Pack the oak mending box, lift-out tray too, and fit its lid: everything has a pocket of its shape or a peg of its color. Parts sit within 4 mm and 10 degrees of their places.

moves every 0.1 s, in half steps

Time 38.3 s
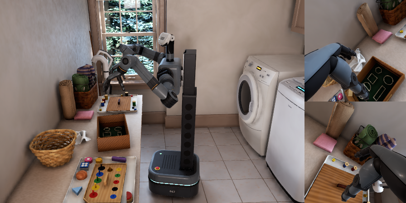C522 R425651758499600500401499516096t517487622i529606624m506607625r482607621e467613842 L436638653500600500599500483096t517513622i529394623m506393625r482393621e524651633

hold
R500494500 L500494500
R500480500e500482500 L500480500e500482500
R500464500e500464500 L500464500e500464500
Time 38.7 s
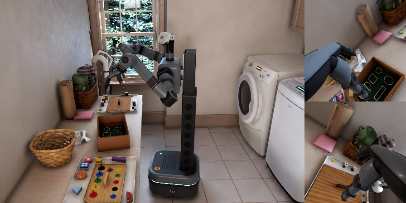C522 R425649758499600500401499516096t517487622i529606624m506607625r482607621e467611842 L436636653500600500599500483096t517513622i529394623m506393625r482393621e524650633

R502454501e500456500 L502452501e498456499
R502452501e500456500 L502450501e496456499
R500452500e500454500 L500452500e498454499
R500456500e500456500 L500458500e502456501
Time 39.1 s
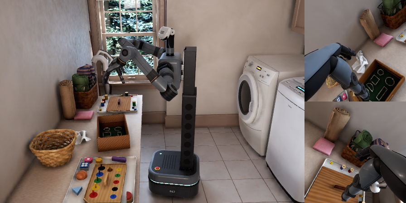C522 R425637758499600500401499516096t517487622i529606624m506607625r482607621e467601842 L436624653500600500599500483096t517513622i529394623m506393625r482393621e523639633

R500464500e500460500 L500466500e504462501
R500480500e499472502 L500480500e506474502
hold
hold
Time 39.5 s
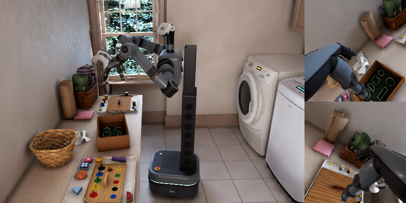C522 R425634758499600500401499516096t517487622i529606623m506607625r482607621e467595842 L436621653500600500599500483096t517513622i529394623m506393625r482393621e524634633

hold
R500498500
hold
B500500502
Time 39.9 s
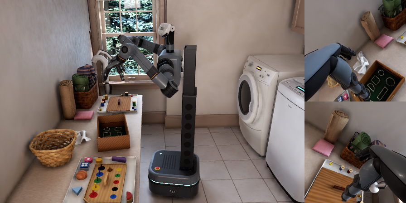C522 R425634758499600500401499516096t517487622i529606624m506607625r482607621e467595842 L436621652500600500599500483096t517513622i529394623m506393625r482393621e524634633

B500500506
B500500513
B500500521
B500500527
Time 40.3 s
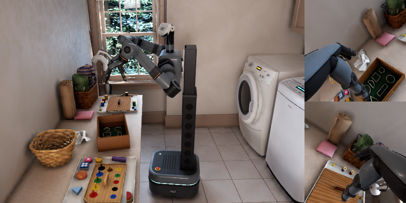C522 R425634752499600500401499511096t517487622i529606624m506607625r482607621e464595839 L441621648500600500599500488096t517513622i529394623m506393625r482393621e528634632

L504500498 B500500533
R501500498 B500500538
B500500543
B500500548
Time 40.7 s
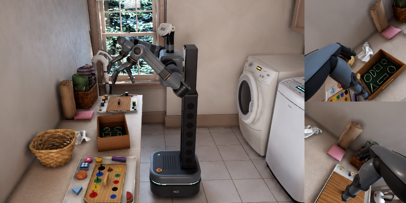C522 R427634738499600500400499499096t517487622i529606624m506607625r482607621e455595829 L455621636500600500600500500096t517513622i529394623m506393625r482393621e543634631

B500500554
L501500498 B500500559
R501498498 B500500563
B500500567
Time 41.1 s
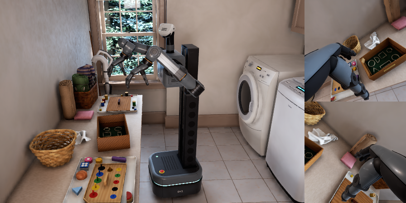C522 R432634716499600500402499481096t517487622i529606624m506607625r482607621e444595812 L479621621500600500598500518096t517513622i529394623m506393625r482393621e565634633

B500500571
R502500501 B500500574
B500500577
B500500579
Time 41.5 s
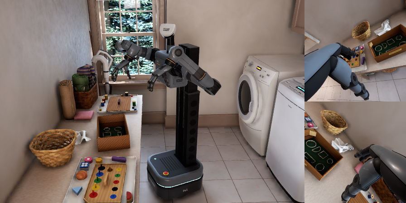C522 R445634691500600499409499459096t517487622i529606623m506607625r482607621e434595788 L512621610500600500591500541096t517513622i529394623m506393625r482393621e593634641

L502500501 B500500581
B500500583
L502498501 B500500585
B500500585
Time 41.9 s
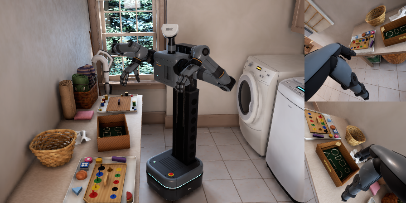C522 R464634668500600499422499437096t517487622i529606623m506607625r482607621e430595759 L550621606500600500578500562096t517513622i529394623m506393625r482393621e620634656

B500500584
B500500583
B500500583
B500500582
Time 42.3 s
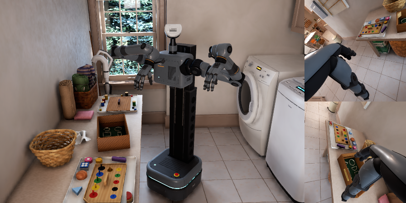C522 R489634651500600499441499420096t517487622i529606624m506607625r482607621e433595730 L588621612500600500560500580096t517513622i529394623m506393625r482393621e643634679

B500500579
B500500576
L499500502 B500500573
B500500570
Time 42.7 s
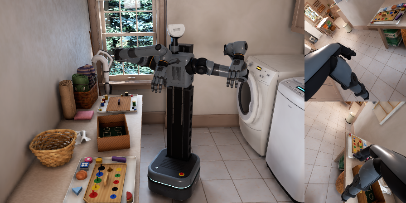C522 R515634641500600499461499408096t517487622i529606624m506607625r482607621e443595705 L620621626500600500540500592096t517513622i529394623m506393625r482393621e659634704

B500500566
B500500562
B500500557
B500500551
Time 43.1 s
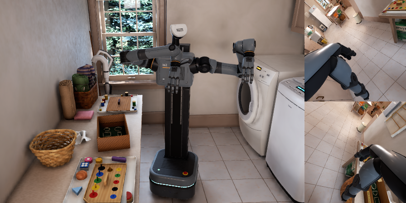C522 R538634638500600499478499402096t517487622i529606624m506607625r482607621e455595686 L643621643500600500522500597096t517513622i529394623m506393625r482393621e667634727

B500500546
L497498498 B500500541
B500500535
B500500529
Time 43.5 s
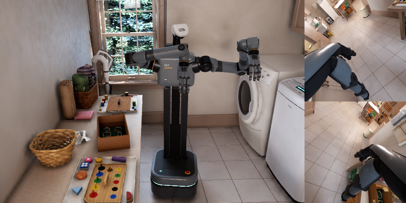C522 R552634638500600499490499400096t517487622i529606624m506607625r482607621e465595675 L656621655500600500510500599096t517513622i529394623m506393625r482393621e670634743

R497500501 B500500523
L497500501 B500500517
R496500499 L497500498 B500500511
hold
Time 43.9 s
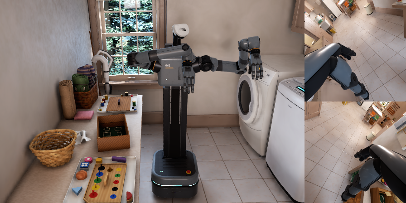C522 R557634638500600499495499400096t517487622i529606623m506607625r482607621e469595671 L661621660500600500506500600096t517513622i529394623m506393625r482393621e670634750

B505500500
R500500500 B513500499
B523500499
B533500500
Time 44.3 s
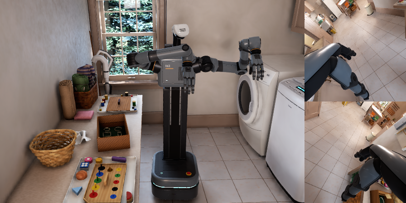C522 R557633632500600499495499400096t517487622i529606624m506607625r482607621e469595665 L660620654500600499506501600096t517513622i529394623m506393625r482393621e670634745

B543500500
L499502494 B550500500
B556500499
B561500499
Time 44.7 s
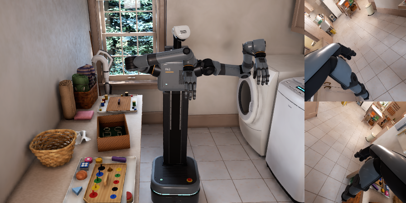C522 R555634608500600499495499400096t517487622i529606623m506607625r482607621e468595644 L659621630500600499506501600096t517513622i529394623m506393625r482393621e669634723

B564500500
B566500500
B567500500
B565500500
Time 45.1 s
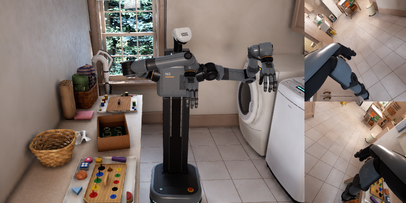C522 R554634578500600499495499400096t517487622i529606624m506607625r482607621e466595615 L657621600500600500506500600096t517513622i529394623m506393625r482393621e668634694

B562500500
B558500500
B553500500
B545500500
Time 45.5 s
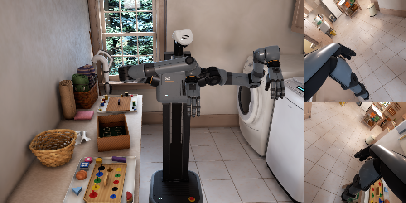C522 R553634553500600500495500400096t517487622i529606623m506607625r482607621e465595589 L656621575500600500506500600096t517513622i529394623m506393625r482393621e666634668

B536500500
B527500500
B518500500
hold
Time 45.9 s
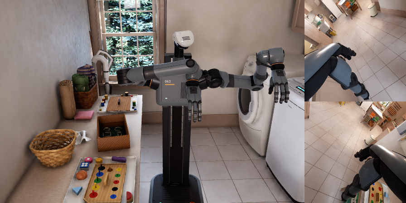C522 R552634542500600500495500400096t517487622i529606623m506607625r482607621e464595576 L656621564500600500506500600096t517513622i529394623m506393625r482393621e666634655

B501500497
B499500491
B500500483
B500500476
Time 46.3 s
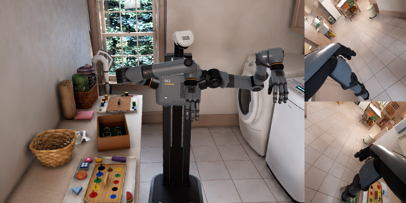C522 R549634543500600499491499400096t517487622i529606623m506607625r482607621e462595578 L653621562500600499509501600096t517513622i529394623m506393625r482393621e666634652

R496502495 L497500493 B500500469
B500500463
B500500457
B500500452
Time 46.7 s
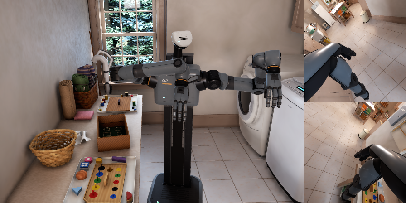C522 R534634543500600499480499402096t517487622i529606623m506607625r482607621e453595587 L639621548500600500521500598096t517513622i529394623m506393625r482393621e664634638

L497500501 B500500446
R498500499 B500500441
B500500437
R497500501 B500500432
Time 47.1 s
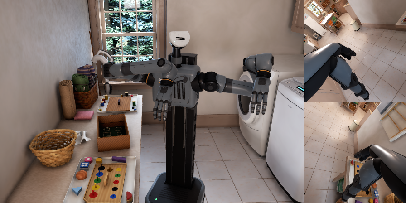C522 R512634546500600499462499408096t517487622i529606623m506607625r482607621e441595604 L617621532500600500539500592096t517513622i529394623m506393625r482393621e657634617

B500500428
L497498501 B500500424
B500500422
B500500420
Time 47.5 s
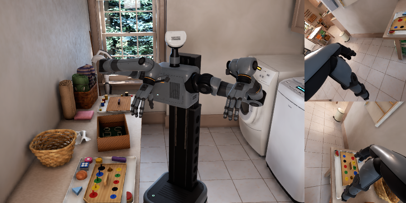C522 R485634555500600499442499419096t517487622i529606623m506607625r482607621e430595628 L584621518500600500559500581096t517513622i529394623m506393625r482393621e644634591

L500500500 B500500418
B500500416
B500500416
B500500416
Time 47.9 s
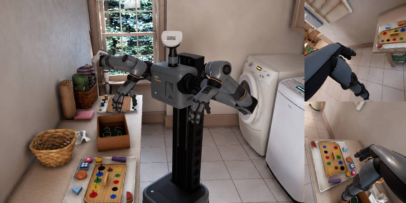C522 R460634573500600499423499436096t517487622i529606623m506607625r482607621e425595656 L546621511500600500578500563096t517513622i529394623m506393625r482393621e623634567

B500500417
B500500418
B500500420
B500500423
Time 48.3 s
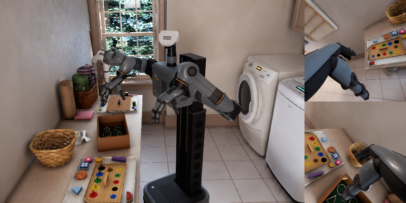C522 R441634595500600499410499457096t517487622i529606623m506607625r482607621e427595685 L509621514500600500591500542096t517513622i529394623m506393625r482393621e597634549

B500500426
B500500429
B500500433
B500500438
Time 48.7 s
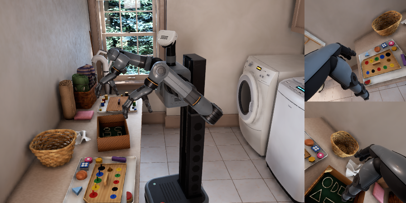C522 R430634615500600499403499475096t517487622i529606623m506607625r482607621e435595709 L481621523500600500597500524096t517513622i529394623m506393625r482393621e571634540

B500500443
L503500499 B500500448
B500500454
B500500460
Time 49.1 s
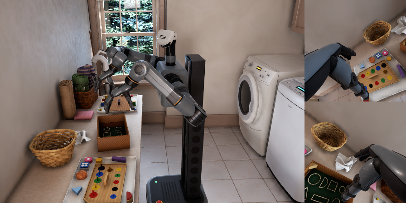C522 R424634634499600500400499491096t517487622i529606623m506607625r482607621e444595726 L460621534500600500600500508096t517513622i529394623m506393625r482393621e550634537

B500500467
R501500498 B500500473
L503500499 B500500480
B500500486
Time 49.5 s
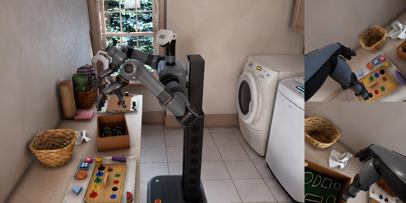C522 R422634645499600500400499500096t517487622i529606623m506607625r482607621e450595734 L448621542500600500600500499096t517513622i529394623m506393625r482393621e540634536

R501498498 L504498498 B500500493
hold
L501500498
hold
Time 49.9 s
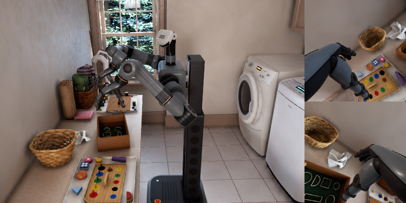C522 R422634645499600500400499501096t517487622i529606623m506607625r482607621e451595735 L448621543500600500600500498096t517513622i529394623m506393625r482393621e538634536

R500500500
hold
hold
B498500501
B490500506
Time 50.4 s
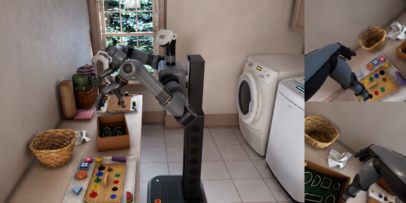C522 R422634645500600500400500501096t517487622i529606623m506607625r482607621e451595734 L448621543500600500600500498096t517513622i529394623m506393625r482393621e538634536

B478500514
B472500518
B478500515
hold
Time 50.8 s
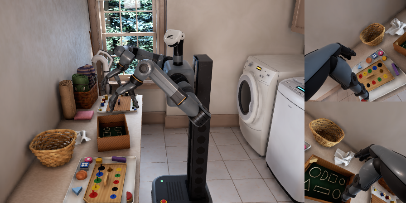C522 R435633639498600500400498496096t517487622i529606623m506607625r482607621e458595731 L467620538499600500600501503096t517513622i529394623m506393625r482393621e553634536

hold
hold
hold
hold
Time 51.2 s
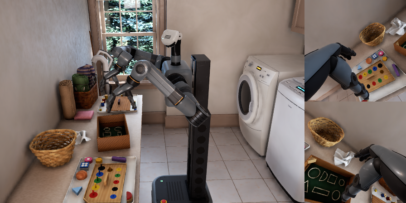C522 R431634640500600500400500497096t517487622i529606623m506607625r482607621e458595731 L462621539500600500600500502096t517513622i529394623m506393625r482393621e554634536

hold
hold
hold
hold
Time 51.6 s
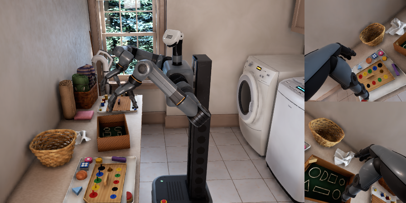C522 R432634640499600500400499497096t517487622i529606623m506607625r482607621e458595731 L463621539500600500600500502096t517513622i529394623m506393625r482393621e554634536

hold
hold
Lr500505501
Lr502527499
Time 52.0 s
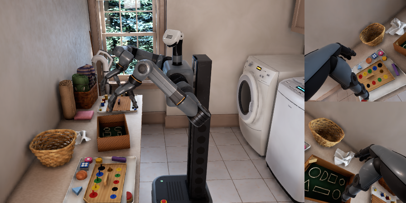C522 R433634640499600500400499497096t517487622i529606623m506607625r482607621e458595731 L464621539500600500600500502096t517513622i529394623m506393625r482396622e554634536

Lr505559478
Lr504559453
Lr502536449
hold
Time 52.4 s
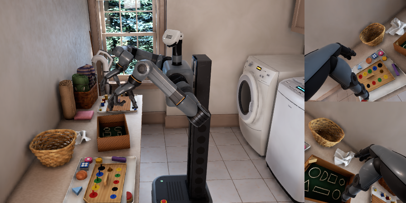C522 R433634640499600500400499497096t517487622i529606623m506607625r482607621e458595731 L463621539500600500600500502096t517513622i529394623m506393625r487460574e554634536

hold
Lr500500496
R497498505 L499502497t500496501i500504501m500504500
R493490517 L502506487t500490502i499509501m500510500
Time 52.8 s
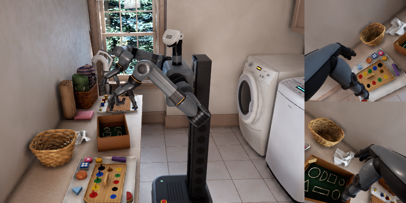C522 R432633641499600500400499497096t517487622i529606623m506607625r482607621e458595731 L463621538500600500600500502096t517511623i529397624m506395625r487460567e554634536

R489490536 L505518474500502500500t500489501i499511501m500512500
R480502563500502500500 L507542459500504500500t500488501i499512500m500512500
R473516585 L507564449500504500500t500488500i499512500m500512500
R468524596500502500500 L508574443500504500500t500488500i499512500m500512500
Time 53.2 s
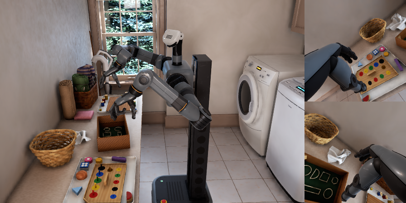C522 R427635656499600500400499498096t517487622i529606623m506607625r482607621e462597743 L464632528500600500600500500068t517496624i527412625m506411625r487460567e557639538

R466526600 L510578442498504499500t500488500i499512500m500512500
R467528598501502498500 L510580442498504499500t500489500i499510500m500511500
R468528596501504498500 L509582439500504500500t500494500i500502500m500503500e519522515
R466528595 L508584441500504500500t500502500i500501500m500501500e517518514
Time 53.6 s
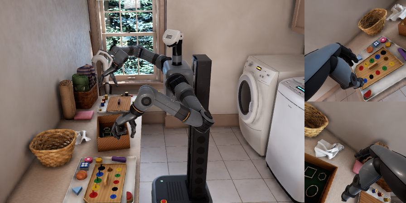C522 R420641678500600500400500500096t517487622i529606623m506607625r482607621e472601761 L466650515500600501600500496047t517484624i526422625m506421625r487460567e561646542

R465528597500502500500 L508582443t500499500i500502500m500503500
R467528598500502500500 L509584446497504501500t500493499i500505499m500505499r500500499
R467528598500502500500 L508584448t500499500i500501500m500501500r500501500
R467528598500504500500 L506586451500504500500t500498500i500501500m500501500r500500501
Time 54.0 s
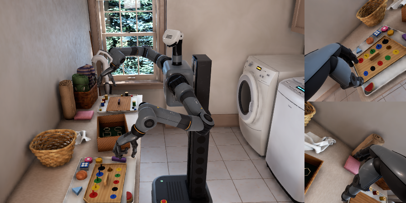C522 R413647700500600500400500501096t517487622i529606623m506607625r482607621e485603774 L467668503500600500600500494042t517482623i526424624m506424624r487460566e562650544

R466528595 L506590454r500500501
R465528597500502500500 L507592459500502500500
R467528598500502500500 L506592466
R467528598500504500500 L505592470497502501500
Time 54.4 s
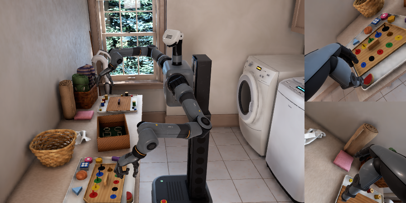C522 R407653719500600500400500503096t517487622i529606623m506607625r482607621e496604781 L468686495500600501600500492041t517482624i526425625m506425624r487460567e559655545

R465528597 L504590476
R466532595500502500500 L503580485
R471538588500502500500 L502566494500500500500
R475544575 L501544498e496506502
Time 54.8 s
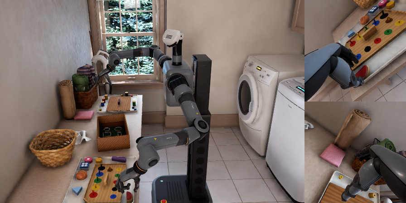C522 R399661742500600500400500504096t517487622i529606623m506607625r482607621e501606783 L469705491500600501600500491041t517482624i526425625m506425624r487460567e557659547

R481544555500502500500 L500526500
R491536528 L500512500
R497526508
R500512500
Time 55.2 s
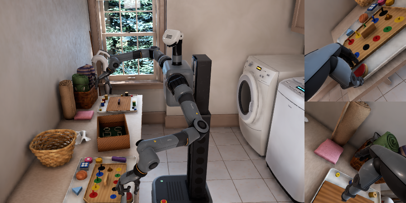C522 R397668747500600500400500505096t517487622i529606623m506607625r482607621e501608784 L468708491500600500600500491041t517482624i526425625m506425624r487460567e556660547

hold
R502500501
hold
hold
L498502499500504500500
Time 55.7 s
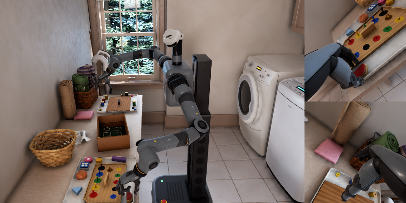C522 R397668748500600500400500505096t517487622i529606623m506607625r482607621e502608784 L469708491500600500600500491041t517482624i526425625m506425624r487460567e557660547

L499504497500508500500
L499506497500510500500
L499506497499512502500
L498506496501512503500
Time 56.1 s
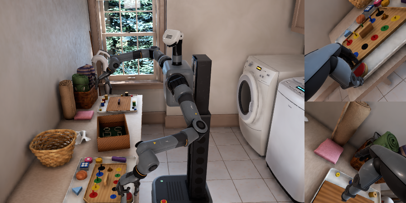C522 R397668747500600500400500505096t517487622i529606623m506607625r482607621e502608784 L468709490499600500599501484041t517482624i526425625m506425624r487460567e554660547

L498508496502510501500
L498516499500506500500
L500520500
L502512501
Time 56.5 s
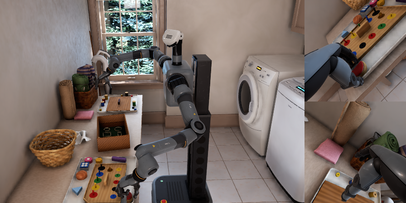C522 R397668747500600500400500505096t517487622i529606623m506607625r482607621e502608784 L468712490499600501598501479041t517482624i526425625m506425624r487460567e552660546

hold
L500500500
hold
Lt500497500i500503500m500503500
Lt500491500i499508500m500508500
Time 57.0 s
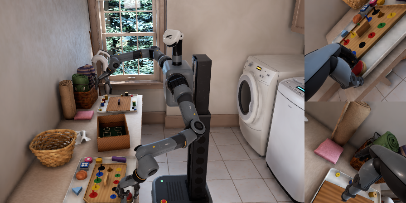C522 R397668747500600500400500505096t517487622i529606623m506607625r482607621e502608784 L468713490499600500598501479040t517482624i526425625m506425624r487460567e552660546

Lt500498500i500501500m500501500
Lt500494499i500502499m500502499r500500498
Lt500490498i500504499m500504499r500500497
Lt501489498i499506499m500506499r500500497
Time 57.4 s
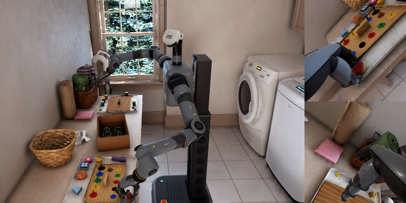C522 R397668748500600500400500505096t517487622i529606623m506607625r482607621e502608784 L468713490499600500598501479031t517476623i526429624m506429624r487460566e552660546

Lr500500497
Lr500500497
L499496502t501492499i500504500m500502500r500500497
L499482502r500500497
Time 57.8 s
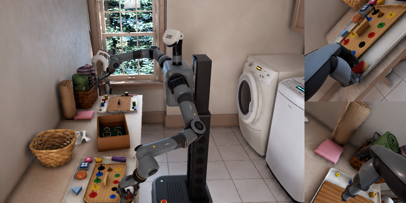C522 R397668747500600500400500505096t517487622i529606623m506607625r482607621e502608784 L468712490499600500598501479022t517471623i525433624m506433624r487460562e552660546

L497464505500498500500t500494499m500503500r500500497
L491442525500492500500t500496499i500505499
L484432547500484500500r500499498
L477438568500476500500t500495499
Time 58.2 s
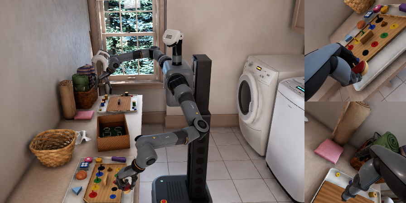C522 R397668747500600500400500505096t517487622i529606623m506607625r482607621e502608784 L466701495499600500599501486021t517472623i525433624m506434624r487460559e557659547

L470450586500472500500t501493498m500503499r500499498
L467464593500470500500t501492498i500505499r500499499
L465474597502468501500t501491498r500499499
L464482598502466501500i500506499m500504499r500499499
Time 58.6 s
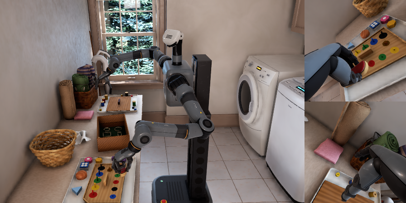C522 R397668748500600500400500505096t517487622i529606623m506607625r482607621e502608784 L460692516499600500600501509021t517471623i525433625m506434624r487458557e565661552

L463486600502466501500t501491498r500499499
L462488602502468501500
L463490600500468500500
L465492601500466500500
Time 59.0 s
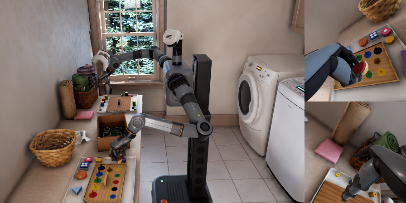C522 R397668748500600500400500505096t517487622i529606623m506607625r482607621e502608784 L453690535499600500595501531021t517471623i525434625m506435624r486457556e563666555

L465492601502466501500t501492499i500505499
L463492600502466501500e437522494
L463492600500466500500t501493499m500503499
L465492601501468498500t501494498i500504499m500502499
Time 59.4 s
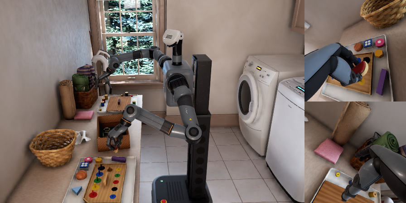C522 R397668747500600500400500505096t517487622i529606623m506607625r482607621e502608784 L445688561499600500582501557021t517472624i525434625m506435624r486457556e549671554

L464492603501468498500t501496499i500503499m500501499r500500501
L462492602500466500500t500497499i500502499r500501503
L465492597502468501500m500501500
L477494568503478499500t501494498i500503499m500502499e421514529
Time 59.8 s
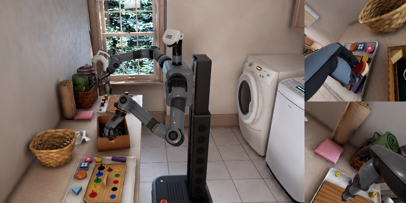C522 R397668747500600500400500505096t517487622i529606623m506607625r482607621e502608784 L438687580499600499567502574022t517472624i525434624m506434624r487458558e525678561

L484494542500490500500t501491498i500505499m500504499e448492502
R501498498 L482492538502498501500t501490498r500499499e447434442
L490498527503494499500i500506499r500499498e442372399
L500504512502488497500e455394430
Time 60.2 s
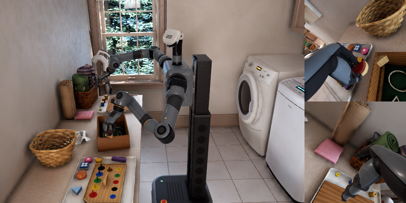C522 R397668748500600500400500505096t517487622i529606623m506607625r482607621e502608784 L434685591498600499559502580021t517471623i525434625m506435624r486457558e512664551

L499502516501490498500e465452480
L494498527503492499500t501493498i500505499r500500499e461464494
L490496529501492498500t501497499i500503499m500501499e451448492
L483498544501488498500r500500501e425422498
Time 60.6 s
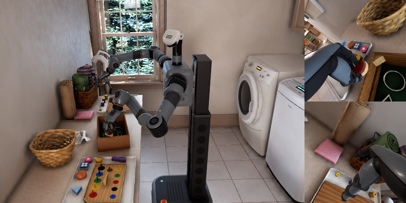C522 R397668748500600500400500505096t517487622i529606623m506607625r482607621e501608784 L433686596499600499553501585021t517472623i525434625m506435624r486457557e503653547

L478502562503480499500t501495499r500501502e401406516
L474504572502476501500t501491498i500504499m500503499e397412537
L471512581500472500500t501490498i500505499r500500499e396434563
L469524592500470500500m500504499e399452585
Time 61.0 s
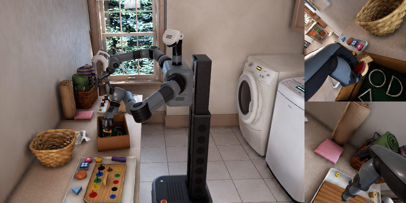C522 R397668747500600500400500505096t517487622i529606623m506607625r482607621e501608784 L429687609499600500539501592021t517472623i525434624m506435624r487458558e480635556

L471542588500472500500e415472593
L475558575503476499500i500506499e437482585
L484566549502484501500e460496565
L492564526502490501500e481514540
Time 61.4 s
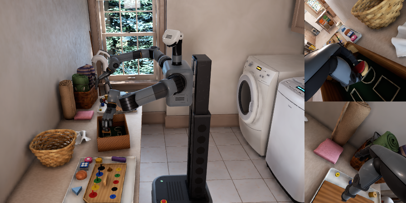C522 R397669748500600500400500505096t517487622i529606623m506607625r482607621e502608784 L422700628499600499519501598021t517471623i525434625m506435624r486458557e466631575

L498550511t501492498m500503499e495526523
L501534503t501493499i500504499e501520510
L500516500t500495499m500501500
Lt500497499i500503499r500500501
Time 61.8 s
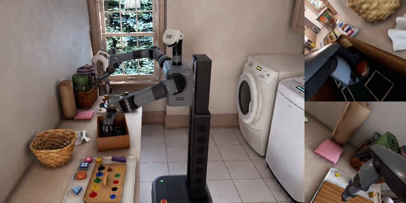C522 R397668747500600500400500505096t517487622i529606623m506607625r482607621e501608784 L422708629499600500517500599021t517472624i525434625m506435624r486458557e465635578

Lr500501502
Lt501497499i500502499m500501500r500501503
L500500500t501495499
Lt501493498i500503499m500502499r500500501e488464507
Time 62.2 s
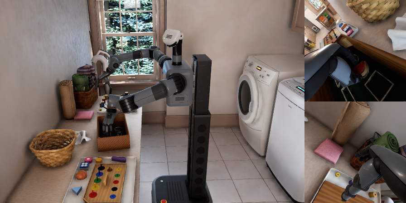C522 R397668748500600500400500505096t517487622i529606623m506607625r482607621e501608784 L422708629499600500517500599022t517473623i525434624m506434624r487458559e465635578

Li500504499r500500499e479434517
Lt501493499m500503499r500499498e480426523
Lt501492499i500505499e480428530
Re500494500 Lt501491498i500506499m500504499r500499498e489430536
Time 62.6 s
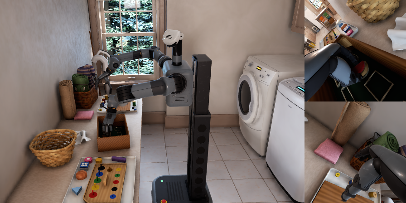C522 R397668748500600500400500505096t517487622i529606623m506607625r482607621e502608784 L422708630499600500517500599021t517472623i525434624m506435624r487458558e461620583

Lt501490498e489432538
Lt501491498e492430545
Lt501492498m500503499e495434552
L498498499t501494499i500504499m500502499e498440554
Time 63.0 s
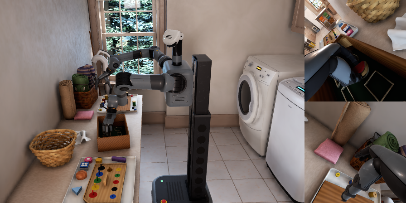C522 R397668748500600500400500505096t517487622i529606623m506607625r482607621e501607784 L422708630499600500517500599021t517471623i525434625m506435624r486457557e459605592

L499498497497496501500t501495499e500464536
L501498498499492502500r500500501e500490514
L503500499500490500500t500497499i500502499m500501500r500501502
L503500499500490500500r500501503
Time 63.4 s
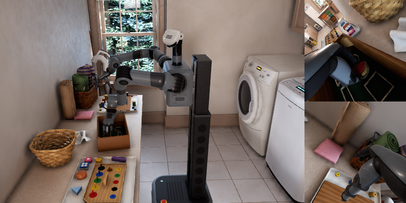C522 R397668748500600500400500505096t517487622i529606623m506607625r482607621e501608784 L422708629498600499511501599022t517472624i525434625m506435624r486458558e459601597

L511506505499492497500e503462564
L504502501498490499500t501494499i500503500e517422628
L493490496497486505500t501492498i500505499m500503499r500500499e521438607
L495490497498486506500t501491498e514474555
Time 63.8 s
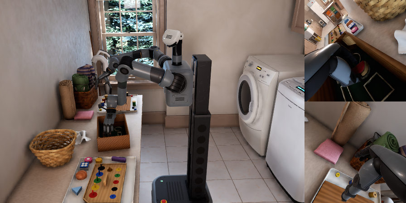C522 R397668748500600500400500505096t517487622i529606623m506607625r482607621e501607783 L423708629498600498503502600021t517472623i525434625m506434624r487458560e462590616

L501498496499488502500t501493499r500499498e510488533
L500500493500490500500t501495499i500504499m500502499e509492534
L501500496499490502500e508494532
L502500501499488502500e507498526
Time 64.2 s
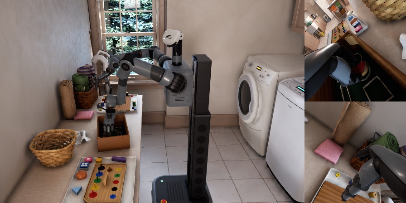C522 R397668747500600500400500505096t517487622i529606623m506607625r482607621e501607783 L422708628496600498494502600021t517472624i525434624m506435624r486457558e464588623

L503500502499490502500e505502522
L501498498499492502500r500501501e505498518
hold
L501500498500498500500
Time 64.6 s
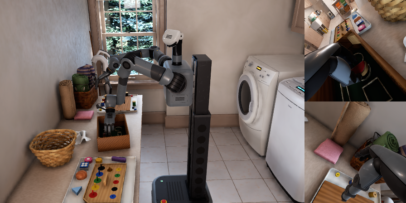C522 R397668748500600500400500505096t517487622i529606623m506607625r482607621e501607784 L423708628495600497488502599021t517472624i525434624m506435624r487458558e465588627

hold
hold
L502504504498502499500
L504508505
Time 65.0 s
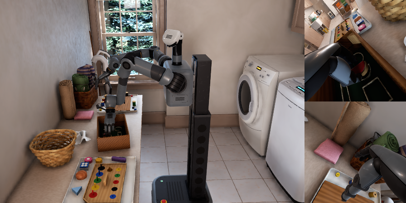C522 R397668748500600500400500505096t517487622i529606623m506607625r482607621e501607784 L423708629496600497488503599021t517472624i525434624m506435624r487458559e465588627

L503512502
L502514501
L500516500e500512512
L500516500e500512514
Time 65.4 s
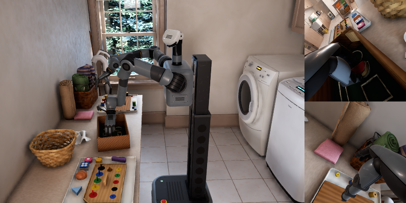C522 R397668747500600500400500505096t517487622i529606623m506607625r482607621e501607784 L423711629496600496488503599021t517472624i525434624m506435624r487458559e465591629

L500510500
hold
Lt500494499
Lt501492498i500505499m500503499r500499499
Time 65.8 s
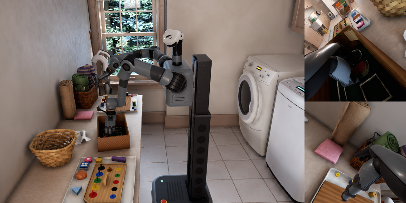C522 R397668748500600500400500505096t517487622i529606623m506607625r482607621e501607784 L423712629496600496488503599021t517472623i525434624m506435624r487458559e465592629

Lt500494498i500504499m500502499
Lt500498500i500501500m500501500r500500499
Lt500501500i500499500m500499500r500501501
Lt500502500m500498500
Lt500502500i500498500m500498500
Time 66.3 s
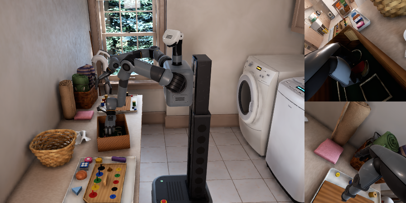C522 R397668748500600500400500505096t517487622i529606623m506607625r482607621e501607784 L424713629496600496488503599024t517473623i525432625m506433624r487458559e465592629

Lt500503500i500497500m500497500
Lt500506500i501494500m500494500r500500501
Lt500509500i501492500m500491500r500501504
Lt500508500r500501505
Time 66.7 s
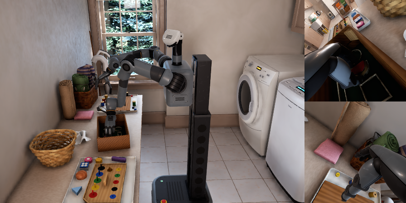C522 R397668748500600500400500505096t517487622i529606623m506607625r482607621e501607784 L423713629496600496488503599038t517480623i526425625m506426624r487459561e465592629

Li500496500m500495500r500501505
Lr500500504
Lr500500503
L500496500
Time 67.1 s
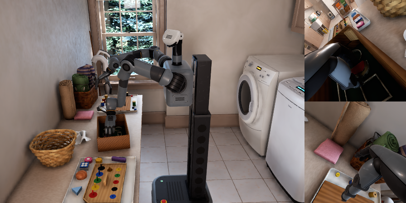C522 R397668748500600500400500505096t517487622i529606623m506607625r482607621e501607784 L423713629496600496488503599044t517484623i526423625m506423624r487460566e465592629

L501480498500502500500e502486487
L499460494500504500500e505470474
L494438480500510500500
L490422465499520497500
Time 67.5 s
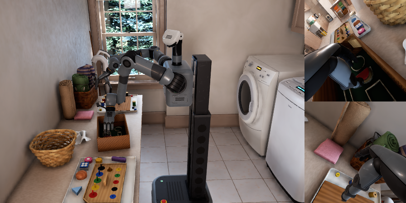C522 R397668748500600500400500505096t517487622i529606623m506607625r482607621e501608784 L422702626496600497494503600045t517484623i526423625m506423624r487460567e466585625

L487430451499530497500
L485446442499534497500
L484462437499536497500
L482474436499536497500e513470432
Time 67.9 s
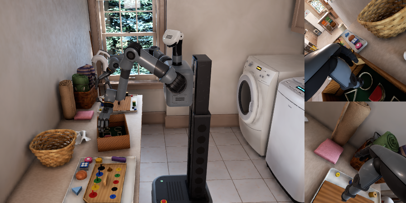C522 R397668748500600500400500505096t517487622i529606623m506607625r482607621e501608784 L419691613497600497521503598045t517484623i526423625m506423624r487460567e472572617

L483482439498536499500e505490386
L486488438500536500500e508506364
L484492437501536498500e517518365
L484494437501538498500e527526372
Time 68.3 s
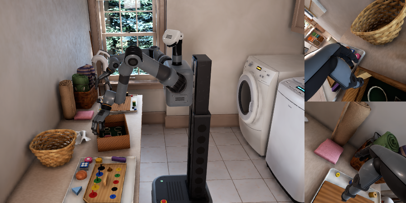C522 R397668747500600500400500505096t517487622i529606623m506607625r482607621e501607784 L415688600498600498548503588045t517484623i526423625m506423624r487460567e474572590

L483496439500538500500e535532382
L483498439500536500500e541536393
L483500439500536500500e547536406
L484502437501538498500e551536419
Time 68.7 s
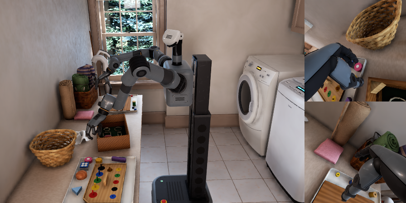C522 R397668748500600500400500505096t517487622i529606623m506607625r482607621e501607784 L411688586498600498571503571045t517484623i526423625m506423624r487460567e483580566

L484504437501538498500e553534427
L484506437500536500500e551540433
L483508439500536500500e550542442
L483510439501536498500e546542451
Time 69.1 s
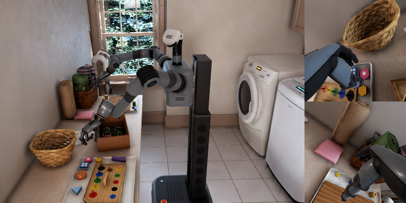C522 R397668748500600500400500505096t517487622i529606623m506607625r482607621e501607784 L407689572499600499588502548045t517484623i526423625m506423624r487460567e493588551

L483514439501536498500e540540461
L484518437502536501500e531536470
L484526437502536501500e519534479
L482536440503536499500e504534486
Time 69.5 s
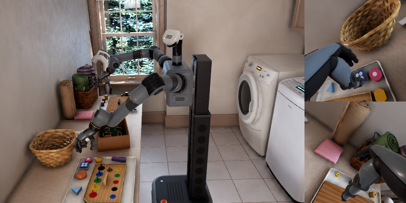C522 R397668747500600500400500505096t517487622i529606623m506607625r482607621e501608784 L403694558499600499598501521045t517484623i526423625m506423624r487460567e500596544

L485550450503530499500e494540491
L489558462500522500500e487544494
L494552480500514500500
L499536494
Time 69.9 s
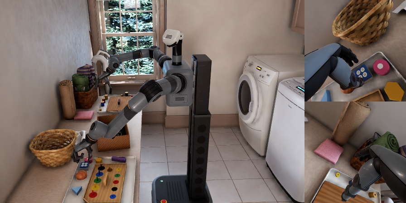C522 R397668747500600500400500505096t517487622i529606623m506607625r482607621e501607784 L401706551500600500600500507045t517484623i526423625m506423624r487460567e497604543

L500518500
hold
hold
hold
L502504501t500503500i500497500m500497500
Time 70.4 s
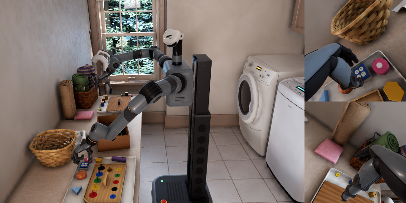C522 R397668748500600500400500505096t517487622i529606623m506607625r482607621e501607784 L401707551500600500600500507045t517484623i526423625m506423624r487460567e497606543

L503508499502498501500t500504500i500496500m500496500
L503508499t500504500
L503508499503498499500i500498500
L503514499
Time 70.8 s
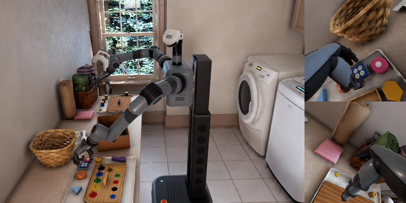C522 R397668747500600500400500505096t517487622i529606623m506607625r482607621e501607784 L401709551499600501600501508052t517488623i527419625m506419624r487460567e497608543

L501518498
L500516500
L499512502
L500508500
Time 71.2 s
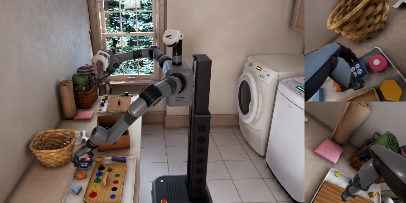C522 R397668747500600500400500505096t517487622i529606623m506607625r482607621e501607784 L401712551500600502600500508053t517488623i527419625m506419624r487460567e497610543

L500502500
hold
hold
Lt500496500i500503500m500502500
Lt500494500i499508500m500508500
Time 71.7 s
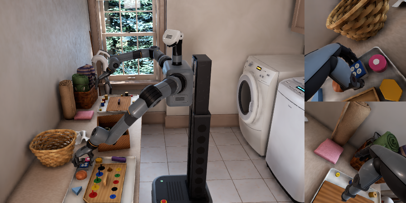C522 R397668748500600500400500505096t517487622i529606623m506607625r482607621e501607784 L401713551500600502600500508050t517486623i527420625m506420624r487460567e497611543

Li500505500m500510500
Lt500496500i500505500m500504500
Lt500498500i500501500m500499500
Lt501494500i500503500m500500499r500500499
Lt501490499i500504499m500503499r500500497
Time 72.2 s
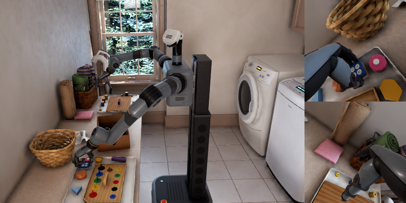C522 R397668748500600500400500505096t517487622i529606623m506607625r482607621e501607784 L401713551500600502600500508044t516485624i526424625m506424624r487460567e497611543

Lt501489498i500505499m500504499
L500496500t501489498i500506499m500506499r500500497
L500480500r500500497
L499460504499502502500i499507499
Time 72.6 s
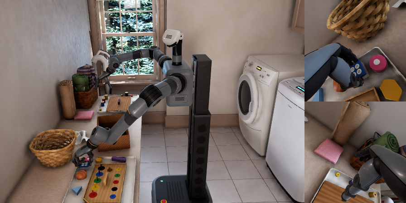C522 R397668747500600500400500505096t517487622i529606623m506607625r482607621e501607784 L401711551500600502600500508042t517483623i526425625m506424624r487459563e497609543

L502436518499508502500r500500497e517458499
L505418532500514500500e528454497
L508418553498524499500r500500497e532466495
L512430570498532499500e525470498
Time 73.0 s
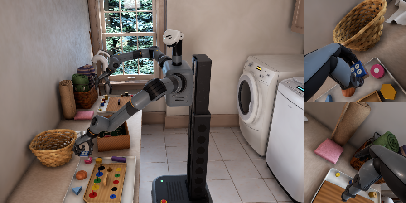C522 R397668747500600500400500505096t517487622i529606623m506607625r482607621e501608783 L402697556499600501600501500042t517483623i526425625m506425624r487459560e503601542

L512444577501536498500e511476502
L511458581501536498500r500499498e501478506
L513470583498536499500e495480508
L513476583498536499500
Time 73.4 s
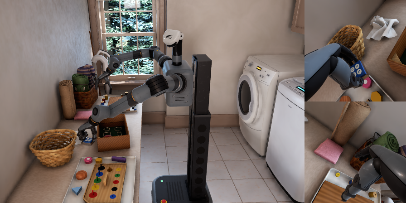C522 R397668747500600500400500505096t517487622i529606623m506607625r482607621e501607784 L406685576499600501595501470042t517483623i526425625m506425624r487459557e504596542

L513480583500536500500t500489499r500498499
L511484581500536500500
L512488580501538498500
L512488580501538498500
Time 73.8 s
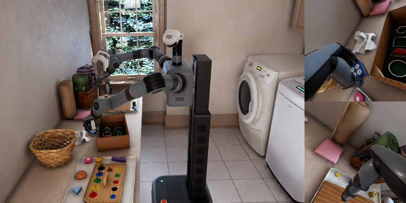C522 R397668748500600500400500505096t517487622i529606623m506607625r482607621e501608784 L409682594500600501583501444042t516483624i526425625m506425624r486457556e500594545

L512490580500536500500
L514492581500536500500e468492520
L514494581501536498500
L511496581500536500500
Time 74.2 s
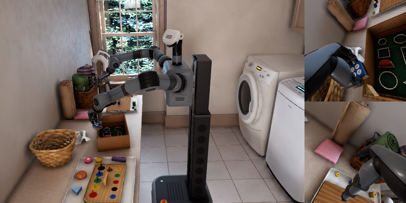C522 R397668748500600500400500505096t517487622i529606623m506607625r482607621e501607784 L412680612500600500564500423042t516483624i526425625m506425624r486457556e493593549

L512506580500536500500
L512512580501536498500
L512524580501536498500e450520532
L513540578500534500500e447524537
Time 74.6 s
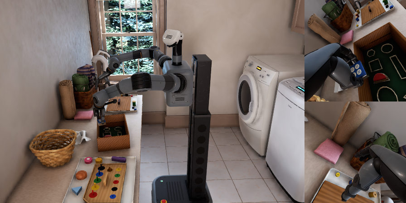C522 R397668747500600500400500505096t517487622i529606623m506607625r482607621e501608784 L415683630500600500540500408042t516483624i526425625m506425624r486457556e483597555

L512562570500530500500e447538537
L509578559500526500500e450552536
L508582539502518501500e461552530
L504574519502510501500e473544523
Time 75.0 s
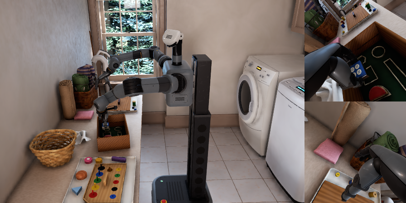C522 R397668748500600500400500505096t517487622i529606623m506607625r482607621e502607784 L417699643501600500521500402042t516483624i526425625m506425624r486457556e473607563

L503556507
L502536501t502489498i500505499
L501516498
hold
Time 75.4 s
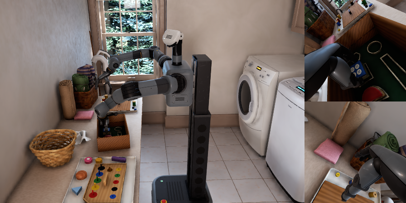C522 R397668748500600500400500505096t517487622i529606623m506607625r482607621e501607784 L417708643501600500520500402042t516483623i526425625m506425624r486457556e470612565

L500500500
hold
hold
L501502498501500503500
L504506498501500506500
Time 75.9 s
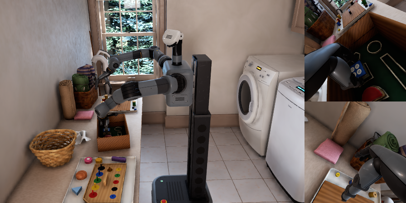C522 R397668748500600500400500505096t517487622i529606623m506607625r482607621e501607784 L417708643500600500520500402042t517483623i526425624m506425624r486457556e471612565

L504510498499500504500
L503512499
L500514500
L500516500
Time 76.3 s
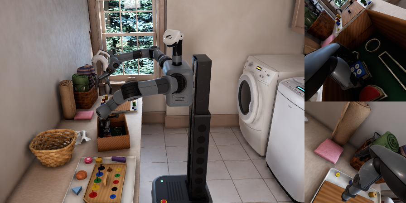C522 R397668748500600500400500505096t517487622i529606623m506607625r482607621e501607784 L418711643498600500520500402042t517483623i526425624m506425624r486457556e470612565

hold
hold
hold
Lt501492499i500504499m500504499
Lt500497500i500501500m500501500
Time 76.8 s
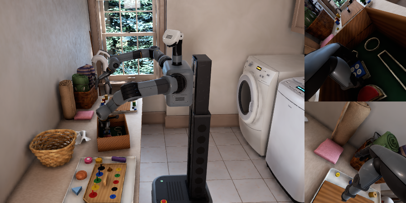C522 R397668748500600500400500505096t517487622i529606623m506607625r482607621e501607784 L418712643498600500520500402043t517484623i526424624m506424624r486457556e470613566

Lt500501500i500499500m500499500
Lt500501500i500499500m500499500
Lt500502500i500498500m500498500
Lt500502500i500498500m500497500
Lt500504500i500497500m500496500
Lt500503500i500497500r500501502
Li500497500r500501505
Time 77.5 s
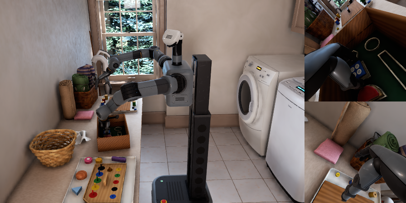C522 R397668748500600500400500505096t517487622i529606623m506607625r482607621e501607784 L418712643498600500520500402050t517487623i526421624m506420624r486457556e470613566

Lr500501506
L500498500r500501505
L499482497r500501505
L499462494r500501504
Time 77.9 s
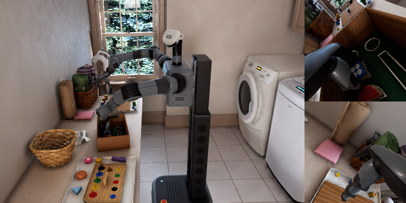C522 R397668748500600500400500505096t517487622i529606623m506607625r482607621e501607784 L417711643498600500520501402053t517488623i527419624m506419624r487459563e470612565

L498440482500498500500r500501503e520464480
L496422466499496502500t500499500r500501502e531456470
L494424443499494502500e544464459
L489438421499494502500e551474455
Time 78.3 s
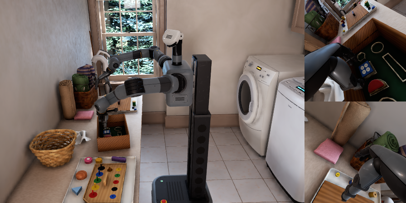C522 R397668748500600500400500505096t517487622i529606623m506607625r482607621e501607784 L417696635496600499523500403052t517488623i527419624m506419624r487460566e477604558

L488456406499492502500e553484456
L488472399498490503500
L487482396498490503500
L487490396497490501500
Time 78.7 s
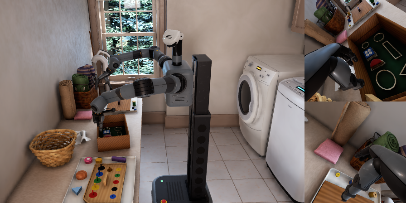C522 R397668747500600500400500505096t517487622i529606623m506607625r482607621e501608784 L413688614493600498529500404052t517488623i527419624m506419624r487460567e489602549

L487496396496490502500e536498478
L487500396498490503500
L487500396498490503500
L488502394498490503500
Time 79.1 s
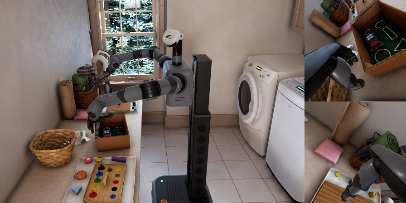C522 R397668748500600500400500505096t517487622i529606623m506607625r482607621e501607784 L410688591491600496537500407052t517488623i527419624m506419624r487460567e497603544

L488502394498490503500
L487502396498490503500e512504493
L487504396498490503500e505506496
L487506396498492503500e499512497
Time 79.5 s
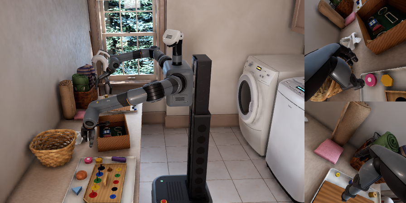C522 R397668747500600500400500505096t517487622i529606623m506607625r482607621e501607784 L407688570489599495543500410052t517488623i527419624m506419624r487460567e500605542

L487514396498492503500
L488520399498490503500
L489534404498490503500
L489544411498492503500
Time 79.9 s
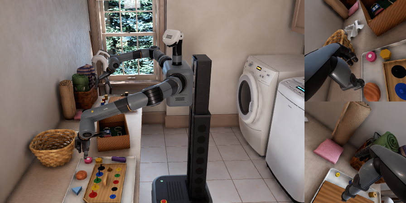C522 R397668747500600500400500505096t517487622i529606623m506607625r482607621e501607784 L404693545486599493550501413052t517488623i527419624m506419624r487460567e498611542

L492556432498494503500
L495560456499496502500
L500550478
L500534493499498502500
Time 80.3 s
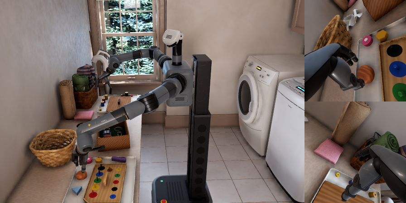C522 R397668747500600500400500505096t517487622i529606623m506607625r482607621e501607784 L402705534485599492552501415052t517488623i527419624m506419624r487460567e492621544

L500516500
hold
hold
L501500498
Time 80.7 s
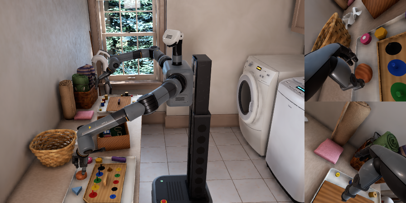C522 R397668748500600500400500505096t517487622i529606623m506607625r482607621e501607784 L402707534485598492553501415052t517488623i527419624m506419624r487460567e492622545

Lt500503500i500497500m500497500
L500502500t500506500i501494500m500493500
L500504500m500494500
L500506500
L500506500
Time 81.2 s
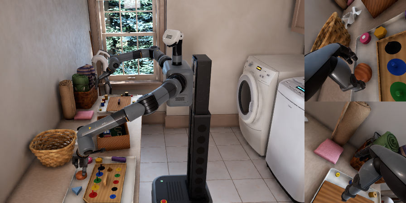C522 R397668748500600500400500505096t517487622i529606623m506607625r482607621e501607784 L402708534485598492553501415063t517493623i527413624m506413624r487460567e492622545

L502506501
L503506499
L503516499
L500526500e498526503
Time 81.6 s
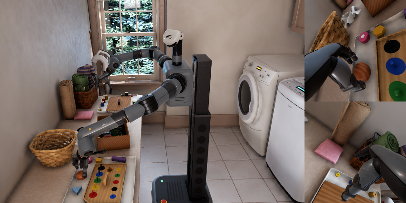C522 R397668748500600500400500505096t517487622i529606623m506607625r482607621e501607784 L402710533485598492553501415064t516493623i527413624m506413624r487460567e492624545

L499528502e501530503
L500522500
L502512501
hold
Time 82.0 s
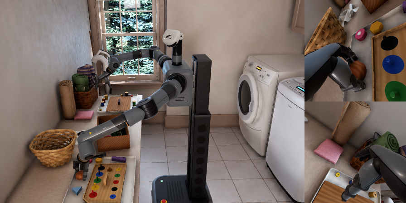C522 R397668747500600500400500505096t517487622i529606623m506607625r482607621e501607784 L402715534485599492553501415064t517493623i527413624m506413624r487460567e491628546

hold
hold
Lt500496500i500504500m500503500
Lt500494500i499506500m500508500
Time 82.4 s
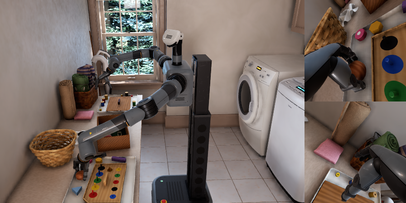C522 R397668748500600500400500505096t517487622i529606623m506607625r482607621e501607784 L402715534485598492553501415063t517493623i527414624m506413624r487460567e492628546

Lt500494500m500510500
Lt500495500i499505500m500505500
Lt500501500i500505500m500499500
Lt500497500i500501500m500501500
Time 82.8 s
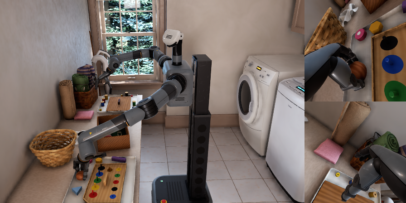C522 R397668748500600500400500505096t517487622i529606623m506607625r482607621e501607784 L402715534485598492553501415054t516490623i527421625m506419625r487460567e492628546

Lt501493500i500502500m500504499r500500498
Lt501488499i500503500m500506499r500500497
L500496500
L499482502t501489499i500505500m500506499r500500497
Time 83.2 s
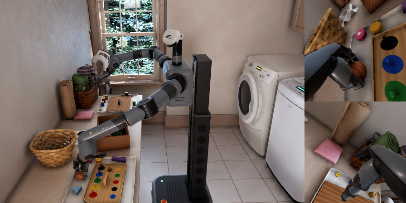C522 R397668747500600500400500505096t517487622i529606623m506607625r482607621e501607784 L402714534485598492553501415051t517487623i527420625m506419624r487460564e492628545

L500466507t500489499m500507499r500500497
L505448525500498500500i500506499
L512434544500494500500r500500497
L519438565500492500500
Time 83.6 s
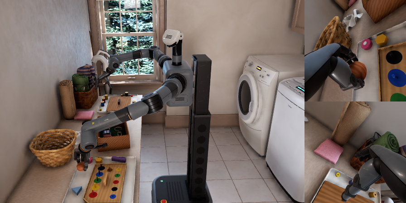C522 R397668747500600500400500505096t517487622i529606623m506607625r482607621e501607784 L404702540485598491556501417051t516488623i526421624m506420625r487460560e498619541

L523448582500490500500
L523460592500490500500t501489499r500499498
L524468595503490499500e532456495
L524472595503488499500
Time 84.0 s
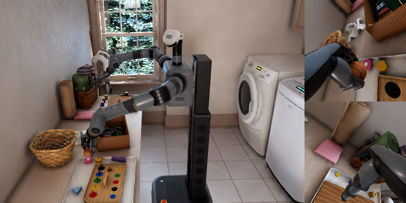C522 R397668748500600500400500505096t517487622i529606623m506607625r482607621e501607784 L410694560486599490562501422051t516488623i526421624m506420625r487459558e507608538

L524470595500488500500r500499499
L527470597500490500500
L527470597503490499500
L526472596503488499500r500499499
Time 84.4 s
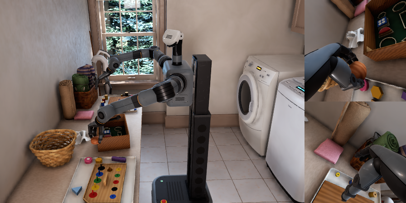C522 R397668748500600500400500505096t517487622i529606623m506607625r482607621e501607784 L416687581488599489569500427051t516488623i526421624m506420625r487458557e512603538

L524472595502488501500
L526476596500488500500
L526484596500488500500
L523512589502490501500
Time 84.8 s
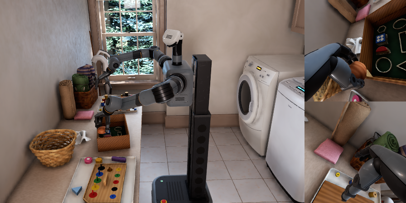C522 R397668748500600500400500505096t517487622i529606623m506607625r482607621e501607783 L422683602488599487575500434051t516488623i526421624m506420625r486457557e511604538

L522546576502490501500
L514572555e457548508
L509586534502496501500e459552511
L505584518
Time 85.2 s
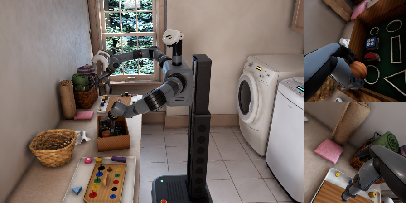C522 R397668748500600500400500505096t517487622i529606623m506607625r482607621e501608784 L425700613489599487578501437051t516488623i526421624m506420625r486457557e502614540

L504572508
L503552502500500500500
L502532501
L500516500
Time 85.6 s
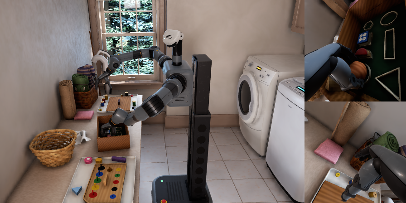C522 R397668748500600500400500505096t517487622i529606623m506607625r482607621e501607784 L425710613489599487578501438051t516488623i526421624m506420625r486457557e499622541

hold
hold
hold
L500502500500498500500
L498506499500496500500
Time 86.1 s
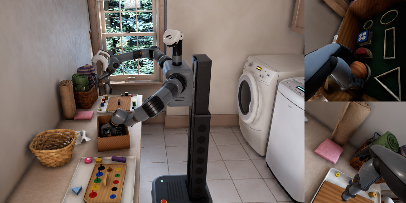C522 R397668748500600500400500505096t517487622i529606623m506607625r482607621e501607784 L425710613489599487579501438051t516488623i526421624m506420625r486457557e499623541

L497510498500496500500
L498510499
L500508500
L500508500
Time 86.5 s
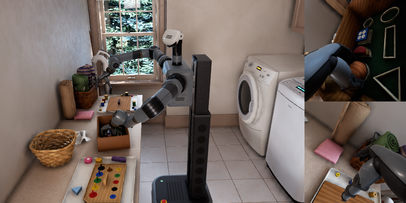C522 R397668748500600500400500505096t517487622i529606623m506607625r482607621e501607784 L425713613489599487580501439051t516488623i526421624m506420625r486457557e499625541

hold
hold
hold
Lt501494500i500502500m500503500
Lt499500500i500501500m500501500
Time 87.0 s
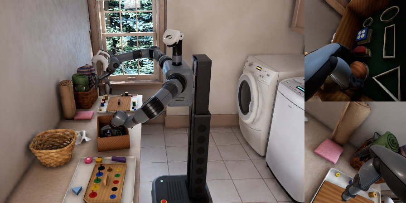C522 R397668748500600500400500505096t517487622i529606623m506607625r482607621e501607784 L425713613489599487580501439052t517488624i527421624m506419625r486457557e498625541

Lt500501500i500499500m500499500
Lt500501500i500498500m500498500
Lt500502500i500497500m500497500
Lt500503500i500497500m500497500
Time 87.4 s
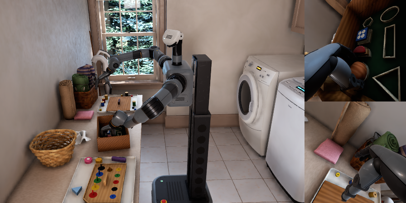C522 R397668748500600500400500505096t517487622i529606623m506607625r482607621e501607784 L425713613489599487580501439055t516490624i527419624m506417625r486457557e498625541

Lt500504500i500495500m500496500r500501504
Lr500502506
Lt501501500r500503507
Lr500501505
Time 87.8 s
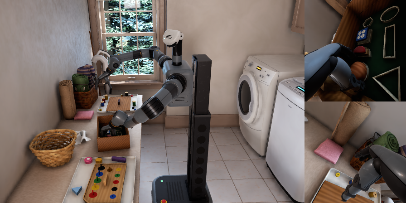C522 R397668748500600500400500505096t517487622i529606623m506607625r482607621e501607784 L425713613489599487580501439063t516493624i527414624m506414625r487460562e498625541

L500490500i500499500r500500504
L500472500
L499446497500498500500r500500502
L497422493500496500500
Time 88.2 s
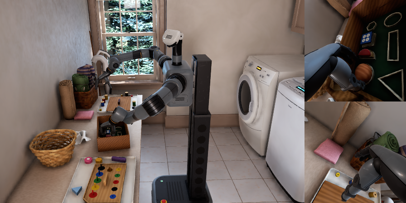C522 R397668748500600500400500505096t517487622i529606623m506607625r482607621e501608784 L425707613489599487580501440063t517493624i527414624m506414625r487460566e500621541

L494406487503492499500
L490400479504488501500
L486406467507482500500
L480420454511474502500
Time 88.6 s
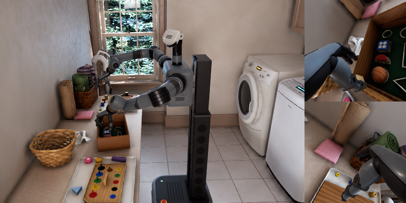C522 R397668748500600500400500505096t517487622i529606623m506607625r482607621e501608784 L422684607490599491586504450063t517493624i527413624m506414625r487460567e507609538

L477442447513468502500
L475462443513466502500
L473482442512466500500
L475498443513466499500e510492499
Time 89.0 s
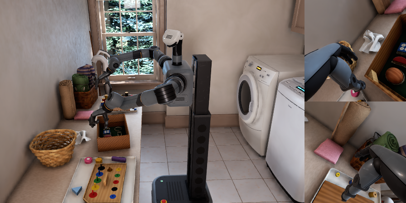C522 R397668747500600500400500505096t517487622i529606623m506607625r482607621e501608784 L417677596491600497595508471063t517493624i527413624m506414625r487460567e514605537

L475506443513466499500e504494501
L475512443513466499500
L477520444513466499500
L476526446511466498500
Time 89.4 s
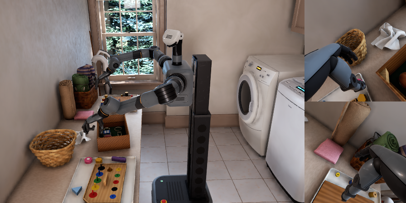C522 R397668748500600500400500505096t517487622i529606623m506607625r482607621e501607784 L411680583492599506600508501063t517493624i527413624m506414625r487460567e514605537

L477532444512466496500
L475540443512466496500
L476556446512466496500
L480576451511468495500
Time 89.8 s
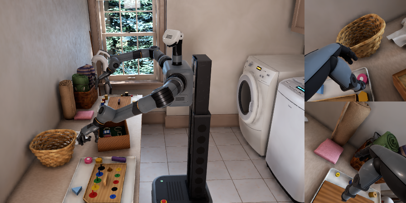C522 R397668748500600500400500505096t517487622i529606623m506607625r482607621e501607784 L405691571493599514596503528063t517493624i527413624m506414625r487460567e511610537

L484582459507476497500
L490580475504486498500
L496566488503492499500
L501546496e488522504
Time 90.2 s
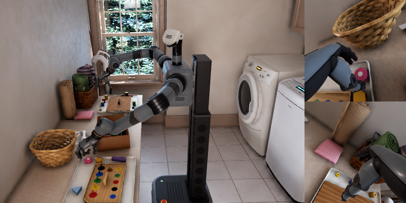C522 R397668747500600500400500505096t517487622i529606623m506607625r482607621e501607784 L403707566493598517593500538063t517493624i527413624m506414625r487460567e505619538

L503526499e493510503
L500510500
hold
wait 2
L502502501t500499500i500501500m500501500
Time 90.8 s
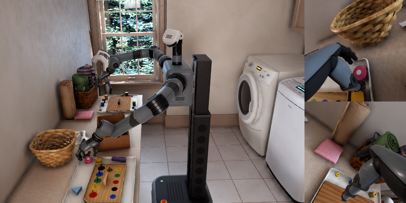C522 R397668748500600500400500505096t517487622i529606623m506607625r482607621e501607784 L403709566493598517593500538063t517493624i527413624m506414625r487460567e504620539

L502506501t500495500i500503500m500503499r500500499
L500508500t500497500m500502500r500500501
L500510500t500497500r500500501
L500512500t500494500i500504500m500503500r500500499
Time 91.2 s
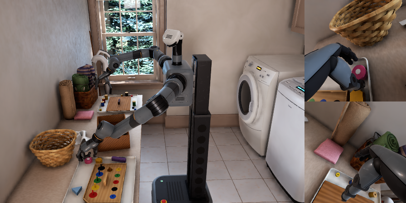C522 R397668748500600500400500505096t517487622i529606623m506607625r482607621e501607784 L403710566493598517593500538058t517490624i527416624m506416624r487460567e504621539

L500516500t500499500i500501500m500501500r500500499
L500516500t500495500i500503500m500503500
L502512501t500502500i500500501m500501500r500500501
L500506500
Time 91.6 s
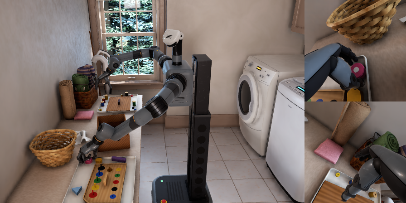C522 R397668748500600500400500505096t517487622i529606623m506607625r482607621e501607784 L403714566493598517593500538051t517486624i527419625m506418625r487460566e503623539

L500502500i500499500m500499500
hold
hold
Lt500494500i500505500m500506500
Lt500488500i499511500m500512500
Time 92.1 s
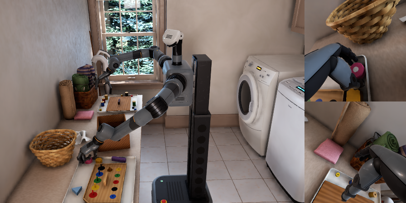C522 R397668748500600500400500505096t517487622i529606623m506607625r482607621e501607784 L403714566493598517593500538049t517486624i527420625m506421625r487460567e503623539

Lt500497500i500501500m500501500
Lt500493499i500503499m500502499r500500498
Lt500490498i500504499m500503498r500500497
Lm500505499
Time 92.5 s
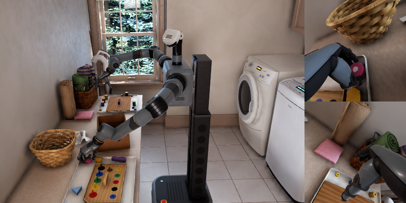C522 R397668748500600500400500505096t517487622i529606623m506607625r482607621e501607784 L403714566493598517593500538040t517480623i526423624m506424624r487460565e503623539

L500490500t501491499i500506500r500500497
L500474500m500505500r500500497
L501450506500502500500t501491499m500505499r500500497
L505428515500504500500r500500497
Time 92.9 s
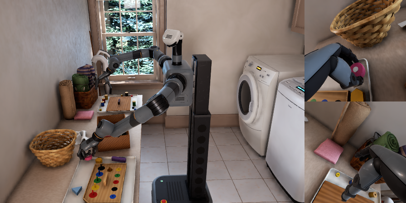C522 R397668747500600500400500505096t517487622i529606623m506607625r482607621e501607784 L403706567493598517593501537039t517480623i526424625m506425624r487460561e505620538

L509416527500508500500r500500497
L514416545498514499500
L519426563498520499500r500499498
L522444579498526499500
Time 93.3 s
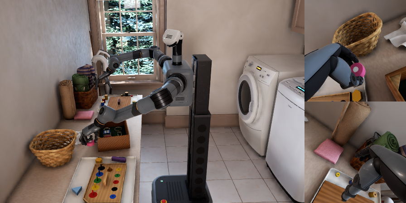C522 R397668748500600500400500505096t517487622i529606623m506607625r482607621e501607784 L407689578495598517597501525039t517480623i526424625m506425624r487459558e509611537

L526462589498528499500e498482503
L528478595498530499500r500499499e489488505
L529490598498532499500
L529500598498532499500
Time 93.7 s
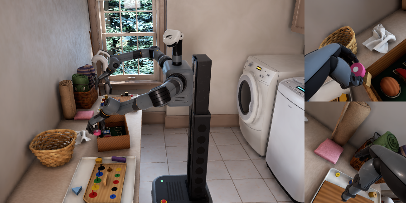C522 R397668748500600500400500505096t517487622i529606623m506607625r482607621e501607784 L413685596498599516600501505039t517480623i526424625m506425624r487458557e507609538

L529504598500530500500
L531508599501530498500
L530508596501532498500
L529508598500532500500e459514516
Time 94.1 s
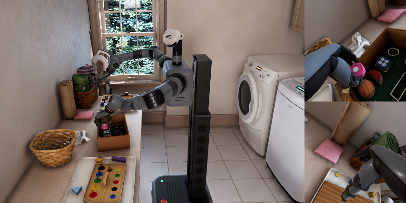C522 R397668748500600500400500505096t517487622i529606623m506607625r482607621e501607784 L421687621503599515598500478039t517480623i526424625m506425624r487458557e500613541

L529512598500530500500e452516521
L529514598503530499500e451518523
L530518596503530499500
L530524594503530499500
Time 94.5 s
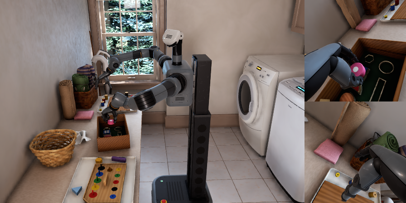C522 R397668748500600500400500505096t517487622i529606623m506607625r482607621e501607784 L427690640506599514591500459039t517480623i526424625m506425624r487458557e489617547

L530536589501530498500
L526546584503526499500
L522556569503522499500
L515562546502516501500
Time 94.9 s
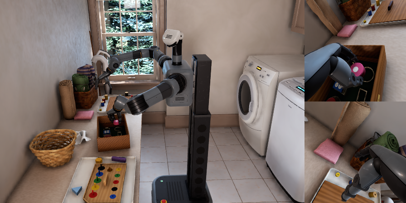C522 R397668748500600500400500505096t517487622i529606623m506607625r482607621e501607784 L433702659510599513580500440039t517480623i526424625m506425624r487458557e479627556

L510554525502508501500e486536522
L505540511e495526511
L502524501
hold
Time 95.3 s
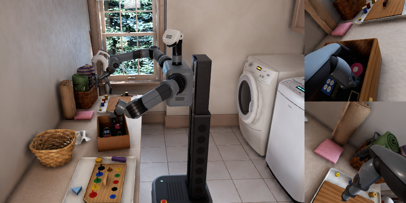C522 R397668748500600500400500505096t517487622i529606623m506607625r482607621e501607784 L434710661510599514579500438039t517480623i526424625m506425624r487458557e477634559

hold
L500500500
hold
L500502500
L500506500502498501500
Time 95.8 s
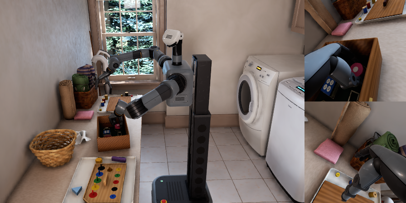C522 R397668748500600500400500505096t517487622i529606623m506607625r482607621e501607784 L434710661510599514579501438039t517480623i526424625m506425624r487458557e477634559

L500508500
L501510498503498499500
L500512500
L500512500500500500500
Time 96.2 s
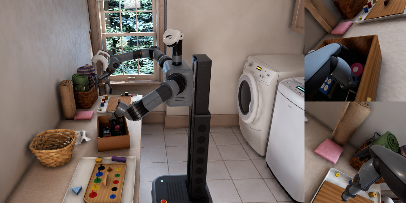C522 R397668748500600500400500505096t517487622i529606623m506607625r482607621e501607784 L434712661510598515580501439039t517480623i526424625m506425624r487458557e478637559

hold
hold
L500502500
hold
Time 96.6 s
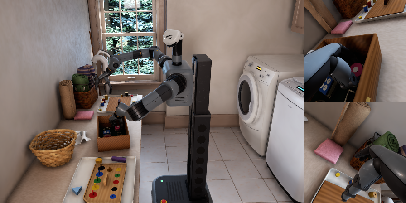C522 R397668748500600500400500505096t517487622i529606623m506607625r482607621e501607784 L434713661510598515579501439039t517481623i526425625m506425624r487458557e478637559

hold
Lt501495500i500502500m500502500
Lt500500499i500500501m500501500
Lt500501500i500499500m500499500
Lt500502500i500498500m500498500
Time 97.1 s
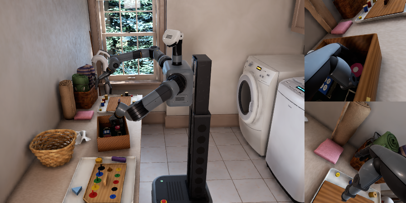C522 R397668748500600500400500505096t517487622i529606623m506607625r482607621e501607784 L434713661510598515579501439042t517482623i526424625m506424624r487458557e478637559

Lt500502500i500498499m500497500
Lt500502500i500497500m500497500
Lt500507500i501494500m500494500r500501503
Lt500506500r500501505
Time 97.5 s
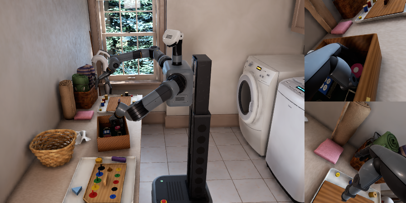C522 R397668748500600500400500505096t517487622i529606623m506607625r482607621e501607784 L434713661510598515579501439051t517487624i527419625m506419624r487459559e478637559

Lr500501505
Lr500501506
L500492500
L500476500r500500503
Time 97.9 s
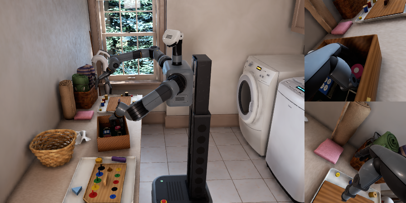C522 R397668748500600500400500505096t517487622i529606623m506607625r482607621e501607784 L434712661510598515579501439056t517490623i527417625m506417624r487460565e478637559

L500454500r500500502
L501434498
L498424499e497444491
L500428500e498444492
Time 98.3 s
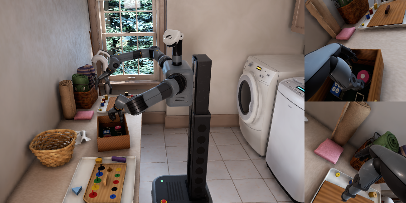C522 R397668748500600500400500505096t517487622i529606623m506607625r482607621e501608784 L434697661510598515579502439056t517490623i527417625m506417624r487460567e478628557

L500442500e498454496
Re500500500 L498460499e499470497
L500478500
L500490500
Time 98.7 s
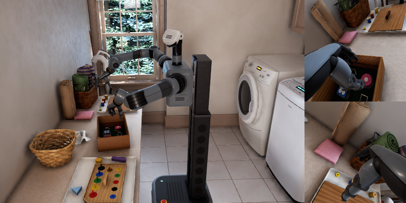C522 R397668748500600500400500505096t517487622i529606623m506607625r482607621e501607783 L434690661510598515579501439056t517490623i527417625m506417624r487460567e478621556

hold
hold
hold
Le508532496
Le514558493
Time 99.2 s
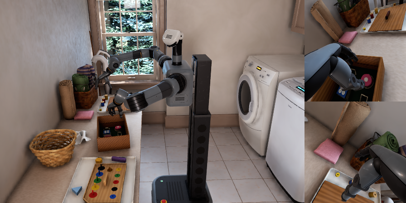C522 R397668748500600500400500505096t517487622i529606623m506607625r482607621e501607783 L434690661510598515579501439056t517490623i527417625m506417624r487460567e479623555

L500500500e519570493
Le521574497
Le522576503
Le524576506
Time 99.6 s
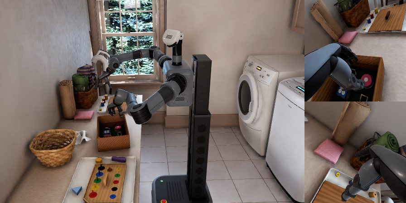C522 R397668748500600500400500505096t517487622i529606623m506607625r482607621e501607783 L434690661510598515579501439056t517490623i527417625m506417624r487460567e483639555

L500500500e527580513
Le530584520
Le532584528
Le535582535
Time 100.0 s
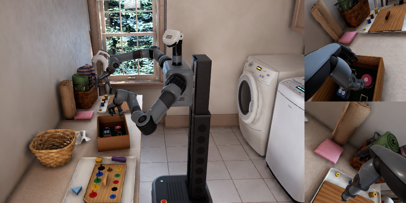C522 R397668748500600500400500505096t517487622i529606623m506607625r482607621e501608784 L434690661510598515579501439056t517490623i527417625m506417624r487460567e490657559

Le536580543
L500500500500498500500e536578550
L500500500e527554539
Le511520517
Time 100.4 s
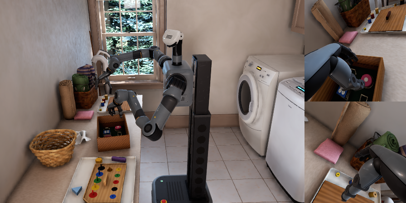C522 R397668748500600500400500505096t517487622i529606623m506607625r482607621e501608783 L434690661510598516579501439056t517490623i527417625m506417624r487460567e497673568

hold
hold
hold
L500484493499496502500t500495500i500504499m500505500
L498468482497492501500
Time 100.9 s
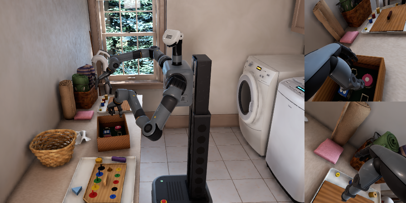C522 R397668748500600500400500505096t517487622i529606623m506607625r482607621e501607783 L434688660509598515581501441052t517488623i527419625m506419624r487460567e497673568

L491470458497482498500t500499500i500501500m500501500
L488480437497472498500t500496500i500501500m500501500r500500499
L487490425496466499500t500499500i500502500r500499500
L486500419493464500500t500497500i500502500m500502500r500500499
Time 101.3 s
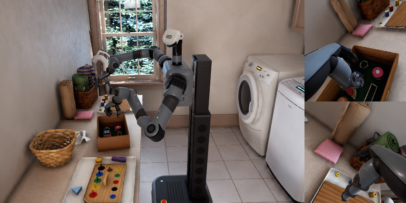C522 R397668747500600500400500505096t517487622i529606623m506607625r482607621e501607783 L431684646507599514592499460047t517485623i526421624m506421624r487459566e501671563

L486504419494464498500t500494499i500504500m500504499r500500498
L486506419494464498500t500501500i500501500m500501500r500501500
L485508421493464500500t500502500m500499500r500500501
L487508422493464500500
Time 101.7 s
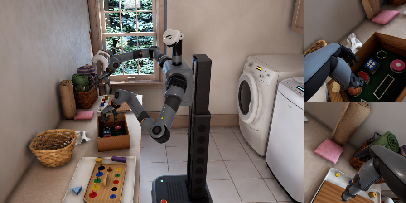C522 R397668748500600500400500505096t517487622i529606623m506607625r482607621e501607783 L427685628504599511599498487045t517484623i526422624m506422624r487460566e508670558

L488508420496464499500i500499500
L488508420496464499500
L485508421494464501500
L485508421494462501500
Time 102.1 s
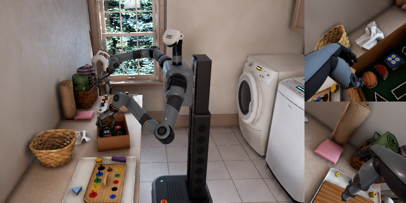C522 R397668748500600500400500505096t517487622i529606623m506607625r482607621e501607783 L425687612501600509599498511047t517485623i526422624m506421624r487460567e514670555

L485508421496462499500
L488508420497464501500
L488506420496464502500
L488506420496464502500e508494491
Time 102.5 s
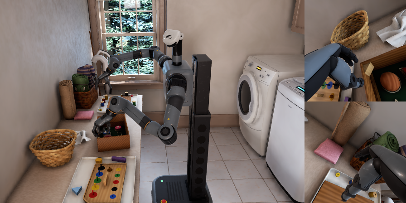C522 R397668748500600500400500505096t517487622i529606623m506607625r482607621e501607783 L421688592498600507591499542047t517485623i526422624m506421624r487460567e517670554

L485508421496464502500e504494493
L485508421496464502500e502496497
L487508422497464501500
L488508420499464502500
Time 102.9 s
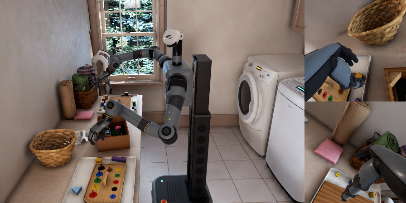C522 R397668748500600500400500505096t517487622i529606623m506607625r482607621e501607783 L417690575495600504575501566047t517485623i526422624m506421624r487460567e518669553

L487506422498464503500
L487508422498464503500
L485506421498462503500
L487508422498464503500e486494500
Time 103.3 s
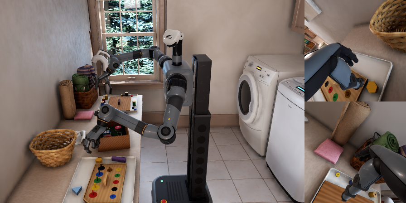C522 R397668748500600500400500505096t517487622i529606623m506607625r482607621e501607783 L413691557492600502554503584047t517485623i526422624m506421624r487460567e516669554

L485508421498464503500e484492499
L487506422499464504500e479494503
L487506422499464504500e478496505
L487508422499464504500e473494504
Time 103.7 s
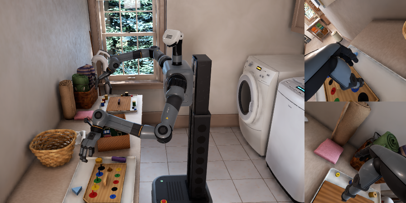C522 R397668748500600500400500505096t517487622i529606623m506607625r482607621e501607783 L410693539489599500528503596047t517485623i526422624m506421624r487460567e512668554

L487508422499464504500
L487506422499464504500
L487508422501464506500
L485510421501464506500
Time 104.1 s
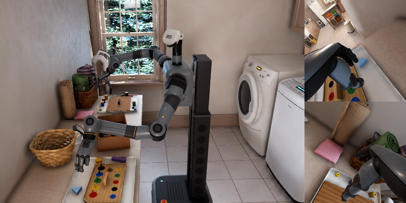C522 R397668748500600500400500505096t517487622i529606623m506607625r482607621e501607784 L406695521486599498500502600047t517485623i526422624m506421624r487460567e504666556

L485518421501464506500
L486526424501466506500
L490542436499472504500
L492552454499478504500
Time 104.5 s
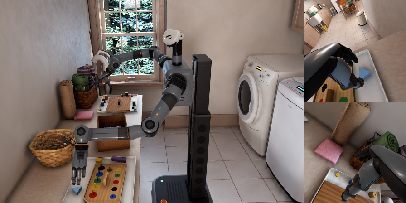C522 R397668748500600500400500505096t517487622i529606623m506607625r482607621e501607784 L404701507483599496478500598047t517485623i526422624m506421624r487460567e494662559

L496548473499488504500
L497534491499496502500
L498518499
hold
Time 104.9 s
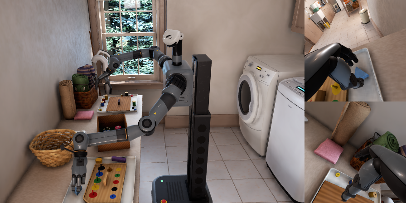C522 R397668748500600500400500505096t517487622i529606623m506607625r482607621e501607784 L403709503482598495472500596047t517485623i526422624m506421624r487460567e490661562

hold
hold
L503512499
L504522501501498503500
L503524499
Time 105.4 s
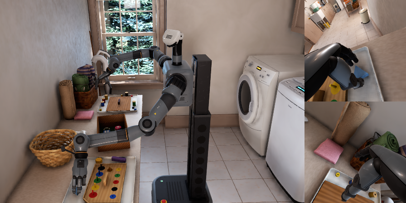C522 R397668748500600500400500505096t517487622i529606623m506607625r482607621e501607783 L403711503482598495472500596047t517485623i526422624m506421624r487460567e491662562

L500518500
L499510502
hold
hold
Lt500497500i500502500m500502500
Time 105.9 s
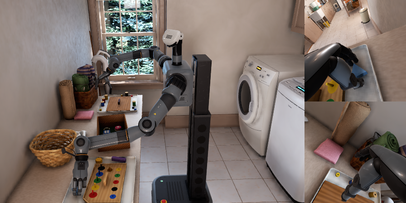C522 R397668748500600500400500505096t517487622i529606623m506607625r482607621e501607783 L403714504481598495472499596047t517485623i526422624m506421624r487460567e490663563

L500498500t500492500i499508500m500508500
Lt500488500i499511500m500511500
L500496500t500499500i500501500m500502500
L502486504498504499500t500496500i500501500m500501500r500500499
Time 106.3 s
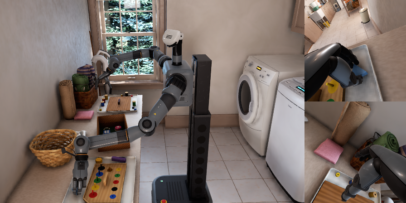C522 R397668748500600500400500505096t517487622i529606623m506607625r482607621e501607783 L403713504481598495472499596031t517477624i526429625m506429624r487460567e490662563

L505476511497510498500t501493498i500502499m500501499r500500497e525502480
L508472520498520496500t501489498i500506499m500505499
L512474529496530495500t501491498r500500497
L515478536496534495500t499501501i500502501m500503501r500500502
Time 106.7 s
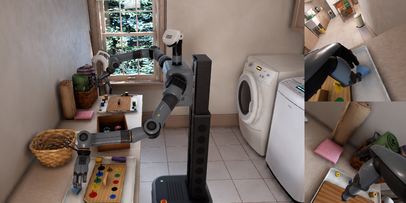C522 R397668748500600500400500505096t517487622i529606623m506607625r482607621e501607783 L405708508483598495486503599020t518469622i525433624m506432623r487460564e498664558

L514480538496534495500t499505502i500498501m500499501
L514482538494536494500t500501501i500500501m500501500r500500502
L514482538494536494500t500502501m500500501r500500501
L514484538496536495500t500497500i500503500m500503500
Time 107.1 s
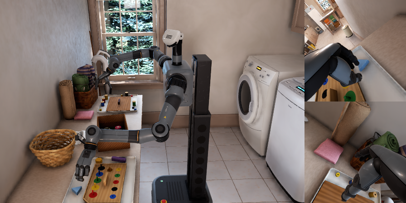C522 R397668748500600500400500505096t517487622i529606623m506607625r482607621e501607783 L408704516486599494514508599022t517471623i525432625m506433624r487460566e509666553

L512484537496536495500t500501500i500502500m500501500r500500501
L514486538497536493500t500501500i500501500
L514486538497536493500
L514488538498536496500
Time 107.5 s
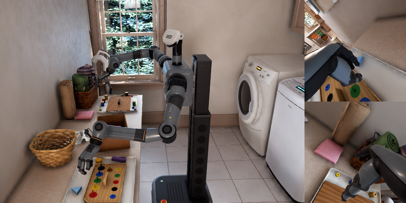C522 R397668748500600500400500505096t517487622i529606623m506607625r482607621e501607783 L411700525488599494541510591022t517472623i525434625m506434624r487460567e518666550

L514486538498536496500e535484480
L514486538497536493500e532480480
L512488537497536493500e530482484
L512488537499536494500e529482485
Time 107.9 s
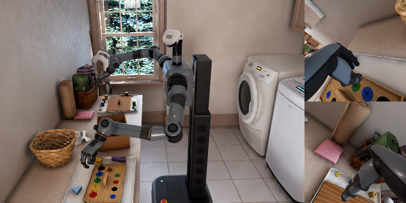C522 R397668748500600500400500505096t517487622i529606623m506607625r482607621e501607783 L414698533491599494565511575022t517472623i525434625m506434624r487460567e526662546

L514488538499536494500e526482486
L514488538499536494500e526480486
L514488538499534494500e523478487
L514488538499536494500
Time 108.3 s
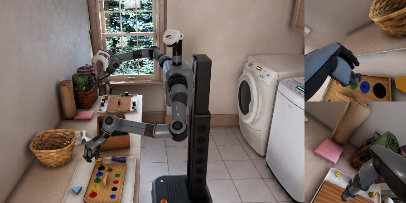C522 R397668748500600500400500505096t517487622i529606623m506607625r482607621e501607783 L417695541493600494582509557022t517472623i525434625m506434624r487460567e531657543

L512490537499536494500
L513488535499536494500
L515488536499536494500
L514488538501536496500
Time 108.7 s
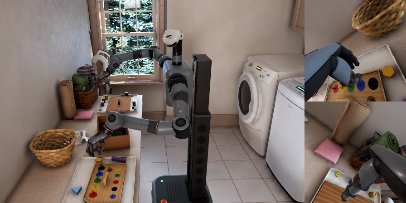C522 R397668748500600500400500505096t517487622i529606623m506607625r482607621e501607783 L421693550496600494596506529022t517472623i525434625m506434624r487460567e535652540

L512488537501536496500
L514490538500536493500
L513488539500536493500
L511488538501536496500
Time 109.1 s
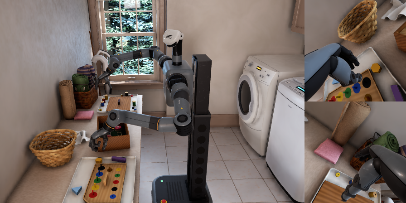C522 R397668747500600500400500505096t517487622i529606623m506607625r482607621e501607783 L424690559499600494600501501022t517472623i525434625m506434624r487460567e536646537

L512488537501536496500
L515488536502536494500
L514488538502536494500
L514488538502536494500
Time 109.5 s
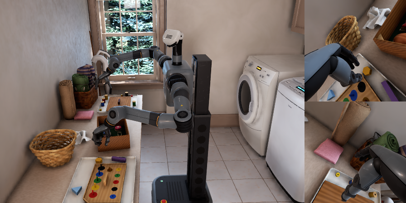C522 R397668748500600500400500505096t517487622i529606623m506607625r482607621e501607783 L427688566501600494597498477022t517472623i525434625m506434624r487460567e536641536

L512488537502536494500
L511488538502536494500
L514490538502534494500
L514488538503534495500
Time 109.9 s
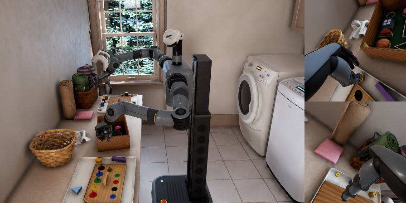C522 R397668748500600500400500505096t517487622i529606623m506607625r482607621e501607783 L430685575504600494585494448022t517472623i525434625m506434624r487460567e533638535

L514488538503536495500
L511490538503536495500
L511490538503536492500
L514490538503536492500
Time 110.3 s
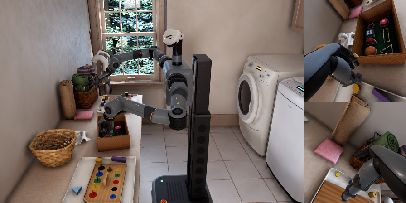C522 R397668748500600500400500505096t517487622i529606623m506607625r482607621e501607783 L433683584506600494567491426022t517472623i525434625m506434624r487460567e528638535

L514492538503536495500
L514494538503536495500
L514496538504536493500
L513498539504536493500
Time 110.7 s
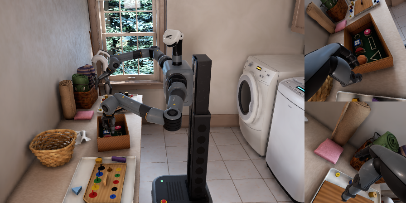C522 R397668748500600500400500505096t517487622i529606623m506607625r482607621e501607783 L437682592509599494544491410022t517472623i525434625m506434624r487460567e521640537

L511500538504536493500
L513502539504536493500
L514504538505536496500
L514508538505534496500
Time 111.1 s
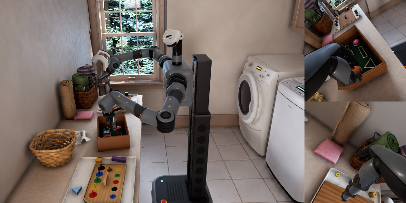C522 R397668748500600500400500505096t517487622i529606623m506607625r482607621e501607783 L440682601511599494516492402022t517472623i525434625m506434624r487460567e514644540

L514512538504534493500
L513520539504536493500
L513528539506536494500
L515542539506536494500
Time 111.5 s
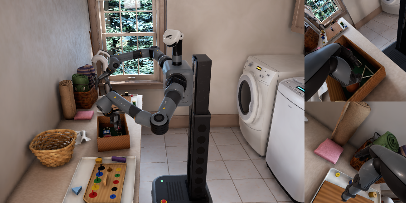C522 R397668748500600500400500505096t517487622i529606623m506607625r482607621e501607783 L442686608514599494492495400022t517472623i525434625m506434624r487460567e506649544

L515558536506534494500
L510570528504526498500
L505572518501516498500
L504556508
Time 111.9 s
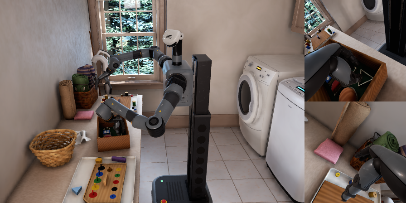C522 R397668748500600500400500505096t517487622i529606623m506607625r482607621e501607784 L445701615516598494469499405022t517472623i525434625m506434624r487460567e501656550

L502536501500502500500
L500518500
L500506500
hold
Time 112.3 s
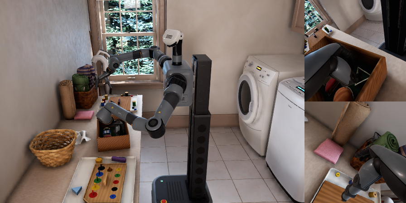C522 R397668748500600500400500505096t517487622i529606623m506607625r482607621e501607783 L445706615517598494468500405022t517472623i525434625m506434624r487460567e502658551

hold
L498490499
L497482501503500499500
L496482499
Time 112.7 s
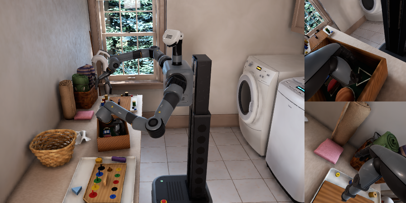C522 R397668748500600500400500505096t517487622i529606623m506607625r482607621e501607783 L445704616517598495468501405022t517472623i525434625m506434624r487460567e501658551

L496486499501498498500
hold
hold
hold
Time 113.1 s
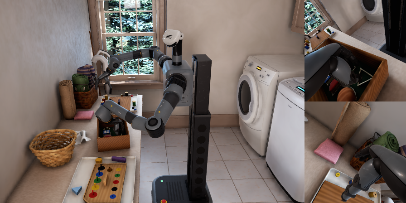C522 R397668748500600500400500505096t517487622i529606623m506607625r482607621e501607783 L444702616517598495469501405022t517472623i525434625m506434624r487460567e501657551

L501482498t500506500i501494500m500494500
L498462492500498500500t500511500i501489500m500490500
L489448473498490503500
L480442454497480505500t500506500
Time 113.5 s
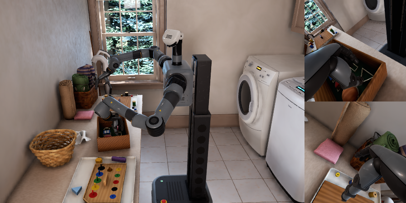C522 R397668748500600500400500505096t517487622i529606623m506607625r482607621e501607784 L443693612516599495474499403041t517482623i526424625m506425624r487460567e501654549

L473454435498472506500
L469472423497468508500
L467486419497466508500
L466496420497466508500
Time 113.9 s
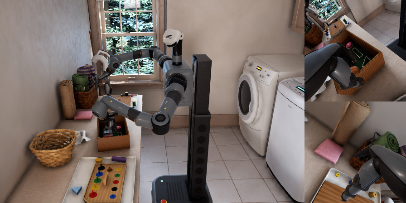C522 R397668747500600500400500505096t517487622i529606623m506607625r482607621e501607783 L435688595511599497499497400043t517483623i526423625m506424624r487460567e508648543

L466502420499466509500
L468506421499466509500
L469508420499466509500
L469510420499466509500e521488490
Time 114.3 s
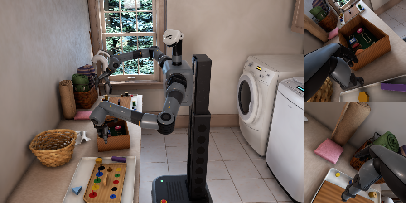C522 R397668748500600500400500505096t517487622i529606623m506607625r482607621e501607784 L427689578505600499525498403043t517483623i526423625m506424624r487460567e514646540

L468512421499466509500e517490492
L468512421499466509500e513496494
L468512421500466507500
L468512421500466507500
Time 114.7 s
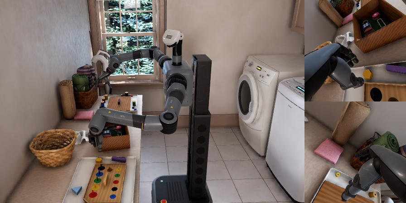C522 R397668748500600500400500505096t517487622i529606623m506607625r482607621e501608784 L420692560499600501550501413043t517483623i526423625m506424624r487460567e517645539

L468512421502466508500
L468514421502466508500
L468514421502466508500
L468512421502466508500
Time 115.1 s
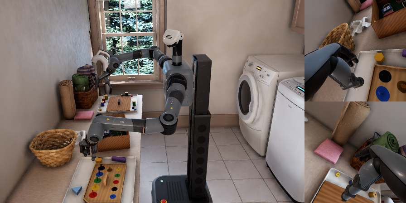C522 R397668748500600500400500505096t517487622i529606623m506607625r482607621e501608784 L412694543493600502570506429043t517483623i526423625m506424624r487460567e517646539

L468512421504468508500
L468514421504466508500
L467514423503466507500
L467516423503466507500
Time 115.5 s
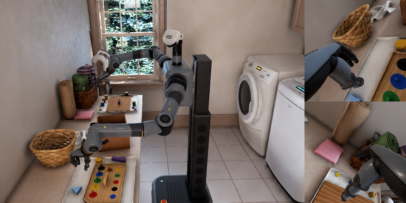C522 R397668747500600500400500505096t517487622i529606623m506607625r482607621e501608783 L405697527488599504584512447043t517483623i526423625m506424624r487460567e512648541

L467520423504466508500
L467524426504468508500
L470528433506472506500
L474530445504476505500
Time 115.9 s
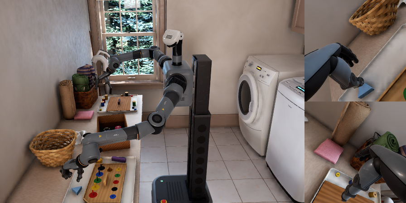C522 R397668747500600500400500505096t517487622i529606623m506607625r482607621e501608784 L397703509482598506594519472043t517483623i526423625m506424624r487460567e501649546

L483528467501484503500
L493524486499492502500
L498514496
hold
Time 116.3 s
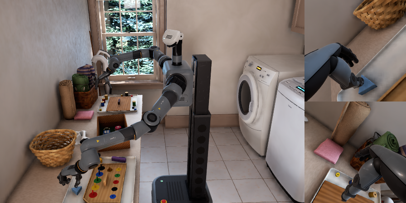C522 R397668748500600500400500505096t517487622i529606623m506607625r482607621e501608784 L395707506481598505595520478043t517483623i526423625m506424624r487460567e495649550

hold
hold
L500508500
L502516501
L502512508
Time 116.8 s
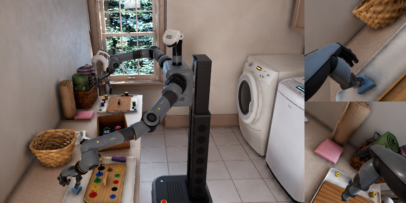C522 R397668748500600500400500505096t517487622i529606623m506607625r482607621e501608783 L395709506481598505595520477043t517483623i526423625m506424624r487460567e494649550

L503504514
L503504517
L502502518e525508490
L502502518e525506490
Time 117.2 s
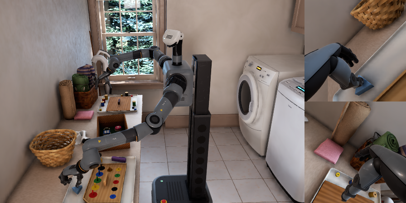C522 R397668748500600500400500505096t517487622i529606623m506607625r482607621e501607783 L396709509481598505595520477043t516483623i526423625m506424624r487460567e499651548

L503502517e524506492
L503502517
L503500514
L504490508t501500500
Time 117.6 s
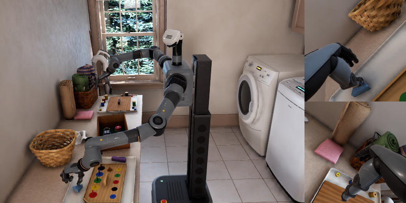C522 R397668748500600500400500505096t517487622i529606623m506607625r482607621e501607783 L396709513481598505595520477043t517483623i526423625m506424624r487460567e504652547

L504480501499500497500
L511484495497500491500
L516496494495500485500
L518504490497500483500
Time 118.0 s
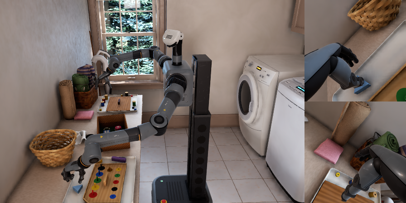C522 R397668748500600500400500505096t517487622i529606623m506607625r482607621e501607783 L398707513486599503596514477043t517483623i526423625m506424624r487460567e505650545

L518504490497500483500
L514504493497500486500
L511504495499500490500
L507502497499500494500
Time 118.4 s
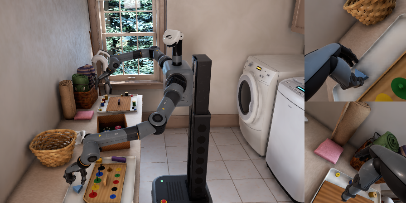C522 R397668748500600500400500505096t517487622i529606623m506607625r482607621e501607784 L403708510498600501597502477043t517483623i526423625m506424624r487460567e503649545

hold
hold
L500510493500498500500
L500520486501494498500
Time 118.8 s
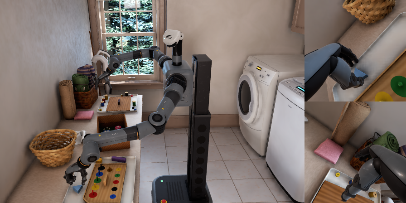C522 R397668748500600500400500505096t517487622i529606623m506607625r482607621e501607783 L403709510499600500597501477043t517483623i526423625m506424624r487460567e503649545

L498524489
L498522492500498500500
L499514497
hold
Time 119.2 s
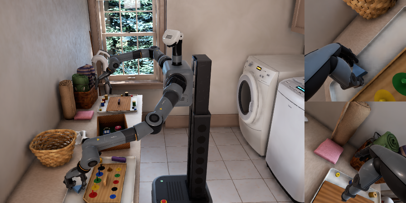C522 R397668747500600500400500505096t517487622i529606623m506607625r482607621e501607783 L402713508499600501598501480043t517483623i526423625m506424624r487460567e499650548

hold
hold
L501502498t500498500i500503500m500502500
Lt500492500i499509500m500508500
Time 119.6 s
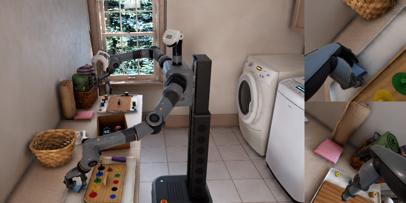C522 R397668748500600500400500505096t517487622i529606623m506607625r482607621e501607783 L403713508499600501598501480042t517482623i526424625m506424624r487460567e499650548

L500502500t500498500i500501500m500501500
L499498502t500494499i500502499m500502499r500500499
L503484507500502500500t500498500i500504500m500503500r500501500
L508468517500508500500t500497500i500505500r500501500
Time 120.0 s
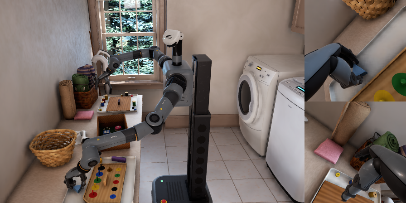C522 R397668748500600500400500505096t517487622i529606623m506607625r482607621e501607784 L403712508499600501598501479032t517477623i526429624m506428624r487460566e500650547

L515460539500518500500t499498501
L524460559500526500500t499497500i500503500m500504500r500499500
L528466571500532500500t500499500m500501500r500499500e551488476
L529470576502534501500t501494498i500504499m500503499r500499498
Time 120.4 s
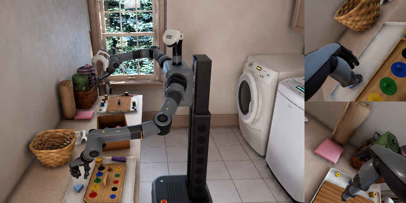C522 R397668747500600500400500505096t517487622i529606623m506607625r482607621e501608783 L408704520499600500592501462024t517474623i525433625m506433624r487460567e511648542

L531476577503536499500t500499500i500501500m500500501r500500501
L531478577501536498500t500496500i500502500m500502500r500500499
L529478576501536498500t500494499i500503499m500503499r500500497
L529480579503536499500t500501500i500499500m500501500r500500501
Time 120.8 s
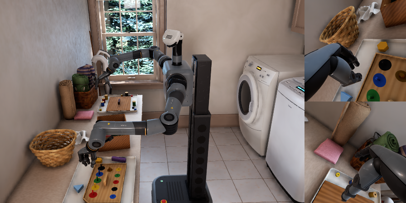C522 R397668747500600500400500505096t517487622i529606623m506607625r482607621e501608783 L415699537499600500579500438018t517470623i525436624m506435624r487459565e519646539

L528480578503534499500m500499500r500500502
L528480578501534498500t500504501
L529482576500536500500
L531482577502536501500e507494497
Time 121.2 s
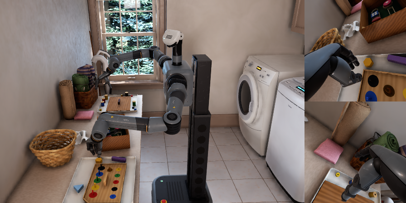C522 R397668748500600500400500505096t517487622i529606623m506607625r482607621e501608783 L421695554499600499559500420022t517472623i525434624m506434624r487459567e522645538

L531482577503536499500e502490497
L528480578501536498500
L528482578501534498500
L528482578501534498500
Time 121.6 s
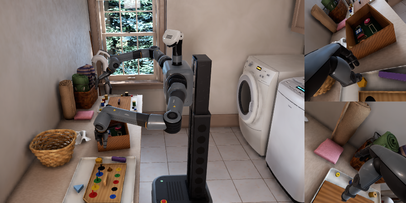C522 R397668748500600500400500505096t517487622i529606623m506607625r482607621e501607783 L428692569499600500539500408022t517472623i525434624m506434624r487459567e522644537

L529482579501536498500
L531482577502536501500
L529486576502534501500
L529490576501534498500
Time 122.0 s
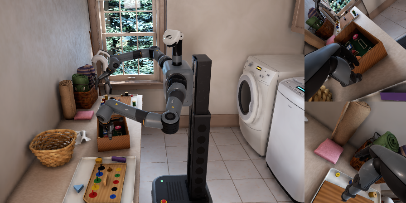C522 R397668748500600500400500505096t517487622i529606623m506607625r482607621e501607783 L435688588499600500509500400022t517472623i525434624m506434624r487459567e519645538

L528494578501534498500
L529500579500536500500
L529510579500536500500
L528522574501532498500
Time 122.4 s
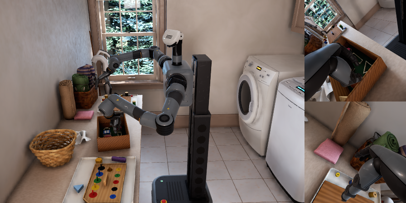C522 R397668748500600500400500505096t517487622i529606623m506607625r482607621e501607783 L442688606500600499482499402022t517472623i525434624m506434624r487459567e512649542

L522540558501526498500
L515552539500518500500
L507546522502510501500
L504532508
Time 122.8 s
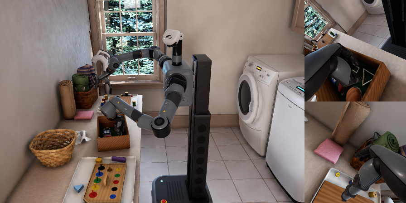C522 R397668748500600500400500505096t517487622i529606623m506607625r482607621e501607784 L446698615500600500468500405022t517472623i525434624m506434624r487459567e509655546

L503516499
hold
hold
L498480499500498500500t500503500i500497500m500497500
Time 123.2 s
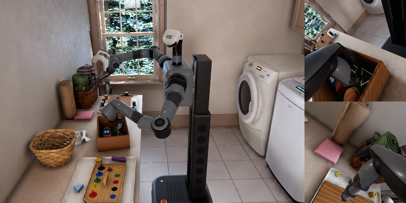C522 R397668748500600500400500505096t517487622i529606623m506607625r482607621e501607783 L446700615500600500468500405022t517472623i525434624m506434624r487459567e509655546

L497462491500496500500t500509500i501491500m500491500
L486454467500486500500t500511500i501490500m500490500
L478454442500476500500
L473468425500468500500
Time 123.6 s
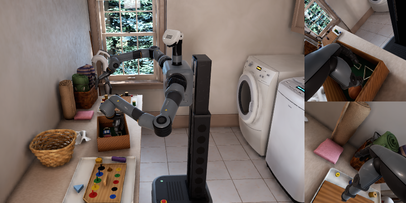C522 R397668748500600500400500505096t517487622i529606623m506607625r482607621e501607784 L443691608500600500478500403041t517482623i526424625m506424624r487459567e511651543

L471488416500466500500
L468500414500464500500e527476484
L467506416500464500500e526478486
L468508414500464500500
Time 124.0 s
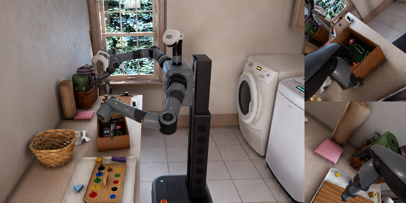C522 R397668747500600500400500505096t517487622i529606623m506607625r482607621e501607783 L436689590500600501505501400043t517483623i526424625m506423624r487459567e518645539

L468508414498464499500
L468508414498464499500
L469508415499464502500
L469508415499464502500
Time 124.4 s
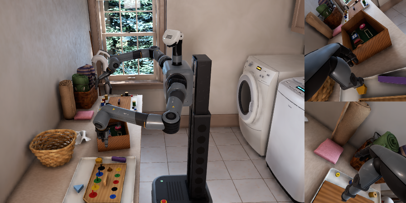C522 R397668748500600500400500505096t517487622i529606623m506607625r482607621e501607784 L429691573500600501529501404043t517483623i526424625m506423624r487459567e521644538

L469508415500464500500
L467506416500464500500
L467508416497466501500
L468508417497464501500
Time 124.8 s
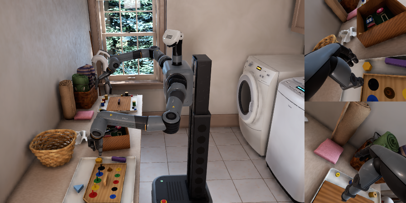C522 R397668748500600500400500505096t517487622i529606623m506607625r482607621e501607784 L421693552500600501557501418043t517483623i526424625m506423624r487459567e520644538

L468508417499464502500
L467508416499464502500
L468508417498464499500
L468508417498464499500e471492505
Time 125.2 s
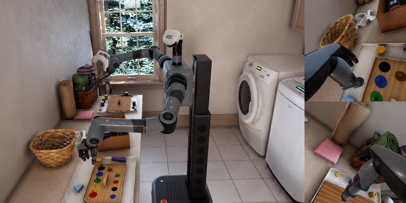C522 R397668747500600500400500505096t517487622i529606623m506607625r482607621e501607784 L413694534500600501577501437043t517483623i526424625m506423624r487459567e515645539

L468510417499464502500
L467518416499464502500
L469530420497466501500
L473544435497472501500
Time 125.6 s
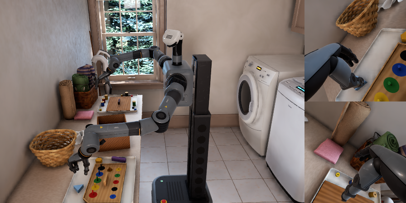C522 R397668748500600500400500505096t517487622i529606623m506607625r482607621e501607784 L406698515499600501592501460043t517483623i526424625m506423624r487459567e506645542

L481554456497480501500
L490548479497490501500
L496532492
L498516499
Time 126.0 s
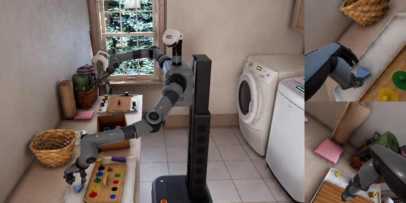C522 R397668747500600500400500505096t517487622i529606623m506607625r482607621e501607784 L403708509499600501595501469043t517483623i526424625m506423624r487459567e498647547

hold
hold
L502512501500498500500
L503524502
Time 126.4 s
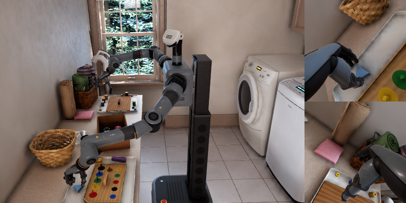C522 R397668748500600500400500505096t517487622i529606623m506607625r482607621e501607784 L403710509499600500595501470043t517483623i526424625m506423624r487459567e498647547

L503526502
L502520501
L500510500
hold
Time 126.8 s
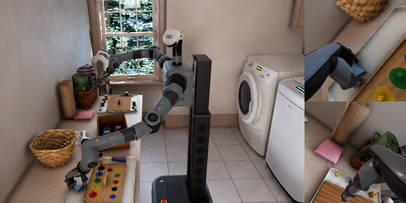C522 R397668747500600500400500505096t517487622i529606623m506607625r482607621e501607783 L403714509499600501595501470043t517483623i526424625m506423624r487459567e497649549

hold
Lt500496500i500502500m500502500
Lt500494500i499508500m500508500
Li499510500m500510500
Lt500496500i500505500m500504500
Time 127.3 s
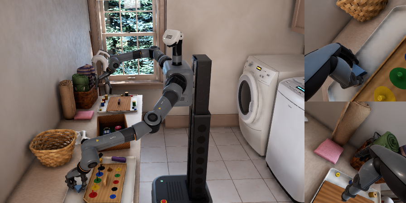C522 R397668747500600500400500505096t517487622i529606623m506607625r482607621e501607783 L403714509499600501595501470032t517479623i526430625m506430624r487459567e497649549

Lt499500500i500504500m500504500
L500500500t500497500i500500499m500500499r500500499
Lt501493499i500502499m500502499r500500497
Lt501489498i500503499m500503499
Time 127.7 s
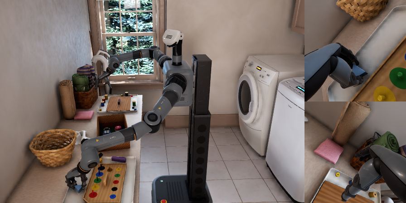C522 R397668748500600500400500505096t517487622i529606623m506607625r482607621e501607783 L403714509499600500595501470030t517478624i525431624m506431624r487459566e497649549

Lr500500497
Lt501491498i500505499m500506499r500500497
Li500506499r500500497
Lr500500497
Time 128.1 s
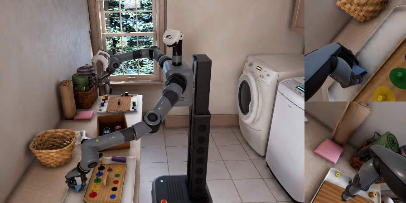C522 R397668748500600500400500505096t517487622i529606623m506607625r482607621e501607783 L403714509499600501595501470028t517476623i525432624m506432624r487459562e497649549

Lr500500497
L502498501
L503484507500502500500t500491498r500499497
L506470516500508500500
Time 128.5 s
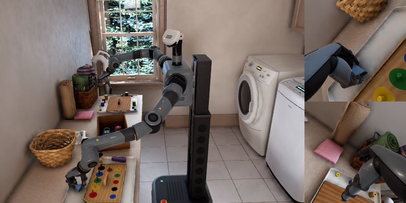C522 R397668748500600500400500505096t517487622i529606623m506607625r482607621e501607784 L403713510499600500595501469028t517476623i525433624m506432624r487459559e498649548

L517462540500518500500
L525460564502526501500r500499499
L531462577502532501500
L533468581501536498500e548486479
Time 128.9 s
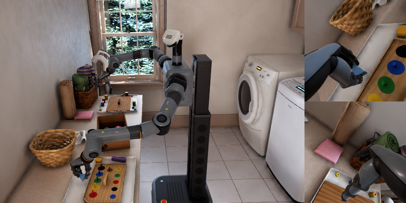C522 R397668747500600500400500505096t517487622i529606623m506607625r482607621e501607783 L408705522498600500588501452028t517476623i525433624m506432624r487458557e510649542

L532474583501536498500
L530476582503536499500
L532476583503536499500
L531478585503536499500
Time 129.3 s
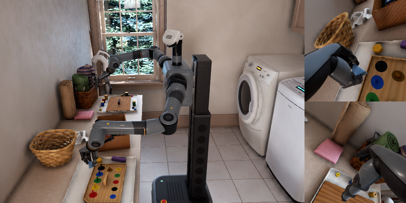C522 R397668748500600500400500505096t517487622i529606623m506607625r482607621e501608783 L416699540499600500572501430028t517476623i525433624m506432624r486458557e518646539

L532478583500536500500
L532478583500536500500
L531478585503536499500
L531478585503536499500
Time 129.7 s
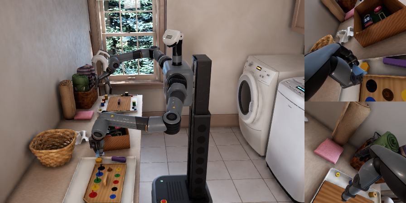C522 R397668748500600500400500505096t517487622i529606623m506607625r482607621e501608783 L423695559499600500550500413028t517476623i525433624m506432624r486458557e522645538

L530480582501536498500e498492499
L530480582501536498500
L531478585500536500500
L531480585502536501500
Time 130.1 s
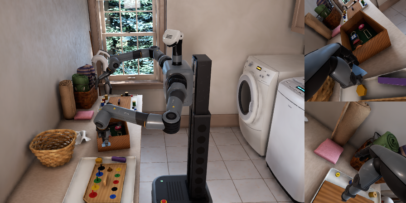C522 R397668747500600500400500505096t517487622i529606623m506607625r482607621e501607783 L431690577499600500524500403028t517476623i525433624m506432624r486458557e521644538

L532482583503536499500
L532486583501536498500
L529490584501536498500
L531496585501534498500
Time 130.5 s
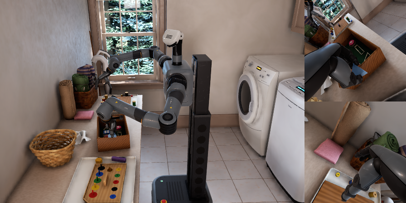C522 R397668747500600500400500505096t517487622i529606623m506607625r482607621e501607783 L438687596500600500497500400028t517476623i525433624m506432624r486458557e516646540

L532508583500534500500
L529522579500534500500
L525538564503528499500t502491498i500504499m500505498
L518550543502518501500
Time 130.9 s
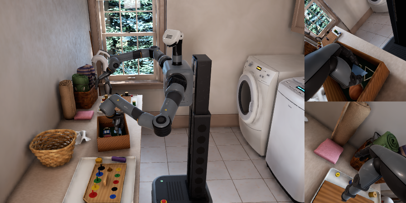C522 R397668748500600500400500505096t517487622i529606623m506607625r482607621e501607784 L445692612500600500472500404028t517476623i525433624m506432624r486458557e510652544

L509546523500510500500
L504534508
L500516500
L500504500
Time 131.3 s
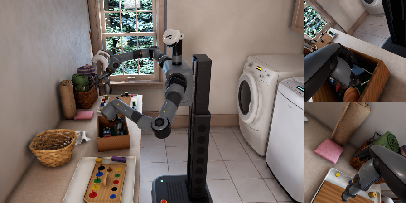C522 R397668747500600500400500505096t517487622i529606623m506607625r482607621e501607783 L446700615500600500468500405028t518476623i525432624m506432624r486458557e509655546

hold
hold
L501510503501502498500
L501520503501504498500
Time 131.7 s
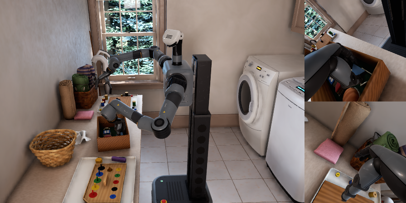C522 R397668748500600500400500505096t517487622i529606623m506607625r482607621e501607783 L446702615501600500467501406028t518476623i525432624m506432624r486458557e509656546

L499524502501504498500
L500526500t500491498
L500530500
L500532500
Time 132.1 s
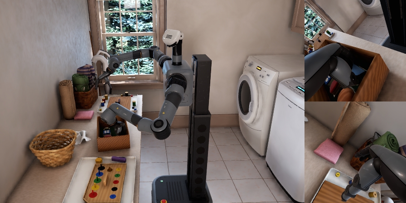C522 R397668748500600500400500505096t517487622i529606623m506607625r482607621e501607783 L446708616501600501466501406028t517476623i525432624m506432624r486458557e509658548

L500528500
L503524499
L503518499
L500512500
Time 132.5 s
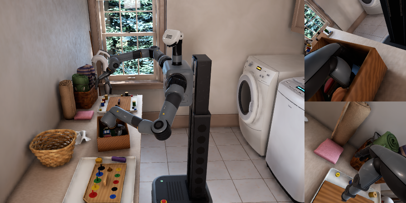C522 R397668748500600500400500505096t517487622i529606623m506607625r482607621e501607784 L446713615501600501466501406028t517477623i525433624m506432624r486458557e509660549

L500506500
L500502500
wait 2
Lt500495499i500502500m500502499
Lt500501500i500501500m500501500
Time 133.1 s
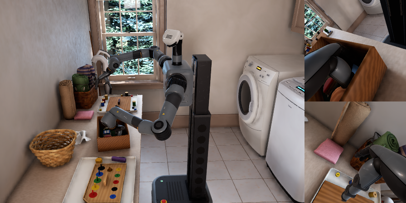C522 R397668748500600500400500505096t517487622i529606623m506607625r482607621e501607783 L446713615501600501466501406028t517477623i525432624m506432624r486458557e509660549

Li500499500m500499500
Lt500501500i500498500m500498500
Lt500502500i500497500m500497500
Lt500503500i500497500m500497500
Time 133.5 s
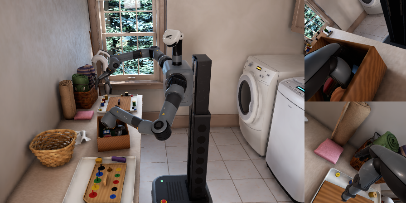C522 R397668748500600500400500505096t517487622i529606623m506607625r482607621e501607783 L446713615501600501466501406033t517479623i526430624m506429624r486458557e509660549

Lt500505500i501494500m500493500r500501504
Lt500503500r500501505
Lm500496500r500501505
Lr500501505
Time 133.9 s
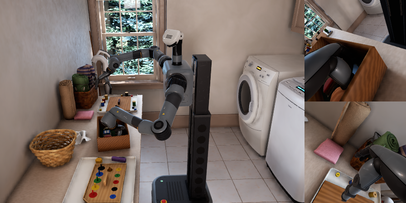C522 R397668748500600500400500505096t517487622i529606623m506607625r482607621e501607784 L446713615501600501466501406042t517483623i526424624m506423624r487459562e509660549

L500490500r500501505
L500474500
L499450497498498499500
L497426493498496499500
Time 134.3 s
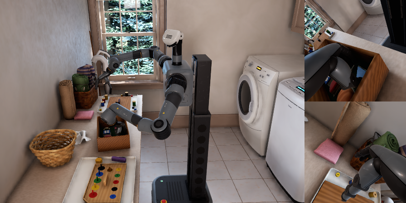C522 R397668748500600500400500505096t517487622i529606623m506607625r482607621e501607783 L446705615502600500467500406043t517483623i526424624m506423624r487460566e509658548

L493412488501490498500
L490406482503484499500e501458477
L485410471503478499500
L481424464504470498500
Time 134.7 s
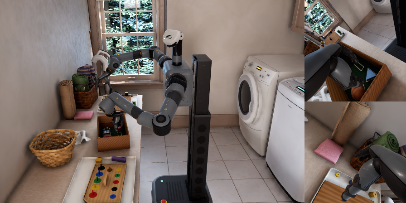C522 R397668748500600500400500505096t517487622i529606623m506607625r482607621e501607784 L443685610501600502481502402043t517483623i526424624m506423624r487460566e509650543

L480442458502466497500
L476460456502466497500
L476476456504466498500
L478486457502464497500
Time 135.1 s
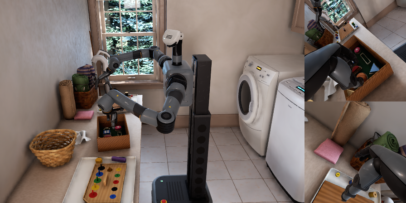C522 R397668748500600500400500505096t517487622i529606623m506607625r482607621e501607784 L439677602502600505504504400043t517483623i526424624m506423624r487460566e514644539

L478492457502464497500
L478498457502466497500
L478504457502466497500
L478508457502466497500
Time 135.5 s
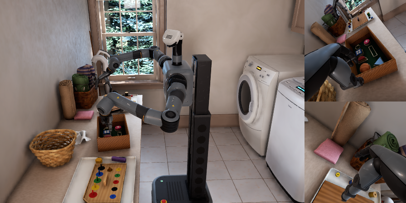C522 R397668748500600500400500505096t517487622i529606623m506607625r482607621e501607784 L433677592504600508534506406043t517483623i526424624m506423624r487460566e519642537

L480510458502466497500
L478512457502466497500
L478516457501466496500
L478518457501466496500
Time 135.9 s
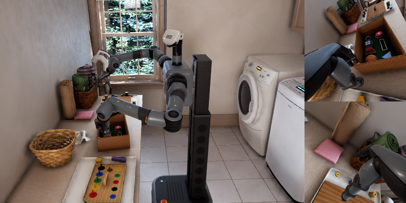C522 R397668748500600500400500505096t517487622i529606623m506607625r482607621e501607784 L428680582505599510557506418043t517483623i526424624m506423624r487460566e523641537

L480520458502466497500
L480524458502466497500e511496498
L478532457502466494500e506496499
L477538459502466494500
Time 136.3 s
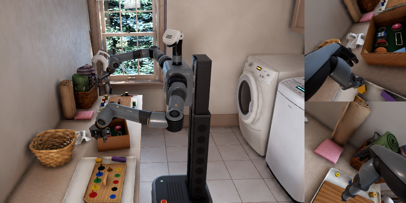C522 R397668748500600500400500505096t517487622i529606623m506607625r482607621e501607784 L423686573506599514577504436043t517483623i526424624m506423624r487460566e525641536

L479550460501466496500
L480566461501468496500
L485574468501474496500
L490574479499484497500
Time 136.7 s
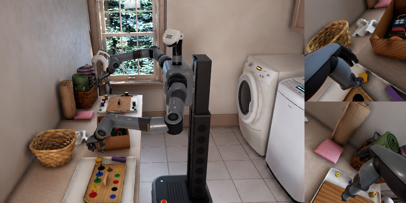C522 R397668747500600500400500505096t517487622i529606623m506607625r482607621e501607784 L418700565507598516589501454043t517483623i526424624m506423624r487460566e525645538

L495562489498492499500
L497542498498496499500
L500524500
hold
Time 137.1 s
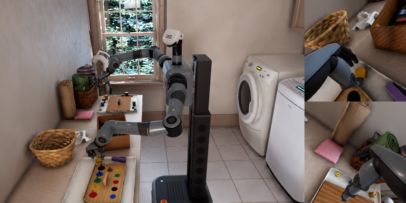C522 R397668748500600500400500505096t517487622i529606623m506607625r482607621e501607784 L418709565507598516590500457043t517483623i526424624m506423624r487460566e524650540

hold
L500500500
hold
L502506501
L501516503502502501500
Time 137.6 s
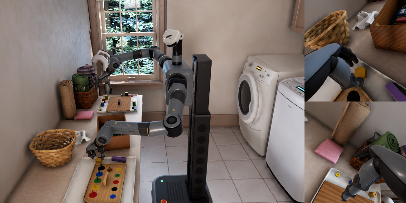C522 R397668748500600500400500505096t517487622i529606623m506607625r482607621e501607784 L418709565507598516590500457043t517483623i526424624m506423624r487460566e524650540

L501524503
L502524501
L502516501
L500506500
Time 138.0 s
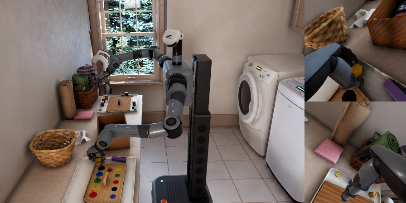C522 R397668747500600500400500505096t517487622i529606623m506607625r482607621e501607784 L418714565507598517590501456043t517483623i526424624m506423624r487460566e523652541

hold
L500500500
hold
Lt500495500i500505500m500505500
Lt500489500i499510500m500511500
Lt500497500i500501500m500501500
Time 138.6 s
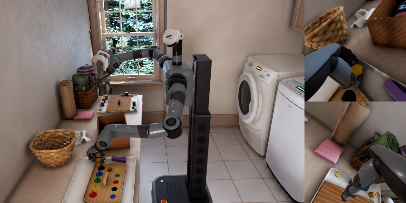C522 R397668748500600500400500505096t517487622i529606623m506607625r482607621e501607783 L418714565507598517590501456038t517481623i526427624m506426624r487460566e523653541

Lt500494499i500502499m500502499r500500498
Lt501491498i500503499m500502498r500500497
Lm500504499
L500490500i500505500r500500497
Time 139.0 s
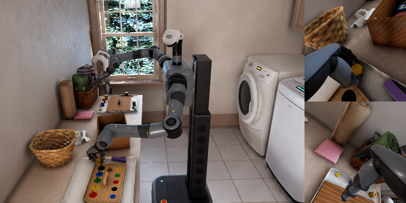C522 R397668748500600500400500505096t517487622i529606623m506607625r482607621e501607783 L418714565507598517590501456031t517476623i526429624m506428624r487460564e523653541

L500472500t501492499m500504499r500500497
L500446507500498500500i500505499m500505499
L501422517500494500500t501491499i500506499r500500497
L498412532498488499500
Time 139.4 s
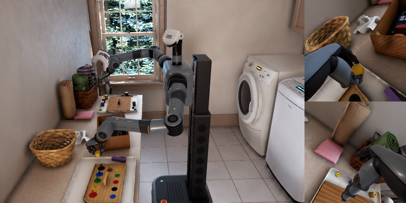C522 R397668747500600500400500505096t517487622i529606623m506607625r482607621e501607783 L418701567506598516591501459030t517476623i526430625m506429624r487460560e525648539

L497414555498480499500
L494426575498474499500r500499498
L494446589497470501500
L496466598497466501500
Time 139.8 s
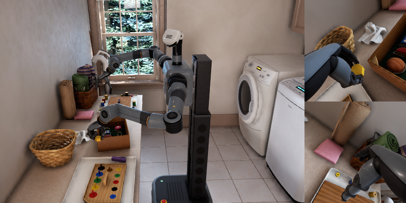C522 R397668748500600500400500505096t517487622i529606623m506607625r482607621e501607783 L417687582504599515597500476030t517476623i526430625m506429624r487459558e524643537

L495482602500464500500r500499499
L494492601502464501500
L494500601499464502500
L494504601499464502500
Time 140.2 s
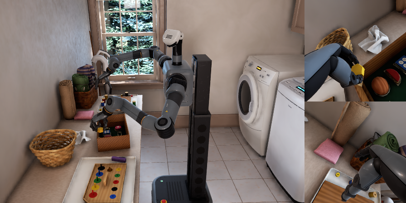C522 R397668747500600500400500505096t517487622i529606623m506607625r482607621e501607783 L416685607499599515600500507030t517476623i526430625m506429624r487458557e514654544

L494506601501464503500
L495508602501464503500e427548567
L495510602500464500500e423540577
L495512602500466500500
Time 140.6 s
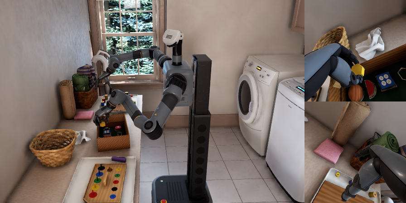C522 R397668748500600500400500505096t517487622i529606623m506607625r482607621e501607783 L415687629494599514594501534030t517476623i526430625m506429624r487458557e498665559

L495514602502466501500
L496520600502464501500
L496528600501464503500
L496536590502468504500e465516594
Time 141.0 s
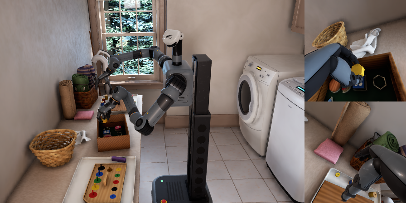C522 R397668748500600500400500505096t517487622i529606623m506607625r482607621e501607783 L414693651489599513581502559030t517476624i526430625m506429624r487458557e485672582

L496544572503476502500e481510573
L498544547502484501500e493510551
L500538522502492501500
L501526506
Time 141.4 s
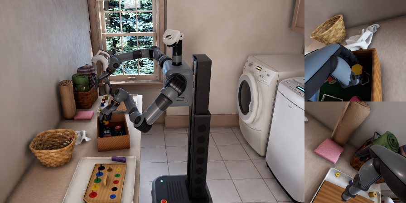C522 R397668748500600500400500505096t517487622i529606623m506607625r482607621e501607784 L414702660487598512574502567030t517476624i526430625m506429624r487458557e483674594

hold
hold
hold
L501508498500498500500
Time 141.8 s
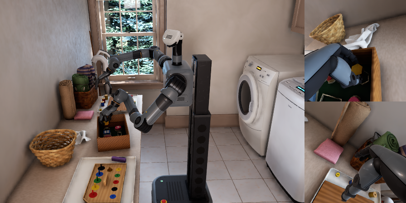C522 R397668748500600500400500505096t517487622i529606623m506607625r482607621e501607783 L414702660486598513574502567030t517476624i526430625m506429624r487458557e484674594

L504518498500496500500
L504526498
L501530498
L500532500
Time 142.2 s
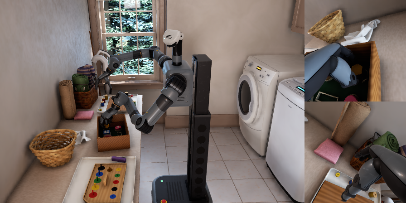C522 R397668748500600500400500505096t517487622i529606623m506607625r482607621e501607783 L414708660486598512573502568030t517476624i526430625m506429624r487458557e485676594

L500530500
L500524500
L500518500
hold
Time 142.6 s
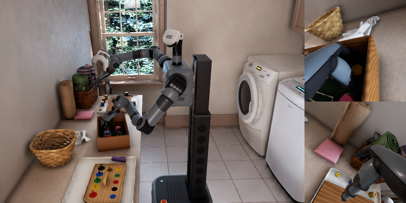C522 R397668748500600500400500505096t517487622i529606623m506607625r482607621e501607783 L414713660486598512573502568030t517477624i526430625m506430624r487458557e487677595

L501506498
hold
hold
Lt500495499i500502500m500502500
Lt499500500i500501500m500501500
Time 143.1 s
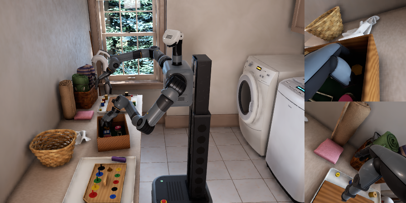C522 R397668748500600500400500505096t517487622i529606623m506607625r482607621e501607784 L414713660486598512573502568031t517477624i526430625m506430624r487458557e487677594

Lt500501500i500499500m500499500
Lt500502500i500498500m500498500
Lt500502500i500497500m500497500
Lt500502500i500497500m500496500
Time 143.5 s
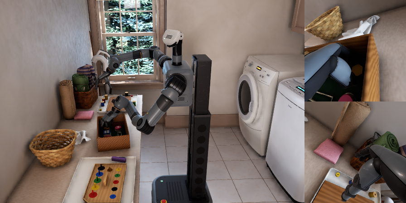C522 R397668748500600500400500505096t517487622i529606623m506607625r482607621e501607784 L414714660486598512573502568035t517479624i526428625m506428624r487458557e487677594

Lt500508500i501492500m500491500r500501503
Li501492500r500502506
Lr500502506
Lr500501506
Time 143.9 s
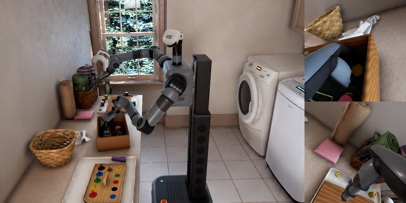C522 R397668748500600500400500505096t517487622i529606623m506607625r482607621e501607783 L414714660486598512573502568051t517487624i527419625m506419624r487460563e487677594

Lr500500504
Lm500500501
L500490500
L500476500r500500501e491492496
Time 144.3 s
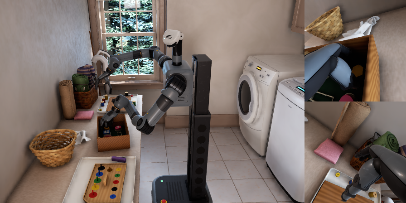C522 R397668748500600500400500505096t517487622i529606623m506607625r482607621e501607783 L414712660486598513573501568052t516487624i527419625m506419625r487460566e487677594

L500454500e485488497
L500432500e484486502
L500424500e482484505
L500428500e482484505
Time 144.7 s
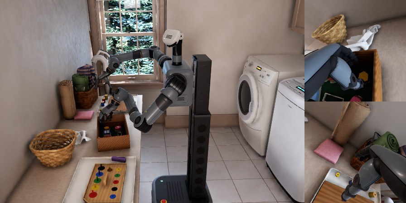C522 R397668748500600500400500505096t517487622i529606623m506607625r482607621e501607783 L414698660486598512573502568052t517487624i527419625m506419625r487460567e483674594

L500442500e484486506
L500460500e488490504
L500476500
L500490500
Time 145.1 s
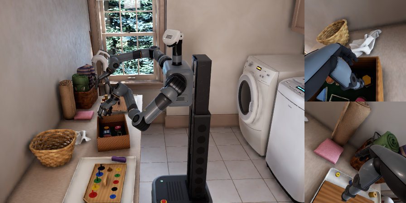C522 R397668748500600500400500505096t517487622i529606623m506607625r482607621e501607784 L414690660486598512573502568052t517487624i527419625m506419625r487460567e481672595

hold
hold
L504492486500502500500t500503500i500498500m500498500
L511486469500508500500t500508500i501492500m500492500
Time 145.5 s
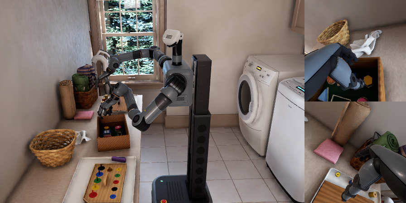C522 R397668748500600500400500505096t517487622i529606623m506607625r482607621e501607784 L415689658486598513574502567054t516488624i527418625m506418625r487460567e481672594

L520488444498518499500t500514500i501487500m500487500
L530492422498524499500t500517500i501484500m500483500
L534496408498528499500t500514499m500486499e556496393
L534500400498530499500i501493500e569486387
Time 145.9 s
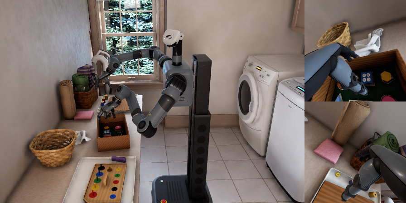C522 R397668747500600500400500505096t517487622i529606623m506607625r482607621e501607784 L421687640489599514586502551090t516506624i528401625m506400625r487460567e489672576

L536502402499532497500i500497500e583478392
L536502402499532497500m500499500e594468397
L536504402498530499500e601456404
L536504402498530499500
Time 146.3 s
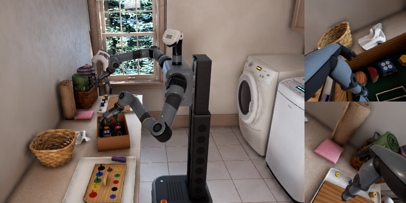C522 R397668748500600500400500505096t517487622i529606623m506607625r482607621e501607783 L429688618494599515596501529093t516508623i529399625m506398624r487460567e510665553

L537504400501530498500
L537504400501530498500
L537508400500530500500
L536512402500530500500
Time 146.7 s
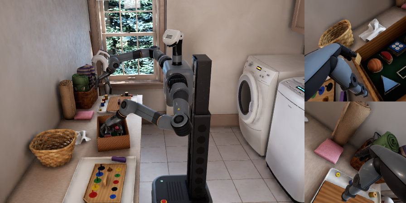C522 R397668747500600500400500505096t517487622i529606623m506607625r482607621e501607783 L437689596498599516600501505093t516508623i529399625m506398624r487460567e534648538

L536516404501530498500
L535522403501530498500e574434493
L533536407502528501500
L530548417502524501500
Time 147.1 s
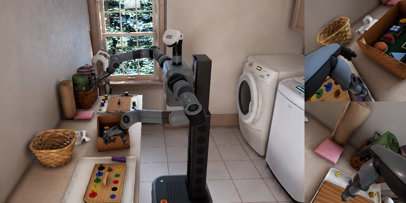C522 R397668748500600500400500505096t517487622i529606623m506607625r482607621e501607784 L444696576502598518598501483093t516508623i529399625m506398624r487460567e551633536

L524558437500518500500
L515560459498512499500
L506550480499508497500
L502534494
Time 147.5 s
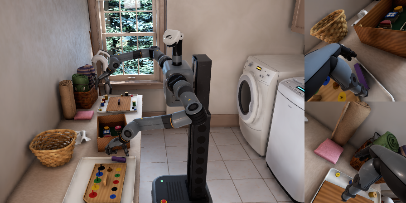C522 R397668748500600500400500505096t517487622i529606623m506607625r482607621e501607784 L447707568504598518597501474093t516508623i529399625m506398624r487460567e552632536

L501516498
hold
hold
L502500501
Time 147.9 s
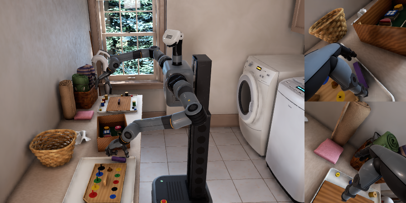C522 R397668748500600500400500505096t517487622i529606623m506607625r482607621e501607784 L447708568504598517597500474093t516508623i529399625m506398624r487460567e551632536

L502502501
L501512503
L502524504
L502526504
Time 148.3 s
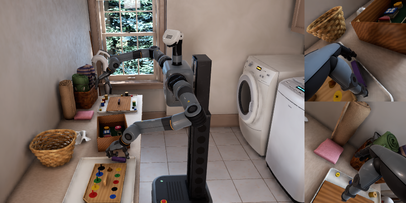C522 R397668748500600500400500505096t517487622i529606623m506607625r482607621e501607784 L447712569504598517597500474093t516508623i529399625m506398624r487460567e551634536

L502522501
L500512500
hold
hold
Lt500495501i500502500m500503500
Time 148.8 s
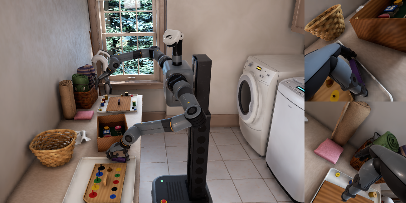C522 R397668748500600500400500505096t517487622i529606623m506607625r482607621e501607784 L447714569504598517597501474093t516508623i529399625m506398624r487460567e551636536

Lt500489501i499507500m500509500
Lt500487500i499511499m500512500
Lt500496500i499511500m500510500
Li500498500m500502500
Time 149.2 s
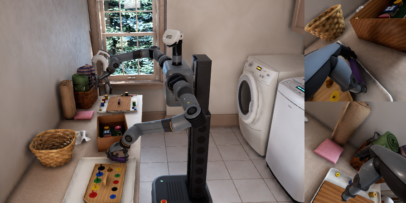C522 R397668748500600500400500505096t517487622i529606623m506607625r482607621e501607784 L447714569504598518597501474080t517501623i528405624m506403624r487460567e551636536

Lt500494502i501496501m500504501r500500498
Lt501488502i500498501m500504500r500500497
Li500502501
L500498500t500491501i500504501m500507500r500500497
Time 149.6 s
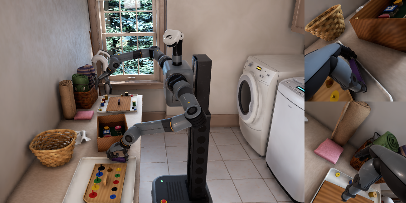C522 R397668748500600500400500505096t517487622i529606623m506607625r482607621e501607784 L447714569504598518597501474080t517499624i528403625m506402624r487460564e551636536

L500482500r500500497
L500460500i500502500m500509500
L497432505500502500500i500501500r500500497
L494410513500506500500
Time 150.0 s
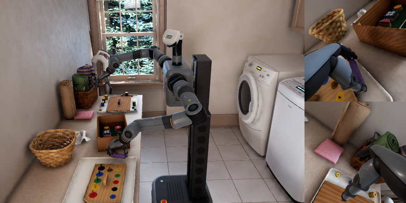C522 R397668747500600500400500505096t517487622i529606623m506607625r482607621e501607783 L447705569504598517597501474079t517499624i528406626m506402624r487460561e552631536

L490402527497514501500
L483406544497520501500r500499497
L477430561500528500500
L472458572500534500500
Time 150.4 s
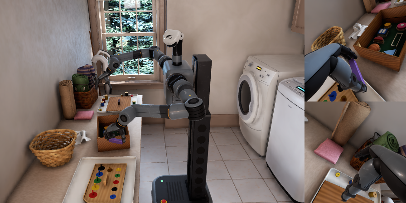C522 R397668748500600500400500505096t517487622i529606623m506607625r482607621e501607783 L444686579506599515591501460079t517499624i528406626m506402624r487459558e548624534

L473482571499534502500e423448493
L477498564499532502500t499492500r500498499e427466498
L480506563500530500500e440524497
L480508571500532500500
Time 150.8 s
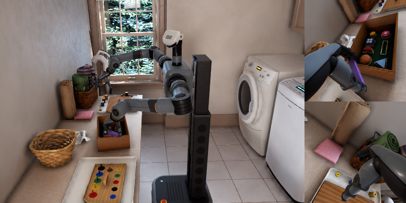C522 R397669748500600500400500505096t517487622i529606623m506607625r482607621e502608784 L440685592509599512580500441078t517499624i528406626m506402624r486458557e532620533

L483510580502536501500
L488512581502538501500
L492510581500538500500
L500510581500536500500
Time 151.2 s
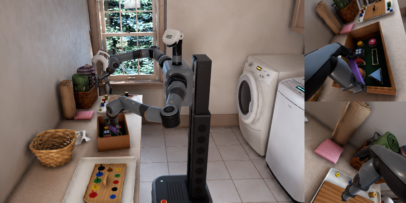C522 R397668747500600500400500505096t517487622i529606623m506607625r482607621e501607783 L437687611512599509558500419079t516499624i528406626m506402624r486457556e518637536

L505510580500536500500
L509514580501536498500
L511528579501534498500
L508548575503534499500
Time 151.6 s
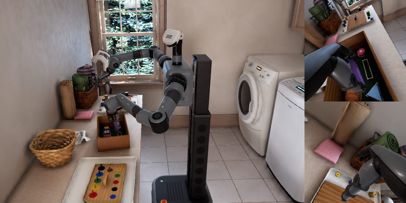C522 R397668748500600500400500505096t517487622i529606623m506607625r482607621e501607784 L439691628515599505534499406079t516499624i528406626m506402624r486457556e505647544

L507562562503530499500
L506570542501520498500
L505564522
L503548507502502501500
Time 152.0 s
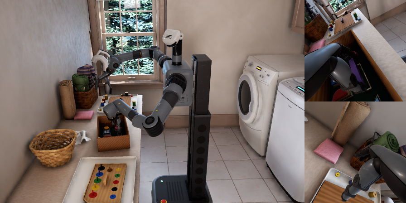C522 R397668748500600500400500505096t517487622i529606623m506607625r482607621e501607784 L440706638517598503518500402079t516499624i528406626m506402624r486457556e499656552

L502528501
L500510500500500500500
hold
hold
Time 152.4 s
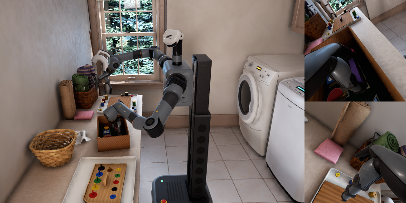C522 R397668748500600500400500505096t517487622i529606623m506607625r482607621e501607784 L440709638517598503518500402079t516499624i528406626m506402624r486457556e499658552

hold
L501502498500500493500
L501508498500498486500
L500510500500498488500
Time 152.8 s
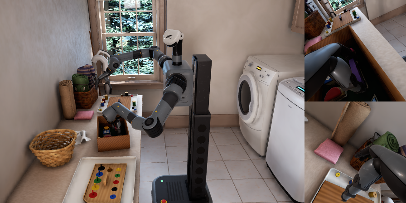C522 R397668747500600500400500505096t517487622i529606623m506607625r482607621e501607784 L441710638524597504519499402079t516499624i528406626m506402624r486457556e498658553

L500510500
L501510498
L501510498
L500506500
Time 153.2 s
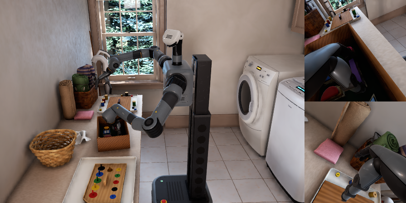C522 R397668748500600500400500505096t517487622i529606623m506607625r482607621e501607784 L441713638524597504519499402079t516500624i528406626m506403624r486457556e498659554

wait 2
L500500500
Lt500493501i500501500m500507500
Lt500498500m500502500
Lt500501500i500499500m500499500
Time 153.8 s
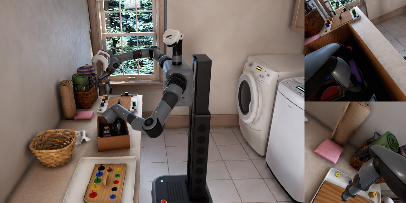C522 R397668748500600500400500505096t517487622i529606623m506607625r482607621e501607784 L441713638524597504519499402079t516500624i528407626m506403624r486457556e498659554

Lt500501500i500498500
Lt500502500i500497500m500498500
Lt500502500m500498500
Lt500507499i501494499m500494500r500501502
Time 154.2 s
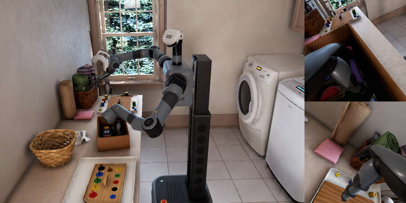C522 R397668748500600500400500505096t517487622i529606623m506607625r482607621e501607784 L441713638524597504519499402084t516503624i528404626m506400624r486457556e498659554

Lt501507499i501493499m500495500r500501505
Lt501506499r500501505
Lr500501505
Lr500501505
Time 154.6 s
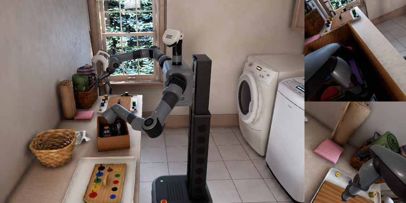C522 R397668748500600500400500505096t517487622i529606623m506607625r482607621e501607784 L441713638524597504519499402096t517509623i529398625m506396624r487458561e498659554

Lt500501500r500501504
Li500498499r500501503
hold
Lr500500501
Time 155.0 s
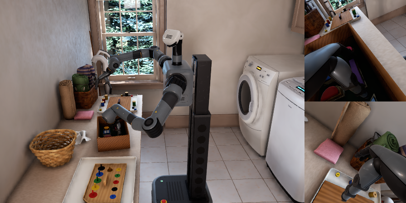C522 R397668748500600500400500505096t517487622i529606623m506607625r482607621e501607784 L441713638524597504519499402096t517511623i528400625m506396624r487460566e498659554

Lr500500501
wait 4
L500498500
L500484500
L500466500
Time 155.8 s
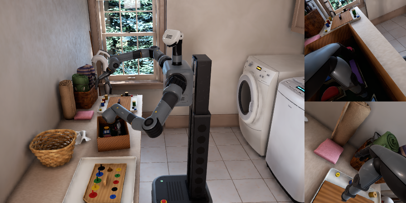C522 R397668748500600500400500505096t517487622i529606623m506607625r482607621e501607784 L441711638524597504519499402096t517510623i528401626m506396624r487460567e498659554

L500444500
L500428500
L500426500
L500434500
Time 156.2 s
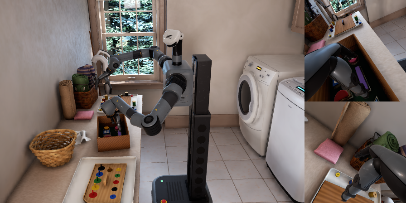C522 R397668748500600500400500505096t517487622i529606623m506607625r482607621e501607784 L441699638524597504519499402096t517510623i528401626m506396624r487460567e496654552

L500452500
L500468500
L501486498
L500496500
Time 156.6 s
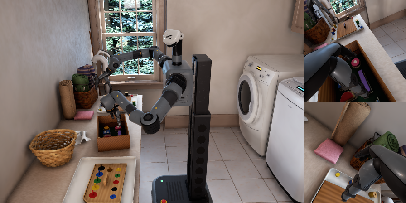C522 R397668748500600500400500505096t517487622i529606623m506607625r482607621e501607784 L441690638524597503518499402096t517510623i528401626m506396624r487460567e495651551

hold
hold
hold
Le504520508
Le510546521
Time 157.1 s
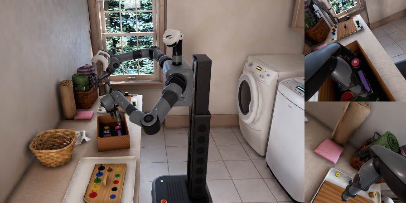C522 R397668748500600500400500505096t517487622i529606623m506607625r482607621e501607784 L441689638524597504519499402096t517510623i528401626m506396624r487460567e496653552

Le514560530
Le515560536
L500500500e511550534
Le506526520
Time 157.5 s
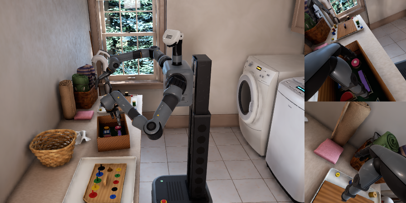C522 R397668748500600500400500505096t517487622i529606623m506607625r482607621e501607784 L441690638524597504519499402096t517510623i528401626m506395624r487460567e499665559

hold
L500500500500500500500
hold
hold
L500488488500496500500t500492501i500501499m500505500
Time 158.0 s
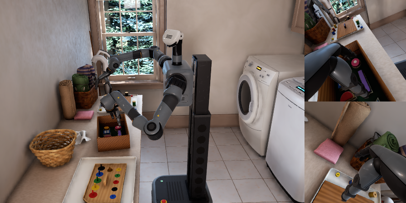C522 R397668748500600500400500505096t517487622i529606623m506607625r482607621e501607784 L441690638524597504519499402096t517510623i528401626m506395624r487460567e499666559

L497480472497492501500t500486501i499507499m500511500
L493486445496484502500t500486501i499508499m500513500
L491492420493474503500t500489500m500513500
L490498405492470504500t500489500i500506499m500512500
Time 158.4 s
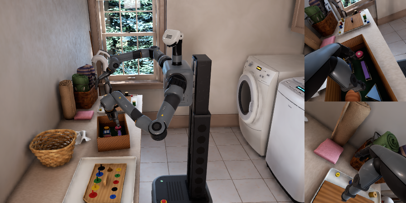C522 R397668748500600500400500505096t517487622i529606623m506607625r482607621e501607784 L439686624522598504534496406068t517494624i528410625m506411624r487460567e505663553

L489502400492470504500t500487500i499510500m500512501
L489504397492468504500t500488500i499511500m500512500
L490504398492466504500t500490500i499511500m500512500
L492506399492466504500t500491500i499512500m500512500
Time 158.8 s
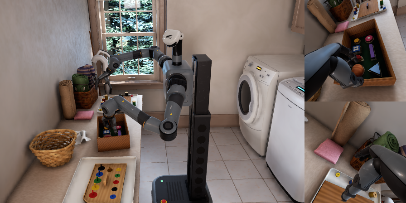C522 R397668748500600500400500505096t517487622i529606623m506607625r482607621e501607784 L436687601517598504557493418040t517481624i526423625m506426625r487460567e518659545

L493506397492468504500t500492500i499511500m500505500
L494504396492468504500t500498500i499506500m500505500e551492488
L496504397492466504500m500501500
L499506399494466506500t500496499i500503499m500505499r500500499
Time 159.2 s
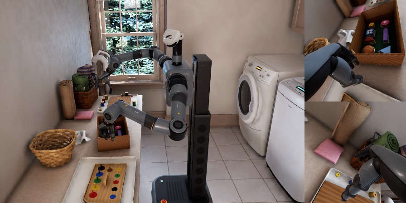C522 R397668748500600500400500505096t517487622i529606623m506607625r482607621e501607784 L434688579512599503576492435029t517477624i526431625m506431625r487460567e529657542

L501506400494468506500t500498500i500502500m500501500r500501500
L504506400494466506500t500496499i500503499m500502499r500500499
L504504400494466506500t499500500i500499500m500499500r500500501
L505504401495466504500t499500500i500499500
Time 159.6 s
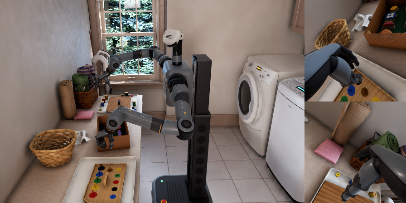C522 R397668748500600500400500505096t517487622i529606623m506607625r482607621e501607784 L434689556507600502590494457024t517473623i525433624m506433624r487460567e539656542

L507506402497466505500t500501500
L509508403497466505500
L511508402497466505500
L510516404497468505500
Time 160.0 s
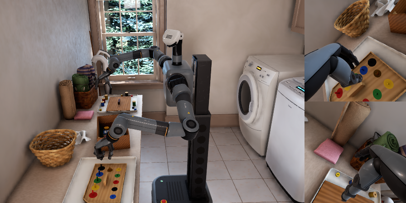C522 R397668748500600500400500505096t517487622i529606623m506607625r482607621e501607784 L435691534503600502598498482025t517474623i525432625m506432624r487460567e544656542

L510530411497470505500
L507544431497476505500
L506552454498484503500
L503546478497492501500
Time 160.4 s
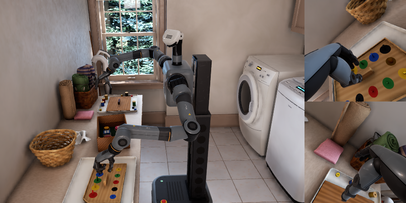C522 R397668747500600500400500505096t517487622i529606623m506607625r482607621e501607784 L437701521500600502600500498025t517474623i525432625m506432624r487460567e546659544

L502532494
L500516500
L501504503500498500500
hold
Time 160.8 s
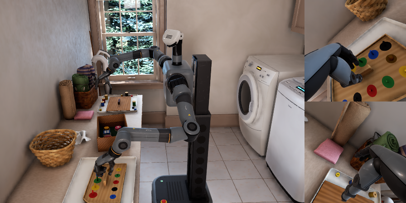C522 R397668748500600500400500505096t517487622i529606623m506607625r482607621e501607784 L437703520500600501600500500025t517474623i525432625m506432624r487460567e546661545

L500500500
L500502500
L498516499500502500500
L498530499
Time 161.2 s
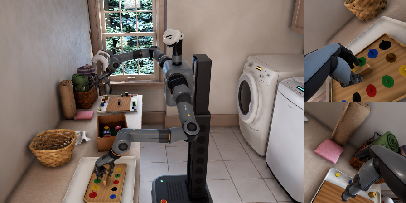C522 R397668748500600500400500505096t517487622i529606623m506607625r482607621e501607784 L436706520500600501600500499025t517474623i525432625m506432624r487460567e546661546

L498532499
L500526500
L500514500
hold
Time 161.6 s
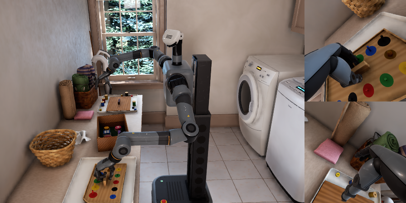C522 R397668748500600500400500505096t517487622i529606623m506607625r482607621e501607784 L436711520500600501600500499025t517474623i525432625m506432624r487460567e545663547

hold
Lt500498500i500503500m500502500
Lt500495500i500505500m500504500
Lm500504500
Lt500496500i500505500m500504500
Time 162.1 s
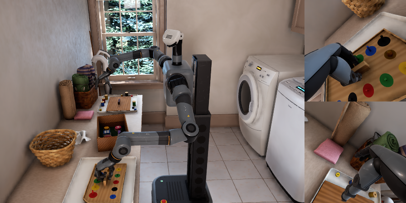C522 R397668748500600500400500505096t517487622i529606623m506607625r482607621e501607784 L436711520500600501600500499017t517470623i525437625m506436624r487460567e545663547

Lt500497500i500505500m500504500
Lt500497500i500505500m500504500
Lt500497500i499505500m500504500
Lt500501500i500500499m500502500
Lt501489497i500506498m500504498r500500498
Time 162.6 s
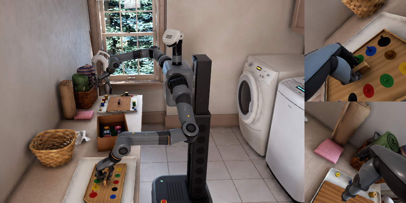C522 R397668748500600500400500505096t517487622i529606623m506607625r482607621e501607784 L436710520500600501600500499012t517468624i525440625m506440625r487460567e545663547

Lt503477491i499511495m500509495r500500497
L502496501t504469486i499516494m500513493
L499480502r500500497
L498460503t504471487i499516493m500513493r500500497
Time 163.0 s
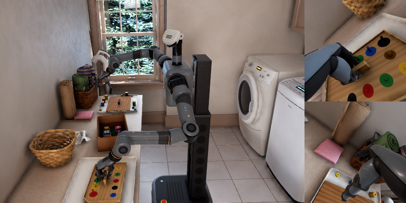C522 R397668747500600500400500505096t517487622i529606623m506607625r482607621e501607784 L436709520500600501600500499008t517465623i525441624m506441624r487460564e545662546

L496436517i499517493r500500497
L497418534499498502500r500500497
L495418554499496502500
L494432575500496500500r500500497
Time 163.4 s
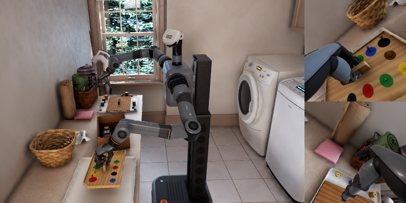C522 R397668747500600500400500505096t517487622i529606623m506607625r482607621e501607783 L436692530499600500600501501008t517465623i525441624m506441624r487460560e547659545

L491446587501496498500
L490460596501496498500
L491472602500494500500r500499498
L491480604500494500500
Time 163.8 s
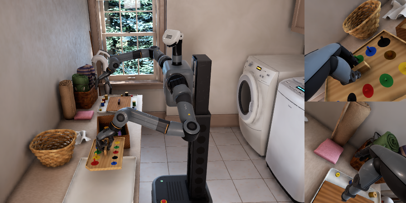C522 R397668747500600500400500505096t517487622i529606623m506607625r482607621e501607784 L434685551500600500600500505008t517465623i525441624m506441624r487459557e546659545

L491486604502496501500
L491490604502496501500r500498499
L491494604501494498500
L490492606
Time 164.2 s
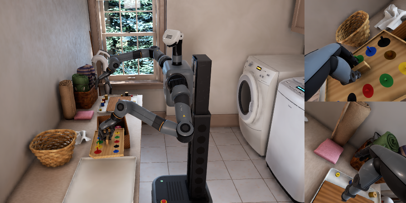C522 R397668747500600500400500505096t517487622i529606623m506607625r482607621e501607784 L433683575500600500600500509008t517465623i525441624m506441624r486457556e540662545

L490492606502496501500
L492492607502494501500
L493492605
L492492607501496498500
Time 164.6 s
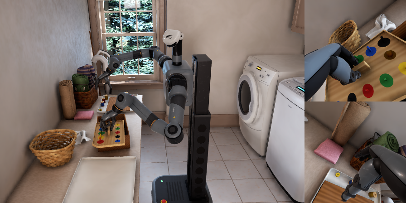C522 R397668748500600500400500505096t517487622i529606623m506607625r482607621e501607784 L431681598500600500599500513008t517465623i525441624m506441624r486457556e526665548

L490494606501494498500
L490494606
L493496605502496501500
L494496601502494501500e421514556
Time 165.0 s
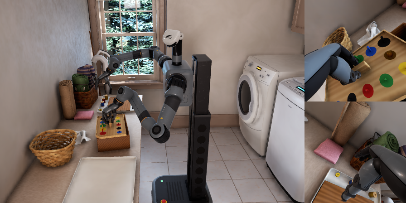C522 R397668748500600500400500505096t517487622i529606623m506607625r482607621e501607784 L430681621500600501599500517008t517465623i525441624m506441624r486457556e508670558

L495500592e431508555
L494504578500498500500
L498508551
L500512526501498498500
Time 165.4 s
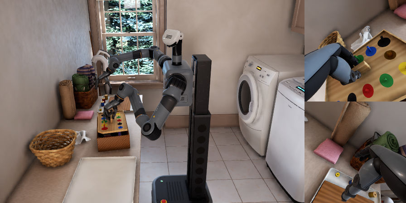C522 R397669748500600500400500505096t517487622i529606623m506607625r482607621e501607784 L429683636500600500598500519008t517465623i525441624m506441624r486457556e496672569

L501508510
hold
hold
hold
L501504498498502511500
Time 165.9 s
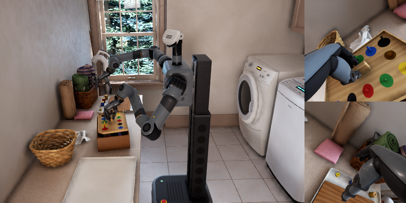C522 R397668748500600500400500505096t517487622i529606623m506607625r482607621e501607784 L429683637501600501598499520008t517465623i525441624m506441624r486457556e496673570

L499512497495502518500
L502518497497502512500
L503520499
L504512508
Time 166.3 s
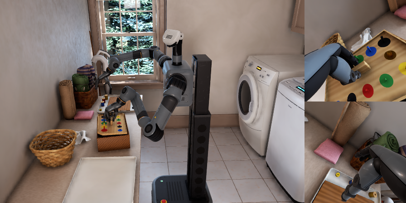C522 R397668747500600500400500505096t517487622i529606623m506607625r482607621e501607784 L429687636492600499598508518008t517465623i525441624m506441624r486457556e499673567

L507506512
L504506508502500497500
L500512500504500493500
L498518496506500494500
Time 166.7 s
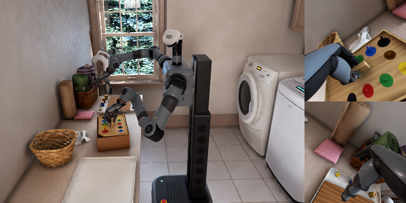C522 R397668748500600500400500505096t517487622i529606623m506607625r482607621e501607783 L429689637495600500598505518008t517465623i525441624m506441624r486457556e500674568

L498524496
L498528496
L499530497e509500494
L500532500e509500494
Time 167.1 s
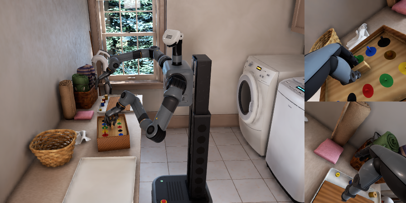C522 R397668748500600500400500505096t517487622i529606623m506607625r482607621e501607784 L429695637496600502598504519008t517465623i525441624m506441624r486457556e502675567

L500530500e509502497
L503526499
L503520499
L500510500
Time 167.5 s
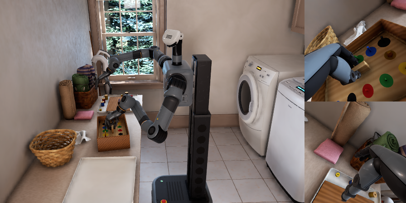C522 R397668748500600500400500505096t517487622i529606623m506607625r482607621e501607784 L429701637496600502598504518008t517465623i525441624m506441624r486457556e504675566

hold
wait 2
Rr500499500
Rr502480501
Rr504448488
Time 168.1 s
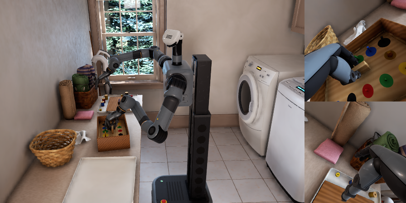C522 R397668748500600500400500505096t517487622i529606623m506607625r482602622e501607784 L429702637496600502598504519008t516465623i525441624m506441624r486457556e504676566

Rr505437459
Rr503457448
Rr501484459
hold
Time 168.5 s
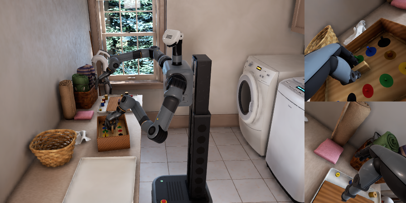C522 R397668748500600500400500505096t517487622i529606623m506607625r487540577e501607784 L429702637496600502598504519008t516465623i525441624m506441624r486457556e504676566

Rr500500494
hold
R501500496499500502500
R498502484493500503500
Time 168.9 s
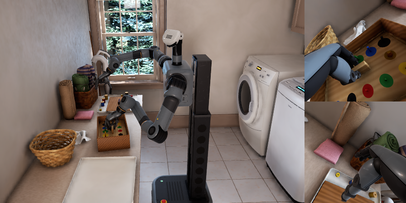C522 R397668747500600500400500505096t517487622i529606623m506607625r487540567e501607784 L429702637496600502598504519008t516465623i525441624m506441624r486457556e504676566

R496506469488498504500
R496510455481496504500
R496512440474496507500
R495510427467498510500e494528501
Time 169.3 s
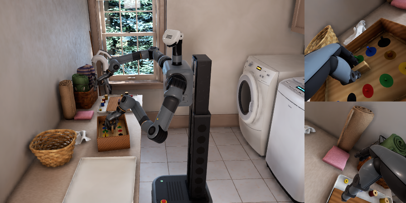C522 R396670737496599486400496503096t517487622i529606623m506607625r487540567e500610783 L429702637496600502598504519008t516465623i525441624m506441624r486457556e504676566

R495508416458500509500
R497502410450500510500
R498492405445504512500e496542502
R499484411437508512500
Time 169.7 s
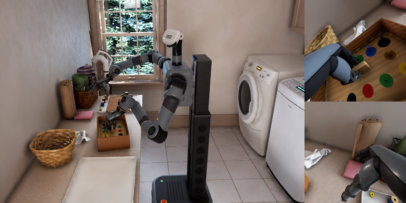C522 R394670716488587452401490506096t517487622i529606623m506607625r487540567e499618784 L429702637496600502598504519008t517465623i525441624m506441624r486457556e504675566

R498476420430514512500
R498464434426520511500
R495454456421526508500
R491448485413534505500
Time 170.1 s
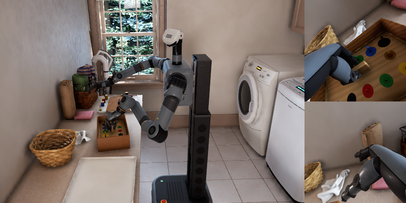C522 R393661700473547416404490526096t517487622i529606623m506607625r487540567e501630784 L429702637496600502598504519008t517465623i525441624m506441624r486457556e504675566

R486432517396546499500e530574498
R480400549371552485500e528560497
R476382580352546475500e527560491
R480394611339542471500 Lt505472487
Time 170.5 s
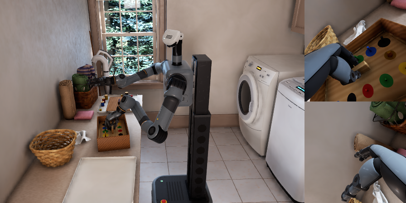C522 R388638711442471424420537547096t517487622i529606623m506607625r487540567e508644783 L429702637496600502598504519008t517465623i525441624m506441624r486457556e504676566

R488428638337542472500
R500470653339542471500
R514512657343542473500e540554486
R531546650346544476500e544550484
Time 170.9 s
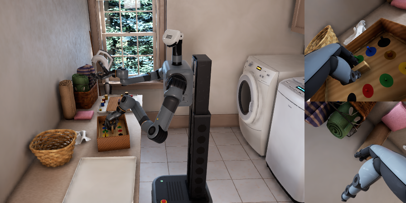C522 R387628742422438499438578499096t517487622i529606623m506607625r487540567e516655780 L429702637496600502598504519008t517465623i525441624m506441624r486457556e504676566

R548574632351546476500e548548481
R563592608357548478500e549544480
R575598583367548477500e551538481
R584598555376548478500e552532479
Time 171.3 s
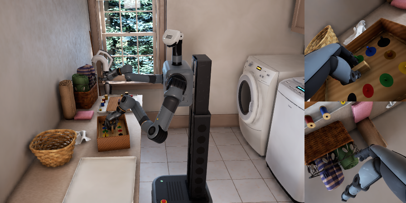C522 R401651774432505573436545438096t517487622i529606623m506607625r487540567e528664777 L429702637496600502598504519008t517465623i525441624m506441624r486457556e504676566

R589590532386548478500e552528479
R592578513396548477500e549522480
R592566498406544476500e548518481
R589552489415540476500e547514483
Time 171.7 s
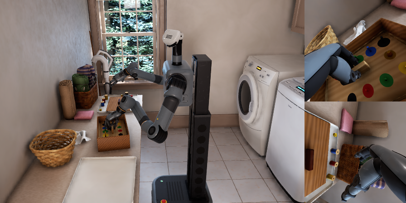C522 R423671777463571560418505443096t517487622i529606623m506607625r487540567e540669772 L429702637496600502598504519008t517465623i525441624m506441624r486457556e504676566

R583538483427538476500e541510484
R576528478436534477500e539506485
R567520477447530479500e536504485
R559512479455526480500e529504488
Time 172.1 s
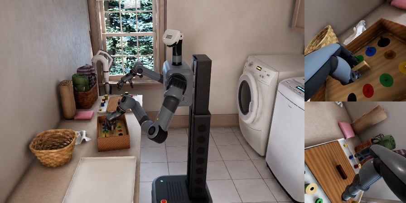C522 R441679772487596524406496466096t517487622i529606623m506607625r487540567e549671768 L429702637496600502598504519008t517465623i525441624m506441624r486457556e504676566

R549506480463520483500e524502489
R540504483473516487500e520500492
R529502488481512490500e513500494
R517500492487508494500e507500497
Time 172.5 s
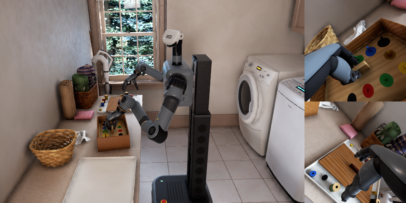C522 R451681767499600503402499480096t517487622i529606623m506607625r487540567e554672765 L429702637496600502598504519008t517465623i525441624m506441624r486457556e504676566

R508498496
R501500498498500499500
R500500500
hold
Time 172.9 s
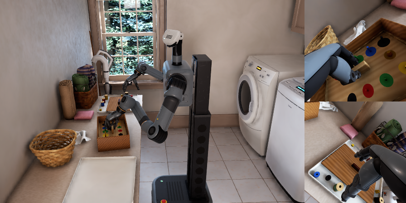C522 R451681767500600500402500481096t517487622i529606623m506607625r487540567e555672765 L429702637496600502598504519008t517465623i525441624m506441624r486457556e504676566

hold
R504488505t500505502i499495501m500494500 L501500498t502485495i499509497m500507497
R508482510t500511502i499489501m500489500 L501498498t500501500i500501500m500501500
R515508517t500511502i499489501m500488500 L501482498i500499500m500499500
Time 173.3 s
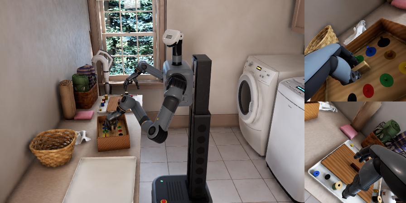C522 R453679768500600500402500481087t517494624i528598625m506599625r487540567e555671766 L429702637496600502598504519011t517467623i525440625m506440624r486457556e504676566

R521544523t500511500i499488500m500488500 L501460496t500501500i500498500m500498500
R517570518t500510500i499488500m500488500 L500432486501500498500t500500499i500498500m500498500
R509582508t500510500i499489500m500488500 L500414474t500502500i500497500m500497500
R503576502t500512500i499489500m500488500 L500412452t500507500i501492500m500493500r500501505e488472475
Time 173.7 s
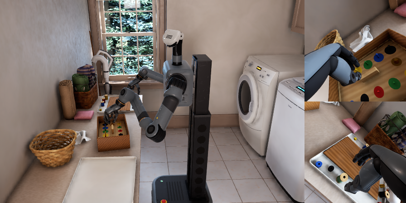C522 R456695771500600500402500481061t517507624i527584625m506584625r487540567e561673760 L429686632496600503598503518015t517469623i525437625m506437624r486457556e502673565

R500562500t500511500i499489500m500488500 L500420431498498499500t500507501
R500544500t500510500i500495500m500495500 L502432417r500501505
R503528499t500498500i500499500 L503444408m500498501r500501505
R501514498t500506499i500495499m500496499r500500499 L504456400499500497500r500501505
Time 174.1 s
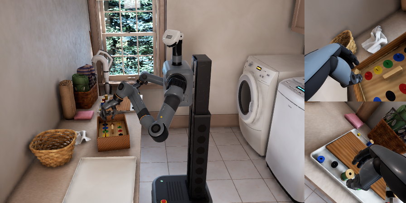C522 R456703771500600500402500481044t517516624i526577625m506577625r487540567e563675757 L429673616496600502598503519027t517475623i526431625m506432624r487459562e506667556

Rt500500499i500498500m500497500r500500501 L504464395t500501500m500499500r500501504
Rt500504500m500498500r500500501 L507470395498498499500
R500498500t500509499i500496499m500496499r500500499 L511472395
Rt500501500i500501500m500501500r500500499 L518472397r500500501
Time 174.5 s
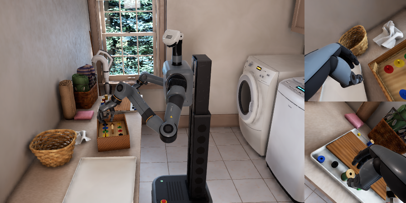C522 R456704771500600500402500481034t517521623i526572624m506573624r487540566e563675757 L431665590498600502598502519028t517475623i526431625m506431624r487460566e518664548

Rt499500500i500501500m500501500 L526472398498498499500
Rt500497501r500500501 L533472399
L539472401
L546472404497500498500
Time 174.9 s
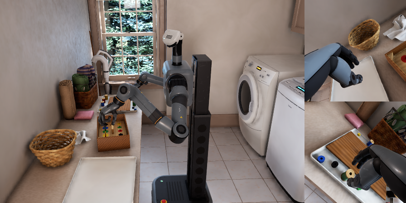C522 R456704771500600500402500481039t517519624i526574625m506574624r487540567e563675757 L437659571498600502598502520028t517475623i526431625m506431624r487459567e531664546

L551472407498498496500
L556474410
L560474412
L561474414
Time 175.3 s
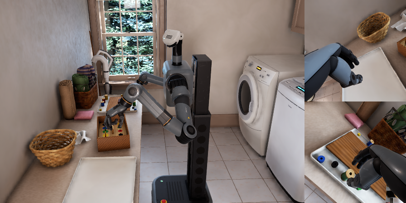C522 R456704771500600500402500481039t517519624i526574625m506574624r487540567e563675757 L451653548499600501598501520028t517475623i526431625m506431624r487459567e541665548

L560478415e538490501
L554484421498498496500e545478494
L547488433e534484496
L531498456
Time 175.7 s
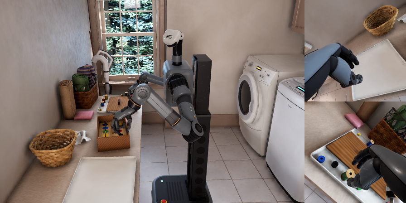C522 R456703771500600501402500481039t517519624i526574625m506574624r487540567e563675757 L462649532500600500598500521028t517475623i526431625m506431624r487459567e549663548

L517510478
L507508490
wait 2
L500500500
R500502500
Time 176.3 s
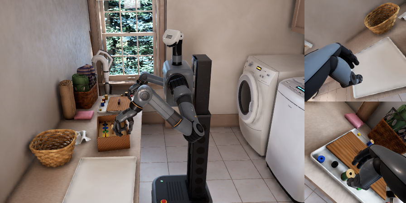C522 R456704771500600501402500481039t517519624i526574625m506574624r487540567e563675757 L463651530500600500598500521028t517475623i526431625m506431624r487459567e551664549

R500510500502500501500
R502520501
R502528501
R500530500
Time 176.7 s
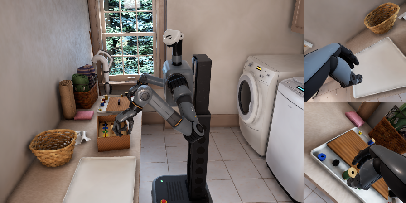C522 R456708772500600501402500481039t517519624i526574625m506574624r487540567e564675755 L463651530500600500598500521028t517475623i526431625m506431624r487459567e551664549

R500526500
R500518500
R500508500
hold
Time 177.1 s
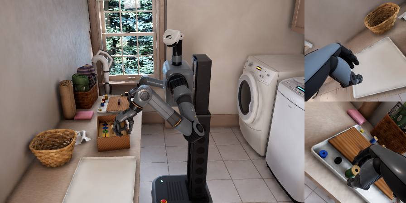C522 R456712771500600501402500481039t517519624i526574625m506574624r487540567e564676754 L463651530500600500598500521028t517475623i526431625m506431624r487459567e551664549

hold
Rt500507499i500495500m500495500
Rt500512499i499489500m500489500
Rt500511500i499488500m500489500
Rt500503500i500499500m500500499r500500499
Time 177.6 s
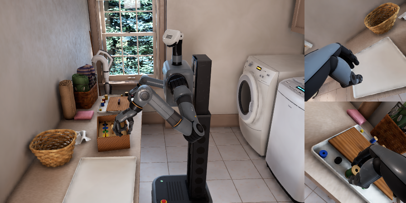C522 R456712771500600501402500481023t517527624i525567625m506567625r487540567e564676754 L463651530500600500598500521028t517475623i526431625m506431624r487459567e551664549

Rt501506498i500500499m500501499r500500498
Rt501510497i500499499m500499499r500500497
R500490500i500497499m500497499r500500497
R499474497500498500500i500494499m500495499r500500497
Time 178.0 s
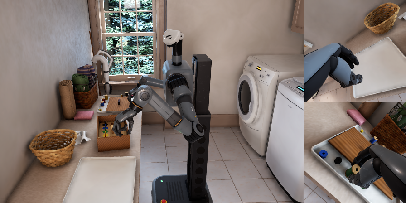C522 R456711771500600501402500481023t517529623i525569625m506569624r487540564e564676754 L463651530500600500598500521028t517475623i526431625m506431624r487459567e551664549

R493454486500496500500m500494499r500500497
R483436467500494500500m500495499r500500497
R476434446500488500500r500500497
R467444426500484500500
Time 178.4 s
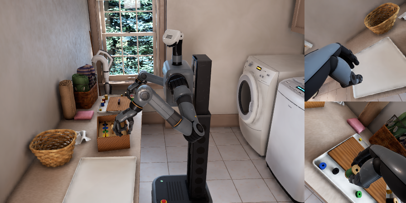C522 R453698764499600502403500475022t517529623i525567625m506567624r487540560e560675759 L463651530500600500598500521028t517475623i526431625m506431624r487459567e551664549

R462456415500482500500t501508498r500501497
R460468412498480499500e439510517
R459476406498478499500
R457482405500480500500r500501499
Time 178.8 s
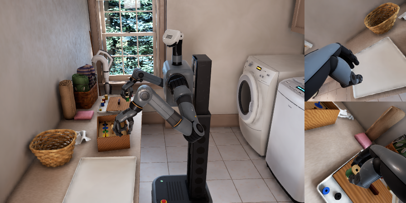C522 R443691745500600501408500461022t517529623i525567625m506567624r487541558e547676764 L463651530500600500598500521028t517475623i526431625m506431624r487459567e551664549

R459486406500480500500
R460490404497478501500
R463490404497478501500
R463490404499480502500
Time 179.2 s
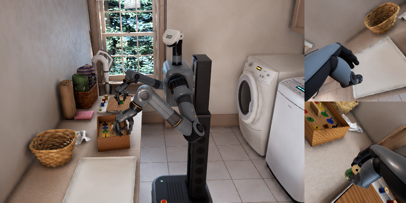C522 R434688723500600501415501447022t517529623i525567625m506567624r487542557e530677765 L463651530500600500598500521028t517475623i526431625m506431624r487459567e551664549

R465490403499478502500
R468488400497478501500e418506472
R470490399498478499500e419506466
R475490400500478500500e421502463
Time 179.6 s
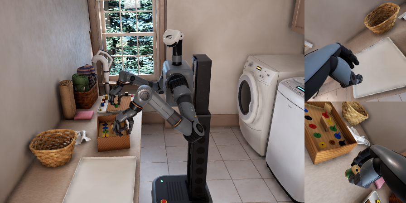C522 R426686701500600501426501433022t517529623i525567625m506567624r487542557e511677761 L463651530500600500598500521028t517475623i526431625m506431624r487459567e551664549

R478488399499476502500
R480488399497476501500
R484488396497476501500
R487488396497476501500
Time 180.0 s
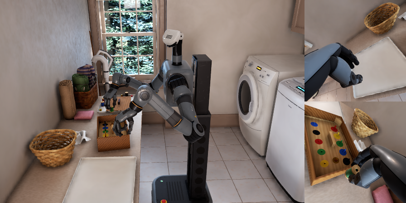C522 R422684682500600501437501422022t517529623i525567625m506567624r487542557e494676751 L463651530500600500598500521028t517475623i526431625m506431624r487459567e551664548

R487490396499478502500
R489494397499478502500
R489500397497476501500
R489506397497476501500
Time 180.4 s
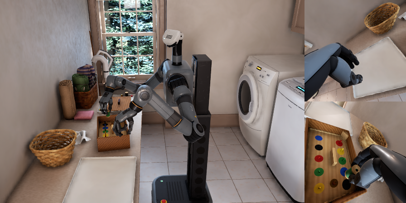C522 R419682658500600501452501412022t517529623i525567625m506567624r487542557e481672738 L463651530500600500598500521028t517475623i526431625m506431624r487459567e551664548

R491518408497480501500
R493534426497484501500
R495538453499488502500
R497534479
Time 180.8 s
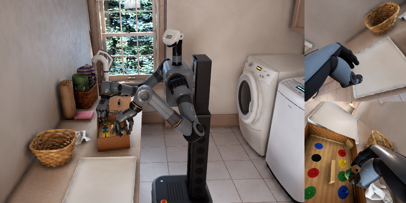C522 R417688640500600501465501406022t517529623i525567625m506567624r487542557e475670727 L463651530500600500598500521028t517475623i526431625m506431624r487459567e551664548

R501524496
hold
hold
hold
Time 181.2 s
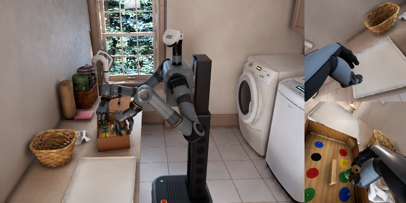C522 R416691638499600500467500406022t517529623i525567625m506567624r487542557e476671727 L463651530500600500598500521028t517475623i526431625m506431624r487459567e551664548

R497504501497500501500
R496510502494498501500
R499514502496498502500
R499516502
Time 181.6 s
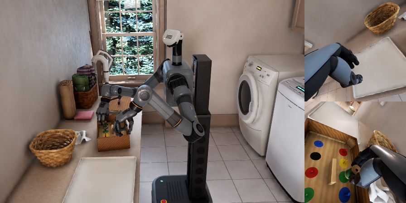C522 R416693638498600498467498405022t517529623i525567625m506567624r487542557e477672728 L463651530500600500598500521028t517475623i526431625m506431624r487459567e551664548

R500524500
R500532500
R502532501
R502526501
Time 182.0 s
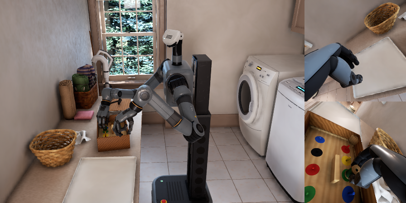C522 R416700638498600498468498405022t517529623i525567625m506567624r487542557e479674728 L463651530500600500598500521028t517475623i526431625m506431624r487459567e551664548

R500514500
hold
hold
R500502500
Rt501506499i500497499m500497499r500501499
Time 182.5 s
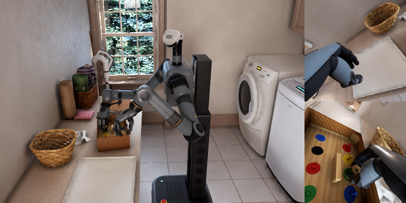C522 R416701638498600498467497405022t517528623i525567624m506567624r486543557e480674728 L463651530500600500598500521028t517475623i526431625m506431624r487459567e551664548

Rt500502500i500499500m500499500r500501500
Rt500499500i500501500m500501500r500499500
Rt500499500i500501500m500502500r500499501
Rt500498500i500502500m500502500
Rt500498500i500503500m500503500
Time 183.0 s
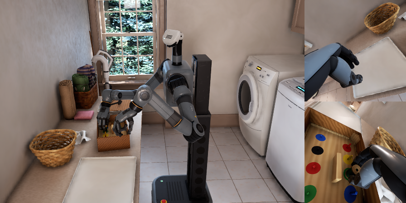C522 R416702638498600498467498405026t517526623i526569625m506569624r487542557e480675728 L463651530500600500598500521028t517475623i526431625m506431624r487459567e551664548

Rt500497500i500503500m500503500
Rt500497500r500499502
Rt500497500r500499505
Rr500499505
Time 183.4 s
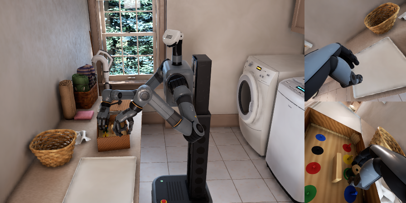C522 R416702638498600498467498405032t517523623i526572625m506572624r487541561e480675728 L463651530500600500598500521028t517475623i526431625m506431624r487459567e551664548

R500496500t500498500r500499506
R499482502r500500505
R499464504
R495442518r500500502
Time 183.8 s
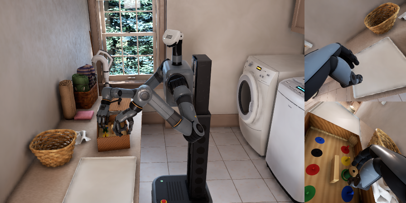C522 R416696639498600498468497405033t517522623i526572625m506572624r487541566e479674728 L463651530500600500598500521028t517475623i526431625m506431624r487459567e551664548

R489430538500498500500
R483440563501494503500e492484531
R477458583501492503500e501488542
R475482593501490503500
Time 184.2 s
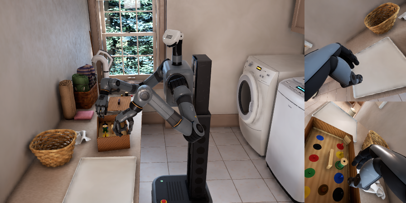C522 R412684654495600498472497404033t517522623i526572625m506572624r487540567e477670735 L463651530500600500598500521028t517475623i526431625m506431624r487459567e551664548

R473500600502490504500
R473512600502490504500
R474520598501492503500
R474526598501492503500
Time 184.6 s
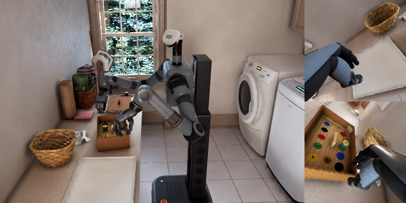C522 R406687676492600498479497402033t517522623i526572625m506572624r487540567e482669747 L463651530500600500598500521028t517475623i526431625m506431624r487459567e551664549

R475526596502490504500
R474528595502490504500
R474528595502492504500
R474528598502492504500
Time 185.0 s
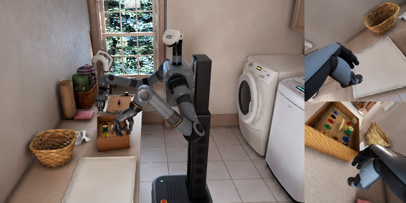C522 R401693698489599499486497401033t517522623i526572625m506572624r487540567e486666755 L463651530500600500598500521028t517475623i526431625m506431624r487459567e551664549

R474528598502492504500
R475528596502492504500
R474528595501492506500
R474528595501492506500
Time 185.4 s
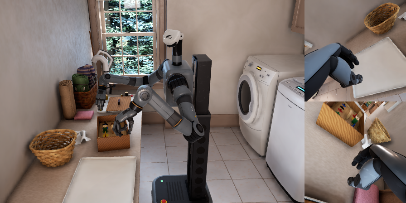C522 R395700720486599499493498400033t517522623i526572625m506572624r487540567e487664759 L463651530500600500598500521028t517475623i526431625m506431624r487459567e551664549

R474528595502492504500
R474530595502490504500
R475530593502490504500
R478530581503494502500
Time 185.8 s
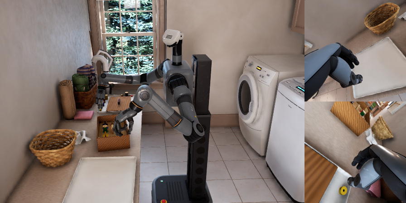C522 R390706738483599499499498400033t517522623i526572625m506572624r487540567e483659760 L463651530500600500598500521028t517475623i526431625m506431624r487459567e551664549

R481528566503496502500
R489524543502496504500
R495518523
R499512509
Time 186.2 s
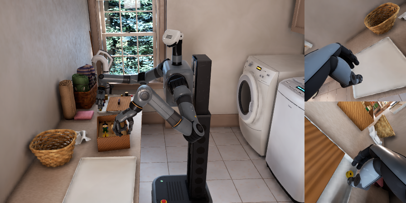C522 R388711749482598499502499400033t517522623i526572625m506572624r487540567e478655758 L463651530500600500598500521028t517475623i526431625m506431624r487459567e551664549

R501504503
hold
hold
R498504499t500502500i500497500m500498500
R498508499501500498500t500501500i500499500m500499500
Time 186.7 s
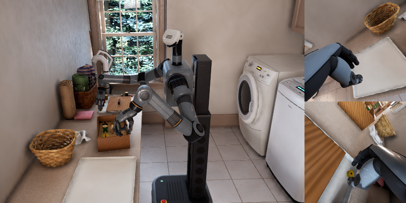C522 R388712749482598499502500400033t517522623i526571625m506572624r487540567e478656757 L463651530500600500598500521028t517475623i526431625m506431624r487459567e551664548

R498508499t501505499i500497499m500498499r500500498
R498508499502500501500t500503500i500498500m500497500r500500499
R500510500m500499500
R500512500t500499501r500500501
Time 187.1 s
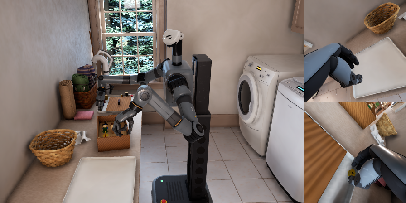C522 R387714749482598500502501400026t517526623i525569625m506569624r487540566e478656757 L463651530500600500598500521028t517475623i526431625m506431624r487459567e551664548

R500512500t500501500m500499500
R500510500t500505499i500497499m500497499r500500499
Rt500501500i500499500m500500501r500500501
Rt500504500i500498500m500499500r500500499
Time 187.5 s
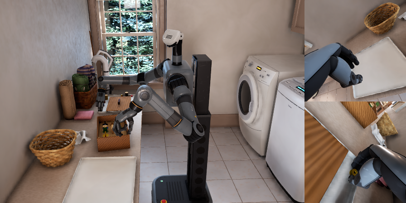C522 R387716748482598500502501400023t517528623i525567624m506568625r487540566e477656756 L463651530500600500598500521028t517475623i526431625m506431624r487459567e551664548

Rt500498501i500501501m500500501r500500501
hold
Rt500501500i500498500m500498500
R500504500t500505500i500495500m500495500
Rm500495500
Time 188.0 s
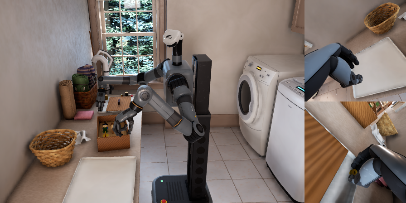C522 R387716748482598500502501400020t517529624i525566625m506566625r487540567e477656756 L463651530500600500598500521028t517475623i526431625m506431624r487459567e551664548

Rt500504500i499494500m500495500
Rt500499500i499494500m500499500
Rt500502499i500499499m500498499
Rt500507498i500499499m500497498r500500498
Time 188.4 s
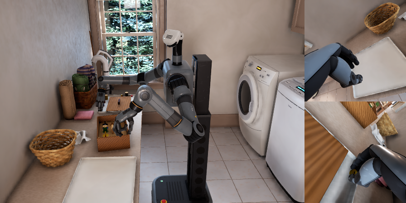C522 R387716748482598500502501400014t517531624i525561625m506563625r487540567e477656756 L463651530500600500598500521028t517475623i526431625m506431624r487459567e551664549

Rt501511497i500498499m500495498r500500497
Rt501511497i500497499
Rt501509498m500494498r500500497
R500502500t500508498i500497499r500500497
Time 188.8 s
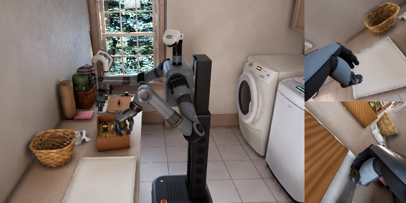C522 R387716748482598500502501400012t517533623i525560624m506563625r487540563e477656756 L463651530500600500598500521028t517475623i526431625m506431624r487459567e551664549

R504488493
R511470483r500500497
R524458460500502500500t500505499i500499500m500495498
R539454437500504500500t500506498r500500497
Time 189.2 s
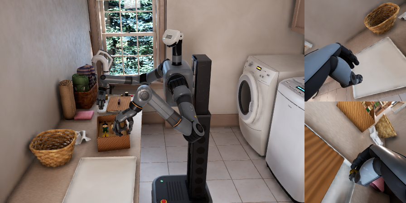C522 R391709742482598501501501400012t517533623i525560624m506563625r487540560e482659759 L463651530500600500598500521028t517475623i526431625m506431624r487459567e551664548

R549456422500506500500r500501498
R553462415498506499500t500507498r500501498
R554466414498504499500t500508498i500498499m500494498
R553468413498504499500i500497499r500501499
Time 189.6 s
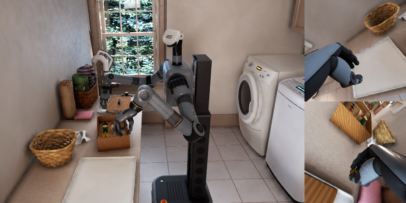C522 R402701723482598502497502400012t517533623i525560624m506563625r487541557e493665764 L463651530500600500598500521028t517475623i526431625m506431624r487459567e551664548

R553472413498506499500
R554472411498506499500m500493497r500501499
R554472411498504499500r500501499
R555474412498504499500
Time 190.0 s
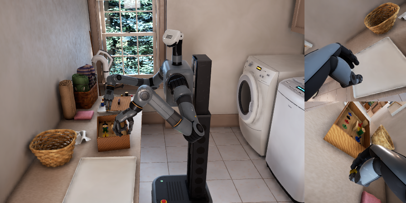C522 R414695704482598502492501400012t517533623i525560624m506563625r486543556e498668764 L463651530500600500598500521028t517475623i526431625m506431624r487459567e551664548

R554474414497506501500
R553476413497506501500
R555480409498504499500
R555486409500504500500
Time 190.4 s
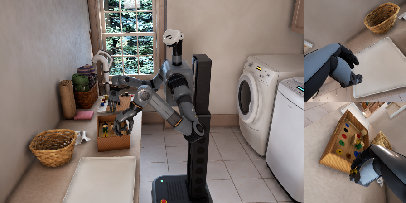C522 R426690684482598502488500401012t517533623i525560624m506563624r486543556e499672760 L463651530500600500598500521028t517475623i526431625m506431624r487459567e551664548

R554500411500506500500
R553516415498506499500
R543536435497504501500
R529550457t500507498i500499500m500494498
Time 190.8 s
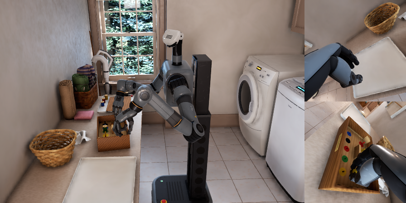C522 R436695667482598503484500401012t517533623i525560624m506563624r486543556e499677754 L463651530500600500598500521028t517475623i526431625m506431624r487459567e551664548

R514546478t500505498i500501500m500495498
R504534493e515512491
R500518500i500499500r500500501
hold
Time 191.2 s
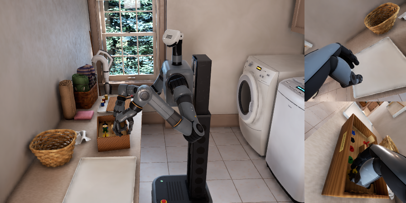C522 R437701665482598502484499401012t517533623i525561624m506563625r486543557e502680752 L463651530500600500598500521028t517475623i526431625m506431624r487459567e551664549

R500500500
hold
hold
R500504500
R500508500501502503500
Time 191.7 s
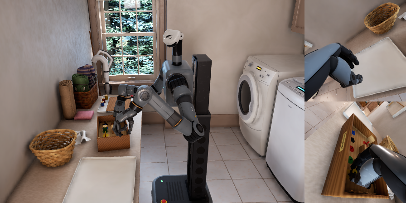C522 R437702665482598502484499401012t517533623i525560624m506563625r486543557e503680752 L463651530500600500598500521028t517475623i526431625m506431624r487459567e551664549

R500512500
R500514500
R500516500
R500518500
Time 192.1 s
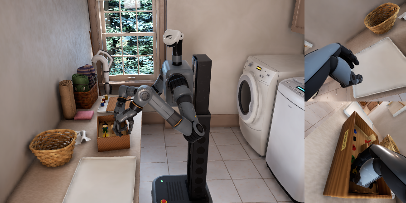C522 R437704665481598503483500401012t517533623i525560624m506563624r486543557e504680752 L463651530500600500598500521028t517475623i526431625m506431624r487459567e551664549

R500510500
hold
Rt500507499
Rt500508498m500494498r500500499
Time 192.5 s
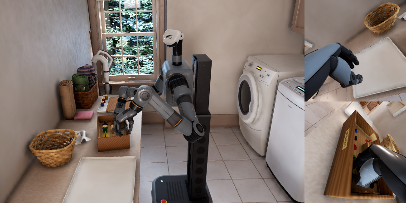C522 R437706665480598503483499401012t517532623i525560624m506563624r486543557e504680752 L463651530500600500598500521028t517475623i526431625m506431624r487459567e551664549

Rt500507499m500496499
Rt500502500m500499500r500500499
Rt500499500i500501500m500501500r500500501
Rt500499500i500502500m500501500r500500501
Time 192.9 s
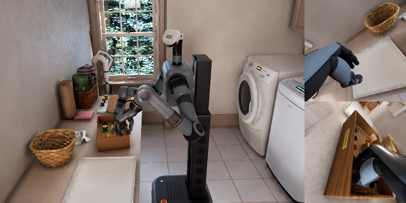C522 R437706665480598503483499401013t517532624i525560624m506563625r486543556e504680752 L463651530500600500598500521028t517475623i526431625m506431624r487459567e551664549

Rt500498499i500503500m500502499
Rt500498499i500504500m500503499
Rt500497500i500505501m500503500
Rt500498500i500505501
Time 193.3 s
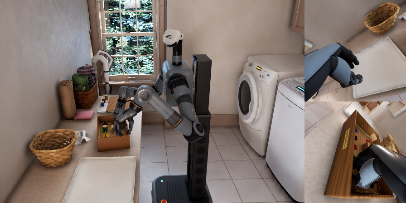C522 R437706665481598503483499401018t517529623i525561624m506566624r486543557e504680752 L463651530500600500598500521028t517475623i526431625m506431624r487459567e551664549

R500498500t500499500i500505501
R499484502i500505501
R497464505i500504501
R493440517500504500500t500499500i500502500r500499504
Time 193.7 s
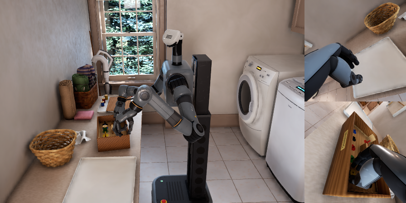C522 R436702665481598503484499401022t517528623i525566625m506567624r486543557e503680753 L463651530500600500598500521028t517475623i526431625m506431624r487459567e551664549

R487424534499510497500r500499505
R480432559499516497500t500498501r500499505
R472448580499522497500r500499505e510486528
R467466591499526497500r500499504
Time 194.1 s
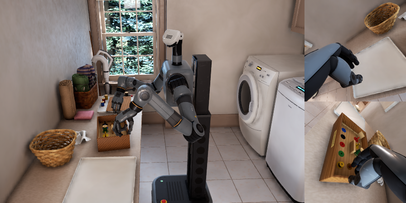C522 R432688678482598504472499404024t516526623i525567625m506567625r487541563e502676758 L463651530500600500598500521028t517475623i526431625m506431624r487459567e551664549

R465482597499526497500r500499503
R464494598499526497500r500499502
R464504598499528497500
R466510600501528498500
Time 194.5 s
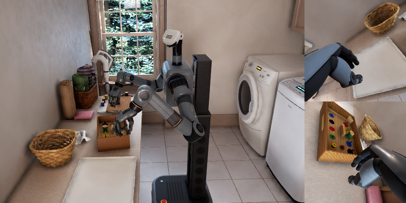C522 R425686700486599506453499412025t516526624i525567625m506567625r487540566e509673764 L463651530500600500598500521028t517475623i526431625m506431624r487459567e551664548

R465512597500528500500e531498515
R465512597501528498500e524498511
R465512597501526498500e519494510
R464514598500526500500e515494510
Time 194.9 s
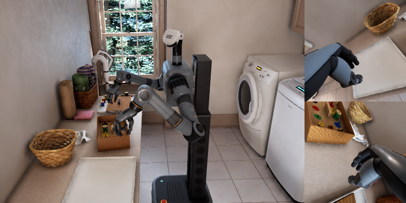C522 R418688722488599508435499424025t516526624i525567625m506567625r487540567e515672767 L463651530500600500598500521028t517475623i526431625m506431624r487459567e551664549

R466514600500528500500
R466512600503528499500
R464512598503528499500
R465512597503528499500
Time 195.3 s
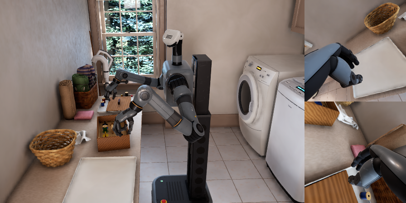C522 R411691741491599511422499437025t516526624i525567625m506567625r487540567e516671769 L463651530500600500598500521028t517475623i526431625m506431624r487459567e551664548

R465512597503526499500
R464512598502526501500
R466512600502528501500
R465512597502528501500
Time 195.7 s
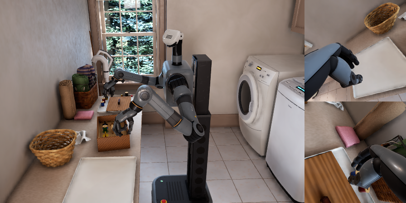C522 R403694766494599513410500457025t516526624i525567625m506567625r487540567e513668771 L463651530500600500598500521028t517475623i526431625m506431624r487459567e551664548

R464512598503528502500
R464514598503528502500
R464514598504528501500
R465514597504526501500
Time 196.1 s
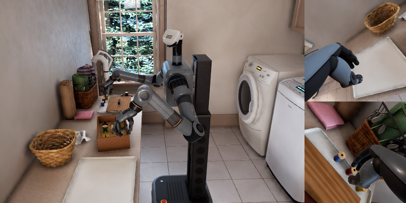C522 R396697789497599515403501477025t516526624i525567625m506567625r487540567e506665771 L463651530500600500598500521028t517475623i526431625m506431624r487459567e551664549

R466516595503526502500
R470518586505524503500
R476518570505520503500
R482518546503512502500
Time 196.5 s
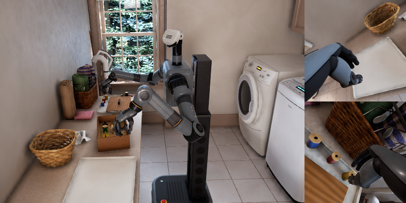C522 R390701808499598517400500495025t516526624i525567625m506567625r487540567e497660770 L463651530500600500598500521028t517475623i526431625m506431624r487459567e551664549

R490518522503506499500
R496512507
hold
hold
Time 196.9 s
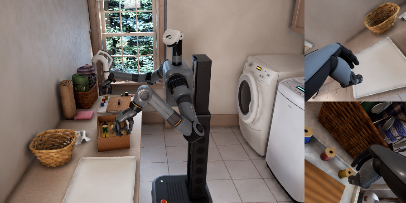C522 R389703811500598518400500498025t516526624i525567625m506567625r487540567e494659769 L463651530500600500598500521028t517475623i526431625m506431624r487459567e551664549

R500502500501500503500t500498500i500503500m500503500
R500506500t500493500i501507500m500507500
R501506498m500507500
R499504497
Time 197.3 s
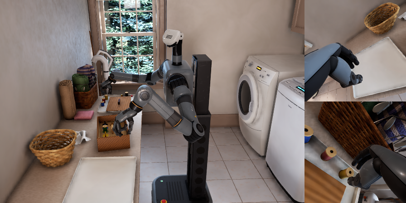C522 R389704811499598518400499498035t516521624i526573625m506573625r487540567e495660769 L463651530500600500598500521028t517475623i526431625m506431624r487459567e551664548

R499504497
R498508499499502502500
R500518500
R502526501
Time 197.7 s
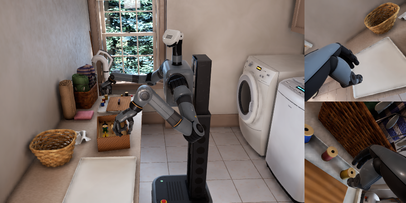C522 R389707810498598518400498498038t516519624i526574625m506574625r487540567e495661768 L463651530500600500598500521028t517475623i526431625m506431624r487459567e551664548

R500526500
R499520497
R500510500
R502504501
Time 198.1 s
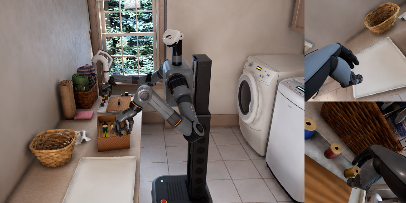C522 R389711810498598518400499498038t516519624i526574625m506574625r487540567e494662767 L463651530500600500598500521028t517475623i526431625m506431624r487459567e551664548

R500500500
hold
Rt500505500i500497500m500497500
Rt500510500i499492500m500492500
Rt500512500i499488500m500488500
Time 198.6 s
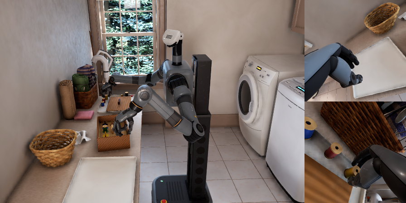C522 R389711810498598518400498498027t516525624i526569625m506570625r487540567e494662767 L463651530500600500598500521028t517475623i526431625m506431624r487459567e551664548

Rt501504500i500499500m500499500
Rt501506498i500498499m500499499r500501498
Rt501511497i500498499m500498498r500500497
R500496500t501509497i500495499m500495498
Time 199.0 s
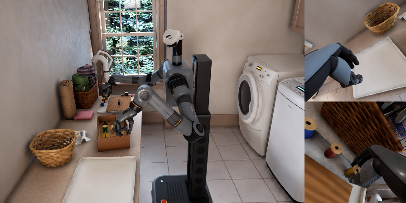C522 R389711810498598518400498498022t517529623i525568625m506568624r487540564e494662767 L463651530500600500598500521028t517475623i526431625m506431624r487459567e551664548

R501482498i500494499m500495498r500500497
R501462496500498500500r500500497
R504438483500496500500m500495499r500500497
R506422466500494500500t500509498r500500497
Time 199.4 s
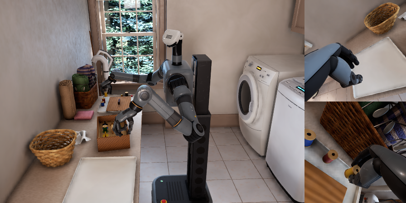C522 R389701808497598518400498496022t517529623i525567625m506567624r487540561e496661769 L463651530500600500598500521028t517475623i526431625m506431624r487459567e551664548

R511426443498490499500
R514436423498486499500r500501497
R517454408498482499500
R519468402498480496500
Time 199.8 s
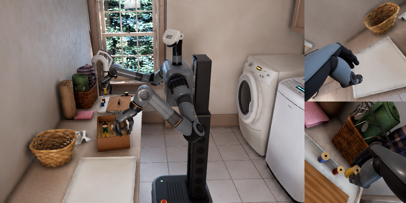C522 R392688790496598518401498485022t516529623i525567625m506567624r487541558e502662771 L463651530500600500598500521028t517475623i526431625m506431624r487459567e551664548

R519480398498480496500r500501499
R519488395497480498500
R520496393497480498500
R520498393498480499500
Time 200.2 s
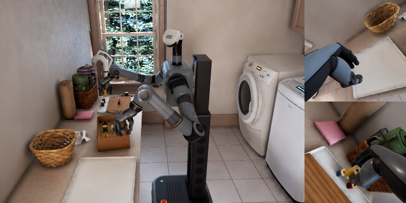C522 R396685767494599516405499470022t516529623i525567625m506567624r487542557e505666770 L463651530500600500598500521028t517475623i526431625m506431624r487459567e551664548

R519500395498480499500
R519500395498480499500
R519500395498480499500
R519500395498480499500
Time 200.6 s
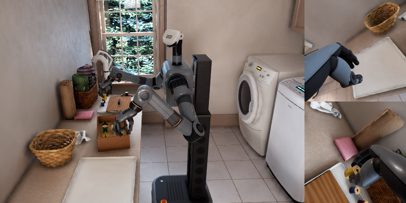C522 R399686744492599515410500456022t516529623i525567625m506567624r487542557e506669767 L463651530500600500598500521028t517475623i526431625m506431624r487459567e551664548

R519498395498480499500
R519498398498480499500
R519500398498480499500
R520498396498480499500e481516471
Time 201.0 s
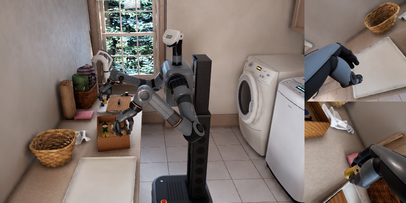C522 R403685720491599513418500443022t516529623i525567625m506567624r487542557e502672763 L463651530500600500598500521028t517475623i526431625m506431624r487459567e551664548

R520498396498480499500
R519498395497480501500
R518500397499480502500
R519498398500480500500
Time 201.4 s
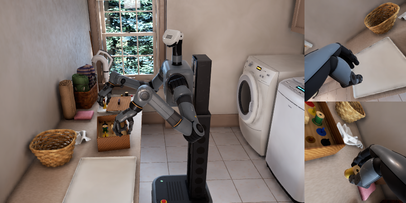C522 R407685697489599511428499431022t516529623i525567625m506567624r487542557e497674756 L463651530500600500598500521028t517475623i526431625m506431624r487459567e551664548

R520498396500480500500
R519498398500480500500
R519500398500480500500
R518500397499480502500
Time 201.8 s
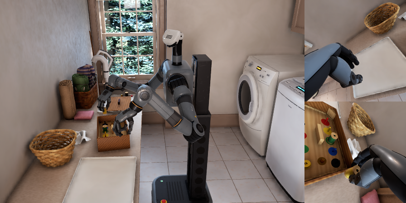C522 R410685677487599510438500422022t516529623i525567625m506567624r487542557e489675747 L463651530500600500598500521028t517475623i526431625m506431624r487459567e551664548

R518498397499480502500t502508499r500501499
R520498396500480500500
R520500396500480500500
R519502398499480502500
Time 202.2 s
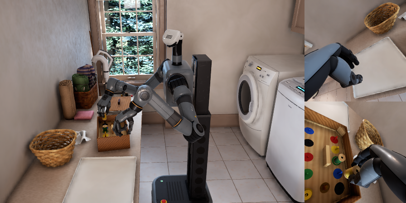C522 R414685653485599509450500413022t517528624i525567625m506567624r486543556e481673735 L463651530500600500598500521028t517475623i526431625m506431624r487459567e551664548

R519506398499480502500
R520510401499482502500
R517516413499484502500
R513522429500486500500
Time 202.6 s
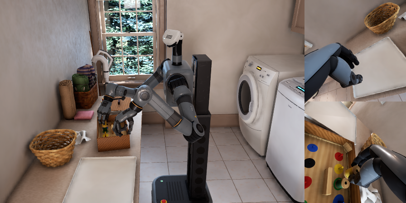C522 R417687631483598507463500407022t517528624i525567625m506567624r486543556e476671723 L463651530500600500598500521028t517475623i526431625m506431624r487459567e551664548

R508524455500492500500t500509498
R503522481499496502500
R502514497
hold
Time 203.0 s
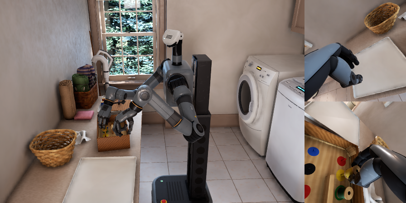C522 R418692625483598507467501406022t517529624i525567625m506567624r486543556e475671719 L463651530500600500598500521028t517475623i526431625m506431624r487459567e551664548

R500500500
hold
R500500500498500499500
R500502500498500496500
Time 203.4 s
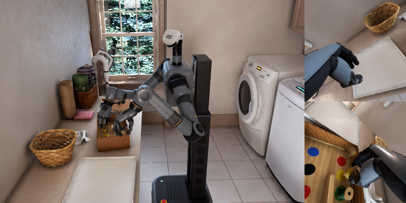C522 R418692625483598506467500406022t517529624i525567625m506567624r486543556e476672719 L463651530500600500598500521028t517475623i526431625m506431624r487459567e551664548

R500506500497500491500
R500510500
R502516501
R502524501
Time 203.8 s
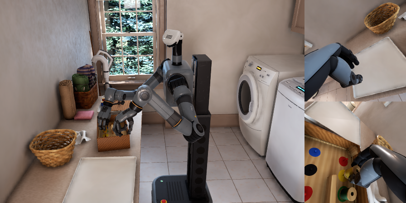C522 R419695625487599504467500406022t516529624i525567625m506567624r486543556e476672719 L463651530500600500598500521028t517475623i526431625m506431624r487459567e551664548

R502532501
R500530500
R500524500
R500514500
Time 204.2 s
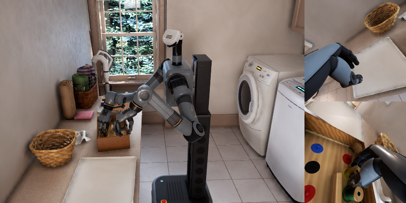C522 R419701625487599504467500406022t516528624i525567625m506567624r486543556e478674719 L463651530500600500598500521028t517475623i526431625m506431624r487459567e551664548

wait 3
Rt500505499i500498500m500498500
Rt500501500i500500501m500499500
Rt500499500i500501500m500501500
Rt500498500i500502500m500502500
Rt500498500m500503500
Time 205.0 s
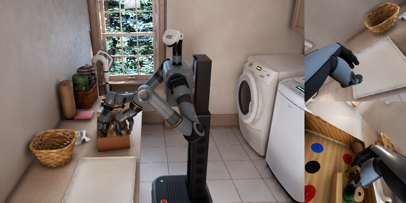C522 R419701625487599504467500406024t516527624i525568625m506568625r486543556e478674719 L463651530500600500598500521028t517475623i526431625m506431624r487459567e551664548

Rt500497500i500503500m500503500
Rt500493500i501506500m500506500r500499504
Ri500505500m500504500r500497506
Rr500498507
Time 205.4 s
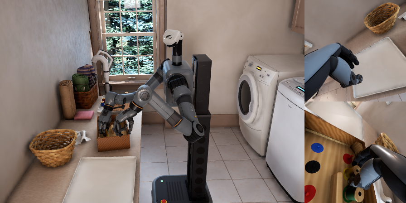C522 R419701625487599504467500406036t516521624i526574625m506574625r487542559e478674719 L463651530500600500598500521028t517475623i526431625m506431624r487459567e551664548

Rt501498500r500499506
Rr500500504
Rr500500503
R501490503
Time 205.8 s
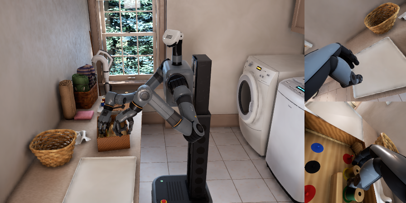C522 R419701625487599504467500406038t517519624i526575625m506574625r487540566e478674719 L463651530500600500598500521028t517475623i526431625m506431624r487459567e551664548

R499472504
R495456523500504500500
R488446552500508500500
R482454579500510500500
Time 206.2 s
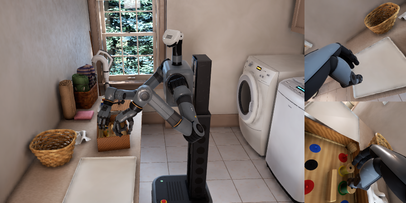C522 R417693631487599505464500407039t517519624i526575625m506574625r487540566e477673723 L463651530500600500598500521028t517475623i526431625m506431624r487459567e551664548

R477474597501512498500
R474492605501514498500e524508559
R475498608502514501500e529510557
R476502606502514501500
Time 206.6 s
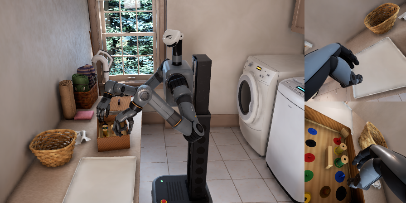C522 R413689653487599506455500411039t517519624i526575625m506574625r487540566e482674736 L463651530500600500598500521028t517475623i526431625m506431624r487459567e551664549

R476502606503516499500
R474502605503516499500
R473502607502514501500
R476502606500514500500
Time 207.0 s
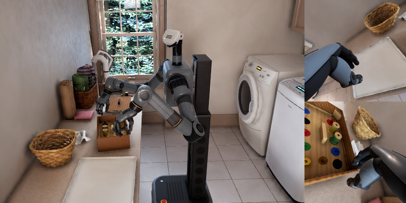C522 R407689677488599508445500416039t517519624i526575625m506574625r487540566e488674748 L463651530500600500598500521028t517475623i526431625m506431624r487459567e551664548

R476502606500514500500
R475502608502514501500
R475502608503516499500
R474502605502516501500
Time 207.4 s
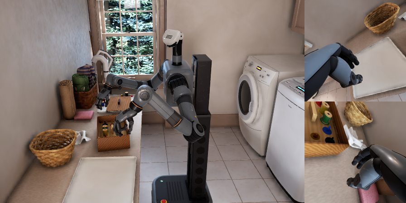C522 R402690701489599510436501423039t517519624i526575625m506574625r487540566e495671758 L463651530500600500598500521028t517475623i526431625m506431624r487459567e551664548

R474502605502514501500
R475502608502514501500
R476502606502514501500
R476504606502516501500
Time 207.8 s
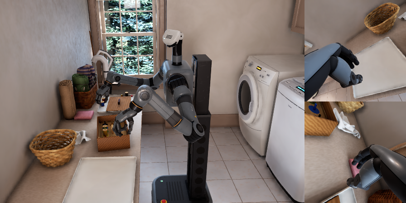C522 R397690725489599512428500431039t517519624i526575625m506574625r487540566e499668764 L463651530500600500598500521028t517475623i526431625m506431624r487459567e551664548

R476502606502516501500
R473500607502514501500
R474502605502514501500
R476506606503514502500
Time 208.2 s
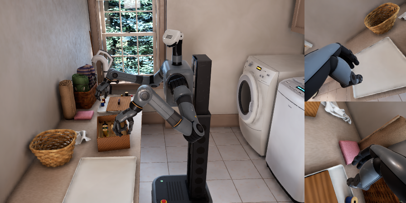C522 R392691749490599514420500439039t517519624i526575625m506574625r487540566e500664768 L463651530500600500598500521028t517475623i526431625m506431624r487459567e551664548

R476514606502514504500
R479528591501514503500
R484548568502510501500
R490552541502506501500
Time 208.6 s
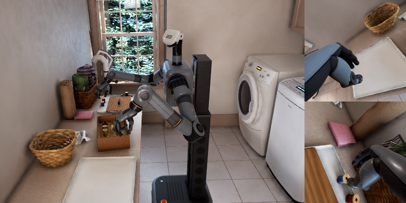C522 R388695768490598515415500447039t517519624i526575625m506574625r487540566e499663769 L463651530500600500598500521028t517475623i526431625m506431624r487459567e551664548

R496542517
R499526504
hold
R501502498
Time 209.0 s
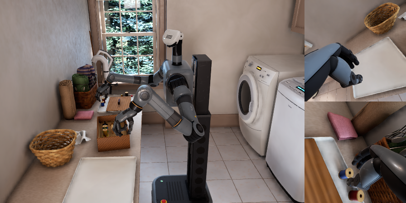C522 R387703772490598516415499448039t517519624i526575625m506574625r487540566e499664768 L463651530500600500598500521028t517475623i526431625m506431624r487459567e551664548

R501502498
hold
hold
R500514500
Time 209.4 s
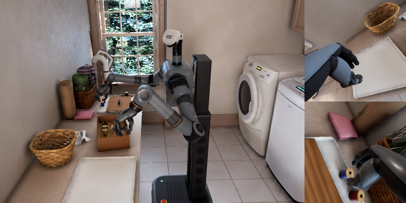C522 R387704771490598516415500448039t517519624i526575625m506574625r487540566e499664768 L463651530500600500598500521028t517475623i526431625m506431624r487459567e551664548

R500526500
R500528500
R500524500
hold
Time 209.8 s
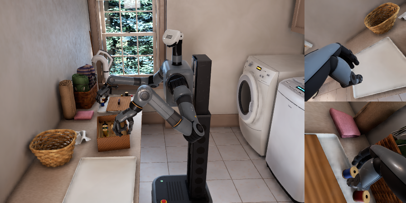C522 R387709771490598516415500448039t517519624i526575625m506574625r487540566e499665767 L463651530500600500598500521028t517475623i526431625m506431624r487459567e551664548

hold
R500498500501500503500
R500500500
R500500500500500500500
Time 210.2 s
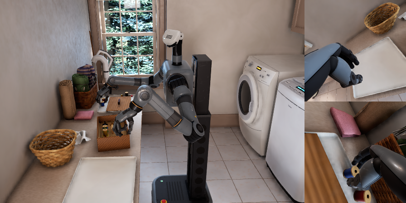C522 R387710772489598516415499448039t517519624i526575625m506574625r487540566e500666767 L463651530500600500598500521028t517475623i526431625m506431624r487459567e551664548

R500500500t500504500i500496500m500497500
Rt500509500i499490500m500491500
Rt500504500i500495500m500496500
Rt500506499i500497499m500497499r500500499
Rt500510498i500495499m500496499r500500497
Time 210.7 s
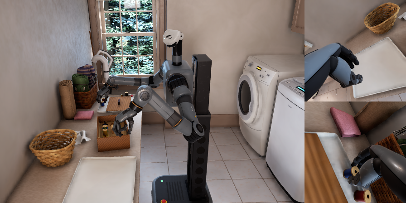C522 R387710772489598516415499448026t517525624i525568625m506568625r487540566e500666767 L463651530500600500598500521028t517475623i526431625m506431624r487459567e551664548

Rt501512497i500494498m500494498
R501496498r500500497
R502482494r500500497
R504466483
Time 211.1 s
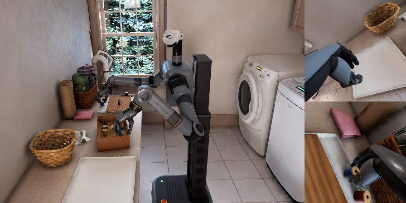C522 R387708771489598516415499448022t517528623i525567624m506567624r487541562e500666767 L463651530500600500598500521028t517475623i526431625m506431624r487459567e551664548

R510458456500496500500r500500497
R518458428500494500500r500500497e512512496
R524466408501492498500
R524472398499492497500r500501498
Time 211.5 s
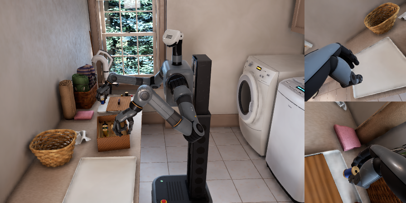C522 R391699757488598516417499445022t517528623i525567624m506567624r487541559e503667767 L463651530500600500598500521028t517475623i526431625m506431624r487459567e551664548

R525478397498492499500
R524480398498492499500
R524480398498492499500r500501499
R525478397500490500500
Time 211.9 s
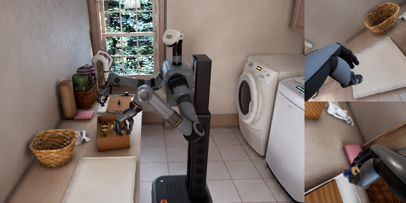C522 R395695736488598515420499440022t517528623i525567624m506567624r487542558e502670764 L463651530500600500598500521028t517475623i526431625m506431624r487459567e551664548

R525478397500490500500
R524478398498492499500
R524478398498492499500
R525480397500490500500
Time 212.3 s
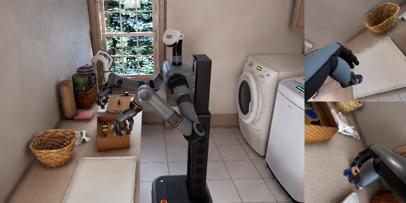C522 R400690713487598514424499435022t517528623i525567624m506567624r487542557e499673759 L463651530500600500598500521028t517475623i526431625m506431624r487459567e551664548

R524478398500490500500
R524478398498492499500
R525480397498492499500
R525480397500492500500
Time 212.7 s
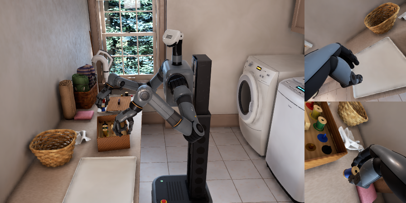C522 R406685687487598513429500430022t517528623i525567624m506567624r487542557e491674751 L463651530500600500598500521028t517475623i526431625m506431624r487459567e551664548

R524478398500492500500
R524480398500490500500
R525486397500490500500
R524498401498492499500
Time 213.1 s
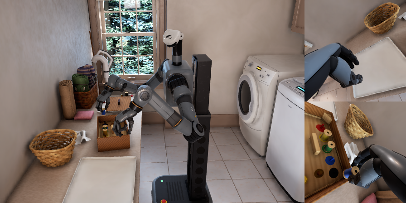C522 R410682667486598513433500426022t517528623i525567624m506567624r487542557e483674739 L463651530500600500598500521028t517475623i526431625m506431624r487459567e551664548

R519520419498494499500
R514538442500494500500
R508540469
R504534491
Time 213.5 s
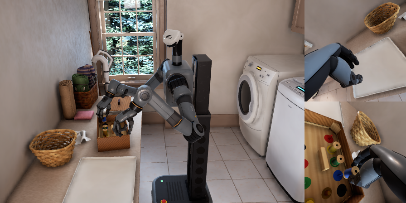C522 R413688651486598512437501423022t517528623i525567624m506567624r487542557e481675732 L463651530500600500598500521028t517475623i526431625m506431624r487459567e551664548

R503520499
hold
R500500500
hold
hold
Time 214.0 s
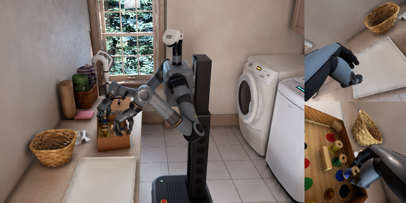C522 R414690650486598512437500423022t517528623i525567624m506567624r487542557e483676732 L463651530500600500598500521028t517475623i526431625m506431624r487459567e551664549

R502502501499500502500
R503506499499500504500
R503512499
R502516501
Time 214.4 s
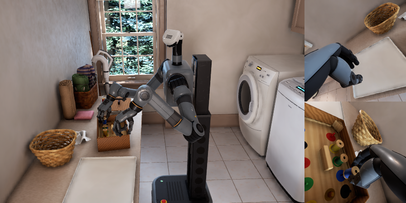C522 R414692650484598512437499423022t517528623i525567624m506567624r487542557e484676733 L463651530500600500598500521028t517475623i526431625m506431624r487459567e551664549

R502524501
R500532500
R500530500
R500524500
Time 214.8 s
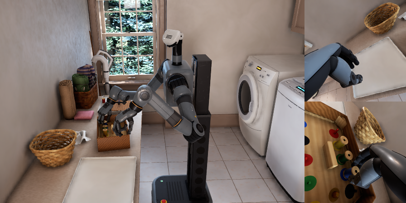C522 R414698650484598512437499422022t517528623i525567624m506567624r487542557e486678733 L463651530500600500598500521028t517475623i526431625m506431624r487459567e551664549

R500514500
hold
hold
Rt500507499i500497500
Rt500502500i500499500m500499500
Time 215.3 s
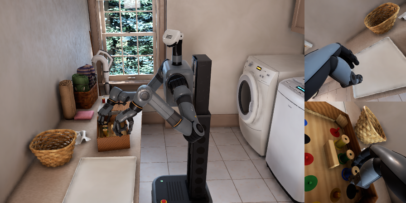C522 R414700650484598512437499422022t517528623i525567624m506567624r487542557e486678733 L463651530500600500598500521028t517475623i526431625m506431624r487459567e551664549

Rt500499500i500501500m500501500
Rt500499500m500502500
Rt500498500i500502500m500502500
Rt500498500i500503500m500502500
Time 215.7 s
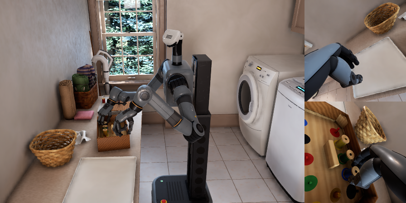C522 R414700650484598512437499422026t517526624i525568624m506569624r487542557e486678733 L463651530500600500598500521028t517475623i526431625m506431624r487459567e551664549

Rt500494500i501505500m500505500r500499501
Rr500499505
Rt500495500i500503500
Ri500502500r500499506
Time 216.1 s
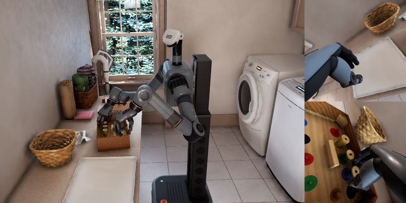C522 R414700650484598512437499422036t517521624i526573624m506573624r487541561e486678733 L463651530500600500598500521028t517475623i526431625m506431624r487459567e551664549

R502496501r500499505
R499482504m500501500r500499504
R497464512500502500500
R491454539498508499500r500500501
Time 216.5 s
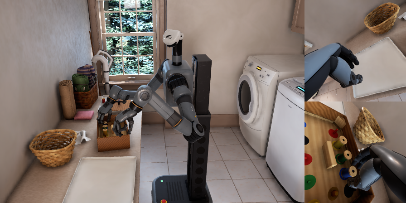C522 R414696652484598512436499423038t517519624i526574624m506574624r487540566e485678734 L463651530500600500598500521028t517475623i526431625m506431624r487459567e551664549

R484452568496514499500
R481470591496520499500
R478492603496522499500
R475504608494522498500
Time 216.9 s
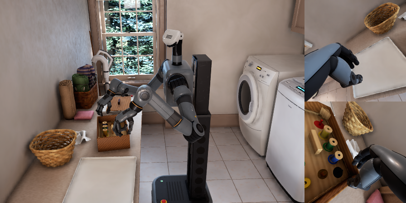C522 R410689670486598510426496432038t517519624i526574624m506575624r487540566e490677743 L463651530500600500598500521028t517475623i526431625m506431624r487459567e551664549

R475508608495522497500
R478510607497524498500
R478510607496524499500
R478510607496522499500
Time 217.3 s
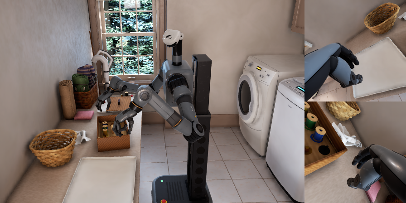C522 R405691694489599508416495447038t517519624i526574624m506575624r487540566e498677753 L463651530500600500598500521028t517475623i526431625m506431624r487459567e551664549

R476510606497522498500e530500524
R476510606497524498500
R476510606497524498500
R476510606497522498500
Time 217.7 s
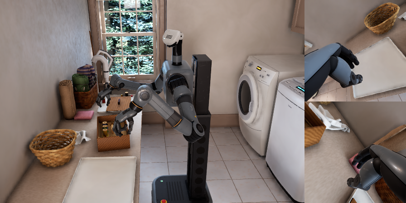C522 R400693718491599506407494462038t517519624i526574624m506575624r487540566e504676758 L463651530500600500598500521028t517475623i526431625m506431624r487459567e551664548

R478510607498522499500
R478510607498524499500
R476510606497524498500
R476510606497524498500
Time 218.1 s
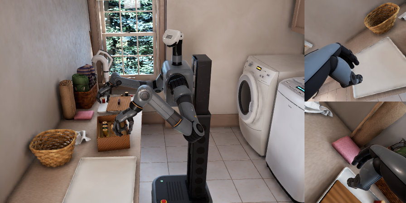C522 R396696742494600504402495479038t517519624i526574624m506575624r487540566e507674762 L463651530500600500598500521028t517475623i526431625m506431624r487459567e551664548

R475508608498524499500
R478508607498522499500
R478510607497522498500
R476510606497524498500
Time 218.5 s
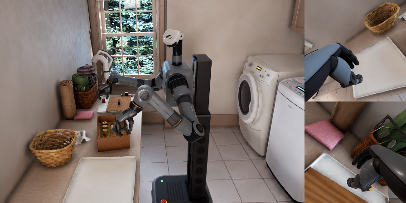C522 R392697763496600503400496495038t517519624i526574624m506575624r487540566e504671765 L463651530500600500598500521028t517475623i526431625m506431624r487459567e551664548

R477510604499522497500
R478512596501520498500
R483516577500518500500
R490520551500512500500
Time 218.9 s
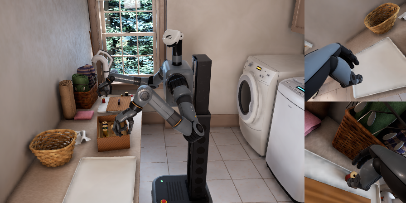C522 R387701787499600501401499513038t517519624i526574624m506575624r487540566e498666766 L463651530500600500598500521028t517475623i526431625m506431624r487459567e551664549

R494520527500506500500
R496512509
hold
hold
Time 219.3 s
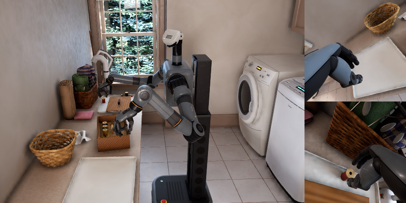C522 R386703791499600501401499515038t517519624i526574624m506575624r487540566e497666766 L463651530500600500598500521028t517475623i526431625m506431624r487459567e551664548

hold
hold
R501518498
R501534498503500499500
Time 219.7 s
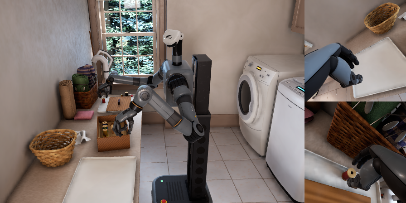C522 R386706790499600501401499515038t517519624i526574624m506575624r487540566e497666765 L463651530500600500598500521028t517475623i526431625m506431624r487459567e551664548

R500538500
R500528500
R500516500
hold
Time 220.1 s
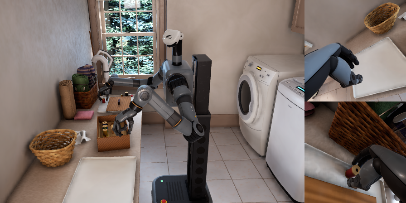C522 R386711790499600502401499515038t517519624i526574624m506575624r487540566e497668764 L463651530500600500598500521028t517475623i526431625m506431624r487459567e551664548

hold
hold
Rt500506500i500495500m500495500
Rt500511500i499490500m500489500
Rt500511500i499489500m500488500
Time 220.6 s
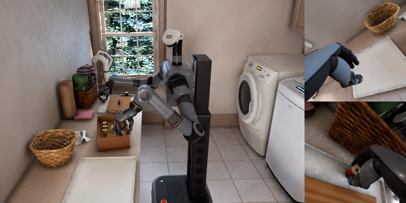C522 R386711790499600502401499515025t517526624i525568625m506568625r487540566e497668764 L463651530500600500598500521028t517475623i526431625m506431624r487459567e551664548

Rt500503500i500499500m500499500
Rt501506498i500500499m500499498r500500498
Rt501510497i500498499m500498498r500500497
R501490498
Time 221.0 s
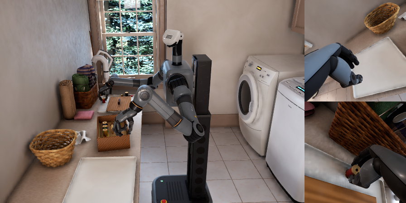C522 R386711790499600502401499515023t517529623i525568624m506568624r487540564e497668764 L463651530500600500598500521028t517475623i526431625m506431624r487459567e551664548

R501472496i500495499m500495499r500500497
R504450483500496500500i500494499r500500497
R508434462500492500500
R514434438498486499500r500500497
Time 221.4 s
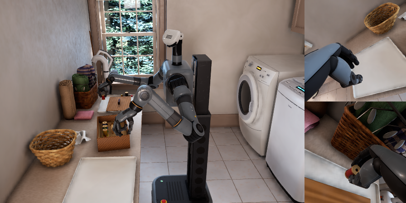C522 R387701786499600502401498512022t517528623i525567624m506567624r487540561e499667766 L463651530500600500598500521028t517475623i526431625m506431624r487459567e551664548

R519446417498480499500
R520458403500478500500
R522472397498478499500t501509498i500496499r500501498
R523480396499476497500
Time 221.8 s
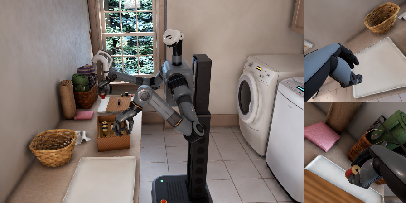C522 R392691763498600502400498495022t517528623i525567624m506567624r487541558e502669766 L463651530500600500598500521028t517475623i526431625m506431624r487459567e551664548

R522486393499476497500
R522490393498476499500r500501499
R522494393498474499500
R522494393498474499500
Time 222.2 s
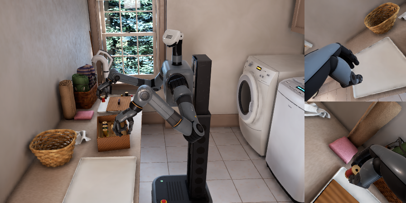C522 R396689739498600502403499476022t517528623i525567624m506567624r487542557e503672763 L463651530500600500598500521028t517475623i526431625m506431624r487459567e551664548

R523492396498476499500
R523492396500476500500
R521492394500476500500
R521492394498476499500
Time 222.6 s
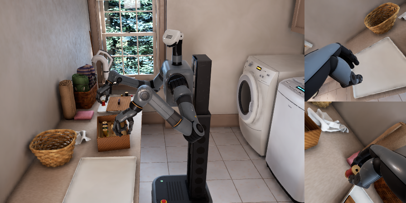C522 R401687716498600502409499458022t517528623i525567624m506567624r487542557e500673759 L463651530500600500598500521028t517475623i526431625m506431624r487459567e551664548

R523492396498476499500
R523490396498476499500
R523492396498476499500
R523492396500476500500
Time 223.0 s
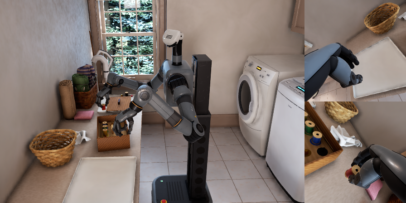C522 R405685692498600501418499442022t517528623i525567624m506567624r487542557e494674753 L463651530500600500598500521028t517475623i526431625m506431624r487459567e551664548

R521492394500476500500
R520492396500478500500
R522492397498478499500
R523490396498476499500
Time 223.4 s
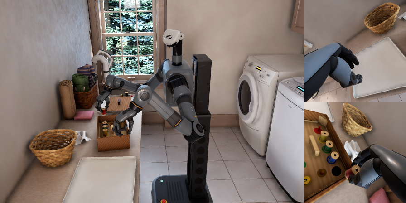C522 R409684671499600501428500431022t517528623i525567624m506567624r487542557e486674744 L463651530500600500598500521028t517475623i526431625m506431624r487459567e551664548

R523490396500476500500
R523492396500476500500
R523494396499476502500
R523494396497476501500
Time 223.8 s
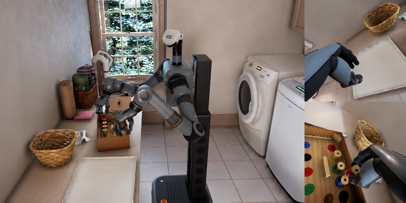C522 R415682645498600501444500417022t517528623i525567624m506567624r487542557e478672732 L463651530500600500598500521028t517475623i526431625m506431624r487459567e551664548

R522496397498476499500
R522502397500476500500
R523510396499476502500e473474442
R521522406499480502500e468462462
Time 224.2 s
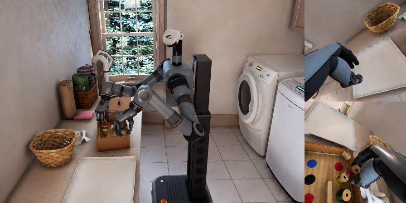C522 R419683624498600501459501409022t517528623i525567624m506567624r487542557e471667718 L463651530500600500598500521028t517475623i526431625m506431624r487459567e551664548

R516534424498484499500e469458477
R510538452498488499500e478468490
R505536477e489484502
R501526496
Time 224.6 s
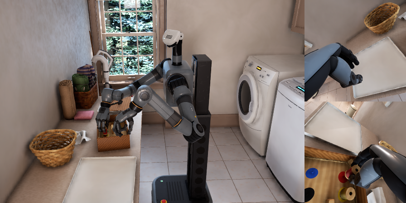C522 R421691612499600502467501406022t517528623i525567624m506567624r487542557e466660714 L463651530500600500598500521028t517475623i526431625m506431624r487459567e551664548

R500510500497500501500
hold
hold
R498502503497500498500
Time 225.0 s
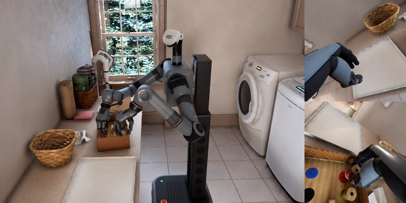C522 R421692612498600500467500406022t517528623i525567624m506567624r487542557e466660715 L463651530500600500598500521028t517475623i526431625m506431624r487459567e551664548

R497506505495500497500
R499512504
R502516501
R500524500
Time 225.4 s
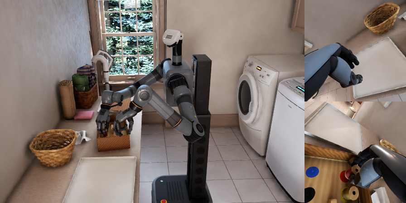C522 R421694613500600498467498406022t517528623i525567624m506567624r487542557e467662716 L463651530500600500598500521028t517475623i526431625m506431624r487459567e551664548

R500532500
R500530500
R500524500
R502514501
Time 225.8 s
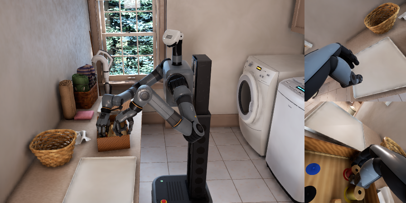C522 R421701613500600498467498406022t517528623i525567624m506567624r487542557e468664716 L463651530500600500598500521028t517475623i526431625m506431624r487459567e551664548

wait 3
Rt500504499i500498499m500498499
Rt500501500i500500501m500499500
Rt500499500i500501500m500501500
Rt500498500i500502500m500502500
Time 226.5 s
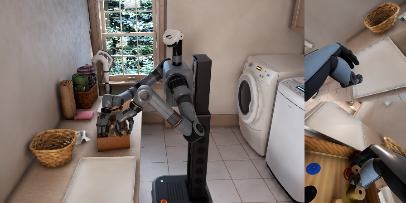C522 R421701613500600498467498406025t517527623i525568625m506568624r487542557e469664716 L463651530500600500598500521028t517475623i526431625m506431624r487459567e551664548

Rt500498500i500502500m500503500
Rt500497500i500503500m500503500
Rt500494500i500505500m500505500r500499504
Rr500499505
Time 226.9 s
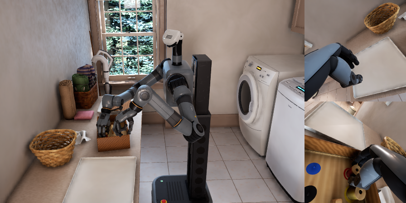C522 R421701613500600498467498406031t516524623i526571625m506571624r487542558e469664716 L463651530500600500598500521028t517475623i526431625m506431624r487459567e551664548

Rr500499505
Rt500498500r500499505
R499490502r500499505
R501472503
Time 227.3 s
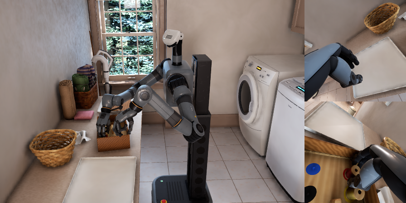C522 R421700613500600498467498406038t516520623i526574625m506574624r487540566e469664716 L463651530500600500598500521028t517475623i526431625m506431624r487459567e551664548

R501454517500502500500
R501440542502506501500
R502442566502512501500
R505456587503514499500
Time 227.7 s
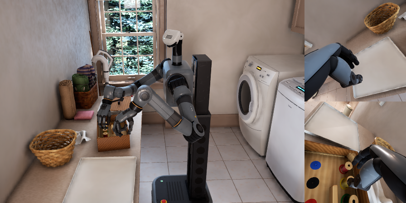C522 R421689621499600499462498407038t516520623i526574625m506574624r487540567e468662723 L463651530500600500598500521028t517475623i526431625m506431624r487459567e551664548

R505472601504516498500
R505486606504518498500
R506496604503518499500
R506502604504516501500
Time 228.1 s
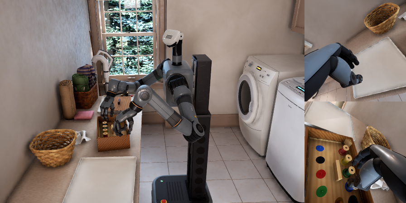C522 R423685646499600501449500414038t516520623i526574625m506574624r487540567e474664741 L463651530500600500598500521028t517475623i526431625m506431624r487459567e551664548

R505506606506516499500
R505506606504518498500
R505508606503518499500
R506508607504516501500
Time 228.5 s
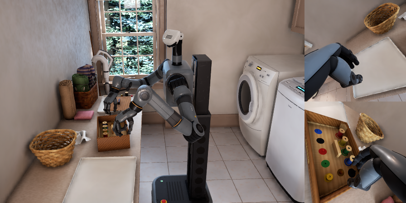C522 R424686670499600503439501421038t516520623i526574625m506574624r487540567e486664757 L463651530500600500598500521028t517475623i526431625m506431624r487459567e551664548

R505508606504516501500
R506508604504518501500
R506508604504518501500
R506508604503518499500
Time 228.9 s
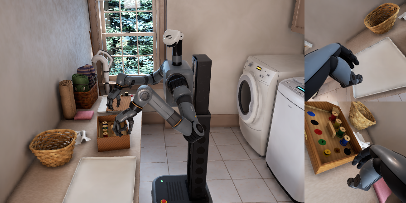C522 R426687691498600505430502429038t516520623i526574625m506574624r487540567e500660772 L463651530500600500598500521028t517475623i526431625m506431624r487459567e551664548

R506508604503516499500
R504508603504516501500
R504506603504518501500
R506508604504518501500
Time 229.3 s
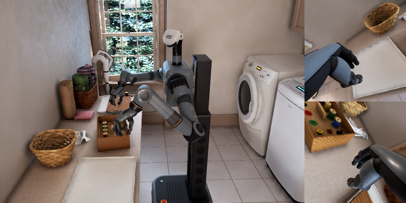C522 R427689717499600508420503440038t516520623i526574625m506574624r487540567e516653781 L463651530500600500598500521028t517475623i526431625m506431624r487459567e551664548

R506508604504516501500
R504508603504516501500
R504506603503518502500
R504506603503518502500
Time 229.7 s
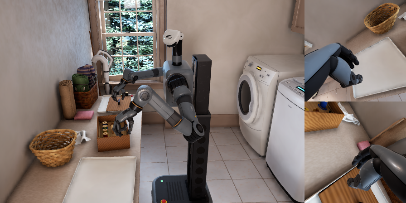C522 R429690740498600510413503451038t516520623i526574625m506574624r487540567e530647786 L463651530500600500598500521028t517475623i526431625m506431624r487459567e551664548

R506508604504518501500
R506508604504518501500
R504508603503516502500
R503506605503516502500
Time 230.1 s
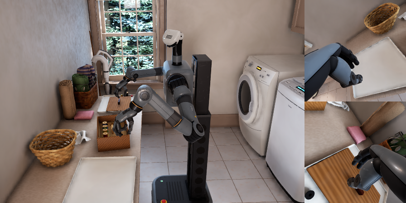C522 R430692763498599512407503463038t516520623i526574625m506574624r487540567e540645786 L463651530500600500598500521028t517475623i526431625m506431624r487459567e551664548

R505506606503518502500
R506508604503518502500
R504508603503516502500
R504506603505516503500
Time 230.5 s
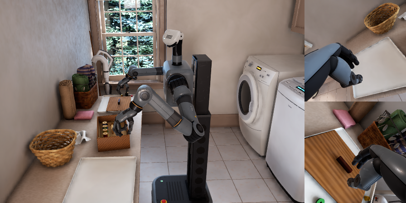C522 R432694787498599514403502475038t516520623i526574625m506574624r487540567e545646785 L463651530500600500598500521028t517475623i526431625m506431624r487459567e551664548

R506508604506518502500
R506510604503518502500
R504512603503516502500
R504516603503516502500
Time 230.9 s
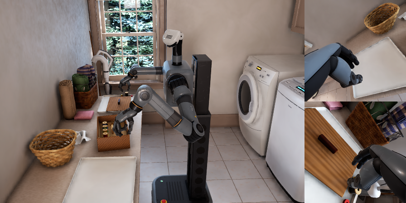C522 R433696807499599516401501487038t516520623i526574625m506574624r487540567e545646785 L463651530500600500598500521028t517475623i526431625m506431624r487459567e551664548

R503520593503516502500
R503526579505514503500
R503528557503510502500
R502526530
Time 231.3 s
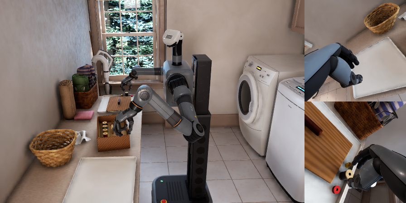C522 R435702826499598518400499497038t516520623i526574625m506574624r487540567e541648785 L463651530500600500598500521028t517475623i526431625m506431624r487459567e551664548

R500520512502502501500
hold
hold
hold
hold
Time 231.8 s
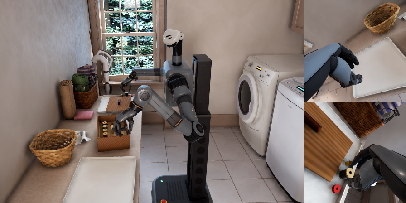C522 R435704826499598518400499498038t516520623i526574625m506574624r487540567e541649784 L463651530500600500598500521028t517475623i526431625m506431624r487459567e551664548

Re499512494
Re495540482
Re485562471
R498498499e480566465
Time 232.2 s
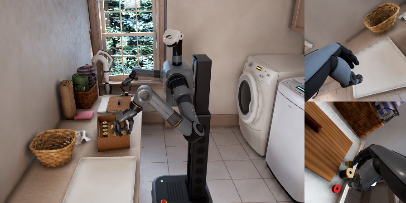C522 R435704826499598518400499498038t516520623i526574625m506574624r487540567e539657781 L463651530500600500598500521028t517475623i526431625m506431624r487459567e551664548

Re475562462
Re469558460
R499500502e464552460
Re475534472
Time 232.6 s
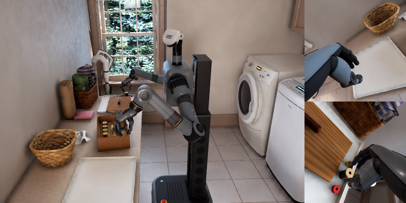C522 R435704826499598518400499498038t516520623i526574625m506574624r487540567e532670772 L463651530500600500598500521028t517475623i526431625m506431624r487459567e551664548

R500500500
hold
hold
R500514500
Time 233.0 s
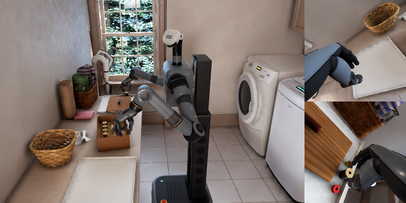C522 R435704826499598518400499498038t516520623i526574625m506574624r487540567e531671771 L463651530500600500598500521028t517475623i526431625m506431624r487459567e551664548

R498528499
R498530499
R500524500
R502514501
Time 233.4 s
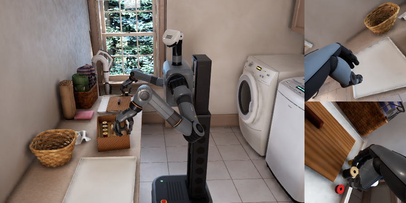C522 R434710826499598518400500498038t516520623i526574625m506574624r487540567e531672770 L463651530500600500598500521028t517475623i526431625m506431624r487459567e551664548

hold
hold
hold
Rt500505500i499495500m500495500
Rt500511500i499489500m500489500
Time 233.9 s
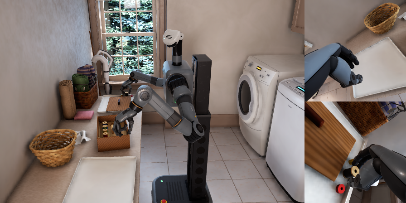C522 R435710826499598518400499498033t516522623i526572625m506572624r487540567e531673770 L463651530500600500598500521028t517475623i526431625m506431624r487459567e551664548

Rt500511500i499489500m500489500
Rt501503500i500499500m500499500
Rt501506499i500498499m500500499r500501498
Rt502510497i500497498m500499498r500500497
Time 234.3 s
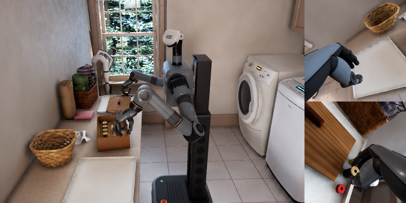C522 R435710826499598518400499498024t517527624i525568625m506567624r487540566e531673770 L463651530500600500598500521028t517475623i526431625m506431624r487459567e551664548

R499490497t501508498
R499472494503498499500t501509498i499493499m500495499r500500497
R497452479503496499500i499492499r500500497
R494442451498492499500r500500497
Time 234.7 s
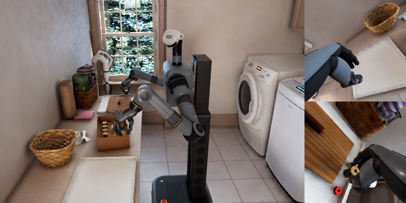C522 R434704824499598519400500496022t517528623i525567625m506566624r487540562e532672770 L463651530500600500598500521028t517475623i526431625m506431624r487459567e551664548

R491446422497488501500r500500497
R489462404498486499500
R487480396498484499500i500494498r500501497
R486488390498484499500
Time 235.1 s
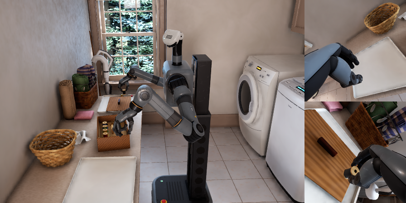C522 R431695805497598518401500486022t517527623i525567625m506566624r487541559e535673769 L463651530500600500598500521028t517475623i526431625m506431624r487459567e551664548

R487492389498484499500
R488492391497482501500m500497499r500501499
R488492391497482501500
R486490393498484499500e487514484
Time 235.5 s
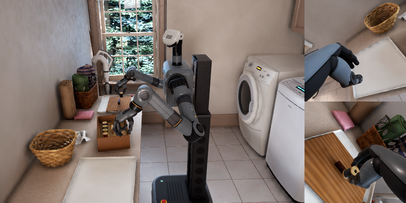C522 R428693777495598517404500472022t517527623i525567625m506566624r487542557e536676766 L463651530500600500598500521028t517475623i526431625m506431624r487459567e551664548

R485490392498484499500
R486490390498482499500
R488490391498482499500
R488490394499484502500
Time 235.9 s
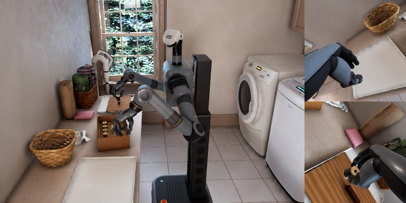C522 R424691753493598516408500460022t517527623i525567625m506566624r487542557e531678763 L463651530500600500598500521028t517475623i526431625m506431624r487459567e551664548

R486490393499484502500
R488490391498484499500
R488490391498484499500
R486492393499482502500e453510477
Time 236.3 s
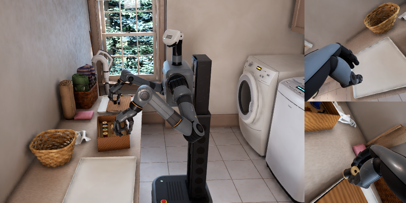C522 R421689732492598515413500451022t517527623i525567625m506566624r487542557e522680761 L463651530500600500598500521028t517475623i526431625m506431624r487459567e551664548

R486490393499482502500e449510472
R488490391500484500500t500510498r500501499
R488490391500484500500
R486490393499484502500
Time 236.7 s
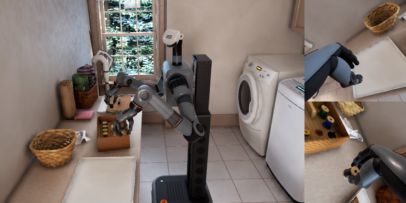C522 R417687705489598514421500438022t516527623i525567625m506566624r486543556e510681755 L463651530500600500598500521028t517475623i526431625m506431624r487459567e551664548

R486490393499482502500
R486490393500482500500
R486492393500484500500
R488494391499484502500
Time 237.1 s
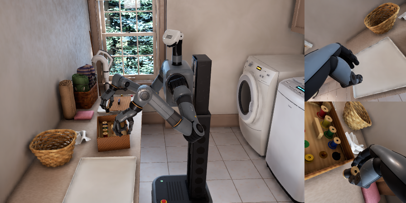C522 R414685681487598513430500429022t516527623i525567625m506566624r486543556e496680745 L463651530500600500598500521028t517475623i526431625m506431624r487459567e551664548

R489502400499484502500
R489514414499486502500
R492524440499490502500
R498528470
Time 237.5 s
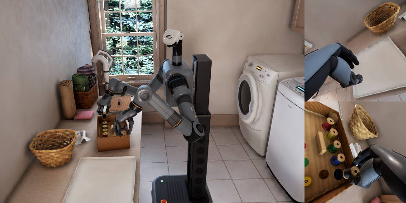C522 R411689664485598512437500423022t516527623i525567625m506566624r486543556e488679736 L463651530500600500598500521028t517475623i526431625m506431624r487459567e551664548

R499522490
hold
hold
hold
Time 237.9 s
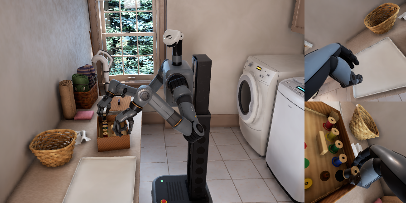C522 R411691663485598512436500423022t516527623i525567625m506566624r486543556e489680736 L463651530500600500598500521028t517475623i526431625m506431624r487459567e551664548

R502502501499498497500
R501506503499498494500
R499510502
R500514500
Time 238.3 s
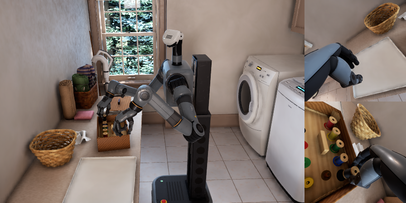C522 R411692663487599511437501422022t516527623i525567625m506566624r486543556e489680736 L463651530500600500598500521028t517475623i526431625m506431624r487459567e551664548

R500524500
R500532500
R502532501t502510498
R502524501
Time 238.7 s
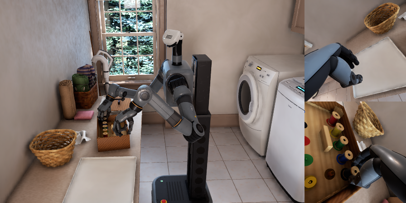C522 R411699663487599511437501422022t516527623i525567625m506566624r486543556e491681736 L463651530500600500598500521028t517475623i526431625m506431624r487459567e551664548

R500512500
R500504500
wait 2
Rt501505499i500497500m500498500
Rt500499500i500499500m500499500
Ri500501500m500501500
Rt500498500i500502500m500502500
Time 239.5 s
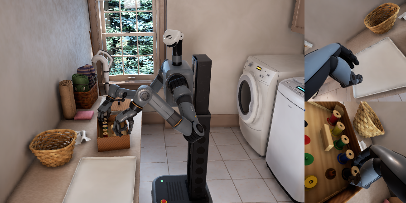C522 R411700663487599511437501422025t516526624i525568625m506566625r486543556e492681736 L463651530500600500598500521028t517475623i526431625m506431624r487459567e551664548

Rt500498500i500503500m500503500
Rt500497500i500503500m500503500
Rt500496500i500503500m500504500r500499502
Rr500498506
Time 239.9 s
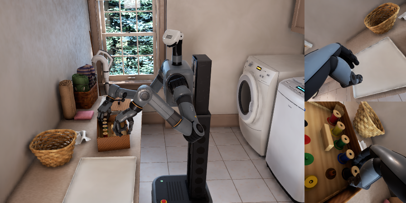C522 R411700663487599511437501422032t516522624i526571625m506571625r487542557e492681736 L463651530500600500598500521028t517475623i526431625m506431624r487459567e551664548

Rt501498500r500498507
Rr500498506
R501490503r500499505
R499474504
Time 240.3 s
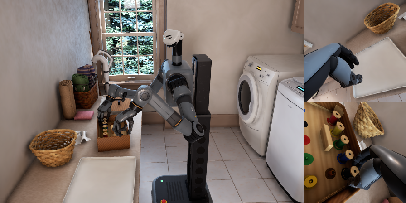C522 R411698664487599511437501422034t517521624i526572625m506572625r487540565e492681736 L463651530500600500598500521028t517475623i526431625m506431624r487459567e551664548

R503460521500498500500
R509452549499496497500e505494525
R516462575499494497500
R520484594499492497500
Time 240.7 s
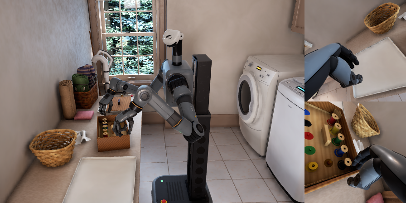C522 R414690676488599510440501420034t517521624i526572625m506572625r487540566e493680742 L463651530500600500598500521028t517475623i526431625m506431624r487459567e551664548

R520502601498492496500
R519510603499492494500r500500501
R521514602499492494500
R522514601499492494500e554494545
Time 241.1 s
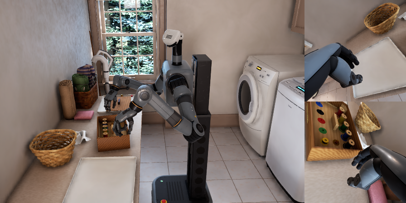C522 R419692699490599508445501416034t517521624i526572625m506572625r487540567e505679755 L463651530500600500598500521028t517475623i526431625m506431624r487459567e551664549

R522514601501492496500e555494541
R525514600499492497500
R527514601498492496500
R528514600499492494500
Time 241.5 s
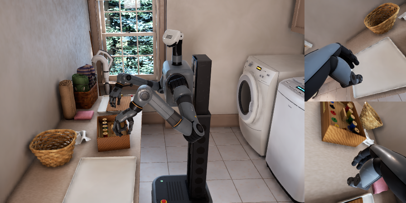C522 R425695721492599506451501413034t517521624i526572625m506572625r487540567e517677764 L463651530500600500598500521028t517475623i526431625m506431624r487459567e551664548

R531514599499492494500
R533514598499494494500e546488521
R535512597499494497500e542490516
R536514595499492497500
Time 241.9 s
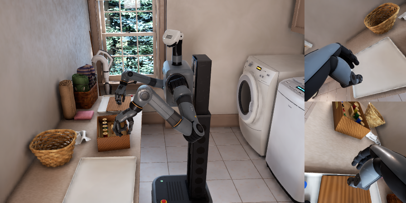C522 R433698742494600505456501410034t517521624i526572625m506572625r487540567e528674768 L463651530500600500598500521028t517475623i526431625m506431624r487459567e551664548

R538514595499492494500
R540512596499492494500
R541512594499492497500
R541514594499492497500
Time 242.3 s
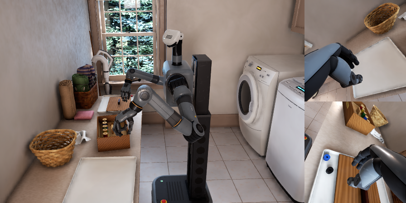C522 R442701761496600503461501408034t517521624i526572625m506572625r487540567e536670772 L463651530500600500598500521028t517475623i526431625m506431624r487459567e551664548

R544516593498492496500
R542518592498494496500
R538524585501494496500
R530534570501494496500
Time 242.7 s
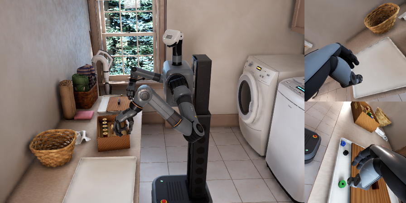C522 R451705781498600501466501406034t517521624i526572625m506572625r487540567e539667774 L463651530500600500598500521028t517475623i526431625m506431624r487459567e551664548

R520536546
R509530523
R504520508
R502510501
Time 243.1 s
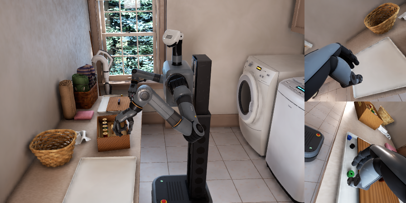C522 R454712787499600501467501405034t517521624i526572625m506572625r487540567e539667774 L463651530500600500598500521028t517475623i526431625m506431624r487459567e551664548

R500502500500498500500
R498500499
R498500499500500500500
R498506499t500501500i500498500m500499500
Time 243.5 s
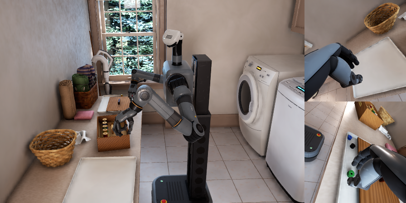C522 R454712787499600501468501405034t517521624i526572625m506572625r487540567e539667774 L463651530500600500598500521028t517475623i526431625m506431624r487459567e551664548

R498516499t500506499i500496499m500497499r500500499
R498522499t500502500i500497500m500498500r500501500
R500520500t500502500i500498500m500499500
R500514500t500505499i500497499m500498499r500500498
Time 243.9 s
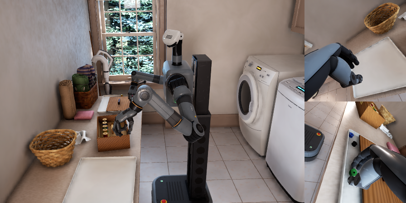C522 R454716787499600501468501405028t517524623i525569625m506570624r487541567e538668774 L463651530500600500598500521028t517475623i526431625m506431624r487459567e551664548

Rt500501500i500499500m500499500r500499500
Rt500504500i500498500m500498500r500500499
Rt500498501i500502501m500500501r500500501
Rm500501501
R500502500t500503500i500495500m500496500
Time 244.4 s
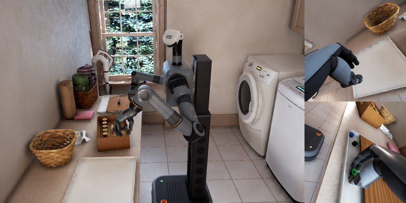C522 R454717787499600501468501405025t517526624i525568625m506568624r487540566e538668774 L463651530500600500598500521028t517475623i526431625m506431624r487459567e551664548

R500504500t500510500i499489500m500490500
Rt500503499i500498499m500499499
Rt500507498i500496499m500497499r500500498
R501506503t501510497i500495498m500496498r500500497
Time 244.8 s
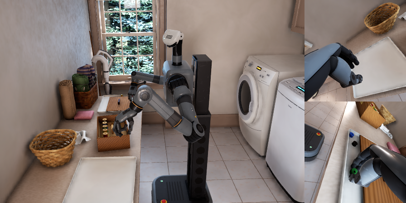C522 R454717787499600501468501405016t517531623i525563624m506564624r487540566e538668773 L463651530500600500598500521028t517475623i526431625m506431624r487459567e551664548

hold
Rr500500497
Rr500500497
hold
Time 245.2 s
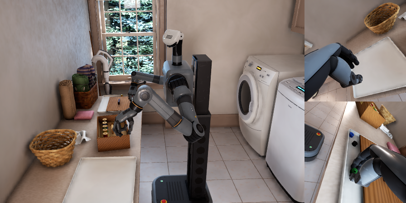C522 R454717787499600501468500405012t517533623i525562624m506562624r487540562e538668773 L463651530500600500598500521028t517475623i526431625m506431624r487459567e551664548

Rr500500497
R498494499
R496478492500500500500
R485466471r500501498
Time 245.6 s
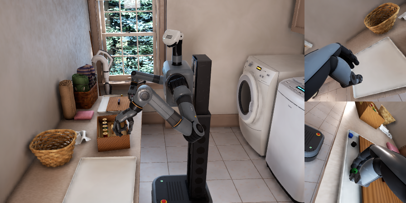C522 R454716787499600501468500405012t517533623i525562624m506562624r487540560e538668774 L463651530500600500598500521028t517475623i526431625m506431624r487459567e551664548

R473462442500498500500
R463464421
R459468413500496500500r500501498
R455474411
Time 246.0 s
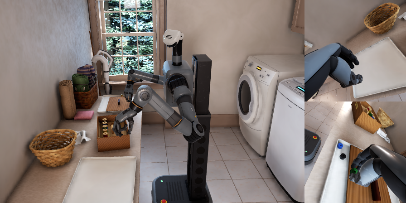C522 R446707771499600501470501405012t517533623i525562624m506562624r487542558e535669773 L463651530500600500598500521028t517475623i526431625m506431624r487459567e551664548

R454478410499498502500
R455480408499496502500
R457480405
R460480404500496500500
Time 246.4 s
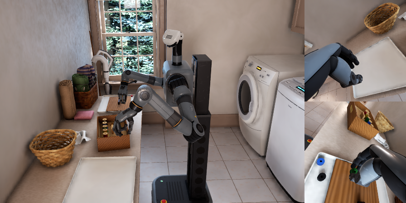C522 R435702750498600501472501404012t517533623i525562624m506562624r487542556e526671771 L463651530500600500598500521028t517475623i526431625m506431624r487459567e551664548

R463480404
R468482403499498502500e454514475
R476482401499496502500e457516471
R482480400
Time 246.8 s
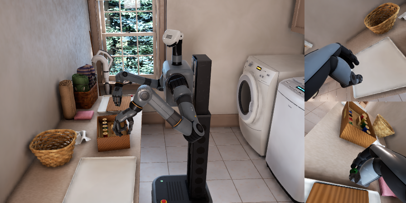C522 R428698728499600501475501403012t517533623i525562624m506562624r487542556e515673767 L463651530500600500598500521028t517475623i526431625m506431624r487459567e551664548

R488480399500496500500
R495480399
R502480398499496502500
R511480400499496502500
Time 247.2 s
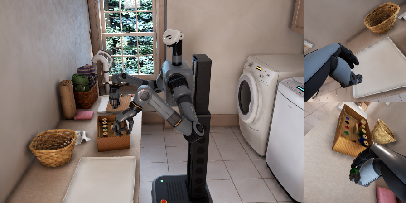C522 R426694706499600502477501403012t517533623i525562624m506562624r487542556e506675761 L463651530500600500598500521028t517475623i526431625m506431624r487459567e551664548

R518480399499496502500
R521482399497496501500
R525484399498496499500e472514458
R527488400500496500500e472514455
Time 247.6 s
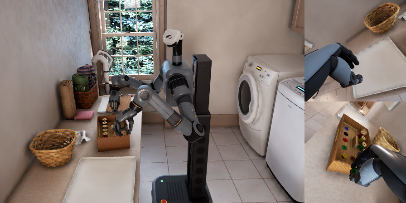C522 R430690683499600501480501402012t517533623i525562624m506562624r487542556e499677753 L463651530500600500598500521028t517475623i526431625m506431624r487459567e551664548

R530492400e472512455
R529504402499496502500e477512454
R528518403
R524536420500498500500
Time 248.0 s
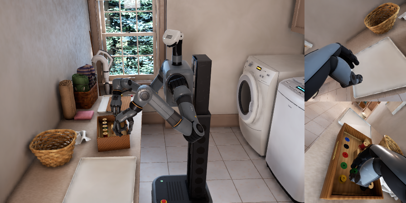C522 R436691661498600502483501401012t517533623i525562624m506562624r487542556e494680743 L463651530500600500598500521028t517475623i526431625m506431624r487459567e551664548

R517550444498498499500
R509552468
R503542488
R501526498
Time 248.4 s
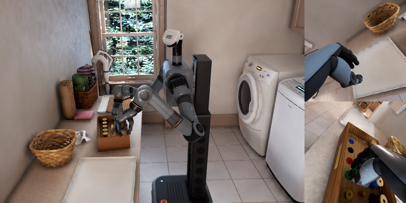C522 R438701652499600501484501401012t517533623i525562624m506562624r487542556e495682739 L463651530500600500598500521028t517475623i526431625m506431624r487459567e551664548

hold
R502502501
hold
hold
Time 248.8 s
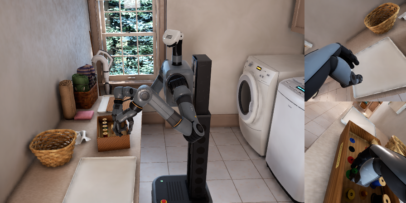C522 R438702652499600501484501401012t517533623i525562624m506562624r487542556e496682740 L463651530500600500598500521028t517475623i526431625m506431624r487459567e551664548

R499502504499498502500
hold
R499506502
R500512500
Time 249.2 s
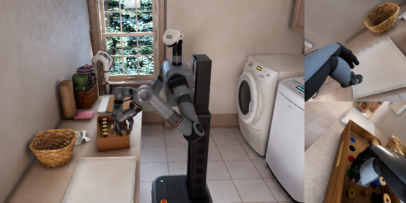C522 R438704653498600501485500401012t517533623i525562624m506562624r487542556e496682740 L463651530500600500598500521028t517475623i526431625m506431624r487459567e551664548

R500516500
R500516500
R500510500
hold
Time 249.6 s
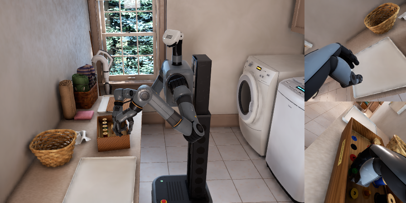C522 R438706653498600500485500401012t517533623i525562624m506562624r487542556e497683740 L463651530500600500598500521028t517475623i526431625m506431624r487459567e551664548

hold
Rt500504499i500498499m500498499
Rt500501500i500500501m500499500
Rt500499500i500501500m500501500
Rt500498500i500502500m500502500
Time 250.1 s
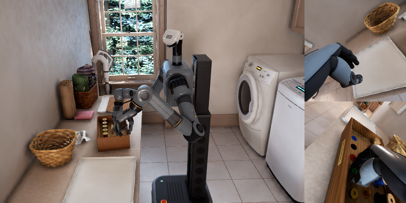C522 R438706653498600500485500401014t517532623i525562625m506563624r487542556e497683740 L463651530500600500598500521028t517475623i526431625m506431624r487459567e551664548

R500502500t500498500i500503500m500503500
Rt500498500i500504500m500503500
Rt500493500i501507500m500505500r500499504
Rt500492500i501508500r500499505
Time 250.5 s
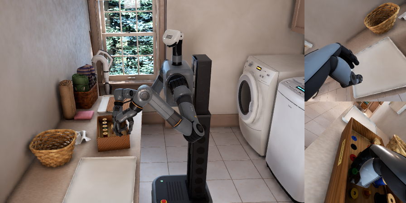C522 R438706653498600500485500401020t517529623i525566624m506567624r487542557e497683740 L463651530500600500598500521028t517475623i526431625m506431624r487459567e551664548

Rt500491500i501507500r500499505
Ri500505500r500499506
R499492502t500496500r500499505
R499474502t500499500i500503500r500500504
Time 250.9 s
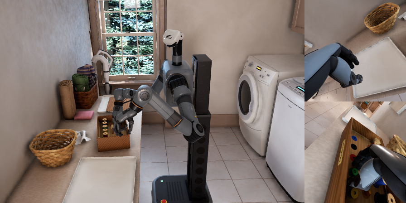C522 R438706653498600501485500401033t517521623i526573624m506569624r487540564e497683740 L463651530500600500598500521028t517475623i526431625m506431624r487459567e551664548

R498450511502502501500t501506500i500498500m500499500r500500501
R497430527502506501500t501511499i500495500m500497499r500501498
R493428551500510500500t500502500i500497500m500501500r500500501
R489440574498514499500t500501500i500500501m500500501r500500501e511492531
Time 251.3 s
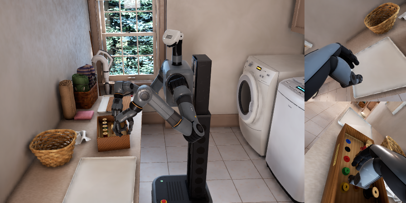C522 R437692659497600501480500402024t517528623i526570624m506568624r487541565e495680744 L463651530500600500598500521028t517475623i526431625m506431624r487459567e551664548

R486460591500516500500t499496501i500500501m500502501e525496538
R485478600501518498500r500500501
R484492604501520498500i500499500
R482502603500520500500t500499500
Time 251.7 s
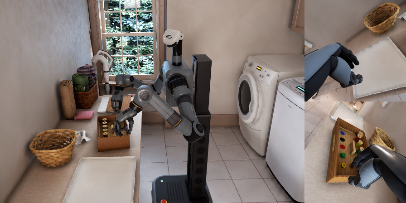C522 R434686681498600501467500406029t517524624i526570625m506569625r487540567e503679753 L463651530500600500598500521028t517475623i526431625m506431624r487459567e551664548

R482510603500520500500
R485514603501520498500
R485516603501520498500e548496525
R484516602500520500500e546498518
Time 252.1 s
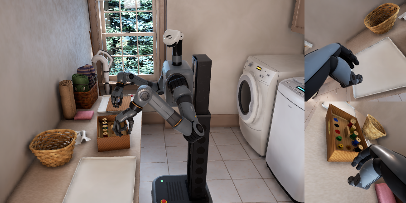C522 R431689704498600500453500412029t517524624i526570625m506570625r487540567e514678761 L463651530500600500598500521028t517475623i526431625m506431624r487459567e551664548

R484516604502520501500e540496519
R487514604503520499500
R490514603501520498500
R494516604500520500500
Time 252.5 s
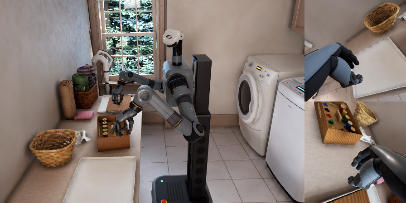C522 R429692727499600501440500420029t517524624i526570625m506570625r487540567e523677765 L463651530500600500598500521028t517475623i526431625m506431624r487459567e551664548

R499516604502522501500
R501516604500522500500
R504516603500520500500
R507516603503522499500
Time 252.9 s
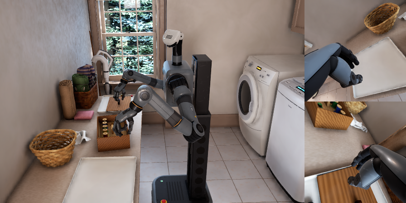C522 R429696750498600500428499431029t517524624i526570625m506570625r487540567e530675767 L463651530500600500598500521028t517475623i526431625m506431624r487459567e551664548

R511516603503522499500e522496503
R514516603500522500500
R517516602500522500500
R521516602503520499500
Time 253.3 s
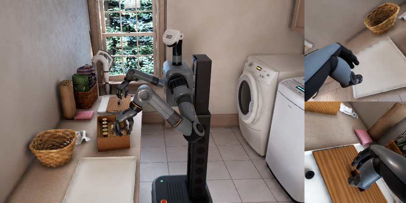C522 R433699773499600501417499444029t517524624i526570625m506570625r487540567e535674768 L463651530500600500598500521028t517475623i526431625m506431624r487459567e551664548

R522516601503520499500
R522516601500522500500
R524516602500522500500
R522516601500522500500
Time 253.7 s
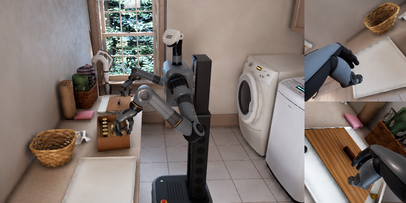C522 R439703796499600501409499459029t517524624i526570625m506570625r487540567e538672770 L463651530500600500598500521028t517475623i526431625m506431624r487459567e551664548

R522518601502522501500
R524520599503522499500
R522520594503520499500
R518520581502516501500
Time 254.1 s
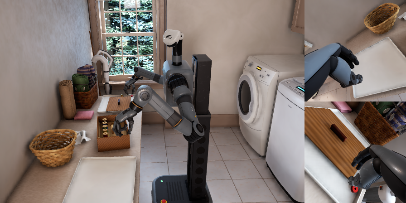C522 R444707818499600501403499474029t517524624i526570625m506570625r487540567e536670772 L463651530500600500598500521028t517475623i526431625m506431624r487459567e551664549

R514520559500512500500
R507518536501508498500
R503514517503504499500
hold
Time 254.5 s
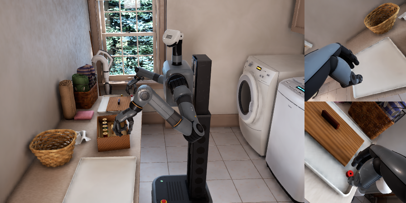C522 R446711826500600501402500480030t517524624i526570625m506570625r487540567e534668773 L463651530500600500598500521028t517475623i526431625m506431624r487459567e551664549

R500502500
hold
hold
R498512499
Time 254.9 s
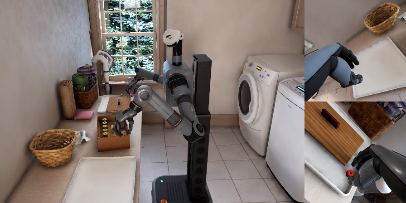C522 R446712827499600502402500480030t517524624i526570625m506570625r487540567e534668773 L463651530500600500598500521028t517475623i526431625m506431624r487459567e551664548

R499522497498500499500
R499524497
R500520500
R502512501
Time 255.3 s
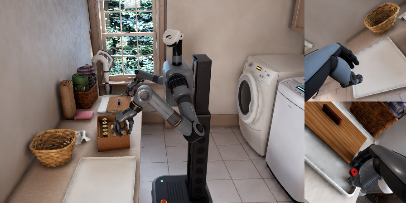C522 R446717826500600501402500480029t517524624i526570625m506570625r487540567e533669772 L463651530500600500598500521028t517475623i526431625m506431624r487459567e551664548

hold
hold
Rt500506500i499493500m500494500
Rt500511500i499487500m500489500
R500502500t500512500m500489500
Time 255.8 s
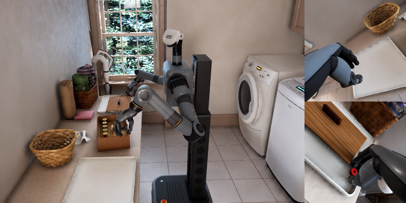C522 R446716826499600501402500480020t517528624i525565625m506565625r487540567e533669772 L463651530500600500598500521028t517475623i526431625m506431624r487459567e551664548

Rt501504499i500496499m500498499r500500499
Rt501507498i500497498m500498498r500500497
Rt502510496i500496497m500497497
R499492497r500500497
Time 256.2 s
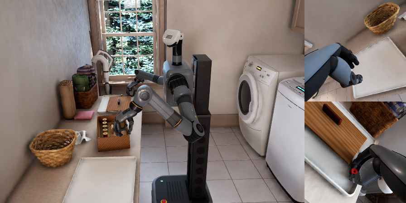C522 R446717826500600501402500480013t517532623i525562625m506561624r487540564e533669772 L463651530500600500598500521028t517475623i526431625m506431624r487459567e551664548

R499474494t501509498i499494499m500496499r500500497
R494458477500496500500i499494499r500500497
R487450446500490500500r500500497
R481452423500484500500r500500497
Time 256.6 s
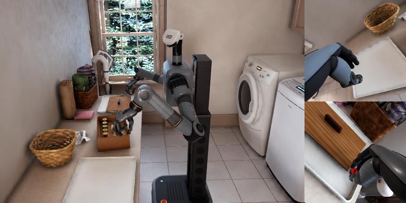C522 R445709821499600501403500477013t516532623i525562625m506561624r487541561e536669772 L463651530500600500598500521028t517475623i526431625m506431624r487459567e551664548

R478460409498482499500
R476470401498480499500t501509497r500501497
R476478398500480500500
R477484396497480501500
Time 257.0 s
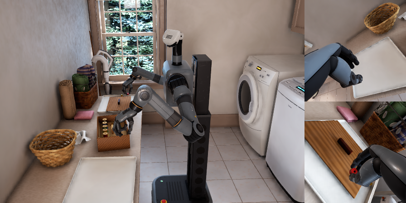C522 R439701799500600502407500463012t516532623i525562625m506561624r487541558e538671770 L463651530500600500598500521028t517475623i526431625m506431624r487459567e551664548

R476486398497480501500r500501499
R474486397500480500500
R474488397500480500500
R476488398497480501500e479514489
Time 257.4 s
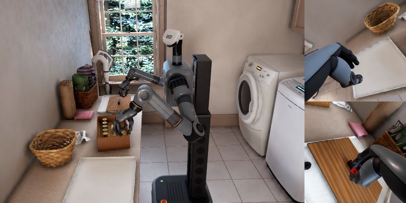C522 R433698776499600502414500449012t516532623i525562625m506561624r486542557e536673769 L463651530500600500598500521028t517475623i526431625m506431624r487459567e551664548

R479488398497480501500e474514488
R480488396500480500500
R483488395500480500500
R487488396498480499500
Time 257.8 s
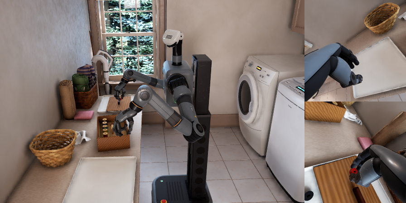C522 R428696753499600502423500437012t516532623i525562625m506561624r486542557e530676767 L463651530500600500598500521028t517475623i526431625m506431624r487459567e551664548

R491488396498480499500
R497488395499480502500
R500488395499480502500
R503488394499480502500e465510480
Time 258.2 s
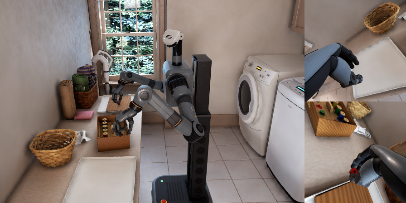C522 R427693730499600501433500425012t516532623i525562625m506561624r486542557e523677765 L463651530500600500598500521028t517475623i526431625m506431624r487459567e551664548

R507488395498480499500e465512477
R511488395498480499500
R515488397500482500500
R518488397499482502500
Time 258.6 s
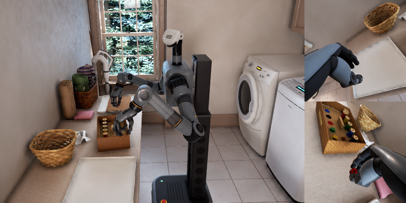C522 R429691706499600501445501416012t516532623i525562625m506561624r486542557e514678760 L463651530500600500598500521028t517475623i526431625m506431624r487459567e551664548

R519488398497480501500
R521488399500480500500
R522490397500482500500e454508460
R520490396497482501500e457510453
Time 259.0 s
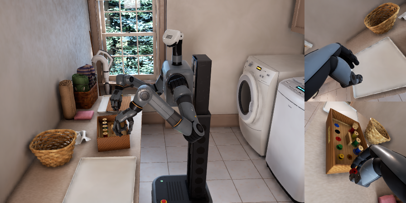C522 R432689686499600502457501410012t516532623i525562625m506561624r486542557e505680754 L463651530500600500598500521028t517475623i526431625m506431624r487459567e551664548

R520490396497482501500
R520496396500482500500
R519502398500482500500
R520512401500480500500
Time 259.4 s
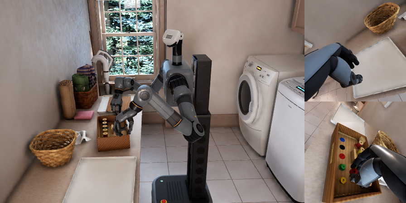C522 R437687660499600501471501404012t516532623i525562625m506561624r486542557e494680743 L463651530500600500598500521028t517475623i526431625m506431624r487459567e551664548

R519524402499482502500
R517540416497486501500t503509498r500501500
R512554441497490501500
R508554467497494501500
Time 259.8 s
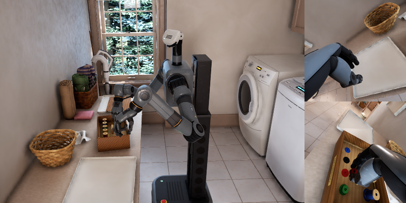C522 R440696641498600501483501402013t517532623i525562625m506561624r486543557e489681733 L463651530500600500598500521028t517475623i526431625m506431624r487459567e551664548

R503544488
R501526498e514510497
R499512502500500500500
R499502502
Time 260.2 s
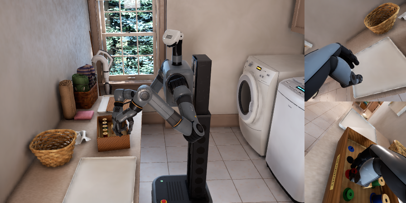C522 R440702640498600501484500401012t517532623i525562625m506561624r486543557e492682732 L463651530500600500598500521028t517475623i526431625m506431624r487459567e551664548

hold
Rt500509498
hold
R502502501499498502500
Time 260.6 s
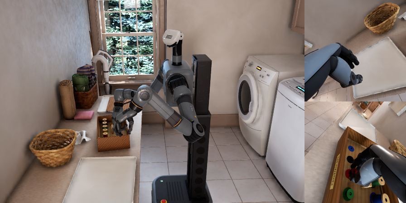C522 R440702640498600501484500401013t517532623i525562625m506561624r486543557e492682732 L463651530500600500598500521028t517475623i526431625m506431624r487459567e551664548

R502506501
R500510500
R500514500
R500516500
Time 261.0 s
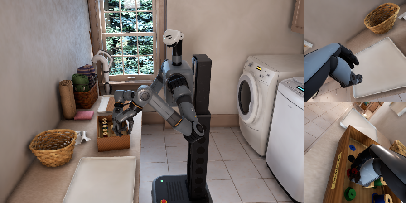C522 R440704640498600500485500401013t516532624i525562625m506561624r486543557e492683733 L463651530500600500598500521028t517475623i526431625m506431624r487459567e551664548

R500512500
R500506500
hold
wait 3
Rt501505499i500497499m500498499
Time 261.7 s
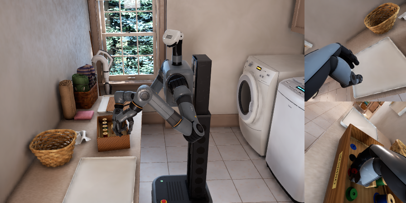C522 R440706640498600500485500401013t516532624i525562625m506561624r486543557e493683733 L463651530500600500598500521028t517475623i526431625m506431624r487459567e551664548

Rt500499500i500499500m500499500
Ri500501500m500501500
Rt500499500i500502500m500502500
Rt500498500i500503500m500503500
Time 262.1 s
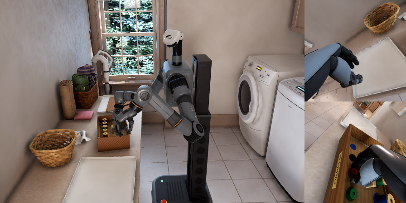C522 R440706640498600500485500401016t516530624i525563625m506563624r486543557e493683733 L463651530500600500598500521028t517475623i526431625m506431624r487459567e551664548

Rt500497500i500503500m500503500
Rt500494500i501506500m500506500r500498504
Rt501496500r500498506
Ri500503500m500503500r500498507
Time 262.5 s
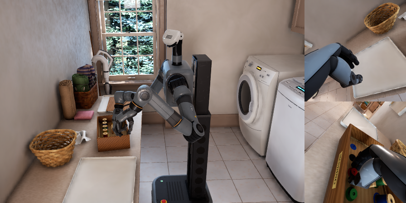C522 R440706640498600500485500401027t516525624i526569625m506568624r487541561e493683733 L463651530500600500598500521028t517475623i526431625m506431624r487459567e551664548

Rr500499505
R501490503r500499504
R501474503
R496454514r500500502
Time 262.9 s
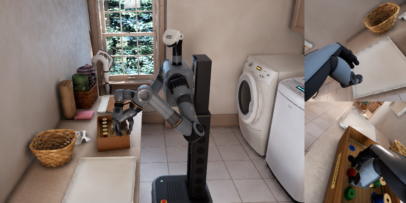C522 R440702640498600500485500401027t517525624i526569625m506569624r487540566e492683733 L463651530500600500598500521028t517475623i526431625m506431624r487459567e551664548

R488436533
R482436557
R476450580
R472470594e511490545
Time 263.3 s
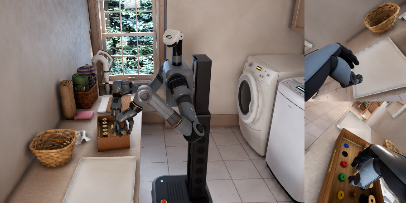C522 R436690655497600500484500401027t517525624i526569625m506569624r487540567e490679739 L463651530500600500598500521028t517475623i526431625m506431624r487459567e551664548

R471488598501500498500
R473498600
R474502602
R480506604
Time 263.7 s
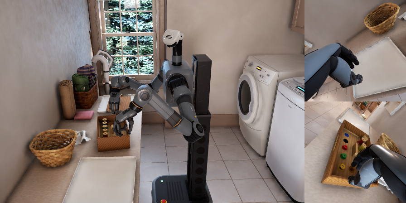C522 R431689674498600500484500401027t517525624i526569625m506569624r487540567e496677751 L463651530500600500598500521028t517475623i526431625m506431624r487459567e551664548

R489506605501500498500
R499506604e542492542
R507506603e547494538
R515506601
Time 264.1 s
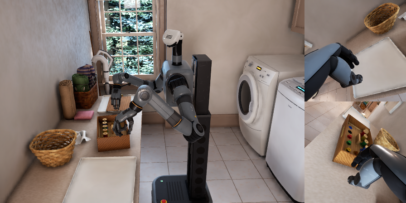C522 R431691700498600500484500401027t517525624i526569625m506569624r487540567e505675760 L463651530500600500598500521028t517475623i526431625m506431624r487459567e551664548

R521504602
R527504601
R533506598
R537508596
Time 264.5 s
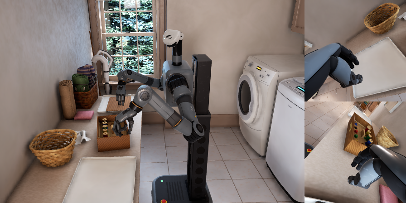C522 R438692723498600500484500401027t517525624i526569625m506569624r487540567e519672768 L463651530500600500598500521028t517475623i526431625m506431624r487459567e551664548

R538508595e558492517
R541512594
R541520594
R538532592
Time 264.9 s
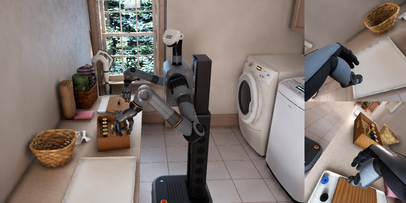C522 R447694741498600500484500401027t517525624i526569625m506569624r487540567e533670772 L463651530500600500598500521028t517475623i526431625m506431624r487459567e551664548

R535544585
R530554570
R521562548
R511556527
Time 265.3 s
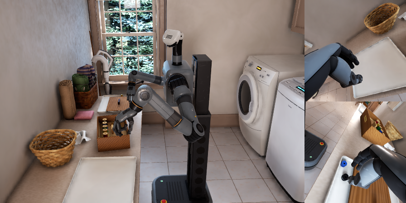C522 R454706756498600500485500401027t517525624i526569625m506569624r487540567e541670771 L463651530500600500598500521028t517475623i526431625m506431624r487459567e551664548

R505542511
R502524501
R500510500
hold
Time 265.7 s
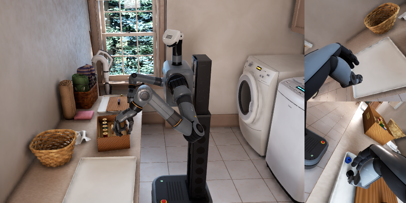C522 R454712758498600501485500401027t517525624i526569625m506569624r487540567e542671770 L463651530500600500598500521028t517475623i526431625m506431624r487459567e551664548

hold
hold
R498510499
R498522499
R498524499
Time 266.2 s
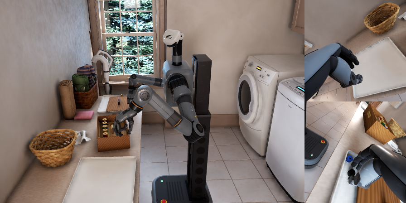C522 R454715758499600501484500401027t517525624i526569625m506569624r487540567e542671770 L463651530500600500598500521028t517475623i526431625m506431624r487459567e551664548

R500518500
R500510500
hold
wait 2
Rt500506500i499493500m500495500
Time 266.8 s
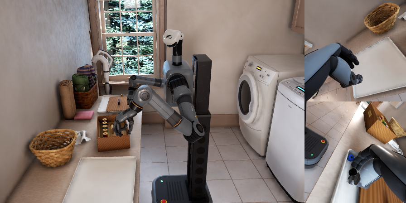C522 R454717757498600501485500401027t517525624i525569625m506568624r487540567e542672769 L463651530500600500598500521028t517475623i526431625m506431624r487459567e551664548

R500502500t500511500i499489500m500489500
Rt500505499i500497499m500499500
Rt501509498i500495499m500496499r500500498
Rt501511497i500495498m500496498r500500497
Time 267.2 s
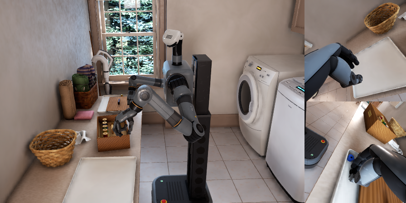C522 R454717757498600501485500401015t517531624i525563625m506563625r487540567e542672769 L463651530500600500598500521028t517475623i526431625m506431624r487459567e551664548

hold
Ri499493498r500500497
Rm500495498r500500497
hold
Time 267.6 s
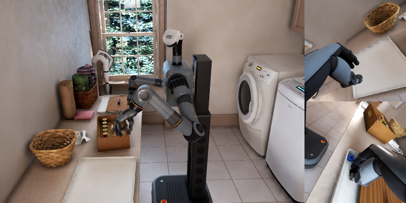C522 R454717757498600500485500401012t517533623i525562625m506562624r487540562e542672769 L463651530500600500598500521028t517475623i526431625m506431624r487459567e551664548

Rr500500497
hold
hold
Rr500501497
hold
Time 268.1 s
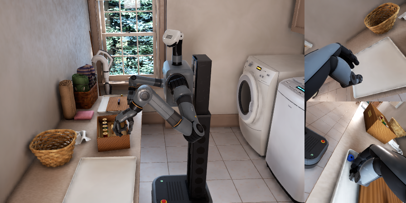C522 R454717757498600501484500401012t517533623i525562625m506562624r487541559e542672769 L463651530500600500598500521028t517475623i526431625m506431624r487459567e551664548

R499492502
R500476500
R497452491t500506498i500496499m500497499r500501499
R492430476
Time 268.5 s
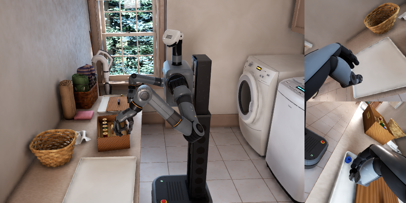C522 R454711757498600501484500401012t517533623i525562625m506562624r487542557e542671770 L463651530500600500598500521028t517475623i526431625m506431624r487459567e551664548

R484422456r500501500
R477430437t501507498
R469446423
R464460412e448510492
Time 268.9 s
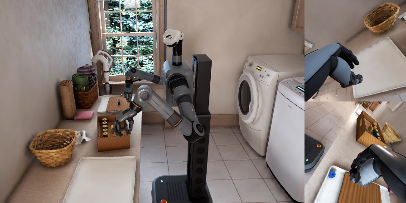C522 R448696744498600501484501401013t516533623i525562625m506562624r486543557e535670772 L463651530500600500598500521028t517475623i526431625m506431624r487459567e551664548

R463472407e444512487
R463482404e442512486
R464490402e440512482
R464496402t501508498i500495499e439512477
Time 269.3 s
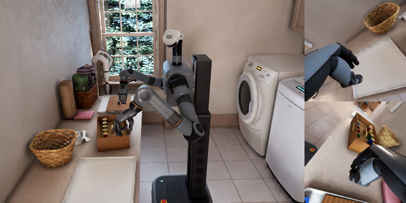C522 R440692722499600501485501401013t517533623i525562625m506562624r486543557e521672769 L463651530500600500598500521028t517475623i526431625m506431624r487459567e551664548

R467498402t501509497m500496498e439512472
R470498399i500494498e441512466
R473498399
R479498398
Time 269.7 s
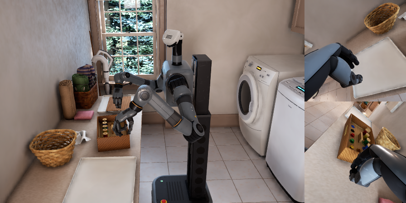C522 R433691700499600501485501401012t516533623i525562625m506561624r486543557e507674762 L463651530500600500598500521028t517475623i526431625m506431624r487459567e551664548

R486498397
R493498395
R500498395
R507500395e464512445
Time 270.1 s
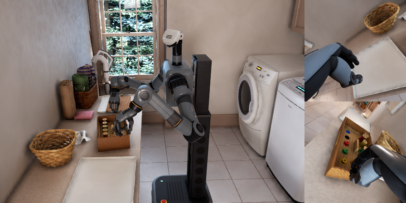C522 R430690677499600501485501401012t516533623i525562624m506561624r486543557e496676752 L463651530500600500598500521028t517475623i526431625m506431624r487459567e551664548

R515500397e471514443
R524498398
R528498399
R531502401
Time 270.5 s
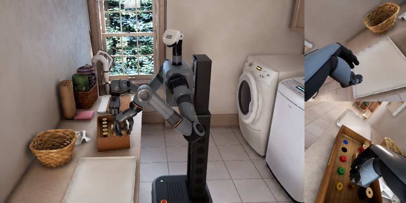C522 R434690654499600501485501401012t516533623i525562624m506561624r486543557e489678740 L463651530500600500598500521028t517475623i526431625m506431624r487459567e551664548

R533508402
R532516404499502502500
R528526413
R523540432
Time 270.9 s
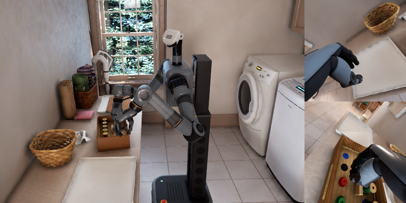C522 R441694633498600501484501401012t516533623i525562624m506561624r486543557e485679727 L463651530500600500598500521028t517475623i526431625m506431624r487459567e551664548

R514542457
R507536483
R501526498t502508498i500496499m500497499r500500499
Rt502506499
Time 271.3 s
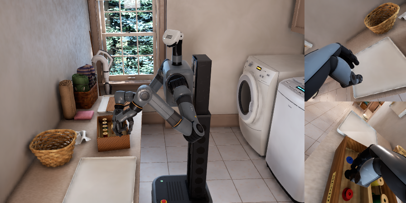C522 R443702627498600501484500401012t517533623i525562624m506561624r486543557e487681724 L463651530500600500598500521028t517475623i526431625m506431624r487459567e551664548

Rm500498499
R500500500r500500501
Ri500496499
R500502500
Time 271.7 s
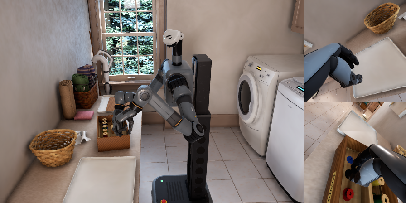C522 R443702627498600501484500401013t517532623i525562625m506561624r486543557e487681725 L463651530500600500598500521028t517475623i526431625m506431624r487459567e551664548

R502504501502498501500
R503506499
R500510500
R500514500
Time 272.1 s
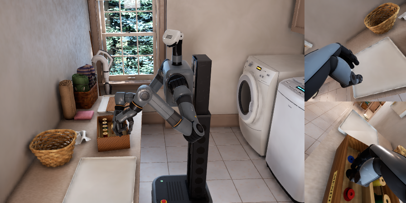C522 R443704627498600501485501401013t517532623i525562625m506561624r486543557e487681725 L463651530500600500598500521028t517475623i526431625m506431624r487459567e551664548

R502516501
R502512501
R500506500
Rt500507498m500498500
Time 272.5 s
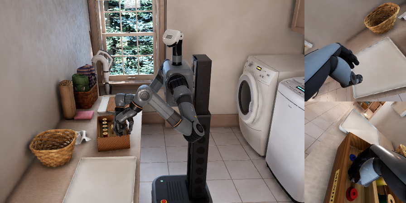C522 R443706627498600501485501401013t517532623i525562625m506561624r486543557e488682725 L463651530500600500598500521028t517475623i526431625m506431624r487459567e551664548

hold
hold
Rt500503499i500498499m500499499
Rt501500500i500499500m500500499
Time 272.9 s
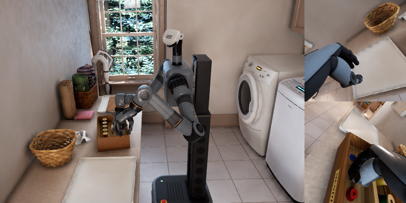C522 R443706627498600501485501401013t517532623i525562625m506562624r486543557e488681725 L463651530500600500598500521028t517475623i526431625m506431624r487459567e551664548

Rt501499500i500501500m500501499
Rt501498500i500502500m500502500
Rt500498500i500503500m500503500
Rt500497500i500503500m500503500
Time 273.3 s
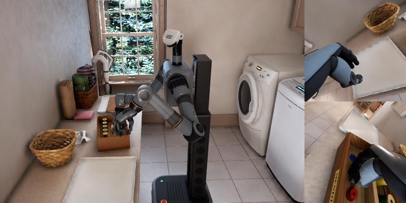C522 R443706627498600501485501401017t517530623i525564625m506564624r486543557e488681725 L463651530500600500598500521028t517475623i526431625m506431624r487459567e551664548

Rt500494500i501506500m500505500r500499503
Ri501506500m500505501r500499505
Ri501506500r500499505
Ri500502500r500499505
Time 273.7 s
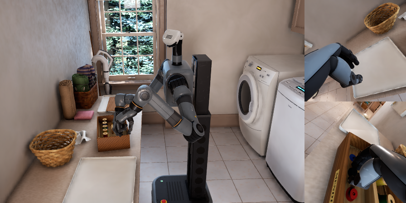C522 R443706627498600501485501401029t517524623i526570625m506569624r487541562e488681725 L463651530500600500598500521028t517475623i526431625m506431624r487459567e551664548

R499490502t499499500r500499505
R501472503i500499500e498498496
R497450515e496496502
R492432538497500501500
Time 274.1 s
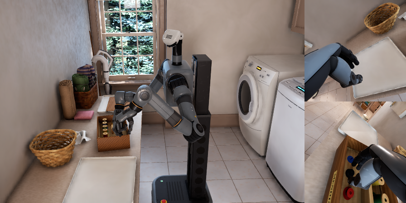C522 R443700628497600501485501401030t517524623i526570625m506570625r487540566e487681725 L463651530500600500598500521028t517475623i526431625m506431624r487459567e551664549

R486434562494500501500
R481452588494500501500
R478472603494500498500
R478490607494500498500
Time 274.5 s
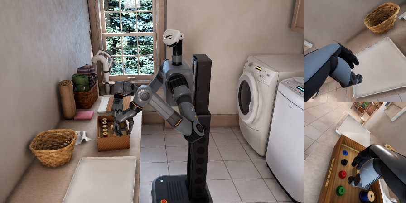C522 R439689646497600496484496401029t516524623i526570625m506570625r487540566e490680737 L463651530500600500598500521028t517475623i526431625m506431624r487459567e551664549

R481500609493500500500
R485504610493500500500e554502564
R494504611493500500500e557500559
R501506611494500498500e561496557
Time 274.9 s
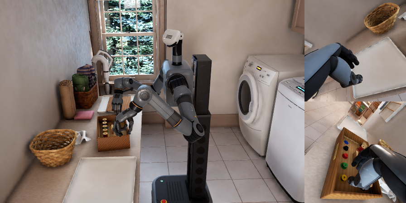C522 R436689667496600491484490402029t516524623i526570625m506570625r487540566e502680751 L463651530500600500598500521028t517475623i526431625m506431624r487459567e551664548

R509506611496500499500e565492554
R517506609496500499500e569490548
R522504608494498498500e572490543
R528504607494500498500e574490537
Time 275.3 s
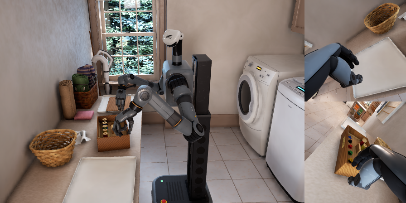C522 R440690694496599485485485402029t516524623i526570625m506570625r487540566e517678762 L463651530500600500598500521028t517475623i526431625m506431624r487459567e551664549

R534506606496500499500e574490529
R536508605496500499500e572488521
R536512605496500499500
R537518603496500499500
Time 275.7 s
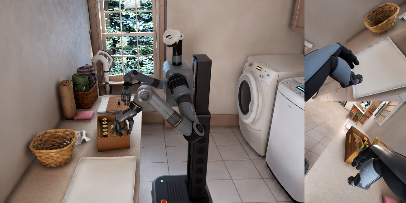C522 R447691714495598482485481403029t516524623i526570625m506570625r487540566e534675767 L463651530500600500598500521028t517475623i526431625m506431624r487459567e551664548

R535528600494500498500
R533542596
R529556579497500498500
R520566556
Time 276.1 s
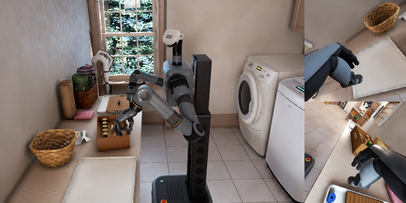C522 R456700737495597477485477404029t516524623i526570625m506570625r487540566e546674767 L463651530500600500598500521028t517475623i526431625m506431624r487459567e551664548

R511560534
R505546515500500500500
R502528504
hold
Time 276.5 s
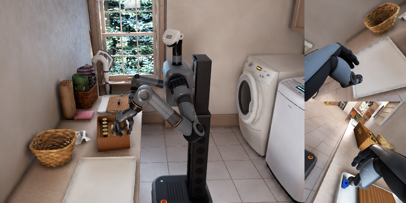C522 R458710741495597476485476404030t516524623i526570625m506570625r487540566e548675765 L463651530500600500598500521028t517475623i526431625m506431624r487459567e551664548

R500502500
hold
hold
R500506500
R501512503
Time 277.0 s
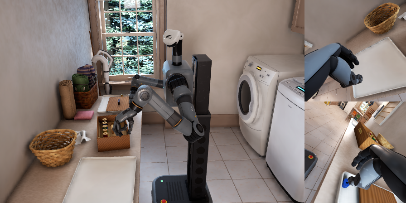C522 R458711741495597477485476404030t516524623i526570625m506570625r487540566e548675765 L463651530500600500598500521028t517475623i526431625m506431624r487459567e551664548

R501512503
R501510503501498498500
R495508508
R488506514
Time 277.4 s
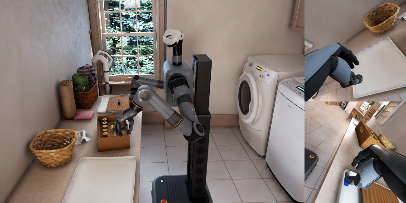C522 R458713743495597477486477404027t517526623i526570625m506570625r487540566e547675765 L463651530500600500598500521028t517475623i526431625m506431624r487459567e551664548

R487506516t500497501
R489504517
R494492513501500498500t499494501
R497482508502500497500
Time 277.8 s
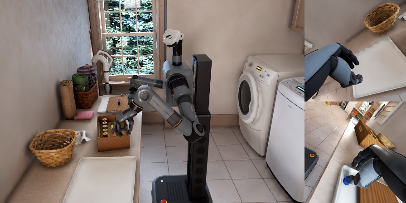C522 R456712746496597478485477404028t517525624i526570625m506570625r487540566e544674766 L463651530500600500598500521028t517475623i526431625m506431624r487459567e551664549

R498484506506500494500t499497500
R500494507511500490500t500501500
R502500508512500489500
R502502508512498489500
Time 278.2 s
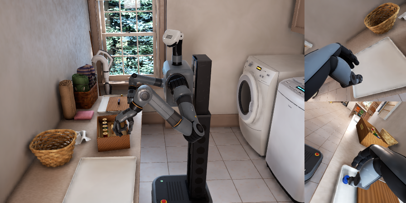C522 R456710747501599483484484403030t517523624i526570625m506570625r487540566e542672769 L463651530500600500598500521028t517475623i526431625m506431624r487459567e551664548

R500504507512498489500
R499502509512500489500
R502504508511500490500
R502504508511498490500
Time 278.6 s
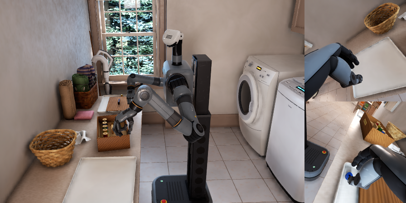C522 R456711749511599493484495401029t517524624i526570625m506570625r487540566e539670771 L463651530500600500598500521028t517475623i526431625m506431624r487459567e551664548

R501502506508498491500
R499502504507500493500
hold
hold
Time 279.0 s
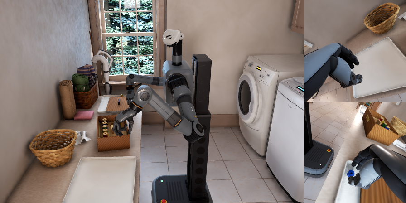C522 R456712751516599498484501401029t517524624i526570625m506570625r487540566e537669773 L463651530500600500598500521028t517475623i526431625m506431624r487459567e551664548

hold
R503510499
R504522498499500502500
R501524498
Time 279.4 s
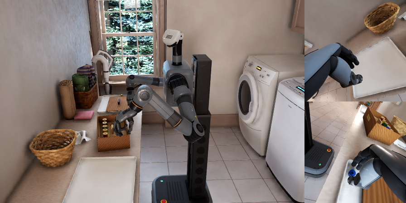C522 R457714750516599498484501401029t517524624i526570625m506570625r487540566e538669772 L463651530500600500598500521028t517475623i526431625m506431624r487459567e551664548

R500518500
R500510500
hold
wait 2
Rt500506500i500495500m500495500
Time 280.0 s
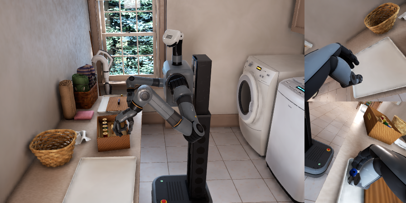C522 R457716750515599498484500401029t517524624i526570625m506569624r487540566e538670772 L463651530500600500598500521028t517475623i526431625m506431624r487459567e551664548

Rt500511500i499489500m500490500
Rt500511500i499488500m500489500
Rt500504499i500499500m500499500
Rt501507497i500499498m500500499r500500498
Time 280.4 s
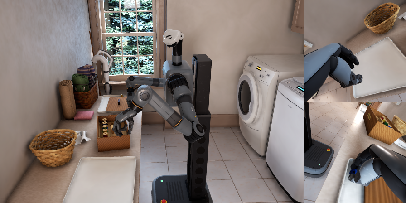C522 R457716750515599498484500401014t517531624i525562625m506561624r487540566e538670772 L463651530500600500598500521028t517475623i526431625m506431624r487459567e551664548

Rt501511496i500498498m500498498r500500497
R500492500t501509497i500496498
R501476498t500507498i500495499r500500497
R497452491m500496499r500500497
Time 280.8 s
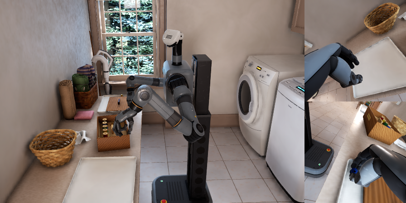C522 R457714750516599498484500401013t517533623i525563624m506562624r487541563e538669772 L463651530500600500598500521028t517475623i526431625m506431624r487459567e551664548

R493430478
R486422460500502500500r500500497
R479428441500504500500
R474442423500506500500e461508494
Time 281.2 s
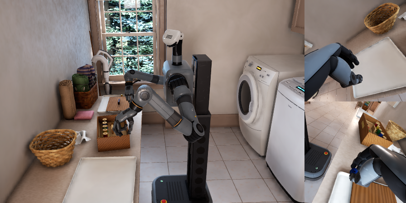C522 R454698742515599498483501401013t517533623i525563624m506562624r487541560e534668774 L463651530500600500598500521028t517475623i526431625m506431624r487459567e551664548

R470456414498506499500r500501498
R469468408498506499500
R469478405500506500500
R468484403499506502500r500501498
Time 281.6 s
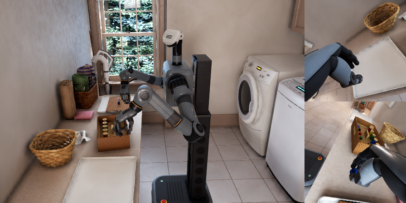C522 R447691722516599498478501402013t517533623i525563624m506562624r487542558e522670771 L463651530500600500598500521028t517475623i526431625m506431624r487459567e551664548

R467490402499508502500
R468494403499508502500
R469494401499506502500e444518461
R472494400499506502500
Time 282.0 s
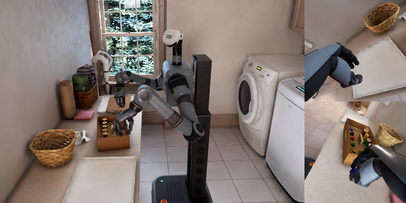C522 R439689700515599497474501404013t517533623i525563624m506562624r486542556e509673765 L463651530500600500598500521028t517475623i526431625m506431624r487459567e551664548

R476496401499508502500
R482496400499508502500
R488494399499508502500
R491494396497508501500
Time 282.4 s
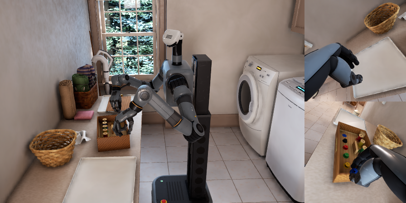C522 R435687677515599496468501405013t517533623i525563624m506562624r486542556e496674755 L463651530500600500598500521028t517475623i526431625m506431624r487459567e551664549

R499494396499508502500
R505492398499508502500
R512492398499510502500e471512438
R519494398499510502500e476512434
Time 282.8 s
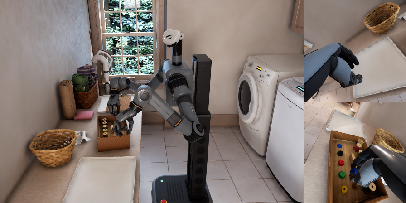C522 R435686654515599495462501407013t517533623i525563624m506562624r486542556e487676742 L463651530500600500598500521028t517475623i526431625m506431624r487459567e551664548

R524494398499508502500
R527498400499508502500
R529506402497510501500
R529518404497508501500
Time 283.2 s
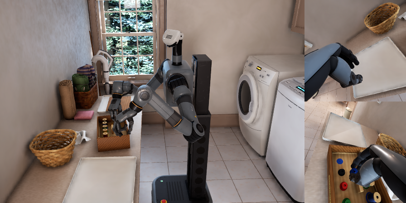C522 R440686632514599493456500410013t517533623i525563624m506562624r486542556e483677728 L463651530500600500598500521028t517475623i526431625m506431624r487459567e551664548

R526532409499508502500
R522548426500508500500e493498467
R516560451e498498489
R508558477e508506498
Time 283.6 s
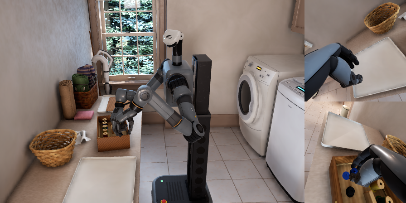C522 R445695615514599493452501412013t517533623i525563624m506562624r486542556e481677720 L463651530500600500598500521028t517475623i526431625m506431624r487459567e551664548

R503544492497502501500
R501526498
hold
hold
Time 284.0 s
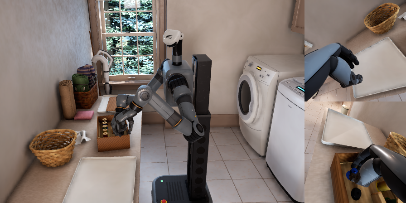C522 R445701614514599492451500413013t517533623i525563624m506562624r486542556e483678720 L463651530500600500598500521028t517475623i526431625m506431624r487459567e551664549

hold
hold
R501504503501498503500
R502508504
R501512503
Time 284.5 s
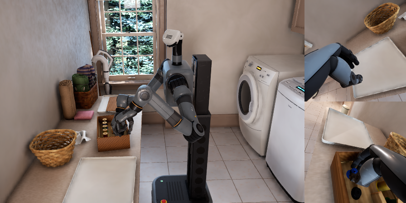C522 R445702614513599492452499412013t517533623i525563624m506562624r486542556e484679720 L463651530500600500598500521028t517475623i526431625m506431624r487459567e551664549

R500514500
R500516500
R500516500
R500510500
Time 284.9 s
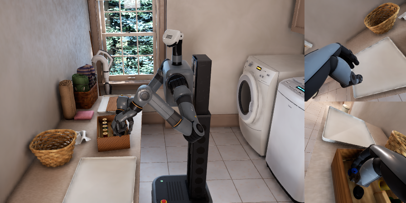C522 R445706614513599492452499412013t517533623i525563624m506562624r486542556e484679721 L463651530500600500598500521028t517475623i526431625m506431624r487459567e551664549

hold
R502502501
hold
Rt500505499i500497499
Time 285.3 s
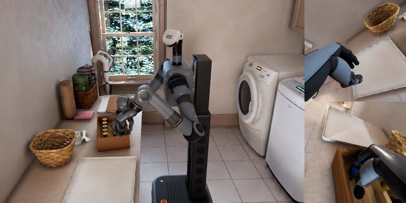C522 R446706614512599492452499412013t517533623i525563624m506562624r486542556e485679721 L463651530500600500598500521028t517475623i526431625m506431624r487459567e551664549

Rt500502500i500499500m500499500
Rt500499500i500501500m500501500
Rt500499500i500502500m500502500
Rt500498500i500502500m500503500
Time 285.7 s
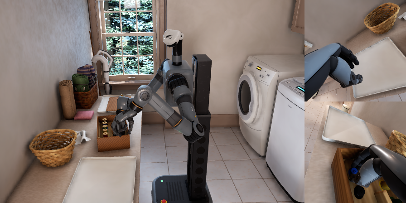C522 R446706615512599492452499412016t517531623i525564624m506563623r486542556e485679721 L463651530500600500598500521028t517475623i526431625m506431624r487459567e551664549

Rt500498500i500502500m500503501
Rt500496500i500504500m500505501
Ri500503500m500506501
Rm500506501
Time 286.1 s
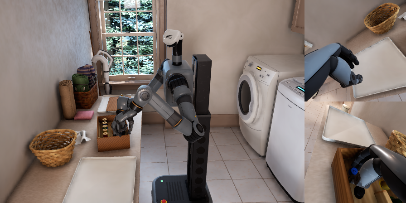C522 R446706615512599492452499412023t517528623i525568624m506566623r486542556e485679721 L463651530500600500598500521028t517475623i526431625m506431624r487459567e551664549

Rm500505501
R498498499m500504501
R499482502m500504501
R497464508
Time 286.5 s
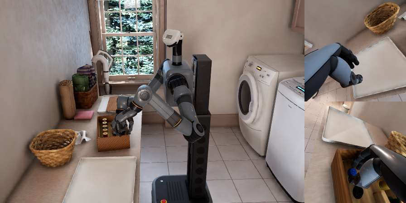C522 R445704615513599492452499412025t517527623i525568624m506571624r486542556e484679721 L463651530500600500598500521028t517475623i526431625m506431624r487459567e551664549

R493446529502504501500t500498500m500499500r500499504
R488436552502506501500i500501500r500499505
R484446576502508501500t500498500r500500507
R480462592503510499500r500499506
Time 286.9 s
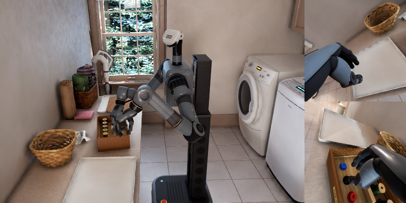C522 R443692628511599492447499415027t517525623i526569624m506569624r487542562e483677727 L463651530500600500598500521028t517475623i526431625m506431624r487459567e551664549

R477476600503512499500t500499500r500499505
R478486603504512501500r500499503
R477496604504512501500
R477500604504512501500r500500501
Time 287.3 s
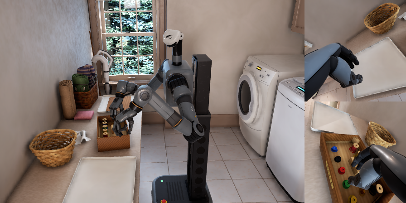C522 R438689651510599493439501421028t517525623i526569624m506569624r487540566e489677743 L463651530500600500598500521028t517475623i526431625m506431624r487459567e551664549

R478504603504512501500
R478506603504512501500
R475506603503512499500
R476504602502512501500
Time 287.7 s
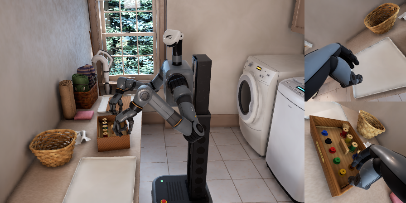C522 R434690671509599494433502426028t517525623i526569624m506569624r487540567e499674757 L463651530500600500598500521028t517475623i526431625m506431624r487459567e551664549

R478504603503512502500
R478504603504512501500
R478504603503512499500e544486538
R479506601502512501500
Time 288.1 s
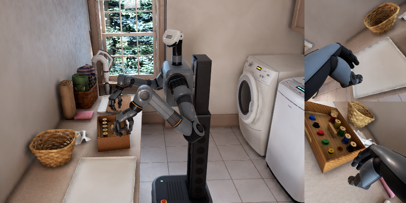C522 R429691697507600495426502433028t517525623i526569624m506569624r487540567e509671767 L463651530500600500598500521028t517475623i526431625m506431624r487459567e551664548

R481506602503512502500
R482504603504512501500
R486504606504512501500
R487504604503514502500
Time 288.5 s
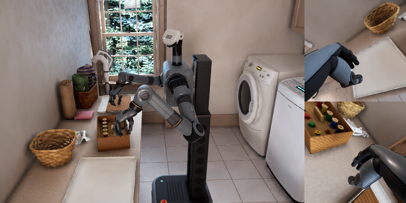C522 R425692720506600497420503441028t517525623i526569624m506569624r487540567e518666774 L463651530500600500598500521028t517475623i526431625m506431624r487459567e551664548

R489506605502514501500
R490504603502512501500
R491504604503512502500
R493506605503512502500
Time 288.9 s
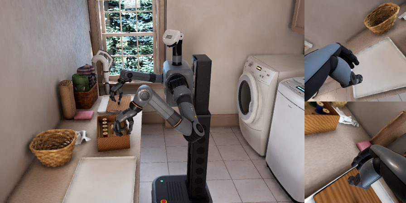C522 R424693744504600498414502449028t517525623i526569624m506569624r487540567e526663777 L463651530500600500598500521028t517475623i526431625m506431624r487459567e551664548

R496506605503512502500e521494504
R496504605503514502500
R497504606502514501500
R497504606502512501500
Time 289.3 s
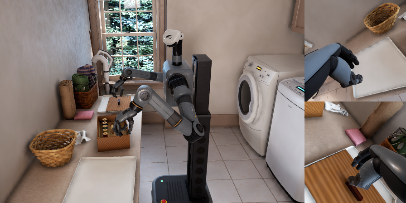C522 R423694767502600498409501458028t517525623i526569624m506569624r487540567e531661778 L463651530500600500598500521028t517475623i526431625m506431624r487459567e551664549

R499504604504512501500
R497504606504514501500
R496504605503514502500
R497506603501512503500
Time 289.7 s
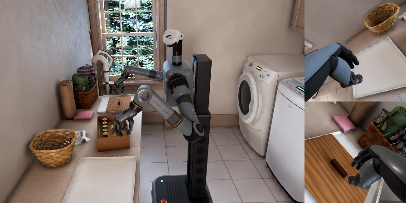C522 R423695791501600500406501467028t517525623i526569624m506569624r487540567e530659780 L463651530500600500598500521028t517475623i526431625m506431624r487459567e551664549

R499510604502512501500
R497512603503512502500
R497520603503512502500
R497528599503512502500
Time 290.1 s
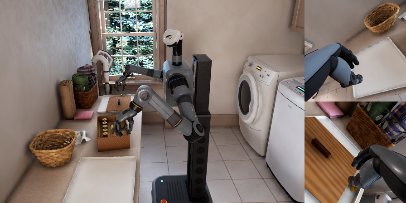C522 R423698814500600500403500475028t517525623i526569624m506569624r487540567e525657781 L463651530500600500598500521028t517475623i526431625m506431624r487459567e551664549

R498538580503510502500
R498544561503508502500
R499540535
R500530512502502501500
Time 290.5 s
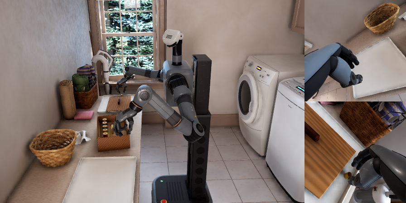C522 R423707825499600501402499480028t517525623i526569624m506569624r487540567e519657780 L463651530500600500598500521028t517475623i526431625m506431624r487459567e551664549

R499516502
hold
hold
hold
R501516498499500497500
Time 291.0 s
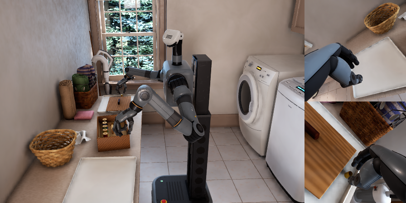C522 R423708825499600502402499480028t517525623i526569624m506569624r487540567e518657780 L463651530500600500598500521028t517475623i526431625m506431624r487459567e551664549

R500532500
R500534500
R500526500
R500514500
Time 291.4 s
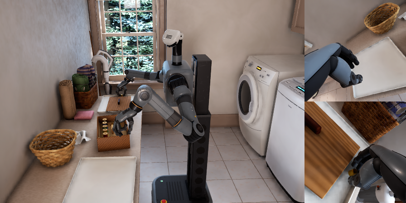C522 R423715825500600501402500480028t517525623i526569624m506569624r487540567e516659778 L463651530500600500598500521028t517475623i526431625m506431624r487459567e551664548

hold
hold
Rt500501500i500498500m500498500
Rt500504500i500496500m500496500
hold
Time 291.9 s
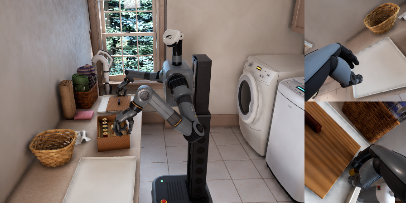C522 R423716825500600501402500480025t517526623i525567624m506568624r487540567e516659778 L463651530500600500598500521028t517475623i526431625m506431624r487459567e551664548

Ri500496500m500496500
Rt500503500i500496500m500496500
Ri500496500m500496500
Rt500503500i500496500m500496500
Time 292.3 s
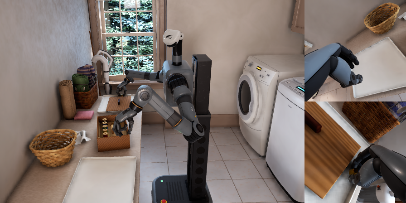C522 R423716825500600501402500480016t517530623i525562625m506563624r487540567e516659778 L463651530500600500598500521028t517475623i526431625m506431624r487459567e551664548

Rt500503500i500495500m500496500
Rt500503500m500496500
Rt500499500i500499500m500501500
Rt501503499i500499499m500500499r500500499
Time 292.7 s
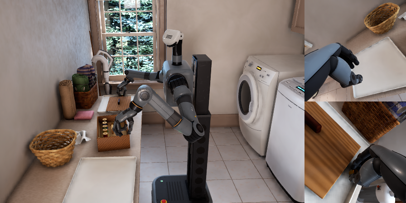C522 R423716825500600501402500480012t516531623i525559625m506559625r487540567e516659778 L463651530500600500598500521028t517475623i526431625m506431624r487459567e551664548

Rt501508498i500497499m500498499r500500497
R500498500t501510497i500496498m500496498
R499482497r500500497
R499464490t501508498i500495498m500495498r500500497
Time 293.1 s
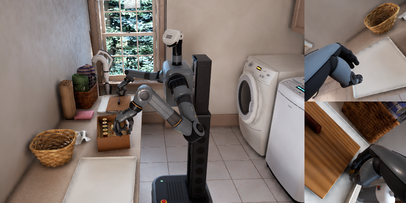C522 R423714825500600501402500480009t517533623i525559624m506560624r487540564e517659779 L463651530500600500598500521028t517475623i526431625m506431624r487459567e551664548

R502450468500494500500r500500497
R504442443500488500500r500500497
R502452420500482500500m500496499r500500497
R503470404498480499500
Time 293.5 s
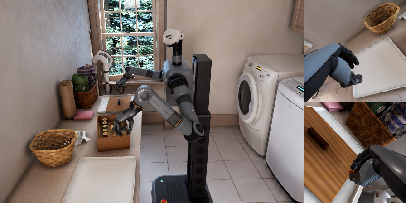C522 R423703814499600502404500472009t517533623i525559624m506559624r487540560e524658780 L463651530500600500598500521028t517475623i526431625m506431624r487459567e551664548

R503482397498478499500r500501498
R501488396498476499500
R501490396498478499500
R503490394498478499500i500496499r500501499e513504499
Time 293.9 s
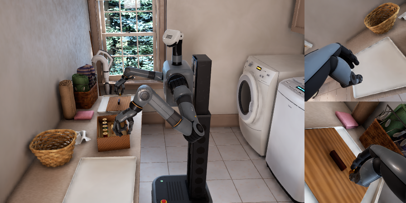C522 R423699791500600502410501457009t517533623i525559624m506559624r487541558e529661779 L463651530500600500598500521028t517475623i526431625m506431624r487459567e551664548

R504492395497476501500
R503490397497476501500
R501490396498478499500t500506498r500501499
R501490396500478500500t500507498
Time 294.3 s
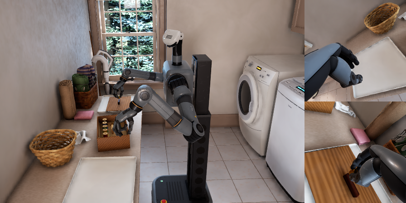C522 R423697767500600501419501442009t517533623i525559624m506559624r486542557e530662778 L463651530500600500598500521028t517475623i526431625m506431624r487459567e551664548

R503490397500478500500t500505499i500497500m500497499
R503490397498478499500
R503490397497478501500i500497499
R503490397497478501500
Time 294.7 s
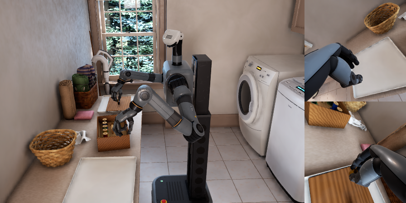C522 R424695744499600501430501429010t516533623i525559625m506559624r486543556e525663777 L463651530500600500598500521028t517475623i526431625m506431624r487459567e551664548

R502488398500478500500
R501488396500476500500
R501490396497476501500
R502490398499478502500
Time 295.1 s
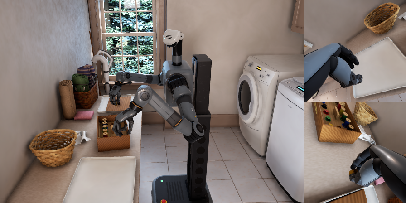C522 R424693721499600501444501417010t516533623i525559624m506559624r486543556e516665775 L463651530500600500598500521028t517475623i526431625m506431624r487459567e551664548

R503488397500478500500t501507498
R503488397498478499500t501506498
R503490397498478499500
R502490398499478502500
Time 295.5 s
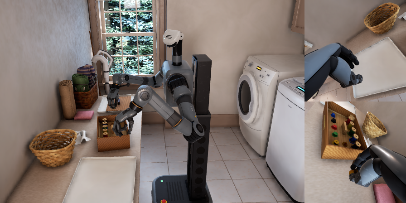C522 R424691698499600501458501409010t517533623i525559624m506559624r486543556e503666768 L463651530500600500598500521028t517475623i526431625m506431624r487459567e551664548

R502490398499478502500m500496498
R503492397500478500500t501507498
R503498397500478500500e444510439
R501510403499480502500
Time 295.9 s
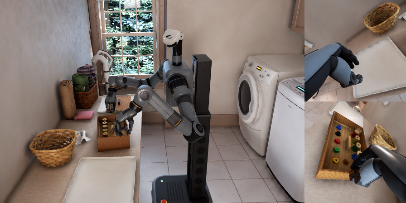C522 R424689675499600502475501403009t517533623i525559624m506559624r486543556e489668757 L463651530500600500598500521028t517475623i526431625m506431624r487459567e551664548

R503530423499484502500t501508498i500496499m500496498
R502544446497488501500
R500542474497494501500
R502532494
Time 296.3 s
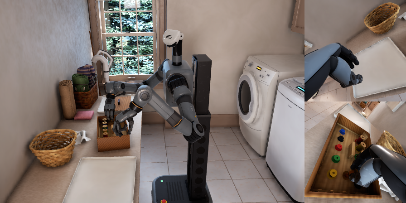C522 R424697662499600501484501401009t517533623i525559624m506559624r486543556e485670749 L463651530500600500598500521028t517475623i526431625m506431624r487459567e551664548

R502518501t500507499
Rt500505499i500497499m500497499
R500500500
hold
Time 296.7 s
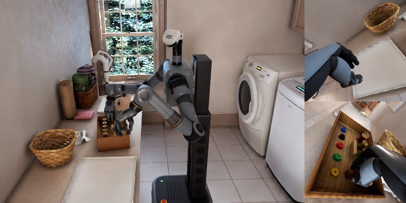C522 R424700662498600501484500401010t516532623i525558624m506559624r486543556e486671749 L463651530500600500598500521028t517475623i526431625m506431624r487459567e551664548

hold
R500500500497500501500
R501502498496500502500
R501508498
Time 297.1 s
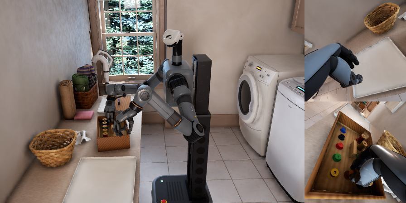C522 R424700662497600499484499401010t516532623i525558624m506559624r486543556e487672749 L463651530500600500598500521028t517475623i526431625m506431624r487459567e551664548

R502512501
R500516500
R500520500
R500520500
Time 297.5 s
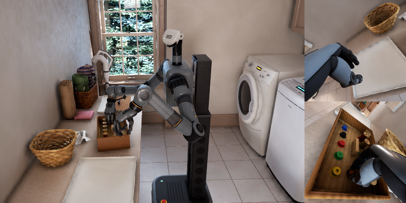C522 R424704662497600499484499401010t516532623i525558624m506559624r486543556e488673749 L463651530500600500598500521028t517475623i526431625m506431624r487459567e551664548

R500516500
hold
R502504501
Rt501507498
Rt501508498m500496498
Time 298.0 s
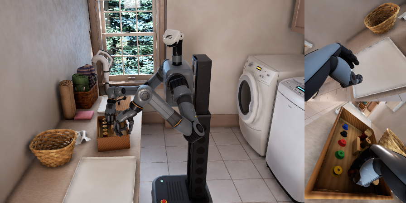C522 R424705662497600499484498401009t516533623i525558624m506559624r486543556e488673749 L463651530500600500598500521028t517475623i526431625m506431624r487459567e551664548

Rt501507498
Rt500502500i500499500m500499500
Rt500499500i500501500m500501500
Rt500498500
Rt500498500i500502500m500502500
Rt500498500i500503500m500503500
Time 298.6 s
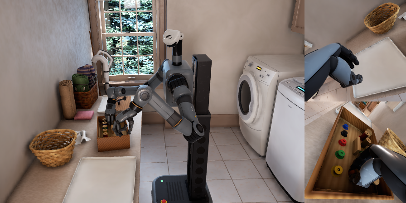C522 R424706662497600499484499401014t516530623i525560624m506561624r486543556e488673749 L463651530500600500598500521028t517475623i526431625m506431624r487459567e551664548

Rt500495500i501507500m500507500r500499502
Rr500499505
Rt501497500r500499505
Ri500502500r500499505
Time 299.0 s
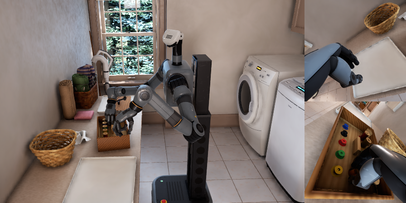C522 R424706662497600499484499401024t517526623i525567624m506567624r487542561e488673749 L463651530500600500598500521028t517475623i526431625m506431624r487459567e551664548

R500496500r500499505
R500482500r500499504
R499462504r500499503
R500440519500506500500
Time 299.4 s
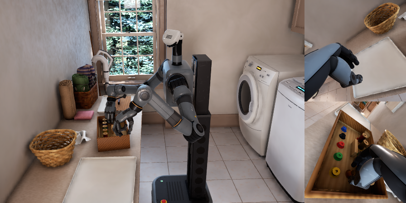C522 R424700663497600499483499401025t517526623i525567624m506567624r487540566e487672749 L463651530500600500598500521028t517475623i526431625m506431624r487459567e551664548

R498428537500512500500
R497434563500520500500
R497450584499528497500
R499472597499532497500
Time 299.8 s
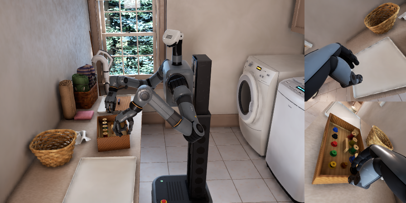C522 R424687678497600499466498406025t517526623i525567624m506567624r487540566e491669758 L463651530500600500598500521028t517475623i526431625m506431624r487459567e551664548

R497488603501534498500e559498548
R495502602501536498500
R495510602501536498500
R495514602501534498500
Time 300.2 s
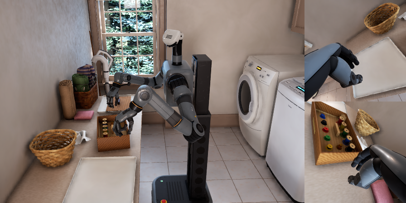C522 R423687701498600499442498419025t517526623i525567624m506567624r487540566e505668768 L463651530500600500598500521028t517475623i526431625m506431624r487459567e551664549

R497516603500534500500
R497518603502534501500
R495518602503534499500
R495518602501536498500
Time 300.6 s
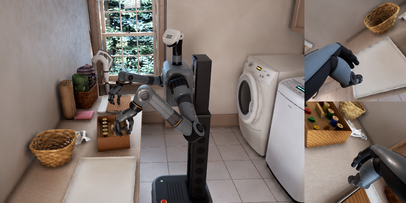C522 R423691724498600500423498437025t517526623i525567624m506567624r487540566e519666774 L463651530500600500598500521028t517475623i526431625m506431624r487459567e551664549

R496520600501536498500e549504506
R495518602503534499500
R495518602502534501500
R497518603502534501500
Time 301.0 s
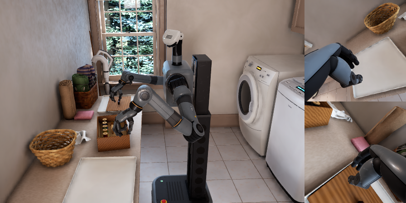C522 R422695747498600501409499460025t517526623i525567624m506567624r487540566e530667775 L463651530500600500598500521028t517475623i526431625m506431624r487459567e551664548

R496520600500534500500
R496522600501534498500
R496522598503534499500
R497522589502530501500
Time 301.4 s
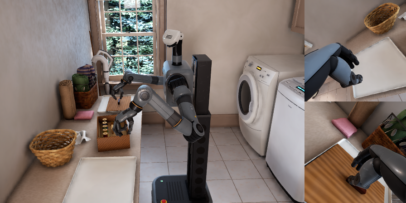C522 R422699766499600501402499482025t517526623i525567624m506567624r487540566e534667774 L463651530500600500598500521028t517475623i526431625m506431624r487459567e551664548

R498522573502524501500
R498520547502516501500
R499520523501510498500
R499512509
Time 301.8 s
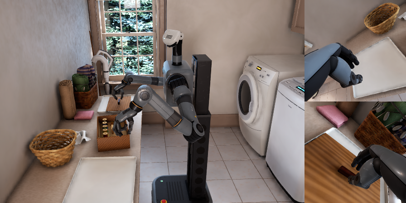C522 R422704778500600501400500495025t517526623i525567624m506567624r487540566e535668774 L463651530500600500598500521028t517475623i526431625m506431624r487459567e551664548

hold
hold
R499514502
R498530503
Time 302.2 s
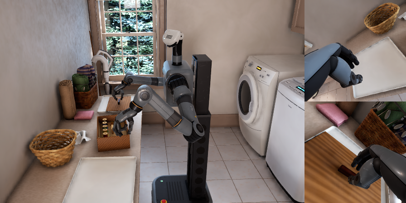C522 R422707778500600501400500495025t517526623i525567624m506567624r487540566e535668773 L463651530500600500598500521028t517475623i526431625m506431624r487459567e551664548

R498534503
R499526502
R501516498
hold
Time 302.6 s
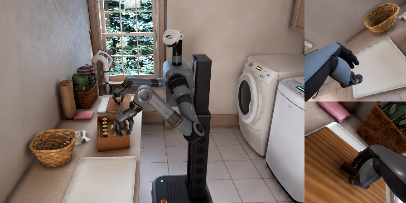C522 R422712779500600501400500495025t517526623i525567624m506567624r487540566e535670772 L463651530500600500598500521028t517475623i526431625m506431624r487459567e551664548

hold
hold
Rt500505500i500496500m500496500
hold
Ri500496500m500496500
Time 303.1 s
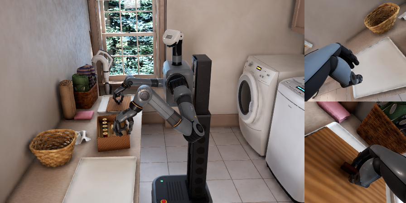C522 R422712779499600502400500495018t517530623i525564624m506564624r487540566e535670772 L463651530500600500598500521028t517475623i526431625m506431624r487459567e551664548

Rt500504500i500496500m500496500
Rt500504500i500496500m500496500
Ri500495500m500496500
Rt500505498i500497499m500498499
R500500500t502517494i499492497m500493497r500500498
Rt503529487i499486494m500487493r500500497
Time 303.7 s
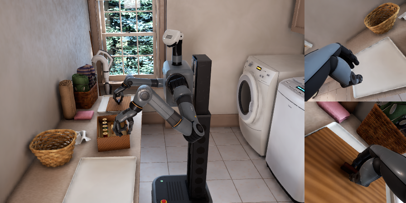C522 R422712779500600502400500495012t517533623i525561625m506561624r487540566e535670772 L463651530500600500598500521028t517475623i526431625m506431624r487459567e551664548

Rt504531486i499485494m500486493
R500488500i499484494m500485493r500500497
R498470499r500500497
R499446490
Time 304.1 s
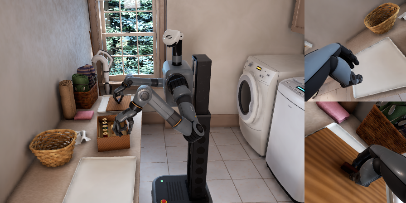C522 R422709779500600502400500495010t517534623i525561624m506561624r487540562e535669773 L463651530500600500598500521028t517475623i526431625m506431624r487459567e551664548

R503422473r500500497
R505414453
R504424431500498500500
R505440415500496500500r500501498
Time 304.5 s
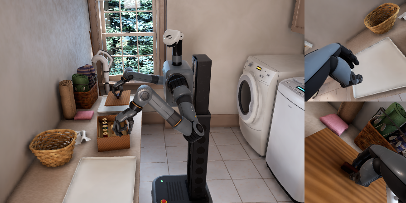C522 R422693769499600502400499495010t517534623i525561624m506561624r487540559e534667775 L463651530500600500598500521028t517475623i526431625m506431624r487459567e551664548

R505454405
R506468399500496500500
R506478396500496500500r500501499
R509486396
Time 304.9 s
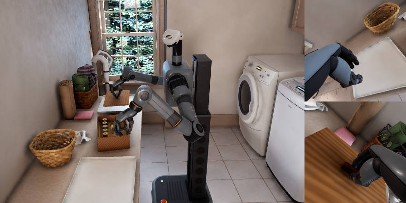C522 R423686747499600502400499492010t517534623i525561624m506561624r487541557e529668774 L463651530500600500598500521028t517475623i526431625m506431624r487459567e551664548

R509490396500496500500
R507492395
R507492395498496499500
R507492395498496499500
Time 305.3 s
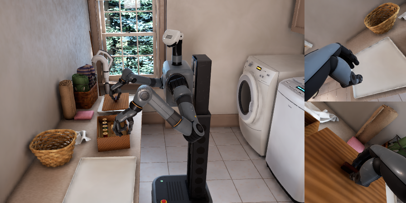C522 R424685726499600502400499490010t517534623i525561625m506561624r487542557e520671770 L463651530500600500598500521028t517475623i526431625m506431624r487459567e551664548

R507494395
R507494395499496502500
R507492395
R507492395498496499500
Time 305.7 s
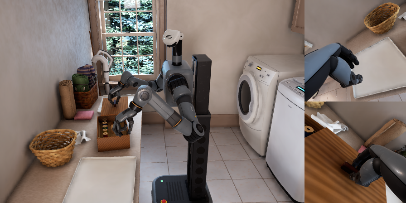C522 R425684700499600502401499488010t517534623i525561625m506561624r487542557e506674762 L463651530500600500598500521028t517475623i526431625m506431624r487459567e551664548

R507494395498496499500
R507494395500496500500
R509494396500496500500
R509494396497496501500
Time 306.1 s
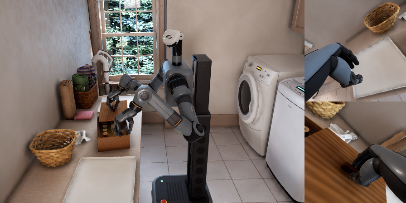C522 R426683676499600502401500485010t517534623i525561625m506561624r487542557e493676748 L463651530500600500598500521028t517475623i526431625m506431624r487459567e551664548

R507494395497496501500
R507494395500496500500
R507496395500496500500
R507500402
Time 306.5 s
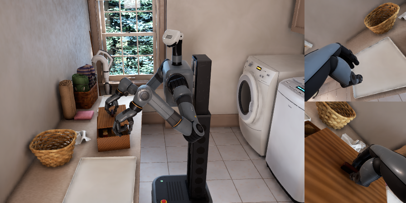C522 R427683653500600502402500483010t517534623i525561625m506561624r487542557e483676731 L463651530500600500598500521028t517475623i526431625m506431624r487459567e551664548

R507502413499496502500
R505504438
R504510464
R503510485
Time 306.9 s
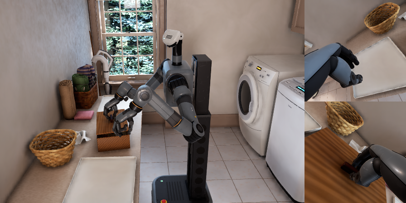C522 R428685638499600502402499481010t517534623i525561625m506561624r487542557e479675720 L463651530500600500598500521028t517475623i526431625m506431624r487459567e551664548

R501504496
hold
hold
hold
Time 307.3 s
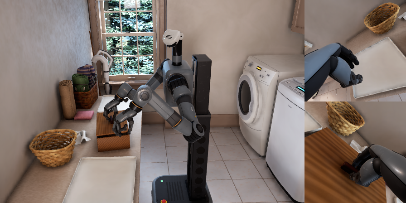C522 R428686637499600501402499481010t517534623i525561625m506561624r487542557e479675720 L463651530500600500598500521028t517475623i526431625m506431624r487459567e551664548

hold
R501496503
hold
R502496501t505529487i499483493m500485492r500501499
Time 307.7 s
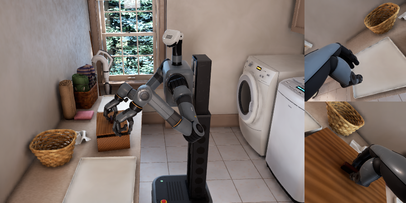C522 R428685637499600501402499481010t517534623i525561625m506561624r487542557e479675720 L463651530500600500598500521028t517475623i526431625m506431624r487459567e551664548

hold
hold
R502498497497500505500
R503502495492498512500
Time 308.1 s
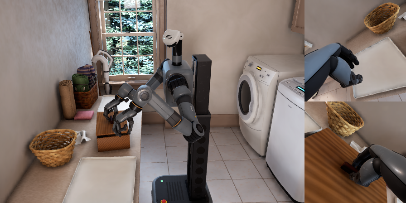C522 R428685637496600499402496480010t517534623i525561624m506560624r486543556e480676720 L463651530500600500598500521028t517475623i526431625m506431624r487459567e551664548

R504508498
R503512502
R506508506
R506504509
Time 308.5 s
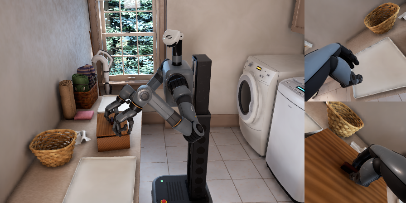C522 R429688637494600498402493480010t517534623i525561624m506560624r486543556e482677723 L463651530500600500598500521028t517475623i526431625m506431624r487459567e551664548

R504502508502500497500
R501504503505500496500
R498508496504500498500e492494495
R496514495502500497500e495494497
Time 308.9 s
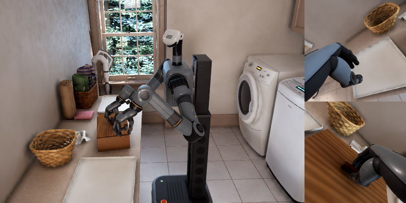C522 R429689638496600500402496480009t517534623i525561624m506560624r486543556e481677723 L463651530500600500598500521028t517475623i526431625m506431624r487459567e551664548

R496514495
hold
hold
hold
R498500499
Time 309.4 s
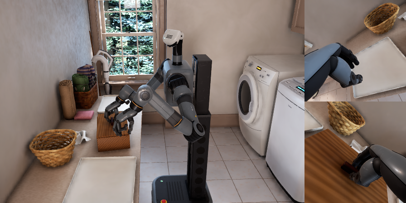C522 R429689637496600500402496480009t517534623i525560624m506560623r486543556e481676722 L463651530500600500598500521028t517475623i526431625m506431624r487459567e551664549

R498490499
R498482499
R501474498
hold
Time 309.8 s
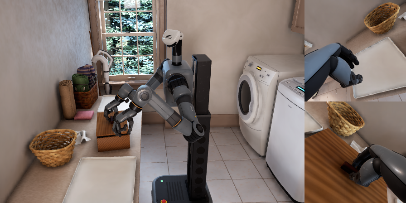C522 R428686637497600500402497480010t518534623i525561624m506560624r486543556e480676721 L463651530500600500598500521028t517475623i526431625m506431624r487459567e551664549

R502492501
hold
hold
R498500499495498504500
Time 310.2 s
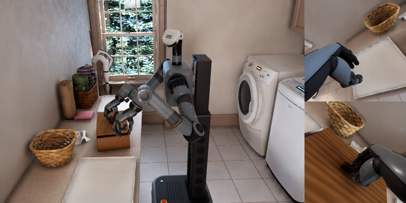C522 R428686637496600500402497480010t518534623i525561624m506560624r486543556e480675721 L463651530500600500598500521028t517475623i526431625m506431624r487459567e551664549

R498502499492496509500
R500506500494498506500
R502510501
R503508507
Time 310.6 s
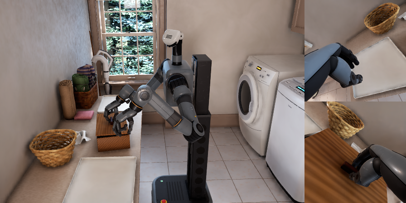C522 R428688637493600497403493479010t518534623i525561624m506560624r486543556e482677724 L463651530500600500598500521028t517475623i526431625m506431624r487459567e551664549

R507502512
R504502508502500497500
R499506502505500496500t503529488
R498510499505500496500
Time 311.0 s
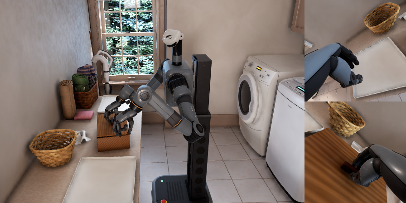C522 R428689638495600499403495478010t517534623i525561624m506560624r486543556e482677724 L463651530500600500598500521028t517475623i526431625m506431624r487459567e551664549

R497510498
R498506499501500498500
R500502500
hold
hold
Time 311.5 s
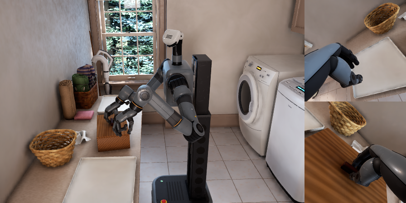C522 R428690637496600499402496478010t517534623i525561624m506560624r486543556e482677723 L463651530500600500598500521028t517475623i526431625m506431624r487459567e551664549

R500504500t502515495i499491497m500493497
Rt500499500i500499500m500499500
Ri500501500m500501500
Rt500499500i500502500m500501500
Rt500499500i500502500m500502500
Rt500498500i500503500m500503500
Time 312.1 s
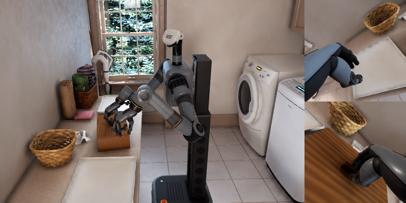C522 R428691637496600499402496478015t517531623i525563625m506562624r486543556e482677723 L463651530500600500598500521028t517475623i526431625m506431624r487459567e551664549

Rt500492500i501506500m500508500r500499504
Rm500506500r500497506
Rt500495500r500498507
Rr500499506
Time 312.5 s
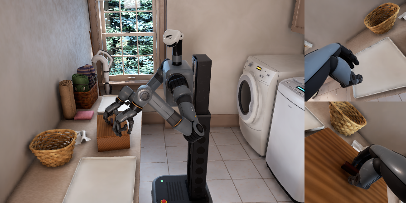C522 R428691637496600499402496478028t517524623i525569625m506569624r487540562e482677723 L463651530500600500598500521028t517475623i526431625m506431624r487459567e551664549

R501492503r500500505
R499476504
R499456516500498500500
R500440536501494498500e485486519
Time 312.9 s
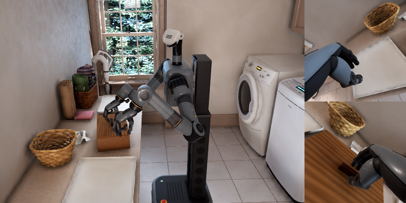C522 R428686639496600499403496477028t517524623i526569625m506569624r487540566e481676724 L463651530500600500598500521028t517475623i526431625m506431624r487459567e551664549

R502436559501492498500
R503446579501488498500
R505458591501486498500
R503466598502486497500
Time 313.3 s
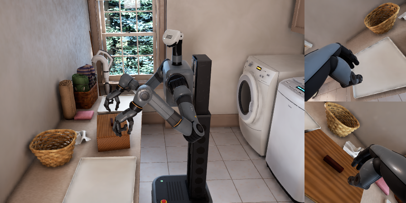C522 R429674655497600499405497469028t517524623i526569625m506569624r487540566e482675735 L463651530500600500598500521028t517475623i526431625m506431624r487459567e551664548

R503472598502486497500
R503476598501486498500
R503480590501486498500
R503484579502488497500
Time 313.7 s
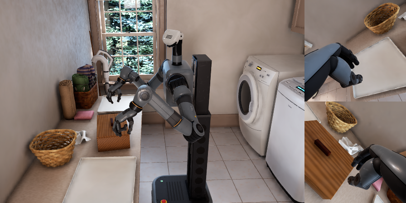C522 R430669674499600500408499460028t517524623i526569625m506569624r487540566e490674749 L463651530500600500598500521028t517475623i526431625m506431624r487459567e551664548

R502494559502492497500
R500508536501494498500
R501512517
hold
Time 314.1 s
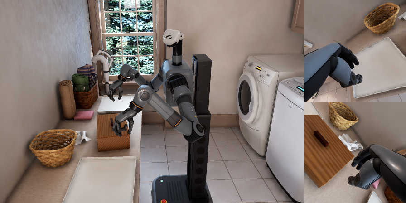C522 R431669686500600500411500454028t517524623i526569625m506569624r487540566e496675755 L463651530500600500598500521028t517475623i526431625m506431624r487459567e551664548

hold
hold
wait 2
R498500499
hold
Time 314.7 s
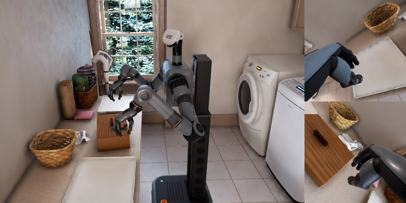C522 R431669686500600501411500455028t517524623i526569625m506569624r487540566e496675755 L463651530500600500598500521028t517475623i526431625m506431624r487459567e551664548

hold
hold
hold
hold
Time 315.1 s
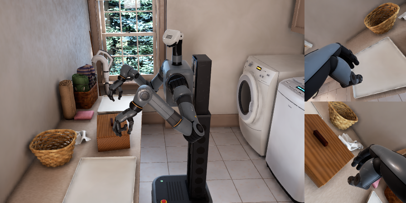C522 R431669686500600501411500455028t517524623i526569625m506569624r487540566e496675754 L463651530500600500598500521028t517475623i526431625m506431624r487459567e551664548

hold
hold
hold
hold
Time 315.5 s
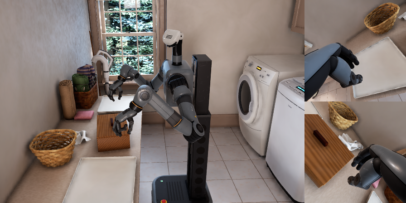C522 R431669686500600501411500455028t517524623i526569625m506569624r487540566e496675754 L463651530500600500598500521028t517475623i526431625m506431624r487459567e551664548

done
